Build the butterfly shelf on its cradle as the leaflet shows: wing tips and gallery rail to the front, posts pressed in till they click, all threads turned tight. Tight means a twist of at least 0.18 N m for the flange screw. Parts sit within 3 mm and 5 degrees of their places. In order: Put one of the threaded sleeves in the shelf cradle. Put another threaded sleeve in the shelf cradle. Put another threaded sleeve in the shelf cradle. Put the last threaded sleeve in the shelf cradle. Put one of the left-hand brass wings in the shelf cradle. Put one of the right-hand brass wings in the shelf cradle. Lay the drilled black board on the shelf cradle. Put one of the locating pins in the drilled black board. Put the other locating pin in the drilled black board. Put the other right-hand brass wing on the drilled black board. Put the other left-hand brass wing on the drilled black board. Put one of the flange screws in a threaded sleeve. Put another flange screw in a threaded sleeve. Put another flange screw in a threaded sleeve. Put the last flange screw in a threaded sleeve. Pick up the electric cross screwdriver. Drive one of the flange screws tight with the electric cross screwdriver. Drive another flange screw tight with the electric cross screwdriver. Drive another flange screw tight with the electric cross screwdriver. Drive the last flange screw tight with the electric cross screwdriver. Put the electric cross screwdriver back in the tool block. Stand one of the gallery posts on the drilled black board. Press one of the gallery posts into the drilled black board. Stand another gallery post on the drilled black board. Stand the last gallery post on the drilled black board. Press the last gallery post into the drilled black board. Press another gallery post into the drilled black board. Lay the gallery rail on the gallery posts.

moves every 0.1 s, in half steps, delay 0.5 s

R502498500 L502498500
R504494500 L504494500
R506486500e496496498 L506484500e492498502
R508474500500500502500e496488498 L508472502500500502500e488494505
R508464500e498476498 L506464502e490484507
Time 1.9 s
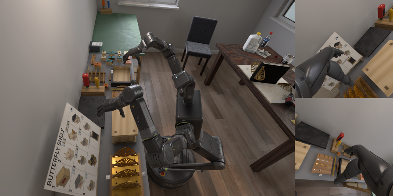C546 R491670496500600500401500515096t515488623i521606624m504606625r487607622l472604602e561663541 L472672381500600500599500485096t515512623i521394624m504394625r487393622l472396602e534670327

R506456500e500468494 L506458500e492474506
R504450500e502460492 L504450500e497466510
R502446502e501458488 L502446500e495462514
R502448502e501458490 L502446502e497462514
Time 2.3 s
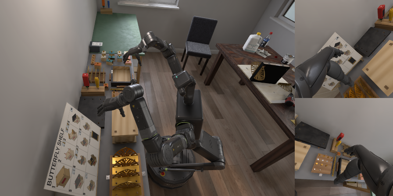C546 R491667496500600500401500515096t515488623i521606624m504606625r487607622l472604602e561662541 L473669381500600500599500485096t515512623i521394624m504394625r487393622l472396602e533670327

R502450502500500502500e504456492 L502450502e501460510
R502454500e506458494 L502454502500500502500e502460506
R502456500e506458494 L502456500e502462506
R500456500e506458492 L502454500e502462508
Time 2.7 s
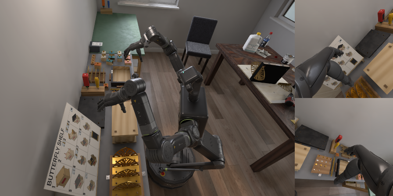C546 R492657496500600500401500515096t515488623i521606624m504606625r487607622l472604602e561654539 L474659381499600500599501485096t515512623i521394624m504394625r487393622l472396602e532663329

R500458500e504460492 L502458500e500464508
R502460502e504462494 L500460500e502464506
R502460502500500500500e504462496 L500460502e502464506
R502458500e504460494 L502458502e500462508
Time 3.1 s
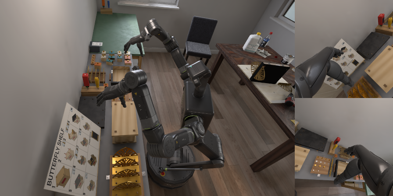C546 R492647496499600500401499515096t515488623i521606624m504606625r487607622l472604602e562645538 L474649381499600500599501485096t515512623i521394624m504394625r487393622l472396602e532654331

R502458500e504460494 L502458500e500464508
R502462500e504462494 L502462500e500466508
R502466502e502466496 L502466500e500468506
R500466502e500466496 L502464502e498468506
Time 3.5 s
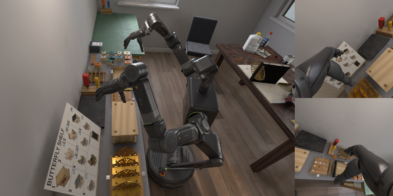C546 R492639496499600500401499515096t515488623i521606624m504606625r487607622l472604602e563636536 L473641381499600500599501485096t515512623i521394624m504394625r487393622l472396602e533646333

R500460502500500500500e502462496 L500460502500500498500e498464508
R502458500e502460494 L502458502e498464508
R502458500e500460494 L502458500e498464508
R502460500500500500500e500462496 L502460500e496468506
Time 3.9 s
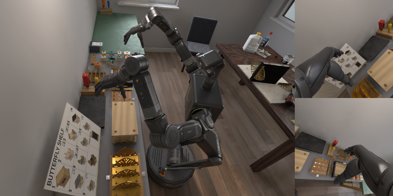C546 R492631496499600500401499515096t515488623i521606624m504606625r487607622l472604602e564628535 L473633381499600500599501485096t515512623i521394624m504394625r487393622l472396602e533639334

R502460502e500460496 L500458500e496466506
R500460502e500462498 L500460502e496466506
R500458500e498462496 L502458502e494466508
R502458500e498462496 L502458500e494468508
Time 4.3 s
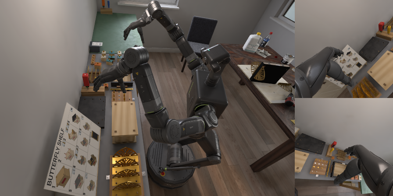C546 R491623496500600500401500515096t515488623i521606624m504606625r487607622l472604602e565620534 L473625381500600500599500485096t515512623i521394624m504394625r487393622l472396602e533632336

R502462500e498464498 L502462500e492472508
R502470502e498468502 L502470500e490478505
R502478500e496476504 L502478502e490486505
R502488502 Le490496507
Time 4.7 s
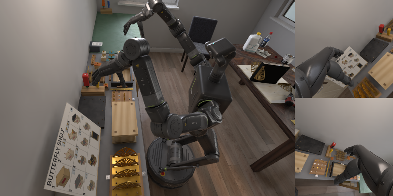C546 R491613496500600500401500515096t515488623i521606624m504606625r487607622l472604602e564612533 L473615382500600500599500485096t515512623i521394624m504394625r487393622l472396602e532624337

hold
hold
hold
hold
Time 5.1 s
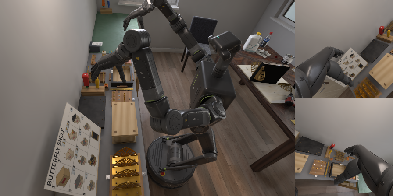C546 R491608496500600500401500515096t515488623i521606624m504606625r487607622l472604602e564605534 L472610381500600500599500485096t515512623i521394624m504394625r487393622l472396602e531620338

hold
R502498500500500498500 B500499505
R502498500 B499496517
R504498500500500500500 B498493533
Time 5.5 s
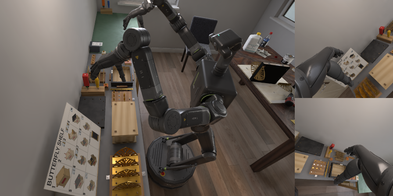C546 R491608496500600500401500515096t515488623i521606624m504606625r487607622l472604602e564605534 L472610382500600500599500485096t515512623i521394624m504394625r487393622l472396602e530620339

B498490547
B497488559
B497486566
B497485567
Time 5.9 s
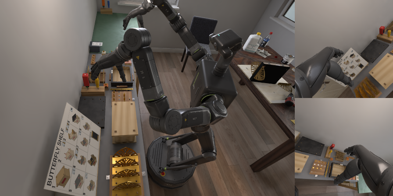C546 R489608494501600500401501513096t515488623i521606624m504606625r487607622l472604602e562605533 L473610379500600500599500487096t515512623i521394624m504394625r487393622l472396602e532620338

B497486566
B497488559
B498490548
B499493534
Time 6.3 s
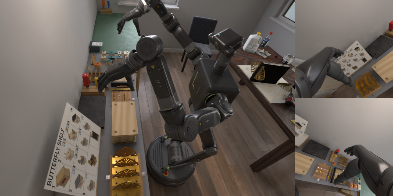C546 R483608478500600500400500496096t515488623i521606624m504606625r487607622l472604602e547605529 L486610362500600500600500504096t515512623i521394624m504394625r487393622l472396602e551620331

B499496518
hold
hold
hold
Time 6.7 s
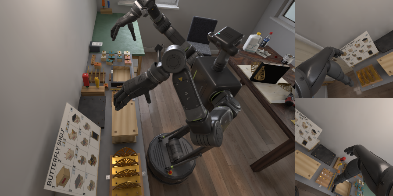C546 R478608460500600500402500479096t515488623i521606624m504606625r487607622l472604602e532605521 L502610346500600500598500521096t515512623i521394624m504394625r487393622l472396602e571620327

hold
hold
hold
Rr500498500
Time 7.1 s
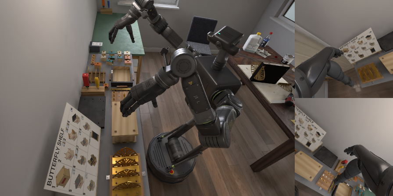C546 R477608456500600500403500475096t515488623i521606624m504606625r487607622l472604602e530605520 L505610344500600500597500525096t515512623i521394624m504394625r487393622l472396602e575620327

Ri501500500m501500500r500475500l501490505
Ri502500500m502500500r501445484l504460505
Ri502500500r502441459l507438483
Rr502462446l506448457
Rr501488462l503476456
Rr501499484l500498474
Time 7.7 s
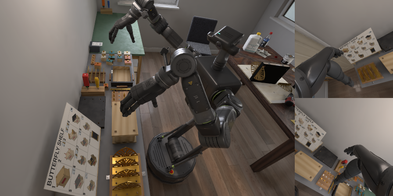C546 R477608457500600500403500475096t515488623i521606624m504606625r487600622l472602603e530605520 L505610344500600500597500525096t515512623i521394624m504394625r487393622l472396602e575620327

Rl500500493
Rr500500499l501500498
R502500498498500500500r500500499l501500498
R503502490492500498500
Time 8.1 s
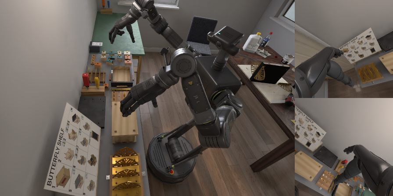C546 R477608456500600500403500476096t515488623i523606624m506606625r489540570l479538569e530605520 L505610344500600500597500525096t515512623i521394624m504394625r487393622l472396602e575620327

R505506480486500495500
R508508467477500491500e496506502
R510510457469500488500e498506504
R513508447463502482500e496512504
R519506441457502476500e492518504
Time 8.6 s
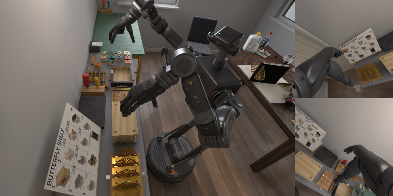C546 R477608456500600499403500476096t515488623i523606624m506606625r490540566l479539561e530605520 L505610344500600500597500525096t515512623i521394624m504394625r487393622l472396602e575620327

R524502433448504471500e492520508
R528496428440508463500e493524512
R532488426435510453500e491526511
R534476428433512444500e490528509
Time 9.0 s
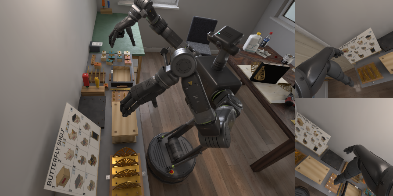C546 R479610447508598481403503475096t515488623i523606624m506606625r490540566l479539560e529607521 L505610344500600500597500525096t515512623i521394624m504394625r487393622l472396602e575620327

R532464434428516432500e491530511
R527452444427518420500e491532513
R516440457425518410500e491534513
R498432472424520398500e491536513
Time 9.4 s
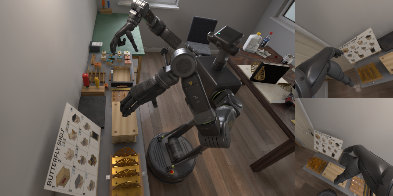C546 R484610431527579445404516476096t515488623i523606624m506606625r490540566l479539560e527612522 L505610344500600500597500525096t515512623i521394624m504394625r487393622l472396602e575620327

R477434491428518388500e493538514
R456438506427518376500e493538514
R435454522429516370500e495542516
R418474535428514362500e495540514
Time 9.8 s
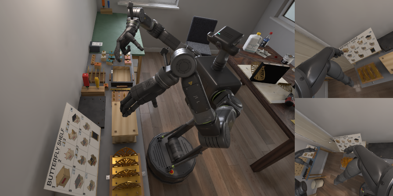C546 R491599416546521414419550469096t515488623i523606624m506606625r490540566l479539560e525618525 L505610344500600500597500525096t515512623i521394624m504394625r487393622l472396602e575620327

R404502543430512360500
R397532552432510358500
R397564554432508358500
R401596556430510356500
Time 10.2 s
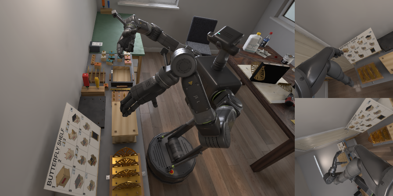C546 R481582415508438422478575438096t515488623i523606624m506606625r490540566l479539560e524625527 L505610344500600500597500525096t515512623i521394624m504394625r487393622l472396602e575620327

R417624553432514360500
R437646548436516361500
R460658542439520367500e505530514
R480670543441528369500e505532514
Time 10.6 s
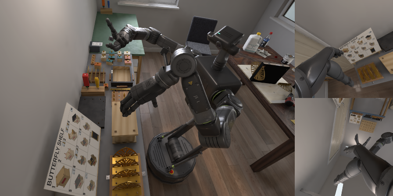C546 R459586425439435455528536411096t515488623i523606624m506606625r490540566l479539560e523633530 L505610344500600500597500525096t515512623i521394624m504394625r487393622l472396602e575620327

R501668546449534379500e507530512
R517656551460538392500e507522516
R525642559471542407500e511520519
R532624564480546421500e509518516
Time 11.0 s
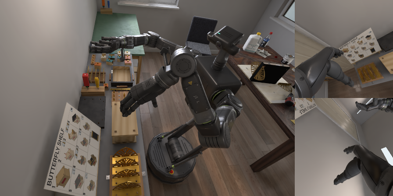C546 R441616436402508480516461409096t515488623i523606624m506606625r490540566l479539560e524641533 L505610344500600500597500525096t515512623i521394624m504394625r487393622l472396602e575620327

R532604572488546433500e511514517
R532590574495544444500e511512517
R532572570499540454500
R534562564502536462500
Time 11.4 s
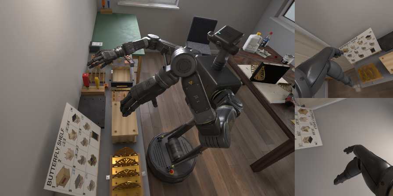C546 R442654447435575486451446432096t515488623i523606624m506606625r490540566l479539560e526646537 L505610344500600500597500525096t515512623i521394624m504394625r487393622l472396602e575620327

R531548556502532468500
R527538547503526474500
R524530539503522480500
R520522529503516486500
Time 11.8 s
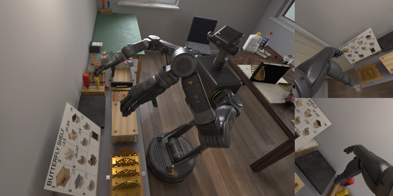C546 R450677462473596494413473459096t515488623i523606624m506606625r490540566l479539560e528649541 L505610344500600500597500525096t515512623i521394624m504394625r487393622l472396602e575620327

R513514517503510490500
R508504508
R504498502
R502496500500500500500
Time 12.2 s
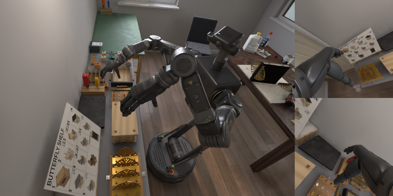C546 R457687474494600498402494479096t515488623i523606624m506606625r490540566l479539560e530650544 L505610344500600500597500525096t515512623i521394624m504394625r487393622l472396602e575620327

hold
hold
hold
hold
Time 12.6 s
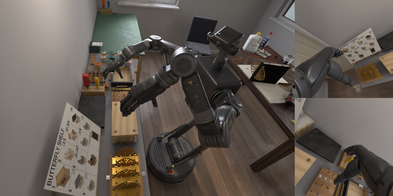C546 R459690477500600500401500486096t515488623i523606624m506606625r490540566l479539560e531651544 L505610344500600500597500525096t515512623i521394624m504394625r487393622l472396602e575620327

R504496500
hold
R504496500
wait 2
R502510500t500502501i500495501m500498500
R502528500t500507501i500489501m500492500
R502554502t500511501i501486501m500488500
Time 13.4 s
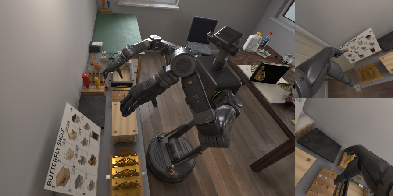C546 R460690477500600500401500486096t515488623i523606624m506606625r490540566l479539560e531650544 L505610344500600500597500525096t515512623i521394624m504394625r487393622l472396602e575620327

R502574502t500513501i501488500m500488500
R502586500t500512500i500489500m500488500
R502590500t500512500i500489500m500488500
R502592500t500512500i500488500m500488500e502532494
R502590500t500512500i500489500m500488500e502530492
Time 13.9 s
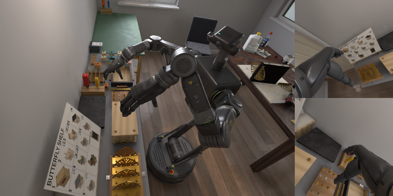C546 R460694477500600500401500485091t515493624i523597626m506601625r490540566l479539560e531653545 L505610344500600500597500525096t515512623i521394624m504394625r487393622l472396602e575620327

R502590500t500511500i500488500m500488500e501534490
R502590502t500510500i500494500m500488500e501538488
R504588500t500509500i500494500m500495500e501538486
R502580500t500503500i500496500m501495500e501536484
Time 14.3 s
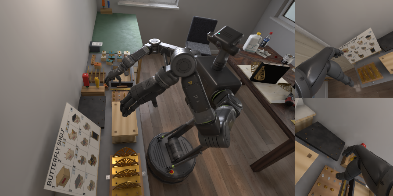C546 R460713477500600500401500486061t515508624i524582626m506585625r490540566l479539560e532660544 L505610344500600500597500525096t515512623i521394624m504394625r487393622l472396602e575620327

R502560500t500504500m501497500e501528486
R502540500t500502499m500498499e501518490
R502516500t500508499i499496499m500496499r500500498l500501498
R502504500t500501500i500499500m500499500r499500500l500500499
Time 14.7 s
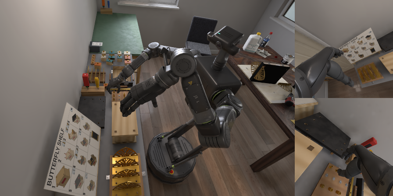C546 R460735477501600500401501486032t515523625i524570626m506570625r490540566l479539560e532668541 L505610344500600500597500525096t515512623i521394624m504394625r487393622l472396602e575620327

Rt500504499i500498499m500497499r500500499l500500499
Rt500498500i500502500m500501500r500500501l500500501
R502498500i500502500
R502506500
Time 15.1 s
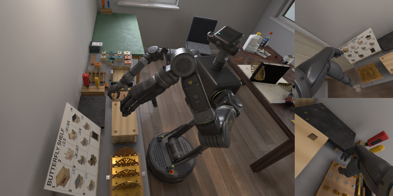C546 R460745477500600500401500485024t515527624i524566625m506567625r490540566l479539560e532672539 L505610344500600500597500525096t515512623i521394624m504394625r487393622l472396602e575620327

R502518500m500501501
R502534500
R500542500500498502500
R500540500
R502532498
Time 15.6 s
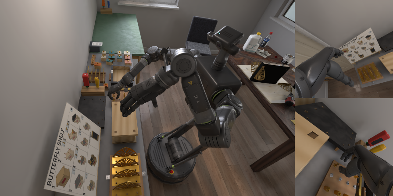C546 R460745477500600500401500486023t515528624i523566625m506566625r490540566l479539560e532672539 L505610344500600500597500525096t515512623i521394624m504394625r487393622l472396602e575620327

R502524500
R502518500
R502508500
hold
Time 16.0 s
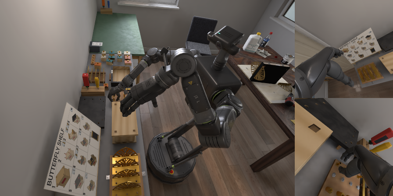C546 R459753477500600500401500485024t515527624i524566625m507567625r490540566l479539560e532676536 L505610344500600500597500525096t515512623i521394624m504394625r487393622l472396602e575620327

hold
Rt500505501i498497500m498497501
Rt499504501
Rt500505500
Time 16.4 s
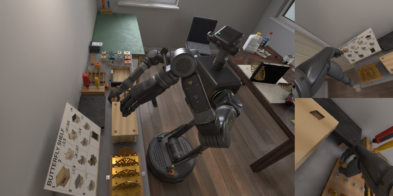C546 R459758477500600500401500485024t515527624i524566625m507567625r490540566l479539560e533679535 L505610344500600500597500525096t515512623i521394624m504394625r487393622l472396602e575620327

Rt501507499i499497500m499496500
Rt501508499i500497500
Rt501507499i500497500m499496499
Rt501507499i500497500m500495499
Ri500497500
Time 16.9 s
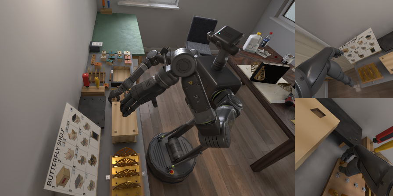C546 R459758477499600500401500485018t515531625i522564625m505564626r490540566l479539560e533679535 L505610344500600500597500525096t515512623i521394624m504394625r487393622l472396602e575620327

Ri500497500
Rt500503500
Rt500505499i499497500m500498499
Rt499506499
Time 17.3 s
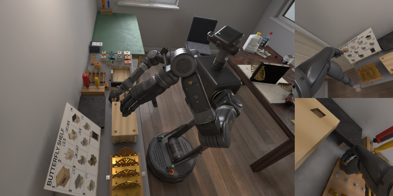C546 R459758477500600500401500485006t516539624i521560625m504560626r490540566l479539560e533679535 L505610344500600500597500525096t515512623i521394624m504394625r487393622l472396602e575620327

Rt499507498i499497500m500497498
R502490500i499496499
R502480500t499505498m501496498
R500460502
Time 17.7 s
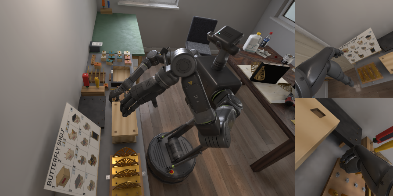C546 R459758477499600500401500485001t517542624i521558626m504558626r490540566l479539560e533679535 L505610344500600500597500525096t515512623i521394624m504394625r487393622l472396602e575620327

R502440502e495468516
R502414500
R502398498t499500499i501501500m500499500
R502388498i502502500m499499500
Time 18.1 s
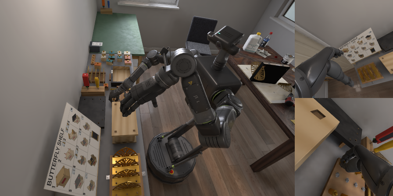C546 R459757477499600500401499485000t516544624i520558626m504558625r490540566l479539560e533678536 L505610344500600500597500525096t515512623i521394624m504394625r487393622l472396602e575620327

R506388492t498501498i502503500
R508392469502500502500t499503498m499497500e486458499
R515410445504498506500i499499499m500497499e477468479
R519438417505498510500t500504500i499497500m501496499e467488454
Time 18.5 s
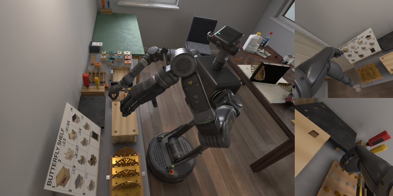C546 R459737477499600500401499485001t516542623i521558626m504558625r490540566l479539560e532670540 L505610344500600500597500525096t515512623i521394624m504394625r487393622l472396602e575620327

R525464401505500512500e462500436
R528482388507500512500e460508420
R528492386507500514500t499500500i499497499m501501499e463512412
R528496386507498514500t499499500i499498499m501503500e467514404
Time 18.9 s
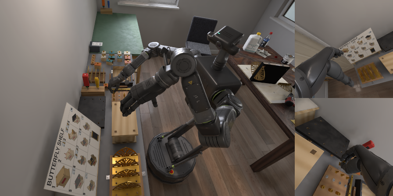C546 R461719471497600501401497484000t515543622i522560626m503557626r490540566l479539560e530662540 L505610344500600500597500525096t515512623i521394624m504394625r487393622l472396602e575620327

R528496392507498514500m501503500e473510401
R528496390507500514500t500501499i499498499m500502500
R526494390507500514500t501502499i499497499m500499499
R528496390507498514500t501504498i499497499m499496498
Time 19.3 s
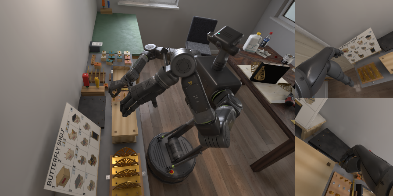C546 R465714448488599506402489484000t515543623i522559626m504557626r490540566l479539560e522663525 L505610344500600500597500525096t515512623i521394624m504394625r487393622l472396602e575620327

R528496390505498514500e500502386
R528496390505500514500e508496383
R526496394505500514500
R525504404505498512500t500501501i501500500m501498501
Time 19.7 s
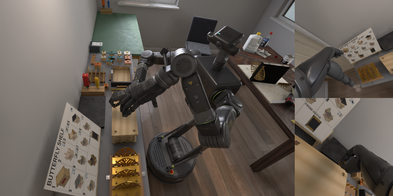C546 R470714425479597511403481482001t514542623i521557626m504560626r490540566l479539560e517666503 L505610344500600500597500525096t515512623i521394624m504394625r487393622l472396602e575620327

R522514419505498510500m501497500
R515530447502500508500t501503501i501500500m501497500
R507540476i501499500m501496499
R502538496t501506498m501496498
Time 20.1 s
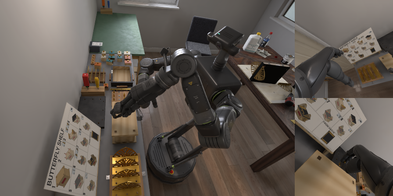C546 R475713401469594515406472481000t515543623i520557625m503558625r490540566l479539560e519666479 L505610343500600500597500525096t515512623i521394624m504394625r487393622l472396602e575620327

R502528502t500503498
R502516504
hold
hold
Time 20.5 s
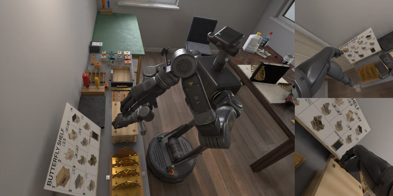C546 R478719389465592517407468480000t516542625i522558626m504558626r490540566l479539560e524670465 L505610343500600500597500525096t515512623i521394624m504394625r487393622l472396602e575620327

R502496502
hold
hold
R500496504
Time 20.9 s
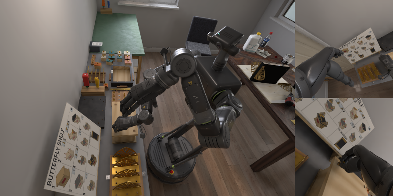C546 R478723389464592517407468480000t516542624i522557626m505557626r490540566l479539560e525672464 L505610344500600500597500525096t515512623i521394624m504394625r487393622l472396602e575620327

R500496506
hold
hold
hold
R500498502502502502500
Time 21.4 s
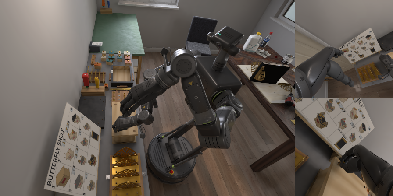C546 R478723389464592517407468480000t516542624i522557626m505557626r490540566l479539560e525672464 L505610344500600500597500525096t515512623i521394624m504394625r487393622l472396602e575620327

R498500500
R500500500500502502500
R500500502
R500502504
R500502504
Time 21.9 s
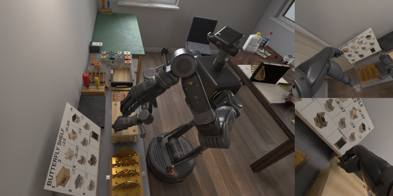C546 R478723389464592518408467480000t516542624i522557626m505557625r490540566l479539560e525672464 L505610344500600500597500525096t515512623i521394624m504394625r487393622l472396602e575620327

R502502504
R502502502
hold
hold
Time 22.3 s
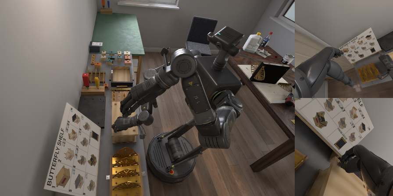C546 R477724389464591518408467481000t516542624i522557626m505557625r490540566l479539560e526673464 L505610343500600500597500525096t515512623i521394624m504394625r487393622l472396602e575620327

hold
hold
R506498502
R506498500
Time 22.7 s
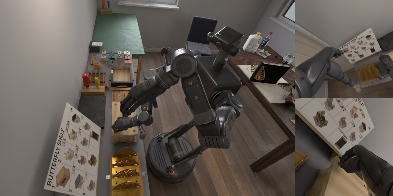C546 R477725389464591518408467481000t516542624i522557626m505557625r490540566l479539560e526673463 L505610343500600500597500525096t515512623i521394624m504394625r487393622l472396602e575620327

R506498500
R502498502498500496500
R500498504493500490500
R494498508487500483500
R493500510483500475500
R491498511481500475500
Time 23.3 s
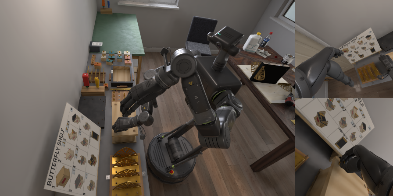C546 R478725388464591518408467481000t516542624i522557626m505557625r490540566l479539560e526673463 L505610344500600500597500525096t515512623i521394624m504394625r487393622l472396602e575620327

R492498508483500479500
R496498506489500487500
hold
hold
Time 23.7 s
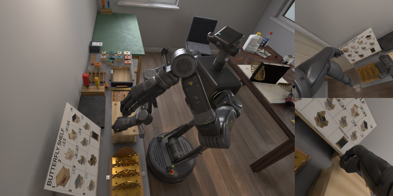C546 R477725389472595512405474483000t516542624i522557626m505557625r490540566l479539560e525674467 L505610343500600500597500525096t515512623i521394624m504394625r487393622l472396602e575620327

hold
R500494504
R502490504
R502488502504502504500
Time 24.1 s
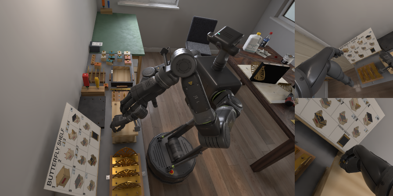C546 R476725389485599502402485485000t516542624i522557626m505557625r490540566l479539560e523674471 L505610344500600500597500525096t515512623i521394624m504394625r487393622l472396602e575620327

R506490500513504509500
R508490498521506517500
R510492495525508521500
R510494495521506519500
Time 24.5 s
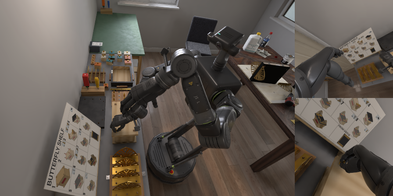C546 R476725390485599502402485485000t516542624i522557626m505557625r490540566l479539560e523674471 L505610343500600500597500525096t515512623i521394624m504394625r487393622l472396602e575620327

R508496498515504513500
hold
hold
R500498504500500500500
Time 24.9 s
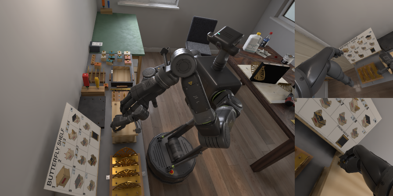C546 R477723389477596513403479486000t516542624i522557626m505557625r490540566l479539560e526672464 L505610344500600500597500525096t515512623i521394624m504394625r487393622l472396602e575620327

hold
hold
R502498502498496502500
R502500502496492504500
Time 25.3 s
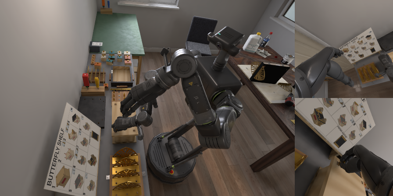C546 R478723389470593523405473487000t516542624i522557626m505557625r490540566l479539560e527672460 L505610343500600500597500525096t515512623i521394624m504394625r487393622l472396602e575620327

R502500504496490504500
R502500506496490504500
R502500504496492502500
hold
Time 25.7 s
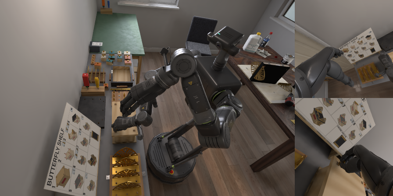C546 R478723389470593523405473486000t516542624i522557626m505557625r490540566l479539560e527672460 L505610344500600500597500525096t515512623i521394624m504394625r487393622l472396602e575620327

R502500502
hold
R502500502
R500502502
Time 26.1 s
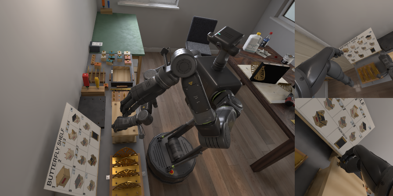C546 R478723389466592518407469480000t516542624i522557626m505557625r490540566l479539560e526673464 L505610344500600500597500525096t515512623i521394624m504394625r487393622l472396602e575620327

hold
R502502502
hold
hold
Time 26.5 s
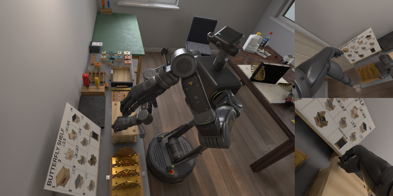C546 R478724389466592517407469480000t516542624i522557626m505557625r490540566l479539560e526673465 L505610343500600500597500525096t515512623i521394624m504394625r487393622l472396602e575620327

hold
hold
R504496502
R506498500e502494492
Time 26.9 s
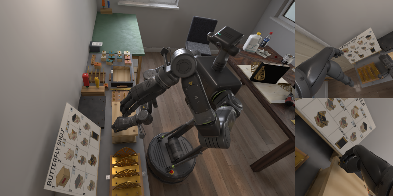C546 R478725389466592517407469480000t516542624i522557626m505557625r490540566l479539560e526674464 L505610344500600500597500525096t515512623i521394624m504394625r487393622l472396602e575620327

R506498500
R502498502496500496500
R500498504493500490500
R496500508487500483500
R493500510483500477500
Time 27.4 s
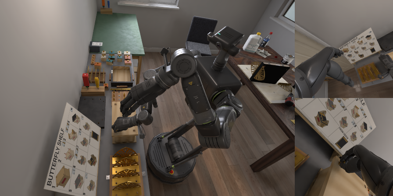C546 R478725389466592517407469480000t516542624i522557626m505557625r490540566l479539560e526673464 L505610344500600500597500525096t515512623i521394624m504394625r487393622l472396602e575620327

R491500511481500475500
R492498508483500477500
R496498506489500487500
R500498504496500494500
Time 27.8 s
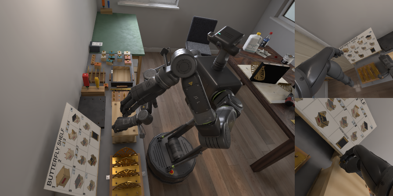C546 R478725388470594514406473481000t517542624i522557626m505557625r490540566l479539560e525673466 L505610343500600500597500525096t515512623i521394624m504394625r487393622l472396602e575620327

hold
hold
R500494502
R500490502502500502500
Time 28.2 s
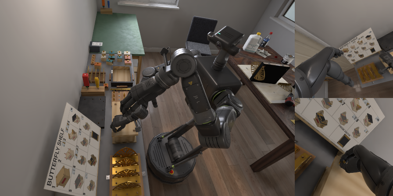C546 R477725390486599502402487484000t516542624i522557626m505557625r490540566l479539560e523674471 L505610344500600500597500525096t515512623i521394624m504394625r487393622l472396602e575620327

R502488502506502504500
R506488500512506507500
R508490498521510513500
R510492493527510517500
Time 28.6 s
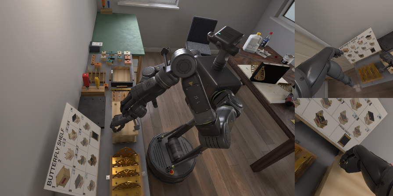C546 R477725390487599501402488484000t516542624i522557626m505557625r490540566l479539560e523674472 L505610343500600500597500525096t515512623i521394624m504394625r487393622l472396602e575620327

R508494496525510513500
R506496500517506509500
hold
hold
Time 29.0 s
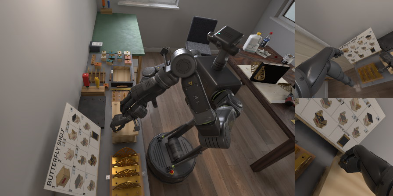C546 R477723389483598511402484486000t516542624i522557626m505557625r490540566l479539560e525672466 L505610344500600500597500525096t515512623i521394624m504394625r487393622l472396602e575620327

R500496504
hold
hold
hold
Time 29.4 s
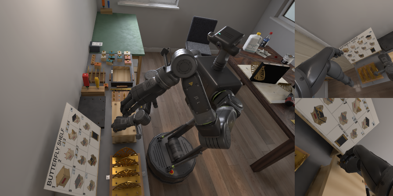C546 R478723389477594524403479488000t516542624i522557626m505557625r490540566l479539560e528671459 L505610343500600500597500525096t515512623i521394624m504394625r487393622l472396602e575620327

R502498502
R502498502
hold
R502498502
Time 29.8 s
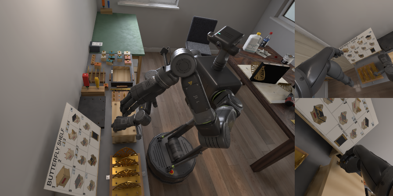C546 R478723389477594524403479488000t516542624i522557626m505557625r490540566l479539560e528671459 L505610344500600500597500525096t515512623i521394624m504394625r487393622l472396602e575620327

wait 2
R502500504498496504500
R504500504496490508500e491500517
R502502506496486508500
R502500504496486508500
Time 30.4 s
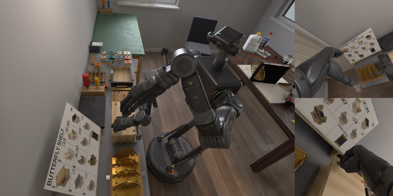C546 R478723389477594524403479488000t516542624i522557626m505557625r490540566l479539560e528671458 L505610344500600500597500525096t515512623i521394624m504394625r487393622l472396602e575620327

R502500504496492504500
hold
R502500502
hold
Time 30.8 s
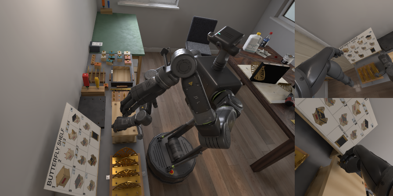C546 R478723389471594521405474483000t516542624i522557626m505557625r490540566l479539560e526671462 L505610343500600500597500525096t515512623i521394624m504394625r487393622l472396602e575620327

R502502502
hold
R502502504
R502502504
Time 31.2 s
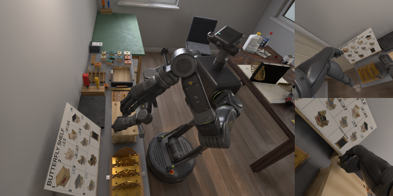C546 R478724389469593518406473480000t516542624i522557626m505557625r490540566l479539560e525672464 L505610343500600500597500525096t515512623i521394624m504394625r487393622l472396602e575620327

hold
hold
hold
R504500500
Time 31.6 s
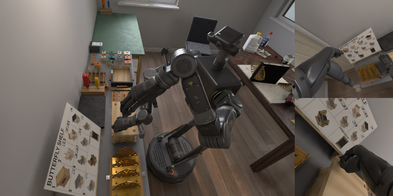C546 R478724389469593518406472480000t516542624i522557626m505557625r490540566l479539560e526672464 L505610344500600500597500525096t515512623i521394624m504394625r487393622l472396602e575620327

R506500500
R508502500
R504502502498500496500
R500502504493498490500t499501499i499500499m499500500
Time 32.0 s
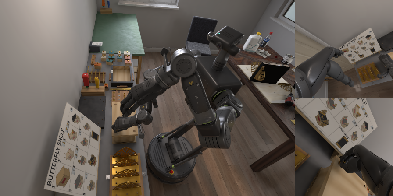C546 R478724389469593518406472480000t516542624i522557626m505557625r490540566l479539560e526672464 L505610344500600500597500525096t515512623i521394624m504394625r487393622l472396602e575620327

R496502506487498481500t498502499i499499499
R492504508483500475500
R491502511480500473500t498503499i499498500
R493500510483500477500i499497500
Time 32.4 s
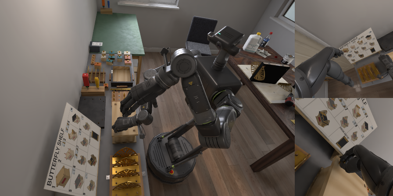C546 R478724388470594517406474480000t517543624i522557626m505557625r490540566l479539560e526672463 L505610344500600500597500525096t515512623i521394624m504394625r487393622l472396602e575620327

R496500506489500487500
hold
R502498504
hold
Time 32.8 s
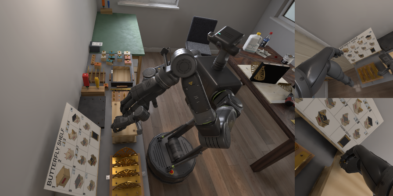C546 R477725389484598507403486482000t515543623i521558625m504558626r490540566l479539560e524673469 L505610344500600500597500525096t515512623i521394624m504394625r487393622l472396602e575620327

hold
R502496502
R502492502
R504490502505500510500e497488490
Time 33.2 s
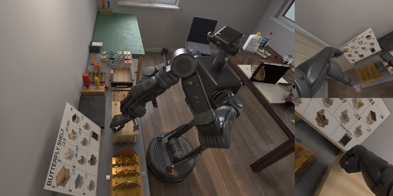C546 R477725389490599503402491482000t514544623i521557626m504558626r490540566l479539560e523674471 L505610343500600500597500525096t515512623i521394624m504394625r487393622l472396602e575620327

R506490500511500519500
R510494497520500529500
R510496495524500537500
R512498495524500541500e524518461
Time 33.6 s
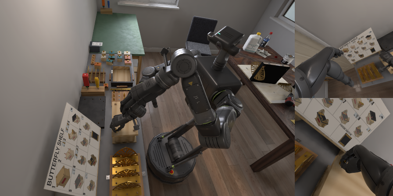C546 R477725389490599503402491482000t514543623i521557626m503558626r490540566l479539560e523673471 L505610344500600500597500525096t515512623i521394624m504394625r487393622l472396602e575620327

R512500497522500539500e530534464
R510502499518500529500e527532473
R506500500513500519500e521522481
R502498502507500510500
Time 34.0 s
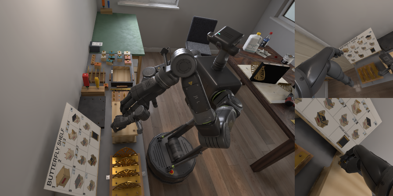C546 R478724389471595515405474480000t514543623i521557626m503558626r490540566l479539560e525672466 L505610344500600500597500525096t515512623i521394624m504394625r487393622l472396602e575620327

hold
hold
R502498502
hold
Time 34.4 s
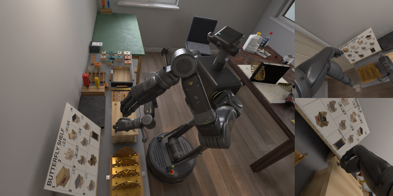C546 R478724389452583527413457475000t514543623i521556626m503558626r490540566l479539560e530678460 L505610343500600500597500525096t515512623i521394624m504394625r487393622l472396602e575620327

R502498502496504498500
R500498502490508497500
R498498500486510495500
R496498500484512493500
R496498502486512493500
R498498502490510495500
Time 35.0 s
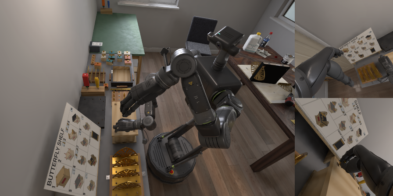C546 R478724389451583527413457476000t514543623i521556626m503558626r490540566l479539560e530678460 L505610344500600500597500525096t515512623i521394624m504394625r487393622l472396602e575620327

R500500502494506498500
hold
hold
R502498502
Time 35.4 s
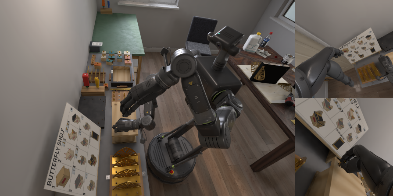C546 R478724388457588522410459488000t514543623i521556626m503558626r490540566l479539560e531679459 L505610344500600500597500525096t515512623i521394624m504394625r487393622l472396602e575620327

R502500502
R502502502
R502502502
R502502504
hold
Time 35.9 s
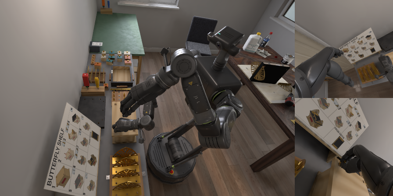C546 R477725388459589521409459492000t514543623i521556626m503558626r490540566l479539560e531679458 L505610344500600500597500525096t515512623i521394624m504394625r487393622l472396602e575620327

hold
hold
R504498500
R506498500
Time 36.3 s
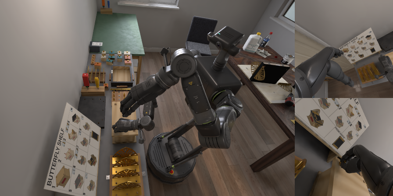C546 R478726388459589521409459492000t514543623i521556626m503558626r490540566l479539560e532680458 L505610343500600500597500525096t515512623i521394624m504394625r487393622l472396602e575620327

R506498500
R506498500
R504498502496500494500
R500498504491500488500
R494498508487500483500
R492498508483500477500e485494523
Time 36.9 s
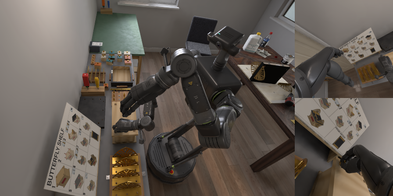C546 R478726388459589521409459492000t514543623i521556626m503558626r490540566l479539560e532680458 L505610344500600500597500525096t515512623i521394624m504394625r487393622l472396602e575620327

R490498509481500475500e479486527
R492496508483500477500e479480523
R496496506489500487500e487486515
hold
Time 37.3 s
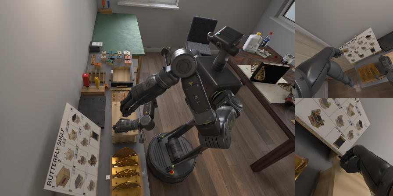C546 R478726387463591518407464493000t514543623i521557626m503559626r490540566l479539560e531680460 L505610344500600500597500525096t515512623i521394624m504394625r487393622l472396602e575620327

hold
hold
Rt500494500i499503500m500503499
Rt501495500m500503500
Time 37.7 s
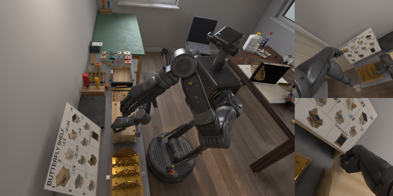C546 R477726388479598506402479497000t514543623i521556626m503559626r490540566l479539560e527677465 L505610344500600500597500525096t515512623i521394624m504394625r487393622l472396602e575620327

Rt501495500i499503500m501503500
Rt499492501i499503500m501503500
Rt498491501i500503500m500504500
Rt497491501i501503500
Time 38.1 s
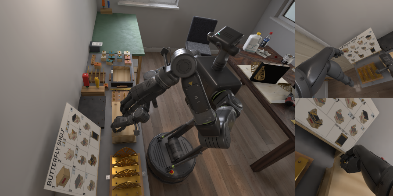C546 R477726388480598505402480497001t514542623i521557626m503559626r490540566l479539560e527677465 L505610343500600500597500525096t515512623i521394624m504394625r487393622l472396602e575620327

Rt498492500i501503500
Rt499495500i501503500
Ri500503500
Ri500503500
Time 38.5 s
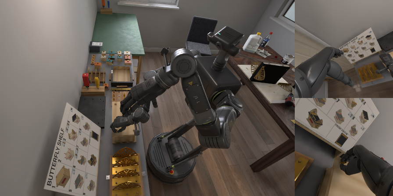C546 R477726388480598505402480497014t514533624i519561626m504564625r490540566l479539560e527677465 L505610343500600500597500525096t515512623i521394624m504394625r487393622l472396602e575620327

Ri500503500
Ri500503500
Ri500503500
Ri500503500
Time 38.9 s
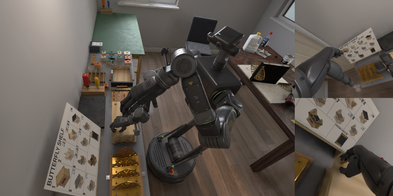C546 R477726388480598505402480497024t512526624i521564626m504565626r490540566l479539560e527677465 L505610344500600500597500525096t515512623i521394624m504394625r487393622l472396602e575620327

R502498504i501503500
Ri501503500
R500500504
hold
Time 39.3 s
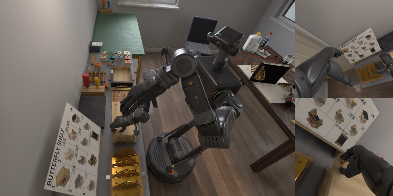C546 R477726388480598505402480497026t512526624i520568626m504565626r490540566l479539560e527677465 L505610344500600500597500525096t515512623i521394624m504394625r487393622l472396602e575620327

hold
hold
R502484502t503502501i502495500m503501500e494484498
R502468504e486466501
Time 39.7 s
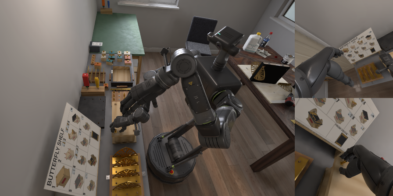C546 R477726389480598505402480497028t512526624i521572626m504566626r490540566l479539560e527677465 L505610344500600500597500525096t515512623i521394624m504394625r487393622l472396602e575620327

R500450508t503501500i502499499
R499444520500500498500i501498500
R493458552500498496500
R485476589500496494500
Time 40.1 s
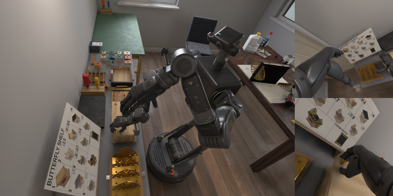C546 R477725389480598505402480497028t512526624i522571626m504566626r490540566l479539560e526676465 L505610344500600500597500525096t515512623i521394624m504394625r487393622l472396602e575620327

R480490611498496492500e474498610
R478496615498496492500e484504613
R478498615500496492500
R480500615500496492500
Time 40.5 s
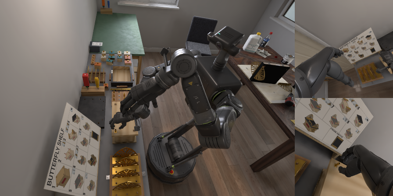C546 R476716393480598505402481496025t515527624i524568626m507566626r490540566l479539560e522670471 L505610343500600500597500525096t515512623i521394624m504394625r487393622l472396602e575620327

R480496613498496492500
R480498615498496492500
R478498617500496492500e520486603
R478498617500496492500e523480597
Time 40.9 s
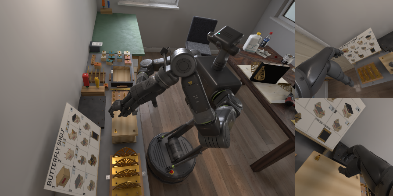C546 R472715417486599503401486494025t515527624i524567626m507566626r490540566l479539560e518671495 L505610344500600500597500524096t515512623i521394624m504394625r487393622l472396602e575620327

R478498615500496492500e529482591
R480500613498496492500e535484586
R480506609498496492500
R482520605500496492500
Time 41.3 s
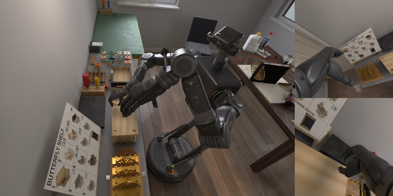C546 R467715441491600502401491491025t515527624i524567626m507566626r490540566l479539560e521670518 L505610344500600500597500525096t515512623i521394624m504394625r487393622l472396602e575620327

R483538593500496494500
R484554577
R489570559
R492578542500500500500
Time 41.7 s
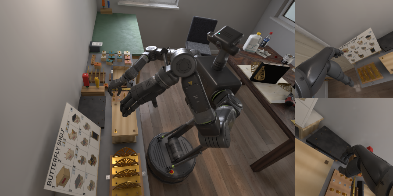C546 R463716464497600501401497488025t515527624i524567626m507566626r490540566l479539560e529667537 L505610344500600500597500525096t515512623i521394624m504394625r487393622l472396602e575620327

R494580534e508518502
R494576528e506520498
R497558520
R501538514500500500500
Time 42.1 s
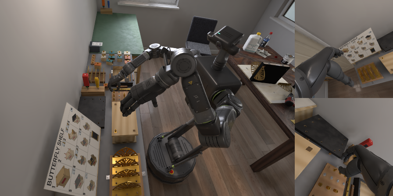C546 R459729482500600500401500486025t515527624i524567626m507566626r490540566l479539560e535669545 L505610344500600500597500525096t515512623i521394624m504394625r487393622l472396602e575620327

R500514508
hold
R502498498
hold
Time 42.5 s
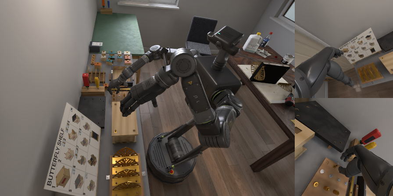C546 R458744488500600500401500486025t515527624i524567626m507566626r490540566l479539560e537673545 L505610344500600500597500525096t515512623i521394624m504394625r487393622l472396602e575620327

R502498500
hold
hold
R502496498
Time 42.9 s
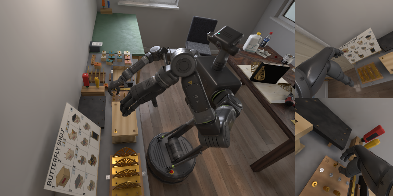C546 R458745488500600500401500486025t515527624i524567626m507566626r490540566l479539560e537674545 L505610344500600500597500525096t515512623i521394624m504394625r487393622l472396602e575620327

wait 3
R502508500
R502520500
R504536500
R502542498
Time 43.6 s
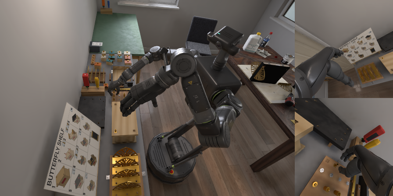C546 R458745488500600500401500486025t515527624i524567626m507566626r490540566l479539560e537674545 L505610344500600500597500525096t515512623i521394624m504394625r487393622l472396602e575620327

R502542500
R502532500
R502524500
R502518500
R502510500
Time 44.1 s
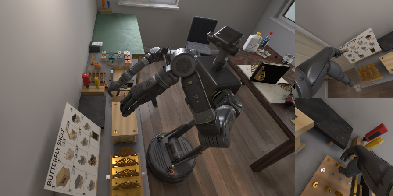C546 R458750488500600500401500486025t515527624i524567626m507566626r490540566l479539560e537677543 L505610344500600500597500525096t515512623i521394624m504394625r487393622l472396602e575620327

hold
hold
hold
Rt500505500i498497500m498497500
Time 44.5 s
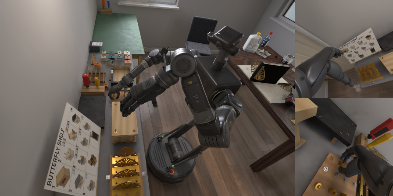C546 R458757488500600500401500486025t515527624i524567626m507566626r490540566l479539560e537680541 L505610344500600500597500525096t515512623i521394624m504394625r487393622l472396602e575620327

hold
Rt500505500
Rt500506500i499497500m499497500
Rt500506500i499497500m499497500
Rt501506500m499497500
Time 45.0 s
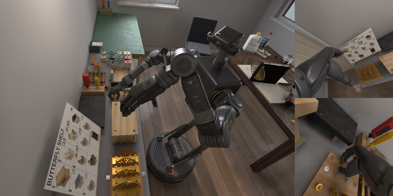C546 R458759488500600500401500486023t515528624i524566626m506566626r490540566l479539560e537681540 L505610344500600500597500525096t515512623i521394624m504394625r487393622l472396602e575620327

Rt501507499i500497500m500496500
Rt501506499i500497500m500496500
Ri500497500
Ri500497500
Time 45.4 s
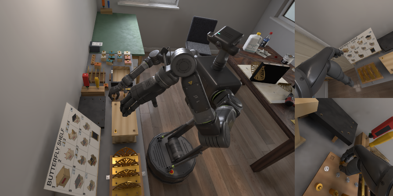C546 R458759488500600500401500486012t515535624i522562626m504562626r490540566l479539560e537681540 L505610344500600500597500525096t515512623i521394624m504394625r487393622l472396602e575620327

Rt500503499i499496499m500498499
Rt499505499i499495498m501497498
R502496500t499506498i499495498
R502488500t499507498i499495498
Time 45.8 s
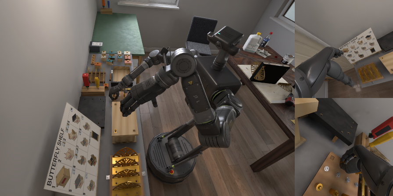C546 R458758488500600500401500486002t517541624i521559626m504558626r490540566l479539560e537681540 L505610344500600500597500525096t515512623i521394624m504394625r487393622l472396602e575620327

R502478500t499508497i500496499
R502460494t499508497
R503440488e495472510
R507416480e493464512
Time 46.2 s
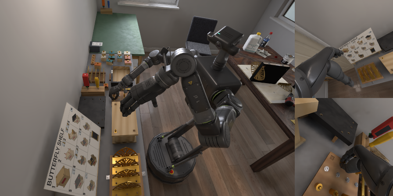C546 R458758488500600500401500486000t516542624i521557625m504557625r490540566l479539560e537681540 L505610344500600500597500525096t515512623i521394624m504394625r487393622l472396602e575620327

R510402471e491462511
R514394461500500502500
R515396453502500506500
R521406437507500512500
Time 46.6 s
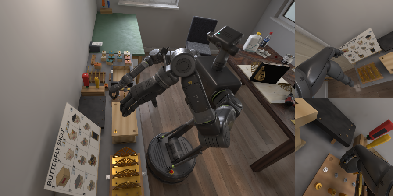C546 R458751486500600500401500486000t515543623i521556625m504558625r490540566l479539560e537677542 L505610344500600500597500525096t515512623i521394624m504394625r487393622l472396602e575620327

R526420420509500518500
R529440406513500525500e465502448
R530458398516500531500e460508430
R532476398516498533500
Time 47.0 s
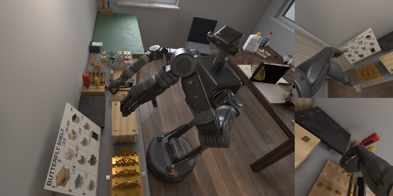C546 R460730479497600501401497486000t515544623i521556625m504558625r490540566l479539560e535670544 L505610344500600500597500525096t515512623i521394624m504394625r487393622l472396602e575620327

R531490410514498529500
R523516439511500519500
R510534469507500510500
R504538492502500504500
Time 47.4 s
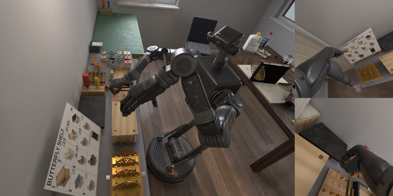C546 R465717460480597510403481485000t515544623i521556625m504558625r490540566l479539560e528670534 L505610344500600500597500525096t515512623i521394624m504394625r487393622l472396602e575620327

R502530502
R502516502
R502506502
hold
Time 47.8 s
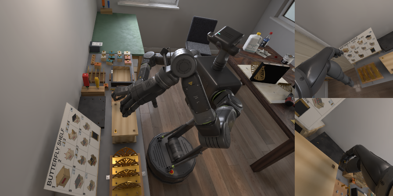C546 R469719446465592517407468482000t515544623i521556625m504558625r490540566l479539560e524676521 L505610343500600500597500525096t515512623i521394624m504394625r487393622l472396602e575620327

R502498502
hold
R502498502498506502500
R502500500498512504500
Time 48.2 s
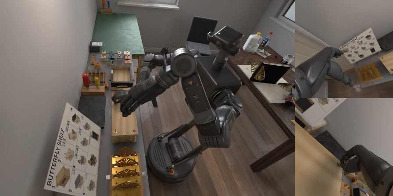C546 R469723446465592517407468482000t515544623i521556625m504558625r490540566l479539560e525678520 L505610344500600500597500525096t515512623i521394624m504394625r487393622l472396602e575620327

R502502498500514506500
R502502500500512506500e495502480
R502502500500508502500
hold
R502500502
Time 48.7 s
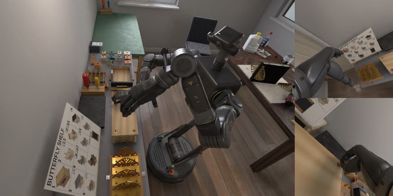C546 R469723446464592518407466486000t515544623i521556625m504558625r490540566l479539560e525679519 L505610344500600500597500525096t515512623i521394624m504394625r487393622l472396602e575620327

R502500502
R502502502
hold
R502502500
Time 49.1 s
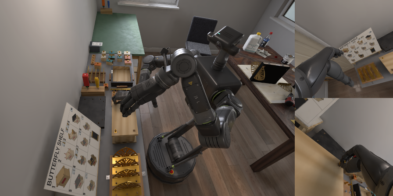C546 R469724446464591520407464492000t515544623i521556625m504558625r490540566l479539560e525680516 L505610344500600500597500525096t515512623i521394624m504394625r487393622l472396602e575620327

R502502500
hold
hold
hold
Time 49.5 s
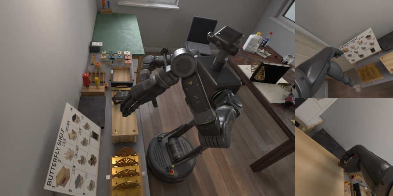C546 R469725446464591520407465492000t515544623i521556625m504558625r490540566l479539560e525680516 L505610344500600500597500525096t515512623i521394624m504394625r487393622l472396602e575620327

R504498502
R506498500
R506498500
R504498498
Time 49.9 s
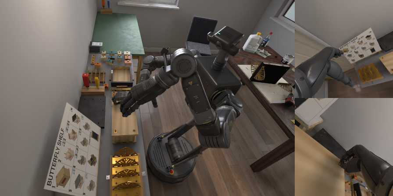C546 R469725446464591520407465492000t515544623i521556625m504558625r490540566l479539560e525680516 L505610344500600500597500525096t515512623i521394624m504394625r487393622l472396602e575620327

R502498500496500496500
R500500504491500490500
R496500508487500483500
R492498508483500477500
R490498509481500475500
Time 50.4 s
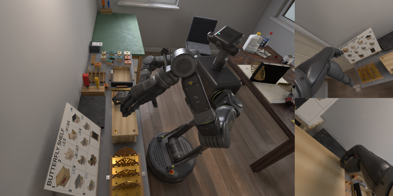C546 R469725446464591520407465492000t515544623i521556625m504558625r490540566l479539560e525680516 L505610344500600500597500525096t515512623i521394624m504394625r487393622l472396602e575620327

R492498508483500477500
R496498506489500487500
hold
hold
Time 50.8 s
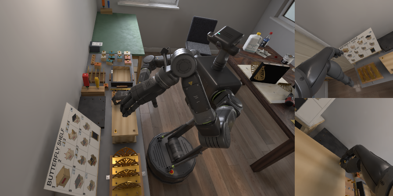C546 R469726446474596512403475495000t515544623i521556625m504559626r490540566l479539560e525680519 L505610344500600500597500525096t515512623i521394624m504394625r487393622l472396602e575620327

Rt498494501i500503500m500503500
Rt500495500i499503500
Rt501495500i499503500m501503500
Rt500494500i499503500m501503499
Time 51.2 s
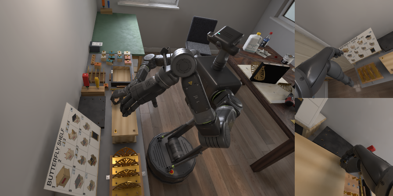C546 R468726447485599504401485496000t515544623i521556625m504559626r490540566l479539560e526679521 L505610344500600500597500525096t515512623i521394624m504394625r487393622l472396602e575620327

Rt498492501i500503500m500503500
Rt497491501i500503500m499503500
Rt498491501i500503500
Rt498493500i500503500
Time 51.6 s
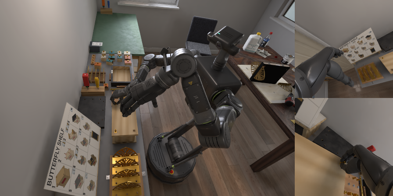C546 R468726447485599504401485496006t515539623i520559625m505562626r490540566l479539560e526679521 L505610344500600500597500525096t515512623i521394624m504394625r487393622l472396602e575620327

Rt499496500i500503500m500501500
Ri501503500
Ri501503500
Ri500503500
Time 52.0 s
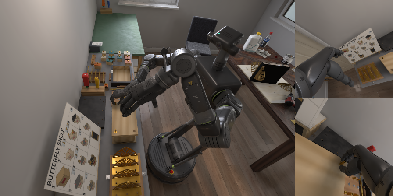C546 R468726447485599504401485496019t513530624i520562625m504565625r490540566l479539560e526679521 L505610344500600500597500525096t515512623i521394624m504394625r487393622l472396602e575620327

R502496502t503501500i503500500m502500500
R502484502
R502470502
R500452508
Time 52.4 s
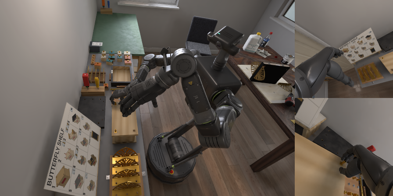C546 R468726447485599504401485496025t512526624i521566625m504566625r490540566l479539560e526679521 L505610344500600500597500525096t515512623i521394624m504394625r487393622l472396602e575620327

R497444520500498498500e493466518
R489456555500496494500
R481476589497494490500
R478492609495492488500
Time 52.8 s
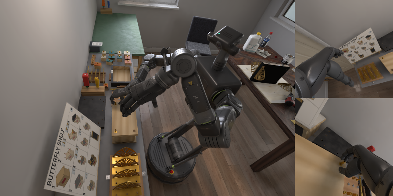C546 R468723447485599504401485496024t514527624i524566625m506566625r490540566l479539560e525678522 L505610344500600500597500525096t515512623i521394624m504394625r487393622l472396602e575620327

R476498615497492488500
R476508613497492488500
R476518605497492490500e537478560
R479536593498494492500
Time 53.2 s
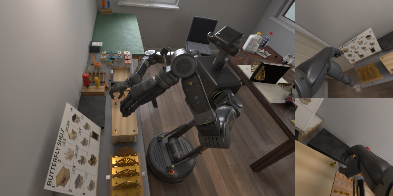C546 R465715460489599503401490493024t515527624i524566625m506566625r490540566l479539560e527671531 L505610343500600500597500525096t515512623i521394624m504394625r487393622l472396602e575620327

R482552579498496494500
R487570561500498496500
R490578545
R494582534500500500500
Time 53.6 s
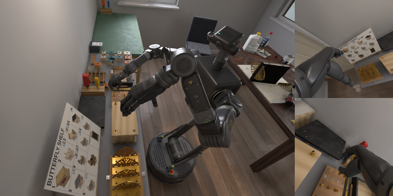C546 R461717481497600501401497488024t515527624i524566625m506566625r490540566l479539560e535667546 L505610344500600500597500525096t515512623i521394624m504394625r487393622l472396602e575620327

R496576528
R499558520
R501536512
R500516506
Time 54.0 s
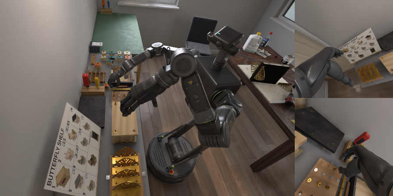C546 R457733495500600500401500486024t515527624i524566625m506566625r490540566l479539560e540669550 L505610344500600500597500525096t515512623i521394624m504394625r487393622l472396602e575620327

hold
hold
hold
hold
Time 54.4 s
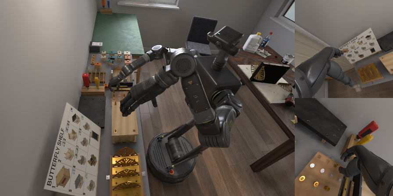C546 R456744499500600500401500486024t515527624i524566625m506566625r490540566l479539560e541674549 L505610344500600500597500525096t515512623i521394624m504394625r487393622l472396602e575620327

R502506500
R502518500
R502534500
R500544498e493514484
R500542498
R500532498
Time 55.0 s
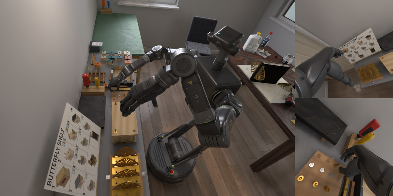C546 R456745499500600500401500486024t515527624i524566625m506566625r490540566l479539560e541674549 L505610344500600500597500525096t515512623i521394624m504394625r487393622l472396602e575620327

R504524500
R502518500
R502508500
hold
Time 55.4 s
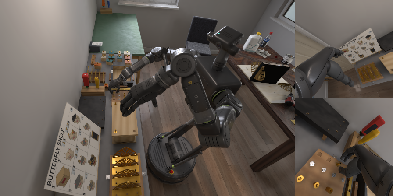C546 R456753499500600500401500486024t515527624i524566625m506566625r490540566l479539560e540677546 L505610344500600500597500525096t515512623i521394624m504394625r487393622l472396602e575620327

hold
hold
Rt500505500i498497500m498497500
hold
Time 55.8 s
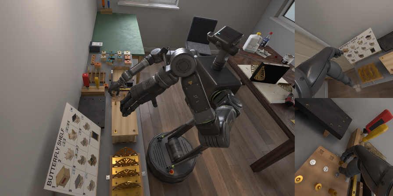C546 R456758499500600500401500486024t515527624i524566625m506566625r490540566l479539560e540680545 L505610344500600500597500525096t515512623i521394624m504394625r487393622l472396602e575620327

Rt500505500m499497500
Rt501506500i499497500m499497500
Rt501506500i499497500m499497500
Rt501506500m499497500
Rt501507499i500497500m500497500
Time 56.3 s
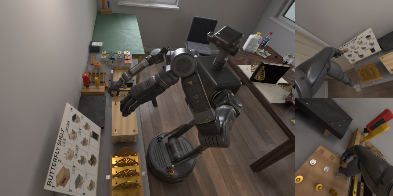C546 R456758499500600500401500486019t515530624i522564625m505564625r490540566l479539560e540680545 L505610344500600500597500525096t515512623i521394624m504394625r487393622l472396602e575620327

Rt501506499i500497500m500497500
Ri500497500
Ri500497500
Rt500504499m501498500
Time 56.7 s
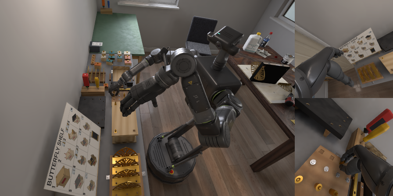C546 R456758499500600500401500486008t516538624i521560625m503560625r490540566l479539560e540680545 L505610344500600500597500525096t515512623i521394624m504394625r487393622l472396602e575620327

Rt500505499i499497500
Rt500507498m501497499
R502490500t499507498i499497499m501496498
R502478498t499507497m500496498
R505462490i500499499
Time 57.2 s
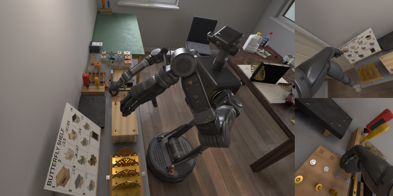C546 R456758499500600500401500486002t516541624i521558626m503558626r490540566l479539560e540680545 L505610344500600500597500525096t515512623i521394624m504394625r487393622l472396602e575620327

R513448477
R520430465
R525416453
R529406444t498498500i500497499m500499499
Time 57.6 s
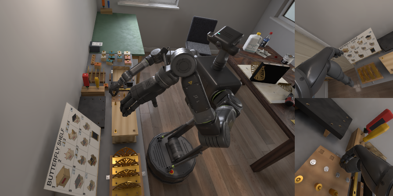C546 R456757499500600500401500486000t516543624i521557626m505558626r490540566l479539560e540679545 L505610344500600500597500525096t515512623i521394624m504394625r487393622l472396602e575620327

R531406440t497497501i500496499m500498499e486472499
R534414432502498502500t497496501i500496499m500498498e481478489
R538426424502498504500t498499500i500496499m500497498e477488479
R543442413502500506500t499503500i500498500e472500465
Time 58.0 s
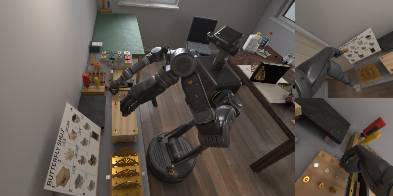C546 R459746493500600500401500486000t516545623i521559626m504558626r490540566l479539560e540675548 L505610344500600500597500525096t515512623i521394624m504394625r487393622l472396602e575620327

R547456407504500508500t500507499i500501501m501498500e467508454
R549470403507500510500e465516442
R553482399507498510500e464522430
R552488397507498512500t500502498i500503500m500499499e466524422
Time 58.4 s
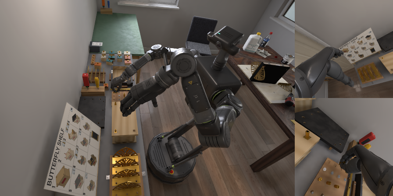C546 R466726478498600501401498486001t514539624i521555625m504557625r490540566l479539560e537671546 L505610344500600500597500525096t515512623i521394624m504394625r487393622l472396602e575620327

R551488399505500512500t499498499i499503500m499498499e467522414
R553490399505500512500i499503500m499497498e469520406
R553488399507500512500t500500498i499501499m499495498
R553488399507500514500t501504498i500498500m500495499
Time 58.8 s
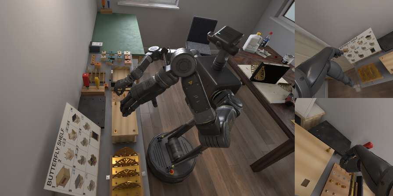C546 R476719458491599505401492485000t514542624i521557626m504558626r490540566l479539560e530674535 L505610344500600500597500525096t515512623i521394624m504394625r487393622l472396602e575620327

R553490399507498514500t502507498m501497500
R553490399507498512500t502507499i501497500m501500501e492506388
R551490401507500512500i501494499m501504502e500500384
R551488403507500512500i501493498m501505501e510500381
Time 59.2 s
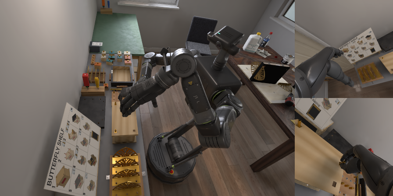C546 R485717439483598508402485485003t514540623i520560626m503557625r490540566l479539560e524678516 L505610344500600500597500525096t515512623i521394624m504394625r487393622l472396602e575620327

R553490403505500512500i500494498e518500385
R547498413505498512500m500503499e524500399
R540510426505498510500e527502412
R525526453502500506500
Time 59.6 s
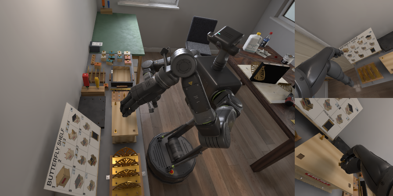C546 R495715417474596513404477483000t515543623i521560627m504554625r490540566l479539560e522680491 L505610344500600500597500525096t515512623i521394624m504394625r487393622l472396602e575620327

R513538479500500504500
R504538498i499497499m499497500
R502530502i500496499
R502516502
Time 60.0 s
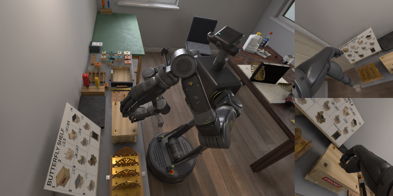C546 R506715396466592517407469481000t515545622i522557626m504560625r490540566l479539560e527680470 L505610343500600500597500525096t515512623i521394624m504394625r487393622l472396602e575620327

Ri500497499m500497500
Ri499499499m501497500
Rt500502499i500501500m501496499
hold
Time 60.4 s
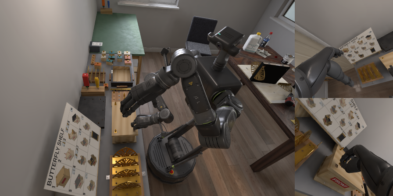C546 R507722393464592518407467481000t515545622i522556625m504560626r490540566l479539560e530684467 L505610344500600500597500525096t515512623i521394624m504394625r487393622l472396602e574620327

Rm501498498
R500496504
R500496506m501498498
Rm501496498
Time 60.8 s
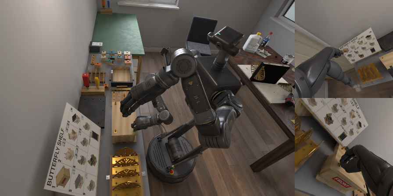C546 R507723392464592517407467481000t516546622i522554624m503559627r490540566l479539560e530684466 L505610343500600500597500525096t515512623i521394624m504394625r487393622l472396602e575620327

R500498504i500499500m500494498
hold
hold
Re496488496
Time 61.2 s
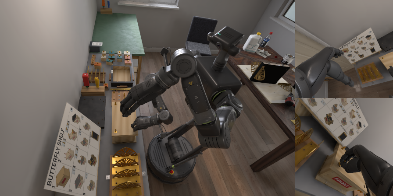C546 R507723393464592517407467481000t516546622i523555625m504559626r490540566l479539560e530684467 L505610344500600500597500525096t515512623i521394624m504394625r487393622l472396602e575620327

R502498502m500502501e492478494
Rm501503501e487468491
R502498502500502502500m501504501
R502498502498508506500m501502500
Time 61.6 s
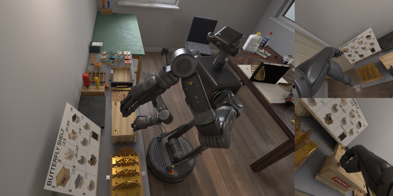C546 R507723393464592517407467481000t516546622i523554625m504556625r490540566l479539560e530684467 L505610344500600500597500525096t515512623i521394624m504394625r487393622l472396602e575620327

R504500502496514508500m500499499
R504500500497520512500m500495498e525522475
R502500500497522514500m499494498
R504502500497522516500
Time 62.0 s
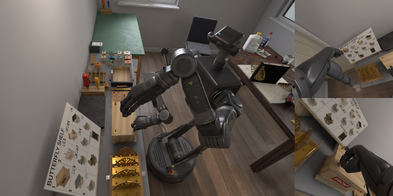C546 R507723393464592517407467481000t516546622i523554625m504559626r490540566l479539560e528679466 L505610343500600500597500525096t515512623i521394624m504394625r487393622l472396602e575620327

R506502498495520516500m500495499e512478459
R506502500495522516500e499430444
R500498502495522516500e500414436
R500498502497522514500m501500500e515432439
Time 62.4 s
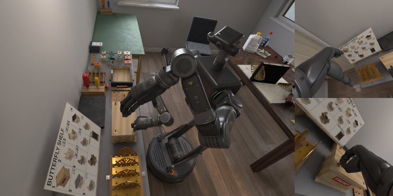C546 R507724393459589521409459495000t515547622i523554625m504558625r490540566l479539560e532683461 L505610344500600500597500525096t515512623i521394624m504394625r487393622l472396602e575620327

R500498502497522514500m501503500e525456447
R500498502497518512500e524476463
R500498504496510506500m501503500
Rm500502500
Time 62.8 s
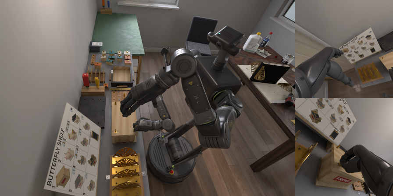C546 R507724392452584525415448510000t515546622i523554625m504554625r490540566l479539560e533672451 L505610343500600500597500525096t515512623i521394624m504394625r487393622l472396602e575620327

Rm500501500
Rm499498500
Rm499496500
hold
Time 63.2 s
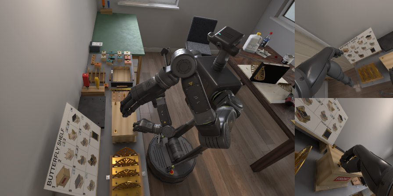C546 R507725392448581529421442521000t515546622i523555625m504558625r490540566l479539560e537667443 L505610343500600500597500525096t515512623i521394624m504394625r487393622l472396602e574620327

Rm500496499
R502498502m501497499
R502498502m501498499
Rm501501499
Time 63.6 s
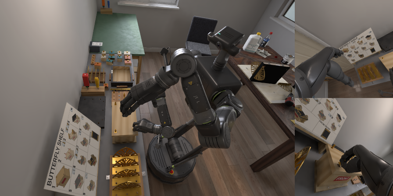C546 R507725393449581529421442521000t515546622i523555625m504559626r490540566l479539560e537667443 L505610344500600500597500525096t515512623i521394624m504394625r487393622l472396602e574620327

Rm501503500
Rm501503500
Rm501503501
Rm500501500
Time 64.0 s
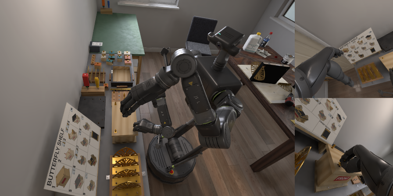C546 R507725392449581529421442521000t515546622i523555625m504555625r490540566l479539560e537667443 L505610343500600500597500525096t515512623i521394624m504394625r487393622l472396602e575620327

Rm499499500
Rm499497500
hold
hold
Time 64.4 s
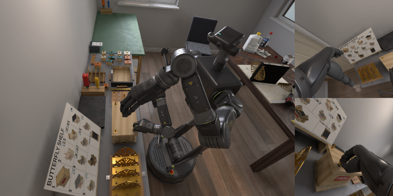C546 R507725392449581529421442521000t515547622i523555625m505558625r490540566l479539560e537667443 L505610344500600500597500525096t515512623i521394624m504394625r487393622l472396602e575620327

hold
R502494502
R500488502498500500500e500486494
R502488504490502503500e498480494
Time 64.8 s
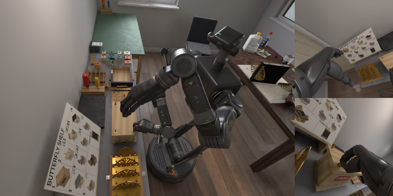C546 R507725392449581529421442521000t515547622i523555625m504558626r490540566l479539560e537667443 L505610344500600500597500525096t515512623i521394624m504394625r487393622l472396602e575620327

R504490506484506505500e498482496
R506494506482508505500e500490498
R506496504484506505500
R504496504490504503500
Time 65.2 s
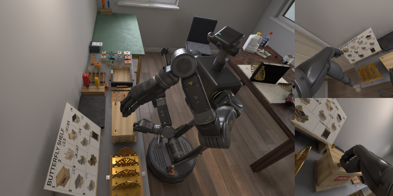C546 R507724392449581529421442521000t515547622i523555625m504557626r490540566l479539560e537666443 L505610344500600500597500525096t515512623i521394624m504394625r487393622l472396602e574620327

hold
hold
R500492502500496496500
R500486502499490490500
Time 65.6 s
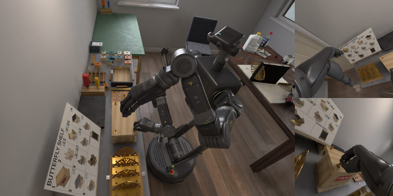C546 R507723392447582522424443531000t515547622i523555625m504557626r490540566l479539560e536663443 L505610344500600500597500525096t515512623i521394624m504394625r487393622l472396602e575620327

R500482504499486484500e474488529
R502480504499484480500e470496538
R498478506497482478500e467500548
R496480506497478476500e467502552
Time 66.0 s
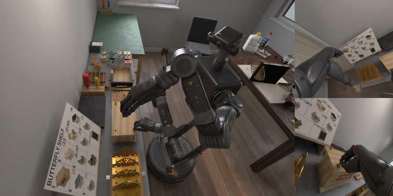C546 R508723393447582520424443533000t515547622i523555625m504557626r490540566l479539560e535663444 L505610344500600500597500525096t515512623i521394624m504394625r487393622l472396602e575620327

R492482506497476474500e467508560
R490484509496474470500e470518566
R488486509498474468500e474520568
R486486509498472468500
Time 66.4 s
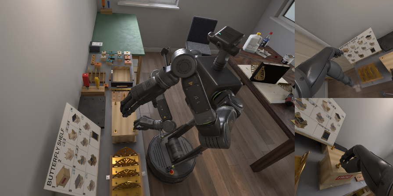C546 R508719392457589513414455523000t515547622i523555625m504557626r490540566l479539560e529661452 L505610344500600500597500525096t515512623i521394624m504394625r487393622l472396602e574620327

R488486509496472470500
R488486509496474470500
R492490506497480476500
R494492506497486482500
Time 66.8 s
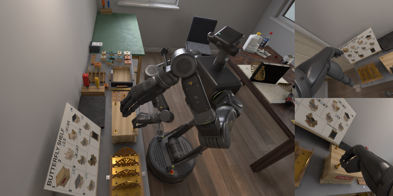C546 R507716393473596506404473510000t515547622i523555625m504557626r490540566l479539560e522664465 L505610344500600500597500525096t515512623i521394624m504394625r487393622l472396602e575620327

R498496504500492492500
hold
hold
R502498502498500500500
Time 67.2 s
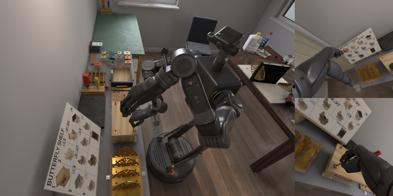C546 R504714394494600501401494491000t515547622i523555625m504557626r490540566l479539560e519663475 L505610344500600500597500525096t515512623i521394624m504394625r487393622l472396602e575620327

hold
R500498504
hold
hold
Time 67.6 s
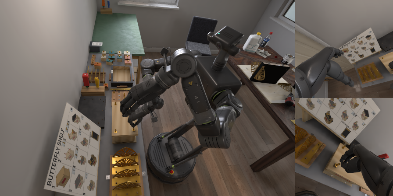C546 R504714394499600501401500486000t515547622i523555625m504557626r490540566l479539560e518662477 L505610343500600500597500525096t515512623i521394624m504394625r487393622l472396602e575620327

hold
R500498504
hold
hold
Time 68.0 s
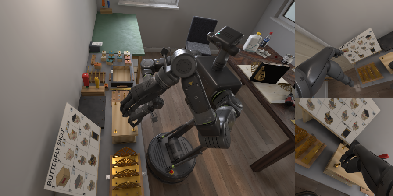C546 R504714394500600500401500486000t515547622i523555625m504557626r490540566l479539560e518663477 L505610344500600500597500525096t515512623i521394624m504394625r487393622l472396602e575620327

hold
Rt500486503i501506500m502505500
Rt500481503i501511500m502510500
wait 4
R502506502
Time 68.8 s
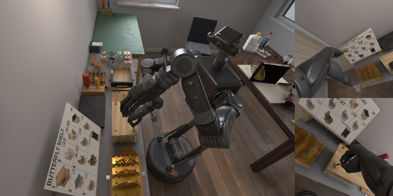C546 R504714395500600500401500486003t515540623i523558625m505559626r490540566l479539560e518663478 L505610344500600500597500525096t515512623i521394624m504394625r487393622l472396602e575620327

R500516502
R500528502
R500532502
R502530502
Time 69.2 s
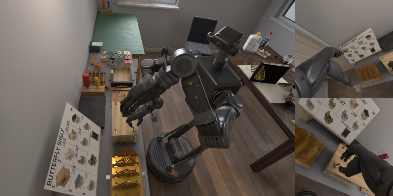C546 R504714395500600500401500486024t515528625i524566625m506566626r490540566l479539560e518663478 L505610344500600500597500525096t515512623i521394624m504394625r487393622l472396602e575620327

R502524502500500500500
R502520504e502504496
R502514504
R500506502
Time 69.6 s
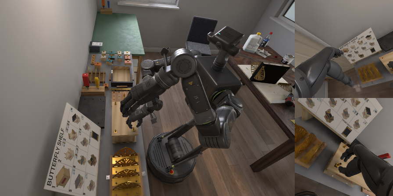C546 R504720394500600500401500486024t515528625i524566625m506566626r490540566l479539560e519666477 L505610344500600500597500525096t515512623i521394624m504394625r487393622l472396602e575620327

hold
R502498502
hold
hold
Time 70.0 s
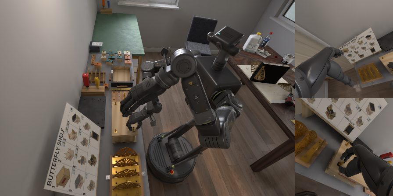C546 R504724395500600500401500486024t515528625i524566625m506566626r490540566l479539560e519667477 L505610344500600500597500525096t515512623i521394624m504394625r487393622l472396602e575620327

hold
Rt500506500i498497500m499497500
hold
Rt500506500m499497500
Rt501508499i499497500m499497500
Rt501508499i499497500m499497500
Rt501508499m499497500
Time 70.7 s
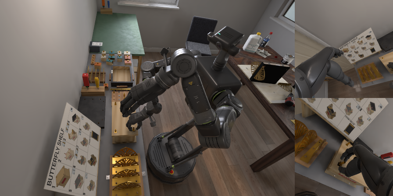C546 R504725394500600500401500486022t515529625i523566625m506566626r490540566l479539560e519667477 L505610344500600500597500525096t515512623i521394624m504394625r487393622l472396602e575620327

Rt501505499i500497500m500496500
Ri500497500m500496500
Ri500497500
Rt500502500i500497500m500496499
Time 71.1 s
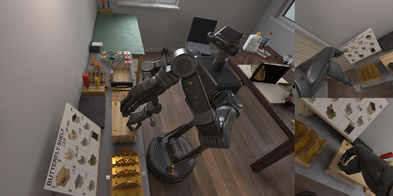C546 R504725394500600500401500486009t516538624i521562625m504562626r490540566l479539560e519667477 L505610344500600500597500525096t515512623i521394624m504394625r487393622l472396602e575620327

Rt499503499i499497500m501496498
Rt499505499i499496500m501496498
Rt499506498i499496499
R502492504i500498499
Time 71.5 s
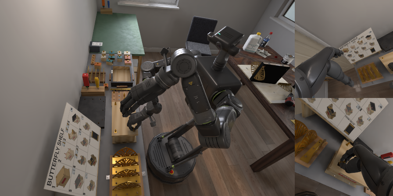C546 R504725394500600500401500486001t517542623i521559626m504558626r490540566l479539560e519667477 L505610344500600500597500525096t515512623i521394624m504394625r487393622l472396602e575620327

R502488502502500502500t498506497i500503500m500498498
R506488500507498512500
R510494497511496519500
R514498495513496523500t498499500i500496498m500499500
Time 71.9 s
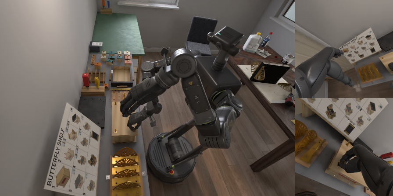C546 R504725394500600500401500486000t516542624i521557626m504557625r490540566l479539560e519667477 L505610344500600500597500525096t515512623i521394624m504394625r487393622l472396602e575620327

R512498495516496527500t497498501i500493498m500497500
R512498495516494527500t497498501e514506463
R512500497516494527500t498500501e516518469
R512502499513496521500t500504499m500497499e517522475
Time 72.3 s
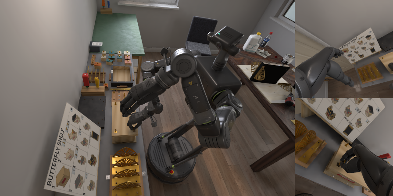C546 R504723394492600504402493484000t516544622i521560626m504558625r490540566l479539560e520666474 L505610344500600500597500525096t515512623i521394624m504394625r487393622l472396602e575620327

R508500500509498516500t501508498m500497499e513518481
hold
hold
R502498504500500502500t500502499m501500499
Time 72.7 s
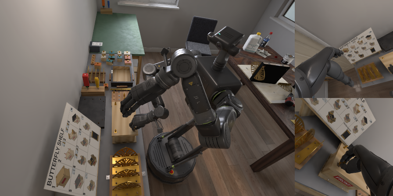C546 R506723393473595515405477479001t513540624i521555625m504557626r490540566l479539560e522667467 L505610343500600500597500525096t515512623i521394624m504394625r487393622l472396602e575620327

Rt500501498
R502498502t500499499m501500499
Rt500501498m500498498
R502498502500506500500t501503498m500496498
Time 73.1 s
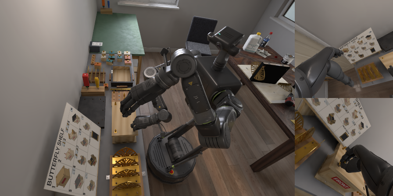C546 R506723393467592518407471477000t514542624i521555625m504557626r490540566l479539560e524670465 L505610344500600500597500525096t515512623i521394624m504394625r487393622l472396602e575620327

R502498500498512502500t502506498m500495498e513520487
R502500500498518502500e521534483
R500500500498522504500e525538481
R500500500496524504500m500500501e527536476
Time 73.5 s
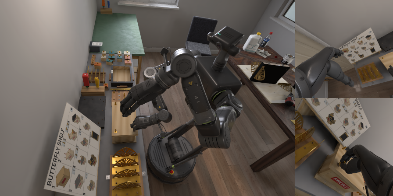C546 R506723393466592519407470477001t514541623i521554625m504558625r490540566l479539560e524670465 L505610344500600500597500525096t515512623i521394624m504394625r487393622l472396602e575620327

R502500500496524504500
R502500500498522504500
R502500500498516504500m500498500
R500498502498508502500t500503499m500497499
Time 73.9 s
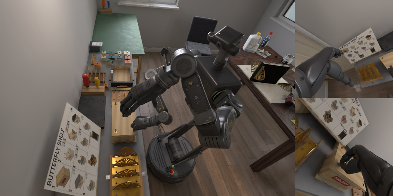C546 R506724393467592522406469488000t516542623i521555625m504557625r490540566l479539560e528675462 L505610343500600500597500525096t515512623i521394624m504394625r487393622l472396602e575620327

R500498502m500496498
hold
R502500504
R502502504
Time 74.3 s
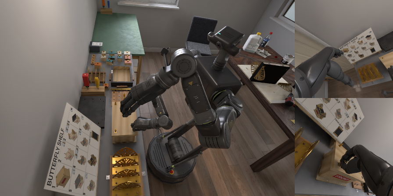C546 R506724392468591525406466504000t516543622i521555625m504558626r490540566l479539560e532679457 L505610343500600500597500525096t515512623i521394624m504394625r487393622l472396602e575620327

R502502502
R500502502
hold
R502500504
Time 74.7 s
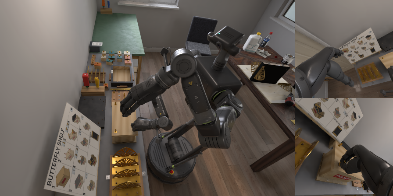C546 R506724392468591525406466505000t516543623i521555625m504557626r490540566l479539560e532679457 L505610344500600500597500525096t515512623i521394624m504394625r487393622l472396602e575620327

hold
hold
R500498502
hold
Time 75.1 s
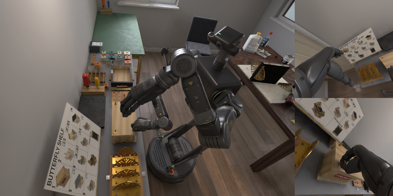C546 R506725392468591525406466505000t516543623i521555625m504557626r490540566l479539560e532679457 L505610343500600500597500525096t515512623i521394624m504394625r487393622l472396602e575620327

R502492502
R502488502500498502500
R504490504502490506500e498504506
R504492506505482510500e499516514
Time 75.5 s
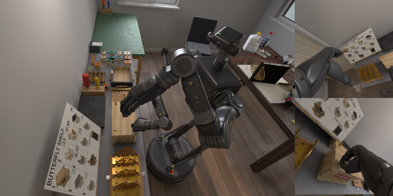C546 R506725392468591525406466505000t516543623i521555625m504557626r490540566l479539560e532679457 L505610344500600500597500525096t515512623i521394624m504394625r487393622l472396602e575620327

R504496506505480512500e497516520
R504498504503484510500
R504498502502490506500
hold
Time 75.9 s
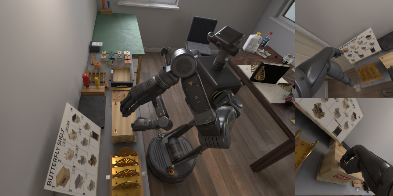C546 R506724392466591525407464502000t516542623i521555625m504557626r490540566l479539560e532679458 L505610343500600500597500525096t515512623i521394624m504394625r487393622l472396602e575620327

hold
hold
R500498504498498502500e502512506
R502500504498494502500e503516512
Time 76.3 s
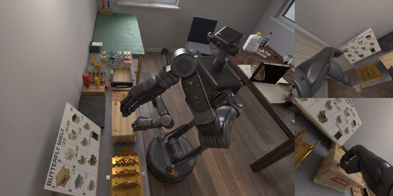C546 R507724393457587523410458490000t516542623i521555625m504557626r490540566l479539560e531681461 L505610344500600500597500525096t515512623i521394624m504394625r487393622l472396602e575620327

R502502504498492502500e503518514
R502502504500492502500
R502502504500494502500e505514510
R502500502e508516506
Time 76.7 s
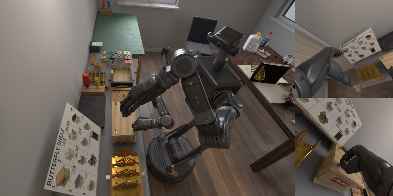C546 R507724392456587522410458489000t516542623i521555625m504557626r490540566l479539560e531682461 L505610343500600500597500525096t515512623i521394624m504394625r487393622l472396602e575620327

R500502502e510518501
R500502502e508514502
R502502504
R502502504
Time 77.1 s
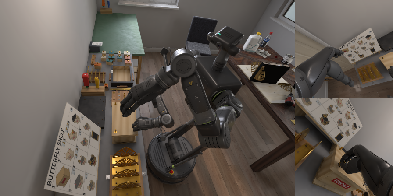C546 R507724393454587520411457484000t516542623i521555625m504557626r490540566l479539560e532685464 L505610344500600500597500525096t515512623i521394624m504394625r487393622l472396602e575620327

hold
hold
hold
R502498500
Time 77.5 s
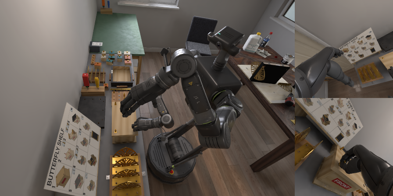C546 R507725393454587520411457484000t516542623i521555625m504557626r490540566l479539560e533688465 L505610343500600500597500525096t515512623i521394624m504394625r487393622l472396602e575620327

R504498500
R506498500
R506496500
R504498500496500496500
R500498504491500490500
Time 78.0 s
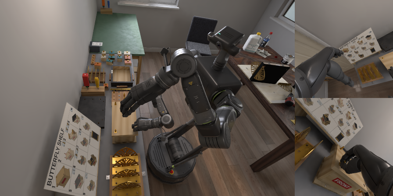C546 R507726393454587520411457484000t516542623i521555625m504557626r490540566l479539560e533688465 L505610344500600500597500525096t515512623i521394624m504394625r487393622l472396602e575620327

R494498508487500483500
R493498510483500477500
R493498510481500475500
R492498508483500477500
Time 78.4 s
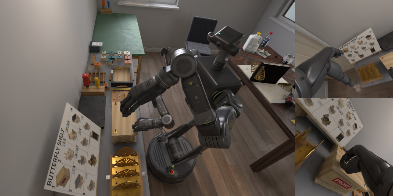C546 R507726392455587519411457485000t516542623i521555625m504557626r490540566l479539560e534689464 L505610344500600500597500525096t515512623i521394624m504394625r487393622l472396602e575620327

R496498506489500487500
hold
hold
R500498502
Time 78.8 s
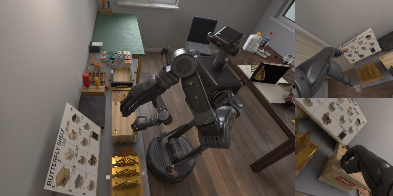C546 R506726393469595508405470489000t516542623i521555625m504557625r490540566l479539560e532690470 L505610344500600500597500525096t515512623i521394624m504394625r487393622l472396602e575620327

Rt498491502i500503500m500503500
Rt500493501i499503500
Rt501494500i499503500m501503500
Rt500494500i499503500m501503500
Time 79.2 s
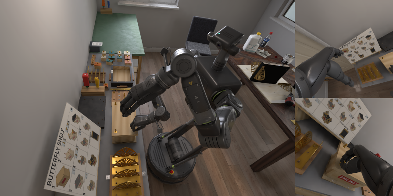C546 R506726393475597504404475490000t516542623i521555625m504557625r490540566l479539560e532691473 L505610344500600500597500525096t515512623i521394624m504394625r487393622l472396602e575620327

Rt499493500i500503500m500503500
Rt498492500i500503500m499504500
Rt498491500i500503500m499503500
Ri500503500
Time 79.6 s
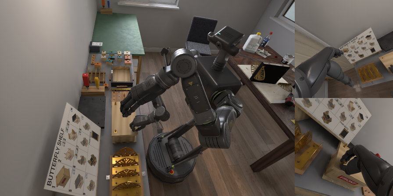C546 R506726393475597504404475490008t515536624i520558625m504560625r490540566l479539560e532691473 L505610344500600500597500525096t515512623i521394624m504394625r487393622l472396602e575620327

Rt499497501i500503500m500502500
Rt500500501i501503500
Ri501503500
Rt500501500i500504500
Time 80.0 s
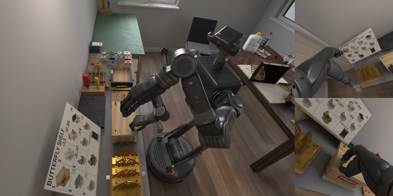C546 R506726393474597504404475490022t514526623i520562625m503564625r490540566l479539560e532691473 L505610344500600500597500525096t515512623i521394624m504394625r487393622l472396602e575620327

Ri500504500
R502496502t502503500i503500501m503500500
R502484502t502505499i503499500m503498499l500500499
R502470504t501502500i502500500m502500500l501500500
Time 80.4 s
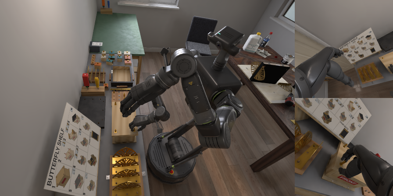C546 R506726393474597504404475490026t513524624i521565625m503566625r490540566l479539560e532691473 L505610344500600500597500525096t515512623i521394624m504394625r487393622l472396602e575620327

R498452508i500499500
R493444518500500498500e480474509
R479456551500500496500i500499500m500501500e474480543
R463476584500500494500e474492582
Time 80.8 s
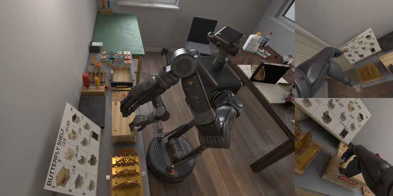C546 R506725393474597504404475490024t515527624i523567626m506566625r490540566l478539560e532691473 L505610344500600500597500525096t515512623i521394624m504394625r487393622l472396602e575620327

R454492605500498492500e478496605
R452496609500498492500e486496611
R452498609500498492500e494492610
R452498607498500492500e500488610
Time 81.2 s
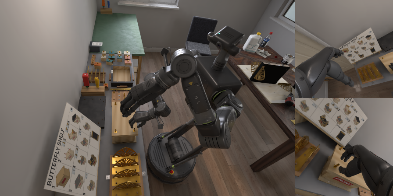C546 R504716397476597504403476490024t515527624i523566625m506566625r490540566l479539560e528687476 L505610343500600500597500525096t515512623i521394624m504394625r487393622l472396602e575620327

R452498607498500494500e506482610
R454498607500498494500
R452496609500498492500
R450498611500498492500
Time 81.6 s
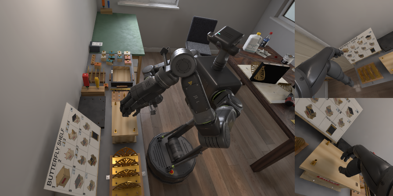C546 R492715423482598503402482489024t515527624i523566625m506566625r490540566l479539560e525686499 L505610344500600500597500525096t515512623i521394624m504394625r487393622l472396602e575620327

R452498611500500492500
R452498609498500494500e531468584
R452496607498498494500e532464576
R452496607500498492500e534466568
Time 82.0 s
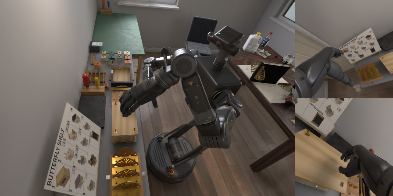C546 R482715445487599502402487488024t515527624i523566625m506566625r490540566l479539560e528682522 L505610344500600500597500525096t515512623i521394624m504394625r487393622l472396602e575620327

R454498607500498492500e531470556
R454500605498500494500e529472548
R454506603498500494500
R457516598500498494500
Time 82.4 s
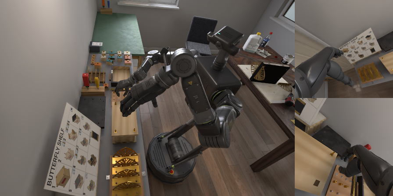C546 R473715465492600501401492487024t515527624i523566625m506566625r490540566l479539560e534676540 L505610344500600500597500525096t515512623i521394624m504394625r487393622l472396602e575620327

R465536586500498496500
R472552576500500498500
R481568557
R488578543500500500500
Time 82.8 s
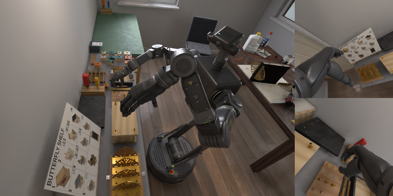C546 R462716490498600500401498486024t515527624i523566625m506566625r490540566l479539560e541670551 L505610344500600500597500525096t515512623i521394624m504394625r487393622l472396602e575620327

R494582532
R496576528
R497558520
R499536512
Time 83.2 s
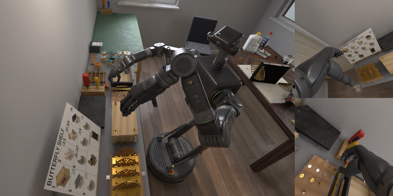C546 R457726504500600500401500486024t515527624i523566625m506566625r490540566l479539560e544670554 L505610344500600500597500525096t515512623i521394624m504394625r487393622l472396602e575620327

R500514504
R502504502
hold
hold
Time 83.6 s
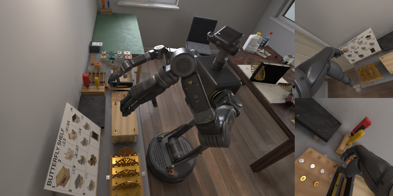C546 R455743510500600500401500486024t515527624i523566625m506566625r490540566l479539560e545676552 L505610344500600500597500525096t515512623i521394624m504394625r487393622l472396602e575620327

hold
hold
R502496496
R504496494
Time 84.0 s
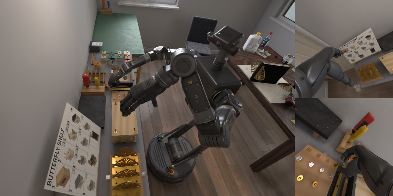C546 R455745511500600500401500486024t515527624i523566625m506566625r490540566l479539560e545676552 L505610344500600500597500525096t515512623i521394624m504394625r487393622l472396602e575620327

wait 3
R502506500
R502518500e496502494
R500534500
R500542500
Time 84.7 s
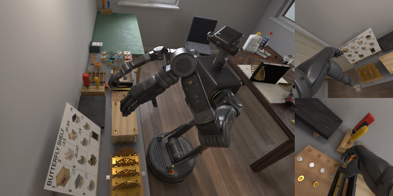C546 R455745510500600500401500486024t515527624i523566625m506566625r490540566l479539560e545677552 L505610344500600500597500525096t515512623i521394624m504394625r487393622l472396602e575620327

R502542500
R502532500
R502524498
R502520500
hold
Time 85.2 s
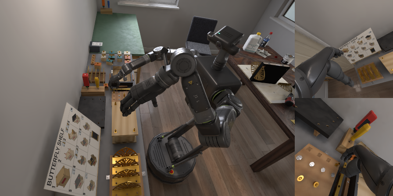C546 R455750510500600500401500486024t515527624i523566625m506566625r490540566l479539560e544679550 L505610344500600500597500525096t515512623i521394624m504394625r487393622l472396602e575620327

hold
hold
Rt501506500i498497500m498497500
Rt500506500
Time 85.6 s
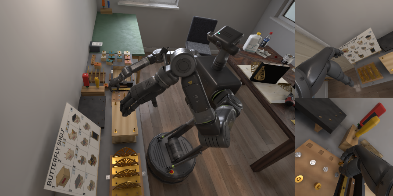C546 R455757510500600500401500486024t515527624i523566625m506566625r490540566l479539560e544682548 L505610344500600500597500525096t515512623i521394624m504394625r487393622l472396602e575620327

Rt500506500
Rt501507500i499497500m499497500
Rt501507499i500497500m500497500
Rt501508499i500497500m500497500
Rt501506499i500497500m500497500
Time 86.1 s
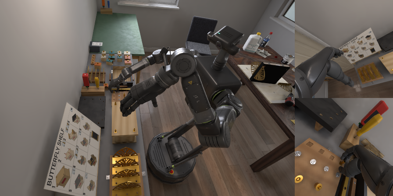C546 R455758510500600500401500486018t515531624i522564625m505564625r490540566l479539560e544682548 L505610344500600500597500525096t515512623i521394624m504394625r487393622l472396602e575620327

Ri500497500m500497500
Ri500497500m500497500
Rt500502500m500497500
Rt500504499i499497500m500496499
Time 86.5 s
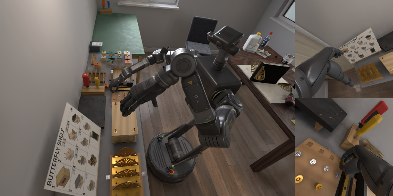C546 R455758510500600500401500486008t516538624i521561625m504561625r490540566l479539560e544682548 L505610344500600500597500525096t515512623i521394624m504394625r487393622l472396602e575620327

Rt499505498m500496499
Rt499506498i499497500m500496499
R502490500t499505498i499496499
R504480498t499505498m501496498
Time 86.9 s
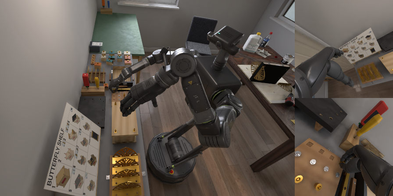C546 R455758510500600500401500486002t516542624i521558626m504558626r490540566l479539560e544682548 L505610344500600500597500525096t515512623i521394624m504394625r487393622l472396602e575620327

R511466487i500499499m501497498
R521454473
R534440456
R545432441
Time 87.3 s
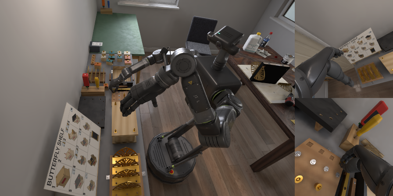C546 R455758510500600500401500486000t516543623i521558626m504557626r490540566l479539560e544682548 L505610344500600500597500525096t515512623i521394624m504394625r487393622l472396602e575620327

R551426435
R550424433
R550424431e490482501
R552426429502500500500e486486495
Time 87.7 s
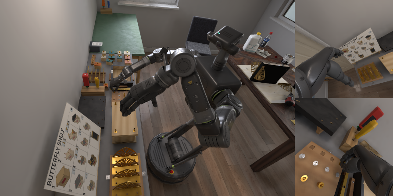C546 R457751506500600500401500486000t516543623i521558626m504557626r490540566l479539560e546679551 L505610344500600500597500525096t515512623i521394624m504394625r487393622l472396602e575620327

R556432427504500504500e483496487
R560438423505500510500e481506479
R564448418507500516500e476516467
R567456414511498521500e469526452
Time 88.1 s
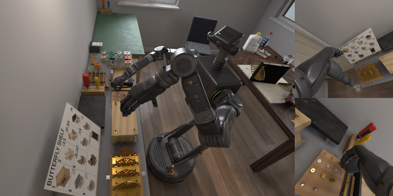C546 R467735493499600500401499486000t516543623i521558626m504557626r490540566l479539560e546675553 L505610344500600500597500525096t515512623i521394624m504394625r487393622l472396602e575620327

R569466412515498525500e462534434
R569474410516498527500
R564484416514500527500
R558496427513500525500
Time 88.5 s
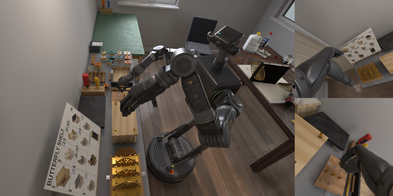C546 R479722477494600503401494486000t516543623i521558626m504557626r490540566l479539560e542676549 L505610344500600500597500525096t515512623i521394624m504394625r487393622l472396602e575620327

R540518454509500518500
R521536477505498510500
R508540496
R504530502e504506500
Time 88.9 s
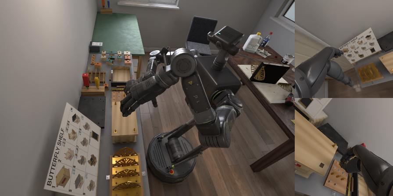C546 R492715459475596512404477484000t516543623i521558626m504557626r490540566l479539560e535684534 L505610344500600500597500525096t515512623i521394624m504394625r487393622l472396602e575620327

R502518504
hold
hold
hold
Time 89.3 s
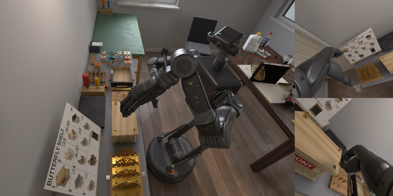C546 R498720450464592517407467482000t516543623i521558626m504557626r490540566l479539560e535691526 L505610343500600500597500525096t515512623i521394624m504394625r487393622l472396602e575620327

hold
hold
R500498502
hold
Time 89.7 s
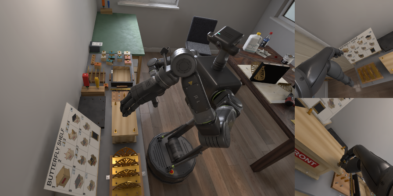C546 R499723451465592517407468482000t516543623i521558626m504557626r490540566l479539560e535691526 L505610344500600500597500525096t515512623i521394624m504394625r487393622l472396602e575620327

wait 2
R502500502502498502500
R502502504504496504500
R502504504504496504500
hold
R502502502
R500502500 L502498502
R502504500
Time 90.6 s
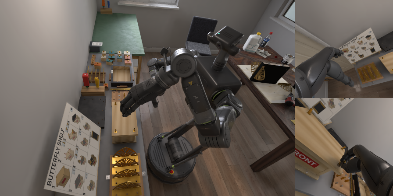C546 R498723451464591518408467480000t516543623i521558626m504557626r490540566l479539560e535691527 L505610344500600500597500525096t515512623i521394624m504394625r487393622l472396602e575620327

R502502500
R502500502
hold
hold
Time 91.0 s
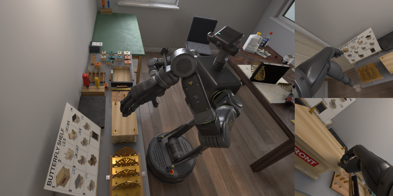C546 R498724451462591519408466479000t516543623i521558626m504557626r490540566l479539560e535691527 L505610344500600500597500525096t515512623i521394624m504394625r487393622l472396602e575620327

R504498500
hold
R506498498
R506498498
R504500500496500496500
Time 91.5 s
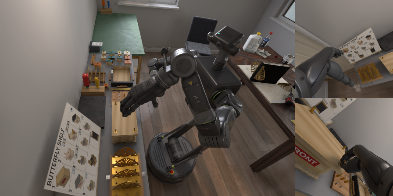C546 R498725451462591519408466479000t516543623i521558626m504557626r490540566l479539560e535691527 L505610344500600500597500525096t515512623i521394624m504394625r487393622l472396602e575620327

R498500504491500490500
R494498506487500483500
R492498508483500477500
R492498508481500475500
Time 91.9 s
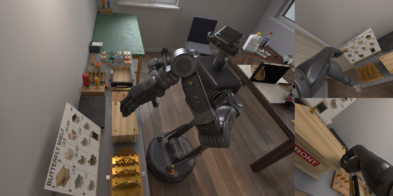C546 R499725450462591519408466479000t516543623i521558626m504557626r490540566l479539560e535692526 L505610344500600500597500525096t515512623i521394624m504394625r487393622l472396602e575620327

R493498510483500479500
R496498506489500487500
hold
hold
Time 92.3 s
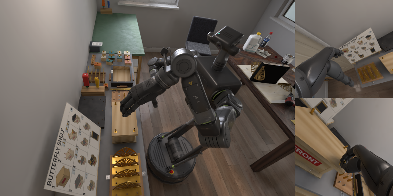C546 R498726451475596509404477482000t516543623i521558626m504557626r490540566l479539560e536690530 L505610344500600500597500525096t515512623i521394624m504394625r487393622l472396602e575620327

Rt498494501i500503500m500503500
Rt499495500i499503500
Rt501495500i499503500m501503500
Rt500494500i499503500m501503500
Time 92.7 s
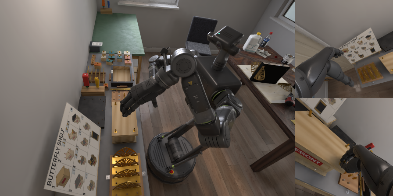C546 R498726451483599502403484483000t516543623i521558626m504557626r490540566l479539560e537689534 L505610344500600500597500525096t515512623i521394624m504394625r487393622l472396602e575620327

Rt499492501i500503500m500503500
Rt498491501m499504500
Rt498491501i501503500
Rt498494500i501503500m500502500
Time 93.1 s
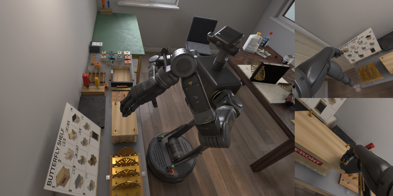C546 R498726451483599503403484483007t515539623i520561626m504560626r490540566l479539560e537689534 L505610344500600500597500525096t515512623i521394624m504394625r487393622l472396602e575620327

Rm500501500
Ri500503500m500501500
Ri500503500
Ri500503500
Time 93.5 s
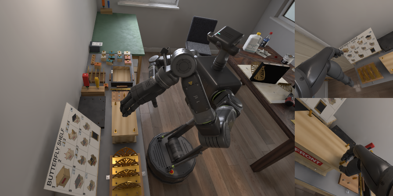C546 R498726452483599503403484483020t514529624i520564626m504564626r490540566l479539560e537689534 L505610344500600500597500525096t515512623i521394624m504394625r487393622l472396602e575620327

Ri500503500 Lt500494501m500508500r500505500l500505503
Ri500503500 Lt499485502i501505501m500517501r500507501l500507504
Lt499481502i501517504m499517501r500507500
Lt500480500i502517504m498511502r500506500
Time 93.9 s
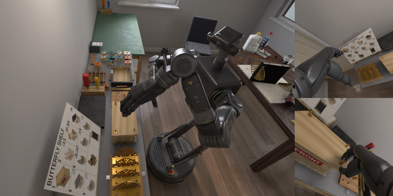C546 R498726452483599503403484483026t513526624i521569626m504566626r490540566l479539560e537689534 L505610344500600500597500525096t515512623i521394624m504394625r487393622l472396602e575620327

Lt501485499i501517502m499510502
Li500517501m500510502
Li499517500m501511501
Li499517499m501512500
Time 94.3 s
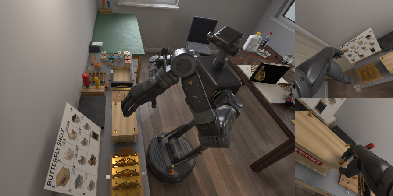C546 R498726451483599503403484483028t513526624i521572626m504566626r490540566l479539560e537689534 L505610344500600500597500525079t514499625i522401626m504409626r488400622l472402606e575620327

Li499517497m500512499
Li499514497m500512498
Lm500512498
Lm501511498
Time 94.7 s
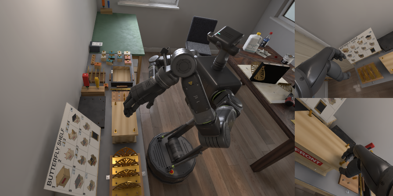C546 R498726451483599503403484483028t513526624i521572626m504566626r490540566l479539560e537689534 L505610344500600500597500525044t515484624i522427629m503423628r488403622l472403606e575620327

hold
hold
hold
L504496502
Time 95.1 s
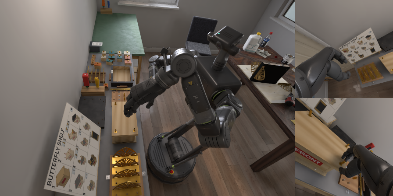C546 R498726451483599503403484483028t513526624i521572626m504566626r490540566l479539560e537689534 L505610344500600500597500525029t515484624i521442626m503436627r488403622l472403606e575620327

hold
L504496504
hold
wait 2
R502484502 L506512504494506502500e511508487
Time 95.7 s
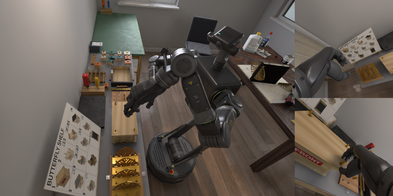C546 R498726451483599503403484483028t513526624i521572626m504566626r490540566l479539560e537689534 L505610344500600500597500525025t515484624i521443625m504443625r488403622l472403606e575620327

R502470502 L510532507488512505500e521522475
R500452500498500498500 L515554511480520507500
R500442500492498498500e489474511 L517572515474526509500
R496446502474492493500 L521590519469534512500
R494454504455488488500 L525602523465538514500
R492464506445484485500 L527608525463540514500
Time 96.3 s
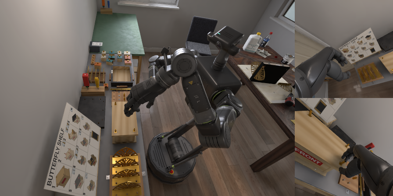C546 R498724452483599503403484483028t513526624i521572626m504566626r490540566l479539560e537687534 L505612344499600497598502522025t515484624i521443625m504443625r488403622l472403606e577622325

R492470504441482485500 L527610527463540514500
R492478504439484485500 L527610525463540514500
R490482503437484483500 L527614523461542514500e581546472
R490484501437482483500 L527612519463542514500
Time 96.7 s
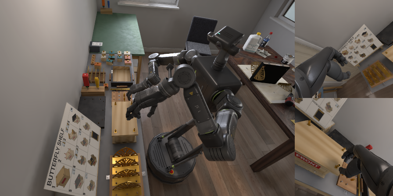C546 R497713451487599489403485481028t513526624i521572626m504566626r490540566l479539560e539682541 L508629347489597478599512500025t515484624i521443625m504443625r488403622l472403606e585635316

R492486500439482485500e524468533 L525608519465538514500
R492490502451488489500e509468522 L521584515472530510500
R492492504466494492500 L515556511482520507500
R494496502476494493500 L508542506486516505500
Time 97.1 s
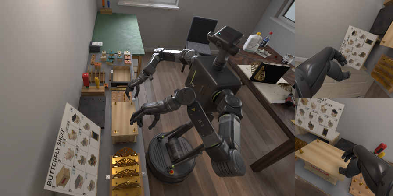C546 R496708450501586449404487476028t513526624i521572626m504566626r490540566l479539560e549677555 L513652351469585458593517467025t515484624i521443625m504443625r488403622l472403606e600648309

R494496500478494495500e506514498 L508538506486514505500
R494496498478496495500 L510540505486514505500
R496496496474494493500 L512548507484518507500
R496494496463490490500 L515568509478524509500
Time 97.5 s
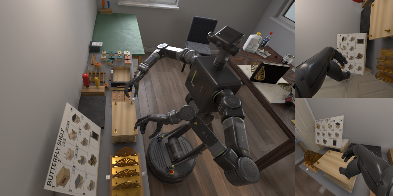C546 R495704449516561422406486470028t513526624i521572626m504566626r490540566l479539560e552672560 L517671354450571450580514441025t515484624i521443625m504443625r488403622l472403606e612654306

R496492498455486488500 L519582511472528510500
R492492498449486489500 L523596515467534512500
R492490494447486489500 L523606515463538514500
R494494494455488488500e522582421 L523614515463540514500
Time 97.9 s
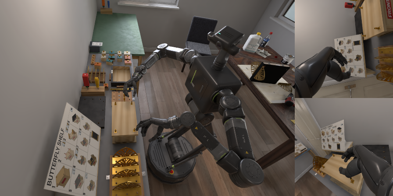C546 R493703449521546414406485469028t513526624i521572626m504566626r490540566l479539560e555679558 L519680355442563449572511432025t515484624i521443625m504443625r488403622l472403606e618656306

R496496496469492492500 L521612513467536514500
R498498498484496495500 L513606517472530510500
L505600520478522507500
L495592520486514505500e481558517
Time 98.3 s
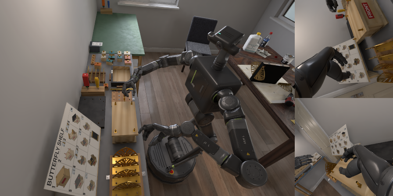C546 R492700448532515406408481466028t513526624i521572626m504566626r490540566l479539560e562702545 L522698358427547451555499416025t515484624i521443625m504443625r488403622l472403606e625660307

L491590521492508502500e477560521
L485586523e475564525
L485586523e478566531
L485582521e480562533
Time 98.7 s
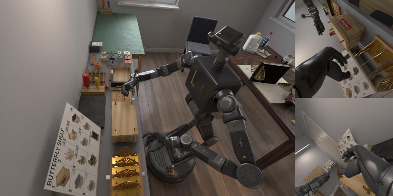C546 R492699447537494407409479465028t513526624i521572626m504566626r490540566l479539560e564709537 L525721362413531462534483408025t515484624i521443625m504443625r488403622l472403606e626670309

L487578521
L489562517
L493542510
L496518504
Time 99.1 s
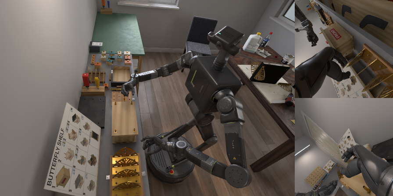C546 R492699447537494407409479465028t513526624i521572626m504566626r490540566l479539560e564709537 L523740366410527465530479407025t515484624i521443625m504443625r488403622l472403606e621683314

L500506502
hold
L500498500
hold
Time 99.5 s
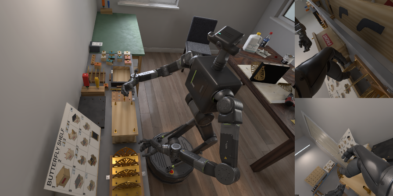C546 R492699447537494407409480465028t513526624i521572626m504566626r490540566l479539560e564709537 L520755370410527465530479407025t515484624i521443625m504443625r488403622l472403606e618693321

hold
hold
R500498498 L498498498
hold
hold
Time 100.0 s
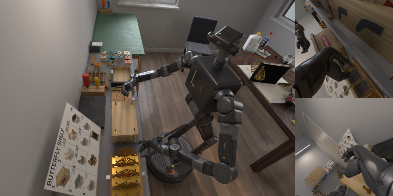C546 R492699447537494407409480465028t513526624i521572626m504566626r490540566l479539560e564709537 L520756370410527465530479407025t515484624i521443625m504443625r488403622l472403606e618694321

R500500500
hold
Rt502490501i500491500m500491500r500498504l501498504
Ri501493501r499502508l500501507
Rt502492500i501493500r499502509l498501507
Ri500491499r499503509l498502508
Rr499503509l499502508
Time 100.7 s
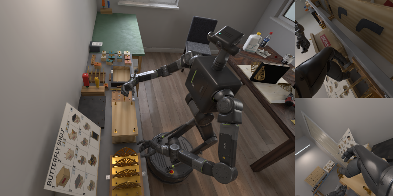C546 R492699447537494407409480465028t513526624i521572626m504566626r490540566l479539560e564709537 L519756370410527465530479407025t515484624i521443625m504443625r488403622l472403606e618694321

Rr499504509l500503507
Rr500505509l500504507
Rr500506509l499505507
Rr500506508l499505507
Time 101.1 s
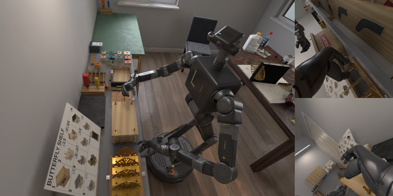C546 R492699447537494407409479465028t515517624i522563626m504557626r489541576l478539568e564709537 L519756370410527465530479407025t515484624i521443625m504443625r488403622l472403606e618694321

Rr500504507l499504506
Rr500502505l500503505
Rr500501505l500502504
Rr500501505l500501504
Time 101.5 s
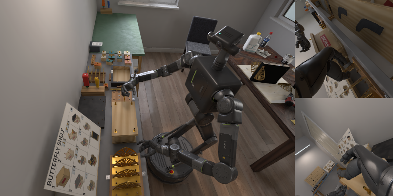C546 R492699447537494407409479465026t515516624i521557625m504557626r489548589l477545579e564709537 L519756370410527465530479407025t515484624i521443625m504443625r488403622l472403606e618694321

Rr500501505l500501504 L496500500
Rr500501505l500501504 L484500499
Rr500502504l500502504 L470498496
Rr500502505l500502504 L458498494
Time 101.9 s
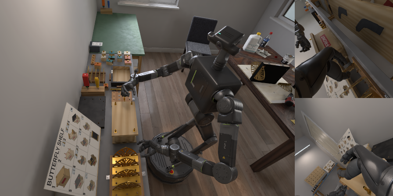C546 R492699447537494407409480465026t515516624i521557625m504557626r488551596l477548585e564709537 L519756370410527465530479407025t515484624i521443625m504443625r488403622l472403606e618694321

Rr500502504l500502504 L450498493
Rr500502504l500502504 L446498493
Rr500502504l500502503 L446498493
Rr500502504l500502503 L447498491e463506512
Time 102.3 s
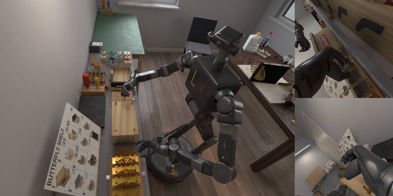C546 R492699447537494407409479465026t515516624i521557625m504557626r488553603l476550590e564709537 L516756370410527465530479407025t515484624i521443625m504443625r488403622l472403606e616695322

Rr500503504l500503503 L452500493e465504512
Rr500503504l499503503 L462500494e473504512
Rr500503504l499503503 L472498496e482504509
Rr499503504l499502503 Le490502505
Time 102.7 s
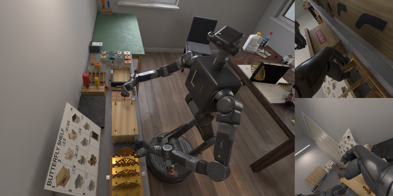C546 R491699447537494407409480465026t515516624i521557625m504557626r488555608l476553596e564709537 L505756368410527465530479407025t515484624i521443625m504443625r488403622l472403606e610697324

Rr499503504l500502503
Rr500503503l500502503
Rr500504503l500503503
Rr500504503l499504503
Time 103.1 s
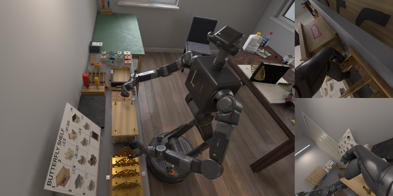C546 R491699447537494407409480465026t515516624i521557625m504557626r488559614l475556599e564709537 L496757367410527465530479407025t515484624i521443625m504443625r488403622l472403606e604698327

Rr500504503l499504502
Rl499504502
Rl499504502 L502500500
Rr500501501
Rl499503502
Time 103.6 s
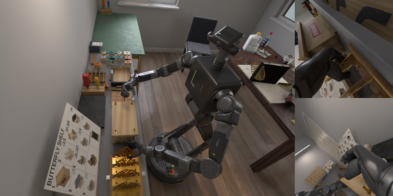C546 R491699447537494407409480465026t515516624i521557625m504557626r488565619l475561605e564709537 L496757367410527465530479407025t515484624i521443625m504443625r488403622l472403606e603698327

Rl499503502
Rl499504502 Lt500497500i500505499m500504498
Lt500481500i500511495m501514492
Rl500501500 Lt499479500i500509496
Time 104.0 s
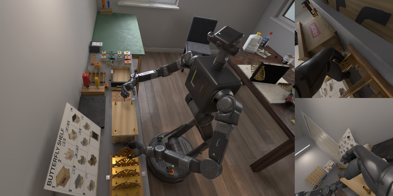C546 R491699447537494407409480465026t515516624i521557625m504557626r488568622l473567608e564709537 L496757367410527465530479407025t515484624i521443625m504443625r488403622l472403606e604698327

Lt500479499i499506497m500510493
Lt502483497i499507496m500506494
Lt503477493i499508495m501508493
Lt504470489i499509495m502510492
Lt503470489i499511494
Li499513493
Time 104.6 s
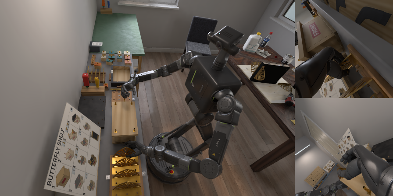C546 R491699447537494407409480465026t515516624i521557625m504557626r488568622l472570609e564709537 L496757367410527465530479407000t515467625i521452622m505455619r488403622l472403606e604698327

Lt501470488m502511491
hold
hold
L502488500
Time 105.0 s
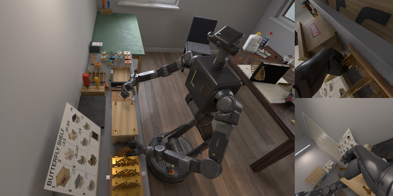C546 R491699447537494407409480465026t515516624i521557625m504557626r488568622l472570609e564709537 L496757367410527465530479407000t516464625i520452621m504454618r488403622l472403606e604698327

L502476500502498502500
L504456500
L510438501506498502500
L520414501512500501500
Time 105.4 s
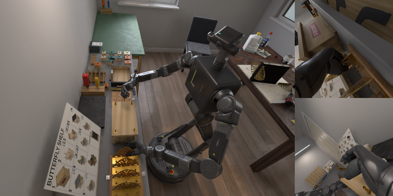C546 R491699447537494407409480465026t515516624i521557625m504557626r488568622l472570609e564709537 L496757367410527465529479407000t515463626i521452622m504454618r488403622l472403606e604698327

L528396502518500503500
L530388504526502503500e530440458
L529390508536506502500
L523402513546510499500
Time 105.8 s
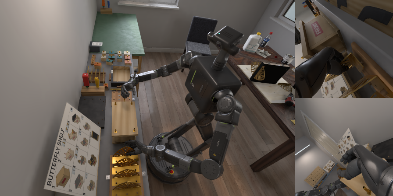C546 R491699447537494407409480465026t515516624i521557625m504557626r488568622l472570609e564709537 L496751367410527465530481407000t516463626i521451622m504454618r488403622l472403606e604693323

L517420519554512497500
L511434519556514495500
L509448518554514495500
L505454514556514495500
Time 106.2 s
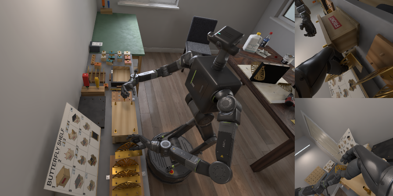C546 R491699447537494407409480465026t515516624i521557625m504557626r488568622l472570609e564709537 L502730368410532471530497405000t516463626i521451622m504454618r488403622l472403606e610681314

L503458514558514495500
L503458516562514495500
L503460520564516492500e501558550
L501462522562516491500
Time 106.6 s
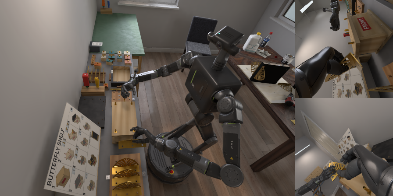C546 R491699447537494407409480465026t515516624i521557625m504557626r488568622l472570609e564709537 L505715372409542494521533408000t516463626i521451622m504454618r488403622l472403606e621688317

L497466524561518489500
L497468526561518485500
L496470528559520481500
L494474532555520477500
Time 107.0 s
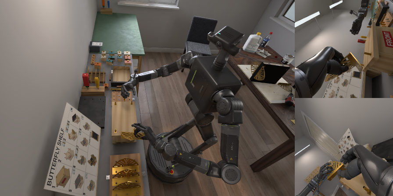C546 R491699447537494407409480465026t515516624i521557625m504557626r488568622l472570609e563709537 L506707377413543523515568429000t516463626i521452622m504454618r488403622l472403606e624701327

L492476534554522471500
L490478537552524467500
L488480537548526465500
L488484539546528463500
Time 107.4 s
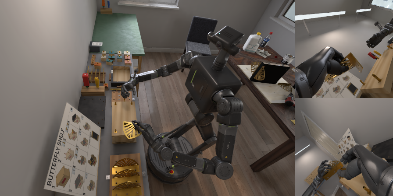C546 R491699447537494407409480465026t515516624i521557625m504557626r488568622l472570609e564709537 L506699384424533555517593468000t516463626i521452622m504454618r488403622l472403606e621708333

L486488541544528460500
L484490541538530458500
L482492541536532458500
L482492541536534456500
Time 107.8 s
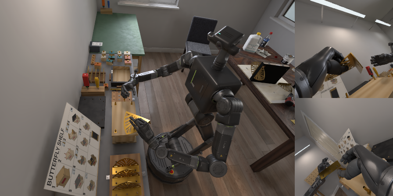C546 R491699447537494407409480465026t515516624i521557625m504557626r488568622l472570609e564709537 L505695391439525576534594496000t516463626i521452622m504454618r488403622l472403606e614708335

L482494545536534454500
L482494545534534456500
L482496545534534456500
L484496545534532456500
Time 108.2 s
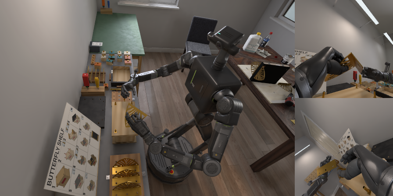C546 R491699447537494407409480465026t515516624i521557625m504557626r488568622l472570609e564709537 L502692401464513592561578512000t516463626i521452622m504454618r488403622l472403606e604705334

L486496543532530458500
L490496535526524467500
L495496524517518479500
L499496512509510489500
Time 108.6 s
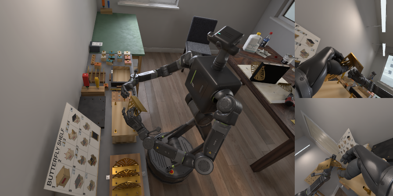C546 R491699447537494407409480465026t515516624i521557625m504557626r488568622l472570609e564709537 L499691410490496599586551510000t516463626i521452622m504454618r488403622l472403606e592701335

L500494502504502496500
hold
hold
L504498500
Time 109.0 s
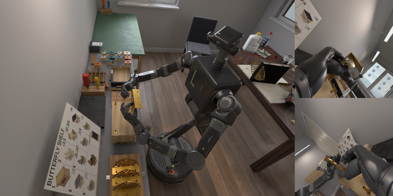C546 R491699447537494407409480465026t515516624i521557625m504557626r488568622l472570609e564709537 L497690418507475597597524500000t516463626i521452622m504454618r488403622l472403606e585699339

hold
hold
hold
hold
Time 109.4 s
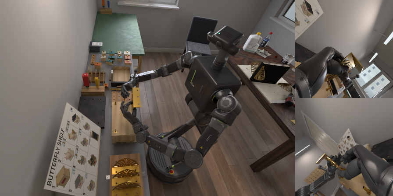C546 R491699447537494407409480465026t515516624i521557625m504557626r488568622l472570609e564709537 L496690419508472596598521498000t516463626i521452622m504454618r488403622l472403606e584699339

R505496490500500502500
R509496477500502504500
R512494463498502506500
R514494455498502504500
R513496453500502504500
R510498455
R508496460
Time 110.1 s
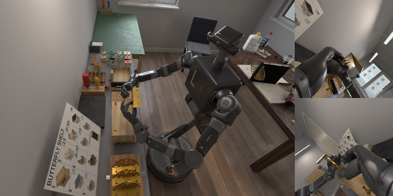C546 R492699446537495407409479465026t515516624i521557625m504557626r488568622l472570609e564710536 L496690419508472596598521498000t516463626i521452622m504454618r488403622l472403606e584699339

R508498462
R508498462500502500500
R508498462
R506496466
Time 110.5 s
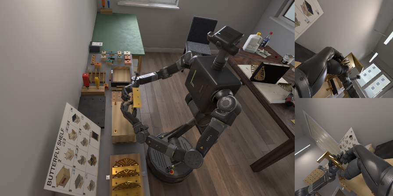C546 R494698437535495407409476467026t515516624i521557625m504557626r488568622l472570609e563712531 L496690419508472596598521498000t516463626i521452622m504454618r488403622l472403606e584699339

R505498474e489500489
R503498486
hold
hold
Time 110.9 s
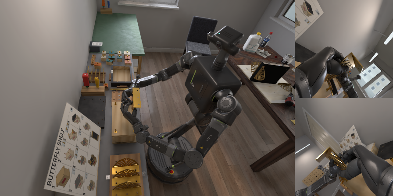C546 R495698428535495406409476467026t515516624i521557625m504557626r488568622l472570609e562714526 L496690419508472596598521498000t516463626i521452622m504454618r488403622l472403606e584699339

hold
hold
hold
R504498500
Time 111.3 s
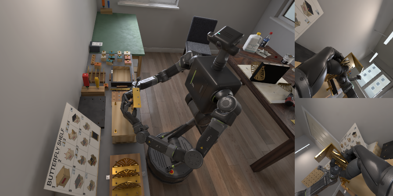C546 R495698424535495406409476467026t515516624i521557625m504557626r488568622l472570609e560714525 L496690419508472596598521498000t516463626i521452622m504454618r488403622l472403606e584699339

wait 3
Rt500519500i499488495m501487492
Rt500520500m501486492
Rt500521499i500490495m500488492
Rt502518497i500494496m500494494
Rt503519495i500493495m500495494
Rt504527491i499491494m501493493
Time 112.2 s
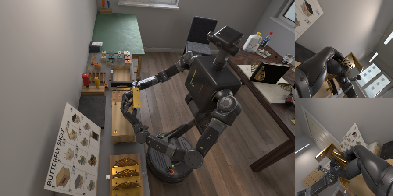C546 R495698424535495406409476467020t515519624i521554624m505554624r488568622l472570609e561714525 L496690419508472596598521498000t516463626i521452622m504454618r488403622l472403606e584699339

Rt503529488i498487492 L504498500500502500500
Rt503529488
Rt502528488
hold
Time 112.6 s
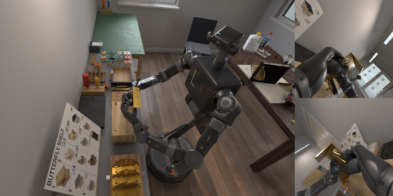C546 R495698424535495406409476467000t515536625i521548621m504545617r488568622l472570609e561714525 L496690419508472596598521498000t516463626i521452622m504454618r488403622l472403606e584699339

hold
Lt500519500i501488504m498488507
Lt503521500i501484505m498486507
Lt506524500i501484505m498486507
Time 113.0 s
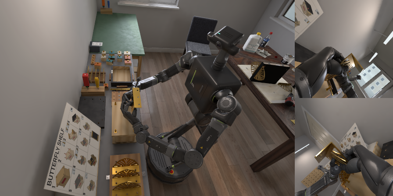C546 R495698424534495406409476468000t516538625i522548621m505545617r488568622l472570609e561714525 L497690419508472596598521498000t515463626i521452622m504453618r488403622l472403606e584699339

Lt501523498i500494502m500493504
Lt497509498i499504499m501501501
Lt496500499i499507499m501504500
Lt497493500i499505499m501504499
hold
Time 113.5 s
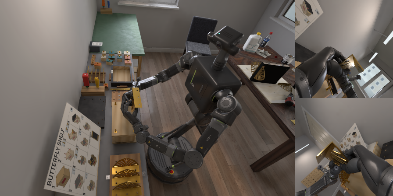C546 R495698424535496406409476467000t516538625i522548621m505546617r488568622l472570609e561714525 L497690419509472596598521497027t518482626i522438626m502441625r488403622l472403606e584699339

hold
Lt500498500
hold
hold
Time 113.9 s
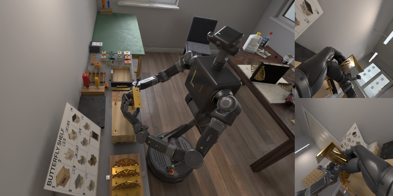C546 R495698424535496406409476467000t516538625i522548621m505546617r488568622l472570609e561714525 L497690419509472596598521497029t515487624i521442626m503443625r488403622l472403606e584699339

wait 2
L503498490
L505498474
L505498454
L507498438
L506498430498500502500e519486475
R502498502 L504496432494498506500
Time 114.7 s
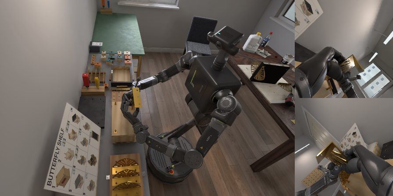C546 R495698424535495406409476467000t516538625i522548621m505546617r488568622l472570609e561714525 L497690419509472596598521497027t515484624i521443626m504443625r488403622l472403606e584699339

R503500514500506498500 L499492450483498519500
R506500534502516496500 L492488468470498534500
R507502562506530494500 L489484485462496542500
R509504586507544490500 L490484497458496544500
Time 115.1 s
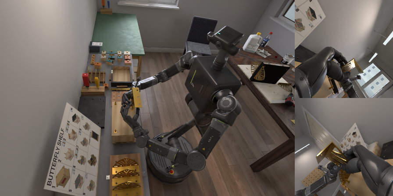C546 R495698424535495406409476467000t515538625i522548621m505546617r488568622l472570609e561714525 L497690408509473596598521497027t515484624i521443626m504443625r488403622l472403606e587696333

R513506599509550487500 L490484503458496544500
R514506603509554487500 L490484505458496544500
R512506604509554487500 L490484507458496544500
R512506602509556487500e564458563 L488484507458496546500
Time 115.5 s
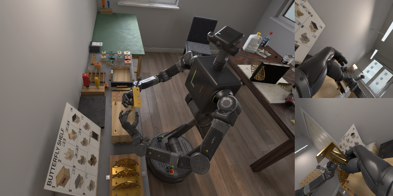C546 R496699428527496404406478475000t516538625i522548621m505546617r488568622l472570609e567713532 L496689399510489599593537495027t515484624i521443626m504443625r488403622l472403606e586691330

R509510594507554490500e562474539 L488486509458496546500
R505520584506554492500 L490486509458496546500
R498532570504556496500 L492486508458494544500
R489548557504558500500 L492488508458494546500
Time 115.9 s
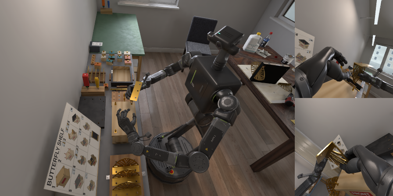C546 R496701449490502401401487510000t516538625i522548621m505546617r488568622l472570609e582705550 L494688399505522597577562482027t515484624i521443626m504443625r488403622l472403606e582685329

R480568537500558506500 L492488508456496546500
R473582518499556512500 L492488508458496544500
R470584498499550514500 L492490508460496542500
R469578484501540514500e490552382 L492492508464496540500
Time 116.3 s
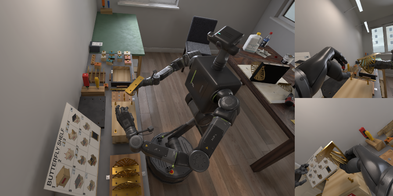C546 R496706471448510415415492551000t516538625i522548621m505546617r488568622l472570609e595704554 L490686401487553584551576460027t515484624i521443626m504443625r488403622l472403606e579679327

R471566474501530512500 L494492506472498532500
R472552471501522512500 L496496506481498519500
R474542471501516510500
R478536471503512510500e450508463 L502498504498500502500
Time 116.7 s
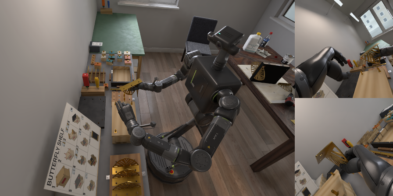C546 R490720477421506439439488578000t516538625i522548621m505546617r488568622l472570609e606721528 L488685402467567567530574440027t515484624i521443626m504443625r488403622l472403606e579674325

R483528475502508508500e449502479 L502498502
R487522483502506506500e461500482
R491512490
hold
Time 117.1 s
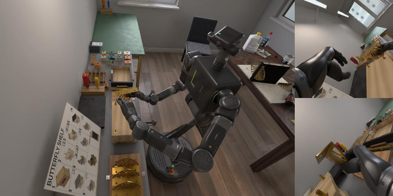C546 R483733473410499457458483589000t515538625i522548621m505546617r488568622l472570609e598726512 L486684403452570553517567428027t515484624i521443626m504443625r488403622l472403606e578671324

R502496502500500500500
hold
hold
hold
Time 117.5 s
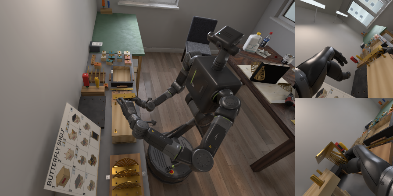C546 R480739468408494462464479591000t515538625i522548621m505546617r488568622l472570609e590727508 L485684403452570553517567428027t515484624i521443626m504443625r488403622l472403606e578671324

hold
R500498502 L500496502
hold
hold
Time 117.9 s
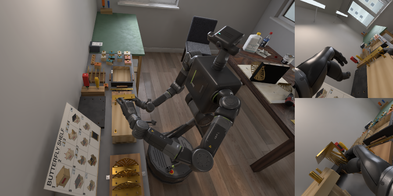C546 R479739468408495462464479591000t515538625i522548621m505546617r488568622l472570609e590727508 L486684403452570553517567428027t515484624i521443626m504443625r488403622l472403606e578671324

hold
R503498490498504502500
R505500478496506502500
R506502466494508502500
R506502464494508500500
R506502468496506500500
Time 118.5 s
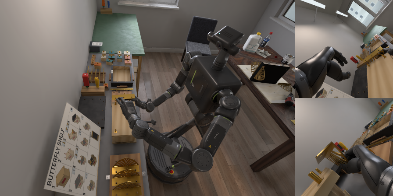C546 R479739468408495462464479591000t515538625i522548621m505546617r488568622l472570609e590727508 L485684403453570553517567428027t515484624i521443626m504443625r488403622l472403606e578671324

R505500480
R504500492
hold
hold
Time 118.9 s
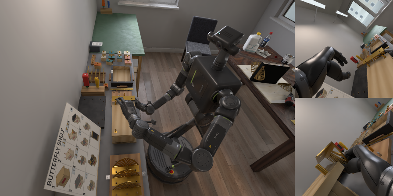C546 R480740462406492467469481593000t515538625i522548621m505546617r488568622l472570609e589728500 L485684403452570553517567428027t515484624i521443626m504443625r488403622l472403606e578671324

hold
hold
R502500502
hold
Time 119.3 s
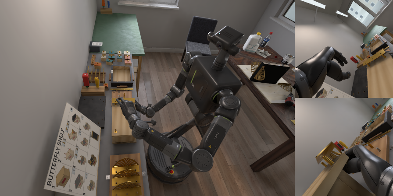C546 R480740459405492469470482594000t515538625i522548621m505546617r488568622l472570609e588728497 L485684403452570553517567428027t515484624i521443626m504443625r488403622l472403606e578671324

R500500502
R500500502
hold
R502500502
R502502502
R502504502
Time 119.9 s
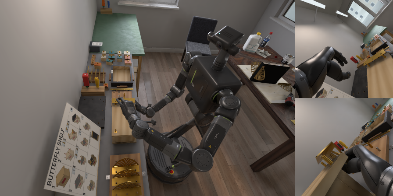C546 R480741459405492468470482594000t515538625i522548621m505546617r488568622l472570609e588728497 L485684403452570553517567428027t515484624i521443626m504443625r488403622l472403606e578671324

R502504502
hold
hold
hold
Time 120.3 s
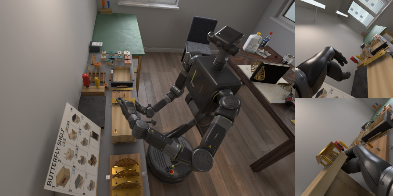C546 R480741459405492468470482594000t515538625i522548621m505546617r488568622l472570609e588728497 L485684403452570553517567428027t515484624i521443626m504443625r488403622l472403606e578671324

R502502500
R502510500
R502518502
R500520502
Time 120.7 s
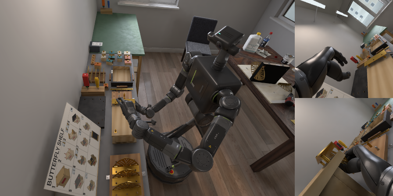C546 R480743459405492468470482594000t515538625i522548621m505546617r488568622l472570609e588728497 L485684403452570553517567428027t515484624i521443626m504443625r488403622l472403606e578671324

R500516500
R502512500
hold
hold
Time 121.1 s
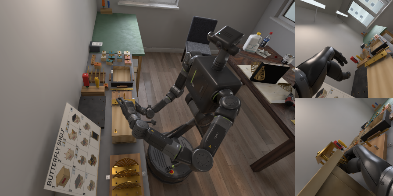C546 R481745459405492468470482594000t515538625i522548621m505546617r488568622l472570609e587727496 L485684403452570553517567428027t515484624i521443626m504443625r488403622l472403606e578671324

hold
Rt500492499i501510502m500513506r500506500l500507500
Rt501487499i500508501m500512506
Rt502488498i499507500m500513506
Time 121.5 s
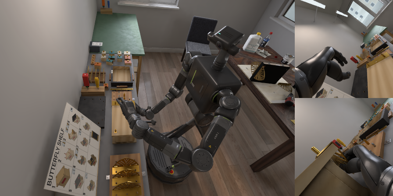C546 R480748459405492468470482594000t515538625i522548621m505546617r488568622l472570609e586727495 L485684403452570553517567428027t515484624i521443626m504443625r488403622l472403606e578671324

Rt502483498i500510501m500512503
Rt500482500i502512503m500511502
Rt498483501i503513503m500511501 L504498500
Rt497491502i502509502m500506501
Rt497495501
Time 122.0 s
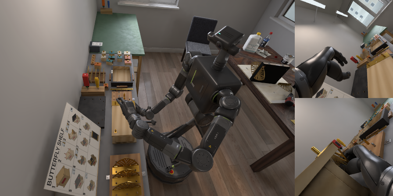C546 R480748460405492469471482594008t516532624i522555622m505556622r488573622l472576609e586727496 L485684403452570553517567428027t515484624i521443626m504443625r488403622l472403606e578671324

Rt496497500
hold
hold
hold
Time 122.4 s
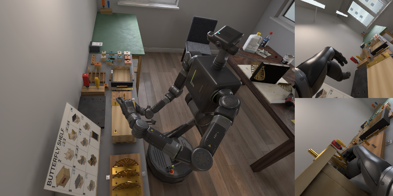C546 R480748461406492468470482594034t516520624i524568624m505569624r488574622l472577609e586727496 L485684403453570553517567428027t515484624i521443626m504443625r488403622l472403606e578671324

R507502490500494500500t500495500 L512504491496498506500
R513502487500488500500t501495501 L521512481493494512500
R527502488500484500500t502494501 L540524464485488525500
R540500492500486500500t503491501 L555532451478482535500
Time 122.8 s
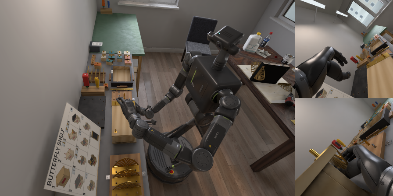C546 R480747461406492468470482594035t512521624i524571625m505571625r488574622l472577609e586727496 L485684403452570553517567428027t515484624i521443626m504443625r488403622l472403606e578671324

R552498497500490500500t503489501 L571542440472478544500
R558498499t504488501 L573546438470478546500
R556500499e533500520 L565546442472480542500
R548500497500500500500t503488501 L553540451476482535500
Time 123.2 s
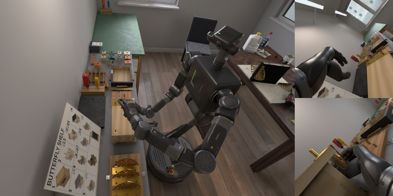C546 R482748460408492461463482591032t512524624i524571625m505571625r488574622l472577609e588727500 L489687399444568547514564425027t515484624i521443626m504443625r488403622l472403606e585672320

R542500500 L548538455478484533500e591544509
R540496504500498500500t500488501 L546540455476484531500e591550519
R542490506500496500500t499488501 L544546454474482531500e592560533
R539478516500494500500t498492500 L541554452470480532500e595568547
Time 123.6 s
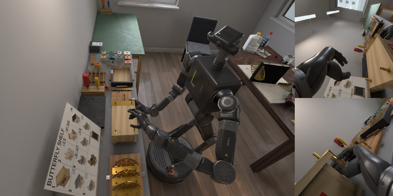C546 R492748461410492457459482589033t515523625i524572625m505571625r488574622l472577609e595727506 L502696386419553523509551414027t515484624i521443626m504443625r488403622l472403606e608677313

R526444537500488500500i498500500 L539568446462478530500e594570563
R511412551500478500500m499500500 L533582444453476523500e582566572
R501394554500468500500 L521596447447474515500e557552561
R492392542500458502500i499500500 L507600454446472507500e531540548
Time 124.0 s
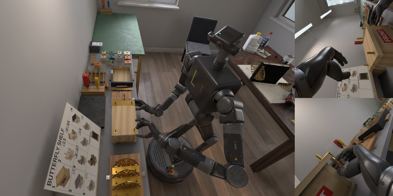C546 R502746462411492456457482589044t515512626i524572625m505571625r488574622l472577609e601727510 L513705373405532502510536407027t515484624i521443626m504443625r488403622l472403606e627688317

R479394521498442502500i499500501 L498600458450474501500e513538545
R468402502498430500500 L496596466458480498500e507546556
R461412486500424500500 L497594478474486497500e504556574
R459424474504426502500 L497580490488492499500e502552580
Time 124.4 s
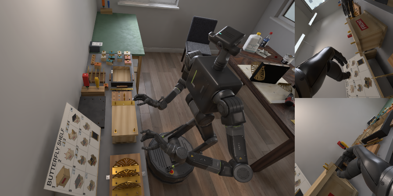C546 R505728471420492440442482579045t514511625i522572625m504571625r488574622l472577609e607720530 L519722361403513478523505403027t515484624i521443626m504443625r488403622l472403606e644701330

R460430466514434499500 L498554498
R460428460524442499500e394404536 L500536498
R466436456538462500500e429438514 L500518498
R471444450550480505500e464494492
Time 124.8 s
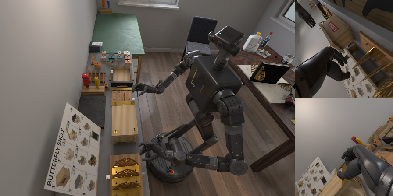C546 R500708469460492409411481541045t514511625i521572626m504571625r488574622l472577609e592702556 L519741354407506463535480409027t515484624i521443626m504443625r488403622l472403606e646712343

R483446445559490509500e482546465 L500500498500500500500
R489456449559498509500e479566449
R484464459557510511500e461552442
R485468453561514513500e430532434
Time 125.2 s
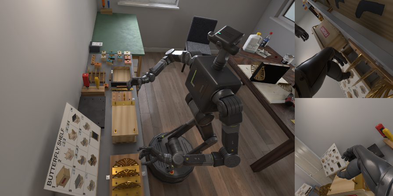C546 R495696461492507401402479506045t514511625i521572626m504571625r488574622l472577609e571684564 L519748354408505462536479409027t515484624i521443626m504443625r488403622l472403606e646717353

R487464445567516514500
R489462441569516514500
R491464442569516514500
R493474454557512511500
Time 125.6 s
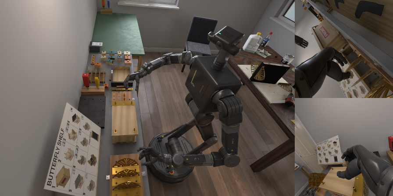C546 R492688450491551414404472493045t514511625i521572626m504571625r488574622l472577609e565693555 L519748354408505462536479409027t515484624i521443626m504443625r488403622l472403606e646717353

R496482470538508508500
R497490486520504503500
hold
R500500502502500500500
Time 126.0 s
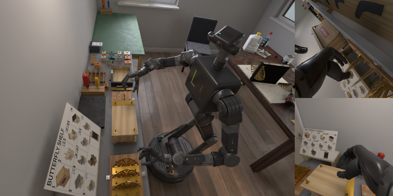C546 R489682441478580445406467489045t514511625i521572626m504571625r488574622l472577609e542693535 L519748354408505462536479409027t515484624i521443626m504443625r488403622l472403606e646717353

hold
hold
hold
hold
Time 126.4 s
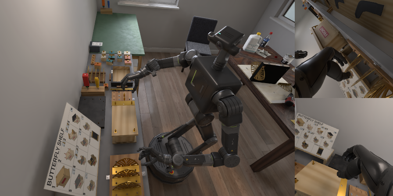C546 R488680437473588461407466487045t514511625i521572626m504571625r488574622l472577609e533689525 L519748354408506462536479409027t515484624i521443626m504443625r488403622l472403606e646717353

R500500500 L498498500
hold
R500500500
R500500500 L500500500
hold
L498498500
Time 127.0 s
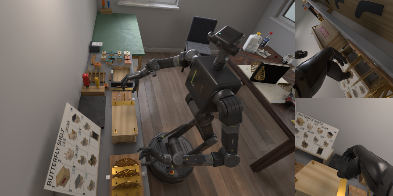C546 R488680437473588462407466487045t514511625i521572626m504571625r488574622l472577609e533689525 L519748354408505462536479409027t515484624i521443626m504443625r488403622l472403606e646717353

L488498499
L476498495
L462498494
L454500495
L448498493
L448498493
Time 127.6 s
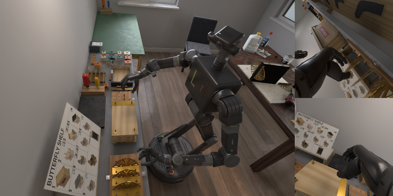C546 R488680437473588462407466487045t514511625i521572626m504571625r488574622l472577609e533689525 L518748354408505462536479409027t515484624i521443626m504443625r488403622l472403606e645717353

L450498493
L454498495
L462498494
L472498496
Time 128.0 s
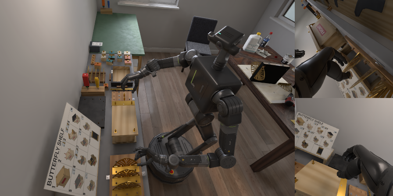C546 R488680437473588462407466487045t514511625i521572626m504571625r488574622l472577609e533689525 L510748352408505462536479409027t515484624i521443626m504443625r488403622l472403606e636718350

L486498499
hold
hold
L502498500
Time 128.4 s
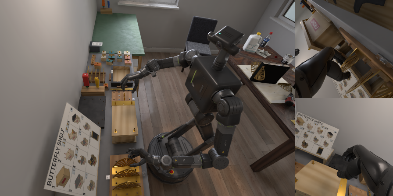C546 R488680437473588462407466487045t514511625i521572626m504571625r488574622l472577609e533689525 L499748351408505462536479409027t515484624i521443626m504443625r488403622l472403606e626719349

hold
Lt500491500i500510496m501511494r500508500
Lt499481501i500511496m501514492r499516500
Lt500478499i499509496m501513492r497513501
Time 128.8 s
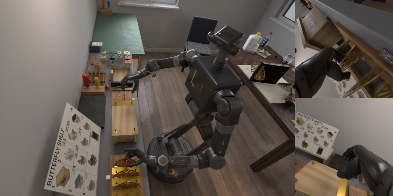C546 R488680437473588462407466487045t514511625i521572626m504571625r488574622l472577609e533689525 L496748350408506462536479409027t515484624i521443626m504443625r488403622l472403606e624719349

Lt502477497i499507496m501507494r498515499
Li499506496m500506494r499514499
Lt504478493i499507496m501507493r500513499
Lt505471489i499509495m501508493r501511499
Lt504470488i500509494r501511499
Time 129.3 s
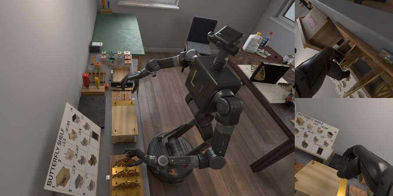C546 R488680437473588462407466487045t514511625i521572626m504571625r488574622l472577609e533689525 L496748350407506462536479409005t514473625i521451623m505454619r487415622l472403606e624719349

Lt503471488r501511498
L502498502500500500500t503470488m500510493r501511498
Lt501470487i498511494r502511497
hold
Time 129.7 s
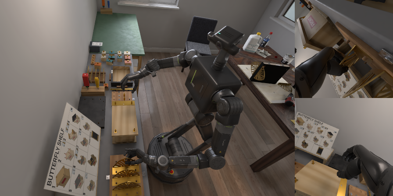C546 R488680437473588462407466487045t514511625i521572626m504571625r488574622l472577609e533689525 L496748350407506462536479409000t516462625i519452621m505455617r486432621l471403606e624718349

hold
L500500502t501489495r500503499
Lt501485493e497492484
Lt501483491e496484472
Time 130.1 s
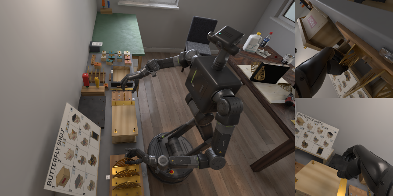C546 R488680437473588462407466487045t514511625i521572626m504571625r488574622l472577609e533689525 L496748350407506463535479409000t516461625i522450621m505454617r487444619l471403606e624718349

Lt502476488e496482470
Lt503469484e497486476
Lt502466482e497488478
hold
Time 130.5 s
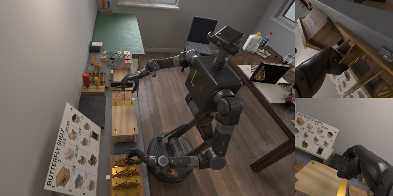C546 R488680437473588462407466487045t514511625i521572626m504571625r488574622l472577609e533689525 L496748351407506463535479409000t516463625i518453620m505455616r488451617l472403606e623718347

Le497488484
hold
Le495488484
Lt504468483
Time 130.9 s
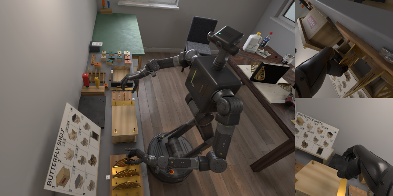C546 R488680437473588462407466487045t514511625i521572626m504571625r488574622l472577609e533689525 L496748350407506463536479409000t516462624i518453620m505455616r488452617l472403606e622714342

Le495490486
hold
Le495490488
hold
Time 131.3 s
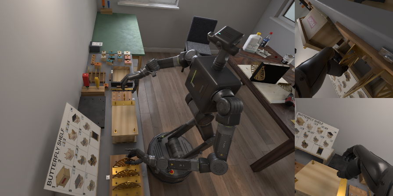C546 R488680437473588462407466487045t514511625i521572626m504571625r488574622l472577609e533689525 L496748350407505463535479409000t516461623i518453620m505454616r488452617l472403606e621712339

Lt503467483e495488488
hold
Le493488486
L502494502
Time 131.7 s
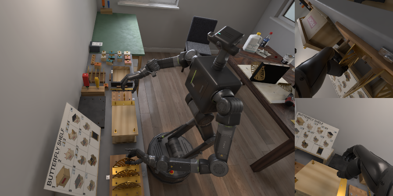C546 R488680437473588462407466487045t514511625i521572626m504571625r488574622l472577609e533689525 L496748350407506463535479409000t516461623i518453620m505454616r488452617l472403606e620710336

L502486500
L504470502
L506450504504498502500
L512430505508494504500
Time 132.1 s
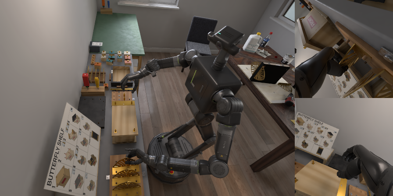C546 R488680437473588462407466487045t514511625i521572626m504571625r488574622l472577609e533689525 L496748350407506463535479409000t516461623i518453620m505454616r488452617l472403606e619707333

L522412507514488505500
L530400506518484505500t503471484
L534394506524482507500e556546569
L534400506533482512500t502470484e546546578
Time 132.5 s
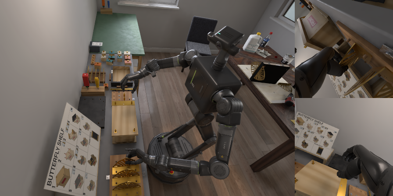C546 R488680436473588462407466487045t514511625i521572626m504571625r488574622l472577609e533689525 L497745350407506463535479409000t516461623i518452620m505454616r488452617l472403606e621706332

L528420506543484518500t500471484e534542574
L522442507549486521500t498472484e522534569
L517456509553486525500t497472484e518530567
L513466509554488527500e511524561
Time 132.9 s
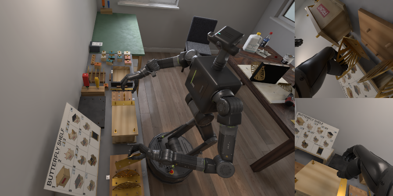C546 R488680437473588462407466487045t514511625i521572626m504571625r488574622l472577609e533689525 L501727351411509456544491410000t518458623i518450621m505454617r488452617l472403606e632713340

L511474509556488527500e509520558
L511480509556488527500e507518554
L511482511556490527500e503514548
L509488510558492527500e500512544
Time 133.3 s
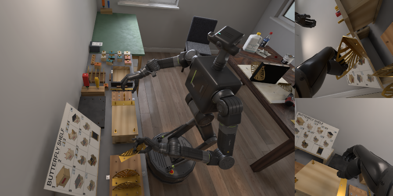C546 R488680437473588462407466487045t514511625i521572626m504571625r488574622l472577609e533689525 L507712352415514450552525418000t518457622i518450621m505454617r488452617l472403606e638720355

L507490510558494527500
L505496510558494527500
L505500510558496527500
L503502510558496527500
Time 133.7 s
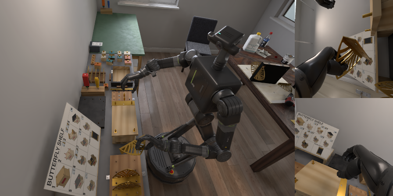C546 R488680437473588462407466487045t514511625i521572626m504571625r488574622l472577609e533689525 L510707354416518449550564441000t518457622i518450621m505454617r488452617l472403606e639724366

L501506512557498525500e489506523
L501510512559500525500e488502501
L499516510559504525500e487498477
L499520510557504525500e485500485
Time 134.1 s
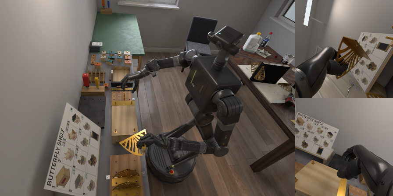C546 R488680437473588462407466487045t514511625i521572626m504571625r488574622l472577609e533689525 L511706356414523455534592481000t518457622i518450621m505454617r488452617l472403606e639726374

L497524510557504525500e484502493
L495526512558506527500e480502493
L495530512558508527500e482502499
L493532512557510525500e482504507
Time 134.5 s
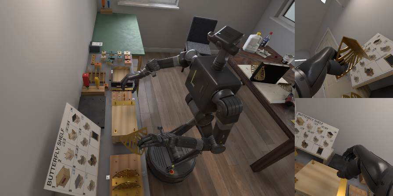C546 R488680437473588462407466487045t514511625i521572626m504571625r488574622l472577609e533689525 L511708359410524464519597518000t518457622i518450621m505454617r488452617l472403606e636726374

L491534513557510525500e480502495
L489536513557510525500e476500493
L487540515555512525500
L483542517553514523500e474502505
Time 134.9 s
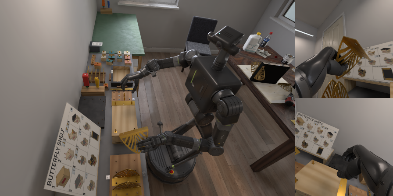C546 R488680437473588462407466487045t514511625i521572626m504571625r488574622l472577609e533689525 L509715362404518479502580560000t518457622i518450621m505454617r488452617l472403606e632726373

L475546521549514521500e464500492
L469544522537514516500e459498490
L467540520523514509500
L467534518512512503500
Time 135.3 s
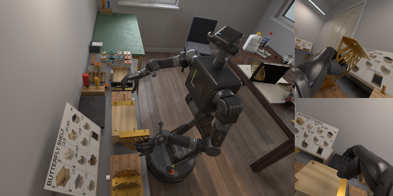C546 R488680437473588462407466487045t514511625i521572626m504571625r488574622l472577609e533689525 L507722365401508490496553585000t518457622i517450621m505454617r488452617l472403606e628727373

L467528516504510500500t501473485
L469524516500510500500
L477520513500508500500t500473484
L484514509500506498500t499472484
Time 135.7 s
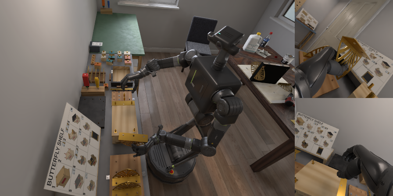C546 R488680437473588462407466487045t514511625i521572626m504571625r488574622l472577609e533689525 L500732370400495502501523597000t518457622i517450621m505454617r488452617l472403606e620726372

Lt498472484
Lt497472484
hold
hold
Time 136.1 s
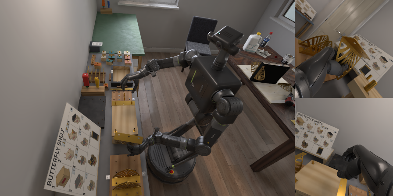C546 R488680437473588462407466487045t514511625i521572626m504571625r488574622l472577609e533689525 L494737373401494508507521598000t518457622i517450621m505454617r488452617l472403606e613726372

hold
hold
hold
R502498500
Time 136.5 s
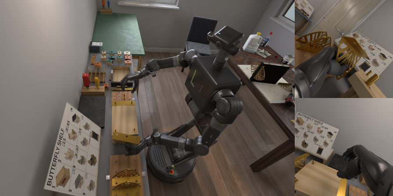C546 R488680437473588462407466487045t514511625i521572626m504571625r488574622l472577609e533689525 L493739374401495510509521597000t518457622i517450621m505454617r488452617l472403606e612726372

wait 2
L502496502494496500500
L502496504486492499500
L502496506480490497500
L500496506478488497500
L500496506478486497500
L500498506478486497500
L500498506476488497500
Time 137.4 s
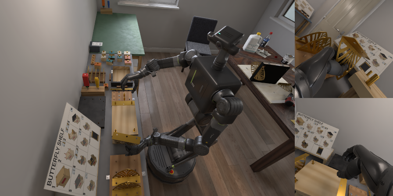C546 R488680437473588462407466487045t514511625i521572626m504571625r488574622l472577609e533689525 L493739374400495508507524597000t518457622i517450621m505454617r488452617l472403606e611726373

L500498506476488497500
L500498504478486497500
L500496506478486499500
L500496504480488499500
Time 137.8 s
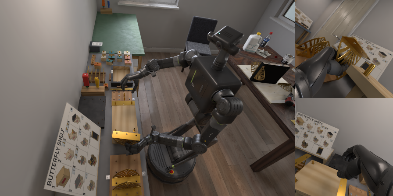C546 R488680437473588462407466487045t514511625i521572626m504571625r488574622l472577609e533689525 L493739375400499500499539592000t518457622i517450621m505454617r488452617l472403606e609726377

L502498504484490497500
L502498502490494499500
hold
hold
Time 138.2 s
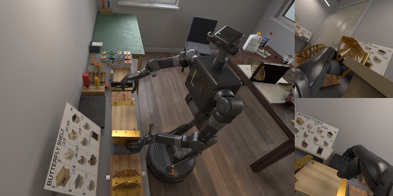C546 R488680437473588462407466487045t514511625i521572626m504571625r488574622l472577609e533689525 L493739376400500490492554583000t518457622i517450621m505454617r488452617l472403606e605726380

hold
L499498510504500498500
L497500520
L497500524504498498500
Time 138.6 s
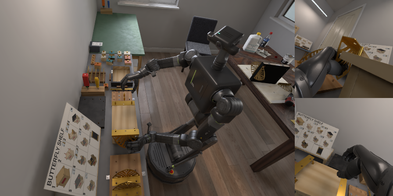C546 R488680437473588461407466487045t514511625i521572626m504571625r488574622l472577609e533689525 L493739376401500484488563577000t518457622i517450621m505454617r488452617l472403606e603725381

L499500520
L501498510
hold
hold
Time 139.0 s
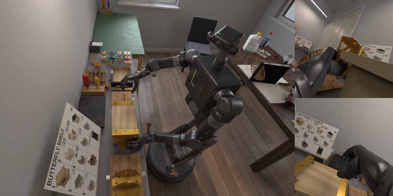C546 R488680437473588462407466487045t514511625i521572626m504571625r488574622l472577609e533689525 L492739378401501484488562577000t518457622i517450621m505454617r488452617l472403606e603725383

hold
L502498500
hold
L502498502
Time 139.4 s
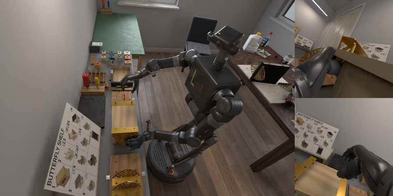C546 R488681437473588461407466487045t514511625i521572626m504571625r488574622l472577609e533689525 L492740381401502484488562578000t518457622i517450621m505454617r488452617l472403606e602725385

L504498500498500502500
L504500500
L502500498500500500500
L502500500
L502502500
L502504500
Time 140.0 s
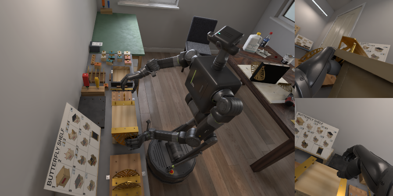C546 R488680437473588461407466487045t514511625i521572626m504571625r488574622l472577609e533689525 L492740381401502484488562578000t518457622i517450621m505454617r488452617l472403606e602725385

L502502500
L502502500
L502502498
L502500498
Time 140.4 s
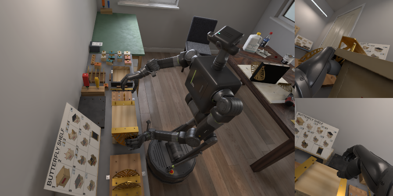C546 R488680437473588461407466487045t514511625i521572626m504571625r488574622l472577609e533689525 L492741381401501484488562577000t518457622i517450621m505454617r488452617l472403606e601725386

hold
hold
L502504500
L502510500
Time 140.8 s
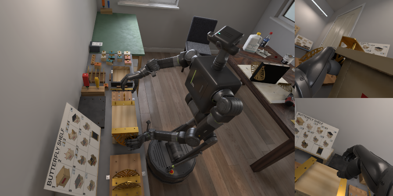C546 R488680437473588461407466487045t514511625i521572626m504571625r488574622l472577609e533689525 L492742381401501484488562577000t518457622i517450621m505454617r488452617l472403606e601725386

L502516500
L502518498
L500516500e480494497
L502512500e484494493
hold
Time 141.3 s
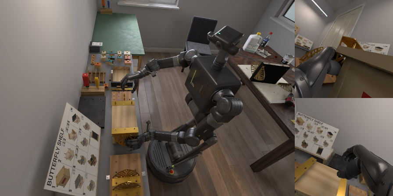C546 R488680437473588461407466487045t514511625i521572626m504571625r488574622l472577609e533689525 L492743381401501484488562577000t518457622i517450621m505454617r488452617l472403606e600725386

L502500498
hold
hold
Lt499492495i499493502m500491506r499488505l501505502
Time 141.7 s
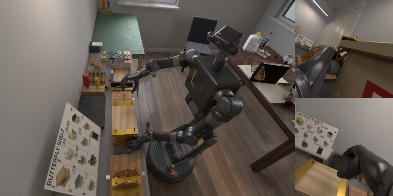C546 R488680437473588461407466487045t514511625i521572626m504571625r488574622l472577609e533689525 L492747381401501484488562577000t518457622i517450621m505454617r488452617l472403606e597723386

Lt497514499i499493500m500488505r500489503l497506503
Lt498513499i499493500m501488506r500489502l497506502
Lt497516500i499493500m501489503r500490501
Lt497515500i498491501m501489502r500489502l499499500
Lt497511502i498489502m500489502r500488501l499495498
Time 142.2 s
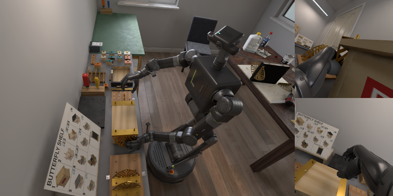C546 R488680437473588461407466487045t514511625i521572626m504571625r488574622l472577609e533689525 L492747381401501484488562577000t518457622i517450621m505454617r488452617l472403606e596723386

Lt496507503i498488502m500493501l499495498
Lt495504502i498492501l499498499
Lt494502500l499497499
Lt495502500
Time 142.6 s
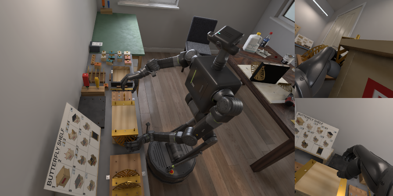C546 R488680437473588461407466487045t514511625i521572626m504571625r488574622l472577609e533689525 L492747381401501484488562578013t517468621i517442621m505439623r488436621l470413610e596723386

Lt496504500i499497500
Lt498505501l500499500
Lt501506501
Lt503506501e489496491
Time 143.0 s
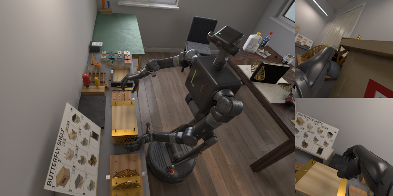C546 R488680437473588462407466487045t514511625i521572626m504571625r488574622l472577609e533689525 L492747381401501484488562578031t514476623i516432623m505428625r488426621l469411609e597723386

Lt504506501l500502500e481492477
Lt505506500e476490471
Lt504506500l501503501e476490473
Lt502506500l502506501e475488475
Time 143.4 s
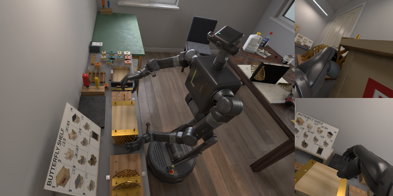C546 R488680437473588462407466487045t514511625i521572626m504571625r488574622l472577609e533689525 L492747381401501484488562578034t511479624i516432623m505428625r488426621l469408609e597723386

Lt500506500e471486478
Lt498506500l501502500e469484480
Lt497506500l501503500e469484484
Lt496506499l501504500e469482486
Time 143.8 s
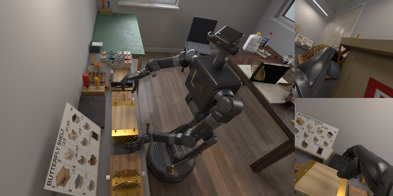C546 R488681437473588462407466487045t514511625i521572626m504571625r488574622l472577609e533689525 L492747381401501484488562578039t515484625i516432623m505428625r488426621l469411609e593721380

Lt496505499e467480490
Lt497506499l501504500e466480492
Lt499506500l501503499e466480496
Lt501507500l501503499e466480500
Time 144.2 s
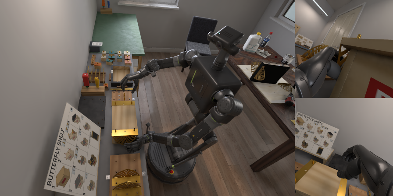C546 R488680437473588462407466487045t514511625i521572626m504571625r488574622l472577609e533689525 L492747381401501484488562577044t513489625i516432623m505428625r488426621l471416610e587718375

Lt503506500e466478504
Lt505506500e466478506
R500498500498504498500 L500498506500500500500t507507499e472482504
R492498498494510496500 L502498508500508500500t507507499
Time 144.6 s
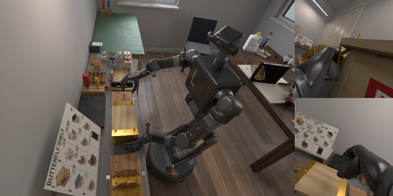C546 R488680437473588462407466487045t514511625i521572626m504571625r488574622l472577609e533689525 L492747381401501484488562577047t509492624i516432623m505428625r488426621l472421610e581714372

R480498497492518492500 L503498512500514500500t505507499
R470500496487528487500 L507496516502520500500t503508499e513502475
R462500494483534483500 L515496517502522500500e522506467
R460500492481536483500 L533498518502516500500t503509499e526508467
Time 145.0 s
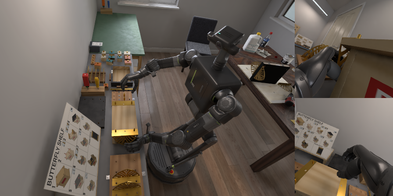C546 R488681437473588461407466488045t514511625i521572626m504571625r488574622l472577609e533690524 L492747380401501484488563577052t512497625i516432623m505428625r488426621l473424609e574710371

R458500494481538483500 L547498521502510502500e527510473
R458500494483540483500 L555496521e533512476
R458500496483540483500 L557496521e539516480
R458502494481538483500 L559498521t506509499e543518482
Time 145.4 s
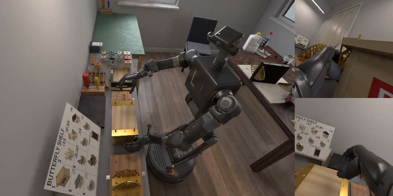C546 R482681436474587459404473504045t514511625i521572626m504571625r488574622l472577609e531691517 L492747381400501495497563578052t511497625i516432623m505428625r488426621l473424609e577709365

R458502494481538483500 L559492517506504500500e547514473
R460500494483538483500 L556478507512510499500t507510499e556506455
R458500494483538483500 L550456491524522499500t508510499e566490426
R458502492481538483500e484472461 L536428466538536498500t501504499i500497501e562458388
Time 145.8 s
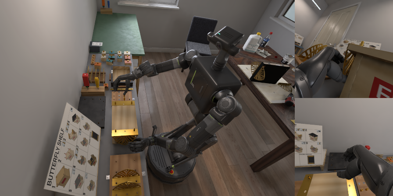C546 R473681433473585455407488534045t514511625i521572626m504571625r488574622l472577609e529691506 L501747383400501500501563578052t509497625i516432623m505428625r488426621l473424609e583712359

R457502490481538483500e478460473 L523404453546548497500t498501500i503497502m500501500e551422369
R457500490483538483500e475450479 L513394453546556497500t497500500i504497502e543398371
R458500492483538483500e477446479 L502398464538560496500e536388388
R460500494481538483500e479446479 L487404477528566496500i502500501e529386408
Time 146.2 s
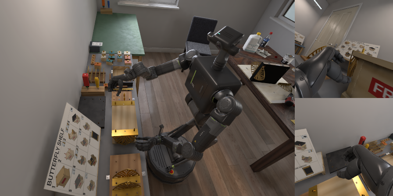C546 R462682432470582451422508562045t514511625i521572626m504571625r488574622l472577609e527689495 L514743385400502508508556582061t515505624i516432623m505428625r488426621l473424609e595713349

R460500496481536483500e481444477 L473410491516572497500t499500500e518392431
R458498496481536483500e482440473 L462416500508574500500i501500500e503404452
R460498498483534485500e490448464 L452422507498574498500e482410467
R470498498487528489500e496464464 L444422509486572493500e467412480
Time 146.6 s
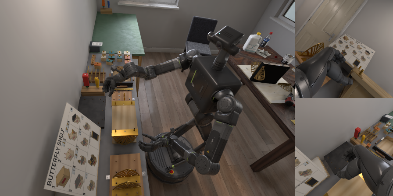C546 R454683430467580449440524577045t514511625i521572626m504571625r488574622l472577609e522679489 L517726378408498539537531588063t513507624i519429625m505429625r488426621l473424609e604693323

R484500499492518492500 L445428511471560486500e461412486
R494498500496508496500 L449436515455542480500e465406490
L453444517443526477500
L459452518437514477500
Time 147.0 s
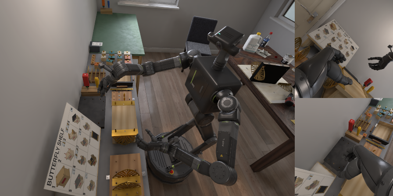C546 R444683428463577448467542585045t514511625i521572626m504571625r488574622l472577609e518667483 L512707378439493579577521561062t512506624i521429625m505429625r488426621l473424609e605673312

L463460518435506480500
L467466522433500480500
L469468522433496482500
L471472516439492485500
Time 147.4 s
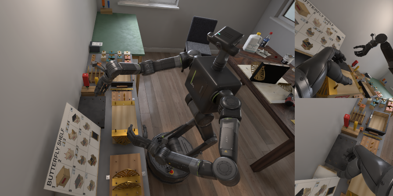C546 R440683427462577448479547586045t514511625i521572626m504571625r488574622l472577609e518665480 L503694381474519595596519522063t512506624i521429625m505429625r488426621l473424609e598653310

L475478511453490487500e453380585
L479484511461490488500e462420572
L479484513461486486500e464442568
L465484516459474482500e452460573
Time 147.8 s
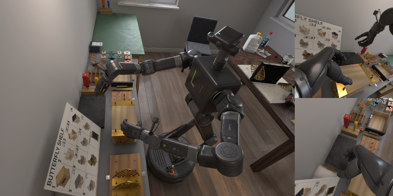C546 R441683427461576448478547586045t514511625i521572626m504571625r488574622l472577609e518665480 L495689384484563576599511511063t512506624i521429625m505429625r488426621l473424609e586624318

L449482519461458478500e438482578
L441484517473444477500e432510570
L443488513491434482500e435534552
L448492505508430492500e444550531
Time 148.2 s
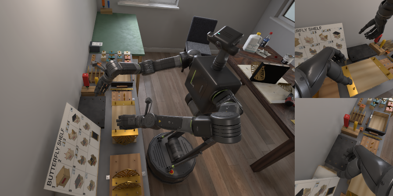C546 R441683427461576448478547586045t514511625i521572626m504571625r488574622l472577609e518665480 L489686385487588546598505517063t512506624i521429625m505429625r488426621l473424609e578605333

L452496499518430499500e453558519
L458500494524432505500e461548520
L462500494528432506500e468530530
L462498496529432508500
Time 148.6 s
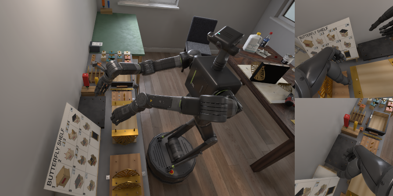C546 R441683427461576448478547586045t514511625i521572626m504571625r488574622l472577609e518665480 L479683386490596525588497547063t512506624i521429625m505429625r488426621l473424609e565605347

L462498498529434508500e468538530
L462500498531434508500e467546528
L462502496530434506500
L464502498528438506500
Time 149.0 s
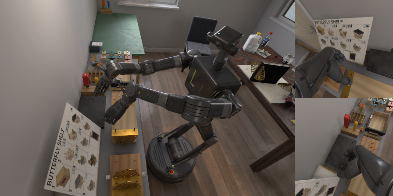C546 R441683427461576448478547586045t514511625i521572626m504571625r488574622l472577609e518665480 L468683386477593530555487583063t512506624i521429625m505429625r488426621l473424609e557614352

L470500500524446507500
L480498501516462505500
L490496501510476503500
hold
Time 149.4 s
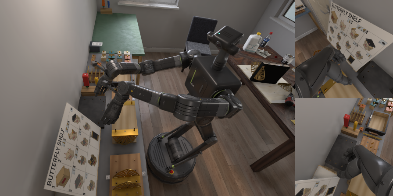C546 R441683427461576448478547586045t514511625i521572626m504571625r488574622l472577609e518665480 L458683385454583533506466594063t512506624i521429625m505429625r488426621l473424609e551622358

L502498500
hold
L502498500
hold
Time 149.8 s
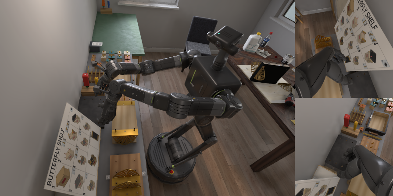C546 R441683427461576448478547586045t514511625i521572626m504571625r488574622l472577609e518665480 L452683385443577528481454587063t512506624i521429625m505429625r488426621l473424609e547626365

hold
R504496502
R504494502
hold
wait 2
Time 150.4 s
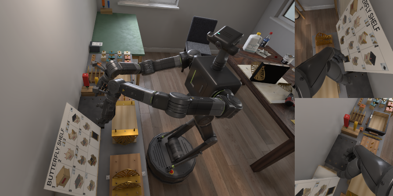C546 R441683427461576448478547586045t514511625i521572626m504571625r488574622l472577609e518665480 L452683385442576528479453586063t512506624i521429625m505429625r488426621l473424609e547626365

hold
Rt500497500i500506501m500503501r500501500
Rt500490501i500514502m500512503r500507501l500502500
Rt501482499i500526500m500523502r500517502l500511499
Rt502484498i500525498m500528499r500520501l500517498
Rt501487497m500521498r500523499l500523494
Ri500508498m500514498r500517498l500515495
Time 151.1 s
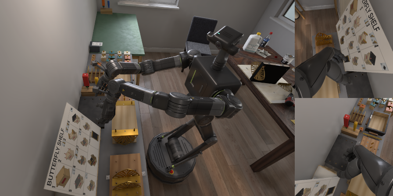C546 R441683428461576448478547586045t514511625i521572626m504571625r488574622l472577609e518665480 L452683385442576528479453586063t512506624i521429625m505429625r488426621l473424609e547626365

Ri500504498l500508496
Rt500498500i500503499l500504498
hold
Ri500500501
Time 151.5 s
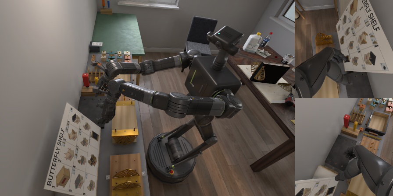C546 R441683428461576448478547586090t515494624i521600626m504597626r488593624l472591608e518665480 L452683385442576528479453586063t512506624i521429625m505429625r488426621l473424609e547626365

Ri499500500
Lt510499499i500495500m499495500r500496500l500495500
Ri500501500 Lt520483500i500484501m500487501r500485501l502500501
Lt518468501i500484501m500487501l502500501
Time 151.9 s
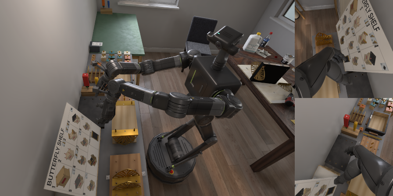C546 R441683428461576448478547586096t515488623i521606624m504606625r488607622l472602604e518665480 L452683385442576528479453586063t512506624i521429625m505429625r488426621l473424609e547626365

Lt514471501i500487500m500487500r500489500l502500501
Lt509481499m500491499l500497500
Ll500496500
Ll499496500
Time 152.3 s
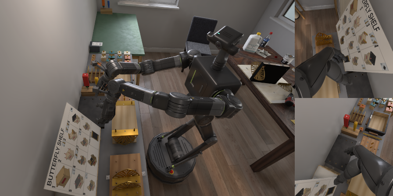C546 R441683428461576448478547586096t515488623i521604625m504607625r488607622l472604602e518665480 L452683385442576528479453586064t518505623i521426625m504426625r488424621l473421609e547626365

Ll499497500
Ll499496500
Ll499496500
Ll499496499
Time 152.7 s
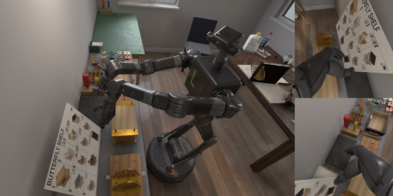C546 R441683428461576448478547586096t515488623i521606624m504607625r488607622l472604602e518665480 L452683385442576528479453586049t537474624i521410626m504411625r488410622l475420610e547626365

Ll499496499
Ll500497499
Rt510503501i500497501m500496500r500496500l500498501
Rt519512501m500486501r499491501l500488506
Rt519523502m500486501r499491501l500488506
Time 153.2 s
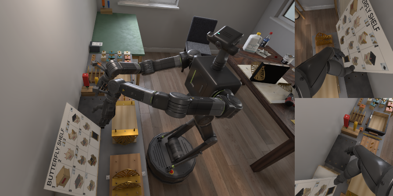C546 R441683428461576448478547586096t515488623i521606624m504607625r488607622l472604602e518665480 L452683385442576528479453586048t538473623i521410626m504409625r488410622l473412610e547626365

Rt514530501m500489500r500492500l500491504
Rt507528499r500494500
Rt503519498r500494499
Rr500495499
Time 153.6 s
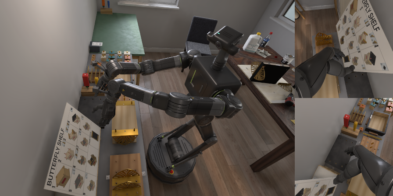C546 R441683428461576448478547586096t524492624i521604625m504601625r488602622l472599605e518665480 L452683385442576528479453586048t538472623i521410626m504409625r488410622l473410609e547626365

hold
hold
hold
hold
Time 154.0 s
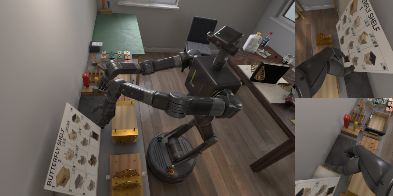C546 R441683428461576448478547586057t538525624i521603625m504591625r487593622l472590609e518665480 L452683385442576528479453586048t538472623i521410626m504409625r488410622l473409609e547626365

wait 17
B502496498
B508486490
B516472480
B521462473
B523459471
B521463474
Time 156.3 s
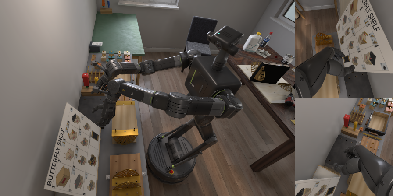C546 R441683428461576448479547586054t538528623i521603625m504591625r487589621l472590609e518665481 L451683386442576528479453586048t538472623i521409626m504409625r488410622l473409609e547626366

B515474482
B506489492
hold
hold
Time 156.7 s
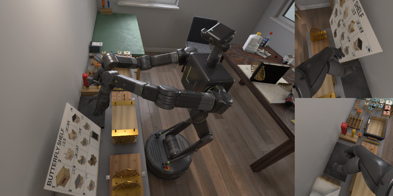C546 R425684458457576452486547587054t538528623i521603625m504591625r487589621l472590609e510665500 L433684415445577532486453587048t538472623i521409626m504409625r488410622l473409609e530627384

hold
hold
hold
hold
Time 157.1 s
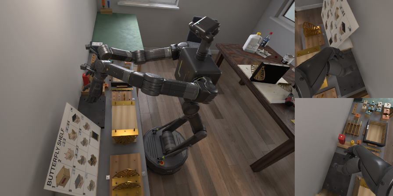C546 R423683466456576452488547587054t538528623i521603625m504591625r487589621l472590609e506665509 L430683422445577533488453588048t538472623i521409626m504409625r488410622l473409609e523625390

hold
hold
hold
R504498498
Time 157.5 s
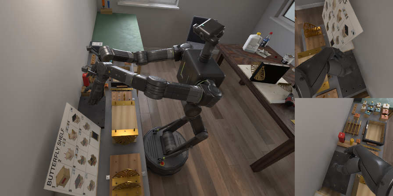C546 R423683465456577453488547587054t538528623i521603625m504591625r487589621l472590609e506665508 L430683421445576534488453587048t538472623i521409626m504409625r488410622l473409609e523627392

R500502502 L502502502e496518500
R500512502e503524484 L502514504e494548492
R502528502e507548474 L502530502e491578488
R504544498e508562471 L502544498e491594488
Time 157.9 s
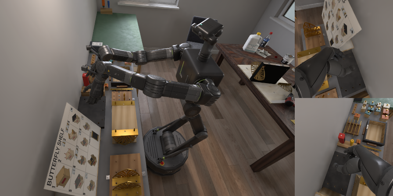C546 R424683465456576453488547587054t538528623i521603625m504591625r487589621l472590609e506665509 L430683421445576534488453587048t538472623i521409626m504409625r488410622l473409609e523626391

R502552498e509566473 L502552496e491600490
R502550500e505562480 L502550498e492590494
R502544500e503556482 L502544502500500500500e494580498
R502538502e501552484 L502540502e494574500
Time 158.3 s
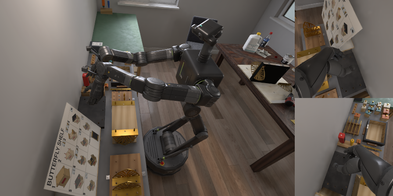C546 R424686465456576453488547587054t538528623i521603625m504591625r487589621l472590609e507670506 L430687422445577534488453588048t538472623i521409626m504409625r488410622l473409609e522635389

R504536500500500500500e499550484 L502538502e494570500
R502538500e499552484 L502538500e492574500
R502542500e501556480 L504542500e492584502
R502538500e501554476 L502538500e492586504
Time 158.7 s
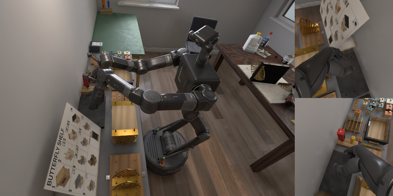C546 R423697465456576453488547587054t538528623i521603625m504591625r487589621l472590609e508684502 L430697421445577534488453587048t538472623i521409626m504409625r488410622l473409609e520654387

R504524500e499548476 L502524502e490578509
Re501530476 Le495560512
L504498502500500502500
hold
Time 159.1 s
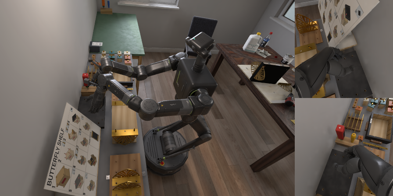C546 R423706465457577453488547587054t538528623i521603625m504591625r487589621l472590609e508695499 L430706421446577534488453587048t538472623i521409626m504409625r488410622l473409609e519670387

hold
R502502502
hold
R496508500 L496508500
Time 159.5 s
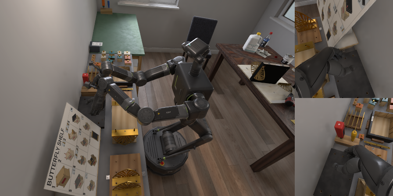C546 R424709465456576452488547587054t538528623i521603625m504591625r487589621l472590609e508702494 L430709421445576534488453587048t538472623i521409626m504409625r488410622l473409609e518682388

R492520500e497500512 L492520500
R484536499e495498522 L484538499
R476552499e493496524 L478552497
R472558496e493492520 L474558495500498500500
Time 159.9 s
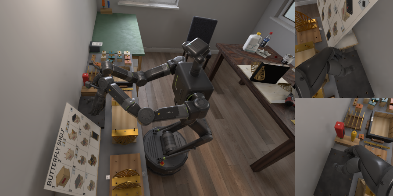C546 R424709465456577453488547587054t538528623i521603625m504591625r487589621l472590609e508702494 L430710421445576534488453587048t538472623i521409626m504409625r488410622l473409609e518682388

R472560496e493488516 L474560495
R472558498e493482510 L474560495
R474556497e492478502 L474558497
R482548497e494480498 L480548499
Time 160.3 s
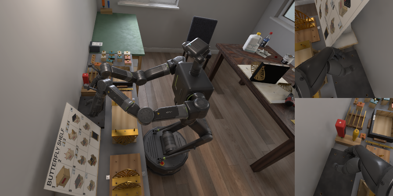C546 R420717464456577453488547587054t538528623i521603625m504591625r487589621l472590609e508702498 L426717421445576534488453587048t538472623i521409626m504409625r488410622l473409609e518684391

R488536501e498488496 L490536499e498494534
R496524500 L498524498e497496520
R502518500 L502516498e501502512
R504514500 L504514500e501504512
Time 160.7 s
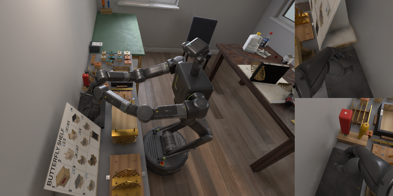C546 R413731463456577453488547587054t538528623i521603625m504591625r487589621l472590609e506699500 L419732420445577534487453587048t538472623i521409626m504409625r488410622l473409609e517687399

R504512500 L504512500e499502510
R502510498r500502500 L504512502r499498500
R502508500r500503501 L502510502500500500500r497496500
R506506502r499506501 L506508506r495493501
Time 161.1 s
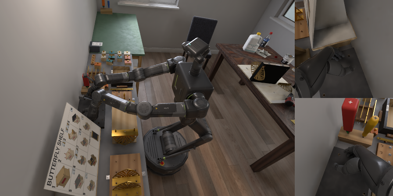C546 R411737463456576453488547587054t538528623i521603625m504591625r487589621l472590609e506698499 L418737420445576534488453587048t538472623i521409626m504409625r488410622l473409609e517687403

R512506505 L513506509r494491501
R519506509r498508501 L519506511r494492501
R525506513r497510500 L527508513r494492500
R529506514r495512499 L531510514
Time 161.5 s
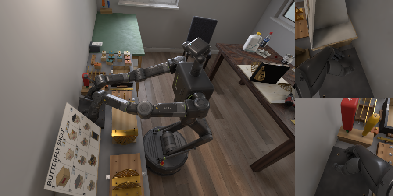C546 R412738463456577453488547588054t538528623i521603625m504591625r488588621l472590609e506698499 L419738420445577533488454588048t538472623i521409626m504409625r489413621l473409609e517687404

R529506516r493513498 L531510514r494492499
R527508517r492512498 L529510514
R527508517r493511497 L529510514r496493499
R527510517 L529510514r497493499
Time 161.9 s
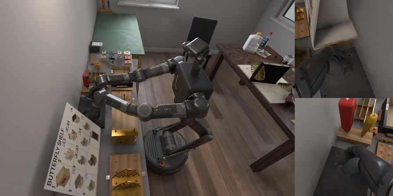C546 R414738464456576453487547588054t538528623i521603625m504591625r489588622l472590609e507703503 L421737421445577532488454588048t538472623i521409626m504409625r487410622l473409609e517689399

R527510517r496510498 L529510512r498493499
R525510517r499510500 L525508511r499493499
R525508515r501507501 L523508511r499493500
R517502511r503505501 L516500507
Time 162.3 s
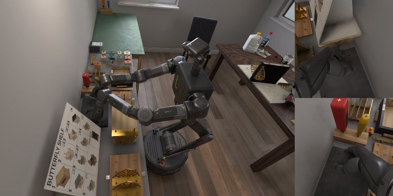C546 R420737467456576453487547587054t538528623i521603625m504591625r486590621l472590609e509708508 L426737424445577533488454588048t538472623i521409626m504409625r486410621l473409609e519691394

R506492508r502505501 L508492502r497495501
R501486510504500500500 L504486492498500498500r495497501
R499482514510498499500r499504501 L503484482492500494500r495500501
R499492522518498497500r498499500 L504492472484502493500r498504501
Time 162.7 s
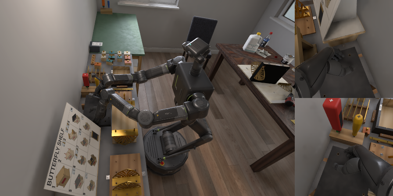C546 R424737469456576453487547587054t538528623i521603625m504591625r487590621l472590609e511713512 L431738426445577533488454588048t538472623i521409626m504409625r489410621l473409609e520693391

R498506532524498497500r498496500 L508506466477504489500r502504500
R498514532524498497500r499496499 L508512467479502489500r504503499
R499512524518498497500 L507508476484502493500r503501499
R501506514510498497500 L503504486
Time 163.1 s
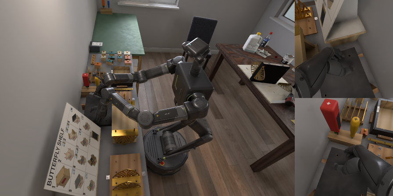C546 R424735472457579456487543590054t538528623i521603625m504591625r489595622l472590609e510712513 L431736424447580530487458590048t538472623i521409626m504409625r484407622l473409609e519692390

R502500506 L504500492496500498500
hold
L502498500
hold
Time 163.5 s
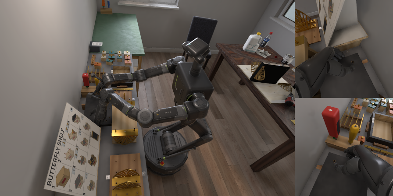C546 R424738478460585467487530594054t538528623i521603625m504591625r487590622l472590609e509710513 L432738418453586520486470594048t538472623i521409626m504409625r487410622l473409609e519691392

hold
hold
R500506496502498502500t481478501i500485500m500497500r500498500 L504506500498498500500t481519501i500506499m500506500r500504500l499500500
R498516494504496502500t480475501i500487500m501500500r500501500l500502499e498496496 L504516500t480525501i500501500m500501500r500499500l500498499
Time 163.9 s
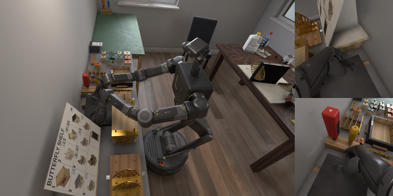C546 R424739479460586468487529595054t538528623i521603625m504591625r487590621l472590609e509710513 L433739417453586519486472595048t538472623i521409626m504409625r487410622l473409609e519691392

R498524496502498500500r500501500 L502526500i500499500m500499500
R500526502498500500500t491491500m500501500 L502528500502498500500t491510499l500497499
R502528502494500498500t495497500 L504528498506498502500
R502526502490500499500 L504524498510500503500
R502518498484500499500 L502518500516500503500t499500500
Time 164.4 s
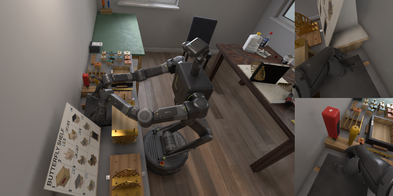C546 R423740478460586469485527595063t524512625i521591626m504589625r487590621l472590609e509710513 L433740417453587517485473595059t524487625i521413625m504412625r487412622l472410609e519692393

R504514496482500497500 L502514504518500503500e503506484
R504508492486500497500 L500508508514500501500
R503502490492500498500l500502499 L500502508508500502500
Rl499503499 L500498506
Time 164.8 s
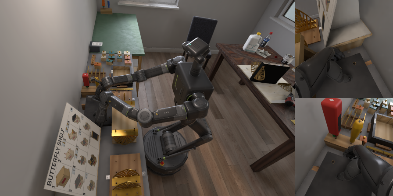C546 R423746478461586467485530594072t516503625i521590625m504590625r487591621l473589609e510712514 L433746417453586519485470594072t516497624i521410625m504410625r487409622l473408608e520695392

Rl498503499
Ll500502501
hold
Rt500502500i500496500m500497500r500497500l498500500 Lt500496500m500503500r500503500l499501500
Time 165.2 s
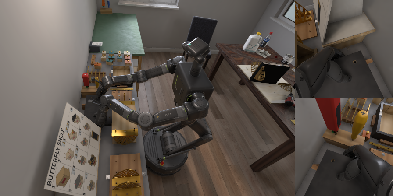C546 R423749477463583458486540591072t515503625i521590625m504590625r487591621l473590609e511714515 L432749418452583528485461591072t515497624i521410625m504410625r487409622l472407608e521696390

Rt500504500i500494500m500495500r500495500l499499500 Lt500494500i500501500m500505500r500505500
Ri500499500m500495500r500495500 Lt500494500i501500500m500505500r500505500
Rt500504500m500496500r500496500 Lt500499500i500501500m500500501r500504500l500502501
Rt500504500m500501500 Lt500492500i500504500m500501500
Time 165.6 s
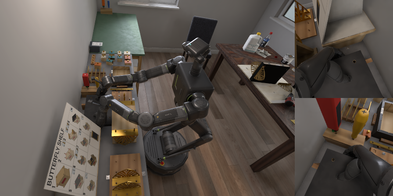C546 R423749476463582457486540590072t515503625i521590625m504590625r487591621l473593608e511713514 L432749418451582529485460590072t515497624i521409625m504410625r487409622l473406608e521696390

Rm500501500
Rt500505500i500495501m500498500r500496500l499499500 Lt500492500i500505500m500503499r500502500l500501500
Rt501520498i500487500m500493499l499498501 Lt500491500i500506500m500503500r500501500l500501500
Rt502534494i499480499m500489498 Lt500490500m500504500
Rt501534494r500495500 Lt500488500i499507501m500504500r500501500l499502501
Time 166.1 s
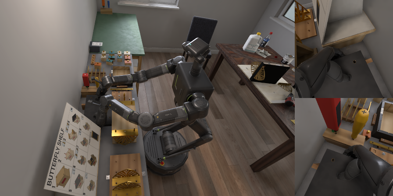C546 R423749477463582457486541590066t515507625i521589625m504587626r487585621l474591608e511714515 L432749418451582529486459590066t516492624i521410625m504412625r487415622l473407608e521696389

Rt500528495i499481498m501488498r501496500 L500500508t499487499i499507500r500502500
Rt498517498i500486499m501490499r501497500 Lt499486499i499508500m500505499
Rt497510499i500489500m501492499 Lt499485499i500509500
Rt497506499i500492500m501494499r500498500 Lt500484498l500501500
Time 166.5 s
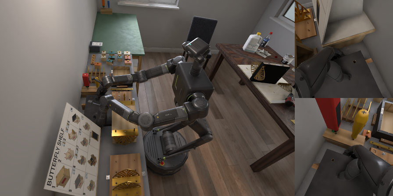C546 R423748477463582457486541590059t517512624i521587625m503585625r487583622l473590609e511714515 L432749418451582530486459590064t516491624i521411625m504413625r487416622l473407608e521696389

R503502490t497503500i500493500m501495499r500499500l499500500 Lt500483498i500510500
Rt497500500i500495500m501496499 L500500508t500482498m500506499l500502501
R503496490t496499500i500496500 L500496508i499511500m500507499r500502500
R503490490t496498500 L500488508t499485498i500510500m500506499
R503478490t496497500i500497500m500497499l500501500 L500478508t498488499i500508500m501505499l500501500
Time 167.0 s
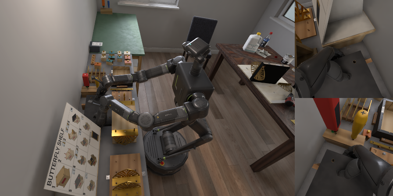C546 R423748477462581456486542589055t519515624i521586625m503585626r487583622l473590609e511714515 L432748418451582530486459590062t516489625i521411625m504414625r487416622l472408608e521696389

R503466490 L500468508t498492499i500507500
R503456490502500502500 L500458508498502500500t498496500i500506500m501504500r501501500l500502501
R502452492502502502500t498503500i499494500m501495499r500499500 L498456508t498499500i500505500l500503501
R502456492t499506500i499492500m501494499l500499500 L496460508t497500500i500504500m501504499
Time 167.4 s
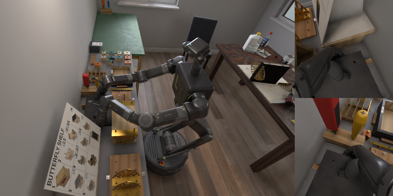C546 R423748477462582456486542590056t519514624i521586626m504585626r487583622l473590609e511714515 L432748418451582530486458590059t517487624i521412625m503414625r487416622l472408608e521696388

R502466492t499507500 L496468508498502498500t497500500m501503499r500501500l500502501
R502478492l500498501 L500480508t497500500
L502488508498502500500t497501500
Ll500501501
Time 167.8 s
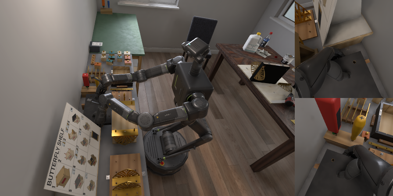C546 R423743477462582457487541590060t517512624i521587625m503586626r487583622l473591609e510711515 L432742418451582530486458590058t518485624i521411625m503413626r487416622l473408608e520693388

Rl500499500 Lt497499500l499500500
R504492492 Lt498497500i499505500m500504499l500501500
R504484492e501490484 L502484508e501500518
R504468492t499505499l500498501e509480473 L502466508t498496499e506498528
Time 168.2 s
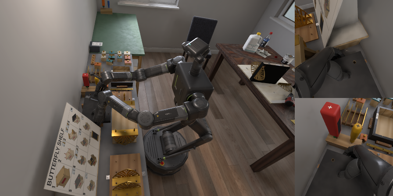C546 R422738477462582458488541590059t517512625i521587625m503586626r487584622l473590609e509710514 L431738418452582530486459590058t518485624i521412625m504413626r487416622l473408608e520692388

R506450492500500502500e512468465 L502450508498500502500e508488536
R506440492e512458463 L502442508t498497500e508478540
R506442492t498504500i500493500l499500500e510452463 L505442510t498498500i500504500e506470540
R503448490t498503500e508450467 L503448510t498499500i500503500e506464538
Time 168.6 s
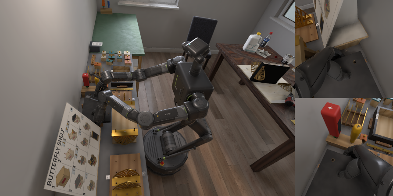C546 R422738477462582457487541590059t517513625i521587625m503586626r487584622l473590609e509709514 L431738418452582530487459590059t518486624i521412625m503413626r487416622l473408608e520692389

R503452490t498501500i500494500e506450472 L503454510t498500500e504464536
R503454490m500495499e507452474 L503456510e504464534
R503454490502500500500t498500500i500495500e507452474 L503456510t498501500m501503499e504462534
R505454490e506452472 L503454510i500502500e502462534
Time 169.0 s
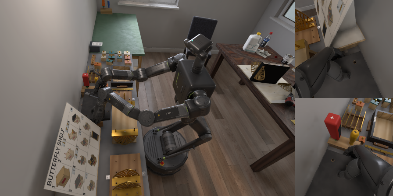C546 R422728477461581457487542590058t517513624i521587625m504586626r487583622l473590609e512702508 L431728418451582530487459590058t517486624i521412625m503413626r487416622l473409608e522688394

R506458492e506456472 L503458510e504464536
R505466490e508458471 L503466510t498500500i500503500m501503500e504466536
R503480490e507472474 Lt498498500e504482534
Re503488480 Lt498497500i500504501
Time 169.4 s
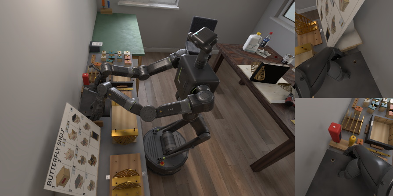C546 R422719477461582457487541590058t517513624i521587625m503586626r487583622l472591609e514693504 L431719418451582530487459590058t518486624i521412625m503413626r487416622l473409608e524682398

L505498510500500498500m500504499
Li500504500
Lt498495500i500505500
L505492510t498494500i500506500l499501500
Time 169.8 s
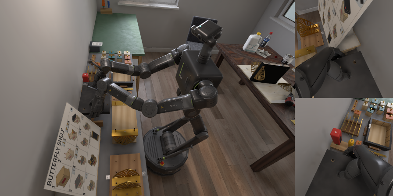C546 R422711477461582457487541590058t517513624i521587625m503586626r487583622l472591609e516686500 L430711418451582530487459590059t517487624i521412625m504413626r487416622l473409608e525677403

R515490489 L514492507498498500500m501505499
R527490486e508514504 L528492504t498495499i500505500e507516484
R547490481500498502500e513528515 L550490499498496502500t498496499m501504499e518534467
R565488476500496502500e520536527 L570490496e528548460
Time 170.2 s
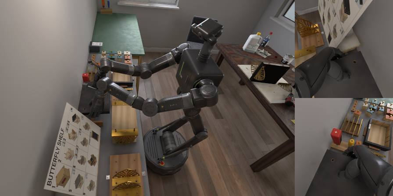C546 R422712477462582457487541590058t517513624i521587625m503586626r487583622l472591609e516686499 L431712418452582531487459590059t517486624i521412625m503413626r487416622l473409608e525677403

R577488474500494502500e525542523 L582490496498496502500
R579490474500496502500e529542510 L584490495498494502500t498497500i499504500e534546460
R577490472500496502500e530538500 L580490494t498498500e529528450
R575490472500496502500 L578490494500496502500i500503500e527514442
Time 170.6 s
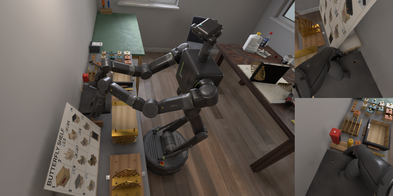C546 R425712477461582457487541590058t517513624i521587625m503586626r487583622l473591609e518690502 L434712417451582530487459590058t517486624i521412625m503413626r487416622l473409609e528682398

R561492477500496502500t499502500i499494500 L564492498e520508459
R545494481 L546494503500496500500e513508481
R525494487 L526494507
R511494489i500494500 L511496509
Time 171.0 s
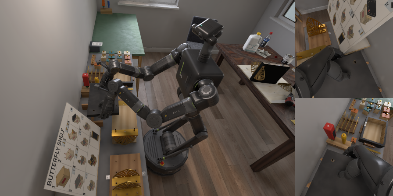C546 R440711473461581456484541590059t517513624i521587625m503586626r487583622l473591609e524700506 L451710414449581528485460590058t517486624i521412625m504413626r487416622l473409609e536693387

hold
hold
hold
L503494510498500500500 B497506499
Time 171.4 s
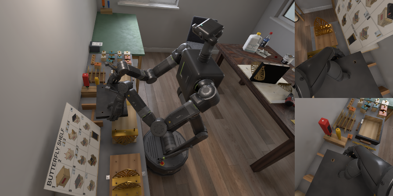C546 R451710470461580455481541589059t517513624i521587625m503586626r487583622l473591609e529705506 L463710412447581527484459590058t517486624i521412625m504413626r487416622l473409609e540695380

B491517496
B484531492
R513490479502500502500 B479542490
B477547489
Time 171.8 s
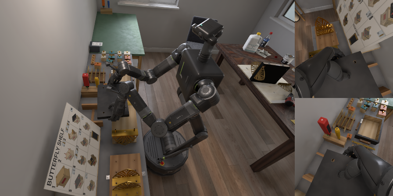C546 R451710470462581455481541589059t517513624i521587625m503586626r487583622l473591609e529705506 L463710412448581527483459590059t517486624i521412625m504413626r487416622l473409609e540695380

B476548489
B478543490
B484533492
R498498500 B491519496
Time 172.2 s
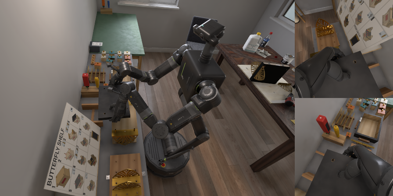C546 R457710466461580455483542589059t517513624i521587625m503586626r487583622l473591609e537705496 L468710407448581527485460591059t518486624i521412625m504413626r487416622l473409609e546695369

L493496522
hold
hold
hold
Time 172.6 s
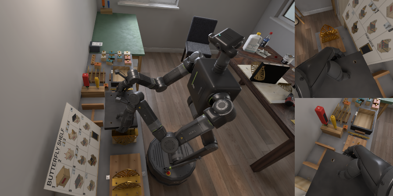C546 R471710449459581457485541590059t517513624i521587625m503586626r487583622l473591609e550705481 L480710390449581530488459590059t518486624i521412625m504413626r487416622l473409609e555695354

hold
hold
hold
hold
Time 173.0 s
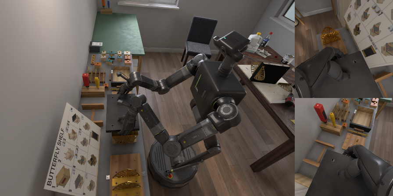C546 R471710449459580457486541590059t517513624i521587625m503586626r487583622l473591609e551705480 L480710390449581529489460591059t518486624i521412625m504413626r487416622l473409608e555695354

hold
Li499504500
hold
R510498491 L509502514
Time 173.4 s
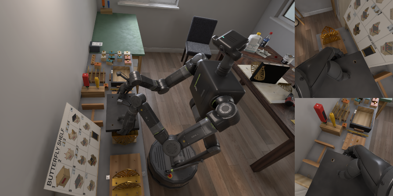C546 R472710448459580457486541590059t517513624i521587625m503586626r487583622l473591609e551705480 L481710388449581530489460591059t518486624i521412625m504413626r487416622l473409608e556695353

R516504495 L517512519e500504504
R520512499500500498500 L521520521500500498500e504506504
R522514501t499501500l500499500 L517520521e504508508
R520514499 L513520519
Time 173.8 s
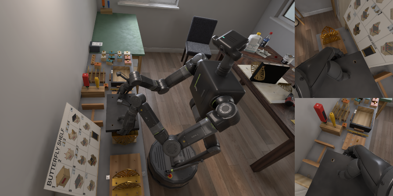C546 R472710448459580457486541590059t517513624i521587625m503586626r487583622l473591609e551705480 L480710389449581530488460591059t517486624i521412625m504413626r487416622l473409608e556695353

R514514495 L509520516
R508510492t499500500 L503510512
R503508490i499495500 Lt497498500i500505500
R503504490t499499500
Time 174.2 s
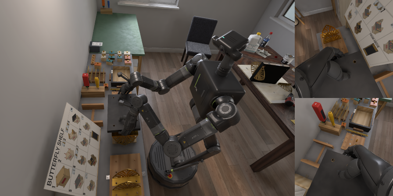C546 R474713449460581457486541590058t516514624i521587625m503586626r487583622l473591608e554707481 L483713390450581530488459591059t518485624i521411625m504412626r487416622l473409608e558697352

L503496510t498498500
Rt499500500i500494500
Rt499502500 Lt498499500
R503494490502502500500
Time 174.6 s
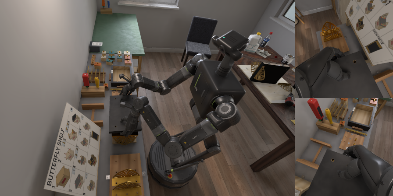C546 R476716450460581457486541590058t516514624i521587625m503586626r487583622l473591609e556709482 L484717391450581530489459591059t518485624i521411625m503412626r487415622l473409608e559698352

R503496488 L501496510
R501498488 L498498508500498498500
R501500490 L499500510
R503500490 L501502510500500500500
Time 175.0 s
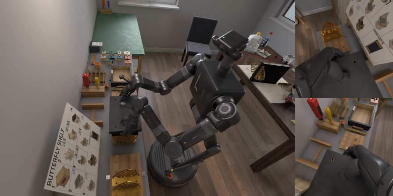C546 R476717450460581457486541590059t516513624i521587625m503586626r487583622l473591609e556710482 L484717391450581530488459591058t517485624i521412625m503412626r487415622l473409608e559698352

R503502490 L503502512
R503502490t499501500 L503502510
R503502490500500502500 L503502510498500502500
R505504490 L503502512498500504500
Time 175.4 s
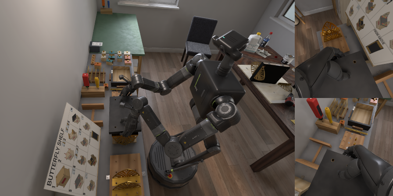C546 R475718450460581457486541590059t516513624i521587625m503586626r487583622l473591609e556709482 L484718391451582530487459590059t517485624i521412625m503412626r487415622l473408608e559698353

L503500512
hold
hold
R503496490 L501498510t498500500i500504501m501504500r500500499
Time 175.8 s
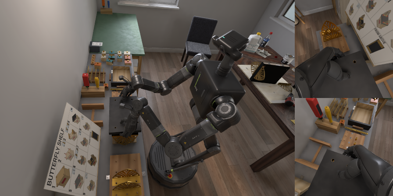C546 R476720450460581457486541590059t516513624i521587625m503586626r487583622l473591609e557710482 L484719391450581530488459591058t518485624i521411625m503412626r487415622l473409608e559699352

R504498492t499497500i500498500m501498499r500502500l499501500 L501500510t498504500i500502500m501502499r500498500l499500500
R504500494t499493500i500501500m501503499r500506500 L501500510t498509500i500500501m501499499r500495500
R502498496t499491500i500503500m501504500r500507500l499502499 L502500508t498511500i500499500m500498499r500495500l499499500
R502498498500502502500i499502500m500503500r500506500 L502500506m500498500
R502498502m500502500r500506500 L502502504r500496500
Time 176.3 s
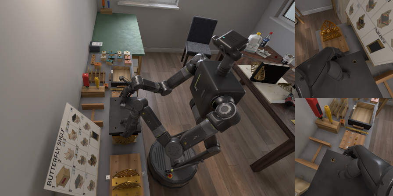C546 R476720450460581457486541590059t516513624i521587625m503586626r487583622l473591609e558711482 L484720391449581530489459591059t517485624i521411625m503412626r487415622l473408608e560700352

R502500502r500506499
R500502502r500507499 L502504502r500495500
R500504502m500499500 L502506500m501502500l499502501
R500502502r500501500 L502508500r499494500
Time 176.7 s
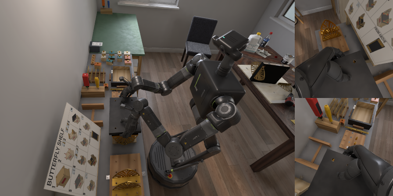C546 R476721450459580457486541590071t515505624i521590625m504591626r487587622l473592608e558711482 L484721391449581530489459591072t515495624i521409625m504408625r488412621l473407608e560700352

R500504502r500498501l498503499 L502510498i500502500m501503500r499493500
R500504502 L502510498r498492501
R502504502r500498500l498504499 L502512498m500502500r498490501
R502504504r500499500l500502499 L502514498i499500500r498489501
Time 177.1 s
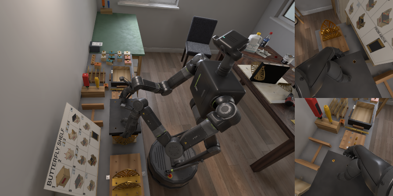C546 R476721450459580457486541590072t515504624i521590625m504591625r488594621l473590609e558711483 L484721391449581529489460591073t515497624i521409625m504408625r488412621l472407608e560700353

R500506504 L502516496r497488501
R498504506 L504518492i500499500r497486500l500499500
R497502512l500499500e497498518 L503518484r497484500
R497496518l500499501e494496530 L505514478m500499500r496482500
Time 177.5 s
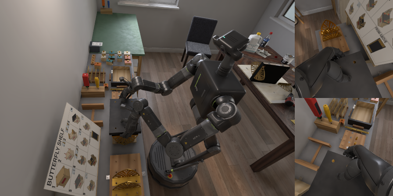C546 R476723451459580457486541590072t515504624i521590625m504591625r488592622l472592608e559711483 L484721391449581529489460591071t515497624i521410625m505410626r489414621l472408608e560700352

R497482520l501498501e484488533 L505496474502498500500r496479500
R497466520502500498500e474478535 L503470476502498500500r499494499
R497446522502498496500l500501500e462464540 L505444476502498498500r502507500
R499440524500498496500e460458540 L507442478r502510500e485470479
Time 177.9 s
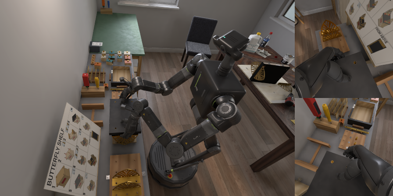C546 R476724453459580457486541590072t515504624i521590625m504591625r488591622l472593608e559712485 L484722390449581529489460591071t515497624i521410625m504411625r489418621l472409608e561700352

R499448522500500496500l499501500e469466528 L505450482502498498500e482460469
R499464514e481478513 L503464488e482456465
R500480506 L504480492e489472479
Le498490492
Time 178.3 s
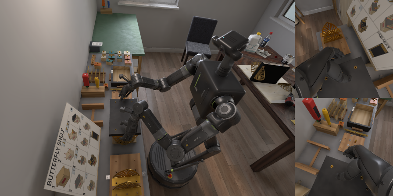C546 R474718457460581458486540591072t515504624i521590625m504591625r488591622l473591608e554707492 L485717384450582529487459590072t515497624i521410625m504410625r486402621l472409609e561699348

hold
hold
hold
hold
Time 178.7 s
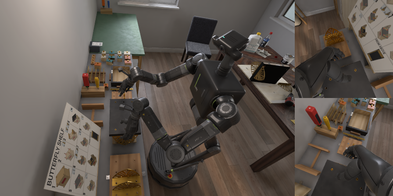C546 R474710460462582458487541590072t515504624i521590625m504591625r488591622l472592608e549702496 L485710381451582530485459590072t515497624i521410625m504410625r487409621l472409609e558691342

Rt500499500
Rt500496500i501505501m501502500r500493499l500499500
Rt500491500i502509500m501507500r500468490l503481503
Rt500487499i503513499m502512500r502452466l506455491
Rt500488499i502508500m502513500r503460450l507449465
Ri501506499l503470452
Rl501492465
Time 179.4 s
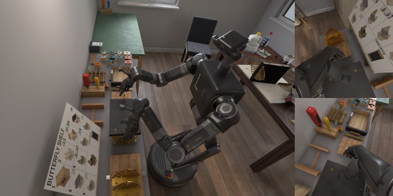C546 R474710460462582458487541590073t515503624i521591625m504591625r488591622l472592608e549702496 L486710381451582530486459590072t515497624i521410625m504410625r487409621l472409609e558691342

Rl500501486
Rr500501496l501501494
R502496504502496500500t500509502i500494501m500495500l500501496 L502496500498504498500t500494500i500506500m500506500r500506500l500506501
R502494508506490498500t500515502i500488501m500489500 L502492496494512494500t500488500i500512500m500511500r500512500l500512501
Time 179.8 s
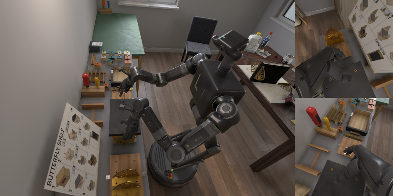C546 R474710460462582458487541590096t515489623i524605625m506604626r490540579l479539587e549702496 L486710381451582530486459590072t515497624i521410625m504410625r487409621l472409609e558691342

R503490518514480495500i500488501m500489500 L501482490485524491500t500488500i500513500m500512500r500513500e487466481
R506488528524466493500t500509500i500489500m500489500 L503472484475540485500t500489500i500512500m500512500r500512500l500506499e480444469
R508484536534454490500i500489500m500488500e485466553 L503462478467556480500t500491500i500505500m500505500r500505500l500506499e478426463
R508480540538448490500t500499499i500490500m500488500e485460557 L503458476461564474500t500498500i500505500m500505500r500505500l500502499e478404457
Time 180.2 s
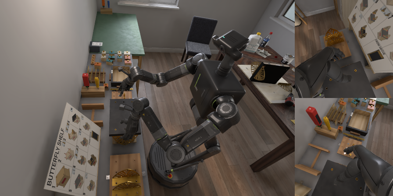C546 R474710460462582458487541590096t515488623i524606624m506606626r490540568l479539561e549702497 L486710381451582530486459590072t515497624i521410625m504410625r487409621l472409609e558691342

R510482541538444490500t500487498i500489500m500488500e489462557 L505458474461570476500t500498500m500503500r500503500l500503500e483386451
R512488539537442488500i500489500m500488500 L508462467463574478500i500501500m500501500e499402450
R514498537538440490500i500488500m500488500 L512468459467578482500t500493499i500503499m500502499l500502500e521432445
R518512533534438492500t500499500m500491500 L516474455473580487500t499500500i500500501m500501500
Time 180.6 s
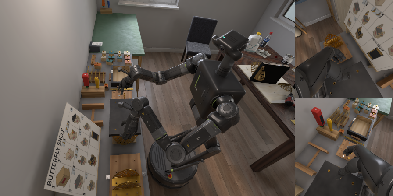C546 R475708465473589463471529591072t515504627i524590626m506592626r490540567l479539560e547698504 L486706379465590527504472596043t515483624i521425625m504425626r487424621l473422610e554681336

R524534529528436494500t500508501i500499499m500500499r500500499 L519480449481582491500t500496500i500503500m500502500
R529556522520438497500t500502500i500497500m500498500 L523486445488586495500t500501500i500499500m499499500
R531570514510444499500t500505500i500496500m500496500 L525492441494586498500m499500500
R531576508504450500500t500508499m500495500 L527500436498586500500t500501500i500499500
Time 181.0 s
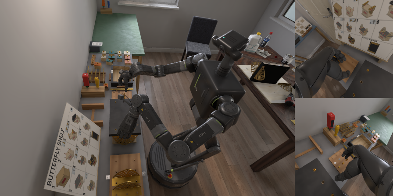C546 R477706474492598482437509577068t515493624i524576626m506576626r490540567l479539560e546691516 L488699372491599511550494586037t515480624i521428625m504428626r487428621l473425609e554661326

R528580506500454500500t500510500m500497500 L524506435500586502500
R526576505498458500500t500509500 L523510439504582504500
R524574505498462500500t500511500m500499500e542500538 L519514441504578504500
R522566505500466500500t500511500 L515518443504572504500
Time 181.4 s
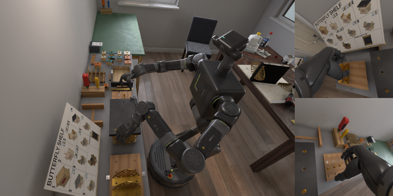C546 R483715480500600499410500543059t515497625i524570625m506571625r490540566l479539559e555692529 L492696361501600500590499543033t515477624i521429625m504429625r487428621l473426609e569657310

R520560505500468500500t500512500 L513524447504570504500
R516546503498474500500t500513500 L511532447506570506500
R512532503498482500500t500505499i500498499m500498499 L509536445506570506500
R508518502500490502500t500503500i501500500m500500499 L509540445506570506500
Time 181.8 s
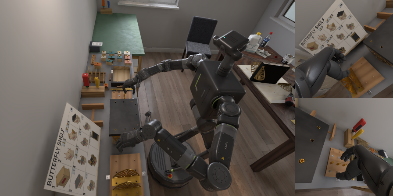C546 R489734481500600500400500507043t515509625i524566625m506567625r490540566l479539559e566693538 L497698346500600501597500476034t515478624i521429625m504429625r487428621l473426609e588656299

R504508502t500502500i500501500m500501500 L507546444508576508500
Rt500508499i500498500m500498500 L507548442508578508500
Rt500504500i499500500m500500501 L507546446508574508500
Rt500504499i500498500m500499500 L508538456506564506500
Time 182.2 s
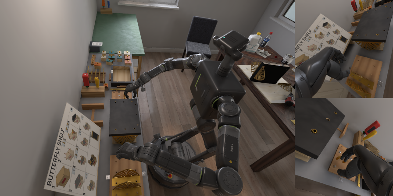C546 R492744481500600500401500489029t515522625i524566625m506566625r490540566l479539559e571693542 L499704336498600505577504437034t515478624i521429625m504429625r487428621l473426609e592658298

Rt500499500i500502500m500502500 L506526468504548504500
Ri500501500m500501500 L505516480500530502500
L504506492498514500500
L504500498
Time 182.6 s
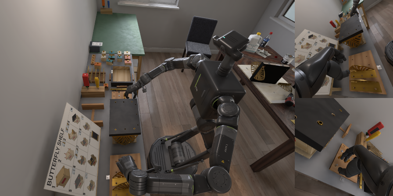C546 R493746481500600500401500486023t515527624i524565625m506565625r490540566l479539559e572693542 L500714323498599512533512407034t515478624i521429625m504429625r487428621l473426609e580665305

hold
hold
hold
hold
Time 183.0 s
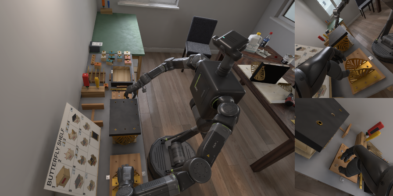C546 R492746481500600500401500486024t515528624i523566625m506566625r490540566l479539559e572693543 L501719317499599517504517401034t515478624i521429625m504429625r487428621l473426609e569666313

hold
R500500500 L502496504
hold
hold
R502498502
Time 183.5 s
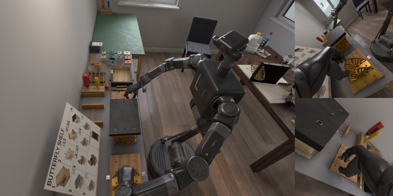C546 R493746482500600500401500487024t515527624i523566625m506566625r490540566l479539559e572693543 L501719317500599516503516401034t515478624i521429625m504429625r487428621l473426609e568666313

hold
R502502502
R502510502
R504524502500498498500
R504540500
R504546500
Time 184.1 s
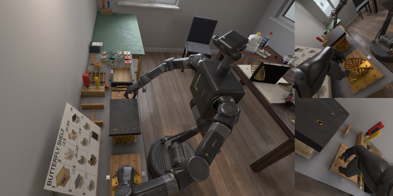C546 R492746481500600500401500487024t515527624i523566625m506566625r490540566l479539559e572694542 L501719317500599516503516401034t515478624i521429625m504429625r487428621l473426609e569666313

R504540500498500502500
R504530502
R502522502
R502512502500500500500
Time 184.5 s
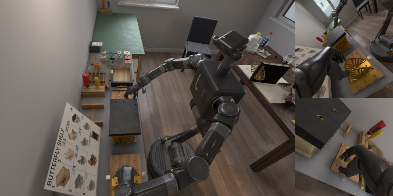C546 R493751482501600500401501486024t515527624i523566625m506566625r490540566l479539559e572695541 L501719317500599516503516401034t515478624i521429625m504429625r487428621l473426609e569666313

R502504500
hold
hold
hold
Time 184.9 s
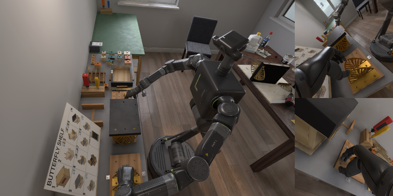C546 R493758481500600500401500486024t515527624i523566625m506566625r490540566l479539559e574698540 L501719317500599516503516401034t515478624i521429625m504429625r487428621l473426609e569666313

hold
Rt500505500i498497500m498497500
hold
Rt500505500m499497500
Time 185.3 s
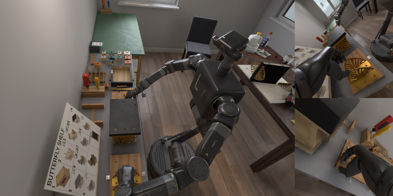C546 R493759481500600500401500486024t515527624i523566625m506566625r490540566l479539559e574698540 L501719317500599516503516401034t515478624i521429625m504429625r487428621l473426609e569666313

Rt500506500i500497500m499497500
Rt500506500i500497500m499497500
Rt501506499i500497500m499497500
Rt501507499i500497500m500497500
Rt501506499i500497500m500497500
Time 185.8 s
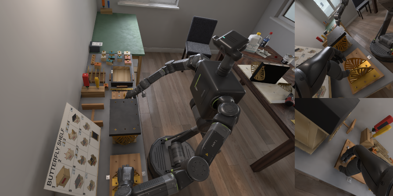C546 R493759481500600500401500486017t515532624i522563625m504563625r490540566l479539559e574698540 L501719317500599516503516401034t515478624i521429625m504429625r487428621l473426609e569666313

Ri500497500m500497500
Ri499497500m500497500
Ri499497500
Rt499502500m501496500
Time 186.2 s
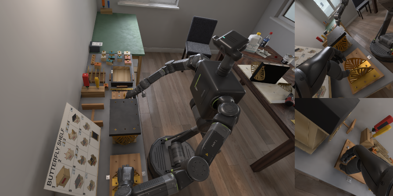C546 R493759481500600500401500486006t516539624i522560625m504560625r490540566l479539559e574698540 L501719317500599516503516401034t515478624i521429625m504429625r487428621l473426609e569666313

R502498502t499504500i500497500
R502490502t499505499i500496499m501496499
R502480502t499506498m501496498
R500468500t498505498m500497498
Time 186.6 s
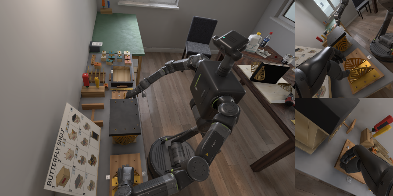C546 R493759481500600500401500486000t517542623i521557626m504557626r490540566l479539559e574698540 L501719317500599516503516401034t515478624i521429625m504429625r487428621l473426609e569666313

R500458500t498503498i500498499
R496436498
R492414496e477468511
R488398495t499502499i500501500m500499499
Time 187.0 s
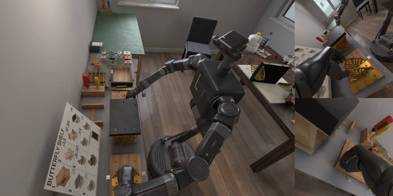C546 R493756481500600500401500486000t516542624i521556626m505556626r490540566l479539559e574698540 L501719317500599516503516401034t515478624i521429625m504429625r487428621l473426609e569666313

R486390493t499503499i499501500
R485386491t499504499
R487386487t499505498m500498498
R490392468t499506498i500499500m500497498
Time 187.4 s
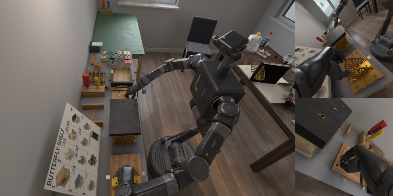C546 R492745481500600500401500486000t515542623i521555625m504556626r490540566l479539559e571693542 L501719317500599516503516401034t515478624i521429625m504429625r487428621l473426609e569666313

R491404446i500497500m500495498
R496432418
R500462398e436500423
R506484388
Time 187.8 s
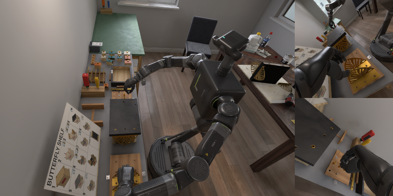C546 R488718478500600500401500486000t515543623i521557626m504557625r490540566l479539559e564686542 L501719317500599516503516401034t515478624i521429625m504429625r487428621l473426609e569666313

R506496388
R508502387
R508502387
R510502385
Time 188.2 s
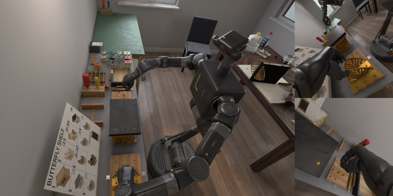C546 R487706460500600500401500486000t515544623i521556626m503556625r490540566l479539559e551685530 L501719317500599516503516401034t515478624i521429625m504429625r487428621l473426609e569666313

R508500385e470494399
R508502385e476490399
R506500388e484488399
R508500387e490486396
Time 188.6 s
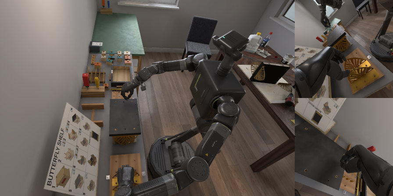C546 R488707438500600500401500486000t515544623i521556626m503556625r490540566l479539559e541687510 L501719317500599516503516401034t515478624i521429625m504429625r487428621l473426609e569666313

R508502391
R507512409e501484418
R506522432e497476444
R504528464e493476476
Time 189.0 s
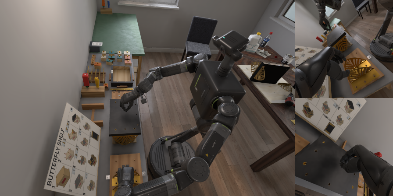C546 R489707413501600500401501486000t515544623i521556626m503556625r490540566l479539559e536685489 L501719317500599516503516401034t515478624i521429625m504429625r487428621l473426609e569666313

R502526492e492484498
R500514504e496492504
hold
hold
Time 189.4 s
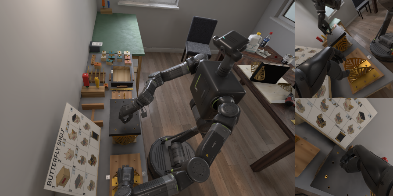C546 R490710393501600500401501486000t515544623i521556626m503556625r490540566l479539559e536681472 L501719317500599516503516401034t515478624i521429625m504429625r487428621l473426609e569666312

hold
hold
hold
R502496504
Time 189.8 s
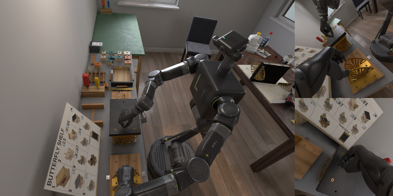C546 R490714392500600500401500486000t515544623i521556626m503556625r490540566l479539559e535679472 L501719317500599516503516401034t515478624i521429625m504429625r487428621l473426609e569666312

R504496506
hold
hold
hold
R504502502498500508500
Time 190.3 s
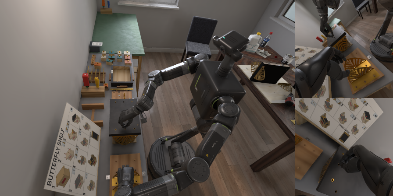C546 R490714391500600500401500486000t515544623i521556626m503556625r490540566l479539559e535679472 L501719317500599516503516401034t515478624i521429625m504429625r487428621l473426609e569666312

R506506500499500514500
R506508500497500516500
R506506500497500516500
R504504502
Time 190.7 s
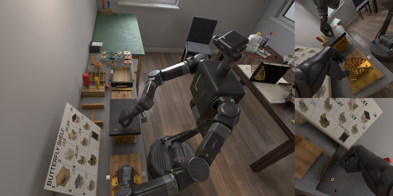C546 R490714392500600500401500486000t515544623i521556626m503556625r490540566l479539559e535679472 L501719317500599516503516401034t515478624i521429625m504429625r487428621l473426609e569666312

R504504502
R502502504
R502502504
R500502502
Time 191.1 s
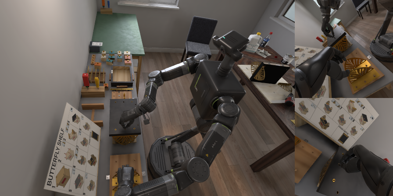C546 R491716391489599498402489486000t515544623i521556626m503556625r490540566l479539559e536682474 L501719317500599516503516401034t515478624i521429625m504429625r487428621l473426609e569666312

R502504502
hold
hold
hold
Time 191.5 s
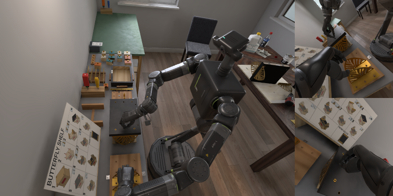C546 R491717391488599498402488486000t515544623i521556626m503556625r490540566l479539559e536683474 L501719317500599516503516401034t515478624i521429625m504429625r487428621l473426609e569666312

R500502502
R500508502
R502512502
R504512502
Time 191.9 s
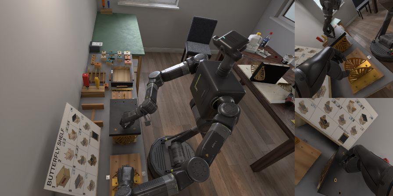C546 R491718391488599498402488486000t515544623i521556626m503556625r490540566l479539559e536683474 L501719317500599516503516401034t515478624i521429625m504429625r487428621l473426609e569666312

hold
R502500504
hold
hold
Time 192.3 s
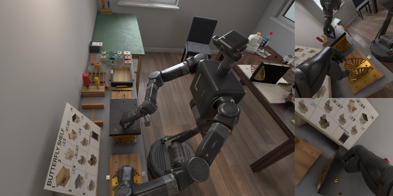C546 R491720391488599498402488486000t515544623i521556626m503556625r490540566l479539559e537684474 L501719317500599516503516401034t515478624i521429625m504429625r487428621l473426609e569666312

R502498502t498494501i500503501m500503500
Rt499495500i499503500
Rt500495500i499503500m501503500
Rt500494500i499503500m501503500
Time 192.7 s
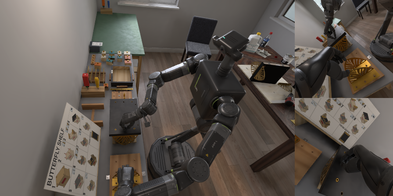C546 R491721391488599498402488486000t515544623i521556626m503556625r490540566l479539559e537685474 L501719317500599516503516401034t515478624i521429625m504429625r487428621l473426609e569666312

Rt499492501i500503500m500503500
Rt498491501i500503500m499503500
Rt498489501i501503500m499504500
Rt499488501i501503500
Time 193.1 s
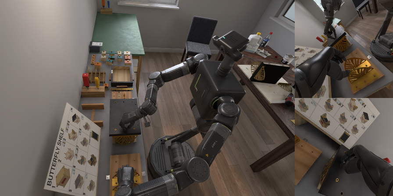C546 R491721391488599498402488486005t514539623i520559626m503559625r490540566l479539559e537685474 L501719317500599516503516401034t515478624i521429625m504429625r487428621l473426609e569666312

Rt500488501i500503500
Rt501488501i500504500m500501500
Rt501489500i500505500
Rt501493501i500505501
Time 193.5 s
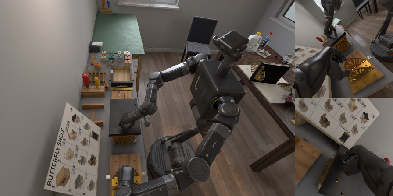C546 R491720391488599498402488486016t513531624i520562626m503563625r490540566l479539559e537684474 L501719317500599516503516401034t515478624i521429625m504429625r487428621l473426609e569666312

R504500502t502504500i503500499m503501500
R504488502i503496498m503499499
R502474506t502510499i502493498m502497499r500500498l500500498
R499458520t502513497i500493498m501495498r500500497l501500497
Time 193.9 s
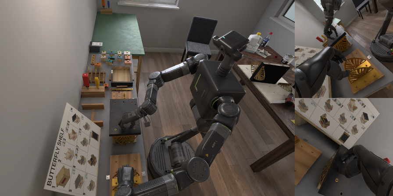C546 R491720391488599498402488486030t513522624i520568626m503565625r490540566l479539559e537684474 L501719317500599516503516401034t515478624i521429625m504429625r487428621l473426609e569666313

R498454544e486480535
R498466578500500498500t500496501i501504501m500504501r500500502l500500502e488488567
R498484604500500496500r500500502l500500502e495498590
R496494616500500494500
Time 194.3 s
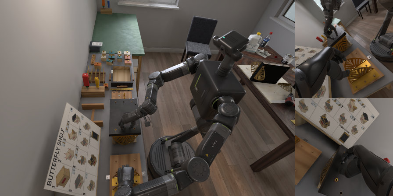C546 R491718392488599498402488486023t515527624i523565625m506564625r490540565l479539559e536684474 L501719317500599516503516401034t515478624i521429625m504429625r487428621l473426609e569666313

R498496616502500494500r500500501l500500501
R498498618
R496496616502500496500e524492603
R496496618502500494500e528486601 L502498502
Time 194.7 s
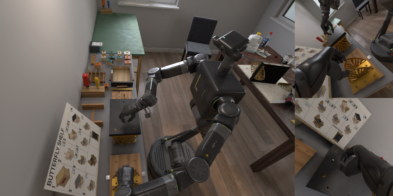C546 R490712406489599498402489486020t516530623i524565625m506565625r490540565l479539559e534682488 L501719317500599516503516401034t515478624i521429625m504429625r487428621l473426609e569666312

R496496616e535484596
R496496618502500494500e541482594
R496496618e547478592
R498500614500500494500
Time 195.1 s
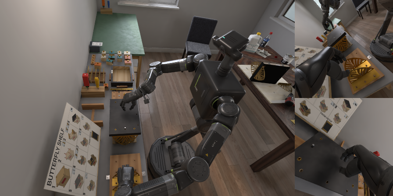C546 R490711431493600499401492486024t515527624i524566625m506566625r490540566l479539560e538682510 L501719317500599516503516401034t515478624i521429625m504429625r487428621l473426609e569666312

R498504614
R500520604502500496500
R503538594
R504556578500500498500
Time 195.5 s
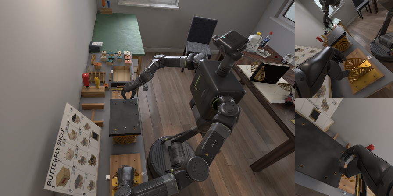C546 R489711455496600500401496486024t515527624i524566625m506566625r490540566l479539560e547678531 L501719317500599516503516401034t515478624i521429625m504429625r487428621l473426609e569666313

R506570564
R509582548
R510584538e527512513
R510584532e520512507
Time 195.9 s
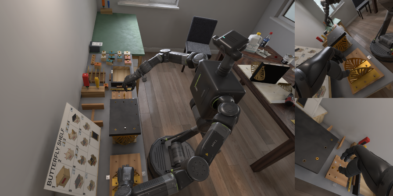C546 R489715477499600500401499485024t515527624i524566625m506566625r490540566l479539560e559675545 L501719317500599516503516401034t515478624i521429625m504429625r487428621l473426609e568666313

R510576530
R509556522
R507536516
R502516508
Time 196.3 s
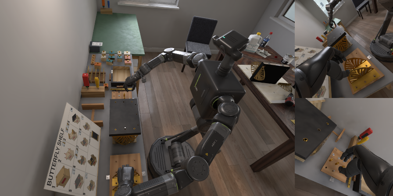C546 R490732488500600500401500485024t515527624i524566625m506566625r490540566l479539560e568677551 L501719317500599516503516401034t515478624i521429625m504429625r487428621l473426609e568666313

hold
hold
R502498500
hold
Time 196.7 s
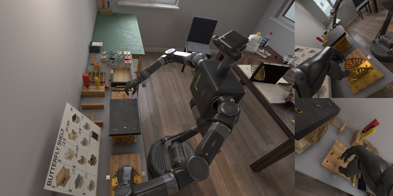C546 R491744493500600500401500485024t515527624i524566625m506566625r490540566l479539560e571679551 L501719317500599516503516401034t515478624i521429625m504429625r487428621l473426609e568666313

hold
R502498500
R502498498
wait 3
R502508502
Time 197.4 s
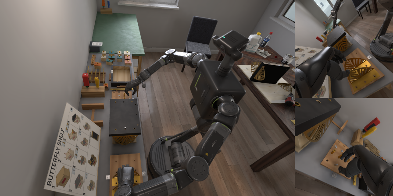C546 R491745493500600500401500486024t515527624i524566625m506566625r490540566l479539560e571679551 L501719317500599516503516401034t515478624i521429625m504429625r487428621l473426609e568666313

R502518502
R502534500
R500542500500500500500
R502544500
R502536500
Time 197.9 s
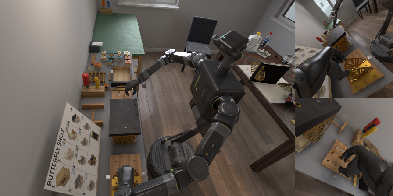C546 R492747493500600500401500486024t515527624i524566625m506566625r490540566l479539560e571680551 L501719317500599516503516401034t515478624i521429625m504429625r487428621l473426609e568666313

R502526502
R502518502
R502508500
hold
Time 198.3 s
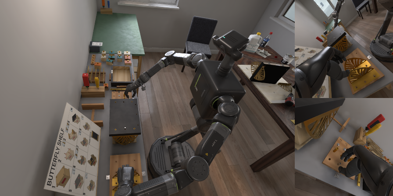C546 R491755492500600500401500486024t515527624i524566625m506566625r490540566l479539560e571684549 L501719317500599516503516401034t515478624i521429625m504429625r487428621l473426609e568666313

hold
hold
Rt499504501i498497500m499497501
hold
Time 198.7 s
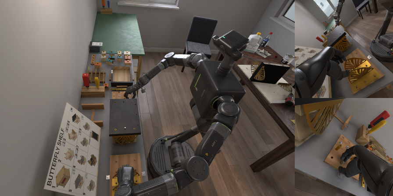C546 R491759493500600500401500486024t515527624i524566625m506566625r490540566l479539560e571686548 L501719317500599516503516401034t515478624i521429625m504429625r487428621l473426609e568666313

Rt500505500m499497500
Rt501508499i499497500m499497500
Rt501508499i499497500m499497500
Rt501508499m499497500
Rt501507499i500497500m500497500
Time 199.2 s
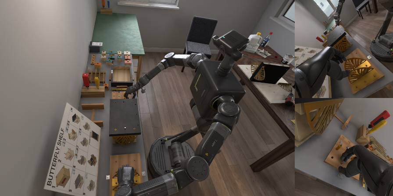C546 R491759492500600500401500486021t515529625i523565626m505565626r490540566l479539560e571686548 L501719317500599516503516401034t515478624i521429625m504429625r487428621l473426609e568666313

Ri500497500m500496500
Ri500497500m500496500
Ri500497500m500497499
Rt500502500m500496499
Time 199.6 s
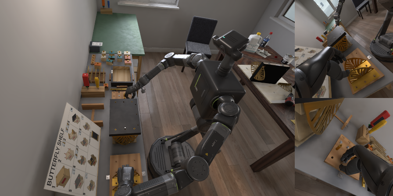C546 R491759492500600500401500486009t516537624i521561626m504561626r490540566l479539560e571686548 L501719317500599516503516401034t515478624i521429625m504429625r487428621l473426609e568666313

Rt500503499i499497500m500495498
Rt499505499i499497500m500495498
R502490502t499505498i499496499m501495498
R502478502t498506498m501496498
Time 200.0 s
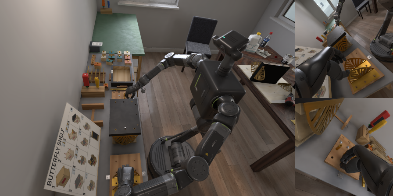C546 R491759493500600500401500486001t517542624i521558626m504557626r490540566l479539560e571686548 L501719317500599516503516401034t515478624i521429625m504429625r487428621l473426609e568666313

R500466500i500499499m501497498
R500458498
R496438494
R493418490
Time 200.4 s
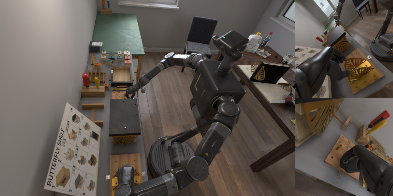C546 R491759492500600500401500486000t517542624i521557626m504555625r490540566l479539560e571686548 L501719317500599516503516401034t515478624i521429625m504429625r487428621l473426609e568666313

R489398487e480464507
R489390483500500498500e476464503
R487382481e472464500
R489386479e470468494
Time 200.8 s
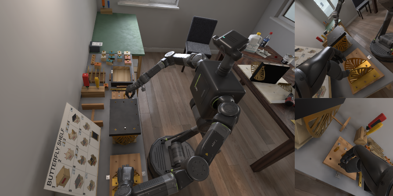C546 R491750492500600500401500486000t516543623i521557626m504556625r490540566l479539560e571682550 L501719317500599516503516401034t515478624i521429625m504429625r487428621l473426609e568666313

R488396463e461476482
R487408443
R485436417
R486464399
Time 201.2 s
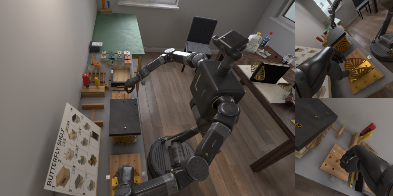C546 R489730489500600500401500486000t516543623i521557626m504556625r490540566l479539560e566675551 L501719317500599516503516401034t515478624i521429625m504429625r487428621l473426609e568666313

R490488388
R490502392
R493516408
R496526430e471514446
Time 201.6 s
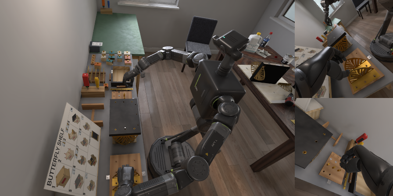C546 R485710480500600500401500486000t516543623i521557626m504556625r490540566l479539560e556672544 L501719317500599516503516401034t515478624i521429625m504429625r487428621l473426609e568666313

R500530464
R501526490
R502516504
hold
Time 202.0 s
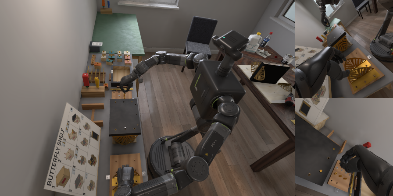C546 R483708457501600500401501486000t516543623i521557626m504556625r490540566l479539560e544676527 L501719317500599516503516401034t515478624i521429625m504429625r487428621l473426609e569666313

hold
hold
R502504500
R504508500
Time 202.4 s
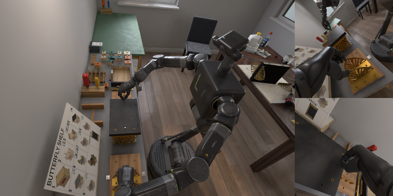C546 R482714449501600500401501486000t516543623i521557626m504556625r490540566l479539560e543678523 L501719317500599516503516401034t515478624i521429625m504429625r487428621l473426609e569666313

R504508502
hold
R502502502
R502502502
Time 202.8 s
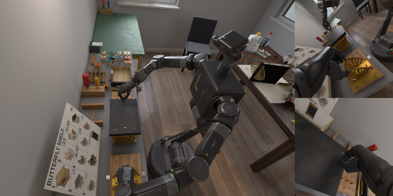C546 R482715449500600500401500486000t516543623i521557626m504556625r490540566l479539560e543679523 L501719317500599516503516401034t515478624i521429625m504429625r487428621l473426609e569666313

R502504502
R502504502
hold
hold
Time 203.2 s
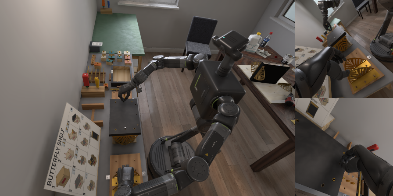C546 R482716449501600500401501486000t516543623i521557626m504556625r490540566l479539560e543679523 L501719317500599516503516401034t515478624i521429625m504429625r487428621l473426609e569666313

hold
R502504502
R502508502
R502512502
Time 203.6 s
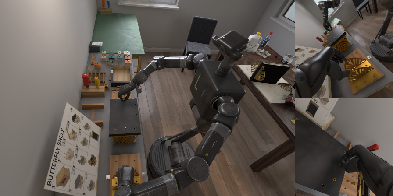C546 R482717449500600500401500486000t516543623i521557626m504556625r490540566l479539560e543680523 L501719317500599516503516401034t515478624i521429625m504429625r487428621l473426609e569666313

R502512502
hold
hold
hold
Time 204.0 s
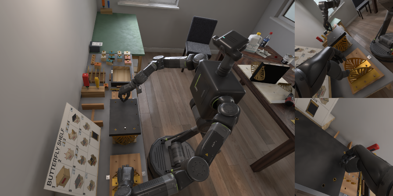C546 R482718449501600500401501486000t516543623i521557626m504556625r490540566l479539560e544680523 L501719317500599516503516401034t515478624i521429625m504429625r487428621l473426609e569666313

Rt499495500i499503500m500503500
Rt500496499m501503500
Rt501497499i499503500m501503500
Rt499494500i499503500m501503500
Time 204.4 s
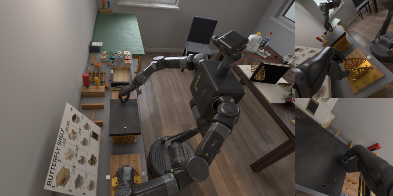C546 R483720449501600500401501486000t516543623i521557626m504556625r490540566l479539560e544681523 L501719317500599516503516401034t515478624i521429625m504429625r487428621l473426609e569666313

Rt498491501i500503500m500503499
Rt497490502i501503500m500503500
Rt497492501i501503500m499503500
Rt498494501i501503500m499504501
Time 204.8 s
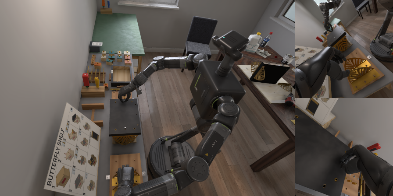C546 R483720449501600500401501486005t516540623i520560626m505559625r490540566l479539560e544681523 L501719317500599516503516401034t515478624i521429625m504429625r487428621l473426609e569666313

Ri500503500m499504500
Ri500503500
Rt499499500i500503500
Ri500503500
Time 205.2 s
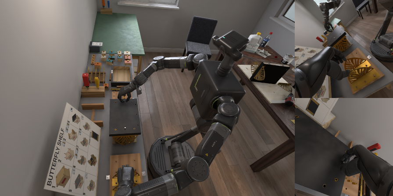C546 R483720449501600500401500486020t513529624i521564626m505563625r490540566l479539560e544681523 L501719317500599516503516401034t515478624i521429625m504429625r487428621l473426609e569666313

Ri500503500
Ri500503500
R500498504t500499500i500503500
hold
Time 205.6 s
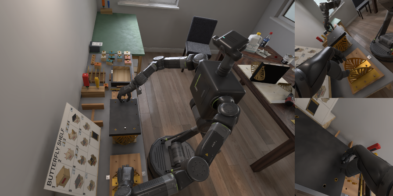C546 R483720449501600500401501486025t513526625i521568626m504566625r490540566l479539560e544681523 L501719317500599516503516401034t515478624i521429625m504429625r487428621l473426609e569666313

hold
hold
R502484502 L504510504494502500500
R504468504 L504526504486502501500
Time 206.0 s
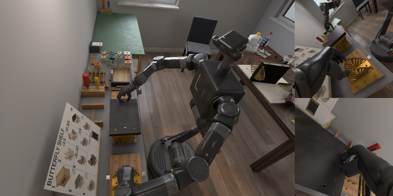C546 R482720449501600500401501486028t512526624i521571626m504566625r490540566l479539560e544681523 L501719317500599516503516401034t515478624i521429625m504429625r487428621l473426609e569666313

R509446510500498502500 L504544504480500499500
R519434521498494504500 L504558504480500499500
R545440548496484508500 L504564504488500501500
R570456572495474512500e566472605 L502566504
R585466587495470516500e593464621 L502562504
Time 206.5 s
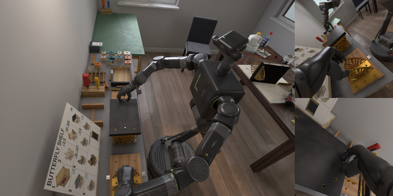C546 R482718450500600500401500486029t512525624i521572626m504566625r490540566l479539560e543680523 L501721317500599513502513401034t515478624i521429625m504429625r487428621l473426609e569667312

R585468587495470516500 L502556504
R581472582495470514500 L504544502
R572474572495472512500 L502530502
R553478553496480508500 L502514500
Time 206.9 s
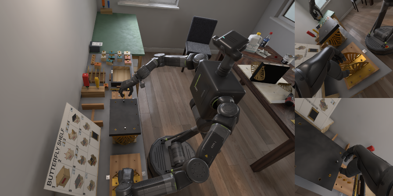C546 R488707456496600498403496478029t512525624i521572626m504566625r490540566l479539560e550675537 L502734317500600502503502400034t515478624i521429625m504429625r487428621l473426609e569672314

R534486532496488504500
R517494515498494502500
hold
hold
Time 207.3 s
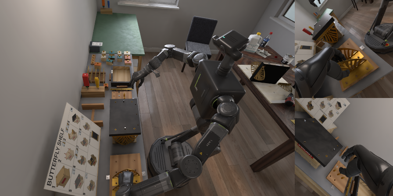C546 R507699475484598492412482456029t512525624i521572626m504566625r490540566l479539560e574664559 L502746317500600502503502400034t515478624i521429625m504429625r487428621l473426609e566676319

L500498500
hold
hold
Lt500498500i500502500m500503500r500502500l500503500
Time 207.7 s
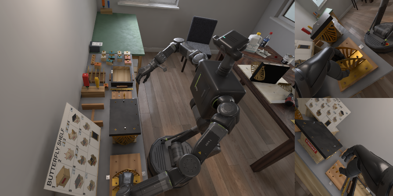C546 R511698479482598490415479451029t512525624i521572626m504566625r490540566l479539560e582658563 L502746317500600502503502400034t515478624i521429625m504429625r487428621l473426609e565676319

Lt500496500i500504500m500505500r500504500l500505500
Lt500496500i500504500m500505500r500504500l500505500
Lt500496500i500504500m500505500r500504500l500505500
Lt500496500i500505500m500505500r500504500l500505500
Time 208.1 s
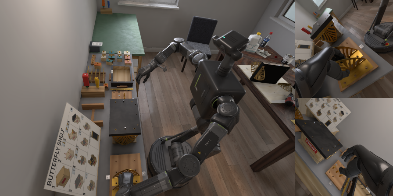C546 R511698479482598490415479451029t512525624i521572626m504566625r490540566l479539560e582658563 L502746317500600502503502400034t515478624i521429625m504429625r487428621l473426609e565676320

Lm500505500r500504500l500505500
Lt500496500i500505500m500505500r500504500l500505500
Lt500496500i500505500m500505500r500504500l500505500
Lt500496500i500505500m500505500r500504500l500505500
Lt500496500i500505500m500505500r500504500l500505500
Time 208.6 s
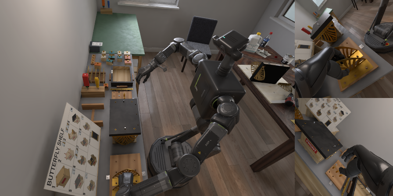C546 R511698479482598490415479452029t512525624i521572626m504566625r490540566l479539560e582658563 L502746317500600502503502400023t515473624i521434625m504435625r487433621l473433609e565676320

Lt500496500i500505500m500506500r500504500l500505500
Lt500496500i500505500m500506500r500504500l500505500
Lt499496500i500505500r500505500l500504500
Lt499496500i500505500m501501500r500505500
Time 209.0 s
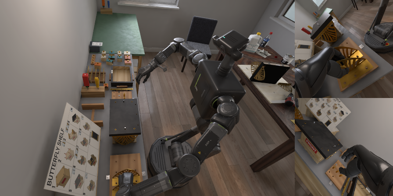C546 R511698479482598490415479451029t512525624i521572626m504566625r490540566l479539560e582658563 L502746317500600502503502400013t515468624i521440625m504441625r487438621l473439609e565676320

Lt500496500i500503499r500505500
Lt501494498i500505498m501504499r500507500l500504500
Lt502480491i499513494m500508496r500506500
Lt504467482i498518490m500511494
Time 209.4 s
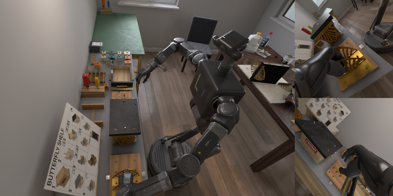C546 R511698479482598490415479451029t512525624i521572626m504566625r490540566l479539560e582658563 L502746317500600502503502400002t516464624i521446626m503448626r487443621l473445609e565676320

Lt505463479i498519489
Lt505462479i497521489m502511494
Lt505464480r502506497
Lt505465481
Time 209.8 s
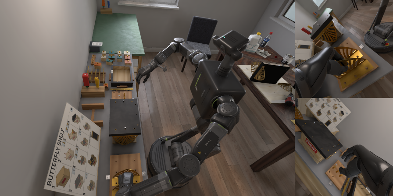C546 R511698479482598490415479452029t512525624i521572626m504566625r490540566l479539560e582658563 L502746317500600502503502400000t515462625i521449626m504450626r487450622l473449609e565676320

L502496500i497523489
Lr501504498
hold
hold
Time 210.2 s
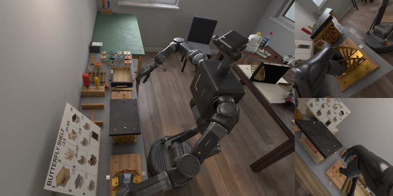C546 R511698479482598490415479451029t512525624i521572626m504566625r490540566l479539560e582658563 L502747317500600502502502400000t515460623i521448626m502450625r488453622l473451609e565676320

L502486500
L502476500
L500462500
L500450502t504464480i497523488m503512493
L500426506e520468469
L501406510e522458465
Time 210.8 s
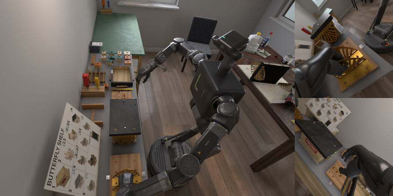C546 R511698479482598490415479452029t512525624i521572626m504566625r490540566l479539560e582658563 L502746317500600502502502400000t516460624i522449626m502451625r488453621l473451609e566676319

L501390510t503465481m500510495
L501388516
L498394534m498507497
L493404556
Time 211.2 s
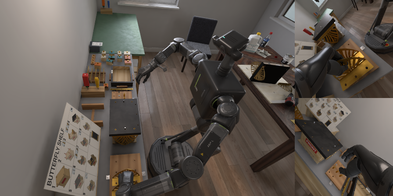C546 R511698479482598490415479451029t512525624i521572626m504566625r490540566l479539560e582658563 L502738317500600502503502400000t516460624i521448626m504451625r488454621l473451609e569672314

L490426581
L487446597m500509495e490486505
L486458607e483490511
L486460607e477492515
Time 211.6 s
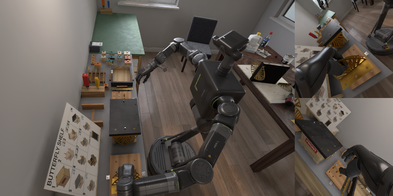C546 R511698479482598490415479451029t512525624i521572626m504566625r490540566l479539560e582658563 L501716320500600502503502400000t516460624i521449626m508453624r488453621l473451609e573663309

L488464607e471494520
L488466607
L486470609
L486474609500502500500
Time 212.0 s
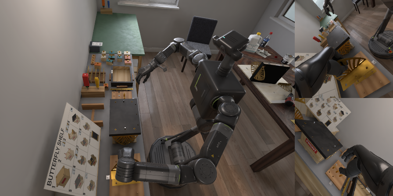C546 R511698479482598490415479451029t512525624i521572626m504566625r490540566l479539560e582658563 L499703337500600502503502400000t515460624i521448626m505451626r488453621l473451609e571660309

L486480613500504500500
L486486613e455496549
L486488613502502502500e457494550
L488490611502504502500e457498556
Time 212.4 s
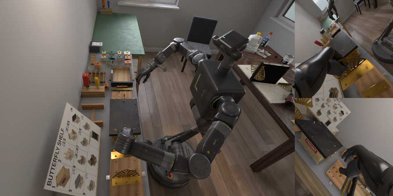C546 R511698479482598490415479452029t512525624i521572626m504566625r490540566l479539560e582658563 L496696360500600502503502400000t515460624i521448626m506452626r488453621l473451609e564660315

L488496611e455500565
L486496609500504500500e456498573
L486494609e458494576
L486496611500504502500e460492582
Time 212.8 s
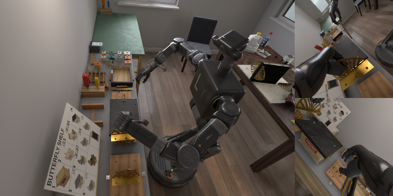C546 R511698479482598490415479452029t512525624i521572626m504566625r490540566l479539560e582658563 L492693384500600502501502400000t515460624i521448626m506452626r488453621l473451609e554659325

L488496609500504502500e465490586
L488496611500504502500e467486594
L486494609500504502500
L488496607
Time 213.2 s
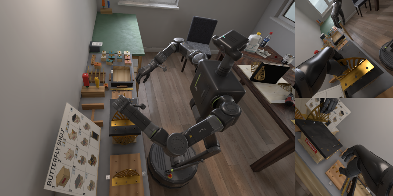C546 R511698479482598490415479452029t512525624i521572626m504566625r490540566l479539560e582658563 L489692408501600502498502400000t515460624i521448626m506452626r488453621l473451609e545658340

L489500599500502502500
L491506583500502502500e493484593
L493516562e496482574
L496524544e501490554
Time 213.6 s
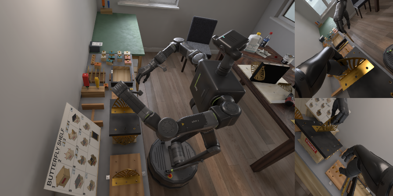C546 R511698480482598490415479452029t512525624i521572626m504566625r490540566l479539560e582658563 L486692432501600502495502400000t515460624i521448626m506452626r488453621l473451609e538656360

L497522526e502494536
L499516516e502498528
L500508508e501502520
Le501500510
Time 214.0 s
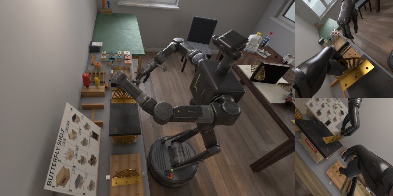C546 R511698480482598490415479452029t512525624i521572626m504566625r490540566l479539560e582658563 L483694452501600502493502400000t515460624i521448626m506452626r488453621l473451609e536653379

hold
Lt505465481
hold
hold
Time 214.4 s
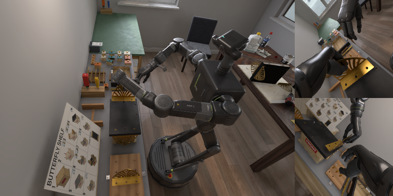C546 R511698479482598490415479452029t512525624i521572626m504566625r490540566l479539560e582659563 L482699458500600502493502400000t515460624i521448626m506452626r488453621l473451609e537653385

L504496496
L506496496500502500500
hold
hold
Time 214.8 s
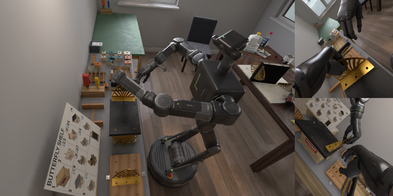C546 R511698479482598490415479452029t512525624i521572626m504566625r490540566l479539560e582658563 L482699458500600502493502400000t516460624i521448626m506452626r488453621l473451609e537653385

hold
L502498498504496502500
L502502498508492502500e501506474
L504504496508492502500
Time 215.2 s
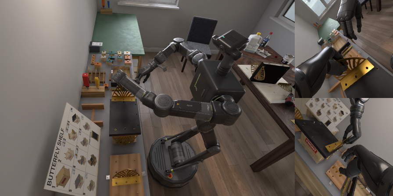C546 R511698480482598490415479452029t512525624i521572626m504566625r490540566l479539560e582658563 L482699458500600502492502400000t516460624i521448626m506452626r488453621l473451609e537653384

L504504496506494502500e501500478
L504506498504496502500
L502508498
L504510498
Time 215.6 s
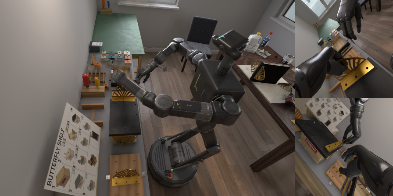C546 R511698480482598490415479452029t512525624i521572626m504566625r490540566l479539560e582659563 L482700458499600505495505400000t516460624i521448626m506452626r488453621l473451609e537654382

L504510498
L504506498
hold
L502496498
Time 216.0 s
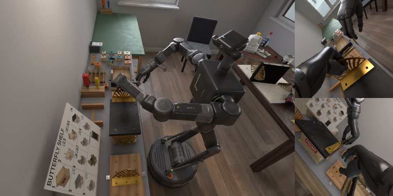C546 R511698479482598490415479451029t512525624i521572626m504566625r490540566l479539560e582658563 L482702458498600508498508400000t516460624i521448626m506452626r488453621l473451609e537655378

hold
hold
L504498498500500498500
L504500498
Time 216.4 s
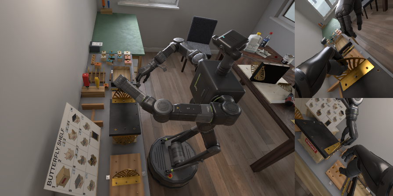C546 R511698480482598490415479452029t512525624i521572626m504566625r490540566l479539560e582658563 L482704458498600508498508400000t516460624i521448626m506452626r488453621l473451609e537656378

L504502498
L502502498
hold
L502498498500502500500
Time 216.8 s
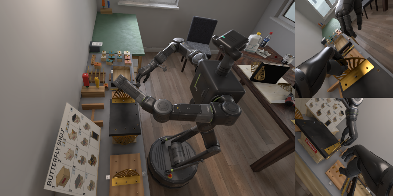C546 R511698480482598490415479452029t512525624i521572626m504566625r490540566l479539560e582658563 L482704458499600508498508400000t516460624i521448626m506452626r488453621l473451609e537656379

hold
hold
Lt504473488i498518492m499508496r500503498
Lt501491497i499506498m500503499r500501500
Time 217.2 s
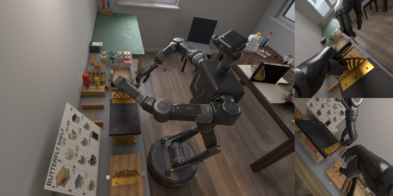C546 R511698480482598490415479452029t512525624i521572626m504566625r490540566l479539560e582658563 L482705458499600508498508400000t516460624i521448626m506452626r488453621l473451609e537656379

Lt500501500i500499500m501500500r500499500l500499500
Li500499500m501499500r500498500l500498500
Lt500501500i500498500m500498500r500498500l500497500
Lt500501500i500498500m500497500r500497500l500497500
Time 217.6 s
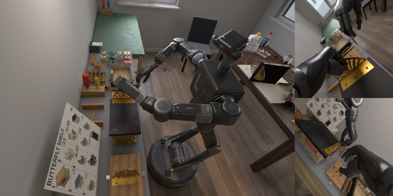C546 R511698480482598490415479452029t512525624i521572626m504566625r490540566l479539560e582659563 L482705458500600508497508400000t516460624i521448626m505452626r488453621l473451609e537657380

Lt500505499i500493499m501492499r500493500l499493500
Lt500512500i500486500m500487500r500488500l499488500
Lt500516500i500484500m499483500r500484500l500482500
Lt499516501i500486500m498483500r500482500l499484500
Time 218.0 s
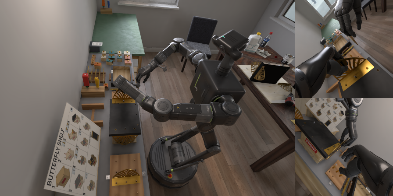C546 R511698480482598490415479452029t512525624i521572626m504566625r490540566l479539560e582659563 L482705458500600508497508400000t516462624i521446626m506450626r488452621l473449609e537656380

Lt499509500l500489500
Lt500503500r500492500l500493500
hold
Lr500498500
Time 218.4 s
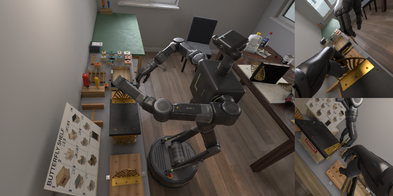C546 R511698479482598490415479452029t512525624i521572626m504566625r490540566l479539560e582659563 L482705458500600508497508400017t516470624i521436626m506440626r488442621l472439609e537657380

hold
hold
L504486498
L504470498500498500500
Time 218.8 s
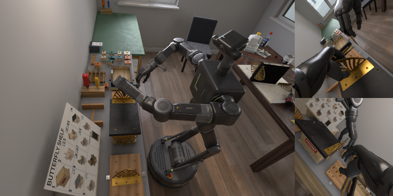C546 R511698480482598490415479452029t512525624i521572626m504566625r490540566l479539560e582659563 L482705458500600508497508400041t515481624i521426626m504426625r488426621l472424609e537657380

L502448498498492500500
L502434498494488498500
L504424498492484498500e498442496
L504424498492480498500
L502436498494482500500
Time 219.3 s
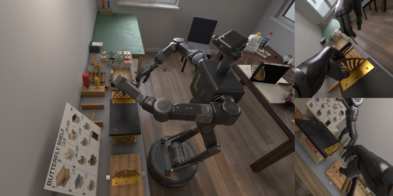C546 R511698480482598490415479452029t512525624i521572626m504566625r490540566l479539560e582659563 L482702458499600508498508400040t515481624i521426626m504425625r488425621l472423609e537655379

L504458498496490500500
L502480498498496498500
L502492498
L502498498500500500500
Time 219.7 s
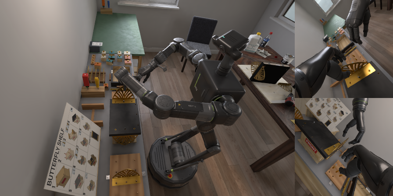C546 R511698480482598490415479452029t512525624i521572626m504566625r490540566l479539560e582658563 L482688458500600502509502400040t515481624i521426626m504425625r488425621l472423609e536645377

hold
L504496496t500497500i500503500m500503500r500502500l500502500
L505496486t500496500m500501500r500503500l500503500
L506496472t500489498i500507499m500503499
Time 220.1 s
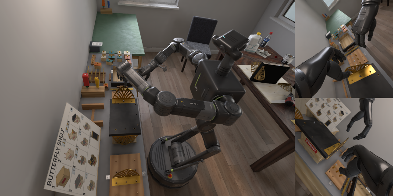C546 R511698480482598490415479452029t512525624i521572626m504566625r490540566l479539560e582658563 L482683458501600500514500401040t515481624i521426626m504425625r488425621l472423609e536641378

L509496443t500499500i500502500m500501500
L514494419i500499500m500501500
L516498399e511498407
L518502389e520500399
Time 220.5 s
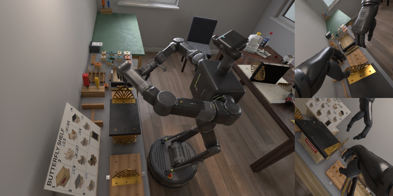C546 R511698480482598490415479452029t512525624i521572626m504566625r490540566l479539560e582658563 L482683456500600500514500401035t515478624i521428626m504427625r488427621l472425609e536641377

L520508387500502500500e525510402
L518514391e529514412
L518524391500504500500e532520418
L518522391e536518422
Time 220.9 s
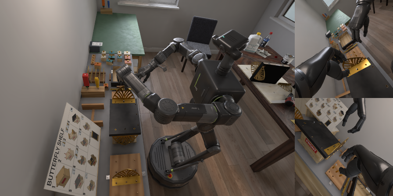C546 R511698479482598490415479452029t512525624i521572626m504566625r490540566l479539560e582659563 L484682442500600500514500401033t515477624i521429626m504428625r488428621l472426609e538641361

L518518389500504500500
L520522389500504498500
L518522389500504498500
L518522389e543512444
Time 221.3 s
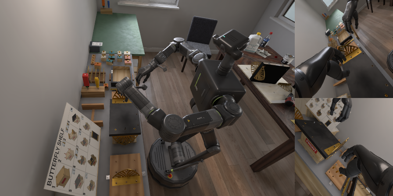C546 R511698479482598490415479452029t512525624i521572626m504566625r490540566l479539560e582658563 L488686418499600501513501401034t515477624i521429626m504428625r488428621l472426609e544644341

L518522391500504500500e545510447
L518522391500504500500e547514451
L518522389500504500500e544512458
L518522391e544510462
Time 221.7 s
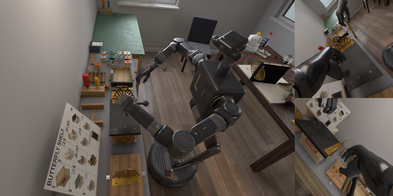C546 R511698479482598490415479452029t512525624i521572626m504566625r490540566l479539560e582659563 L491690395499600501510501401034t515477624i521429626m504428625r488428621l472426609e553649325

L518522391500504500500e538508468
L518522391e537508472
L518522393500504500500e529510478
L518526397e523512483
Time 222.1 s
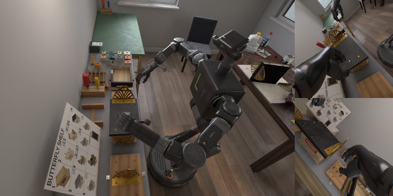C546 R511698479482598490415479451029t512525624i521572626m504566625r490540566l479539560e582658563 L494696372499600501507501400034t515477624i521428626m504428625r488428621l472426609e563651315

L515542411500502498500e514514491
L512558425500502498500e508520498
L508568458500502500500e500524502
L503574484e496526506
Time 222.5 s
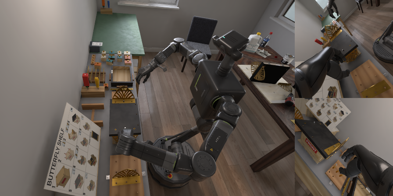C546 R511698479482598490415479452029t512525624i521572626m504566625r490540566l479539560e582658563 L498701349499600502505502400034t515477624i521428626m504428625r488428621l472426609e571653309

L502558498
L502534500
L502516502
hold
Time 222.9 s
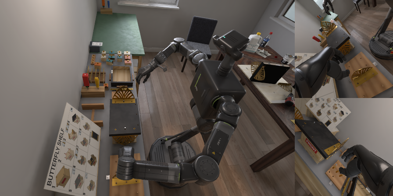C546 R511698479482598490415479452029t512525624i521572626m504566625r490540566l479539560e582658563 L500712333500600503503503400034t515477624i521429626m504428625r488428621l472426609e573657307

hold
hold
hold
hold
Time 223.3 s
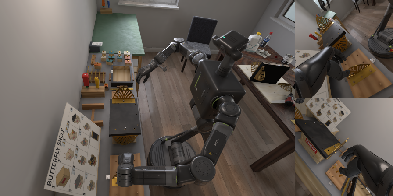C546 R511698479482598490415479451029t512525624i521572626m504566625r490540566l479539560e582658563 L500722333500600502503502400034t515477624i521428626m504428625r488428621l472426609e572661309

L500498502
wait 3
L502508500
L502522500
L502540500
L500554500
L500562500
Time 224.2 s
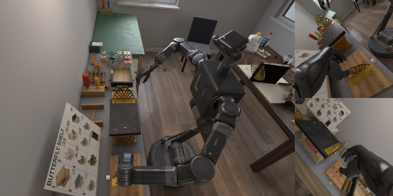C546 R511698479482598490415479452029t512525624i521572626m504566625r490540566l479539560e582658563 L500722333500600502503502400034t515477624i521428626m504428625r488428621l472426609e572661309

L502562502
L502560502
L502554500
L502540500
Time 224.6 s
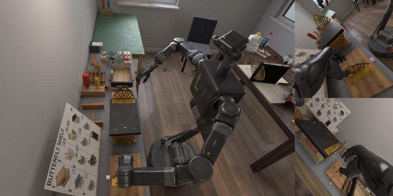C546 R511698479482598490415479452029t512525624i521572626m504566625r490540566l479539560e582658563 L500730333500600502503502400034t515477624i521428626m504428625r488428621l472426609e571664310

L502526500
hold
L502502500
hold
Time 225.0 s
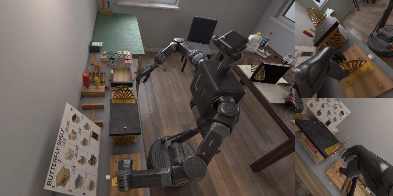C546 R511698479482598490415479452029t512525624i521572626m504566625r490540566l479539560e582658563 L500743333500600502503502400034t515477624i521428626m504428625r488428621l472426609e569671314

hold
Lt500498500i500503500m500503500r500502500l500503500
Lt500496500i500506500m500505500r500504500l500505500
Lt500496500m500505500r500504500l500505500
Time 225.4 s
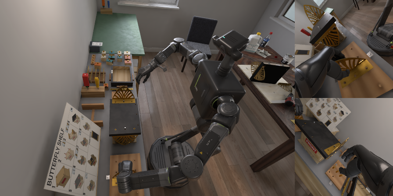C546 R511698479482598490415479451029t512525624i521572626m504566625r490540566l479539560e582658563 L500746333500600502503502400034t515477624i521429626m504428625r488428621l472426609e568673316

Lt500496500i500506500m500505500r500504500l500505500
Lt500497500i500506500m500505500r500504500l500505500
Lt500497500i500506500m500505500r500504500l500505500
Lt500496500i500506500m500505500r500504500l500506500
Li500506500m500505500r500504500l500506500
Lt500496500i500506500m500505500r500504500l500506500
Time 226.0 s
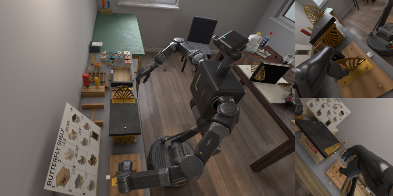C546 R511698479482598490415479452029t512525624i521572626m504566625r490540566l479539560e582658563 L500747333500600502503502400024t515473624i521435626m504434625r488432621l472432609e568673316

Lt499496500i500506500m500505500r500504500l500506500
Lt499496500i500506499m500505500r500504500l500506500
Lt500496500i500502499m500505500r500504500
Lt500496500m500505500r500504500
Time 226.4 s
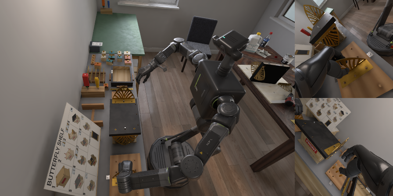C546 R511698479482598490415479452029t512525624i521572626m504566625r490540566l479539560e582658563 L500746333500600502503502400012t516469624i521443626m504441625r488438621l472440609e568673316

Lt500495500r500505500
Lt500495500r500505500
Lt500497500r500504500
Lt501487495i499508497m500504498r500506500l500504500
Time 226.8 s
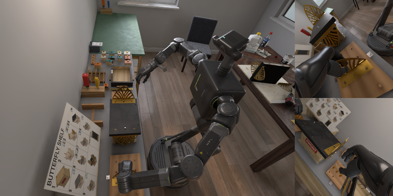C546 R511698479482598490415479452029t512525624i521572626m504566625r490540566l479539560e582658563 L500746333500600502503502400003t515465624i521447626m504446626r488442621l472446610e568673316

Lt503474487i498515493m500508495
Lt505464479i498521489m501511493r501507498
L502496502t505466480m501510494r501507497e498492498
L502486500t505467481i499521490
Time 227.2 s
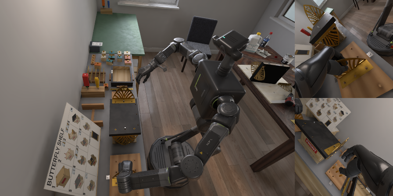C546 R511698479482598490415479451029t512525624i521572626m504566625r490540566l479539560e582658563 L500746333500600502503502400000t515461625i521446626m504449626r488449622l472447609e568673316

L502476500
L502462502m502510495r502508496
L502450504i498517491m503511494
L505428510
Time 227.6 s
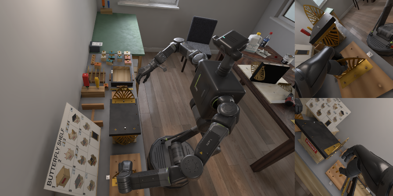C546 R511698479482598490415479452029t512525624i521572626m504566625r490540566l479539560e582658563 L500747333500600502503502400000t516458623i520447625m505450625r487451622l472451609e568672316

L507408516
L507396522500494500500i499521490m503509496r501504498e522452471
L507392526500484500500e526448469
L506402532500464500500t503470483r501502499
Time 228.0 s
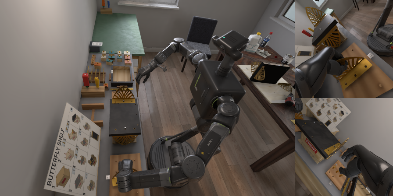C546 R511698479482598490415479451029t512525624i521572626m504566625r490540566l479539560e582658563 L500740333500600502503502400000t515457623i521449625m502453624r487453621l472451609e569669313

L504416538500442500500
L502434538500430500500t502469483i499523489
L502448536500428498500
L502460534500428498500
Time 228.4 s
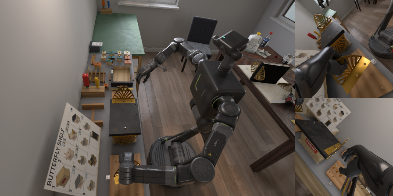C546 R511698479482598490415479451029t512525624i521572626m504566625r490540566l479539560e582658563 L501720338499600502508502400000t516456622i520447626m502454624r488455620l472451609e575660307

L500464534500428500500m503509494
L500470534500428500500
L498470536500426500500e498478500
L496472538500426498500t501470483m503510494e484480505
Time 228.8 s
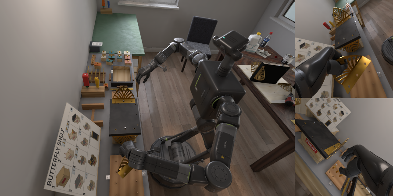C546 R511698479482598490415479451029t512525624i521572626m504566625r490540566l479539560e582659563 L501706345499600501552501414000t516455623i520447626m502453625r488455621l472451609e585653300

L494472538500428498500e467484514
L492476538500426500500e451488523
L490478539498426500500
L488480541498426498500
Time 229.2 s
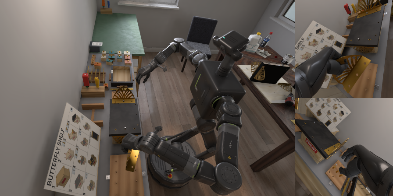C546 R511698479482598490415479451029t512525624i521572626m504566625r490540566l479539560e582659563 L501700352500600500588500452000t516456623i520447626m502453625r488455621l472451609e588649299

L484482543498428498500
L482486545498428496500t500470483r500502499
L481490547496426496500
L479492549496428494500e411488595
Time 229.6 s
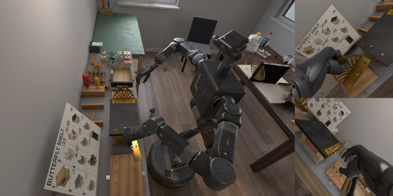C546 R511698479482598490415479452029t512525624i521572626m504566625r490540566l479539560e582658563 L499696360500600499600500503000t516456623i520447626m503453625r488455621l472451609e578646303

L477496553496428494500e416480605
L477498553496428494500e428464608
L479502549496430496500t499471484i498524488e442456607
L482508539498442496500e459462592
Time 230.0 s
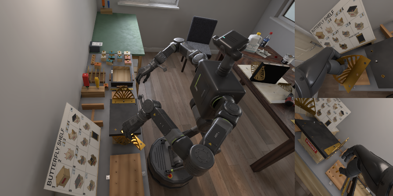C546 R511698479482598490415479452029t512525624i521572626m504566625r490540566l479539560e582658563 L495693369502600499585499553000t516456623i520447626m503453625r488455621l472451609e560645317

L488518531498456498500e470476578
L495524514500476498500e484490545
L500524502500492500500e495500516
L502512496e498496506
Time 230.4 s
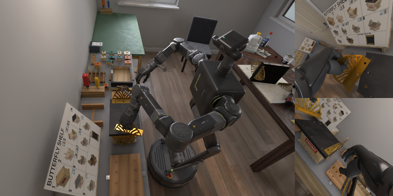C546 R511698480482598490415479452029t512525624i521572626m504566625r490540566l479539560e582659563 L490694380507600498547498588000t516456623i521447626m503453625r488454621l472451609e545639339

Lt498470483m502510493r501504498e500496502
hold
hold
Lt497470483m501509494
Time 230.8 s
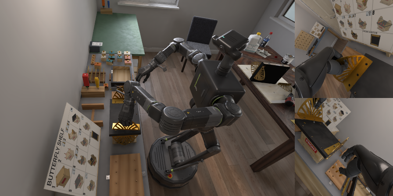C546 R511698480482598490415479452029t512525624i521572626m504566625r490540566l479539560e582658563 L488698385508600499528499596000t516456623i522448626m503453625r487454621l472451609e541636350

hold
hold
L504498496m503511493
hold
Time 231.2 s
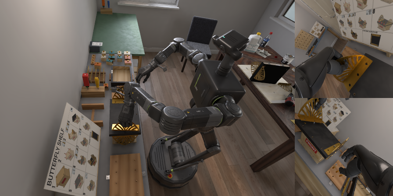C546 R511698479482598490415479451029t512525624i521572626m504566625r490540566l479539560e582658563 L488699385508600499528499596000t517456623i522448626m505453625r488454621l472451609e541635350

L502496496
hold
L502496498
L502498498500498498500
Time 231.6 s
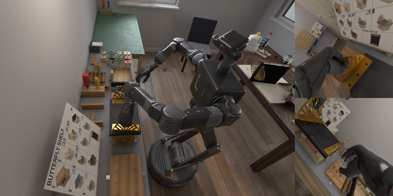C546 R511698480482598490415479452029t512525624i521572626m504566625r490540566l479539560e582658563 L488699385508600499528499596000t516457623i522448626m502453625r488454621l472451609e541635350

L500498500496494498500e495496518
L500500500494490496500t496470484i497523488
L498500500492488496500e492494533
L498504500494492496500
L500506498498496500500
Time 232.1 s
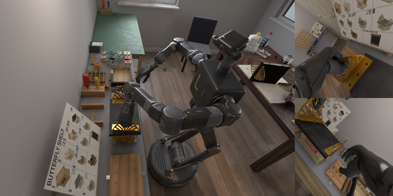C546 R511698479482598490415479452029t512525624i521572626m504566625r490540566l479539560e582658563 L488699384508600499528499596000t516456623i522448626m503453625r488454621l472451609e541636350

L504510498
L504512496
L502510498500500500500
hold
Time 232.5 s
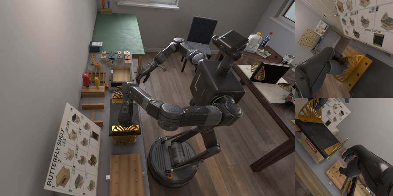C546 R511698480482598490415479452029t512525624i521572626m504566625r490540566l479539560e582658563 L487700385511599494521503598000t516457623i521448626m503453625r488454621l472451609e539635356

hold
hold
Lt495470483i497524487
hold
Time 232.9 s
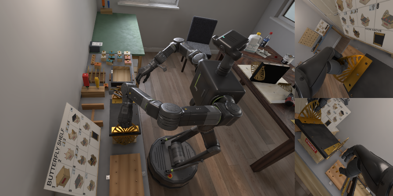C546 R511698479482598490415479451029t512525624i521572626m504566625r490540566l479539560e582658563 L487703384511599494520503598000t516457623i521448626m503453625r488454621l472451609e539637356

L504498500496502500500
L504500500
L504502502498502500500
L502502500
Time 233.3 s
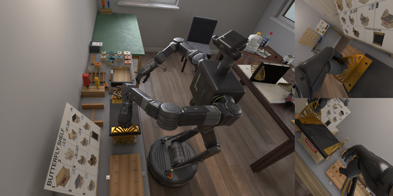C546 R511698480482598490415479452029t512525624i521572626m504566625r490540566l479539560e582658563 L487703385511599494520504598000t516457623i521448625m503453625r488454621l472451609e539637356

L502502498
L502500498
hold
hold
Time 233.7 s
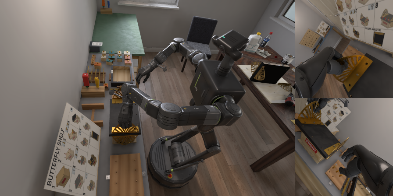C546 R511698480482598490415479452029t512525624i521572626m504566625r490540566l479539560e582658563 L488704385511599492521506598000t516457623i521448625m503453625r488454621l472451609e539637357

L504496500498500500500
L502496500496498500500e499494512
L502496500
L502498500
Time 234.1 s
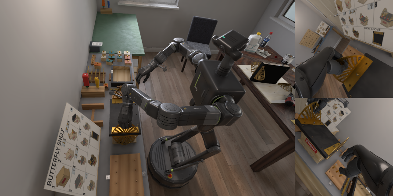C546 R511698479482598490415479452029t512525624i521572626m504566625r490540566l479539560e582658563 L487705385511599492522506597000t516457623i521448625m503453625r488454621l472451609e539637357

hold
L504500498
hold
hold
hold
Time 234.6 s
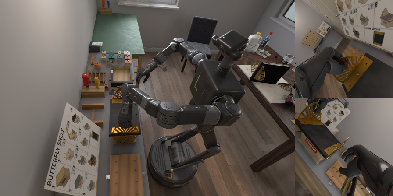C546 R511698480482598490415479452029t512525624i521572626m504566625r490540566l479539560e582659563 L487705385511599490521507598000t516457623i522448625m503453625r488454621l472451609e538637358

L502502500t496484493i498513495m501505497r500502499
Lt500501500i500501500m500501500r500501500
Li500499500m500499500r500499500l500499500
L504502498t500502500i501498500m500498500r500498500l500498500
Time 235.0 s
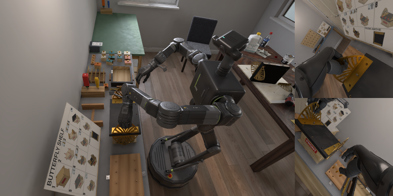C546 R511698479482598490415479451029t512525624i521572626m504566625r490540566l479539560e582659563 L488705385511599490521507598000t516457623i522448625m503453625r488454621l472451609e538637358

Lt499502500i500497500m500497500r500497500l500497500
Lt499502500i500497500m500497500r500497500l500496500
Lt499509500i500490500m500488500r500489500l500489500
Lt500514501i500484500m500478501r500485501l499485500
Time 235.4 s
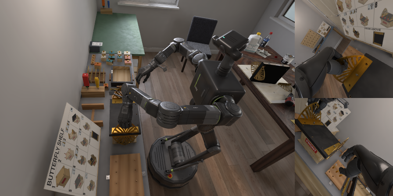C546 R511698480482598490415479452029t512525624i521572626m504566625r490540566l479539560e582659563 L487705385511599490521507598000t516459624i521448626m503453625r487453621l472450609e538637358

Lt500519501i500481499m502474499r500483500l500484500
Lt500515500i499477498m502479498r500483500l500485500
Lt500508500i499480498m501493500r500490500l500489500
Li499496501m500501501r500493500
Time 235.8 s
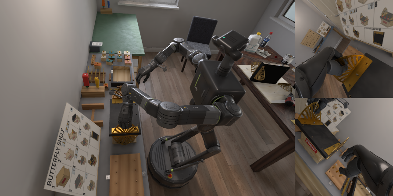C546 R511698480482598490415479452029t512525624i521572626m504566625r490540566l479539560e582659563 L488705385511599490521507598001t515462624i522445625m503448625r487448621l473445609e538637358

Li500506502
hold
hold
Li500502500m500501500
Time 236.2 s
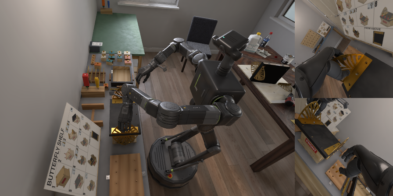C546 R511698479482598490415479452029t512525624i521572626m504566625r490540566l479539560e582659563 L488705385511599490521507598046t515481624i521417623m504422624r487427622l472424610e538637358

hold
hold
L502486498
L502472498500498500500
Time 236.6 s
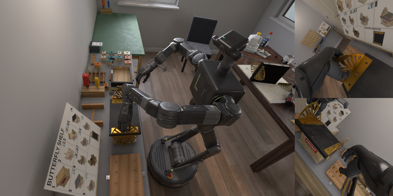C546 R511698480482598490415479452029t512525624i521572626m504566625r490540566l479539560e582659563 L488705385511599490521507598041t515481625i521425625m504425625r487425622l472423610e538637358

L504452496502486506500
L504438494507472510500e508460498
L506426494511462515500e510448497
L506422494511462515500e514442497
L506426494509490512500e520436491
L504430496504518506500e525434487
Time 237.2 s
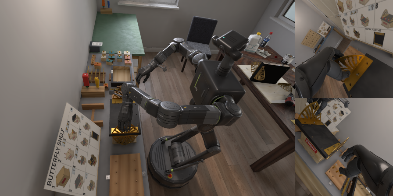C546 R511698480482598490415479452029t512525624i521572626m504566625r490540566l479539560e582659563 L487702385511599490519507598040t515481625i521425625m504426625r487425622l472423610e539635358

L504450498502528502500e524444491
L502468498500522500500
L502482498500512500500
hold
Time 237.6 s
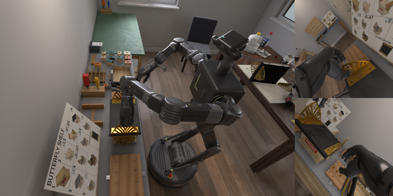C546 R511698479482598490415479451029t512525624i521572626m504566625r490540566l479539560e582658563 L488687384502600499495501600040t515481625i521425625m504426625r487425622l472423610e542622356

hold
hold
hold
Lt515493500i501489500m500495502
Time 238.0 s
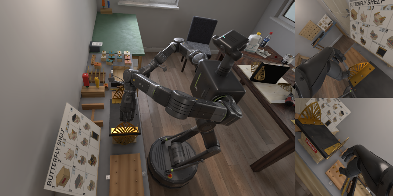C546 R511698480482598490415479452029t512525624i521572626m504566625r490540566l479539560e582658563 L488677384500600500511500599040t515481625i521425625m504426625r487425622l472423610e545614355

Lt540474493i502468497m500479503r500488501l499496499
Lt551453478i504446484m500445495r498465498l495483496
Lt536439461i505449477m500432479r496446487l491471490
Lt502438455i504465476m500448475r496447477l490464480
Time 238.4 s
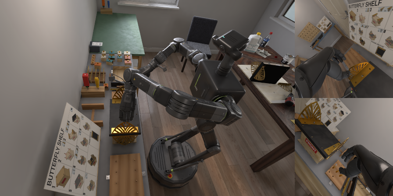C546 R511698479482598490415479452029t512525624i521572626m504566625r490540566l479539560e582658563 L488677384500600500512500599040t515481625i521425625m504426625r487425622l472423610e546614354

Lt487458468r497467479l493473481
Lt490482486i500497497m500496496r500491493l498490493
Lt498500501i497507507m500509508r500503502l500498498
Lt497515511i491538525m499548522r501525516l501508507
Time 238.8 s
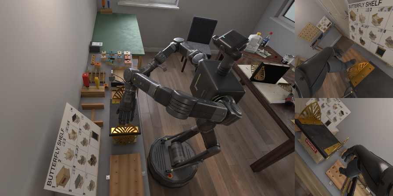C546 R511698480482598490415479452029t512525624i521572626m504566625r490540566l479539560e582658563 L488677384500600500512500599049t569438605i525374612m504373622r485390620l467406606e545614354

Lt488529514i490570527m500590503r504574510l505541514
Lt475540508i495577516m502591464r507593474l513572495
Lt468542495i500557501m503555453r506567452l514568466
Lt475531492i501527496r503526457l504537457
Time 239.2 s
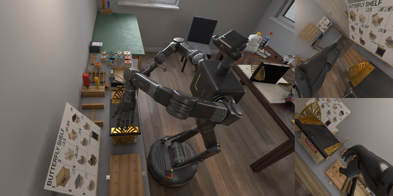C546 R511698480482598490415479452029t512525624i521572626m504566625r490540566l479539560e582658563 L488677384500600500512500599027t560398575i526361602m504352608r483361603l461382591e545614354

Lt486518495i500510497m501503491l504508474
Lm500501494r500501493l504499491
L502500500t498502499m500500495r500500496l502500497
L502502508492500500500i500502500
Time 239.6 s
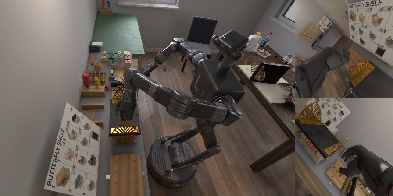C546 R511698480482598490415479452029t512525624i521572626m504566625r490540566l479539560e582658563 L488677384500600500512500599000t536438587i517442627m505454588r489457587l472453588e545614354

L505504518482498503500
L508510534468494506500i500501500
L509518548456490508500
L511528555450488509500
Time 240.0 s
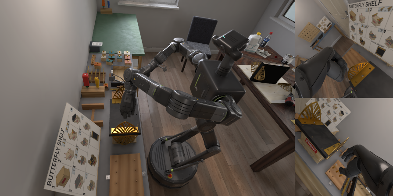C546 R511698480482598490415479452029t512525624i521572626m504566625r490540566l479539560e582658563 L488677384500600500512500599000t522455581i517452624m506456576r490460567l477461561e545614355

L513534553453490511500i500499500e489538627
L514546537464494508500e498534606
L515554521476496505500e498542570
L514562505i500501500e492548534
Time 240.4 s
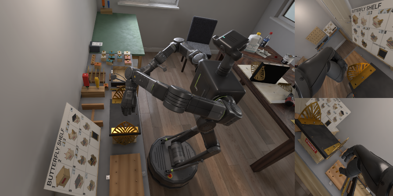C546 R511698479482598490415479452029t512525624i521572626m504566625r490540566l479539560e582658563 L489680390497598479507522597000t522456580i517453624m506456575r490460567l478462560e542617369

L514564497e490546509
L514566495500500502500i500501500e490550499
L514564495i500499500e490554495
L512558495500500500500e492552494
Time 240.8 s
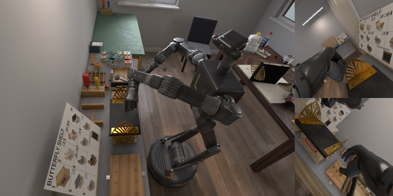C546 R511698480482598490415479452029t512525624i521572626m504566625r490540566l479539560e582659563 L491689399494588453500547588000t522456580i517452624m506456575r490460567l478462560e540625390

L512554493
L510546491
R502498498 L507536488i500498501e496532492
L505530486e497530488
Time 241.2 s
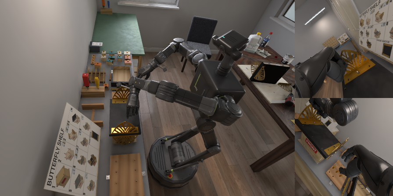C546 R511698479482598490415479451029t512525624i521572626m504566625r490540566l479539560e582659563 L493703398493587451499549587000t522456580i517453624m506456574r490460567l478462560e538636390

L505526486e497528488
L503522488e500520492
L503520490e500522492
L502510494e500514496
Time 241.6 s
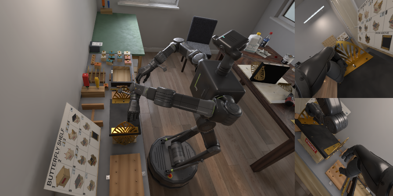C546 R511698480482598490415479452029t512525624i521572626m504566625r490540566l479539560e582659563 L495713397493587451500549587000t522456580i518454624m506456574r490460567l478462560e537644389

L502502496e500502502
Le500502502
hold
hold
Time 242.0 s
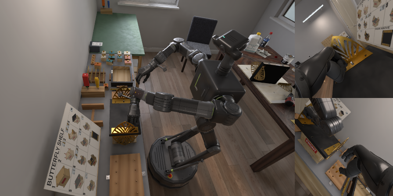C546 R511698479482598490415479452029t512525624i521572626m504566625r490540566l479539560e582659563 L495719394493587451500549587000t522456580i518452625m506456574r490460567l478462560e537649386

L502504498
L502508498
L502508498
L502504498
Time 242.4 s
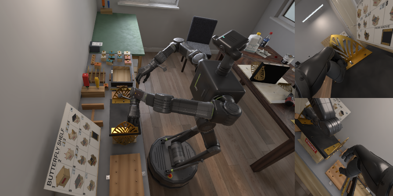C546 R511698480482598490415479452029t512525624i521572626m504566625r490540566l479539560e582658563 L495719394493587451500549587000t522456580i518452625m506456574r490460567l478462560e537649386

L502504498
hold
L504502500
Li499500500
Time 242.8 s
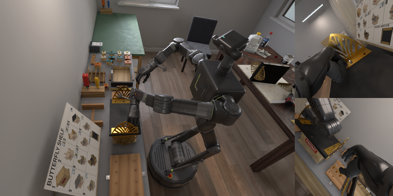C546 R511698480482598490415479452029t512525624i521572626m504566625r490540566l479539560e582659563 L495721394493587451500549587000t522456580i518452625m506456574r490460567l478462560e537651386

L504502500
L506502500
hold
hold
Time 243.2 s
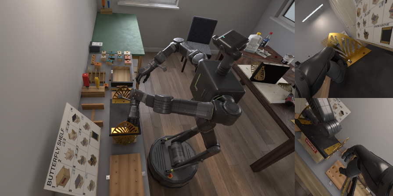C546 R511698480482598490415479452029t512525624i521572626m504566625r490540566l479539560e582659563 L495722394493587451500549587000t522456580i518452625m506456574r490460567l478462560e537651386

Li500501499
Li500502499
hold
Li500503499
Li500504499
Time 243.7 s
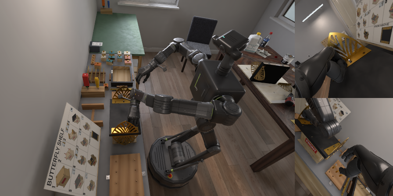C546 R511698480482598490415479452029t512525624i521572626m504566625r490540566l479539560e582659563 L495722394493587451499549587000t522456580i517451625m506456574r490460567l478462560e537651387

L504502500
hold
L506502500i500503499
hold
L506502500
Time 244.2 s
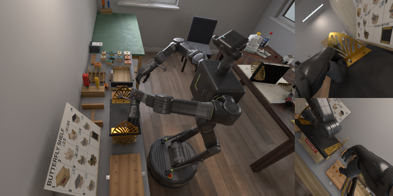C546 R511698480482598490415479452029t512525624i521572626m504566625r490540566l479539560e582659563 L495722394493587451499549587000t522456580i517451625m506456574r490460567l478462560e537651387

hold
L504498498
L502494498
L502486498
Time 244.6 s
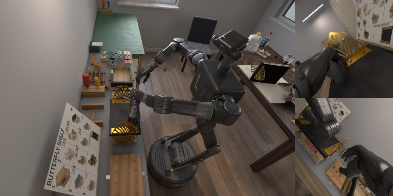C546 R511698480482598490415479452029t512525624i521572626m504566625r490540566l479539560e582659563 L496722395493587451499549587000t522456580i517452625m506456574r490460567l478462560e537651387

L500474502e500476506
L497454510i500499500e501462518
L495438518502500500500e503450522
L491424517508500500500e504438506
L488420507514502497500
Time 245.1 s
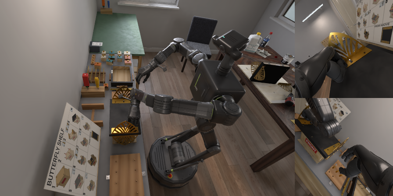C546 R511698480482598490415479452029t512525624i521572626m504566625r490540566l479539560e582659563 L496721395493587451500549587000t522456580i517454624m506456574r490460567l478462560e537650386

L488414499518504495500
L486410495522504495500e505444454
L483410491528506496500e505452442
L485414485530506494500e513444441
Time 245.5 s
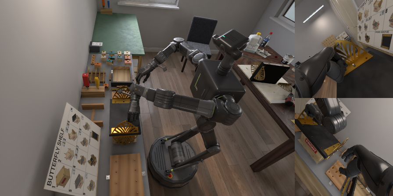C546 R511698480482598490415479452029t512525624i521572626m504566625r490540566l479539560e582658563 L494709398493588453500547588000t521456580i518455624m506456574r490460567l478462560e537640388

L488424469538508492500e520434429
L492440458542508492500e523446415
L496460462536506494500e520470425
L498474470524504497500
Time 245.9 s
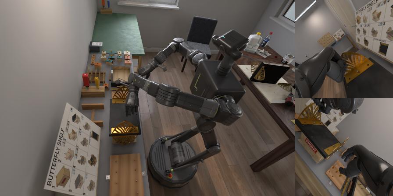C546 R511698479482598490415479451029t512525624i521572626m504566625r490540566l479539560e582659563 L491691398495595468504532595000t521456580i518455624m506456574r490460567l478462560e538628378

L499488486512504497500
L500494496
hold
hold
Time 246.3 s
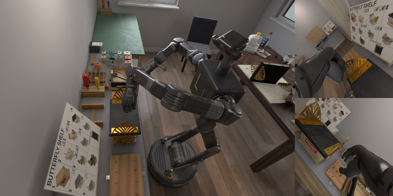C546 R511698479482598490415479451029t512525624i521572626m504566625r490540566l479539560e582658563 L488678392499600495510505599000t521456580i518455624m506456574r490460567l478462560e543617362

hold
Lt499500508i498490503
Lt498508528i497471505
Lt495531543i497458504
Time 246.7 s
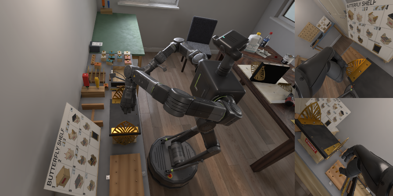C546 R511698480482598490415479452029t512525624i521572626m504566625r490540566l479539560e582658563 L488677391501600500512500599000t521456580i518455624m506456574r490460567l478462560e543616359

Lt495549534i499453498l501499500
Lt496547515i500464495
hold
Lt499512497
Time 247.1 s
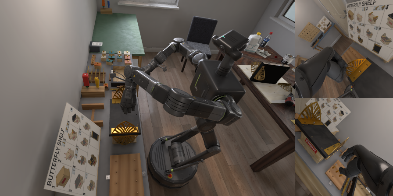C546 R511698479482598490415479452029t512525624i521572626m504566625r490540566l479539560e582658563 L488677391501600500512500599000t521456591i516444627m506456574r490460567l478462560e544616359

Lt500504499
Li500496499
Lt500501500
hold
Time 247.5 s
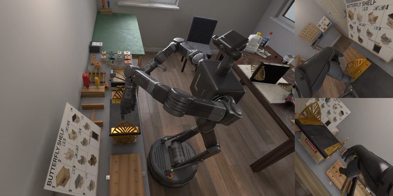C546 R511698480482598490415479452029t512525624i521572626m504566625r490540566l479539560e582658563 L488677391501600500512500599065t515508624i515399625m506456574r490460567l478461560e544616359

B500499499
B502494491
B504484475
B506473458
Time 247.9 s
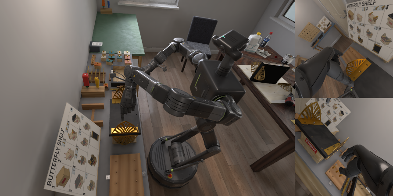C546 R511698480482598490415479452029t512525624i521572626m504566625r490540566l479539560e582658563 L488677391501600500512500599071t515512623i515395624m506456574r490460567l479461560e544616359

B508464445
B509459438
B509457435
B508460439
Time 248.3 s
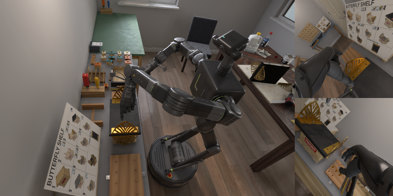C546 R512697484481598491413480454029t512525624i521572626m504566625r490540566l479539560e586658567 L486677397500600501515499599072t515512623i515394624m506456574r490460567l479461560e540616364

B508465447
B506474459
B503485476
hold
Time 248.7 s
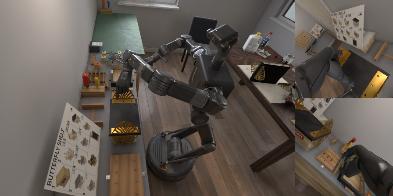C546 R518698522480598494406480471029t512525624i521572626m504566625r490540566l479539560e607658587 L477677440501600500533500594072t515512623i515394624m506456574r490460567l479461560e525616396

hold
hold
hold
hold
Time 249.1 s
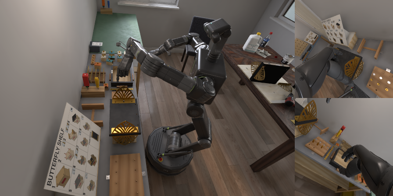C546 R528698545479598496404479483029t512525624i521572626m504566625r490540566l479539560e622659599 L476677469500600499545500589072t515512623i515394624m506456574r490460567l479461560e518616419

hold
hold
hold
hold
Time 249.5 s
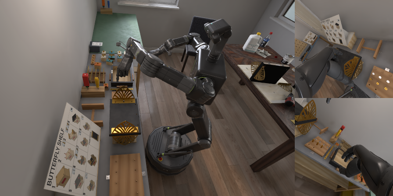C546 R527698543480598497404479483029t512525624i521572626m504566625r490540566l479539560e623659599 L476677467501600500545500589072t515512623i515394624m506456574r490460567l479461560e518616419

hold
L496500506500510500500t500499501i500506502
L491500521500520500500t500493502i500512502
L484502535500536500500t500489501i500515500
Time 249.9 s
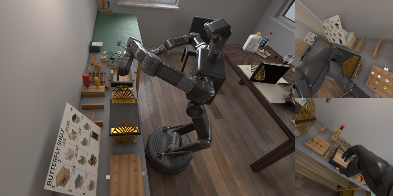C546 R528698544480598497404479483029t512525624i521572626m504566625r490540566l479539560e623658599 L476677469501600500545500589072t515512623i515394624m506456574r490460567l479461560e518616419

L478508543500548502500t500486500i500512496
L474526545500554504500t500489497i500510490
L476550541502550504500t500491492i501511483
L485580523504528506500t500489485i501510486e488536507
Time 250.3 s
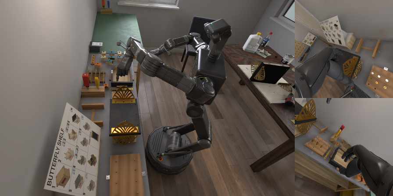C546 R527698544480598497404479483029t512525624i521572626m504566625r490540566l479539560e623658599 L475677470501600500551500586067t515510624i515400626m506456574r490460567l479461560e518617420

L496606502504508508500t500490485i501510492e488542505
L503618490505494510500t501489490i501510499
L507618486505490510500t501488495i501510500e484576499
L509616483505488510500t502490499i501505500e486584499
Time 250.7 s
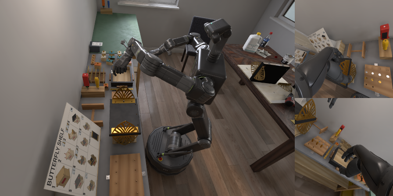C546 R527698544480598497404479483029t512525624i521572626m504566625r490540566l479539560e623658599 L469685481499600500579501561039t515493619i516421612m506456574r490460567l479461560e517620422

L507616482505488510500t500496500i500501500e490586503
L505614484505488510500t500501500i501502499m500500498r500499498l500500498e496592502
L507612486504488508500i500502500m501500500r500500499l501500500e500594508
L505600490502490506500t501497500m500500501e508590504
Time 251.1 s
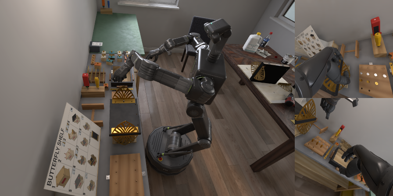C546 R527698544480598497404479483029t512525624i521572626m504566625r490540566l479539560e623658599 L469707480493600502578504563021t516480607i517431608m506456574r490460567l479461560e514632423

L504586492m500500501r500500501l500500501e511578509
L504576494502498502500t501496500
L504570496t500499499i500502499m500500499r500500499l500500499
L500552498t500499500i500499500m500501500r501500500l501500500
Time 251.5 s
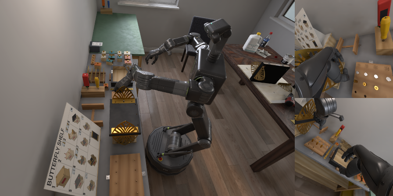C546 R527698544480598497404479483029t512525624i521572626m504566625r490540566l479539560e623659599 L470734477486599504571506570016t517477606i518434607m506456574r490460565l479461559e513651424

L500536498i500499500m500500501r501500500
L502518498m500500501r500500501
Lr499500500
hold
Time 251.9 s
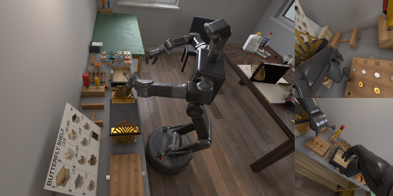C546 R527698544480598497404479483029t512525624i521572626m504566625r490540566l479539560e623658599 L471750476486599505570507572012t518473606i518435607m506456574r490460566l478461559e515665426

hold
L498510500
L496524504
L494536506
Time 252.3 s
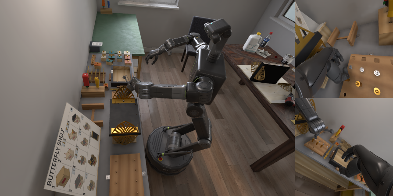C546 R527698544480598497404479483029t512525624i521572626m504566625r490540566l479539560e623659599 L470754476485599505570507571012t518472607i518434608m506457575r490460566l479461560e516669427

L494538506
L498532502
L500520500e509510518
L500508498
hold
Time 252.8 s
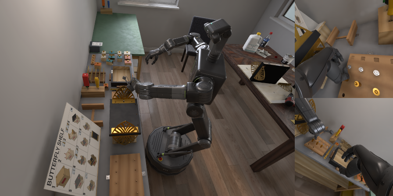C546 R527698544480598497404479483029t512525624i521572626m504566625r490540566l479539560e623659599 L470758477485599505570507572012t518472607i518434608m506457575r490460566l479461560e518673430

hold
hold
Lt500495499i500505500
hold
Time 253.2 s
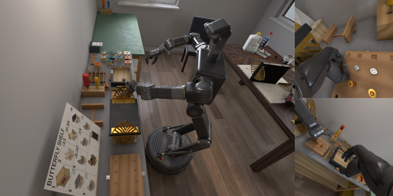C546 R527698544480598497404479483029t512525624i521572626m504566625r490540566l479539560e623658599 L469764478485599505570507571012t518472607i518434608m506457575r490460566l479461560e520676433

Lt500496500i501505500
Lt500498500i501505500
Li501505500
Lt500498500i499500500
Lt500501499i500501499m500500499
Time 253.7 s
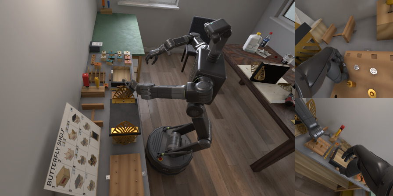C546 R527698544480598497404479483029t512525624i521572626m504566625r490540566l479539560e623658599 L469764478485599505570507571006t518468606i518438608m506457575r490460566l479461560e520676433

Lt500499498i500502498m500500497r500500497l500500498
Lt500500499
Lt500498499i500503499m500500497r500500497l500500497
Lm500500497r500500497
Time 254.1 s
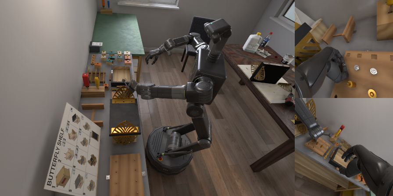C546 R527698544480598497404479483029t512525624i521572626m504566625r490540566l479539560e623658599 L469764478485599505570507571003t517467607i518440608m506457575r490460566l479461560e520675433

Lm500500497r500500497l501500498
Lm500500497l501499498
L502496498t500499500m500500497r500499498
L502490498i500503499l500499498
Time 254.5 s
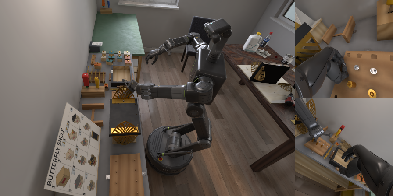C546 R527698544480598497404479483029t512525624i521572626m504566625r490540566l479539560e623658599 L469764478485599505570507571003t517467605i518441607m506457571r490460563l479461557e520675433

L498476496498502500500r500499499
L494458496498506498500t500498500m500499499r500499499
L486436493498512496500i500503500
L477414491498522494500
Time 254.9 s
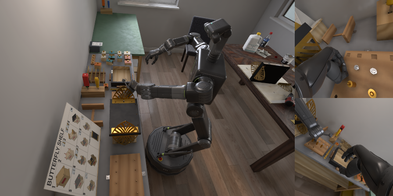C546 R527698544480598497404479483029t512525624i521572626m504566625r490540566l479539560e623658599 L469764478485599505570507571001t517466605i518442607m506456568r490460560l479460555e520675433

L471400490496528492500e472426461
L469390492496530492500t501496499i501503499e476418463
L469388492495530490500
L471388490493530490500
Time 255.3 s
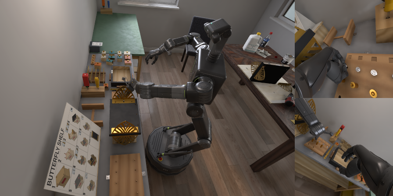C546 R527698544480598497404479483029t512525624i521572626m504566625r490540566l479539560e623658599 L467756478487599504573507568001t517466606i519443607m506456566r490459559l479459553e517670429

L469390482494528492500
L468396470496526492500e497436454
L467410448498520494500e501442442
L468432424500514496500e504458428
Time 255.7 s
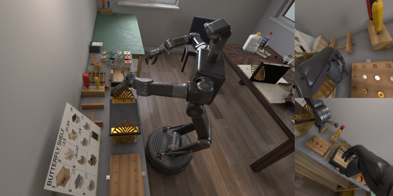C546 R527698544480598497404479483029t512525624i521572626m504566625r490540566l479539560e623659599 L461734476493600503586504551001t518465607i519444608m506456566r490459559l479459553e512654420

L481456407502516498500e509472407
L501472408506526500500
L526492424510538499500
L545504449514546499500
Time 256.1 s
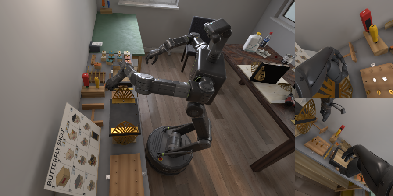C546 R527698544479598497404479483029t512525624i521572626m504566625r490540566l479539560e623658599 L455713470499600500594501534001t518465607i519444608m506456566r490459559l479459553e512640410

L556512469514550501500
L555524479514548501500
L541534486510538501500e525520447
L522540493506520500500e511518477
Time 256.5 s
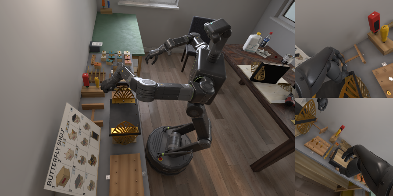C546 R527698544480598497404479483029t512525624i521572626m504566625r490540566l479539560e623658599 L454707452500600504599499516001t518465607i519444608m506456566r490459559l479459553e515636387

L510540497i500503498e500516498
L502534498
L500518500t500499499i500503499m500500501
L502510498r500500501l500500501
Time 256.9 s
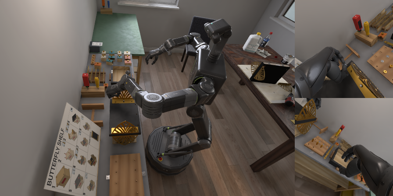C546 R528698544480598497404479483029t512525624i521572626m504566625r490540566l479539560e623658599 L464712448502599512599500483000t518464606i519444608m506456566r490459559l479459553e522640370

Lm500501502
hold
hold
hold
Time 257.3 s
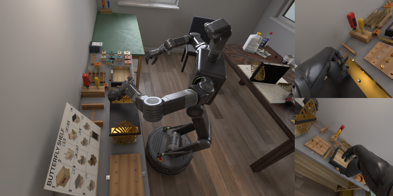C546 R527698544480598497404479483029t512525624i521572626m504566625r490540566l479539560e623658599 L465719447503599513598500480000t518464606i519445608m507456566r490459559l479459553e522643370

hold
L502496502
hold
hold
hold
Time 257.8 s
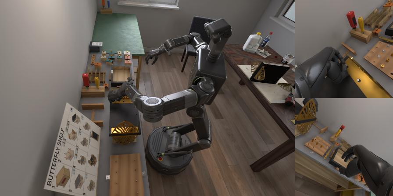C546 R527698544480598497404479483029t512525624i521572626m504566625r490540566l479539560e623658599 L465719447503599513598500480000t518465606i519445608m507457568r490459560l478459554e522643370

L502500498500500506500
L502504498499500512500
L504506498499500516500
L504504500499500518500
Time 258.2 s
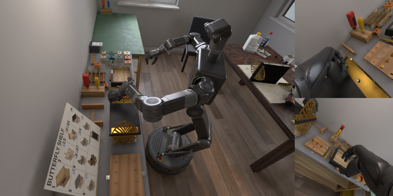C546 R527698544480598497404479483029t512525624i521572626m504566625r490540566l479539560e623658599 L465719448503599513598500480000t518465606i519445608m507457568r490459560l478459554e522643370

L504504500499500518500
L502504498499500516500
hold
L502502498500500504500
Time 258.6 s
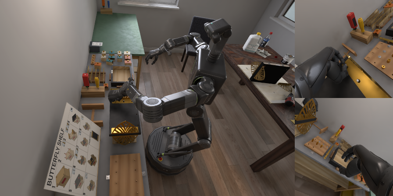C546 R527698544480598497404479483029t512525624i521572626m504566625r490540566l479539560e623658599 L465720448496599513598507480000t518465606i519445608m507457568r490459560l478459554e522645369

L500502498
L500502498
L500500500
L502502500
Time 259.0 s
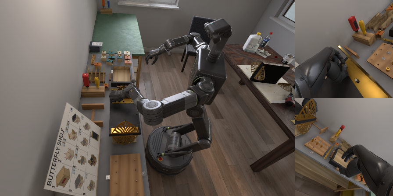C546 R527698544480598497404479483029t512525624i521572626m504566625r490540566l479539560e623658599 L465721448485598512597517480000t518465606i519445608m507457568r490459560l478459554e523648368

hold
L502502498
hold
hold
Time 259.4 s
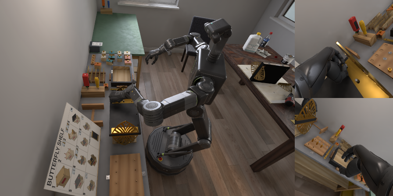C546 R527698544480598497404479483029t512525624i521572626m504566625r490540566l479539560e623658599 L465721447485598512596518480000t518465606i519445608m507457568r490459560l478459554e523649368

hold
L502502500
L502504500
L502504500
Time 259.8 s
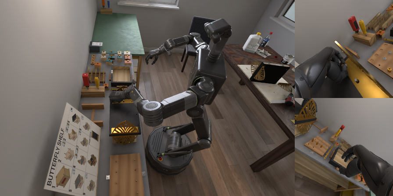C546 R527698544480598497404479483029t512525624i521572626m504566625r490540566l479539560e623658599 L465722447485598512596518480000t518465606i519445608m507457568r490459560l478459554e523649368

L500504498
hold
hold
L502498500
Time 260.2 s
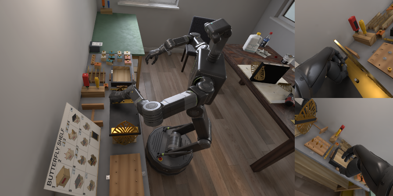C546 R527698544480598497404479483029t512525624i521572626m504566625r490540566l479539560e623658599 L465723448485598512596517480000t518465606i519445608m507457568r490459560l478459554e523650368

hold
hold
Lt500500499i500499499m500500502r500500502l500500501
Lt500503501i500495499m500501503r500501504l501502503
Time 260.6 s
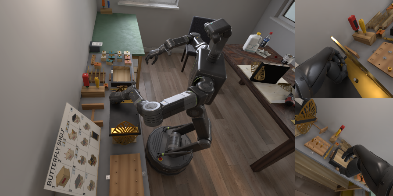C546 R527698544480598497404479483029t512525624i521572626m504566625r490540566l479539560e623658599 L465724447485598512596517480000t518465606i519445609m507457568r490459560l478459554e523650368

Lt500505501i499491499m500501504r500501505l500501504
Lt500506502m500501503r500501503l500500503
Lt500505501m500499504r500500502l500500502
L502498498t500502500
Lt500500499
hold
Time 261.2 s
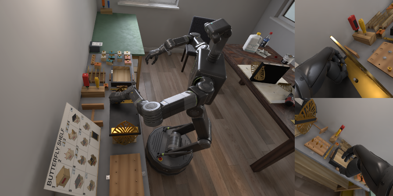C546 R527698544480598497404479483029t512525624i521572626m504566625r490540566l479539560e623658599 L465724448485598512596517480001t517466606i519442608m507457570r490460563l479461556e523650368

hold
L502486498t500502500i500498500
L502472498e500478498
L500458500500498500500i500499500
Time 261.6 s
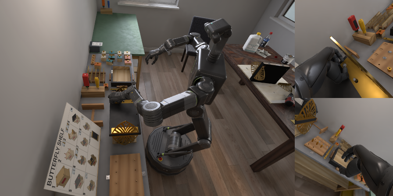C546 R527698544480598497404479483029t512525624i521572626m504566625r490540566l479539560e623658599 L465724448485598512596518480009t517471607i518436608m507457575r490460566l478461559e523650368

L496450502500494496500
L476446507498480492500
L459450514493464488500
L449460521491454484500
L448470529491450482500
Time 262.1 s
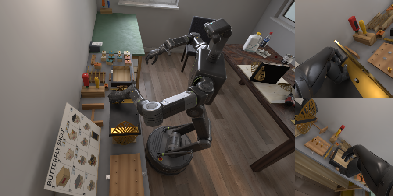C546 R527698544480598497404479483029t512525624i521572626m504566625r490540566l479539560e623659599 L465719447485598512596518480012t517472606i518434608m507457575r490460566l478461559e523647368

L454482547493454484500e464486614
L466488568493458486500
L487500589496474492500
L510516602498488498500
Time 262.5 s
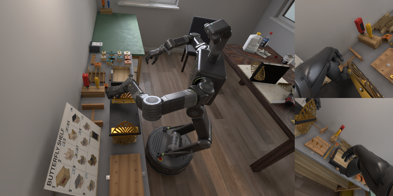C546 R528698544480598497404479483029t512525624i521572626m504566625r490540566l479539560e623659599 L459710449489599507599511498012t517472606i518434608m507457575r490460566l478461559e518641378

L524530601500492502500e498524602
L529540591502488504500e505528592
L538560568504478508500e508540578
L547580546507468512500e510554568
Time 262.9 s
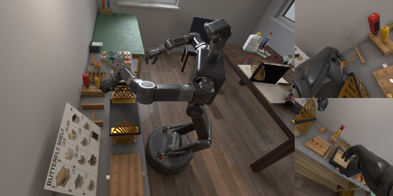C546 R527698544480598497404479483029t512525624i521572626m504566625r490540566l479539560e623658599 L450707461500600500596500529012t517472606i518434608m507457575r490460566l478461559e512640403

L551592525507460514500e515560553
L551598513509456514500e519568549
L544592508507462512500e522566545
L536588506504470508500
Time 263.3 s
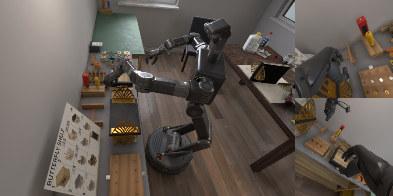C546 R528698544480598497404479483029t512525624i521572626m504566625r490540566l479539560e623659599 L455714481499600501593501537012t517472606i518434608m507457575r490460566l479461559e512647422

L522576503504482506500e524566531
L512568499502492504500e525568515
L504552496e523558509
L502534496e518542505
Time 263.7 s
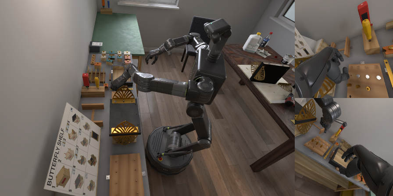C546 R527698544480598497404479483029t512525624i521572626m504566625r490540566l479539560e623658599 L465734487489599504578506563012t517472606i518434608m507457575r490460566l479461559e516661433

L500514498e510522503
L502504498
hold
hold
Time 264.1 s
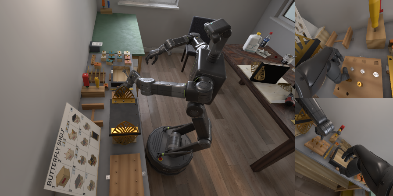C546 R527698544480598497404479483029t512525624i521572626m504566625r490540566l479539560e623658599 L469752488485599505570507571012t517472606i518434608m507457575r490460566l478461559e521674437

hold
hold
L498510500
L496524502e519530517
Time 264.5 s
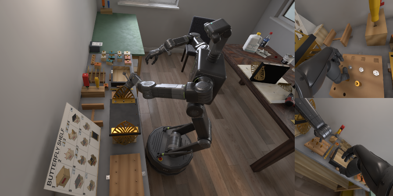C546 R527698544480598497404479483029t512525624i521572626m504566625r490540566l479539560e623658599 L469754488485599505570507571012t517472606i518434608m507457575r490460566l479461559e522677437

L496536504500498500500e529540522
L496540504e534538530
L496532500e527528525
L500520498502500500500e517520515
L500510498
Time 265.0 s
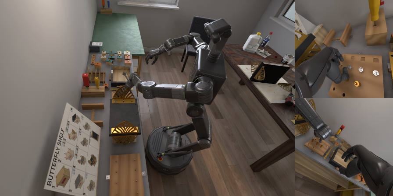C546 R527698544480598497404479483029t512525624i521572626m504566625r490540566l479539560e623658599 L468757488485599505570507571012t517472606i518434608m507457575r490460566l479461559e524679438

hold
hold
hold
Lt500495500i500505500
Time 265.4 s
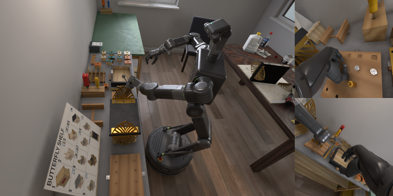C546 R527698544480598497404479483029t512525624i521572626m504566625r490540566l479539560e623659599 L467764489486599505569507572012t517472606i518434608m507457575r490460566l479461559e529686443

R502498498
Li500505500
Lt500498500i501505500
Li501505500
Lt500502500i500501500
Lt500500498i500501498m500500498r500500499l500500499
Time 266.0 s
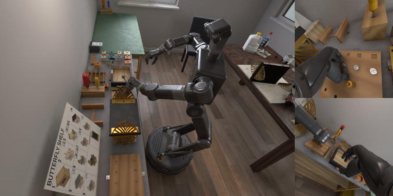C546 R527698544480598497404479483029t512525624i521572626m504566625r490540566l479539560e623658599 L467764489485599505569507572009t517470606i518437608m507457575r490460566l479461559e530686443

Lt500498498i500501498m500500497r500500497l501500497
Lt500497499i500503499m500500497
Lm500500497r500500497
Lm500500497r500500497l500499498
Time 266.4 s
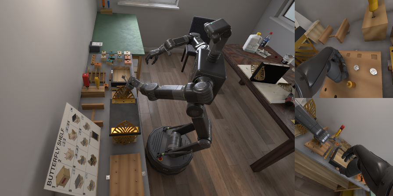C546 R527698544480598497404479483029t512525624i521572626m504566625r490540566l479539560e623658599 L467764489485599505569507572004t517468607i519441608m507457575r490460566l479461559e530686443

Lm500500497
Lm500500497r500499498l500499498
L502496498m500500497
L502490498r499499499
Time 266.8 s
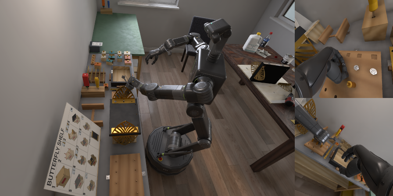C546 R527698544480598497404479483029t512525624i521572626m504566625r490540566l479539560e623658599 L467764489485599505569507572003t517467606i518442607m507456572r490460563l479461557e530686443

L506476498500502500500
L512462499498506498500t500498499i500503499
L524442499498510498500r500499499
L536422498498516496500
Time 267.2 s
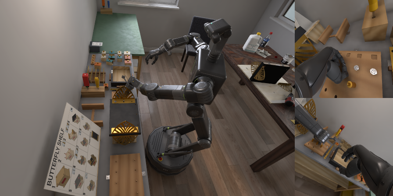C546 R527698544480598497404479483029t512525624i521572626m504566625r490540566l479539560e623658599 L467764489485599505569507572002t517466606i518442607m507456568r491459560l479460554e530686443

L544406498498520494500i501504498
L548398499496522492500
L550398499496522492500
L550398499496524492500e476454465
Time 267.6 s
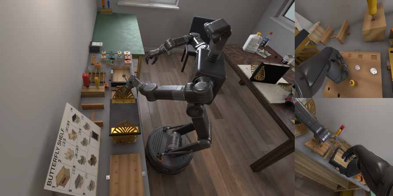C546 R527698544480598497404479483029t512525624i521572626m504566625r490540566l479539560e623658599 L470757489486599505572507569001t517466606i518443608m507456566r490459560l479460554e525683437

L550400499496524492500e478450473
L550398499496524492500e481448481
L552396497496522492500e481434485
L554400491496522492500e481412485
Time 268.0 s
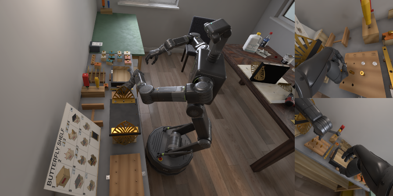C546 R527698544480598497404479483029t512525624i521572626m504566625r490540566l479539560e623658599 L478739489490599504581505558001t517466606i519443608m507456566r490458559l479460554e518675425

L555408473496520494500e482392471
Re502504500 L557426447496514494500e489394455
L558444421498508496500e499400440
Re500494500 L553462407e506404428
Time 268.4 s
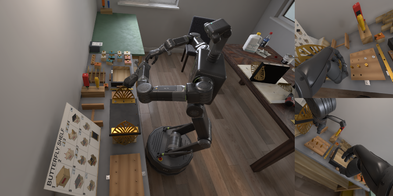C546 R527698544480598497404479483029t512525624i521572626m504566625r490540566l479539560e623659599 L489718490496600503590503544001t517466606i519443608m507456566r490458559l479460554e514664420

L538484398502502498500e513420411
L512502395506504500500e520454397
L483528405510508501500e524500385
L454546422514510501500e526542382
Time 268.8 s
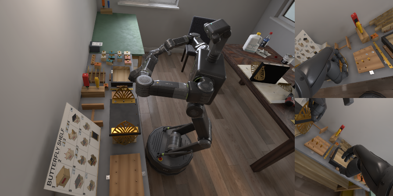C546 R527698544480598496404479483029t512525624i521572626m504566625r490540566l479539560e623659599 L500701482499600500595501532001t517466606i519443608m507456566r490458559l479460554e512642410

L445554447514508501500
L456558464510506503500
L477554483506504504500
L490546495504502502500
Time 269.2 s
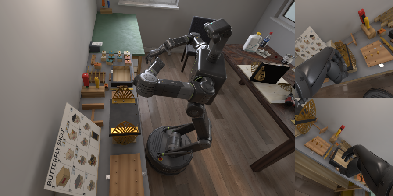C546 R528698544480598496404479483029t512525624i521572626m504566625r490540566l479539560e623659599 L505700459498600505596501528001t517466606i519443608m507456566r490458559l479460554e515633389

L498538498
L502530498
L502520498
L500508498
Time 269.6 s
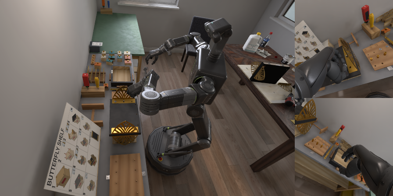C546 R527698544480598497404479483029t512525624i521572626m504566625r490540566l479539560e623657599 L496712452497599513597500523001t517466606i519443608m507456566r490458559l479460554e519643375

hold
hold
hold
L502504500
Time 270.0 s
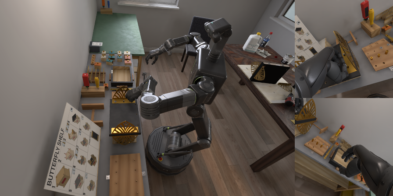C546 R528698544480598497404479483029t512525624i521572626m504566625r490540566l479539560e623657599 L495718451497599513597500523001t517466606i519443608m507456566r490458559l479460554e519647375

L502508500
L502510500
L502508498
L502506498
hold
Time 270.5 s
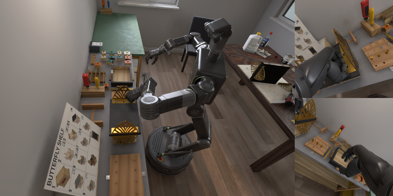C546 R528698544480598497404479483029t512525624i521572626m504566625r490540566l479539560e623657599 L495719452497599514597500523001t517466606i519443608m507456566r490458559l479460554e519647376

L500502498
hold
L500502496
hold
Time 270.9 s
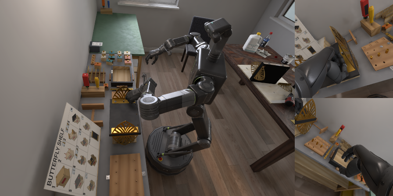C546 R527698544480598497404479483029t512525624i521572626m504566625r490540566l479539560e623657599 L495721452497599514597500523001t517466606i519443608m507456566r490458559l479460554e519649376

L502502498
L502502500
hold
L500500498
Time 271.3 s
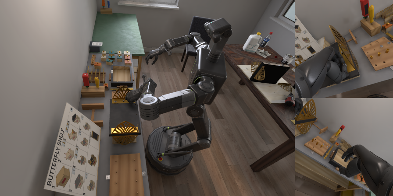C546 R527698544480598497404479483029t512525624i521572626m504566625r490540566l479539560e623657599 L495722452497599514597500523001t517466606i519443608m507456566r490458559l479460554e519649376

hold
hold
L502500498
L502504498
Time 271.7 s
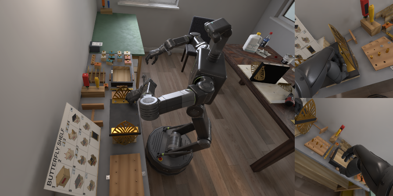C546 R527698544480598497404479483029t512525624i521572626m504566625r490540566l479539560e623657599 L495723452497599514597500523001t517466606i519443608m507456566r490458559l479460554e519649376

L502506500
L500504500
L500502498
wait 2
Lt500499500i500501500
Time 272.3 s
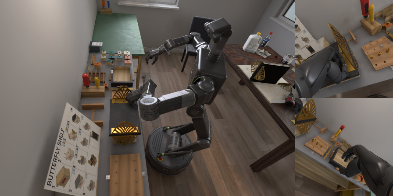C546 R528698544480598497404479483029t512525624i521572626m504566625r490540566l479539560e623657599 L495724451497599514597500523001t518466606i519443608m507456566r490458559l479460554e519650376

Lt500500501i500501500
Lt500501500i500499500
Lt500502500i500498500
Lt500503500i500497500
Lt500504500i500496500
Lt500504500i500496500
Lt500501500i499496500m500500504r500501503l500500502
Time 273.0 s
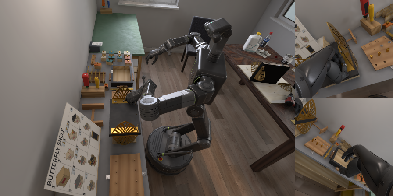C546 R528698544480598497404479483029t512525624i521572626m504566625r490540566l479539560e623657599 L495724451497599514597500523003t517467606i519443607m507456566r490458559l479460554e519650376

Lm500500506r500502503l500500503
Lm500500506r500502504
Lr500501503
Lm499500502l500500502
Lr500500502
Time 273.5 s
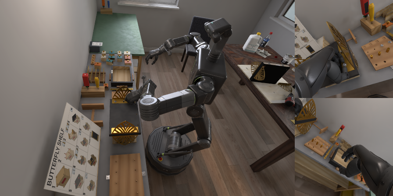C546 R527698544480598497404479483029t512525624i521572626m504566625r490540566l479539560e623657599 L495724451497599514597500523009t517471606i519438607m507456566r490458559l479460554e519650376

hold
Lm500500501r500500502l500501501
Rt500499500i500502500m500499500
Rt500491501i499510501m500492496
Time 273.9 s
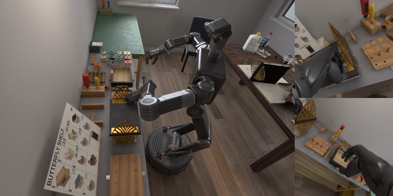C546 R527698544480598497404479483029t512525624i521572626m504566625r490540566l479539560e623657599 L495724451497599514597500523009t517470606i518436608m506457573r490460564l478460558e519650376

Rt502481502i497520501m501482478 Lr500499500l501501501
Rt502470500i495528498m502480462
Rt503475498m501486461
Rt502481497i498510498m501495476
Ri499505499m501500488
Rm500500494
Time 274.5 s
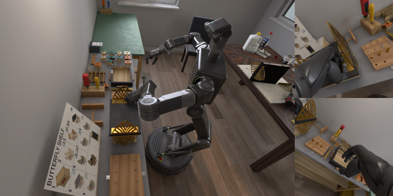C546 R527698544480598497404479483038t512517626i520583627m505556618r490540566l479539560e623657599 L495724451497599514597500523009t517470606i518436608m506457574r490460566l478461559e519650376

Rm500500496
Rt500499500m500500498
hold
hold
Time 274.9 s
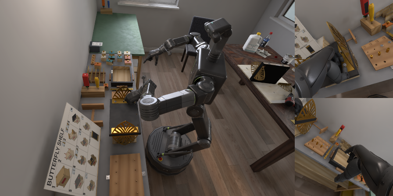C546 R527698544480598497404479483069t515490624i516604624m506543578r490540566l479539560e623657599 L495724451497599514597500523009t517470606i518436608m506457574r490460566l479461560e519650376

R502498500500502500500t500501500i500499500 L502496498
R504498506498508500500t500506501i500494501 L502488498
R507500514498518500500t500512502i500489501 L504476500
R512500527496532498500t500514501i500491499 L508458500
R514502539494544498500 L510444499e502466492
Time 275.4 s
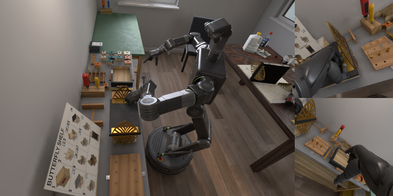C546 R527698544480598497404479483071t515488623i516604624m506544574r490540566l479539560e623657599 L495724451497599514597500523009t517470606i518436608m506457574r490460566l479461560e519650376

R517502545494550498500i500494491 L510436499e502464494
R517502547494552498500t500502497i500489483 L508438500e504464492
R517502547492554498500t500506493i500489484 L506452500
R515504547492552498500t501511484i501491490 L506470500
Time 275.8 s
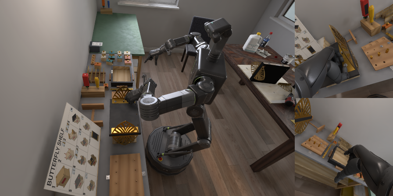C546 R529698547480598497402480496054t515498626i516591626m506544574r490540566l479539560e625657599 L496719452497599514597500523009t517470606i518436608m506457574r490460566l479461560e519648375

R515502547494554498500t500510484i501490497 L504482498
R517502547494554498500t500510489i501489500
R517502547494554498500t501510496i501495500 L500498498
R515502547494554498500t501511499i500496500
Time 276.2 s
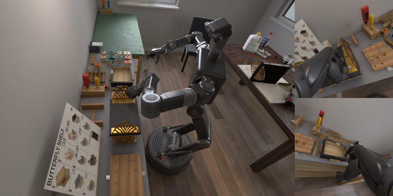C546 R532699558480598499408482534040t516506623i516578610m506544574r490540566l479539560e627656599 L498708452497599514597500523009t517470606i518436608m506457574r490460566l479461560e520641374

R515502547494554498500t500500499i500498499
R517502547494552496500t500498499i501496499m500500497r500500497l500500498
R515502545494550496500t500499500i500499500m500500501r499500500l501500500
R514502543494548498500t501503500m500500501
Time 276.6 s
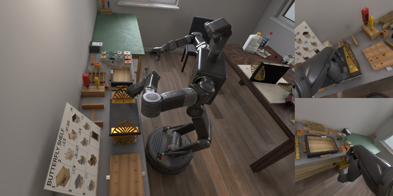C546 R535700568481598502428485568021t516520607i517567608m506544574r490540566l479539560e626657599 L498705452497599514597500523009t517470606i518436608m506457574r490460566l479461560e520640374

R512502533494538498500t501504500l500500501
R509500522496526498500t501505500
R505498510t500502499i501498499m500500499r500500499l500500499
R502498502502504500500t500502500i500501500m499500500r501500500l501500500
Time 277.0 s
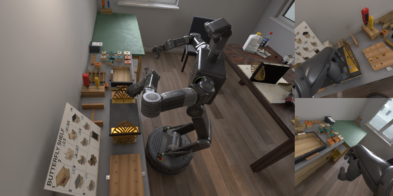C546 R539701579484599503458490590017t517522606i518565607m506544573r490540565l479539559e623659598 L498705452497599514597500523009t517470606i518436608m506457574r490460566l479461560e520640374

Ri500499500m500500499
Ri500501501m500500501r500500501
hold
Ri500501500
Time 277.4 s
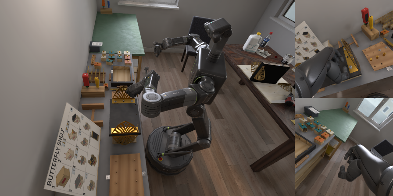C546 R540701584485599503478493597012t518527606i518565607m506543574r490540565l478539559e621661598 L498705452497599514597500523009t517470606i518436608m506457574r490460566l479461560e520640374

R500498496
R500498494
hold
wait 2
B500500502
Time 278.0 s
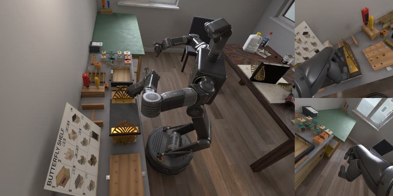C546 R540701584485599504478493597011t518528606i518566608m506543575r490540566l479539560e621661598 L498705452497599514597500523009t517470606i518436608m506457574r490460566l479461560e520640374

B500499510
B501498521
R500498498 B502496532
B502495542
B502495551
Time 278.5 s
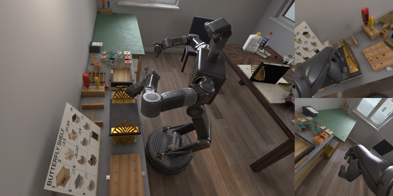C546 R540702584485599504478493597012t518528606i518566608m506543575r490540566l479539560e620661598 L498706452497599514597500523009t517470606i518436608m506457574r490460566l479461560e520640374

B502494559
B503493566
B503493571
B503493575
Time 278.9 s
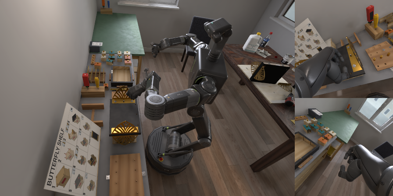C546 R529701578484599503469493595012t518528606i518566608m506543575r490540566l479539560e608661600 L499705443496599513595500532009t517470606i518436608m506457574r490460566l479461560e528640367

B504493577
B504492579
B503492578
B503492574
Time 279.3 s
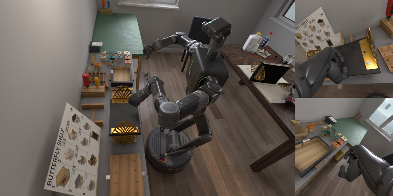C546 R510701566484599500454493588012t518528606i518566608m506543575r490540566l479539560e580661600 L504705427493599512588500548009t517470606i518436608m506457574r490460566l479461560e548640356

B503493571
B503493566
B503494559
B502495549
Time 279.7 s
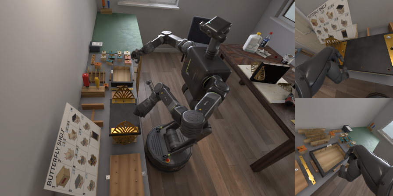C546 R488702543485599496434493575012t518528606i518566608m506543575r490540566l479539560e548661592 L514706407491599510574500567009t517470606i518436608m506457574r490460566l479461560e574640348

B502496541
B501497531
B501498520
B500499509
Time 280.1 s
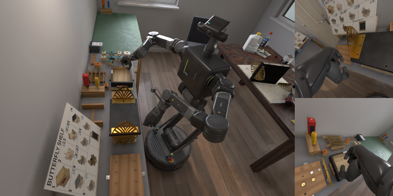C546 R473701519486599493420493559012t518528606i518566608m506543575r490540566l479539560e522661580 L528705391489599508558500581009t517470606i518436608m506457574r490460566l479461560e597640347

L502498500
hold
hold
hold
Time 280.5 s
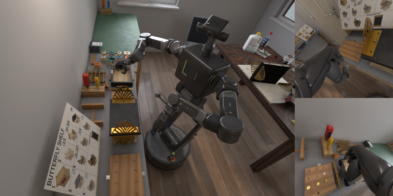C546 R467702504487599492414493550012t518528606i518566608m506543575r490540566l479539560e511661573 L536706384488599507549500587009t517470606i518436608m506457574r490460566l479461560e609640347

R502510500 L502498494498508502500
R502526500 L503496486498520502500
R502550498 L505494474496538504500
R502568498 L506492466494554506500
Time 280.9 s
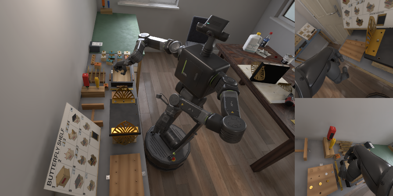C546 R467701503487599491413493549012t518528606i518566608m506543575r490540566l479539560e511661572 L537705384488599507548500588009t517470606i518436608m506457574r490460566l479461560e609640348

R502582498 L508492458492566508500e604498488
R500584498 L507492454490570509500e602496494
R500586498 L505492452490572509500e596496499
R500584498 L505492454492570508500e576492504
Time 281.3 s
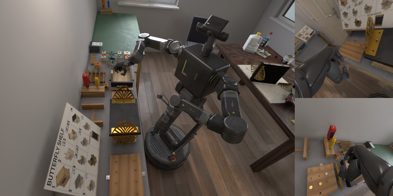C546 R467706504487599491413493549012t518528606i518566608m506543575r490540566l479539560e511663573 L537705382488599507556501583009t517470606i518436608m506457574r490460566l479461560e616640346

R500570500 L504490462495560510500e550482505
R500556500 L502490468494548508500
R500548500500498500500 L500492472496542506500
R500548500 L500496472496542504500
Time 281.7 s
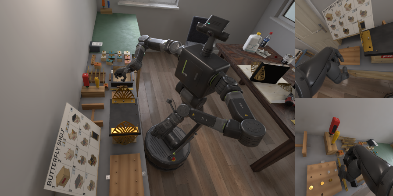C546 R467723503487599491413493549012t518528606i518566608m506543575r490540566l479539560e512669571 L538704373486599507588509547009t517470606i518436608m506457574r490460566l479461560e636640344

R500544500 L500494472494540506500e506512500
R500542500 L503494474494540506500e508528500
R502542500e502520492 L505494474494540504500e502540498
R502538500e501514490 L502492472494546506500e494542496
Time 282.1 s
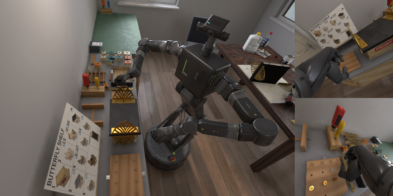C546 R467738503487599491413493549012t518528606i518566608m506543575r490540566l479539560e513674569 L538703365484598509599515508009t517470606i518436608m506457574r490460566l479461560e643636345

R498530500 L502490466494554506500e480532495
R500526500 L502496470494550506500
L501492480496538506500
L501494490498522504500
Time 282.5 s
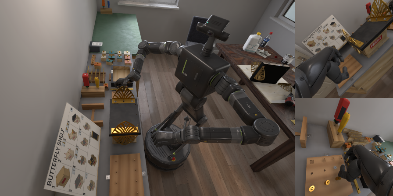C546 R466748503487599492413493548012t518528606i518566608m506543575r490540566l479539560e514679568 L538702359484598510596518479009t517470606i518436608m506457574r490460566l479461560e644641345

hold
hold
L502498502
hold
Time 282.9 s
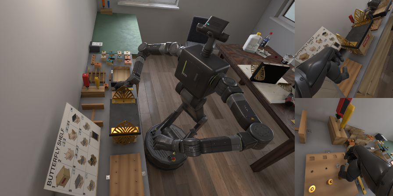C546 R466754503487599492413493548012t518528606i518566608m506543575r490540566l479539560e514681567 L538701353483598512582521447009t517470606i518436608m506457574r490460566l479461560e639646344

hold
hold
hold
R498512500
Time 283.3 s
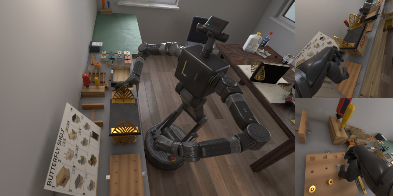C546 R466754503487599491413493548012t518528606i518566608m506543575r490540566l479539560e514681567 L539700352483598513579521442009t517470606i518436608m506457574r490460566l479461560e638647344

R498526498
R498538496
R498540494
R500534496498502500500
R500522500e501504490
R502510502500500500500
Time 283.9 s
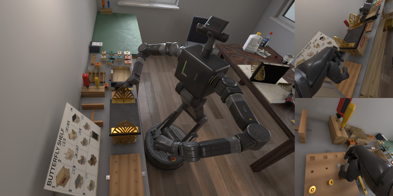C546 R466758502487599491413493548012t518528606i518566608m506543575r490540566l479539560e514683566 L539700352483598513579521442009t517470606i518436608m506457574r490460566l479461560e638647344

hold
hold
hold
Rt500503500i500497500
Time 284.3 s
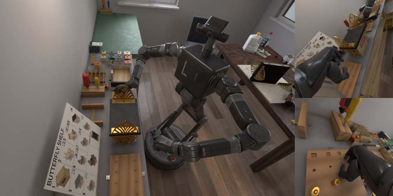C546 R466764501487599491413493549012t518528606i518566608m506543575r490540566l479539560e515686563 L539700352483598513579521442009t517470606i518436608m506457574r490460566l479461560e638646344

Rt500505500i500495500
Ri500495500
Ri501495500
Ri501495500
Rt500501500i500499500
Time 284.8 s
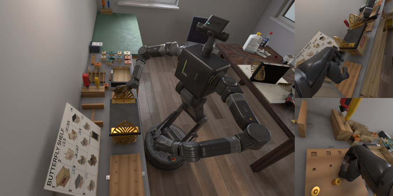C546 R466764502487599491413493549011t518529606i518565608m506543575r490540566l479539560e514686563 L539700352483598513579521442009t517470606i518436608m506457574r490460566l479461560e638646344

R500498500t500499499i500499499m500500499r500500499
Rt500501498i500498498m500500497r500500497l500500498
hold
Rt500502499i500496499m500500497r500500497l500500497
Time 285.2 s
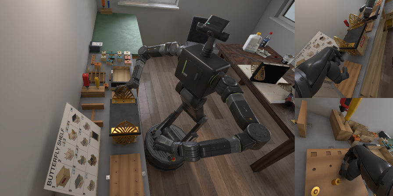C546 R466764502487599491413493549004t518533607i518560608m506543575r490540566l479539560e514686563 L538700352483598513579521442009t517470606i518436608m506457574r490460566l479461560e638646344

Rm500500497r500500497
Rm500500497r500500497l500500498
Rm500500497l500501498
Rm500500497r500501498
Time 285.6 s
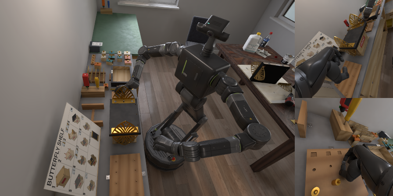C546 R466764502487599491413493549003t517533605i518559607m506543572r490540564l479539558e514686563 L539700352483598513579521442009t517470606i518436608m506457574r490460566l479461560e638646344

R502494502l500501498
R502484500
R498466498502496500500t500502500r500501499
R496446492502490498500
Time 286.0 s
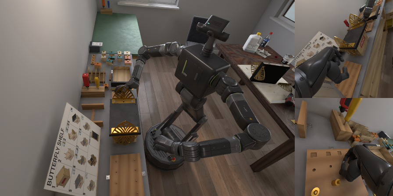C546 R465764502487599491413493549002t517534605i518558607m506544569r490540561l479540555e514686563 L539700352483598513579521442009t517470606i518436608m506457574r490460566l479461560e638646344

R491422486504484496500
R489402483506476496500i500497499m500501500
R489388479506472494500
R489388479506472494500
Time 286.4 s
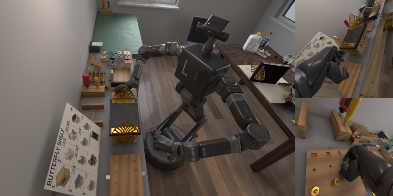C546 R466761501488599492412493548002t517534605i518557607m506544567r490541559l478541554e514684563 L538700352483598513579521442009t517470606i518436608m506457574r490460566l479461560e638646344

R487386477508472494500
R487388475508472494500t501503499i501496499e482456501
R488390463506472494500
R487400449506472496500
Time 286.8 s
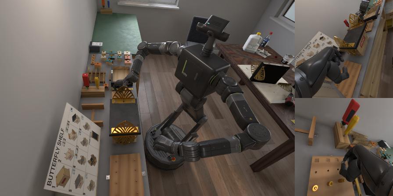C546 R464742498492599493406495533002t517534606i518557608m506544566r490542559l478541553e512676567 L538700352483598513579521442009t517470606i518436608m506457574r490460566l479461560e638646344

R486418427504474496500
R485436409504476496500
R486458397502480498500
R488474388500482500500
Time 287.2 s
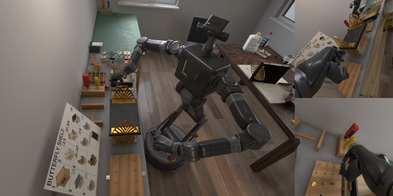C546 R461718492497600497401498513002t518534606i519557608m506544566r490542559l478541553e508667567 L538700352483598513579521442009t517470606i518436608m506457574r490460566l479461560e638646344

R494484386498484502500e469510402
R500486386496484500500e475504405
R510490387494482500500e483506409
R518496389494480500500e489506414
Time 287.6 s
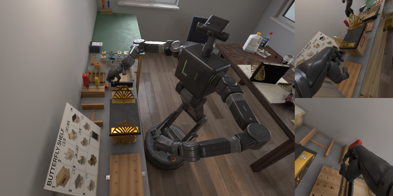C546 R457704471501600500400501494002t518534606i519556608m506544566r490542559l478541553e500669552 L538700352483598513579521442009t517470606i518436608m506457574r490460566l479461560e638646344

R526500388492480500500
R528502392492480498500
R530504392492478496500
R530504394490480499500
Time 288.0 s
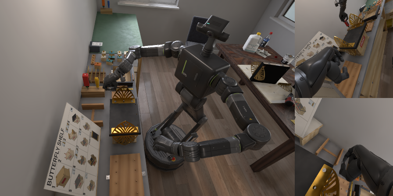C546 R457702449501600498401501483002t518534606i519556608m506544566r490542559l478541553e494671531 L538700352483598513579521442009t517470606i518436608m506457574r490460566l479461560e638646344

R532504394490480499500
R530506398492480498500e514496425
R527516414494484498500
R524526429494490498500
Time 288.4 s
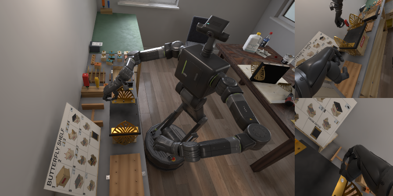C546 R462703425503600494405501468002t518534606i519556608m506544566r490542559l478541553e494672514 L539700352483598513579521442009t517470606i518436608m506457574r490460566l479461560e639646344

R519536449496494500500
R514538463
R513538473
R511538477498500500500
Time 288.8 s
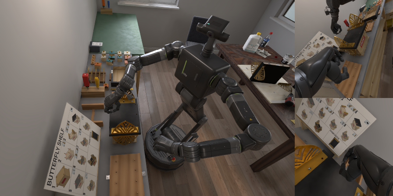C546 R469705403506599490411501455002t518534606i519556608m506544566r490542559l478541553e497672498 L539700352483598513579521442009t517470606i518436608m506457574r490460566l479461560e639646344

R509532481
R507526486
R504512494
hold
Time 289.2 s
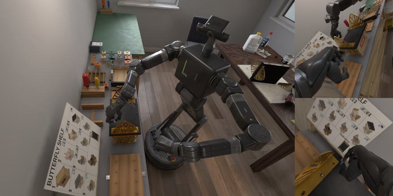C546 R472713393506599489412500453002t518534606i519556608m506544566r490542559l478541553e501675490 L539700352483598513579521442009t517470606i518436608m506457574r490460566l479461560e639646344

hold
hold
hold
hold
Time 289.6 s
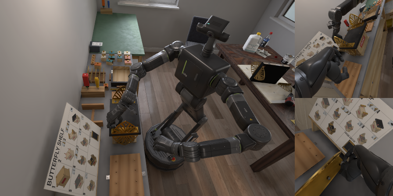C546 R474719390507599488412500452002t518534606i519556608m506544566r490542559l478541553e503678487 L539700352483598513579521442009t517470606i518436608m506457574r490460566l479461560e639646344

R502496504
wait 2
R500498504
hold
R500500504
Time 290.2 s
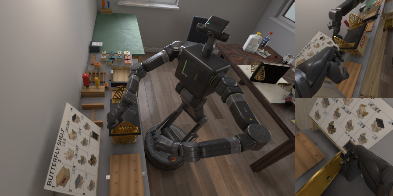C546 R474719390506599488412500453002t518534606i519556608m506544566r490542559l478541553e503678487 L539700352483598513579521442009t517470606i518436608m506457574r490460566l479461560e639646344

R500504504
R500508504
R500510504
R500506502
R500504502
hold
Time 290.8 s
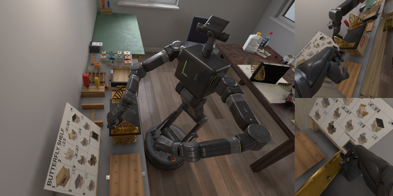C546 R474719390506599488412500453002t518534606i519556608m506544566r490542559l478541553e503678487 L539700352483598513579521442009t517470606i518436608m506457574r490460566l479461560e638646344

R498500504
R498500504
R498500504
R498502504
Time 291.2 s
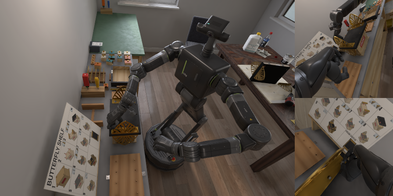C546 R473722390507599488412500453002t518534606i519556608m506544566r490542559l478541553e504679487 L539700352483598513579521442009t517470606i518436608m506457574r490460566l479461560e638646344

R500502502
hold
R500500504
R500498504
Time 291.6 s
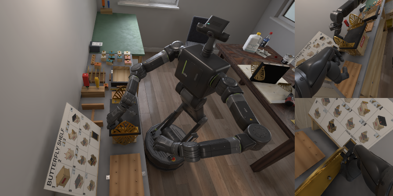C546 R473722390506599488412500453002t518534606i519556608m506544566r490542559l478541553e504679487 L539700352483598513579521442009t517470606i518436608m506457574r490460566l479461560e639646344

hold
hold
R500500504
R500504504
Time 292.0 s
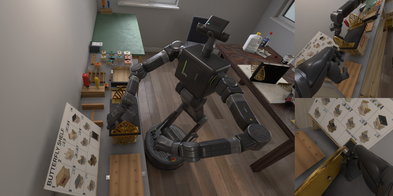C546 R473723390506599488412500453002t518534606i519556608m506544566r490542559l478541553e504679487 L539700352483598513579521442009t517470606i518436608m506457574r490460566l479461560e638646344

R500506504
R500504502
R500502502
hold
hold
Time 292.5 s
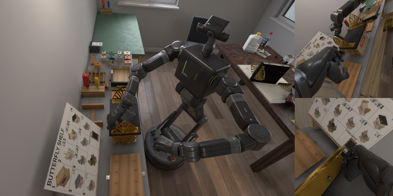C546 R473723390506599488412500453002t518534606i519556608m506544566r490542559l478541553e504680487 L539700352483598513579521442009t517470606i518436608m506457574r490460566l479461560e638646344

Rt500502499i500498499
Rt500500501i500499500
Rt500499500i500501500
Rt500498500i500502500
Rt500497501i500503500
Rt500496501i500504500
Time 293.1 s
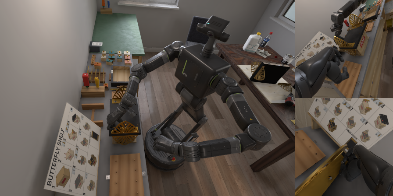C546 R473724390506599488412500453002t518533607i519556608m506544566r490542559l478541553e504680487 L539700352483598513579521442009t517470606i518436608m506457574r490460566l479461560e638646344

Rt499494501i499507500m500499503r500500502l500500502
Rt499496499m500499505r500500503l500499504
Rt499500499i499503500m500500505r500500504
Rt500503499m500500504l501499503
Rm500500503r500500502l501499502
Rr500500502l500500502
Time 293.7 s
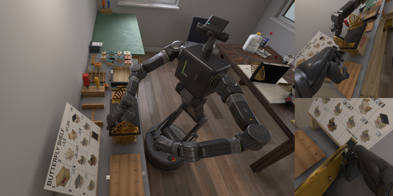C546 R473724390506599488412500453009t518528608i519561608m506544567r490541559l478541554e504680487 L539700352483598513579521442009t517470606i518436608m506457574r490460566l479461560e638646344

Rl500500501
Rr500499501l500500501
Rr500499501
R500490504t500498500i500502500
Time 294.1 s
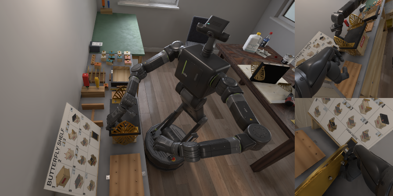C546 R473724390506599488412500453010t518529606i518564608m506543573r490541564l479539558e504680487 L539700352483598513579521442009t517470606i518436608m506457574r490460566l479461560e639646344

R500478504
R499462510500502500500
R495450522500504500500e483478513
R487450549502508500500e476478535
R479460583504512502500
R472468606506516502500 L500498504498500500500
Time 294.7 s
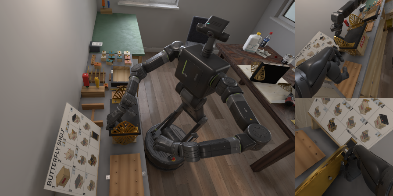C546 R473722391506599488412500453011t518528606i518566608m506543574r490540566l478539560e504680487 L539700352483598513579521442009t517470606i518436608m506457574r490460566l479461560e639646344

R468476614508516502500
R468476616508518502500
R468474614508518502500e482486581
R470474614508518502500e486482581
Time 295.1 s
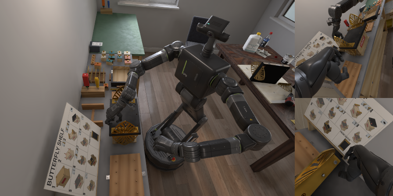C546 R470713400505599489409500458012t518528606i518566608m506543574r490540566l478539560e499676495 L539700352483598513579522442009t517470606i518436608m506457574r490460566l479461560e638646344

R470474614508518502500e490482581
R472480614506520500500e498488580
R474484618504522502500e503486584
R483490619502526502500
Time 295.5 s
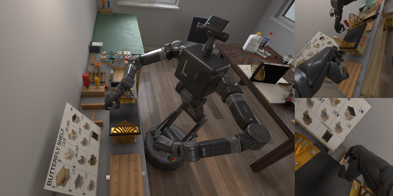C546 R464708424502600493405500469012t518528606i518566608m506543574r490540566l478539560e495675513 L539701352483598512579521442009t517470606i518436608m506457574r490460566l479461560e639646344

R489498621500532502500
R496508618496536504500
R504514618494538506500
R508520618494540504500
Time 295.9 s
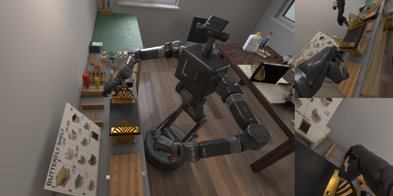C546 R458704447500600497401499484012t518528606i518566608m506543574r490540566l478539560e494672530 L539700352483598512579521442009t517470606i518436608m506457574r490460566l479461560e639646344

R508520618494540504500
R510526614494540504500
R512536608492536504500e542470576
R513550593494530504500e540472566
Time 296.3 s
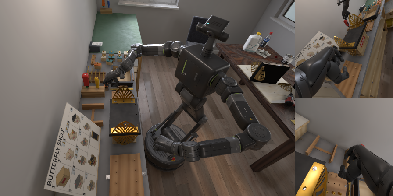C546 R456705473496600495401496509012t518528606i518566608m506543574r490540566l478539560e499671550 L538700352483598512579521442009t517470606i518436608m506457574r490460566l479461560e639646344

R514566577496524504500e533480548
R517578555498516502500
R514584537
R514588527500502500500
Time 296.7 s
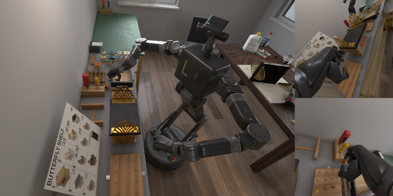C546 R458711496490599492407494537012t518528606i518566608m506543574r490540566l478539560e508667567 L538700352483598512579521442009t517470606i518436608m506457574r490460566l479461560e638646344

R515590521
R515588519
R515586517
R513572515
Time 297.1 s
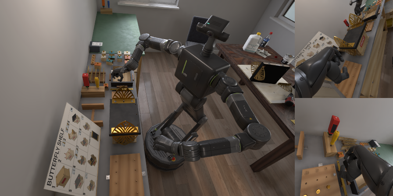C546 R461727509487599491413493548012t518528606i518566608m506543574r490540566l479539560e514665575 L539700352483598512579521442009t517470606i518436608m506457574r490460566l479461560e638646344

R511550509
R506528506
hold
hold
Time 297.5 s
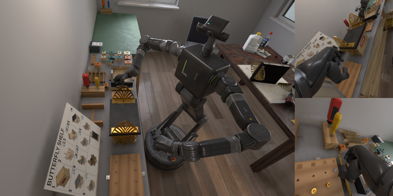C546 R464747513488599491413493549012t518528606i518566608m506543574r490540566l478539560e516670575 L539700352483598512579521442009t517470606i518436608m506457574r490460566l479461560e638646344

hold
hold
hold
R500498498
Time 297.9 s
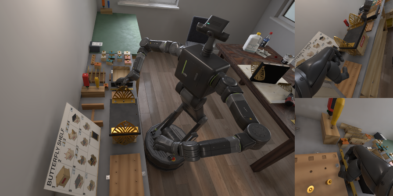C546 R465754515487599491413493549012t518528606i518566608m506543574r490540566l479539560e517674574 L539700352483598512579521442009t517470606i518436608m506457574r490460566l479461560e638646344

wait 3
R500512498
R500526494
R498536492
R496538492
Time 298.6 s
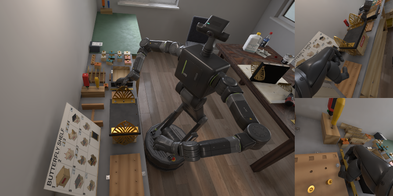C546 R465754514487599491413493549012t518528606i518566608m506543574r490540566l478539560e516674574 L539700352483598512579521442009t517470606i518436608m506457574r490460566l479461560e638646344

R498532496e497518484
R500522498e495510488
R500508500500502502500
hold
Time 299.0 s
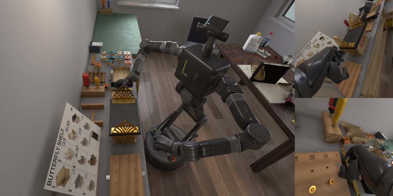C546 R464759513488599491413494548012t518528606i518566608m506543574r490540566l478539560e516677572 L539700352483598512579521442009t517470606i518436608m506457574r490460566l479461560e638646344

R502498500500500500500
hold
Rt500503500i500497500
Rt500505500i500495500
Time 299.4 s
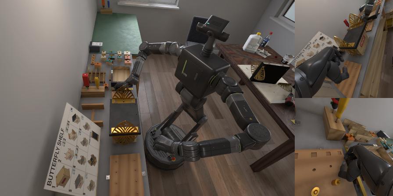C546 R464764513487599491413493549012t518528606i518566608m506543574r490540566l478539560e516680569 L538701352483598512579521442009t517470606i518436608m506457574r490460566l479461560e638646344

Ri500495500
Ri501494500
Ri501494500
Ri500499499
Rt500500499i500498498l500500499
Rt500501498m500500497r500500497l501500497
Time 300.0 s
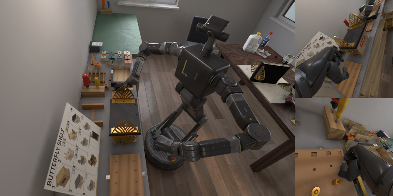C546 R464764513487599491413493549007t518531606i518563608m506543574r490540566l478539560e516680569 L538700352483598512579521442009t517470606i518436608m506457574r490460566l479461560e638646344

Rt500502499i500496499
Rt500503499m500500497r500500497
Rm500500497r500500497l500500498
Rm500500497
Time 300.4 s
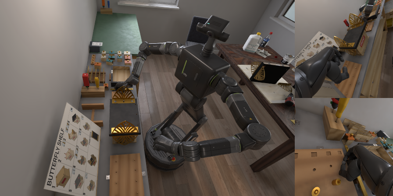C546 R464764513487599491413493549004t518532607i518559608m506543574r490540566l478539560e516680569 L539700352483598512579521442009t517470606i518436608m506457574r490460566l479461560e638646344

Rm500500497r500501498l500501498
R502500502m500500497r499501498
R502494500t501502500i501496499l500501499
R502484500l500501499
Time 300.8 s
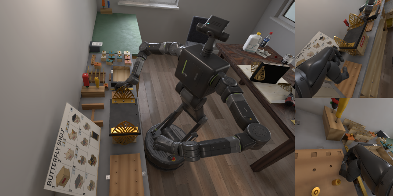C546 R464764513487599491413493549003t518533606i518558608m506544571r490540562l479539557e516680569 L539700352483598512579521442009t517470606i518436608m506457574r490460566l479461560e638646344

R498464496502496500500t500502500r500501499
R494446494502490498500t500502499i500497499
R491420486504482496500
R489400481506476494500t500503499
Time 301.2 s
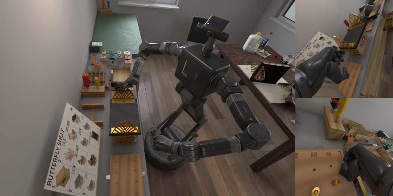C546 R464764513487599491413493549001t518534605i518557608m507544567r490541560l479540554e516680570 L539700352483598512579521442009t517470606i518436608m506457574r490460566l479461560e638646344

R487388477508472494500
R489386477508472494500
R489384477506472494500i501497499
R489386475506472494500
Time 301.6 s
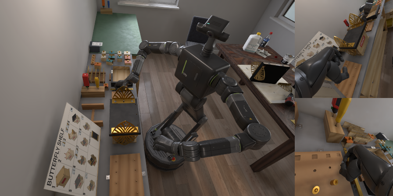C546 R463756512489599492411494545000t518535606i519555607m507544566r490542559l478541554e515674572 L538700352483598512579521442009t517470606i518436608m506457574r490460566l479461560e638646344

R486390463506472494500
R487400447506472494500e475490475
R488418425506474496500e459508450
R487436407504478498500
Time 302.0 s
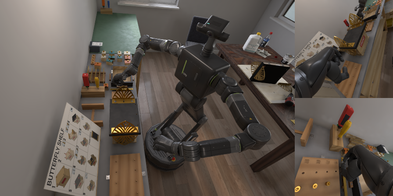C546 R461733507494600495403496526000t518535606i519555608m507544566r490542559l478541554e514664575 L538700352483598512579521442009t517470606i518436608m506457574r490460566l479461560e638646344

R488458394502484498500
R490472390500488500500
R494480386500488502500
R498482386498488502500
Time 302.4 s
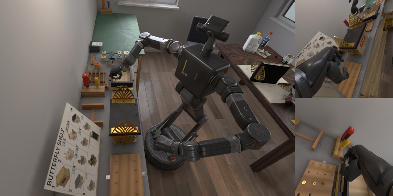C546 R458711498499600499400499506000t518535606i519554608m507544566r490542559l478541554e509662570 L539700352483598512579521442009t517470606i518436608m506457574r490460566l479461560e638646344

R508484387498490500500
R522486393496494500500e479506403
R544490395e485504409
R559496407494500500500
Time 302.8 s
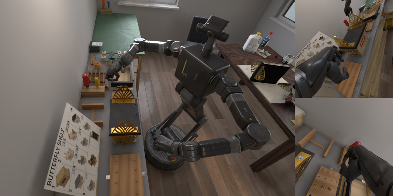C546 R456703475500600500400500494000t518535606i519554608m507544566r490542559l478541554e499668550 L538701352483598512579521442009t517470606i518436608m506457574r490460566l479461560e638646344

R571502410492502500500
R575502416492504500500
R580504418492504500500
R580504418492504498500e515512415
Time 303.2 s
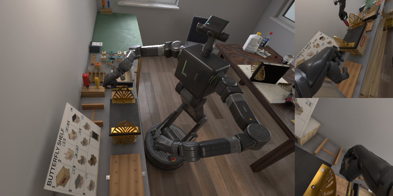C546 R458700451501600499401500488000t518535606i519554608m507544566r490542559l478541554e494670529 L538700352483598512579521442009t517470606i518436608m506457574r490460566l479461560e639646344

R579504416492504498500e519508411
R576502418492506498500e525508410
R572508424494504498500e530510418
R562514432494502500500e526500430
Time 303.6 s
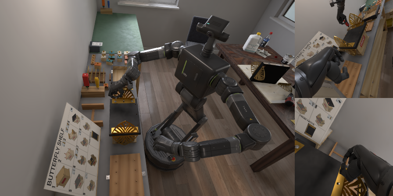C546 R473700432500600494401500489000t518535606i519554608m507544566r490542559l478541554e495674512 L539701352483598512579521442009t517470606i518436608m506457574r490460566l479461560e639646344

R551526443496502500500e517486447
R536534458e510480461
R526538469e510492471
R519540475498500500500e515508477
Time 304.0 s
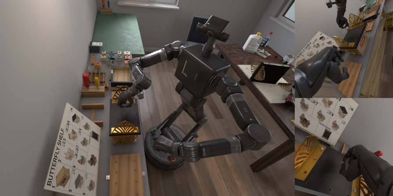C546 R489701413501599489400500493000t518535606i519554608m507544566r490542559l478541554e500676493 L539701352483598512579521442009t517470606i518436608m506457574r490460566l479461560e639646344

R519540477
R517538479
R515532483
R509524487
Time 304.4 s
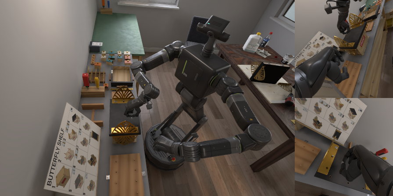C546 R499708401501599487400500494000t518535606i519554608m507544566r490542559l478541554e503674484 L539700352483598512579521442009t517470606i518436608m506457574r490460566l479461560e638646344

R506514494
hold
L500496504
hold
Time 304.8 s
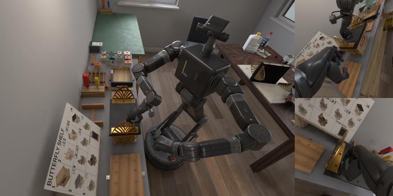C546 R503716396501599486400500494000t518535606i519554608m507544566r490542559l478541554e507677480 L539701352483598512579521442009t517470606i518436608m506457574r490460566l479461560e638646344

hold
hold
hold
R500496506
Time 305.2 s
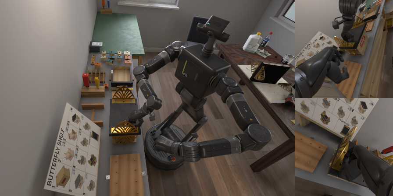C546 R503719394501599486400500494000t518535606i519554608m507544566r490542559l478541554e508678479 L539700352483598512579521442009t517470606i518436608m506457574r490460566l479461560e638646344

hold
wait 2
R502502502
R504506502
R504508502
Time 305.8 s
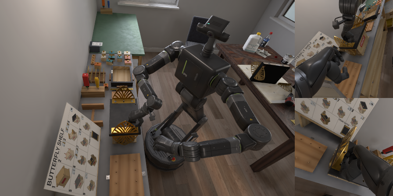C546 R503719395501599486400500494000t518535606i519554608m507544566r490542559l478541554e507678480 L539700352483598512579521442009t517470606i518436608m506457574r490460566l479461560e638646344

R504508502
hold
R500502504
R498500504t502504499
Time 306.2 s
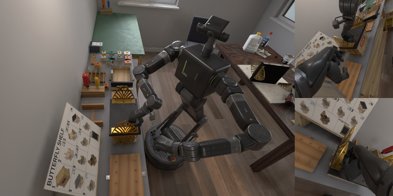C546 R504720395501599486400500494000t518535606i519554608m507544566r490542559l478541554e508679479 L539700352483598512579521442009t517470606i518436608m506457574r490460566l479461560e638646344

R498502504
hold
R500502504
hold
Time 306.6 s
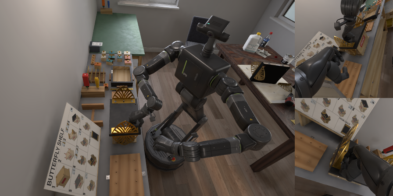C546 R504721394501599486400500494000t518535606i519554608m507544566r490542559l478541554e508679479 L539700352483598512579521442009t517470606i518436608m506457574r490460566l479461560e638646344

R500504504
hold
hold
R500502504
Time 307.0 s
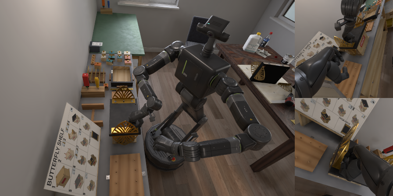C546 R504722395501599486400500494000t519536606i519554608m507544566r490542559l478541554e508680480 L539700352483598512579521442009t517470606i518436608m506457574r490460566l479461560e638646344

R500500504
hold
R498500504
R498500502
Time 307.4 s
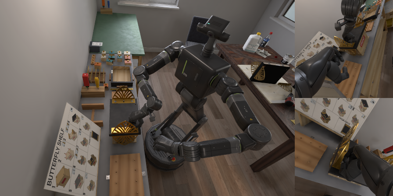C546 R504722395500599486400500494000t519536606i519555608m507544566r490542559l478541554e508680480 L539700352483598512579521442009t517470606i518436608m506457574r490460566l479461560e638646344

hold
R502500500
hold
R504498502t500503498
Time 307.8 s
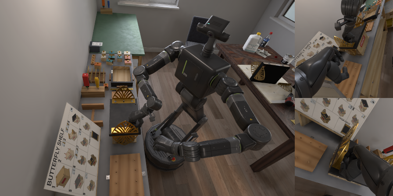C546 R504722395501599486400500494000t519535607i519555608m507544566r490542559l478541554e508680480 L539700352483598512579521442009t517470606i518436608m506457574r490460566l479461560e638646344

R504498504t499502498i500497499m500500501r500500501
R504498506l501500501
R502496506m500500502
R500496506
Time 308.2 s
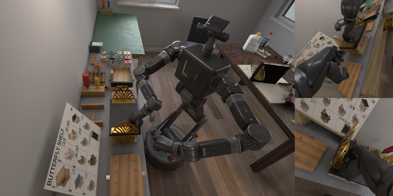C546 R504722394501599486400500494000t519536607i519555608m507544566r490542559l478541554e508680479 L539700352483598512579521442009t517470606i518436608m506457574r490460566l479461560e638646344

R500498506
R500498504
hold
R500500502t500503498
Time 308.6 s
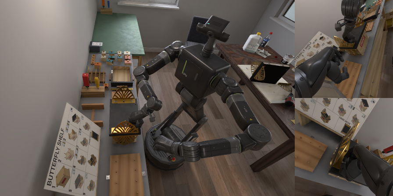C546 R504722395500599486400500494000t519535607i519555608m507544567r490542560l479541554e508680480 L538700352483598512579521442009t517470606i518436608m506457574r490460566l479461560e638646344

Rt500504498i500497498m500500499
Rl500500499
R502500504t499503498r500500499
hold
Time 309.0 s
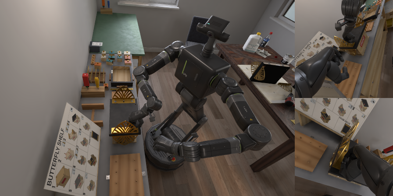C546 R504722395501599486400500494000t519535607i519554608m507544568r490542560l479541554e508680480 L539700352483598512579521442009t517470606i518436608m506457574r490460566l479461560e639646344

hold
R500502504
R500504504
R500506504
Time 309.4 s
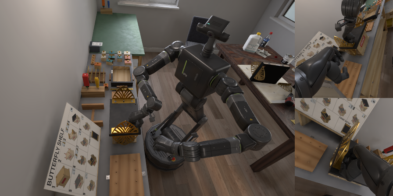C546 R504722394501599486400500494000t518535606i519555608m507544567r490542560l479541554e508680480 L539700352483598512579521442009t517470606i518436608m506457574r490460566l479461560e638646344

R502504504
hold
hold
Rt500503499
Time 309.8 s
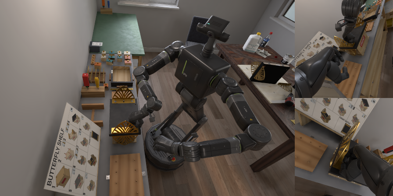C546 R504723394501599486400500494000t518535606i519555608m507544567r490542559l479541553e508680480 L539700352483598512579521442009t517470606i518436608m506457574r490460566l479461560e638646344

Rt500501500i500499500
Rt500499500i500501500
R500500504t500498500i500502500
Rt500497500i500502500
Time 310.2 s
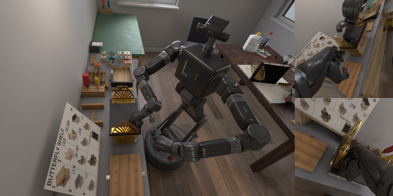C546 R504724394501599486400500494000t518535607i519555608m507544567r490542559l479541553e509681480 L539700352483598512579521442009t517470606i518436608m506457574r490460566l479461560e638646344

Rt500497500i499503500
Rt500494501i499508500m500500501r500500501l500500501
Rt500497500i499510500m500499503r500498503
Ri499511501m500499504r500499505l500500503
Ri498509501m500500505r500499505
Ri500501500m500501504
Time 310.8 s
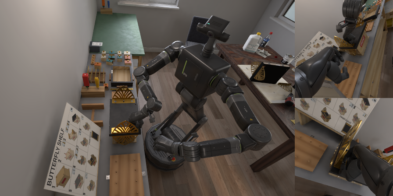C546 R504724394501599486400500494002t518532607i519556608m507544567r490542559l479541553e509681480 L539700352483598512579521442009t517470606i518436608m506457574r490460566l479461560e639646344

Ri500497500r500500502l500500502
R502496502
hold
Rl500499501
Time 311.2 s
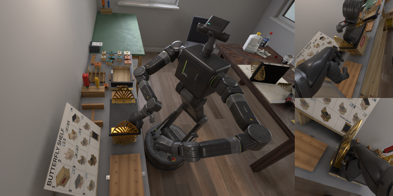C546 R504724395501599486400500494010t518529607i517567608m507543571r490540564l478541556e509681480 L539700352483598512579521442009t517470606i518436608m506457574r490460566l479461560e638646344

R500496504t499497500i500503500l501498502
R498486504t499491501i499509500l500499501e496488496
R496472502t497488501i498513499l501499501
R494452502t498489502i499510500m500500501
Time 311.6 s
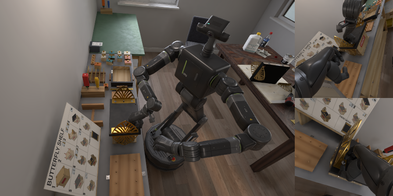C546 R504724395501599486400500494010t518529607i518565608m507544574r490540566l478540558e509681480 L539700352483598512579521442009t517470606i518436608m506457574r490460566l479461560e638646344

R490436505t498494500
R477428517t500497499i500502500
R462430538502498500500
R442444567504498500500e457468556
R425462590506496500500e452472581
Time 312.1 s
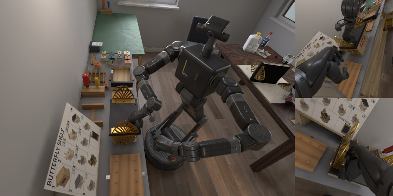C546 R503720395501599486400500494025t516520608i516575608m507544574r490540566l479539560e507678480 L539700352483598512579521442009t517470606i518436608m506457574r490460566l479461560e638646344

R416470603508496500500e455478599
R416472605508496500500e465480598
R414474607508496502500e472480602
R416474605508496502500e480480601
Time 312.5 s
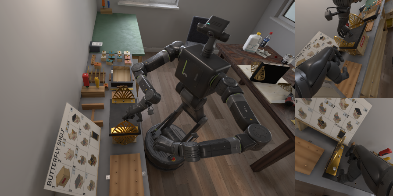C546 R495705402501599487400500493031t516515607i516578608m507544575r490540566l479539560e501672486 L539700352483598512579521442009t517470606i518436608m506457574r490460566l479461560e638646344

R416474605506496500500e487478597
R414474605506496500500e493476595
R414480603506498502500e499478586
R410482603506500502500e504480580
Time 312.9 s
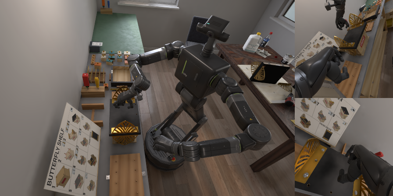C546 R479700421501600492400500491031t516515607i516578608m507544575r490540566l479539560e493667507 L538700352483598512579521442009t517470606i518436608m506457574r490460566l479461560e639646344

R405484601504504500500e508482572
R405490599502506500500e509484562
R405494595500508500500
R401496596500510502500
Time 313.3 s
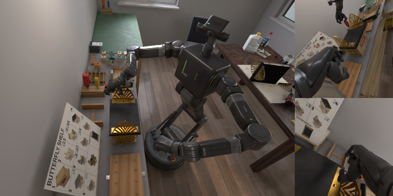C546 R461696443501600497401500488031t516515607i516578608m507544575r490540566l479539560e491662528 L539700352483598512579521442009t517470606i518436608m506457574r490460566l479461560e639646344

R401502594500512502500
R399506594500512502500
R401514590500510502500
R404520583500508502500e495496490
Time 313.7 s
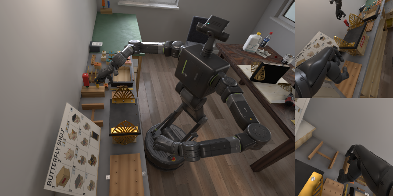C546 R441693464501600500400501490031t516515607i516578608m507544575r490540566l479539560e493659541 L538700352483598512579521442009t517470606i518436608m506457574r490460566l479461560e639646344

R414526571500506502500e491494478
R429526556500506502500
R452522537
R473512520
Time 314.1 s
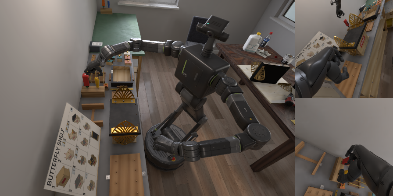C546 R419694484501600500400501498031t516515607i516578608m507544575r490540566l479539560e494659545 L538700352483598512579521442009t517470606i518436608m506457574r490460566l479461560e639646344

R488504509
R498500502
hold
hold
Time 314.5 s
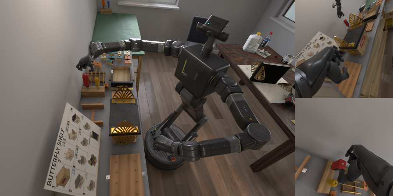C546 R402700498501600500400501503031t516515607i516578608m507544575r490540566l479539560e493658540 L538700352483598512579521442009t517470606i518436608m506457574r490460566l479461560e639646344

hold
hold
hold
R504498498
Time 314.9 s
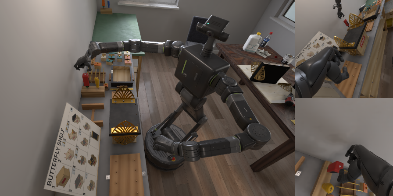C546 R399701500500600500400500503031t516515607i516578608m507544575r490540566l479539560e492658539 L538700352483598512579521442009t517470606i518436608m506457574r490460566l479461560e639646344

hold
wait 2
Rt500500501i500501502
Rt501496508i500507510m499501511r500500503l500500501
Rt503487514i501517516m498514534r499502527l501498514
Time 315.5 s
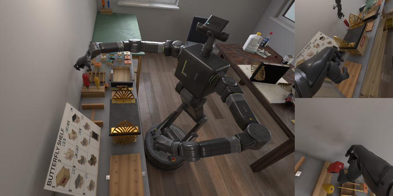C546 R400701499500600500400500503031t516515607i516578608m507544575r490540566l479539560e492658539 L538700352483598512579521442009t517470606i518436608m506457574r490460566l479461560e639646344

Rt499478515i503521514m498537547r497527551l499510538
Rt498478508i505515507m498557537r496559550l494542546
Rt499486501m500542516r498558528l491562528
Rt499494499i502503499m500524502r500540505l494551505
Ri501503499m500512499r501517498l498527493
Rl500510495
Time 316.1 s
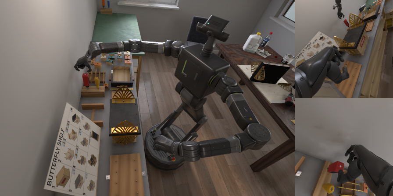C546 R400701499500600500400500503059t518502622i517597624m505556609r489542595l480537577e492658539 L538700352483598512579521442009t517470606i518436608m506457574r490460566l479461560e639646344

Rl500505498
R502502502t500505501i500495500m500492500r500495500l501488506
R502514504t500510501i500489500m500488500r500489500l501492504
R502530504t500515501i500490500m500488500r500489500
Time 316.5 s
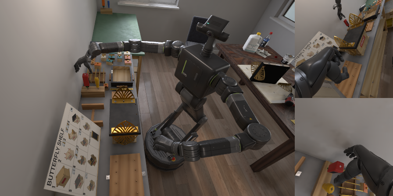C546 R400701499500600500400500503096t515488623i521602625m504602625r487604623l472599605e492658539 L538700352483598512579521442009t517470606i518436608m506457574r490460566l479461560e639646344

R502544504t500513500i500494499m500489500r500489500l500497501
R502552502t500505500m500495500r500496500l500497501
R502554502500498500500t500503500i500496500m500495500r500496500
R502550500m500498500r500496500
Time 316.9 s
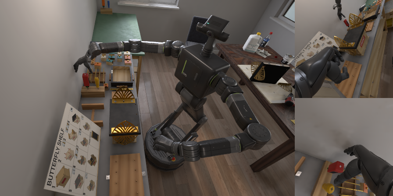C546 R400702499500600500400500503094t515491624i521600626m504601625r488603622l472597606e493659539 L538700352483598512579521442009t517470606i518436608m506457574r490460566l479461560e639646344

R502548500t500502500i500496500
R502538500t500505500i500499500m500499500
R502528502t500501500i500499500
R502514500l499503499
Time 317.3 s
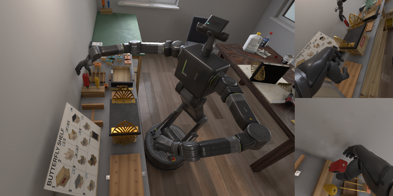C546 R399712500500600500400500503071t515504624i521592626m504589625r488591622l473588609e493663538 L538700352483598512579521442009t517470606i518436608m506457574r490460566l479461560e639646344

hold
hold
R502498502
hold
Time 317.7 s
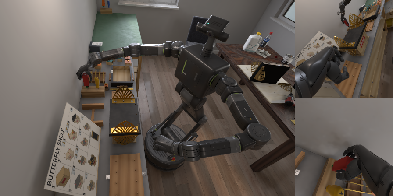C546 R399722500500600500400500502065t515508624i521588626m504587625r488588622l473587610e494667536 L538700352483598512579521442009t517470606i518436608m506457574r490460566l479461560e639646344

Rt500505500i500496500m500495500r500496500l499499499
Rl499499499
Ri500496500m500495500r500496500l499499499
Rt500504500i500496500m500495500r500495500l499502499
Rt500504500i500495500m500495500r500495500l499503498
Rt500504500i500495500m500495500r500495500l499504498
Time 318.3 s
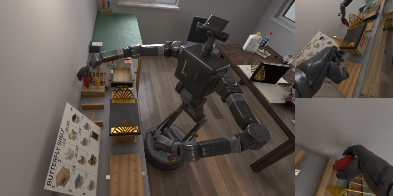C546 R399724500500600500400500502065t515507624i521587626m504587625r488588622l473587610e494667536 L538700352483598512579521442009t517470606i518436608m506457574r490460566l479461560e639646344

Rt500504500i500495500m500495500r500495500l499508498
Rt500504500i500495500m500495500r500494500
Rt500504500i500495500m500495500r500494500
Rt500499500i500494500m500495500r500494500
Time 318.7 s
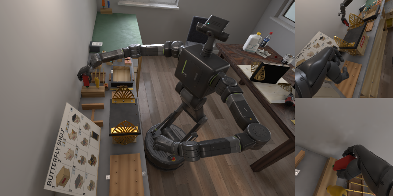C546 R399724500500600500400500502052t515513624i521581626m504579625r488580622l473582611e494667536 L538700352483598512579521442009t517470606i518436608m506457574r490460566l479461560e639646344

Ri500494500m500501500r500500499
Ri500494500m500501500
Ri500494500
Rt500508499i500496499m500497499r500499500
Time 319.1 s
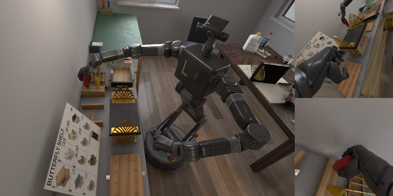C546 R399723500500600500400500502043t515516625i521575626m504574625r488575622l472589609e494667536 L538700352483598512579521442009t517470606i518436608m506457574r490460566l479461560e639646344

Rt501524495i500489496m500493498r500498500l501499500
Rt503537489i499482494m500489497r500496500
Rt504539487i499479493m500489497r500495499l500498501
Rt503538487i499477492m500488496l500497501
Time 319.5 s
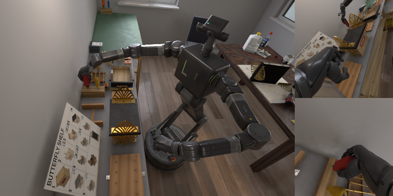C546 R399723500500600500400500502042t516514625i521569626m504574626r488574621l472590609e494667536 L538700352483598512579521442009t517470606i518436608m506457574r490460566l479461560e639646344

Rr501494499
Ri500476492r501495499l500499500
Rt502538487
R502490500
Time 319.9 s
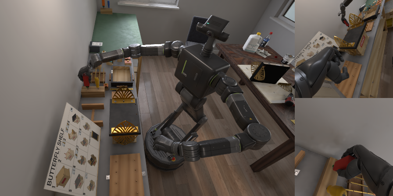C546 R399724500500600500400500502037t516518624i521569625m504572625r487573621l473589609e494667536 L538700352483598512579521442009t517470606i518436608m506457574r490460566l479461560e639646344

R502476500
R502460500
R502446500
R504436500
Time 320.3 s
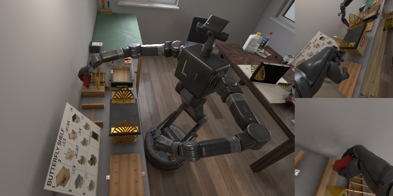C546 R399724500500600500400500502036t517519624i521569625m503571625r488572621l473586610e494667536 L538700352483598512579521442009t517470606i518436608m506457574r490460566l479461560e639646344

R502434502e494470506
R504432494
R507422480500502500500
R518410461
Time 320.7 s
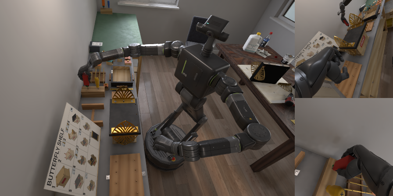C546 R399719500500600500400500502036t517519624i521569625m503571625r488572621l472587610e494665537 L538700352483598512579521442009t517470606i518436608m506457574r490460566l479461560e639646344

R537402444t500538487m501488497l500499500
R560408433
R584426429e498480506
R598442429e498484504
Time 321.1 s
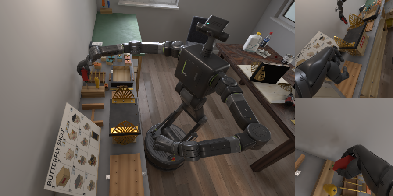C546 R400705499500600500400500502036t517519624i521569625m503571625r488572621l472587610e493659538 L538700352483598512579521442009t517470606i518436608m506457574r490460566l479461560e639646344

R602448428e498488496
R602454428e495488484
R602456428
R604458428
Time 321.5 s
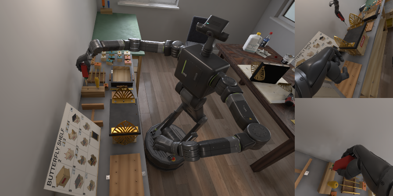C546 R408687487500600500400500503036t516519624i521569625m504571625r488573621l472586610e492654539 L538700352483598512579521442009t517470606i518436608m506457574r490460566l479461560e639646344

R604464426
R602476428
R600488430e493492446
R595496435e495478448
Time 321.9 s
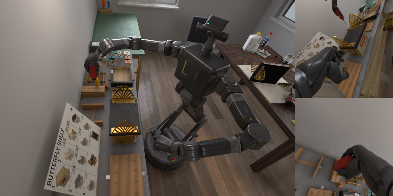C546 R429677472499600500400499503036t516518624i521569625m504571625r488573621l472586610e491652537 L538700352483598512579521442009t517470606i518436608m506457574r490460566l479461560e639646344

R585502441e496458458 Le500506500
R562508457e496458470
R535520480e497482486
R512512495e500492494
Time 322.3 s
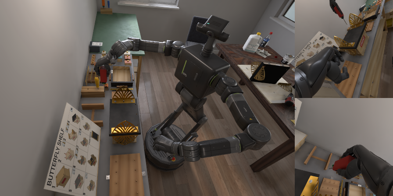C546 R453671454499600500400499503036t516518624i521569625m504571625r488573621l472586610e490651528 L538700352483598512579521442009t517470606i518436608m506457574r490460566l479461560e639646344

Re500498500
hold
hold
hold
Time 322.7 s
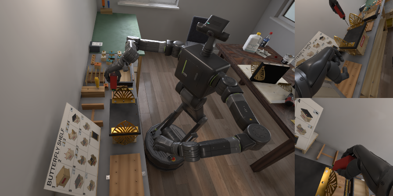C546 R466673445500600500400500503036t516518624i521569625m504571625r488573621l472586610e489644521 L539701352483598512579521442009t517470606i518436608m506457574r490460566l479461560e639647344

hold
R502496504
R502496506
hold
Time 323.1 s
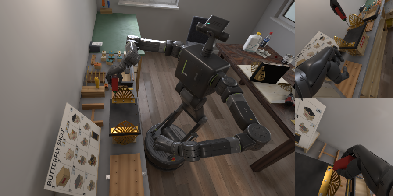C546 R466675445500600500400500503036t516518624i521569625m504571625r488573621l472586610e489644522 L538700352483598512579521442009t517470606i518436608m506457574r490460566l479461560e639647344

hold
hold
R500502504504500500500
R498510504506500500500
R498512504
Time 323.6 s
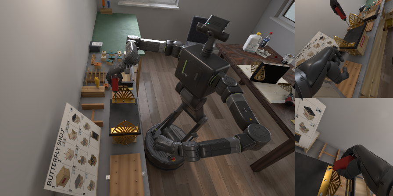C546 R466675445500600500400500503036t516518624i521569625m504571625r488573621l472586610e489644522 L539700352483598512579521442009t517470606i518436608m506457574r490460566l479461560e639647344

R500510502502500500500
R502508504
R502506504
R500506504
R500508502
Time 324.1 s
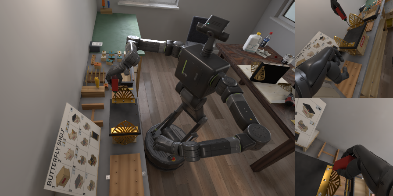C546 R466677445500600503400500503036t516518624i521569625m504571625r488573621l472586610e489645521 L539700352483598512579521442009t517470606i518436608m506457574r490460566l479461560e639647344

R500510502
R500514504
hold
R500514506
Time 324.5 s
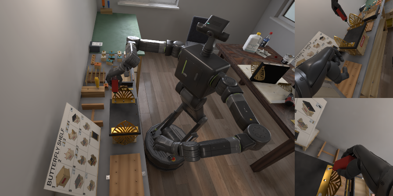C546 R466679445500600503400500503036t516518624i521569625m504571625r488573621l472586610e489646521 L539700352483598512579521442009t517470606i518436608m506457574r490460566l479461560e639647344

hold
hold
hold
R500514504
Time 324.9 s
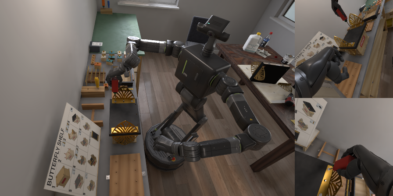C546 R466679445500600503400500503036t516518624i521569625m504571625r488573621l472586610e489646521 L539700352483598512579521442009t517470606i518436608m506457574r490460566l479461560e638647344

hold
hold
hold
hold
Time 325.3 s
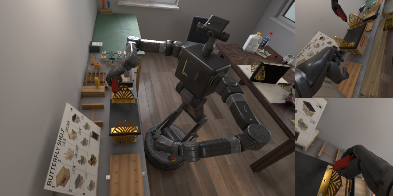C546 R466679445500600503400500503036t516518624i521569625m504571625r488573621l472586610e489646521 L539700352483598512579521442009t517470606i518436608m506457574r490460566l479461560e638647344

hold
hold
hold
Ri499477492m501487495r501494499l500499500
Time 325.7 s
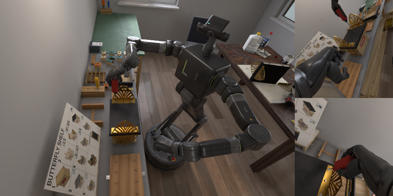C546 R466679445500600503400500503036t516518624i521569625m504571625r488573621l472586610e489646521 L539700352483598512579521442009t517470606i518436608m506457574r490460566l479461560e638647344

hold
hold
hold
hold
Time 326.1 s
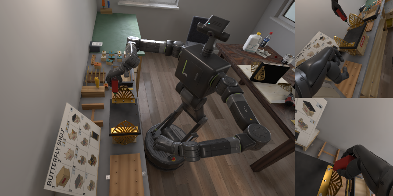C546 R466680445500600503400500503036t516518624i521569625m504571625r488573621l472586610e489646521 L539700352483598512579521442009t517470606i518436608m506457574r490460566l479461560e638647344

hold
R500512506
hold
hold
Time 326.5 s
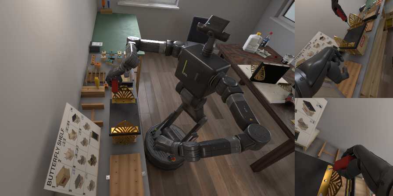C546 R466680445500600503400500503036t516518624i521568625m505571625r488573621l472585610e489646521 L539700352483598512579521442009t517470606i518436608m506457574r490460566l479461560e638647344

hold
hold
hold
hold
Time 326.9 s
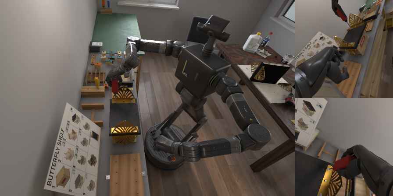C546 R466680445500600503400500503036t516518624i521568625m505571625r488573621l472585610e489646521 L539700352483598512579521442009t517470606i518436608m506457574r490460566l479461560e638647344

hold
hold
hold
hold
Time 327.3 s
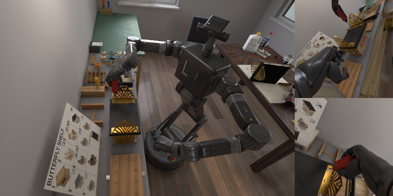C546 R466680445500600503400500503036t516518624i521568625m505571625r488573621l472585610e489646521 L539700352483598512579521442009t517470606i518436608m506457574r490460566l479461560e638647344

R502510506
hold
hold
hold
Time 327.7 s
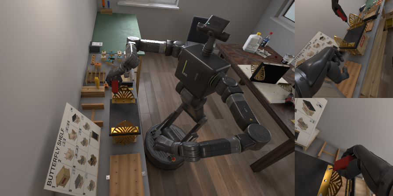C546 R466680445500600503400500503036t516518624i521568625m505571625r488573621l472585610e489646521 L539700352483598512579521442009t517470606i518436608m506457574r490460566l479461560e638647344

R500510504
hold
hold
hold
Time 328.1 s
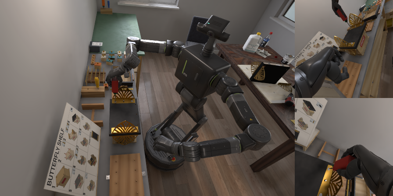C546 R466680445500600503400500503036t516518624i521568625m505571625r488573621l472585610e489646521 L539700352483598512579521442009t517470606i518436608m506457574r490460566l479461560e638647344

hold
hold
hold
R500510506
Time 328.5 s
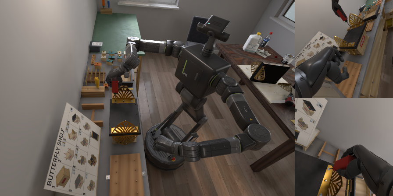C546 R466680445500600503400500503036t516518624i521568625m505571625r488573621l472585610e489646521 L539700352483598512579521442009t517470606i518436608m506457574r490460566l479461560e638647344

hold
hold
hold
Rt502538487i499478493m500488496r500494498l500499500
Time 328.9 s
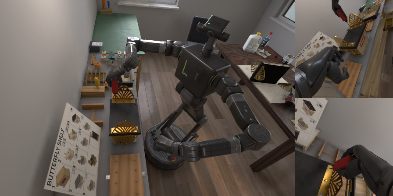C546 R466680445500600503400500503036t516518624i521568625m505571625r488573621l472585610e489646521 L539700352483598512579521442009t517470606i518436608m506457574r490460566l479461560e638647344

hold
Rt507539487i498480493
hold
Rt512540487i498482494m499487496r500493498l500499500
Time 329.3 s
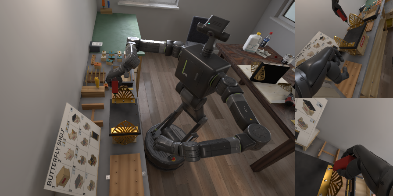C546 R466681445500600503400500503037t515518624i522568625m505571625r488573622l472585610e489647521 L539700352483598512579521442009t517470606i518436608m506457574r490460566l479461560e638647344

hold
R500510508t515540487r500493499
hold
Rt518541487r500493499
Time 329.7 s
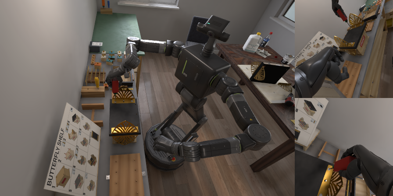C546 R466681445500600503400500502037t509517624i521566625m506572625r488575621l472584610e489647521 L539700352483598512579521442009t517470606i518436608m506457574r490460566l479461560e639647344

R498510508502506500500
Rt520541486
hold
Rt522541486
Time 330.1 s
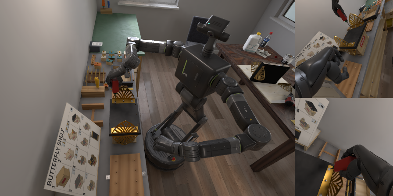C546 R466681445500600503400500501037t507517623i521566625m506572625r488576621l472583610e489647522 L539700352483598512579521442009t517470606i518436608m506457574r490460566l479461560e639647344

hold
hold
Rt522542485m498486495
hold
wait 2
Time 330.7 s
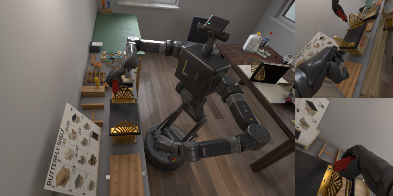C546 R466681445500600503400500500037t508517624i521566625m506572625r488576621l472583610e489647522 L539700352483598512579521442009t517470606i518436608m506457574r490460566l479461560e638647344

hold
hold
hold
hold
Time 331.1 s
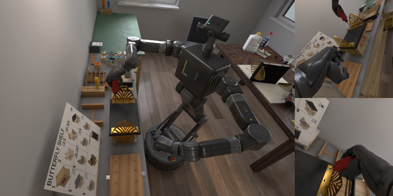C546 R466681445500600503400500500037t509517624i521566625m505572625r487575621l472583610e489647522 L539700352483598512579521442009t517470606i518436608m506457574r490460566l479461560e638647344

hold
R500504506500502500500
R502498506500496500500
R502494506500488500500
R502492506500484500500
R502492506500480500500t516542485i498480493m500487496r500494499
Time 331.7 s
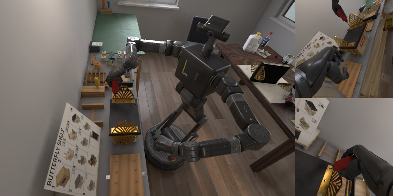C546 R466681445500600503400500500037t511517624i521566625m504572625r487574621l472583610e489647522 L539700352483598512579521442009t517470606i518436608m506457574r490460566l479461560e638647344

R504492504500482502500
R504492502500482502500
R504492502500484500500t511539486i500477493r501495499e501490516
R502492502500492500500e501492510
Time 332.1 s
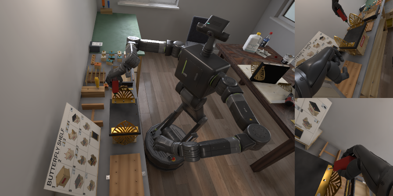C546 R466680445500600503401501490037t516517624i521568625m504571625r487573621l472583610e489647525 L538700352483598512579521442009t517470606i518436608m506457574r490460566l479461560e639647344

Rt507538486i500476492r501495499
hold
Rt504538487
R502492502500502500500
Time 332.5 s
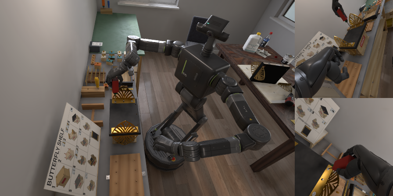C546 R467680446499600504403500475036t521519624i520569626m504571625r487571621l472583610e490646529 L538700352483598512579521442009t517470606i518436608m506457574r490460566l479461560e639647344

R502492502500498500500t503538487
R502492502500496500500
R504492502500494500500t501538487r501495498
R504492502500492500500
Rt499537487
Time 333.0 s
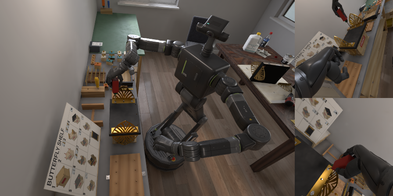C546 R467680446499600504404500473036t523519624i521570626m504570625r487569621l472583610e490646529 L538700352483598512579521442009t517470606i518436608m506457574r490460566l479461560e639647344

hold
Rt497538487
hold
Rt496538487
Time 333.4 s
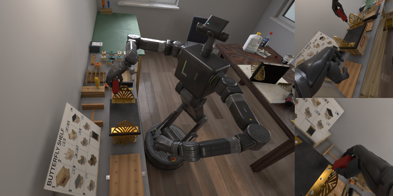C546 R467680446499600504405500468036t523519624i520570626m504570625r487569621l472583610e490646530 L538700352483598512579521442009t517470606i518436608m506457574r490460566l479461560e639647344

R502496502500504500500
R500498502500506500500t495537487r501496499
R500498504500508500500
R500498504500508500500t495538487r501496499
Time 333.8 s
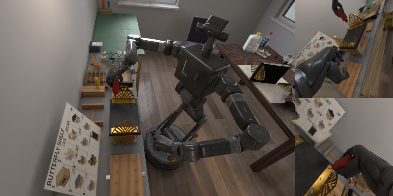C546 R467680446499600503406500467035t523519624i520570626m504570625r487568621l472583610e490646531 L538700352483598512579521442009t517470606i518436608m506457574r490460566l479461560e639647344

hold
R500496502500502500500t494538487
hold
hold
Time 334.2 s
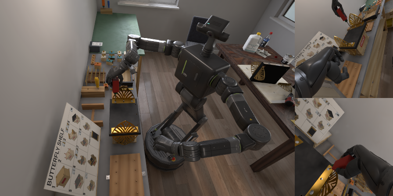C546 R467680445499600503405500470036t521519624i520569626m503570625r487569621l472583610e490646530 L539700352483598512579521442009t517470606i518436608m506457574r490460566l479461560e639647344

R502488502
R504480502
R508466502500502500500
R516456497500508500500
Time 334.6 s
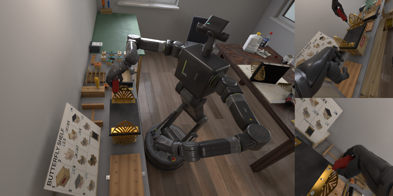C546 R467680445499600503404500473036t518519625i520569626m503570625r487571621l472583610e490646529 L539700352483598512579521442009t517470606i518436608m506457574r490460566l479461560e639647344

R543460488498524500500e498472460
R571472482496538500500e499456450
R592484493496538500500e504442456
R595494513498532500500e507436478
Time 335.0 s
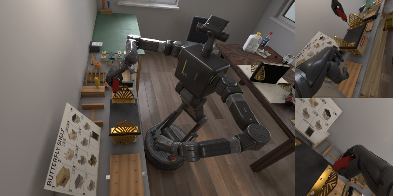C546 R467677445499600503404500473036t516518625i520569626m504571625r487571621l472583610e490645529 L538700352483598512579521442009t517470606i518436608m506457574r490460566l479461560e639647344

R588504537498518500500e510436505
R573512550500508500500e511442523
R546518544e509462522
R523520525t498539486r502494498e505482512
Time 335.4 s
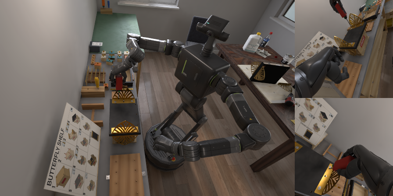C546 R477671443500600501400500492036t516518625i520569626m504571625r487572621l472583610e490637520 L538700352483598512579521442009t517470606i518436608m506457574r490460566l479461560e639647344

R508512508e500494504
Re500498500
R502498502i500478493r501494499
hold
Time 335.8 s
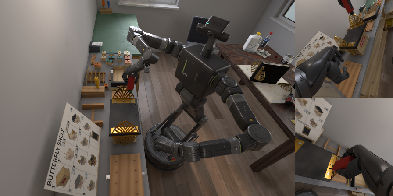C546 R494673449499600500400499503036t516518625i520568626m504571625r487572621l472583610e492625523 L539700352483598512579521442009t517470606i518436608m506457574r490460566l479461560e639647344

hold
hold
Rt502539487i499479493
R498496504
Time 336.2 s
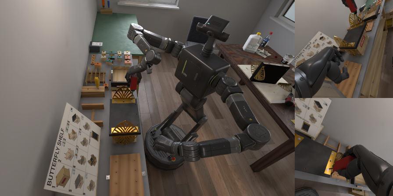C546 R496675450499600500400499503037t513518624i520568626m504571625r488573621l472583610e492625523 L538701352483598512579521442009t517470606i518436608m506457574r490460566l479461560e639647344

hold
hold
hold
R502502498502500500500t503539487e500494494
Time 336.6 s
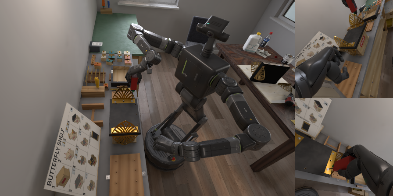C546 R496675451499600500400499503037t513518624i521568626m504571625r488573621l472583610e492625523 L539700352483598512579521442009t517470606i518436608m506457574r490460566l479461560e639647344

R502510494504500500500e501488486
R502512494504500500500e503486484
R502510496504500500500e501490490
R500506500t504539487e502494494
R500506502e500498498
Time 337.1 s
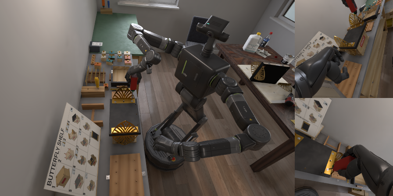C546 R496676451500600500400500503037t513518624i520568626m504571625r488573621l472583610e492625523 L539700352483598512579521442009t517470606i518436608m506457574r490460566l479461560e639647344

R500506504
R502508504
R502510504
R500514504
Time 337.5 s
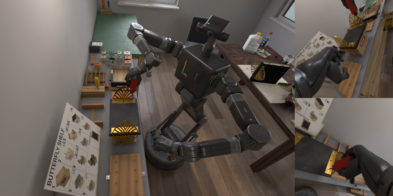C546 R496679449500600504400500503037t513518624i520568626m504571625r488573621l472583610e492623520 L539701352483598512579521442009t517470606i518436608m506457574r490460566l479461560e639647344

hold
R500514506
hold
R500514506
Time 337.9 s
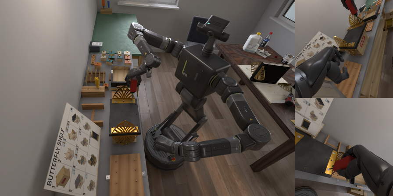C546 R496679449499600503400499503037t515518625i520568626m504571625r488572621l472583610e492623520 L539700352483598512579521442009t517470606i518436608m506457574r490460566l479461560e639647344

hold
R500514506
hold
hold
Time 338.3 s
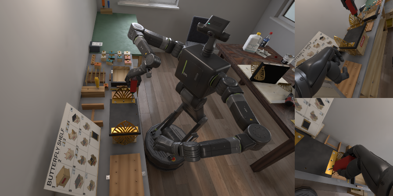C546 R496679449499600503400499503037t515518625i520568626m504571625r488572621l472583610e492623520 L539700352483598512579521442009t517470606i518436608m506457574r490460566l479461560e638647344

hold
hold
hold
hold
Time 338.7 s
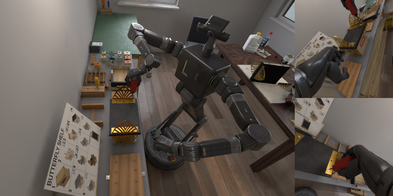C546 R496680449499600503400499503037t515518625i520568626m504571625r488572621l472583610e492623520 L539700352483598512579521442009t517470606i518436608m506457574r490460566l479461560e638647344

hold
R502512506
hold
hold
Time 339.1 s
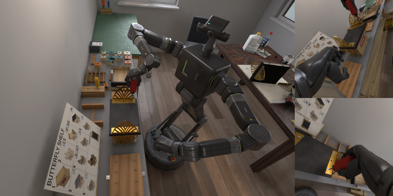C546 R496680449499600503400499503037t515518625i520568626m504571625r488572621l472583610e492623520 L539700352483598512579521442009t517470606i518436608m506457574r490460566l479461560e638647344

Rt504539487r500495499
hold
hold
hold
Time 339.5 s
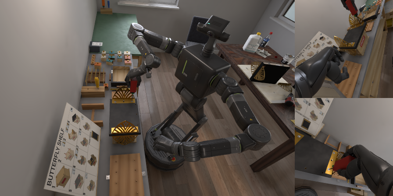C546 R496680449499600503400499503037t515518625i520568626m504571625r488572621l472583610e492623520 L539700352483598512579521442009t517470606i518436608m506457574r490460566l479461560e638647344

hold
hold
R500510506
hold
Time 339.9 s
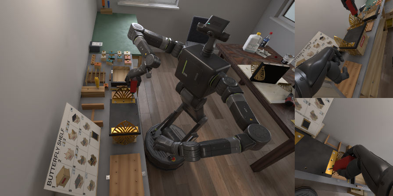C546 R496680449499600503400499503037t516518625i520568626m504570625r487572621l472583610e492623520 L539700352483598512579521442009t517470606i518436608m506457574r490460566l479461560e638647344

hold
hold
Rt502539487
R502510504
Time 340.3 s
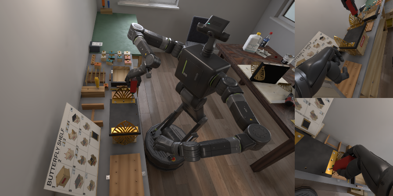C546 R496680449500600503400499503037t516518625i520568626m504570625r487572621l472583610e492623520 L539700352483598512579521442009t517470606i518436608m506457574r490460566l479461560e638647344

hold
hold
hold
hold
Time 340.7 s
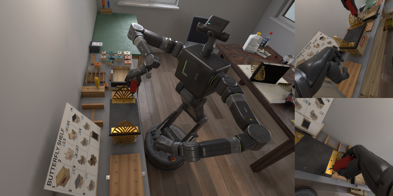C546 R496680449500600503400499503037t516518625i520568626m504570625r487572621l472583610e492623520 L539700352483598512579521442009t517470606i518436608m506457574r490460566l479461560e638647344

Rt501539487
hold
R500510506
hold
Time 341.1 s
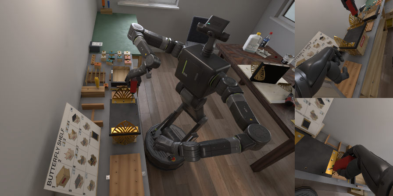C546 R496681449500600503400499503037t516518625i520568626m504570625r487572621l472583610e492623520 L539700352483598512579521442009t517470606i518436608m506457574r490460566l479461560e638647344

Rt511540487i500482494r501494499
hold
Rt515541487
Rt517541487r500493499
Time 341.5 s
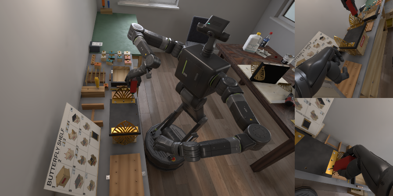C546 R496681449499600503400499503037t510517624i520567625m504571625r487574621l472583610e492623520 L539700352483598512579521442009t517470606i518436608m506457574r490460566l479461560e638647344

hold
Rt520542486
hold
Rt522542486r499493498
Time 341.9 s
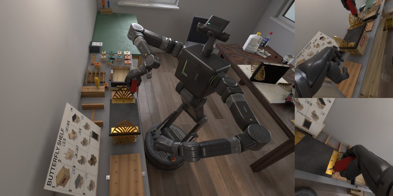C546 R496681449499600503400499502037t505517623i521565625m505572625r488576621l472583610e492624520 L539700352483598512579521442009t517470606i518436608m506457574r490460566l479461560e638647344

R500510508t523542485
hold
Rt524543485r500494499
hold
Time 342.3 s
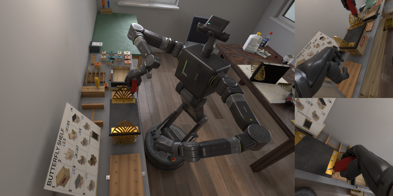C546 R496681449499600503400499501037t505517623i521565625m505572625r488576621l472583610e492624520 L539700352483598512579521442009t517470606i518436608m506457574r490460566l479461560e638647344

hold
hold
hold
hold
hold
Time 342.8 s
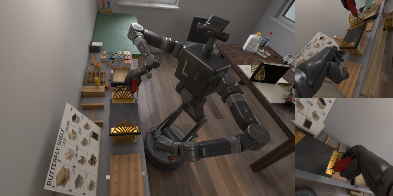C546 R496681449499600503400499500037t507516624i522565625m505572625r486575621l472583610e492624521 L539700352483598512579521442009t517470606i518436608m506457574r490460566l479461560e638647344

hold
R500512506
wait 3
R500504506500500498500
R500498506500494498500
R502496506500486500500
R502494506500480500500
R504494504500478500500
R504492504500476500500t518542484i498480493m498486495r501495499
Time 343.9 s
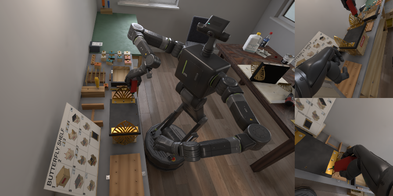C546 R496681449500600503400500499037t508516624i522565625m505572625r486575621l472583610e492624521 L539700352483598512579521442009t517470606i518436608m506457574r490460566l479461560e638647344

R504492502500478500500
R502492502500482500500
R502492502500490502500t513540485i499477492m500488496r501496499
hold
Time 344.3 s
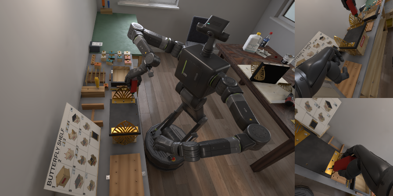C546 R496680450500600503401500485037t514517624i522567626m505572625r486573621l472583610e492625526 L538700352483598512579521442009t517470606i518436608m506457574r490460566l479461560e639647344

hold
R504492500500498500500
R504492502500490500500t509539486r501497500e503496510
R504492502498488500500e503496516
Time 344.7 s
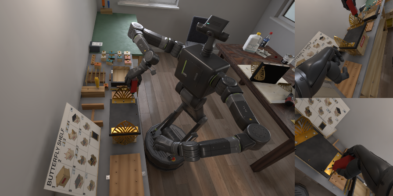C546 R496680450499600504405500468036t521518624i521569626m503571625r487571621l472583610e492626531 L538700352483598512579521442009t517470606i518436608m506457574r490460566l479461560e639647344

R504492502498488500500t506538486i499476492e503496516
R504492502500488500500
R504492502500488500500t502537487m501489496r501497499
hold
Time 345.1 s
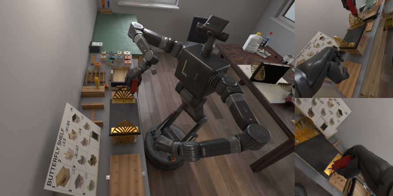C546 R497680450498600504407500464036t522519624i521569626m503571625r487570620l472583610e493626532 L538700352483598512579521442009t517470606i518436608m506457574r490460566l479461560e639647344

Rt499537487
hold
R502492502t497537487i501475492r500498500
hold
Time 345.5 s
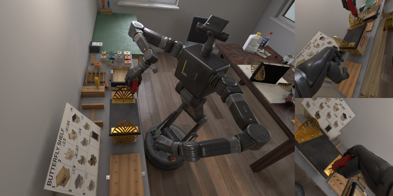C546 R497680450498600503412499453035t525520624i519570626m502569625r488569621l472583610e493626535 L538700352483598512579521442009t517470606i518436608m506457574r490460566l479461560e639647344

R502492502500496498500t496537487
R502496504500492498500
R502498504500492500500t494537487m502490496r501497499
R502498504500492500500
R500498504500494500500t494537487
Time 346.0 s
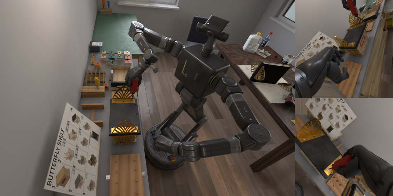C546 R497680450498600503412499453035t524520624i519570626m502569625r488568621l472583610e493626535 L538700352483598512579521442009t517470606i518436608m506457574r490460566l479461560e639647344

hold
Rt494537487r500497499
R502496502
hold
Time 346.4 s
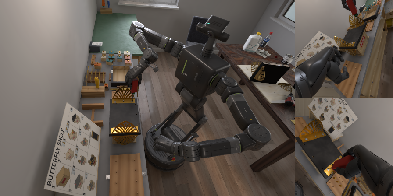C546 R497680450498600503414499448035t523520624i519570626m503570625r488569621l472583610e493626537 L539700352483598512579521442009t517470606i518436608m506457574r490460566l479461560e639647344

Rt495537487i501476492
R502496502
hold
hold
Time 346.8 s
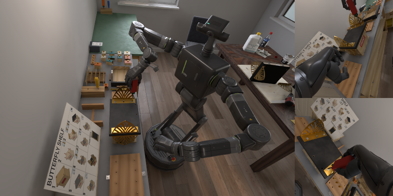C546 R497680450498600502415500447036t520519625i519570626m503570625r488571621l472583610e493627538 L538700352483598512579521442009t517470606i518436608m506457574r490460566l479461560e639647344

R502490502
R502482502
R502466498
R503458488500504500500
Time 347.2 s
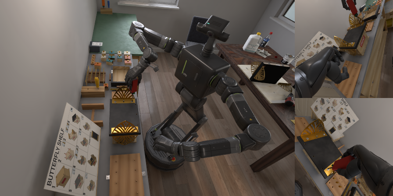C546 R497680450498600502415500447036t516518625i521569626m504571625r488572621l472583610e493627537 L538700352483598512579521442009t517470606i518436608m506457574r490460566l479461560e639647344

R505466454500514500500
R510484421500524500500e494474392
R514496399500530498500e501476368
R516498391498532500500e512480361
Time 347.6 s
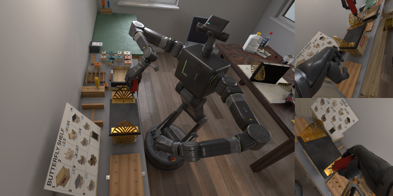C546 R497678450498600503415500447037t515518625i521568626m504571625r488573621l472583610e494625537 L538700352483598512579521442009t517470606i518436608m506457574r490460566l479461560e639647344

R516496393498532500500t501539486i499478492m500487495r500495499e523488367
R516496395498534500500e533494368
R514494397496534500500e541500374
R512496397496532502500e549508379
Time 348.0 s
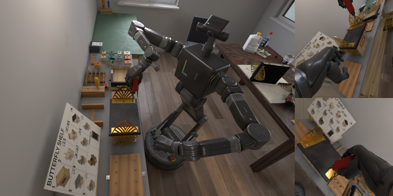C546 R499673435499600503408500460037t514518625i521568626m504571625r488573621l472583610e493620518 L538700352483598512579521442009t517470606i518436608m506457574r490460566l479461560e638647344

R513498405498530500500e556510391
R512500419498526500500
R507506448498518500500
R503512480
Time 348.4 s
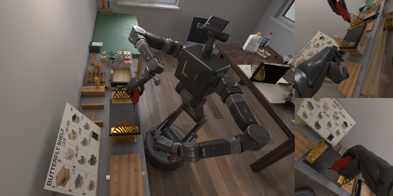C546 R502673411500600502401500484036t515518624i520568625m503571625r487573621l472583610e499619490 L539700352483598512579521442009t517470606i518436608m506457574r490460566l479461560e639647344

R498508498498502502500e501518490
hold
hold
hold
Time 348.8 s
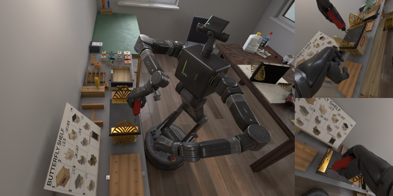C546 R504674394501600501400501501036t515518624i520568625m503571625r487573621l472583610e510622470 L539701352483598512579521442009t517470606i518436608m506457574r490460566l479461560e639647344

R504500500504500500500
R504506496508500502500
R502510496510500501500
R500510500
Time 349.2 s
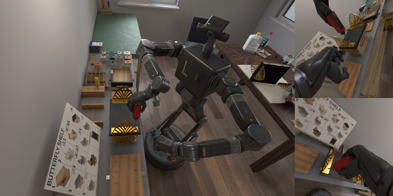C546 R504676393500600500400500503036t514518624i520568625m503571625r487573621l472583610e510624470 L538700352483598512579521442009t517470606i518436608m506457574r490460566l479461560e639646344

R500508502504500500500
R500504504e502516494
R502504504e500518494
R502508504e498520496
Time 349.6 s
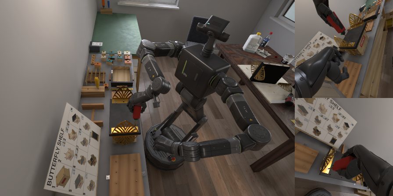C546 R504677392499600504400499503036t514518624i520568625m503571625r487573621l472583610e512625467 L539700352483598512579521442009t517470606i518436608m506457574r490460566l479461560e639647344

R502510504
R500512504
R500512504
R500514504
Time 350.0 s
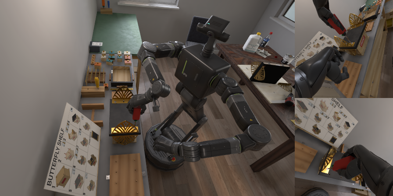C546 R504679392499600507400499503036t514518624i520568625m503571625r487573621l472583610e512627466 L539700352483598512579521442009t517470606i518436608m506457574r490460566l479461560e639647344

hold
hold
Rt503540487i500480494
hold
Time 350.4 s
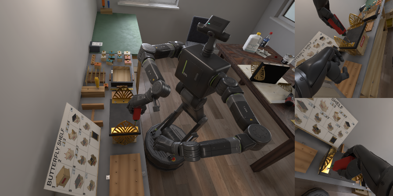C546 R504679392499600506400499503036t514518624i520568625m503570625r487572621l472583610e512629466 L539700352483598512579521442009t517470606i518436608m506457574r490460566l479461560e638647344

hold
hold
R502512504
hold
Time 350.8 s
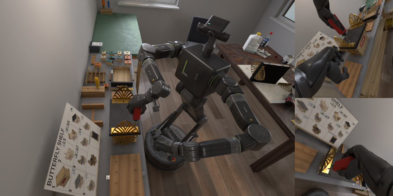C546 R504679392499600506400499503036t514517624i520568625m503570625r487572621l472583610e512629466 L539700352483598512579521442009t517470606i518436608m506457574r490460566l479461560e638647344

hold
hold
hold
hold
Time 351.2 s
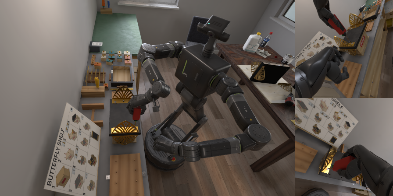C546 R504680392499600506400499503037t514518624i520568625m503570625r487572621l472583610e512629466 L539700352483598512579521442009t517470606i518436608m506457574r490460566l479461560e638647344

hold
hold
hold
hold
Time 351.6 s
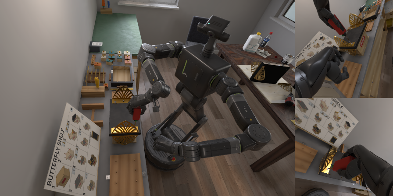C546 R504680391499600506400499503037t514518624i520568625m503570625r487572621l472583610e512629465 L539700352483598512579521442009t517470606i518436608m506457574r490460566l479461560e638647344

hold
R500510504
hold
R502510504500500500500
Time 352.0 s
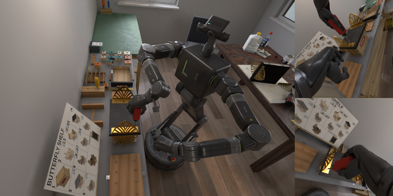C546 R504680391499600506400499503037t514518624i520568625m503570625r487572621l472583610e512629465 L539700352483598512579521442009t517470606i518436608m506457574r490460566l479461560e638647344

hold
hold
hold
hold
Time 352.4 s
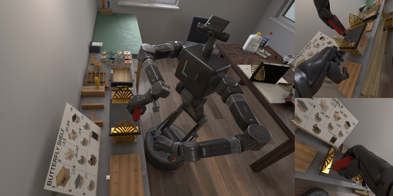C546 R504680391499600506400499503037t515518624i520568625m503570625r487572621l472583610e512629465 L539700352483598512579521442009t517470606i518436608m506457574r490460566l479461560e638647344

hold
hold
hold
hold
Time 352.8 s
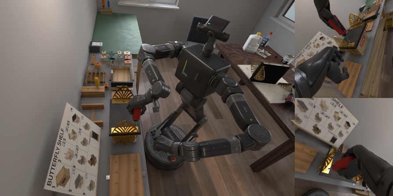C546 R504680391499600506400499503037t515518624i520568625m503570625r487572621l472583610e512629465 L539700352483598512579521442009t517470606i518436608m506457574r490460566l479461560e638647344

R500508506
hold
hold
R502508504
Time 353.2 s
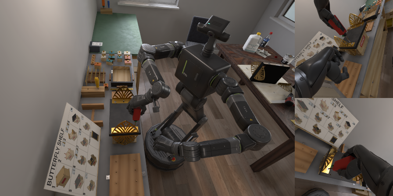C546 R504680391499600506400499503037t515518624i520568625m503570625r487572621l472583610e512629465 L539700352483598512579521442009t517470606i518436608m506457574r490460566l479461560e638647344

hold
hold
hold
hold
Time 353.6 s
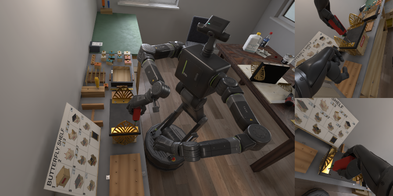C546 R504680392499600506400499503037t515518624i520568625m503570625r487572621l472583610e511629466 L539700352483598512579521442009t517470606i518436608m506457574r490460566l479461560e638647344

hold
hold
R502508504
hold
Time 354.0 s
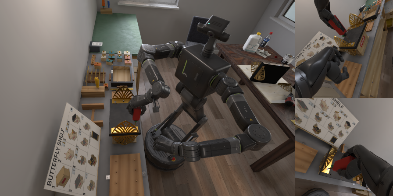C546 R504680391499600506400499503037t515518624i520568625m503570625r487572621l472583610e511629466 L539700352483598512579521442009t517470606i518436608m506457574r490460566l479461560e638647344

hold
hold
R500508506
Rt506540486m501488496r499495499
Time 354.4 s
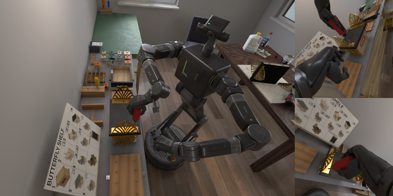C546 R504681391499600506400499503037t515518624i520568625m503570625r487572621l472583610e511629466 L539700352483598512579521442009t517470606i518436608m506457574r490460566l479461560e638647344

hold
Rt512540487i500482494
Rt515541487i500483494
hold
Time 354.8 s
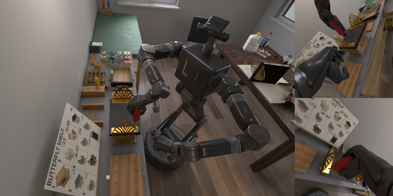C546 R504681391499600506400499502037t511517624i520567625m503571625r487574621l472583610e511629466 L539700352483598512579521442009t517470606i518436608m506457574r490460566l479461560e638647344

R498508508t519542487
Rt522542486i498485495m499486496
hold
Rt524542486m498486496
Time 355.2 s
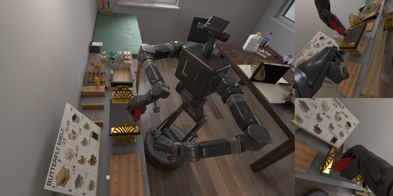C546 R504681391499600506400499501037t505516623i521565625m505572625r486575621l472583610e511629466 L539700352483598512579521442009t517470606i518436608m506457574r490460566l479461560e638647344

hold
Rt525543485
hold
hold
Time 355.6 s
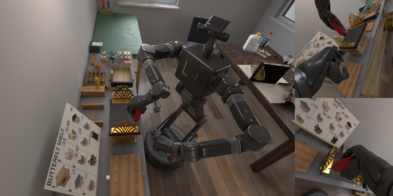C546 R504681391498600506400498500037t504517623i521564625m506572625r486574621l472583610e511629466 L539700352483598512579521442009t517470606i518436608m506457574r490460566l479461560e638647344

R498502506500500500500
R500496506500494500500
R500494506500486500500
R500492506500478500500
R502492506500476500500t522543484i499482494
R502492504500476500500
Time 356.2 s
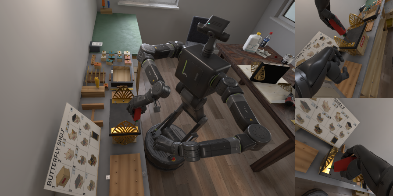C546 R504681391498600506400499498037t505516624i521565625m505572625r486574621l472583610e511629466 L539700352483598512579521442009t517470606i518436608m506457574r490460566l479461560e638647344

R502492502500476500500t518542484i499480493r501495499
R504492502500478500500
R504492502500488500500t514541485i498478493
hold
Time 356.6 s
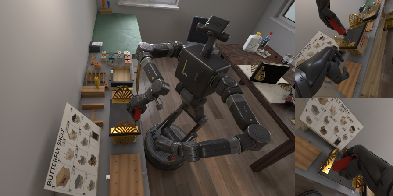C546 R505680392498600506402499478037t514517624i521567625m505572625r486572621l472583610e507629471 L538700352483598512579521442009t517470606i518436608m506457574r490460566l479461560e639647344

hold
hold
R502492504500496500500
R502492504500488500500t510539486i500476492r501496499e496494508
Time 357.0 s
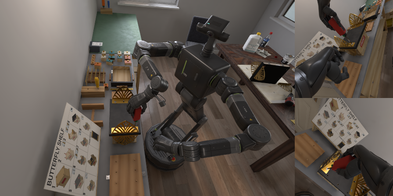C546 R505680392497600506407499464037t521518624i521569626m504571625r486570621l472583610e505629474 L538700352483598512579521442009t517470606i518436608m506457574r490460566l479461560e639647344

R502492504500484500500e495492512
R504492504500484500500t507538486
R504492504498486500500t504538486i498475491
R504492504498488500500t502537487r501498500
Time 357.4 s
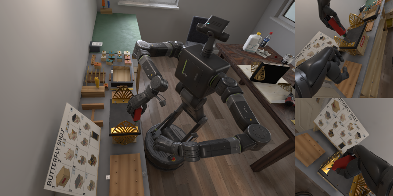C546 R505680392497600506408499460036t522519624i520570626m504571625r486570621l472583610e504629475 L539700352483598512579521442009t517470606i518436608m506457574r490460566l479461560e639647344

R504492504500492500500t500537487m500489496r501498500
Rt499537487
Rt497537487m501490496r501497499
hold
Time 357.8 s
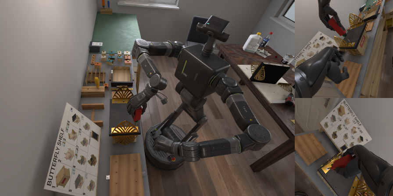C546 R505680392496600505413499450035t526520624i521570626m504570625r486567620l472583610e503628478 L538700352483598512579521442009t517470606i518436608m506457574r490460566l479461560e639647344

Rt496537487
R500492504500500498500
R500492504500496498500t494537487
R502492504500490500500
R502496504500488500500t493537487
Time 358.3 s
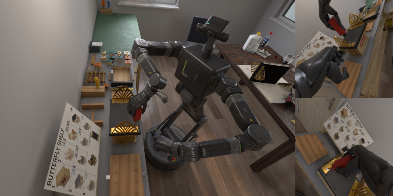C546 R505680392495600505415499447035t525520624i518570626m503569625r487567621l472583610e502628479 L539700352483598512579521442009t517470606i518436608m506457574r490460566l479461560e639647344

R502498504500488500500
R502498504500492500500t492537487i502475492
hold
R500496504
hold
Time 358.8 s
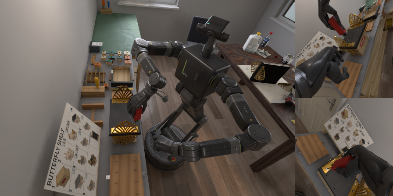C546 R506680392495600505418499443035t523520624i518570626m503569625r487568621l472583610e501628480 L539700352483598512579521442009t517470606i518436608m506457574r490460566l479461560e639647344

Rt496538486i500477492r501495499
hold
hold
R500496506
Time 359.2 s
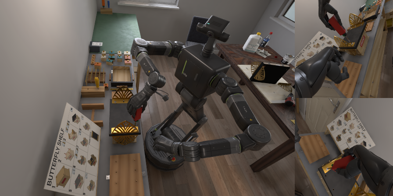C546 R506680392495600505421499439036t519518625i520569626m503570625r487570621l472583610e501629481 L538700352483598512579521442009t517470606i518436608m506457574r490460566l479461560e639647344

hold
R500496504
hold
hold
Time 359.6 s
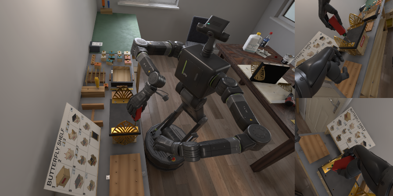C546 R506680392495600505421499439037t516518624i520568626m503570625r487572621l472583610e501629481 L539700352483598512579521442009t517470606i518436608m506457574r490460566l479461560e639647344

R502490504
R500480504
R498466504500504500500
R490458507498512498500
R475464511496534498500e510480493
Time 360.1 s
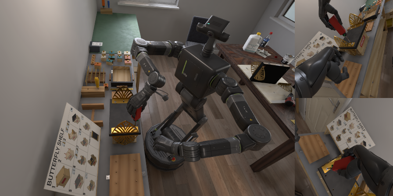C546 R505680392495600505421499439037t515518624i520568625m503570625r487572621l472583610e501629481 L539700352483598512579521442009t517470606i518436608m506457574r490460566l479461560e639647344

R457478518496554498500e513484485
R447488519496566498500e515494479
R441490517496568498500e517500473
R428494510496566498500e520504467
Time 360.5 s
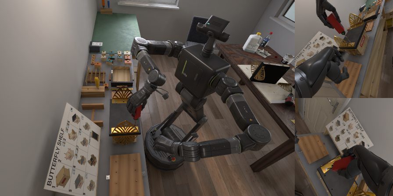C546 R505675393496600504419499442037t515518624i520568625m504570625r487572622l472583610e501626481 L539700352483598512579521442009t517470606i518436608m506457574r490460566l479461560e639647344

R420498498496558498500
R419502482498536500500
R426504472498514500500
R453510479
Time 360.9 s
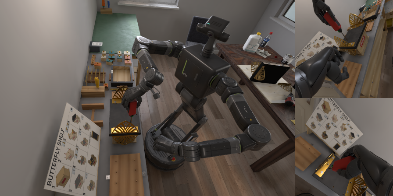C546 R494672396499600502401499483037t515517624i520568625m504570625r487572622l472583610e504625478 L539700352483598512579521442009t517470606i518436608m506457574r490460566l479461560e639647344

R477514491500500502500
R494510500i500479493
R500500502
hold
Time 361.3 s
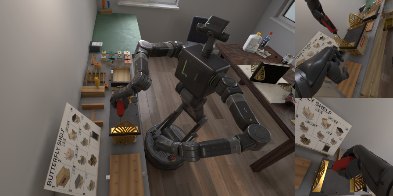C546 R476673391501600500401501512037t514518624i520568625m504570625r487572622l472583610e509628469 L538701352483598512579521442009t517470606i518436608m506457574r490460566l479461560e639647344

hold
hold
hold
R502500496504500502500
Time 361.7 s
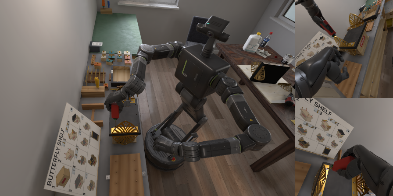C546 R474675390500600500401500512037t514518624i521568625m504571625r487572622l472583610e510630467 L539700352483598512579521442009t517470606i518436608m506457574r490460566l479461560e639647344

R503506490510500503500
R503510488512500503500
R503510490510500501500
R502508498
R502506504
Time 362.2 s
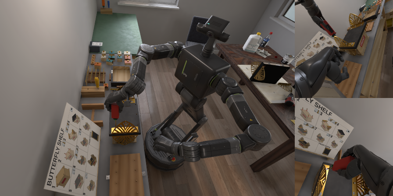C546 R474676390500600501401500512037t514518624i521568625m504571625r487572622l472583610e511630465 L538700352483598512579521442009t517470606i518436608m506457574r490460566l479461560e639647344

R500506508t501539487
R500510506
R500514504
R502516502
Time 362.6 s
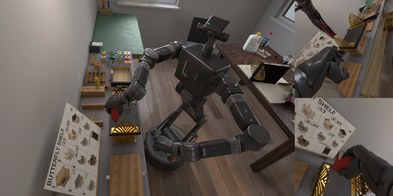C546 R474678387499600508401498512037t514518624i521568625m504571625r487572622l472583610e517633459 L539701352483598512579521442009t517470606i518436608m506457574r490460566l479461560e639647344

R502516502
hold
R500516504
hold
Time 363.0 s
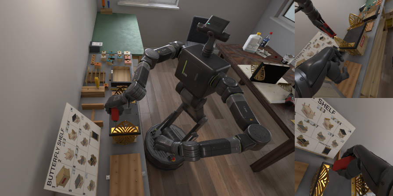C546 R474679387498600508401497512037t514517624i521568625m504570625r487572621l472583610e517633459 L539700352483598512579521442009t517470606i518436608m506457574r490460566l479461560e639647344

R502516504
hold
R502516504
hold
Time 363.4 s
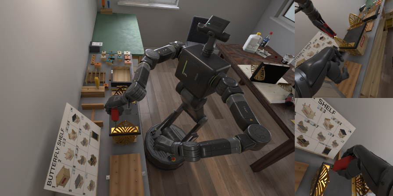C546 R474679387498600508401497512037t514517624i521568625m504570625r487572621l472583610e517634459 L539700352483598512579521442009t517470606i518436608m506457574r490460566l479461560e638647344

hold
hold
Rt502539487
hold
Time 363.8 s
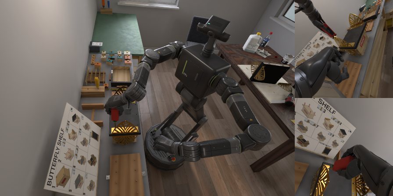C546 R474679387498600508401497512037t514517624i521568625m504570625r487572621l472583610e517634459 L539700352483598512579521442009t517470606i518436608m506457574r490460566l479461560e638647344

hold
hold
hold
hold
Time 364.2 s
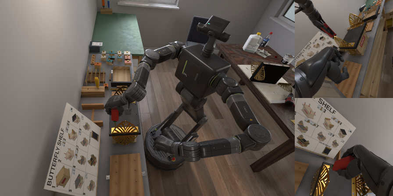C546 R474679387498600508401497512037t514517624i521568625m504570625r487572621l472583610e517634459 L539700352483598512579521442009t517470606i518436608m506457574r490460566l479461560e638647344

hold
hold
hold
hold
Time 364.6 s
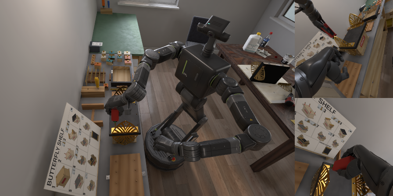C546 R474680387498600508401497512037t515517624i521568625m504570625r487572621l472583610e517634459 L539700352483598512579521442009t517470606i518436608m506457574r490460566l479461560e638647344

hold
hold
hold
hold
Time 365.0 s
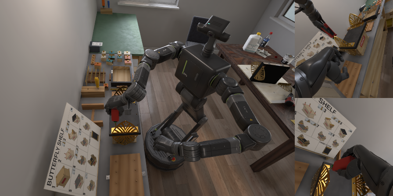C546 R474680387498600508401497512037t515517624i521568625m504570625r487572621l472583610e517634459 L539700352483598512579521442009t517470606i518436608m506457574r490460566l479461560e638647344

hold
Rt503539487r500494498
R500510506
hold
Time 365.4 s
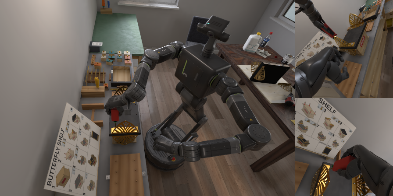C546 R474680387498600508401497512037t515517624i521568625m504570625r487572621l472583610e517634459 L539700352483598512579521442009t517470606i518436608m506457574r490460566l479461560e638647344

hold
hold
hold
R500510504
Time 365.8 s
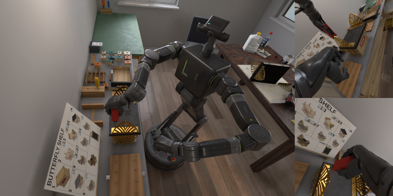C546 R474680387498600508401497512037t516517624i521568625m504570625r487571621l472583610e517634459 L539700352483598512579521442009t517470606i518436608m506457574r490460566l479461560e638647344

hold
hold
hold
hold
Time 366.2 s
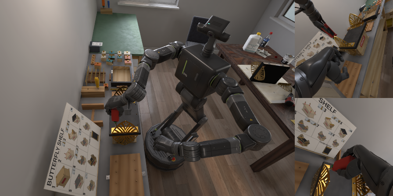C546 R474680387498600508401498512037t516517624i521568625m504570625r487571621l472583610e517634459 L539700352483598512579521442009t517470606i518436608m506457574r490460566l479461560e638647344

hold
hold
hold
hold
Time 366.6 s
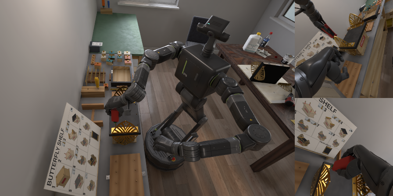C546 R474681387499600508401498512037t516517624i521568625m504570625r487571621l472583610e517634459 L539700352483598512579521442009t517470606i518436608m506457574r490460566l479461560e638647344

Rr501495499
hold
R500506508
hold
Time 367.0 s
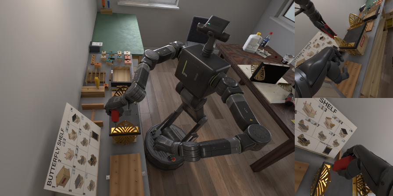C546 R474681387498600508401498511037t513517624i521567625m504571625r487573621l472583610e517634459 L539700352483598512579521442009t517470606i518436608m506457574r490460566l479461560e639647344

Rt508540487
hold
hold
Rt510540487
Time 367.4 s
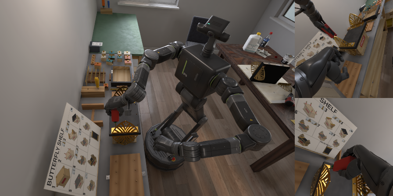C546 R474681387498600508401497511037t511517624i521567625m504571625r487574621l472583610e517634459 L539700352483598512579521442009t517470606i518436608m506457574r490460566l479461560e639647344

hold
hold
Rt513540487i498481494r500494499
hold
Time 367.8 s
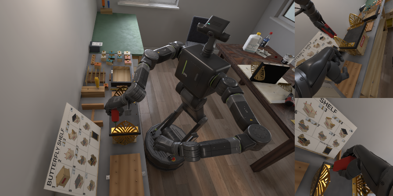C546 R474681387498600508401497511037t511517624i521567625m504572625r487574621l472583610e517634459 L539700352483598512579521442009t517470606i518436608m506457574r490460566l479461560e639647344

Rt518541486i498483494m499486496
hold
R500506508t520542486
hold
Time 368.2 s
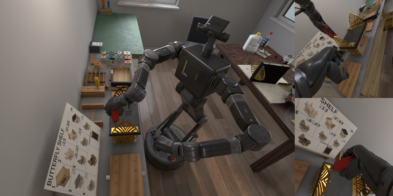C546 R474681387498600508400497510037t507517624i521565625m505572625r488575621l472583610e517634459 L539700352483598512579521442009t517470606i518436608m506457574r490460566l479461560e639647344

Rt521542486
hold
Rt522543485
R500508506
hold
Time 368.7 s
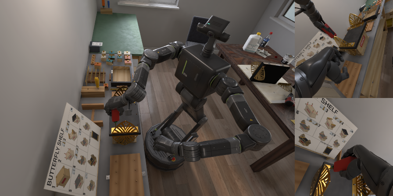C546 R474681387498600508400497509037t507517624i520566625m505572625r487575621l472583610e516634459 L539700352483598512579521442009t517470606i518436608m506457574r490460566l479461560e639647344

R502508506
hold
hold
R502502506500500500500
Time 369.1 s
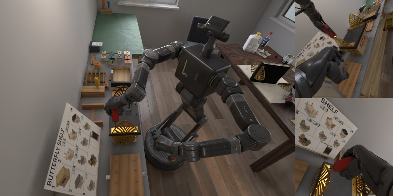C546 R474681387498600508400497509037t509516624i520566625m505572625r487575621l472583610e516634459 L539700352483598512579521442009t517470606i518436608m506457574r490460566l479461560e638647344

R502498506500494500500
R502496506500486500500
R504494506500480500500t520543485r500494499
R504492506500478500500
R504492504500478500500
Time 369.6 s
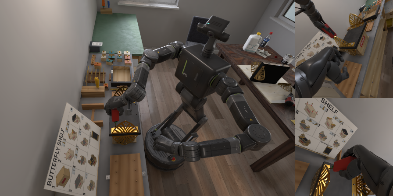C546 R474681387498600508400497509037t509517624i520566625m505572625r487575621l472583610e516634460 L539700352483598512579521442009t517470606i518436608m506457574r490460566l479461560e638647344

R504492504500478502500t514541485i500479493m499488496r500495499
R504492502498480502500
R502492502498490500500
Rt509539485i499476492m501489496r501496499
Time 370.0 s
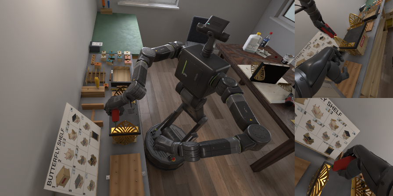C546 R475681387497600508400498494037t516517625i520568625m504571625r487573621l472583610e510633466 L538700352483598512579521442009t517470606i518436608m506457574r490460566l479461560e639647344

R502492504
Rt507539486
hold
R502492504500502502500t505538486m500489496
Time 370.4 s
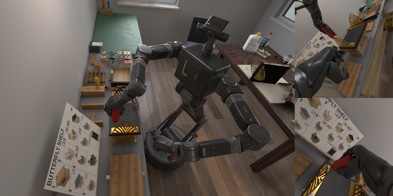C546 R475680387496600507403498476036t523519625i521569626m503570625r486569621l472583610e507633470 L538700352483598512579521442009t517470606i518436608m506457574r490460566l479461560e639647344

R502492504500494502500
R502492504500488500500t503538486
R502492506500484500500
R504492506500482500500t500538487r501497499
R504492504498482500500
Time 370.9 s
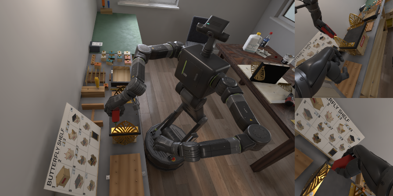C546 R475680387496600507403498476036t523519625i520569626m503570625r487569621l472583610e507633470 L538700352483598512579521442009t517470606i518436608m506457574r490460566l479461560e639647344

R504492504498484500500t497537487
Rt495537487
Rt494537487m502490496
Rt493537487
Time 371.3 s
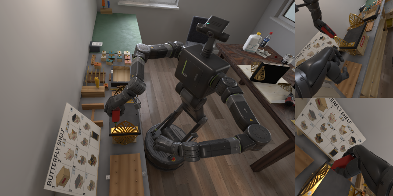C546 R475680387495600507406498466035t525520624i519570626m503569625r487568620l472583610e504633474 L538700352483598512579521442009t517470606i518436608m506457574r490460566l479461560e639647344

hold
Rt492537487
hold
R500496504t492537487
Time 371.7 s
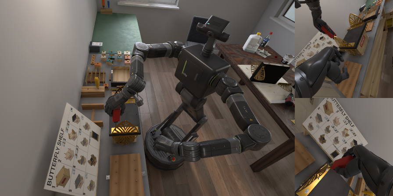C546 R476680388494600506409497458034t525520624i518570626m503569625r487567620l472583610e503633476 L539700352483598512579521442009t517470606i518436608m506457574r490460566l479461560e639647344

R500492504
R500484504
R500470504t495538487r501496499
R500460508500502500500
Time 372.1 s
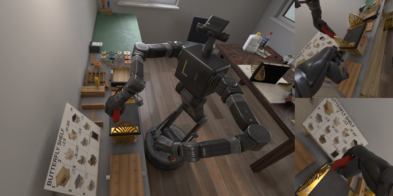C546 R476680387494600506409497458035t522519625i519570626m504569625r487569620l472583610e503633476 L539700352483598512579521442009t517470606i518436608m506457574r490460566l479461560e639647344

R491462523498512498500
R480468539496524498500
R471480554494534496500
R469486560494540496500t497538486i501477492r500495499
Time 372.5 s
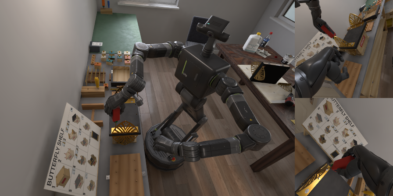C546 R475678387494600506409497458036t518519625i519569626m504570625r487571621l472583610e503632476 L538700352483598512579521442009t517470606i518436608m506457574r490460566l479461560e639647344

R469490562494540496500
R473490558496538496500
R478490545496528498500
R486492531498518498500i500479493e497494510
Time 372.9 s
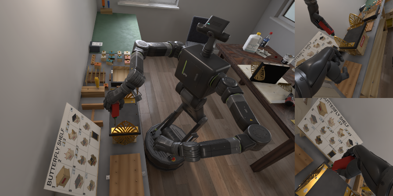C546 R473672393496600505405497469036t516518625i519569626m504571625r488572621l472583610e501629479 L539700352483598512579521442009t517470606i518436608m506457574r490460566l479461560e639647344

R495494516500510498500e502492500
R498496506500504500500
Rt502539487
hold
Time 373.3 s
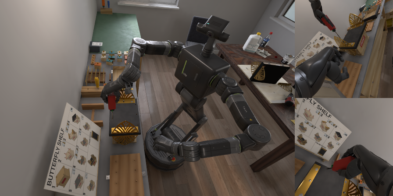C546 R466671404500600501400500497037t513517624i520568625m504571625r487573621l472583610e499629485 L538700352483598512579521442009t517470606i518436608m506457574r490460566l479461560e639647344

R500496506
R497496516
R490496529502500500500
R477496551
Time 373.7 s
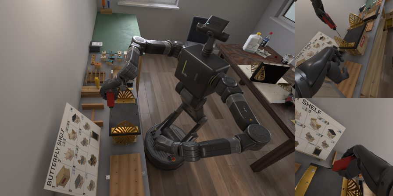C546 R465670406500600500400500503037t513517624i520568625m504571625r487573621l472583610e499628485 L539700352483598512579521442009t517470606i518436608m506457574r490460566l479461560e639647344

R468496572504500500500t503539487r500495499
R461496594506502502500e476500573
R462496606506502502500e479496585
R468496616506500502500e481498595
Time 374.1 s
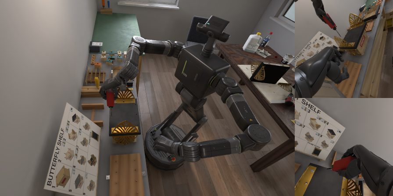C546 R463670410500600501400500503037t513517624i520568625m504571625r487573621l472583610e497628488 L539700352483598512579521442009t517470606i518436608m506457574r490460566l479461560e639647344

R476498617508500500500e489498599
R479496621508500500500e496498600
R477500619508500500500
R458508614506500502500
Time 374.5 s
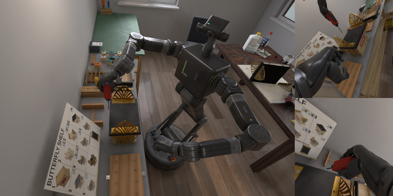C546 R455670430499600504400498504037t514517624i520568625m504571625r487573621l472583610e492628504 L538700352483598512579521442009t517470606i518436608m506457574r490460566l479461560e639646344

R437518602504500500500t503540486m500488495
R419528585e505522552
R406532571502500500500e504518532
R401534564e501518516
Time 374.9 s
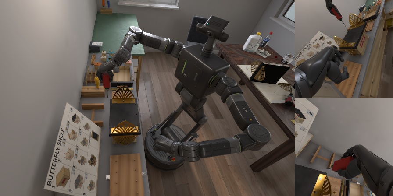C546 R450671455498600509400498503037t514517624i520568625m504571625r487573621l472583610e491629525 L539700352483598512579521442009t517470606i518436608m506457574r490460566l479461560e639647344

R403534561e498522506
R401534564e498520498
R403536563e495522488
R409536559e493520476
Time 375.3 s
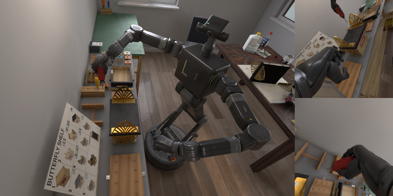C546 R434677471499599511400498503037t514518624i520568625m503571625r487573621l472583610e492633538 L538700352483598512579521442009t517470606i518436608m506457574r490460566l479461560e639647344

R423536554
R443540547
R464542538
R484542531
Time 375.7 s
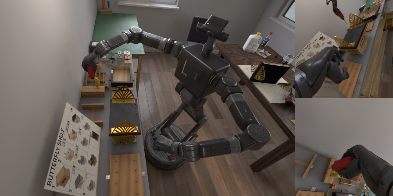C546 R413685484499599511400499503037t515518624i520568625m503571625r487573621l472583610e492638538 L538700352483598512579521442009t517470606i518436608m506457574r490460566l479461560e639647344

R493540526
R499532522
R501522516
R502508506
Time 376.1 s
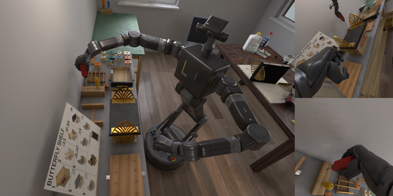C546 R400695495499599511400499503037t515518624i520568625m503571625r487573621l472583610e491643534 L538700352483598512579521442009t517470606i518436608m506457574r490460566l479461560e639647344

hold
hold
R504496500
hold
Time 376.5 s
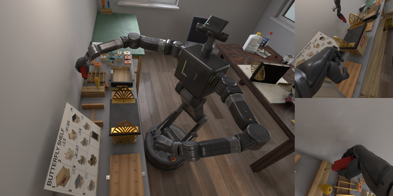C546 R399703499498599511400498503037t515518624i520568625m503571625r487573621l472583610e491647536 L538700352483598512579521442009t517470606i518436608m506457574r490460566l479461560e639647344

R504502500t503539487
R506510498
R506516498
R506516498
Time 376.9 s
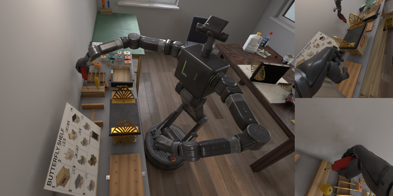C546 R399703499498599511400498503037t515518624i520568625m503571625r487573621l472583610e491647536 L538700352483598512579521442009t517470606i518436608m506457574r490460566l479461560e639647344

R504514500
R504510500
R502504502
R502498500
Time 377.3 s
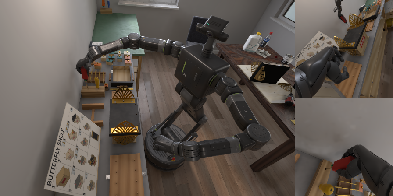C546 R399706499498599511400498503037t516518625i520568625m503570625r487572621l472583610e491648536 L538700352483598512579521442009t517470606i518436608m506457574r490460566l479461560e639647344

hold
hold
hold
hold
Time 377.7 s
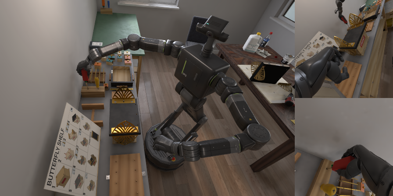C546 R399709499498599511400498503037t516518625i520568625m503570625r487572621l472583610e491650536 L538700352483598512579521442009t517470606i518436608m506457574r490460566l479461560e639647344

R504494500
R506492498
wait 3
R502506500
R502520500
R502534500t501539487i501479493
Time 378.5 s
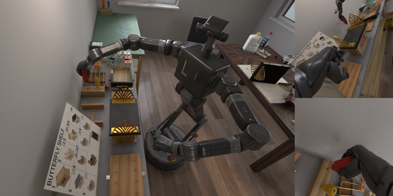C546 R400709499498599511400498503037t516518625i520568625m503570625r487572621l472583610e491649536 L538700352483598512579521442009t517470606i518436608m506457574r490460566l479461560e639647344

R502540500
R502538502e501512488
R504534500
R504524500
R504518500
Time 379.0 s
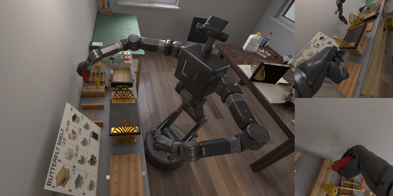C546 R400714498498599511400498503037t516518625i520568625m503570625r487572621l472583610e491652535 L538700352483598512579521442009t517470606i518436608m506457574r490460566l479461560e639647344

hold
R504500500
hold
hold
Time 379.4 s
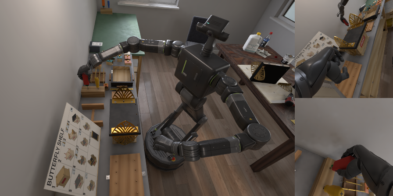C546 R400722499498599511400498503037t516518625i522568626m504570625r487572621l472583610e491655533 L538700352483598512579521442009t517470606i518436608m506457574r490460566l479461560e639646344

R504500500t500521496i499489497m500494498r500498500
Rt500501500i500499500m500499500r500499500
Rt500499500i500501500m500501500r500501500l500501500
Rt500499500i501502500m500502500r500502500l500502500
Rt500499500i500502500m500502500r500503500l500503500
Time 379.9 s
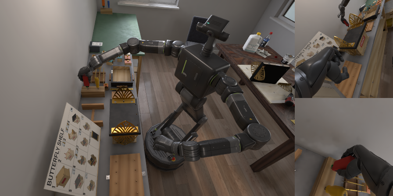C546 R400723499498599511400498503037t515517625i521568626m504571625r487572621l472583610e491655533 L538700352483598512579521442009t517470606i518436608m506457574r490460566l479461560e639646344

Rt500498500i500502500m500502500r500503500l501501500
Rt500495500i500510500m500509500r500509500l501505499
Rt500492500i500514500m500513500r500513500l500509497
Rt500494500m500510500r500510500l500508498
Rt500497500r501503500l500504499
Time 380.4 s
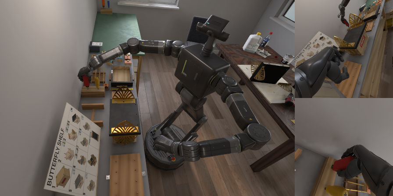C546 R400723498498599511400498503042t515515625i522571626m504573625r487575621l472585610e491655533 L538700352483598512579521442009t517470606i518436608m506457574r490460566l479461560e639646344

hold
Rt500501500
Rl500499501
Rl500498501
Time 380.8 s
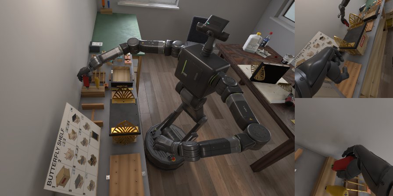C546 R400723498498599511400498503062t515508625i521584626m503585625r487587621l472594607e491655533 L538700352483598512579521442009t517470606i518436608m506457574r490460566l479461560e639646344

Rl500497501
Rl500496501
Rl500496501
R502490500
R502478500
R502458502
R502438502
R506422500
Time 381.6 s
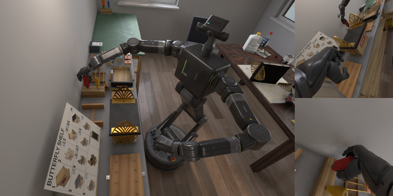C546 R400723499498599511400498503062t515508625i521585626m503586625r488586621l473589609e491655533 L538700352483598512579521442009t517470606i518436608m506457574r490460566l479461560e639646344

R514416497500498500500
R540428494498496500500
R577452486496494498500e518470569
R607474482496492498500e526478577
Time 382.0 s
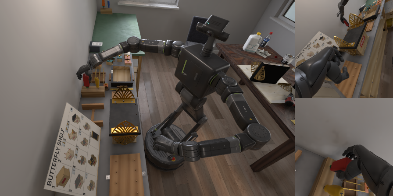C546 R400715499498599511400498503062t515508625i521585626m503586625r488586621l472588609e491652535 L538700352483598512579521442009t517470606i518436608m506457574r490460566l479461560e639646344

R625484477494490496500e530486574
R633486475494490496500
R633488473494490496500
R633488473494490496500
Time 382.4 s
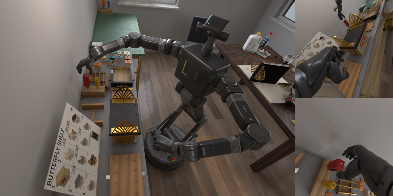C546 R408701497497600510400497501062t515508625i521585626m503586625r488586621l472588609e493645545 L538700352483598512579521442009t517470606i518436608m506457574r490460566l479461560e639647344

R635488473494490496500
R627488475494492496500
R609490478496492496500
R585492483496494496500
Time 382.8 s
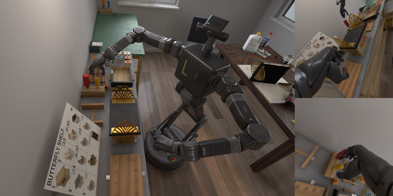C546 R434698491498600505400498494062t515508625i521585626m503586625r488586621l472588609e500643559 L539700352483598512579521442009t517470606i518436608m506457574r490460566l479461560e639647344

R557496489498496496500
R536498494
R516498497500498498500
hold
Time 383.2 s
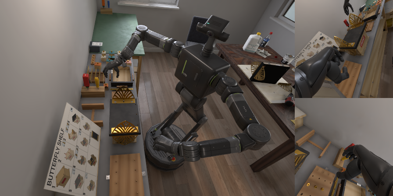C546 R460696486498600501401498487062t515508625i521585626m503586625r488586621l472588609e504644566 L538700352483598512579521442009t517470606i518436608m506457574r490460566l479461560e638647344

hold
hold
hold
R502500502
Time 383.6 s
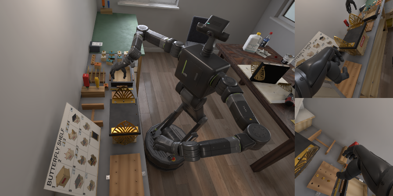C546 R469695484499600500401499486062t515508625i521585626m503586625r488586621l472588609e504644567 L538700352483598512579521442009t517470606i518436608m506457574r490460566l479461560e638647344

hold
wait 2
Ri500501500
Rt500496500i500505500m501502500r500496500l500499500
Rt500489500i501512500m501508501r500479493l502486501
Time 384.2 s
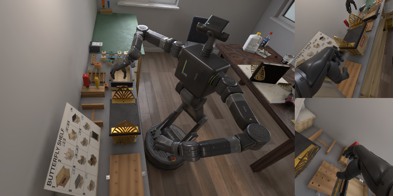C546 R469695484500600500401500485062t515508625i521585626m503586625r488586621l472588609e504644567 L538700352483598512579521442009t517470606i518436608m506457574r490460566l479461560e638647344

Rt500483499i502514500m502515501r501458471l505461490
Rt500484498i502512499m502517500r502461454l507452466
Ri501508499m502513499r502478455l504469453
Ri501506499r501495474l501490465
Ri500503499
Rl501500496
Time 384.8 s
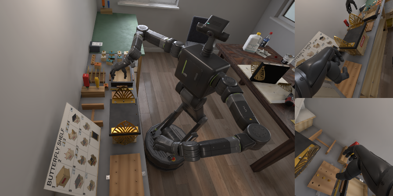C546 R469695484500600500401500485088t515495624i523599626m505597626r489552603l476558606e504644567 L538700352483598512579521442009t517470606i518436608m506457574r490460566l479461560e638647344

Rr500500499l501500498
Rl501500498
hold
hold
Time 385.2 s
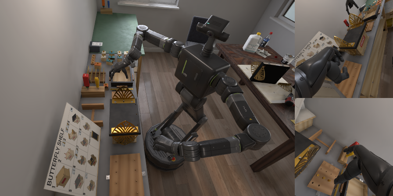C546 R469695484500600500401500485096t515488623i524605625m507606625r490540567l478538563e504644567 L538700352483598512579521442009t517470606i518436608m506457574r490460566l479461560e638647344

Rl500501499 Lt505498501i500497501m500500502
Lt527484502i498481510m499498518r500501508l500500502
Lt543467494i500451508m498466547r498488538l499499517
Rl500500499 Lt542451480i504431491m498413540r493444553l491474541
Lt519446469i510444480m499396507r493401525l481431533
Lt496455470m500424480r495410493l480420506
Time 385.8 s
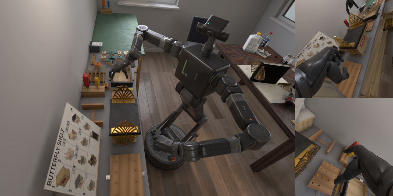C546 R469695484500600500401500485096t515488623i523602625m507607625r490540566l479538561e504644567 L538700352483598512579521442009t521469607i518434609m506457576r490460566l479461560e638647344

Li505492493m501477487r499459485l489451491
Lt491490493i500503504m500499499r500490492
Lt497507505i494527521m499527516r500511508l501499499
Lt494523513i490558529m499571513r502550515l502518509
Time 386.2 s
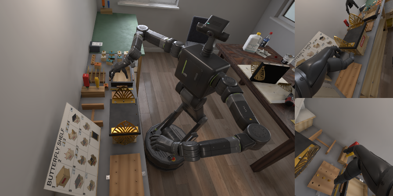C546 R469695484500600500401500485096t515488623i523602625m507607625r490540566l479539560e504644567 L538700352483598512579521442035t569423591i521367606m504378623r484407622l471435602e638647344

Lt484537513i492575521m502596478r506588492l511559504
Lt471545502i498567505m503573452r506580459l516573476
Lt473536495i501538497m503531455r503544449l513553460
Lr500511469l508518467
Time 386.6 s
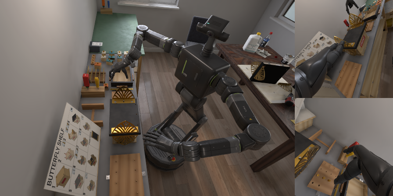C546 R469695484500600500401500485096t515488623i523602625m507607625r490540566l479539560e504644567 L538700352483598512579521442021t557398575i524366607m504359613r483364606l460386593e638647344

Lt491510497i500504499m500501494r501501489l503502488
Lt495502497r501500496l501500495
Lt497501499i500502499l500499496
Lt499501499
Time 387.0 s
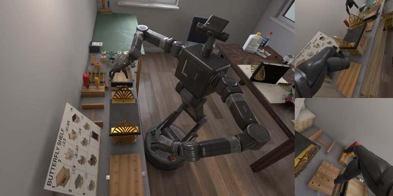C546 R469695484500600500401500485096t515488623i523602625m507607625r490540566l479539560e504644567 L538700352483598512579521442000t531445585i517448626m506456580r489458578l475460576e639647344

hold
Li500501500 B500500499
Li500502500 B497501490
Li500501500 B493503473
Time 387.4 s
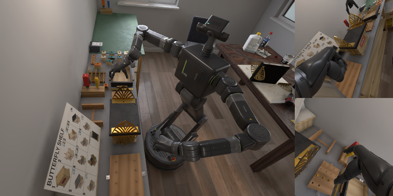C546 R469695484500600500401500485096t515488623i523603625m507607625r490540566l479539560e504644567 L538700352483598512579521442000t521455581i517452624m506457574r490460567l478461561e638647344

Li500499500 B488505456
B485506445
B484506441
R502498500 Li500498501 B485506445
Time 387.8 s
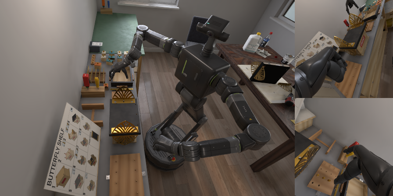C546 R469696487500600500401500487096t515488623i523603625m507607625r490540566l479539560e506644568 L536701354483598513577521440000t521456580i517453624m506457574r490460566l478461560e638647344

Li500498501 B488505456
B493503471
hold
hold
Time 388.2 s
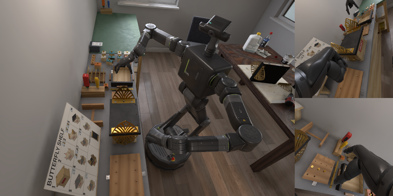C546 R479695508500600500400500502096t515488623i523603625m507607625r490540566l479539560e528644583 L526700366485598515568521430000t521456580i518454624m506457574r490460566l478461560e624647341

hold
hold
hold
hold
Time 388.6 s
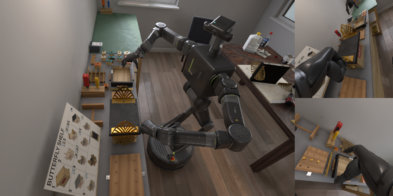C546 R487695520499600500401499511096t515488623i523603625m507607625r490540566l479539560e542644591 L521700375487598516561521424000t522456580i518452625m506457574r490460566l478461560e614647341

hold
hold
hold
hold
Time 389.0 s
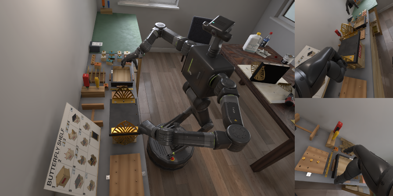C546 R486696519500600500401500511096t515488623i523603625m507607625r490540566l479539560e541644590 L520700374487598516561521424000t522456580i518452625m506457574r490460566l478461560e615647341

hold
hold
hold
hold
hold
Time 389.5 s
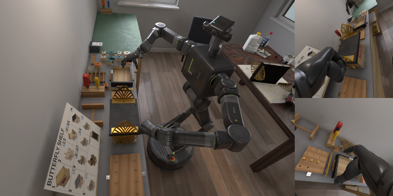C546 R486695519500600500401500511096t515488623i523603625m507607625r490540566l479539560e541644590 L520700374487598516561521424000t522456580i518452625m506457574r490460566l478461560e615647341

hold
R501506490500496500500t500508501i500498500m500497500 L511498489500496500500
R499518476500488500500t500513501i500492500m500491500 L523498477500492500500
R497536454500478500500t500516501i500490500m500488500 L542498454500484500500
R496552434500470500500t500513500i501492499m500488500 L559498437500478500500
R496564418500464500500t500513500i501491499m500488500 L566498426500476500500
R495570412500462500500t500514500i500489500m500488500 L564498428500476500500
R493572410498460502500t500515500i500488500m500488500e457526446 L549498445500482500500
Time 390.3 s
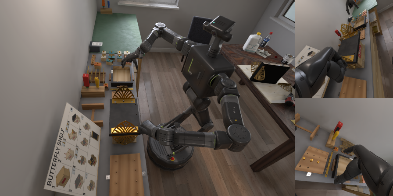C546 R486697518500600500400500509095t515493624i523601626m507605625r490540566l479539560e540644589 L521700373487598516563521425000t522456580i518452625m506457574r490460566l478461560e618647341

R493574410498460502500t500511500i500488500m500488500e459528442 L530498468500488500500
R492578418498462500500t500502500i500488500m500488500e463532440 L513498487
R492582432500468500500t500501500i500495500m500495500e469534444
R496584458500480502500t500502500i500495500m500495500
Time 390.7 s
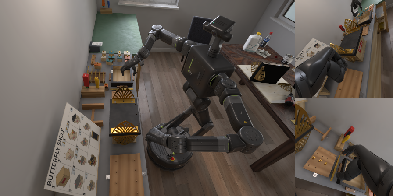C546 R484708503500600501401500486063t515510624i524588625m507589625r490540566l479539560e532649580 L533700359484598514574521436000t522456580i518452625m506457574r490460566l478461560e634647340

R499580480498490502500m500497500
R502564496t501504499i500496499m500496499r500500499 L502496504
R502542502t500501500i500499500m500498500
R500520504t500505499i500497499m500497499
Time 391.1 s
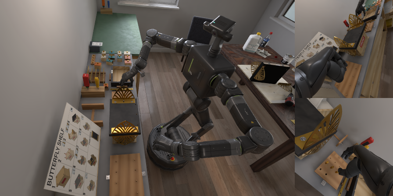C546 R483727483501600501410501457037t515521624i524572625m506573625r490540566l479539560e523655568 L538700353483598513578521441000t522456580i518452625m506457574r490460566l478461560e639647340

Rt500499501i500501501m500500501
hold
hold
Rt500499500
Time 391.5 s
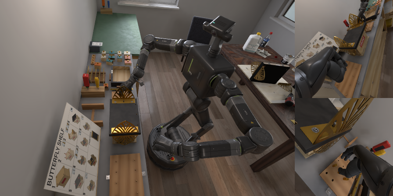C546 R482740480500600500412500453030t515525624i524569625m506570625r490540566l479539560e523663563 L538700353483598513578521441000t522456580i518452625m506457574r490460566l478461560e639647340

hold
R500498504
R500498506 L500496504
hold
L502496504
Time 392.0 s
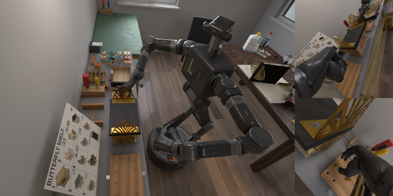C546 R482742480500600500412500453031t515524625i524570626m507570626r490540566l479539559e523663563 L538700353483598513578521441000t522456580i518452625m506457574r490460566l478461560e639647340

L502498504
hold
R502504502
R502514502
R500530500
R500544500r500500501
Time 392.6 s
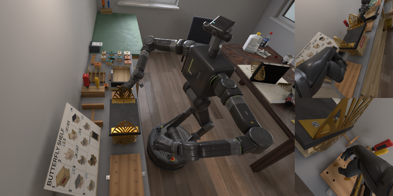C546 R482742481500600500412500453031t515524624i524570626m507570626r490540566l479539559e523663564 L538700353483598513578521441000t522456580i518452625m506457574r490460566l478461560e639647340

R502550500
R502542502e499518486
R500534502
R500526502
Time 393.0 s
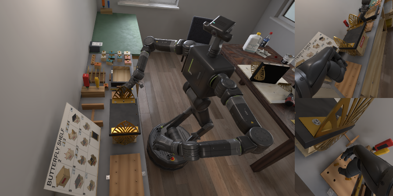C546 R482745481500600500412500453031t515524624i524570626m507570626r490540566l479539559e523665563 L538700353483598513578521441000t522456580i518452625m506457574r490460566l478461560e639647340

R502518502
hold
R502500502
hold
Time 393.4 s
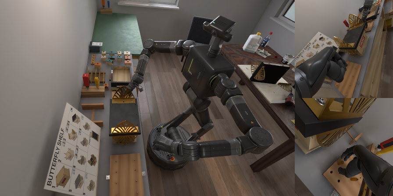C546 R482755480500600500412500453031t515524624i524570626m507570626r490540566l479539559e523670560 L538700353483598513578521441000t522456580i518452625m506457574r490460566l478461560e639647340

hold
Rt501511501i497494500m497493500
Rt501513500
Rt501514499i498493500m498493500
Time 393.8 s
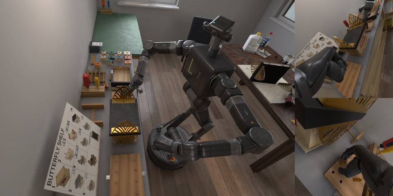C546 R482757480500600500412500453031t515524624i524570626m507570626r490540566l479539559e523671559 L538700353483598513578521441000t522456580i518452625m506457574r490460566l478461560e639647340

Rt501511498i500495499m500496499
hold
hold
Rt500506498i499498500m500498499
Rt500509497m500497499
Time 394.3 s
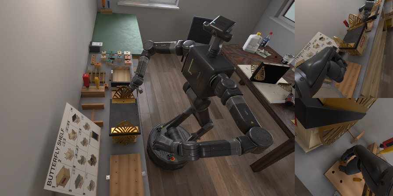C546 R482757480500600500412500453013t516536625i521564626m504563626r490540566l479539559e523671559 L538700353483598513578521441000t522456580i518452625m506457574r490460566l478461560e639647340

Rt500511496i499496500m501496499
Rt499512496i499495499m501495499
Ri499493499
Ri500492497m500493497
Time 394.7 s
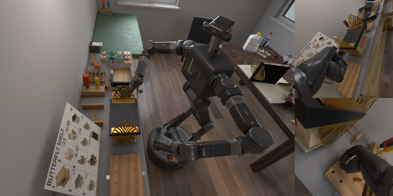C546 R482757480500600500412500453006t517541624i521562626m504562625r490540566l479539559e523671559 L538700353483598513578521441000t522456580i518452625m506457574r490460566l478461560e639647340

R500496502
R500488502
R502478502
R506460502500504500500
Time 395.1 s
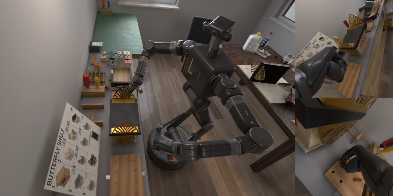C546 R482757480500600500412500453004t517543623i520562626m504562626r490540566l479539559e523671559 L538700353483598513578521441000t522456580i518452625m506457574r490460566l478461560e639647340

R512442499500508500500
R518420497500514500500
R526406495500520500500e492460508
R530394492500524500500
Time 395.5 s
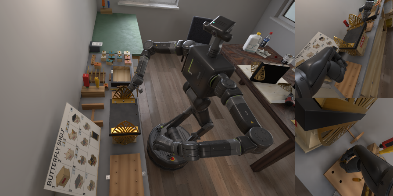C546 R482755480500600500412500453003t517543624i521561625m504562626r490540566l479539559e523670560 L538700353483598513578521441000t522456580i518452625m506457574r490460566l478461560e639647340

R532392492500524498500
R536392490500522498500
R539394486500522500500e485460483
R549406473502520500500e478464461
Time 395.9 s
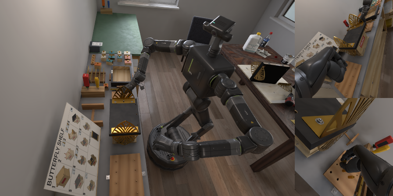C546 R486740479500600500408499462003t517543624i521561625m504562626r490540566l479539559e523664563 L538700353483598513578521441000t522456580i518452625m506457574r490460566l478461560e639647340

R558418459502516498500e473468443
R567444440e472482421
R570466424500504500500e471490405
R557484411
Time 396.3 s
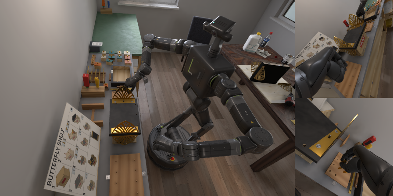C546 R493718477500600499402499478003t517543624i521561625m504562626r490540566l479539559e520657562 L538700353483598513578521441000t522456580i518452625m506457574r490460566l478461560e639647340

R541492402
R524494395
R512498391e500500388
R504500394e508498393
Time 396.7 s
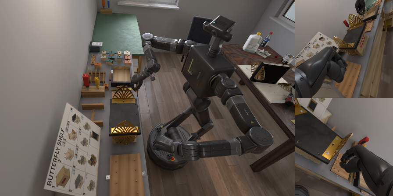C546 R506705465500600500401500485003t517543624i521561625m504562626r490540566l479539559e515652547 L538700353483598512578521441000t522456580i518452625m506457574r490460566l478461560e639647340

R504498394e516502395
R506500392e524504395
R504500394e530502398
R503506404e535504406
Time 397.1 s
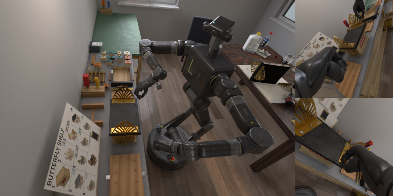C546 R512705442500600500401500486003t517543624i521561625m504562626r490540566l479539559e513653522 L538700353483598512578521441000t522456580i518452625m506457574r490460566l478461560e639647340

R501514418e534504424
R499522438
R496526456
R496524472
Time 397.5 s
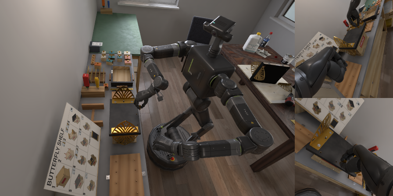C546 R512705416500600501401500486003t517543624i521561625m504562626r490540566l479539559e517653500 L538700353483598512578521441000t522456580i518452625m506457574r490460566l478461560e639647340

R497520482
R500510492
hold
hold
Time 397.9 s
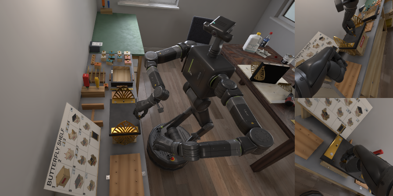C546 R512709404500600501401500486003t517543624i521561625m504562626r490540566l479539559e524655487 L538700353483598513578521441000t522456580i518452625m506457574r490460566l478461560e639647340

hold
R500502502498500502500
R500506500498500504500e506516496
R500508500e508522494
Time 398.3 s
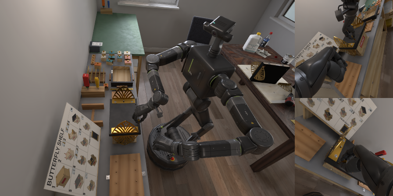C546 R512712401500600500401500486003t517543624i521561625m504562626r490540566l479539559e525657484 L538700353483598513578521441000t522456580i518452625m506457574r490460566l478461560e639647340

R500506502500500504500e508520494
R500504504
R502504504
R502504502
R500502502
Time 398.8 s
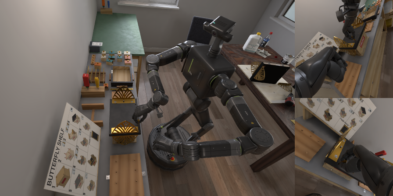C546 R511714401498600499401498486003t517543624i521561625m504562626r490540566l479539559e526660484 L538700353483598513578521441000t522456580i518452625m506457574r490460566l478461560e639647340

R500502502
R500502504
R502502504
hold
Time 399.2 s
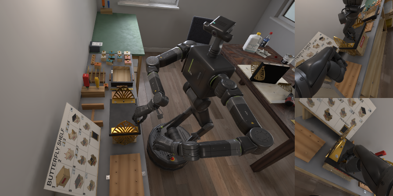C546 R511715401497600500401497486003t517543624i521561625m504562626r490540566l479539559e526661484 L538700353483598513578521441000t522456580i518452625m506457574r490460566l478461560e639647340

hold
hold
R502500502
R502502502
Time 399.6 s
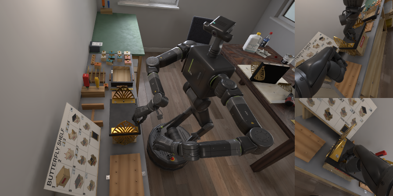C546 R511716401497600500401497486003t517543624i521561625m504562626r490540566l479539559e526662484 L538700353483598513578521441000t522456580i518452625m506457574r490460566l478461560e639647340

R500504502
R500504504
R502504504
hold
hold
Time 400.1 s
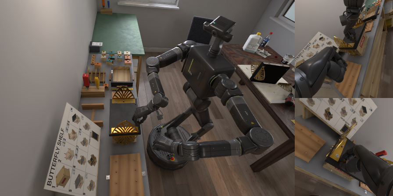C546 R511717401497600500401497486003t517543624i521561625m504562626r490540566l479539559e527662484 L538700353483598513578521441000t522456580i518452625m506457574r490460566l478461560e639647340

Rt497488501i500505500m500506499
Rt498488501i499505500
Rt499487501i498505500m501506499
Rt498485500i499505499m500508500
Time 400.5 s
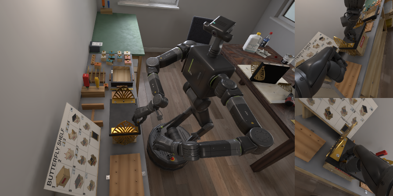C546 R511718401497600499401497486003t517543624i521561625m504562626r490540566l479539559e527663484 L538700353483598513578521441000t522456580i518452625m506457574r490460566l478461560e639647340

Rt497487500i501506500m500506501
Rt497492500i501508501
Rt498498500
R500498502i500503500
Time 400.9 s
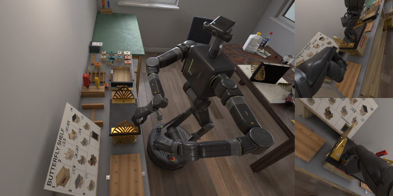C546 R511718401497600500401497486019t515532624i520565625m504567624r490540566l479539559e527663484 L538700353483598513578521441000t522456580i518452625m506457574r490460566l478461560e639647340

hold
hold
hold
R502484504t504502500i503498500m502497500
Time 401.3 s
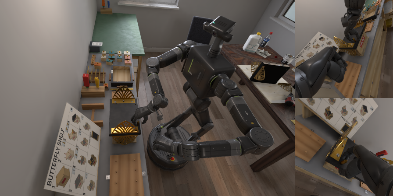C546 R511718401497600500401497486037t512521624i521573626m504573625r490540566l479539559e527663484 L538700353483598513578521441000t522456580i518452625m506457574r490460566l478461560e639647340

R502470504i503496500
R502454502t503502500i502500500m502500500
R500442504t501507499i500499500m501498499r500501499
R501436516t500501500i500498500m500499500
R500442536t500503500m500497500e479468525
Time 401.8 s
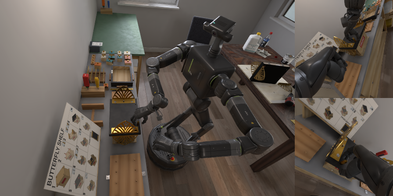C546 R511717401497600500401497486036t512522624i521574625m504572625r490540566l479539559e527663484 L538700353483598513578521441000t522456580i518452625m506457574r490460566l478461560e639647340

R500460570500500498500t500497500m500500501e467478554
R499480600t500498500r500500501e460494580
R498492616m500501500e461504596
R501494620500500498500e468506602
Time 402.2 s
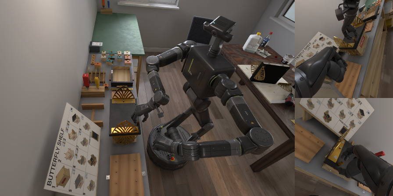C546 R511706402497600499401497486029t515527624i523571625m506570625r490540566l479539559e525658485 L538700353483598513578521441000t522456580i518452625m506457574r490460566l478461560e639647340

R501494620502500496500e476504601
R500494616e484502601
R498498618e490498607
R494500618502500498500e498498610 L500498504
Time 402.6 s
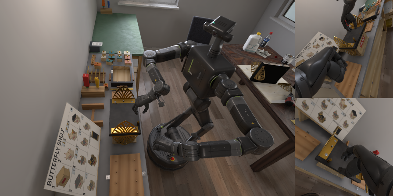C546 R511701417497600499401497486030t515524624i524569625m506570626r490540566l479539559e517655502 L538700353483598513578521441000t522456580i518452625m506457574r490460566l478461560e639647340

R484508615502498498500e506500618 L495496514500498500500
R472520610502496498500e517504619 L486496529502498500500
R457534600500494498500e527506619 L471496550504496502500
R447546593500494498500 L458496570506492504500
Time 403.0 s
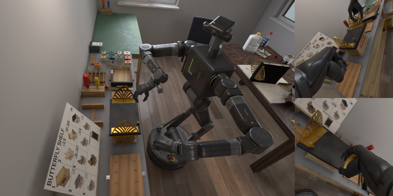C546 R511700445499600499401498486031t515524624i524569625m506570625r490540566l479539559e513656525 L538700353483598513578521441000t522456580i518452625m506457574r490460566l478461560e639647340

R442554581500494500500 L449494587508490504500e462494496
R442560571500494500500 L445494595510490503500e450488497
R445566559500494500500 L441494597510490505500e442492501
R453572549500496500500 L441496597508488506500
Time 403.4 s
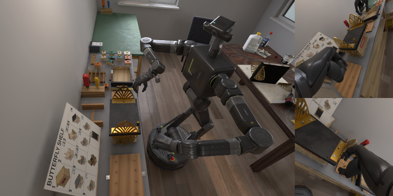C546 R506703465499600500401499484031t515524624i524569625m506570625r490540566l479539559e516656550 L536700357483598514579522443000t522456580i518452625m506457574r490460566l478461560e637647340

R458576538 L445496597508490504500
R460578530 L449500591508490504500
R465578526 L460514572506492504500
R469572522e506522498 L473528552e447490515
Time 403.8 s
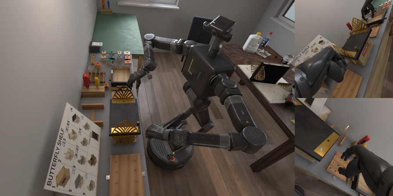C546 R493717482500600500402500478031t515524624i524569625m506570625r490540566l479539559e524659567 L523699377479596519582528451000t522456580i518452625m506457574r490460566l478461560e626645340

R477554515 L484530535e459496510
R486532509 L493524520e474500507
R496514504 L498514508
L502502502
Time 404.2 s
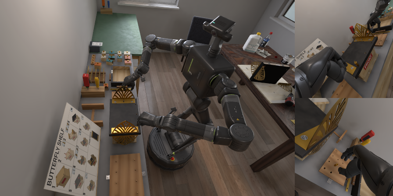C546 R485731488501600500403501478031t515524624i524569625m506570625r490540566l479539559e527665570 L513700394476594522585532457000t522456580i518452625m506457574r490460566l478461560e612643342

hold
hold
hold
R500498500500498500500
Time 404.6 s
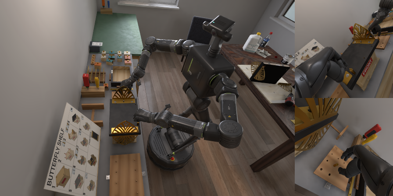C546 R480742491501600500403501478031t515524624i524569625m506570625r490540566l479539559e527668569 L509706401475594523585532458000t522456580i518452625m506457574r490460566l478461560e606643343

R502498500 L502498500
L502498500
hold
L502498500
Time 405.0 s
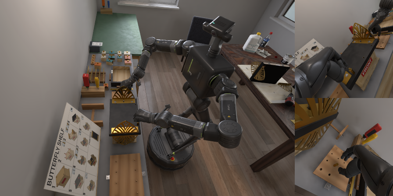C546 R480742491500600500402500478031t515524624i524569625m506570625r490540566l479539559e527668569 L509706401475594523585533458000t522456580i518452625m506457574r490460566l478461560e606643343

hold
hold
R500508502 L502506500
R502522500 L502514502
R502538500 L500518502
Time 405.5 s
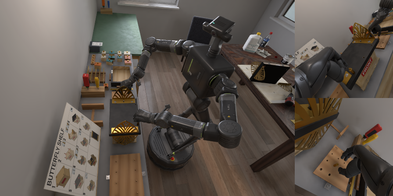C546 R480742491500600500403500477031t515524624i524569625m506570625r490540566l479539559e527668569 L509706401475594523585533458000t522456580i518452625m506457574r490460566l478461560e606643343

R500546500 L500516502502500500500
R502544500e501518486 L502512502
R502538502500502502500e499514486 L502510502
R502530502 L502510500
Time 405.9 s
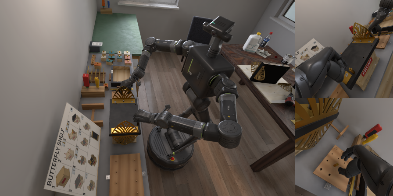C546 R480744491500600500403500477031t515524624i524569625m506570625r490540566l479539559e527669569 L509707400475594523585533458000t522456580i518452625m506457574r490460566l478461560e605644343

R502524500 L502512500
R500510500 L504514500i499500500
L504518500
L504522500
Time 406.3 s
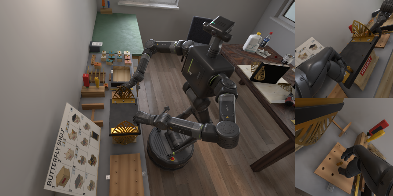C546 R480753491500600500403500477031t515524624i524569625m506570625r490540566l479539559e527673566 L509711401475594523585533459000t522456580i518452625m506457574r490460566l478461560e604645344

L504524498
L504524498498500498500
L504526498
hold
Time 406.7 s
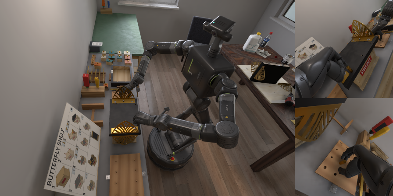C546 R480757491500600500403500478031t515524624i524569625m506570625r490540566l479539559e527675565 L509711401474594524585534459000t522456580i517452625m506457574r490460566l478461560e604646344

hold
Li499499500
hold
R498500496 Li499498501
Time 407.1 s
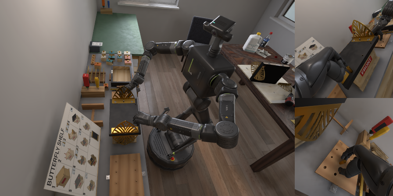C546 R480757491500600500403500478031t515524624i524569625m506570625r490540566l479539559e527675565 L509712401473593524584535459000t522456580i517453624m506457574r490460566l478461560e604646344

hold
Li499497501
hold
Li500501500
L506504498i500503499
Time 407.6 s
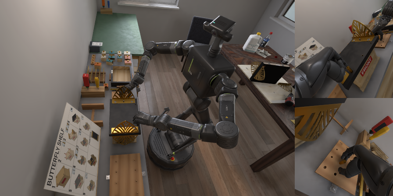C546 R480757491500600500402500478031t515524624i524569625m506570625r490540566l479539559e527675565 L509712401473593524584535459000t521456580i517454624m506457574r490460566l478461560e604646344

L508496498i500504499
L506486498
L504476498i501506498
L504464498
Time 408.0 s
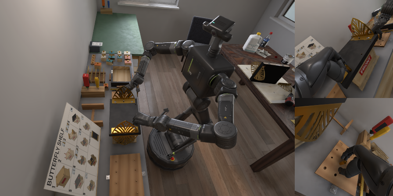C546 R480758491500600500402500478031t515524624i524569625m506570625r490540566l479539559e527675565 L509714401474594523585534459000t522456580i516447626m506457574r490460566l478461560e603647344

L506464500i501506498
L504470502
L500482502
L500492502i500499500
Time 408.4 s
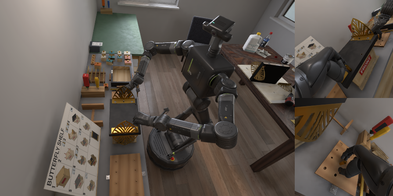C546 R480758491500600500403500478031t515524624i524569625m506570625r490540566l479539559e527675565 L509711401475594523585533459000t522456580i517450625m506457574r490460566l478461560e604646344

hold
R500498500 Li500499500
Li500499501
L502504502
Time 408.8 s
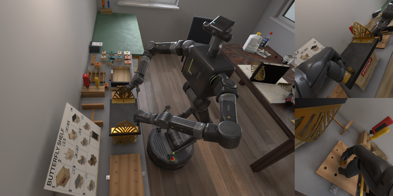C546 R480757491500600500403500478031t515524624i524569625m506570625r490540566l479539559e527675565 L509707401474594523585533459000t522456580i517454624m506457574r490460566l478461560e606644343

L502512502
L502518502
L502518502
L502514502
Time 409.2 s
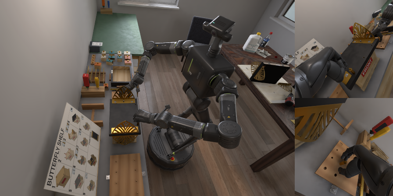C546 R480757491500600500402500478031t515524624i524569625m506570625r490540566l479539559e527675565 L509707401474594523585533459000t522456580i517452625m506457574r490460566l478461560e606644343

L502508500
L502506500
L502508500
hold
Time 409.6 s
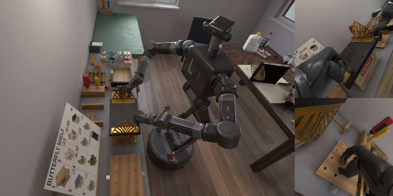C546 R480757491500600500402500478031t515524624i524569625m506570625r490540566l479539559e527675564 L509710401475594523585533459000t522456580i517452625m506457574r490460566l478461560e605645343

hold
L504502502
L506498502
Li499500500
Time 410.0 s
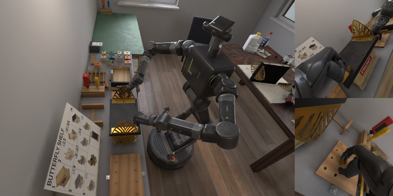C546 R480757491500600500403500478031t515524624i524569625m506570625r490540566l479539559e527675564 L509711401474594523585534459000t522456580i517452625m506457574r490460566l478461560e605646343

hold
L504504502i500501500e496496502
L502508502
L502512502
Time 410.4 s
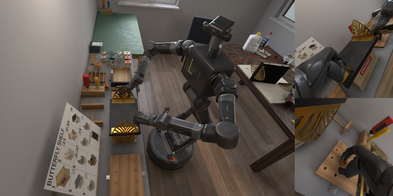C546 R480758491500600500402500478031t515524624i524569625m506570625r490540566l479539559e527675564 L509711401474594523585533459000t522456580i517452625m506457574r490460566l478461560e605646343

L502514502
L504514500i500501500
Li500502499
hold
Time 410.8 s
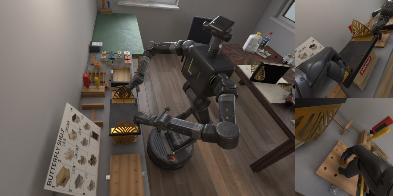C546 R480757491500600500403500478031t515524624i524569625m506570625r490540566l479539559e527675564 L509712401474594523585534459000t522456580i517452625m506457574r490460566l478461560e605645343

Li500503499
Li500502499
L506502492
L506496492i500501500
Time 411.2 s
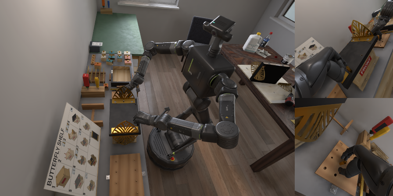C546 R480757491500600500402500478031t515524624i524569625m506570625r490540566l479539559e527675564 L510712402474594523584534458000t522456580i517450625m506457574r490460566l478461560e604646344

L504492494
L504490494
L504490496
hold
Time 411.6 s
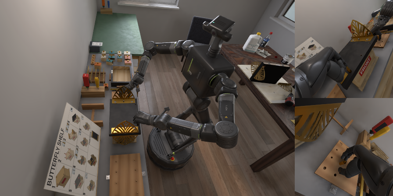C546 R480758491500600500402500478031t515524624i524569625m506570625r490540566l479539559e527675564 L509712402474594523584534458000t522456580i517452624m506457574r490460566l478461560e604646344

L502496500
L502498500
Li500499500
hold
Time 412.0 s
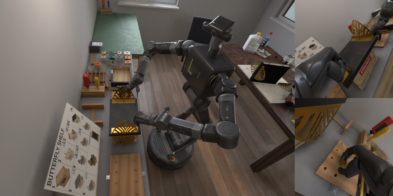C546 R480757491500600500403500478031t515524624i524569625m506570625r490540566l479539559e527675564 L510711401474594523585533459000t522456580i517453624m506457574r490460566l478461560e605645343

hold
hold
L502500502i500498501
L502504502
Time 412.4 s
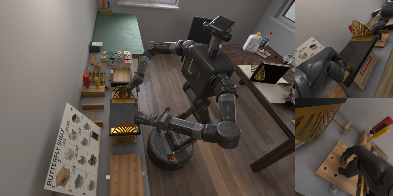C546 R480757491500600500403500478031t515524624i524569625m506570625r490540566l479539559e527675564 L510711400474594523585533459000t522456580i517454624m506457574r490460566l478461560e606645343

L502508502
L502510502i499498500
L502512500
L502510500
Li499497501
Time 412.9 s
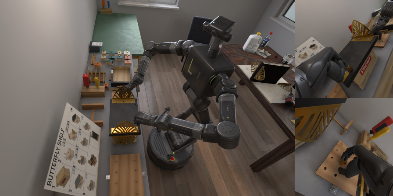C546 R480757491500600500402500478031t515524624i524569625m506570625r490540566l479539559e527675564 L510711401474594523585534459000t521456580i518453624m506457574r490460566l478461560e605645343

Li499497501
hold
L502512500
L502516500
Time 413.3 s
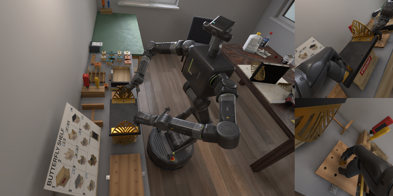C546 R480757491500600500402500478031t515524624i524569625m506570625r490540566l479539559e527675564 L510711401474594523584534459000t522456580i517453624m506457574r490460566l478461560e605646343

L502518500
L504520500
L504520500
hold
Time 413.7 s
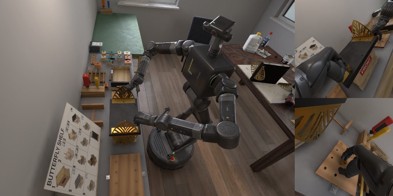C546 R480757491500600500403500478031t515524624i524569625m506570625r490540566l479539559e527675564 L510711401474594523584534459000t522456580i517452625m506457574r490460566l478461560e605646343

hold
L502516498
L504510498
L502504500
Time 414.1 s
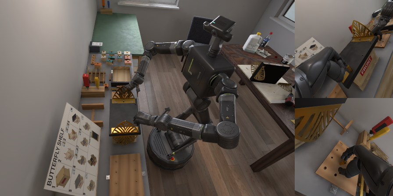C546 R480757491500600500403500478031t515524624i524569625m506570625r490540566l479539559e527675564 L510711401473593523584535459000t522456580i517451625m506457574r490460566l478461560e605646343

L502498500
L502492500i500499500
L502484500i500499500
L502476502
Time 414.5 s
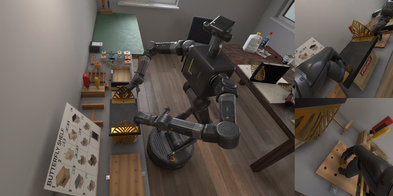C546 R480757491500600500403500478031t515524624i524569625m506570625r490540566l479539559e527675564 L510711401473593523584534459000t522456580i517451625m506457574r490460566l478461560e605646343

L502476502i500498501
L502484502i500498501
hold
hold
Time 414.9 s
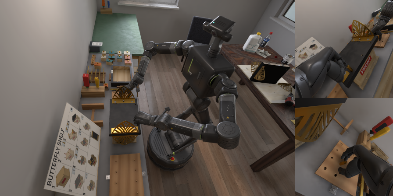C546 R480758491500600500402500478031t515524624i524569625m506570625r490540566l479539559e527675564 L510710400475594523585533459000t522456580i517454624m506457574r490460566l478461560e606645343

hold
L500508502
L500516504e492502502
L500516504e490500503
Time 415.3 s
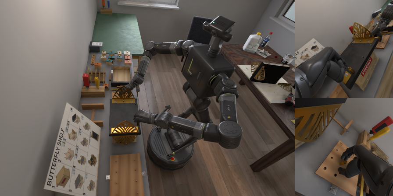C546 R480757491500600500402500478031t515524624i524569625m506570625r490540566l479539559e527675565 L510707401474594523585533459000t522456580i518452625m506457574r490460566l478461560e606644343

L500510502
L502510500
L504508500
L504506500
L506508500
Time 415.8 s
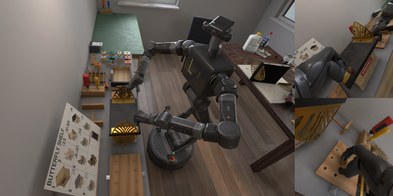C546 R480757491500600500402500478031t515524624i524569625m506570625r490540566l479539559e527675564 L510709401475594523585533459000t522456580i518452625m506457574r490460566l478461560e605644343

L506510500i499500500
L506512500
hold
L504512498i500501500
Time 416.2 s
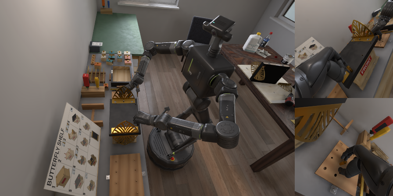C546 R480757491500600500403500478031t515524624i524569625m506570625r490540566l479539559e527675564 L509711401474594523585533459000t522456580i518452625m506457574r490460566l478461560e605645343

hold
hold
hold
L504514500i500501500
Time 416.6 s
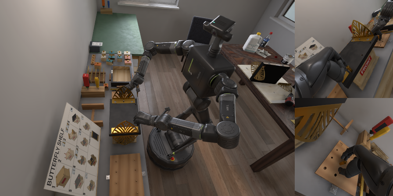C546 R480757491500600500402500478031t515524624i524569625m506570625r490540566l479539559e527675564 L510711401474594523584534459000t522456580i517451625m506457574r490460566l478461560e605645343

L504516500
L506518498
hold
L504518498
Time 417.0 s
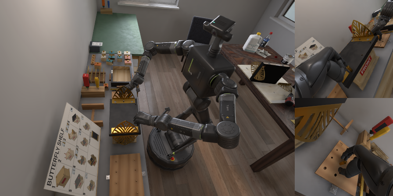C546 R480757491500600500402500478031t515524624i524569625m506570625r490540566l479539559e527675564 L510711401473594523584534459000t522456580i517452625m506457574r490460566l478461560e605645343

hold
hold
hold
L506520498
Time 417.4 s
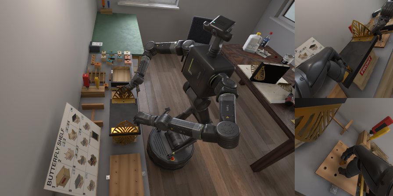C546 R480757491500600500403500478031t515524624i524569625m506570625r490540566l479539559e527675564 L510712401473593523584535459000t522456580i517452624m506457574r490460566l478461560e605646343

L506522498
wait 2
L504516498
L504510498
L502502500
L500496502i499500500
L500488502
L502480502i500499500
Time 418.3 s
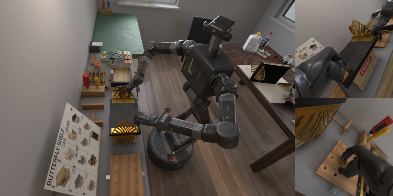C546 R480757491500600500402500478031t515524624i524569625m506570625r490540566l479539559e527675564 L510712401473593523584535459000t522456580i517452624m506457574r490460566l478461560e605646343

L502472502
L502474502
L502482502i500498501
Li500498501
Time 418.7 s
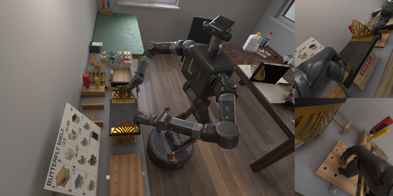C546 R480758491500600500402500478031t515524624i524569625m506570625r490540566l479539559e527675564 L509710401475594523585533459000t522456580i517452624m506457574r490460566l478461560e605645343

hold
hold
Rt501510501i498495500m498493500
Rt501512500
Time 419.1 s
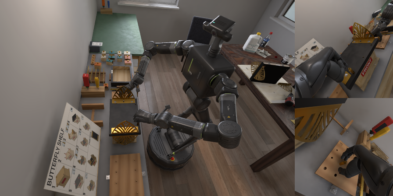C546 R480757491500600500403500478031t515524624i524569625m506570625r490540566l479539559e527675564 L510706401474594523585533459000t521456580i518454624m506457574r490460566l478461560e606644343

Rt501513500i498495501m498493500
Rt501512498i499495500m499496500
hold
hold
Rt500506499m501498499
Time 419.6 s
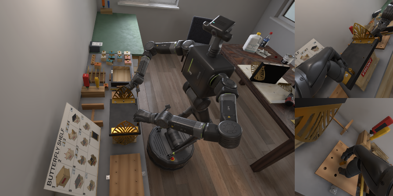C546 R480757491500600500402500478024t515528625i522567625m505567626r490540566l479539559e527675564 L509706401474594523585533459000t522456580i518452625m506457574r490460566l478461560e606643343

Rt500508498m501497499
Rt500510497m501496498
Rt499510496i500498499m501494497
Ri500497499m501493496
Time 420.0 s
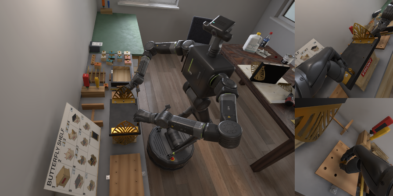C546 R480757491500600500403500478006t517541624i521562626m503562626r490540566l479539559e527675564 L510706401474594523585533459000t522456580i518452625m506457574r490460566l478461560e606643343

Rt497508496i500495499m500491496
hold
hold
R504496502
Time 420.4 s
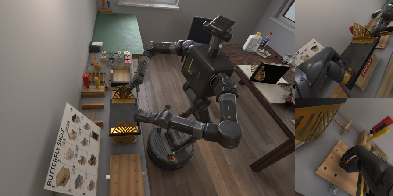C546 R480757491500600500403500478004t517543624i521562626m504563626r490540566l479539559e527675564 L510706401474594523585533459000t522456580i518452625m506457574r490460566l478461560e606644343

hold
hold
hold
R502488502 L502486500
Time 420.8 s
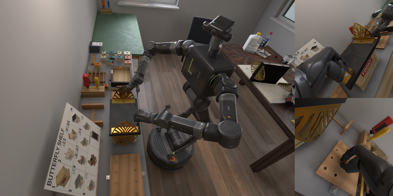C546 R480757491500600500402500478003t516543623i521560625m504562625r490540566l479539559e527675564 L509706401475594523585533459000t522456580i518452625m506457574r490460566l478461560e606644343

R504476500 L508472498
R508456498 L531462486
R516438493500502500500 L558462469
R525414487500504500500 L571472442498502498500
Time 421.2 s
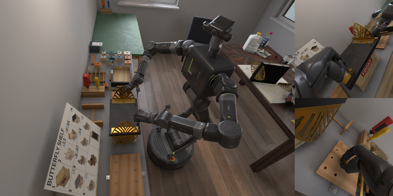C546 R480757491500600500403500478003t516543623i521560625m504562625r490540566l479539559e527675565 L509706401475594523585533459000t522456580i518452625m506457574r490460566l478461560e606644343

R531396480500506500500e488458507 L572484422494506496500
R533390480500506500500 L561496407492510496500
R533390480502506498500 L549502399492512496500
R537392476502506498500 L540506396490514495500
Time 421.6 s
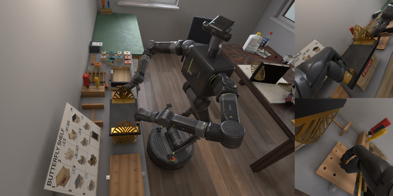C546 R481749490500600500402500478003t516543623i521560625m504562625r490540566l479539559e527672567 L515700398474594523585533459000t522456580i518452625m506457574r490460566l478461560e615642341

R542398466500504498500 L538508398490514495500
R551412451500504498500e472472455 L535508404490512495500e522496499
R561430437500504500500e464476432 L531506416490510497500
R566454420e461486410 L523502439492508498500
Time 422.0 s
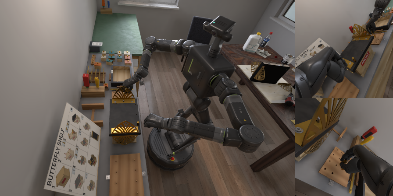C546 R487730487499600500402499482003t516543623i521560625m504562625r490540566l479539559e525664568 L527698381477595520583530453000t522456580i518452625m506457574r490460566l478461560e632645340

R565474408 L516502461496504496500
R553484399 L507500484
R534492394 L502498498
R514498389e491502378
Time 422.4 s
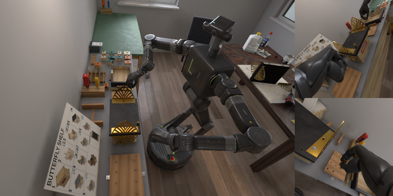C546 R497710478500600500401500486003t516543623i521560625m504562625r490540566l479539559e520658559 L535700360482597515580524444000t522456580i518452625m506457574r490460566l478461560e637646340

R502500388e500498382
R496504396e506500397
R495512406
R494522428
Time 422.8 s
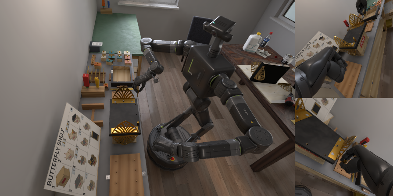C546 R509705458500600500401500486003t516543623i521560625m504562625r490540566l479539559e514659535 L538701352483598513578521442000t522456580i518452625m506457574r490460566l478461560e638646340

R495528452
R496528470
R497522480
R499510490
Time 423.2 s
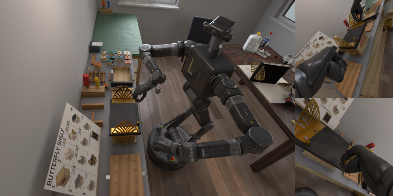C546 R509706435500600501401500486003t516543623i521560625m504562625r490540566l479539559e515659513 L538701352484598513578521441000t522456580i518452625m506457574r490460566l478461560e638646340

R500502498
hold
hold
hold
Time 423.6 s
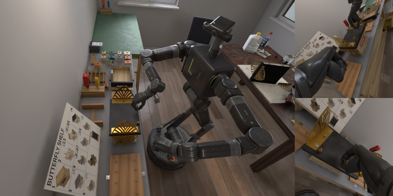C546 R508712424500600500401500486003t516543623i521560625m504562625r490540566l479539559e517663506 L538701352484598513578521442000t522456580i518452625m506457574r490460566l478461560e638646340

hold
R500496504
R500496506 L500496504
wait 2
L502496504
hold
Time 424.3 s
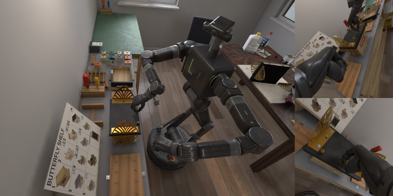C546 R508713423500600500401500486003t516543623i521560625m504562625r490540566l479539559e517663505 L538701352484598513578521442000t522456580i518452625m506457574r490460566l478461560e638646340

R502502502500500502500
R504506502498500508500
R506508502497500514500
R508510502497500514500
R506508502497500510500
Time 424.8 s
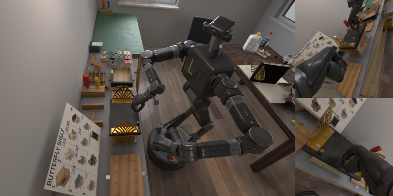C546 R508713423500600500401500486003t516543623i521560625m504562625r490540566l479539559e517663506 L538701352484598513578521442000t522456580i518452625m506457574r490460566l478461560e638646340

R504504502
R500502502
R500504502
R502504502
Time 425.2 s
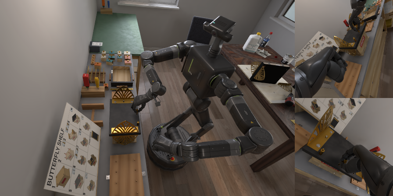C546 R508715423492600498401492486003t516543623i521560625m504562625r490540566l479539559e518664505 L538701352484598513578521442000t522456580i518452625m506457574r490460566l478461560e638646340

R502504502
Re500494496
hold
hold
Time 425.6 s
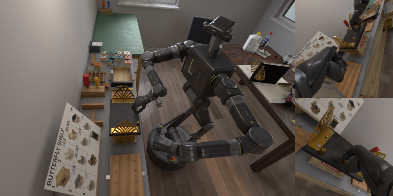C546 R508716423490599498401490486003t516543623i521560625m504562625r490540566l479539559e518665505 L538701352484598513578521442000t522456580i518452625m506457574r490460566l478461560e638646340

R502498504
hold
hold
R502502502
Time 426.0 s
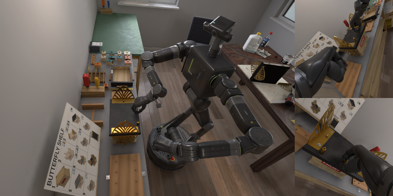C546 R508717423490599498401490486003t516543623i521560625m504562625r490540566l479539559e518665505 L538701352484598513578521442000t522456580i518452625m506457574r490460566l478461560e638646340

R502504502
R502506502
R500504502
R502502502
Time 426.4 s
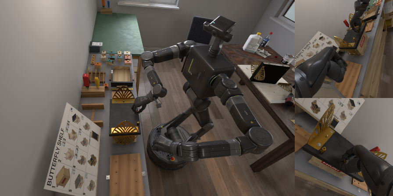C546 R508717423490599498401490486003t516543623i521560625m504562625r490540566l479539559e518665505 L538701352484598513578521442000t522456580i518452625m506457574r490460566l478461560e638646340

R502502502
hold
Rt497501500i499502500m501499500
Rt497502500m501498501
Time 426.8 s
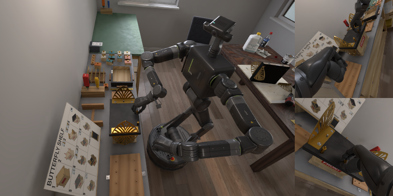C546 R508718423490599498401490486003t516543623i521560625m504562625r490540566l479539559e518665505 L538701352484598513578521442000t522456580i518452625m506457574r490460566l478461560e638646340

Ri499503500m501497501
Rt497504499m501494500
Rt498506499i499500500m500492498
Rt499507498i500498500m500490496
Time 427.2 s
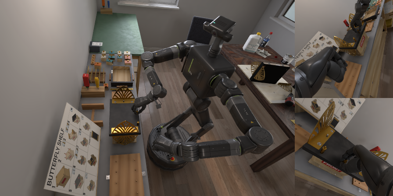C546 R508718423490599498401490486005t515542623i521561625m504563625r490540566l479539559e518665505 L538701352484598513578521442000t522456580i518452625m506457574r490460566l478461560e638646340

Rt498489500i500505499m500505499
Rt499492499m501506499
Rt500492499i501505500m502506499
Rt499486500i501508501m501507501
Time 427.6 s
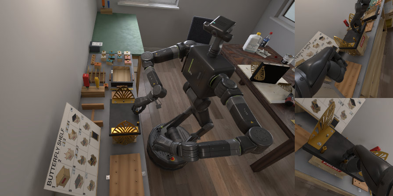C546 R508718423490599498401490486006t513542624i520563625m504563627r490540566l479539559e518665505 L538701352484598513578521442000t522456580i518452625m506457574r490460566l478461560e638646340

Rt498485500m500504500
Rt498489501m499503500
Rt499496500
Rm499500499
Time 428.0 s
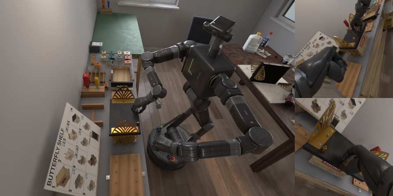C546 R508719423490599498401490486018t513535623i520567625m505568626r490540566l479539559e518666505 L538701352484598513578521442000t522456580i518452625m506457574r490460566l478461560e638646340

hold
hold
hold
R502486504t504502501i503497500m502498500
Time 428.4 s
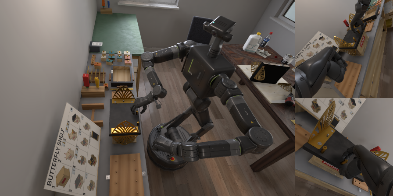C546 R508719423490599498401490486037t511521624i521574626m504572626r490540566l479539559e518666505 L538701352484598513578521442000t522456580i518452625m506457574r490460566l478461560e638646340

R502470504t504503500i502498499r500500499
R500452508t504511499i501494499m502495499r500500498l500501498
R501442520t502502500i500499500m501499500r500499500l500501500
R503452556502500496500t501508499i500496500m500496499r500500499l500500499e484476543
R507470592502500494500t500495501i501501501m500502501r500500501l500500501e480482577 L500498506
R506482612502500492500e483488597 L497496516500500502500
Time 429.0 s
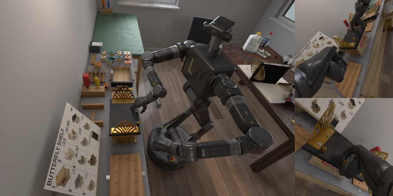C546 R508716423490599497401490486033t514523624i523572625m506571625r490540566l479539559e518664505 L538701352484598513578521442000t522456580i518452625m506457574r490460566l478461560e638646340

R504488618503500490500e490492605 L492494531502498502500
R500492618503500490500m500501500e498494610 L481492551504494502500
R492498615502498492500e508494614 L472490572506492502500
R478508613502496494500e519496623 L465488590506492504500
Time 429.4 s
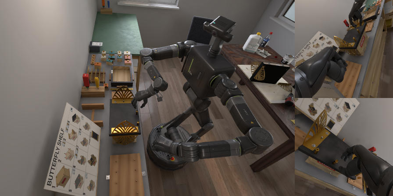C546 R509707436493600498401492486026t515528624i524569625m506568625r490540566l478539559e514660515 L537701353483598513578521442000t522456580i518452625m506457574r490460566l478461560e638646340

R466516612502496496500e529494625 L462486602508490506500
R456522607502494498500 L460486604508490506500
R449528601500494498500 L460486604508490506500
R447534591500494500500 L460488602508490504500e440480503
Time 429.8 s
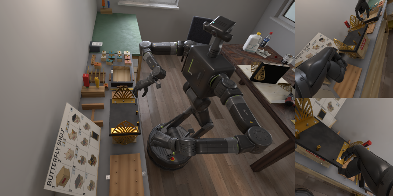C546 R509705457498600499401498486031t515524625i524570626m506570626r490540566l478539559e514658539 L534700362482597515580524445000t522456580i518452625m506457574r490460566l478461560e636646340

R446540583500494500500 L460492604508490504500e424470508
R450552573500496500500 L458496602506494504500
R451560561500496502500 L455500601506496502500
R456572546 L453510597
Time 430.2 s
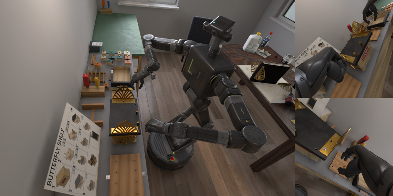C546 R500710480500600500402500481031t515524625i524570626m506570626r490540566l478539559e522658564 L525697384478596519583529452000t522456580i518452625m506457574r490460566l478461560e627644340

R462576532 L457518589
R467576524e502520496 L466526568500498502500
R471570520 L476532545
R479554515 L488532529
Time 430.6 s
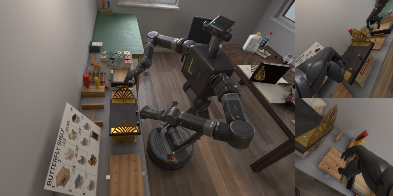C546 R489721495500600500402500478031t515524625i524570626m506570626r490540566l478539559e531659577 L515697406475594523584532457000t522456580i518452625m506457574r490460566l478461560e610639342

R486534509 L493524518
R494514504 L498512506
hold
L502498500
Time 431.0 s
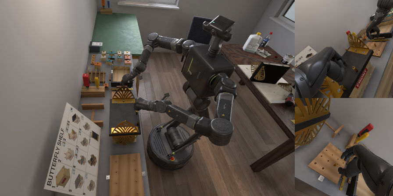C546 R481737501500600500403500477031t515524625i524570626m506570626r490540566l478539559e532663577 L507702421475594523585533458000t522456580i518452625m506457574r490460566l478461560e596647347

R502496498
L502498500
hold
R502496498 L504498498
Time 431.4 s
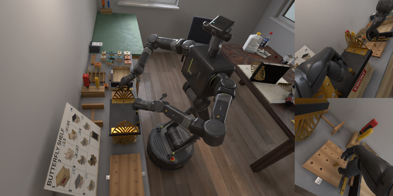C546 R479742503500600500403500477031t515524625i524570626m506570626r490540566l478539559e532665577 L506706423474594523585533458000t522456580i518452625m506457574r490460566l478461560e593651348

R502496496 L504498496
hold
R502498498
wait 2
R502508502 L502506502
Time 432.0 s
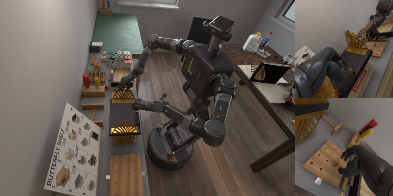C546 R479742502500600500403500477031t515524625i524570626m506570626r490540566l478539559e532666576 L506706423474594523585533458000t522456580i518452625m506457574r490460566l478461560e594651348

R502522502 L504516502
R502538500 L504520502
R502546500 L502518502
R502544500 L502512502
R502538500 L502508500
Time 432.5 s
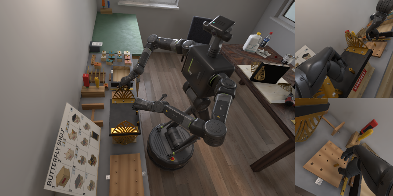C546 R479742502500600500403500477031t515524625i524570626m506570626r490540566l478539559e531666576 L506706423474594523585533458000t522456580i518452625m506457574r490460566l478461560e594651348

R504528502 L504506498
R502520500e495506490 L504508498i499500500
R502512500 L506510498
R500502500500500500500 L504514496
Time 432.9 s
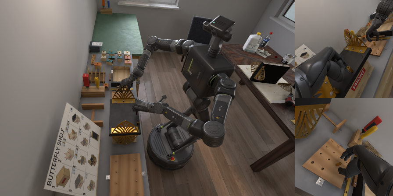C546 R479751502500600500403500477031t515524625i524570626m506570626r490540566l478539559e531671574 L506710423475594523585533458000t522456580i518452625m506457574r490460566l478461560e594654348

R502498500 L504514496
L502510496
L502506496
Li499498500
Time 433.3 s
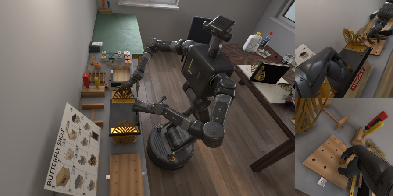C546 R479757502500600500403500477031t515524625i524570626m506570626r490540566l478539559e531672572 L507711423474594523584534458000t522456580i517452625m506457574r490460566l478461560e594655348

hold
L500506496
Li499497501
Li499498501
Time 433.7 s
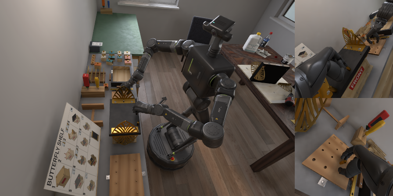C546 R479757502500600500403500477031t515524625i524570626m506570626r490540566l478539559e531672572 L507713423474594523584534458000t522456580i517453624m506457574r490460566l478461560e594656348

Li499497501
Li499497501
hold
L502504498
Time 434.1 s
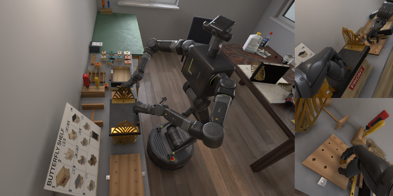C546 R479757502500600500403500477031t515524625i524570626m506570626r490540566l478539559e531672572 L507713423474594523584534458000t521456580i517454624m506457574r490460566l478461560e594657349

L504500502
L506498504
L506494506
L506484506
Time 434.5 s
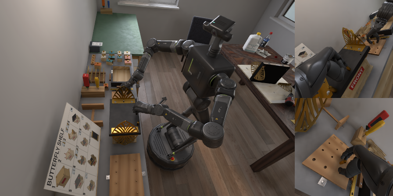C546 R479757502500600500403500477031t515524625i524570626m506570626r490540566l478539559e531672572 L507713423474594523584534458000t522456580i517452625m506457574r490460566l478461560e594657349

L506476504
L504468502i500501500e498474498
L502468502
L502478502i500502500
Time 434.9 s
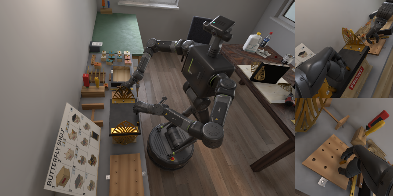C546 R479757502500600500403500477031t515524625i524570626m506570626r490540566l478539559e531672572 L508713424474594523585533458000t522456580i517451625m506457574r490460566l478461560e594657348

hold
hold
Rt501509500i497493500m498493500
Rt501513500i497494500
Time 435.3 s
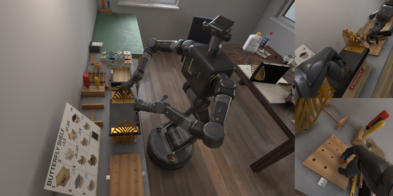C546 R479757502500600500403500477031t515524625i524570626m506570626r490540566l478539559e531672572 L508708425474594523585533459000t522456580i517451625m506457574r490460566l478461560e594653348

Rt501513500i498493500m498493500
Rt501513499i499496500m499496500
hold
Rt501505499
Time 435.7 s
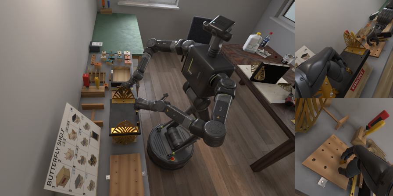C546 R479757502500600500403500477031t515524625i524570626m506570626r490540566l478539559e531672572 L508707425474594523585533458000t522456580i517453624m506457574r490460566l478461560e594652348

Rt500505498i500498499m500498499
Rt500506497m501496498
Rt499506497m501495498
Ri501496498m501494497
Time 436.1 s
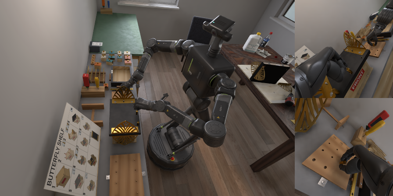C546 R479757502500600500403500477008t516540624i521562626m504562626r490540566l478539559e531672572 L508707425474594523585533458000t522456580i517453624m506457574r490460566l478461560e594652348

Rt498507496i500495498
Rt498509496i500495498m500493497
R502496500 L502496500
R502488500 L502486500
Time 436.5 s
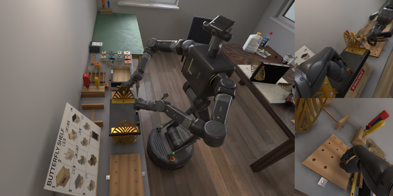C546 R479757502500600500403500477005t517542623i521562626m504562626r490540566l478539559e531672572 L508707425474594523585533458000t522456580i517453624m506457574r490460566l478461560e594652348

R502476500 L506474496
R508456496 L519468473
R516438491500502500500 L533468446
R525414485500504500500 L546472421
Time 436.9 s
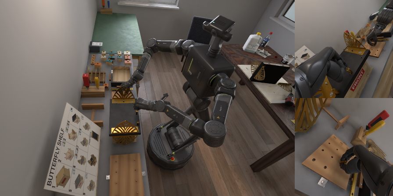C546 R479757502500600500403500477004t516542623i522560625m504561625r490540566l478539559e531672572 L508707425474594523585533458000t522456580i517453624m506457574r490460566l478461560e594652348

R529400482500506500500 L551478409
R531390480500506500500e495460510 L551484403500502498500e587454479
R533392480500506498500e490458505 L547490403498504498500e579470486
R535396474500506498500e488464497 L541494404494506498500
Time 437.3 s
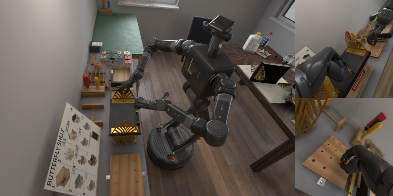C546 R480751502500600500403500478004t516542623i522560624m504561625r490540566l478539559e531669575 L510702421474594523585533458000t522456580i517453624m506457574r490460566l478461560e600647345

R540400464500506498500e481470483 L539500402492508496500
R547412445e468476460 L539504400492510494500
R554430429502502500500 L537506400492512496500
R557450415502502500500 L534506398492512496500
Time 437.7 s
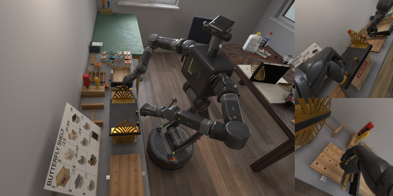C546 R486730498500600500402499482004t516542623i522560624m504561625r490540566l478539559e531661577 L521698402475594523584533458000t522456580i517453624m506457574r490460566l478461560e619639341

R559468403 L534504398490510497500
R555482399e456506384 L531504408490510497500
R548488395e463506376 L528504418492510496500
R526494396e473504381 L519502441494506496500
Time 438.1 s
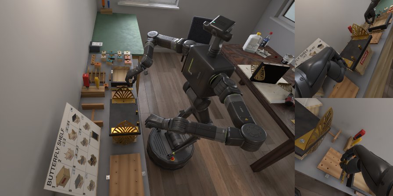C546 R494711489500600500401500485004t516542623i522560624m504561625r490540566l478539559e525656570 L529699381478596519583529452000t522456580i517453624m506457574r490460566l478461560e633644340

R504504400e484508391 L514502463496504496500
R488516423e494510422 L507498486
R483530447e499514448
R486534471
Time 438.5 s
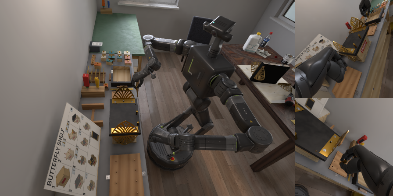C546 R506705468500600500401500486004t516542623i522560624m504561625r490540566l478539559e516658547 L535700360481597515579524444000t522456580i517453624m506457574r490460566l478461560e638645340

R493528486
R498514496
R500504500
hold
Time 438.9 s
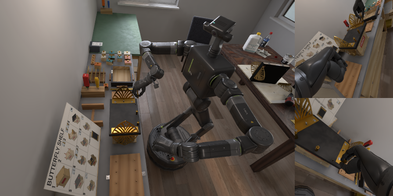C546 R506708447501600501401501486004t516542623i522560624m504561625r490540566l478539559e513660529 L538701352483598513578521441000t522456580i517453624m506457574r490460566l478461560e638645340

hold
hold
hold
R502498506 L500498504
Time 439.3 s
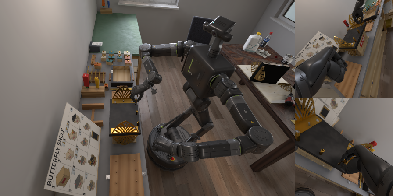C546 R505712445500600500401500486004t516542623i522560624m504561625r490540566l478539559e514662527 L538701352483598513578521441000t522456580i517453624m506457574r490460566l478461560e638645340

R502498508 L500498506
R500498506
hold
hold
hold
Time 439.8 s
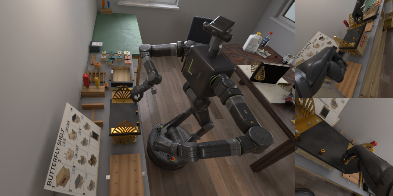C546 R505713445500600500401500486004t516542623i522560624m504561625r490540566l478539559e514662527 L538701352483598513578521441000t522456580i517453624m506457574r490460566l478461560e638645340

R502502502500500504500
R504508502500500506500
R504510500502500508500 L500496504
R504510500502500508500
R502506500
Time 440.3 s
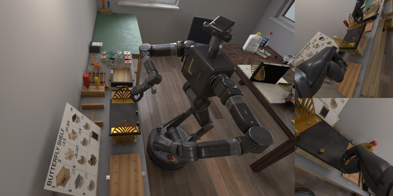C546 R505713446500600500401500486004t516542623i522560624m504561625r490540566l478539559e514662528 L538701353483598513578521441000t522456580i517453624m506457574r490460566l478461560e638645340

R502504502
R500502504
R500504504
R500504504
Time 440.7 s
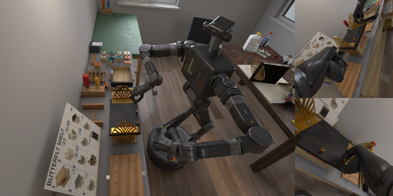C546 R505715445495600502401496486004t516542623i522560624m504561625r490540566l478539559e514663526 L538701353483598513578521441000t522456580i517453624m506457574r490460566l478461560e638645340

R500504502
hold
L502498502
hold
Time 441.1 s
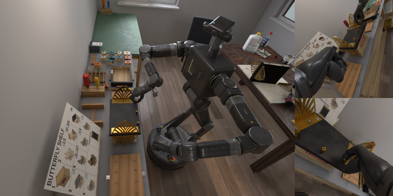C546 R505716445495600502401495486004t516542623i522560624m504561625r490540566l478539559e514664526 L538701353483598513578521441000t522456580i517453624m506457574r490460566l478461560e638645340

hold
hold
hold
hold
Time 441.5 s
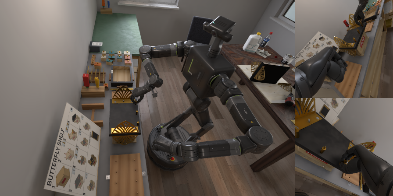C546 R505717445495600502401495486004t516542623i522560624m504561625r490540566l478539559e514664526 L538701353483598513578521441000t522456580i517453624m506457574r490460566l478461560e638645340

hold
R502500504
R502504504
R502506502
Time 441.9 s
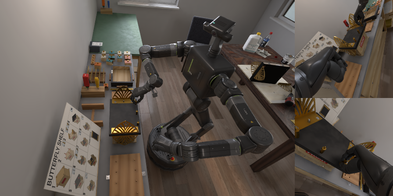C546 R505717445495600502401495486004t516542623i522560624m504561625r490540566l478539559e514664526 L538701353483598513578521441000t522456580i517453624m506457574r490460566l478461560e638645340

R500504502
R502504502
hold
hold
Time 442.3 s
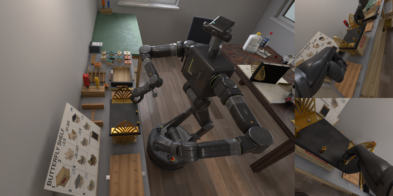C546 R505717446495600502401495486004t516542623i522560624m504561625r490540566l478539559e514665526 L538701353483598513578521441000t522456580i517453624m506457574r490460566l478461560e638645340

hold
Rt497487500i500505499m500506499
Rt497488500i499505499m501506499
Rt498486500i498505499
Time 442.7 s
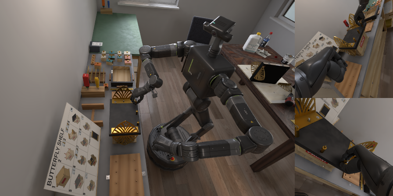C546 R505718445495600502401495486004t516542623i522560624m504561625r490540566l478539559e515665526 L538701353483598513578521441000t522456580i517453624m506457574r490460566l478461560e638645340

Rt498489501i499506500m500507500
Ri500509501m499507501
Rt498495501i501508502m499505501
hold
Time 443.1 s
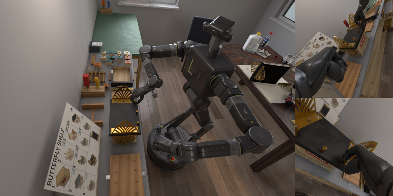C546 R505719445495600502401495486018t513532622i521564623m504566624r490540566l478539559e515665526 L538701353483598513578521441000t522456580i517453624m506457574r490460566l478461560e638645340

hold
Rt500499500
hold
hold
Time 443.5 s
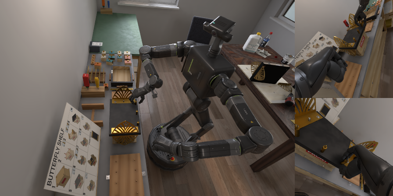C546 R505719445495600502401495486034t512524623i521572624m504573625r490540566l478539559e515665526 L538701353483598513578521441000t522456580i517453624m506457574r490460566l478461560e638645340

R500492504500500498500
R498484504500500496500
R498478504498500496500
R498478504498500496500
R500478502498500494500
R500480502e498488500
Re498488500
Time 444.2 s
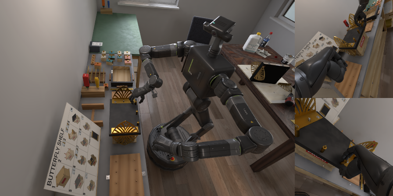C546 R505717446496600502401497486036t511522624i521574625m504573625r490540566l478539559e514665526 L538701353483598513578521441000t522456580i517453624m506457574r490460566l478461560e638645340

hold
hold
R500498502
Rt501506500i500492500m500492500
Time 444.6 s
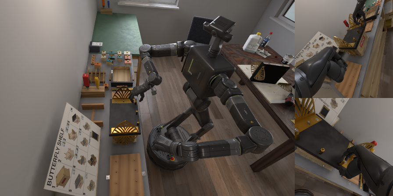C546 R504713446500600500401500486036t511522624i521574625m504573625r490540566l478539559e514663527 L538701353483598513578521441000t522456580i517453624m506457574r490460566l478461560e638645340

R502496502498500498500t502518500i501493501m500492502
Rt502518500i501493501m500492502
R502498504500500500500t502517498i500493500m500492500
Ri499493500m500490498
Ri499492500m500493499
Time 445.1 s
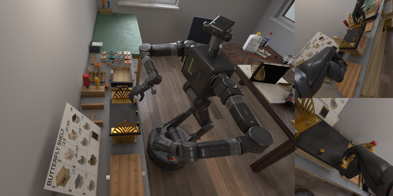C546 R504713446500600500401500486034t511523624i521572625m504571625r490540566l478539559e514662528 L538701353483598513578521441000t522456580i517453624m506457574r490460566l478461560e638645340

R500498502i500493500
Rt500502500i500495499m501497500
Rt501503500i500493498m501496499
Rt501505499i499492497m501495498
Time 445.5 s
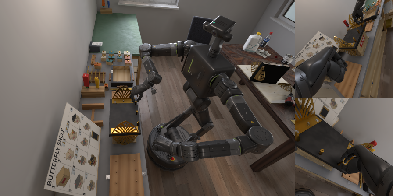C546 R504713446500600500401500486001t514544622i521561626m504558625r490540566l478539559e514662528 L538701353483598513578521441000t522456580i517453624m506457574r490460566l478461560e638645340

Rt502507498i499491496
Rt502509497i499491496m500495497
Rt503511495i499491496m500495496
hold
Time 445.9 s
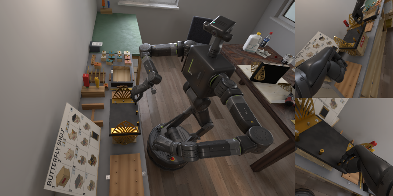C546 R504713446500600500401500486000t514543623i521557626m504556626r490540566l478539559e514662528 L538701353483598513578521441000t522456580i517453624m506457574r490460566l478461560e638645340

hold
hold
Rt500498500i500503501m500506504
R500500504t501498501m500508505
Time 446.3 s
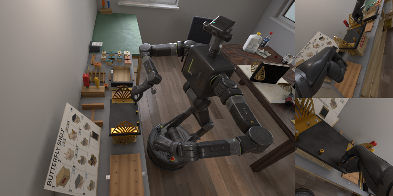C546 R504713446500600500401500486000t515544623i521555625m504556625r490540566l478539559e514662528 L538701353483598513578521441000t522456580i517453624m506457574r490460566l478461560e638645340

R500504504m499510505
R500510504i500500501m499512505
R500512502m499512505
R498514502i500499501
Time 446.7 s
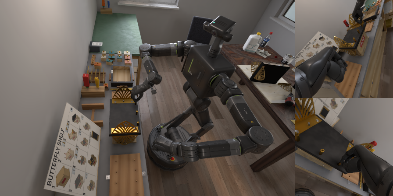C546 R504713446500600500401500486000t515546622i521554624m504552623r490540566l478539559e514662528 L538701353483598513578521441000t522456580i517453624m506457574r490460566l478461560e638645340

hold
Ri499500500
Ri499502500m500510505
Ri499507501
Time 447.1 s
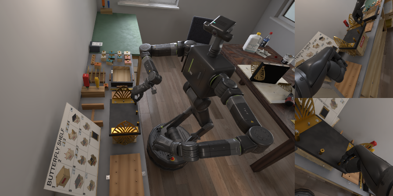C546 R505713446499600500401499486000t515544623i521556626m504556625r490540566l478539559e514662528 L538701353483598513578521441000t522456580i517453624m506457574r490460566l478461560e638645340

R500514506i500507501
R502512506i501507501m500508504
R504512506i501506500
R504514506i502503500
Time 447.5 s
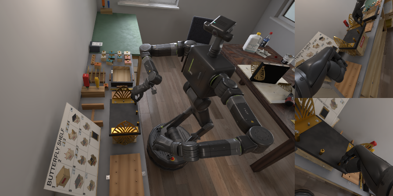C546 R504713445499600500401499486000t515544623i521555626m504556625r490540566l478539559e514662528 L538701353483598513578521441000t522456580i517453624m506457574r490460566l478461560e638645340

R504516506i501498499
R502516506i500495499
R502518506m500506503
Ri500498500
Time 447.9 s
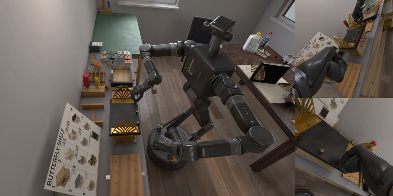C546 R505713446499600500401499486000t516545623i521561626m504556625r490540566l478539559e514662528 L538701353483598513578521441000t522456580i517453624m506457574r490460566l478461560e638645340

hold
Rt500501500i500499500
hold
Rt500502499
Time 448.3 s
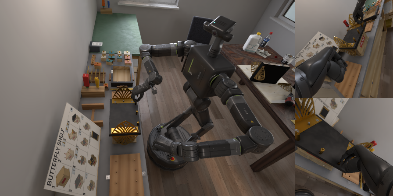C546 R505713446499600499401499486000t516545623i522558625m504554624r490540566l478539559e514663528 L538701353483598513578521441000t522456580i517453624m506457574r490460566l478461560e638645340

R504514506t500501500m500504503
R502506504t500499500m500501500
R502500504i500501500
R500498502t500498500i500502500m500502500
R500496502t500497500i500503500m500503500
Rt500496500i500503500m500504500
R502492504t500489501i500508500m500510501
R502482502t499485501i501510500m501516502
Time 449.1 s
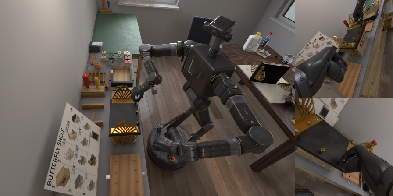C546 R505713446500600500401500486000t516544623i522558626m505554623r490540566l478539559e514663528 L538701353483598513578521441000t522456580i517453624m506457574r490460566l478461560e638645340

R502476496t499487501i501507500m501513502
R505472482t500492501m501504501
R506476464t500496501
R507486448m501498500e501488444
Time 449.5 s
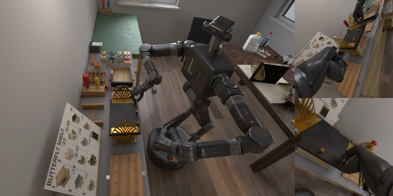C546 R505713446500600500401500486006t516539623i522562625m505559623r490540566l478539559e514663528 L538701353483598513578521441000t522456580i517453624m506457574r490460566l478461560e638645340

R511496437t500499500
R510498435
R511502441
R508510456
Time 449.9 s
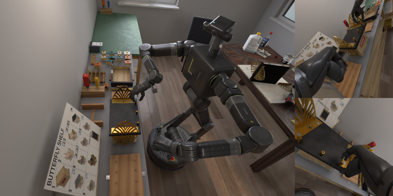C546 R505708442500600500401500486028t515526624i523569625m506570625r490540566l478539559e514661524 L538701353483598513578521441000t522456580i517453624m506457574r490460566l478461560e638645340

R506520470
R503522488
R502518498
hold
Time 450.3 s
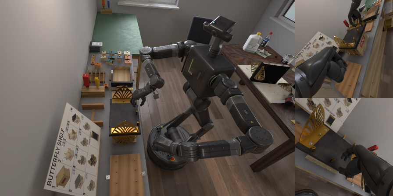C546 R507708428500600500401500486029t515525624i523569625m506569625r490540566l478539559e515660510 L538701352483598513578521441000t522456580i517453624m506457574r490460566l478461560e638645340

hold
hold
Rt501511500i498493500m497492501
Rt502520498
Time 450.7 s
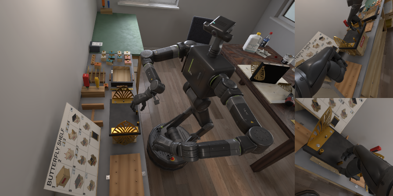C546 R508712424500600500401500486029t515525624i523569625m506569625r490540566l478539559e517663506 L538701353483598513578521441000t522456580i517453624m506457574r490460566l478461560e638645340

Rt502518498i499493500m498492501
Ri499493500m500492499
Ri500493500
hold
Ri500495499m500497499
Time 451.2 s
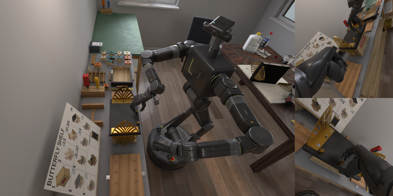C546 R508713424500600500401500486015t516534624i522564626m504563626r490540566l478539559e517663506 L538701353483598513578521441000t522456580i517453624m506457574r490460566l478461560e638645340

Rt499503499i499495498m500495498
Rt499504498i499494498m501494498
Rt499506498i499494498
Rt498507497i499494498m501495497
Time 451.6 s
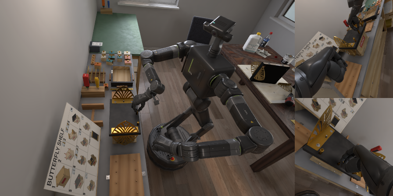C546 R508713424500600500401500486000t517544623i522557626m504557626r490540566l478539559e517663506 L538701353483598513578521441000t522456580i517453624m506457574r490460566l478461560e638645340

Rt498509497
hold
hold
hold
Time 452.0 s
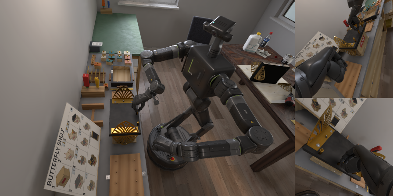C546 R508713424500600500401500486000t517543623i521556626m504555626r490540566l478539559e517663506 L538701353483598513578521441000t522456580i517453624m506457574r490460566l478461560e638645340

R504498502
hold
hold
hold
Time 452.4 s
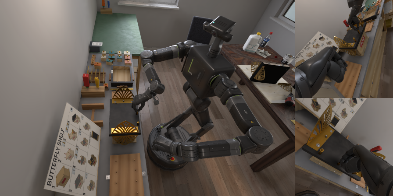C546 R508713424500600500401500486000t518545623i521557626m504555625r490540566l478539559e517663506 L538701353483598513578521441000t522456580i517453624m506457574r490460566l478461560e638645340

hold
R502502502
R504504504
R504508504
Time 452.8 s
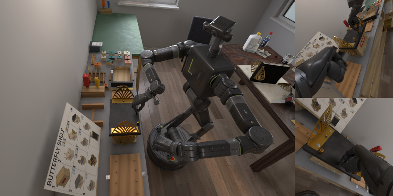C546 R508713424500600500401500486000t518545623i521557626m504556625r490540566l478539559e517663506 L538701353483598513578521441000t522456580i517453624m506457574r490460566l478461560e638645340

R504512504
R502516504
R504518504t496500499i500497499m500501501e502504496
R504518504i500496499e502504496
Rt495500499i500495498m500502502e502504498
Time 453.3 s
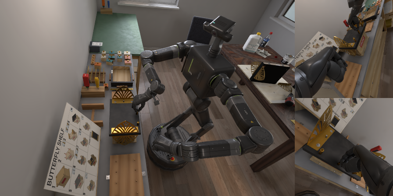C546 R508713424500600500401500486000t518545623i521557626m504555625r490540566l478539559e517663506 L538701353483598513578521441000t522456580i517453624m506457574r490460566l478461560e638645340

Rt496502499m500503503
Rt498504499
R506516504t500506499m501504503
R506518504
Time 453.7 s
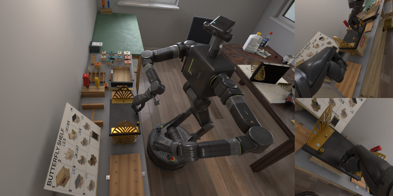C546 R508713424499600499401499486000t516544623i521557626m504555625r490540566l478539559e517663506 L538701353483598513578521441000t522456580i517453624m506457574r490460566l478461560e638645340

hold
R504520502t501502498m500501499
Rt502503497
Rt502504497
Rt503507497i500497499
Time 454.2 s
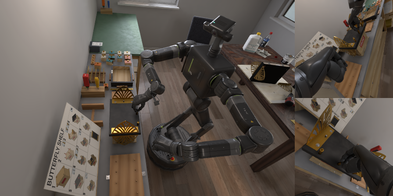C546 R508714424499600499401499486000t513544623i521558625m504555626r490540566l478539559e517663506 L538701353483598513578521441000t522456580i517453624m506457574r490460566l478461560e638645340

Rt503508497i500497499
R506516502t503507498
R506510502t500502500i500499500m500500501
R504502502t499499500i499500500m499500500
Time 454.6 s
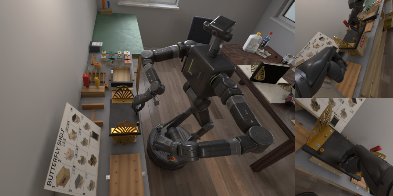C546 R507714424498600499401498486000t514543622i521557625m504555624r490540566l478539559e517663506 L538701353483598513578521441000t522456580i517453624m506457574r490460566l478461560e638645340

R504498500t499498500i500501500m500501500
R502496502t500497500i500501500m500502500
R502494502t500496500i500502500m500503500
R502492502t500492501i500506500m500507500
R502482502t500488502i501510500m501512500
R500470504t501489502m502512500
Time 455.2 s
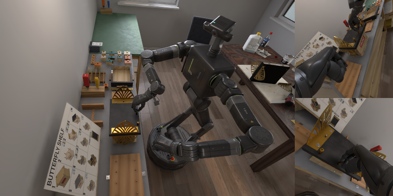C546 R508714424500600500401500486000t514543622i521559625m503556625r490540566l478539559e517663506 L538701352483598513578521441000t522456580i517453624m506457574r490460566l478461560e638645340

R499460514t501492501i502503500m502505500
R500452532500498500500t501495500
R502462566500492500500t500497500e483478559
R501476596500488500500e481484595
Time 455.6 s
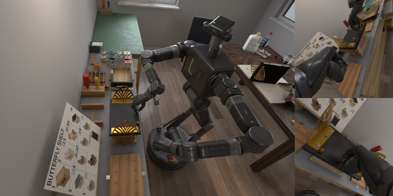C546 R508713424500600500401500486010t514537623i521563625m504561625r490540566l478539559e517662506 L538701353483598513578521441000t522456580i517453624m506457574r490460566l478461560e638645340

R500488612500486500500e488494613
R498490616500486498500e497494622
R496492616500482498500e507488632
R490494615500476500500
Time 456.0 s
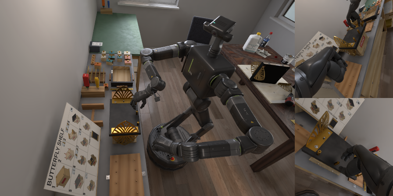C546 R508704428500600500401500485026t515527624i524568625m506569625r490540566l478539559e514658513 L538701352483598513578521441000t522456580i517453624m506457574r490460566l478461560e638645340

R478500613502468500500
R468506610502460500500
R458512606500452498500
R451516601500448498500
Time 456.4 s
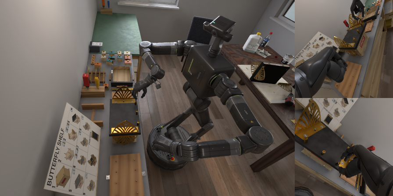C546 R508702451500600499403500474027t515526624i524568625m506568625r490540566l478539559e514656539 L538701353483598513578521441000t522456580i517453624m506457574r490460566l478461560e638645340

R447520599500446500500
R447526595500446500500e562486575
R449532587498448500500e547486552
R450538579498450502500
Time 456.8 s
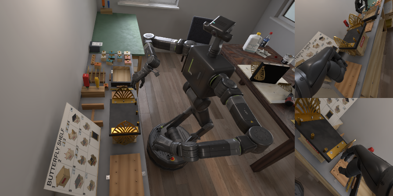C546 R502703474500600500413500451027t515526624i524568625m506568625r490540566l478539559e525654570 L538701353483598513578521441000t522456580i517453624m506457574r490460566l478461560e638645340

R454548573498452502500
R457554564500452502500
R461562558500454500500
R463568550500458500500
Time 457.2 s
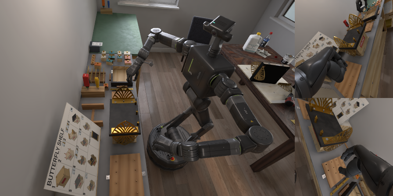C546 R492708494501600501438501421027t515526624i524568625m506568625r490540566l478539559e537652586 L538701353483598513578521441000t522456580i517453624m506457574r490460566l478461560e638645340

R466572544500460500500
R468572542500462502500
R468570540500464502500
R470566540500466502500
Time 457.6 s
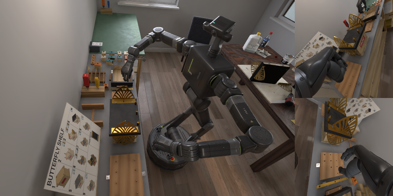C546 R482718509500600500468500405027t515526624i524568625m506568625r490540566l478539559e539655587 L538701353483598513578521441000t522456580i517453624m506457574r490460566l478461560e638645340

R478550529500474502500
R487532519502482502500
R495514510502490500500
hold
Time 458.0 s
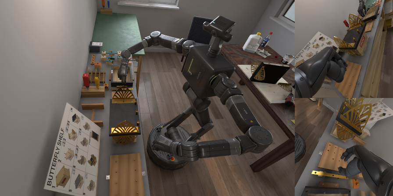C546 R474736520501600499499499400027t515526624i524568625m506568625r490540566l478539559e534664580 L538701353483598513578521441000t522456580i517453624m506457574r490460566l478461560e638645340

R500498502
hold
R502500502t500501500i500498500m501499500
R502510502t500502500i500499500l501500500
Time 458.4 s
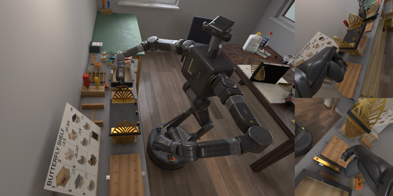C546 R470744524500600500513500401027t515526624i524568625m506568625r490540566l478539559e530669573 L537701353483598513578521441000t522456580i517453624m506457574r490460566l478461560e638645340

R500524502t501509498i499496499m500496499r500500498l501500499
R500544500500500502500t500499500i500501500m500501500r499500500l501500500
R500556500t500505499i500497500m500497500r500500499e493526474
R500560500t499497501i501501501m500500501r500500501e494524470
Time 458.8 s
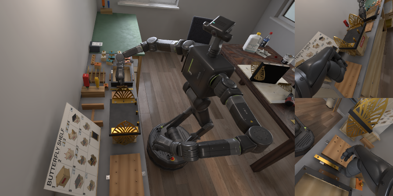C546 R470744524500600500514500401027t515526624i524567625m506568625r490540566l478539559e530669573 L538701353483598513578521441000t522456580i517453624m506457574r490460566l478461560e638645340

R500552502t500502500i500499500m500499500
R502540502t500497501i500501500m500501500
R502528500
R502516500
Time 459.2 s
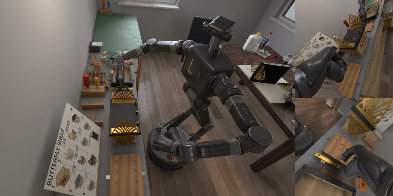C546 R470753524500600500514500401022t515530623i523566625m506567625r490540566l479539559e529673569 L538701353483598513578521441000t522456580i517453624m506457574r490460566l478461560e638645340

hold
Rm500502502
hold
Rt500502500i500498500m500501502
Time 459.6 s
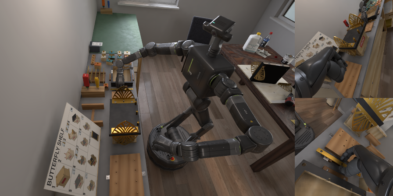C546 R470762524500600500514500401022t515529624i524565625m506566625r490540566l479539559e528678564 L537701353483598513578521441000t522456580i517453624m506457574r490460566l478461560e638645340

Rt500505500i500496500m500497501
Ri500496500m500496501
Rt500504500i500495500m500496500
Rt500504500i500495500m500495500
Rt500499500i500495500m500500499
Rt500501500i500499500m500499500
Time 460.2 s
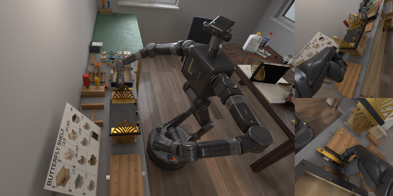C546 R469762524500600500514500401020t515529624i524565625m506563625r490540566l479539559e528678563 L538701353483598513578521441000t522456580i517453624m506457574r490460566l478461560e638645340

Rt501508498i499497499m500497499r500500499
Rt502517495i499495498m500493498r500500497l500500497
Rt502522492i498491497m499491496
Rt502520492r500500497
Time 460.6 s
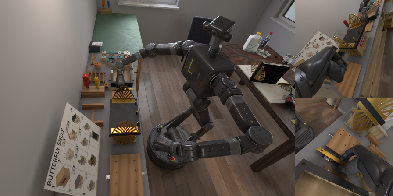C546 R470763524500600500514500401011t515533625i524559626m506559626r490540566l479539559e528678563 L538701353483598513578521441000t522456580i517453624m506457574r490460566l478461560e638645340

Rt502520492i498490496m499490495r500500497l501501498
Rt502519493m500489495l501501498
Rr500500497l501501498
Rr500500497l500500498
R500496502
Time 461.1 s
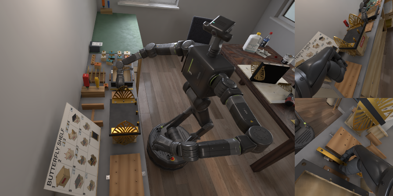C546 R470763524500600500514500401009t515535624i523558625m506559625r490540563l479539557e528678563 L538701353483598513578521441000t522456580i517453624m506457574r490460566l478461560e638645340

R500486502r500501497l500500498
R502474502
R506452498500504500500
R510432491500510500500r500501499l500501499
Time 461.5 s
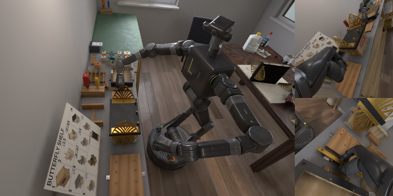C546 R470763524500600500514500401009t515535624i523558625m507558625r490540560l479541554e528678563 L538701353483598513578521441000t522456580i517453624m506457574r490460566l478461560e638645340

R517410481500518500500
R525396473498526500500e526438567
R532390466498532500500r499501499e527434563
R536392460500536500500
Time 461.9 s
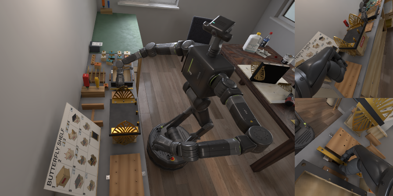C546 R470760524500600500514500401009t515535624i523558625m507558625r490541557l479541552e529676567 L537701353484598513578521441000t522456580i517453624m506457574r490460566l478461560e638645340

R541398448500542500500
R547410437498548498500
R549428435498550498500
R548440433498548498500
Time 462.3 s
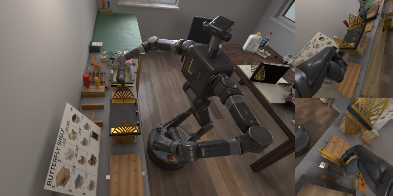C546 R473741519499600500499500400009t515535624i523558625m507558625r490542556l478541551e534663580 L538701353483598513578521441000t522456580i517453624m506457574r490460566l478461560e638645340

R548452431498548498500
R548460429500550498500e479502479
R548462423500554500500e466514464
R548464419500556500500e451516443
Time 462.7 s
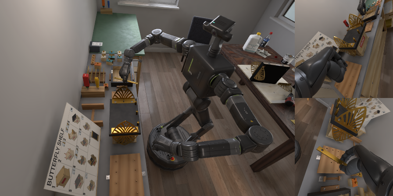C546 R482721508499600501468500405009t515535624i523558625m507558625r490542556l478542551e539654587 L538701353483598513578521441000t522456580i517453624m506457574r490460566l478461560e638645340

R547464411498556500500e437516417
R545468401498554500500e426512384
R538474394500550500500
R530484386500542500500
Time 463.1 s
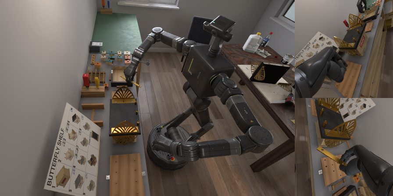C546 R493710491500600501433501426009t515535624i523558625m507558625r490542556l478542551e535654583 L538701353483598513578521441000t522456580i517453624m506457574r490460566l478461560e638645340

R522490383500532500500e451500344
R514498385500524500500e470494349
R510500387500522500500e486498355
R508502387500520500500e500504358
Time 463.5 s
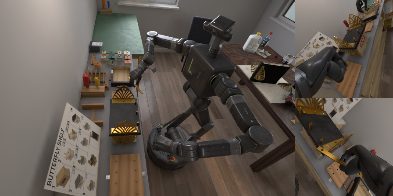C546 R502705474500600500412500453009t515535624i523558625m507558625r490542556l478542551e520657561 L538701353483598513578521441000t522456580i517453624m506457574r490460566l478461560e638645340

R506506395500516500500e511508373
R505514414498512500500e516510399
R503522438498508500500e516510429
R500524464
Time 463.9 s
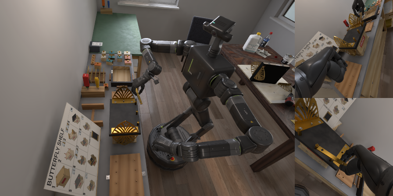C546 R505704448500600500403500474009t515535624i523558625m507558625r490542556l478542551e513657530 L538701352484598513578521441000t522456580i517453624m506457574r490460566l478461560e638645340

R499518484i499491497r500501500
R502508496
R502500502
hold
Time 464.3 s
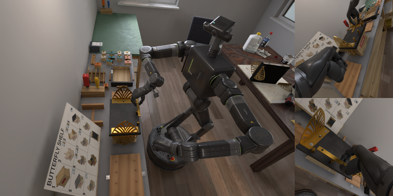C546 R506706427501600500401501485009t515535624i523558625m507558625r490542556l478542551e516659508 L538701352483598513578521441000t522456580i517453624m506457574r490460566l478461560e638645340

R500498504500500502500
hold
hold
R502496502
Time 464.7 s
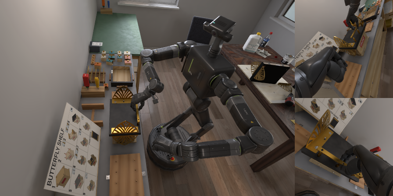C546 R506710423500600500401500486009t515535624i524558625m507558625r490543556l478542551e517660506 L538701353483598513578521441000t522456580i517453624m506457574r490460566l478461560e638645340

hold
R502500502500500502500
R502506502502500504500
R502508502
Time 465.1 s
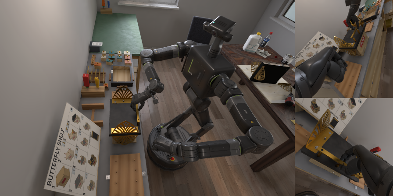C546 R506710423500600500401500486009t515535624i524558625m507558625r490543556l478542551e517661506 L538701353483598513578521441000t522456580i517453624m506457574r490460566l478461560e638645340

R502508502
R502508502
R502508504
R502508504
R502508502
R500506502
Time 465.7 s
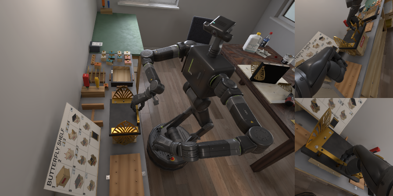C546 R506712423498600501401498486009t515535624i524558625m507558625r490543556l478542551e517661505 L538701353483598513578521441000t522456580i517453624m506457574r490460566l478461560e638645340

hold
hold
hold
Rt501516495i499492498m499490496
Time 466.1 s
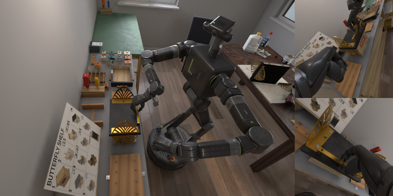C546 R506714423498600501401498486009t515535624i524558625m507558625r490543556l478542551e517663505 L538701353483598513578521441000t522456580i517453624m506457574r490460566l478461560e638645340

Rt500507498i500497499m499496498
Rt500499500i500501500m500501500
hold
Rt500499500i499502500m500502500
Rt500498500i500502500m500502500
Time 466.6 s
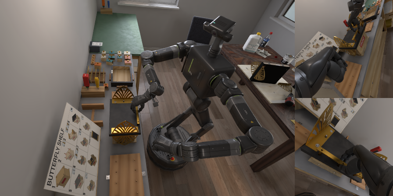C546 R506715423498600501401498486010t515534624i524558626m507558625r490543556l478542551e517663505 L538701353483598513578521441000t522456580i517453624m506457574r490460566l478461560e638645340

Rt500496500i500505500m500505500
Rt500493500i500507500m500508500r500500503l500499504
R502498502t500495500m500506500r500499504l500499503
Rr500496505l501498506
Rr500498505l501499504
Rr500500504l500500503
Rr500501503l500500502
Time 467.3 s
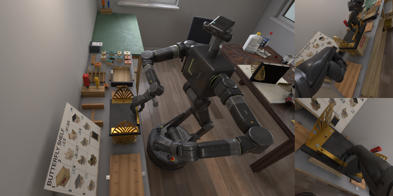C546 R506715423498600501401498486021t515529624i524564626m507565625r490543557l478541552e517663505 L538701353483598513578521441000t522456580i517453624m506457574r490460566l478461560e638645340

Rm499500500r500500502
Rr500500502
Rr500500501l501500501
Rr500500501
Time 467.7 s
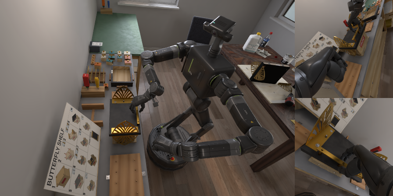C546 R506715423498600501401498486027t515526624i524568626m507568625r490541564l478540558e517663505 L538701353483598513578521441000t522456580i517453624m506457574r490460566l478461560e638645340

hold
R502488504
R502476504
R502460504
R502448506
R511440517e492468506
R522442531e491468515
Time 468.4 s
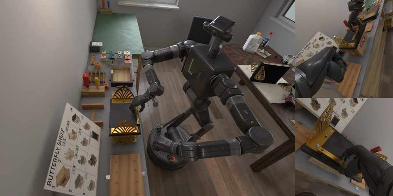C546 R506715423498600501401498486027t515526624i524568626m506568625r490540566l479539560e517663505 L538701353483598513578521441000t522456580i517453624m506457574r490460566l478461560e638645340

R530442542e489468525
R537444552e488450531
R539448556e490428529
R539452552e494424528 Le500500500
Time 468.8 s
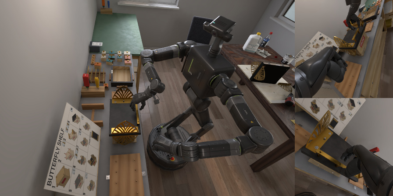C546 R507706424498600501401498486027t515526624i524568626m506568625r490540566l479539560e516658506 L538701353483598513578521441000t522456580i517453624m506457574r490460566l478461560e638645340

R532460540e497438522
R520472527e501456512
R509488516e500480506
R504496508e500492502
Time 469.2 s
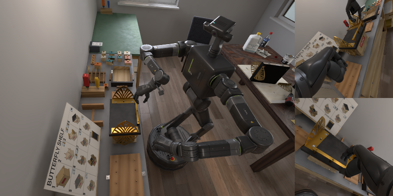C546 R513694433498600501401498486027t515526624i524568626m506568625r490540566l479539560e514648513 L538701353483598513578521441000t522456580i517453624m506457574r490460566l478461560e638645340

hold
hold
hold
hold
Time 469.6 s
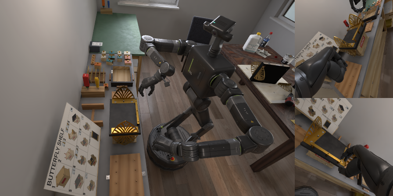C546 R519688440498600501401498486027t515526624i524568626m506568625r490540566l479539560e513638516 L538701353483598513578521441000t522456580i517453624m506457574r490460566l478461560e638645340

hold
hold
hold
hold
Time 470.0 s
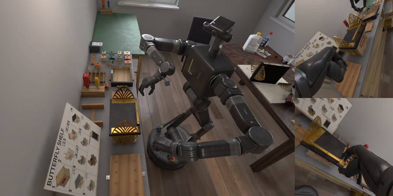C546 R519687440498600501401498486027t515526624i524568626m506568625r490540566l479539560e513638516 L538701353483598513578521441000t522456580i517453624m506457574r490460566l478461560e638645340

hold
hold
hold
hold
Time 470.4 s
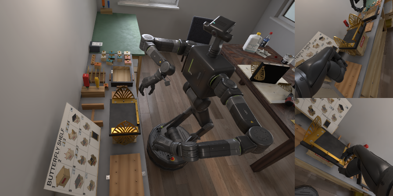C546 R519687440498600501401498486027t515526624i524568626m506568625r490540566l479539560e513638516 L538701353483598513578521441000t522456580i517453624m506457574r490460566l478461560e638645340

hold
hold
hold
hold
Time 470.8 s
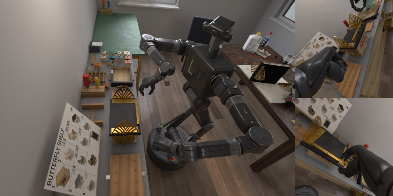C546 R519687440498600501401498486027t515526624i524568626m506568625r490540566l479539560e513638516 L538701353483598513578521441000t522456580i517453624m506457574r490460566l478461560e638645340

done
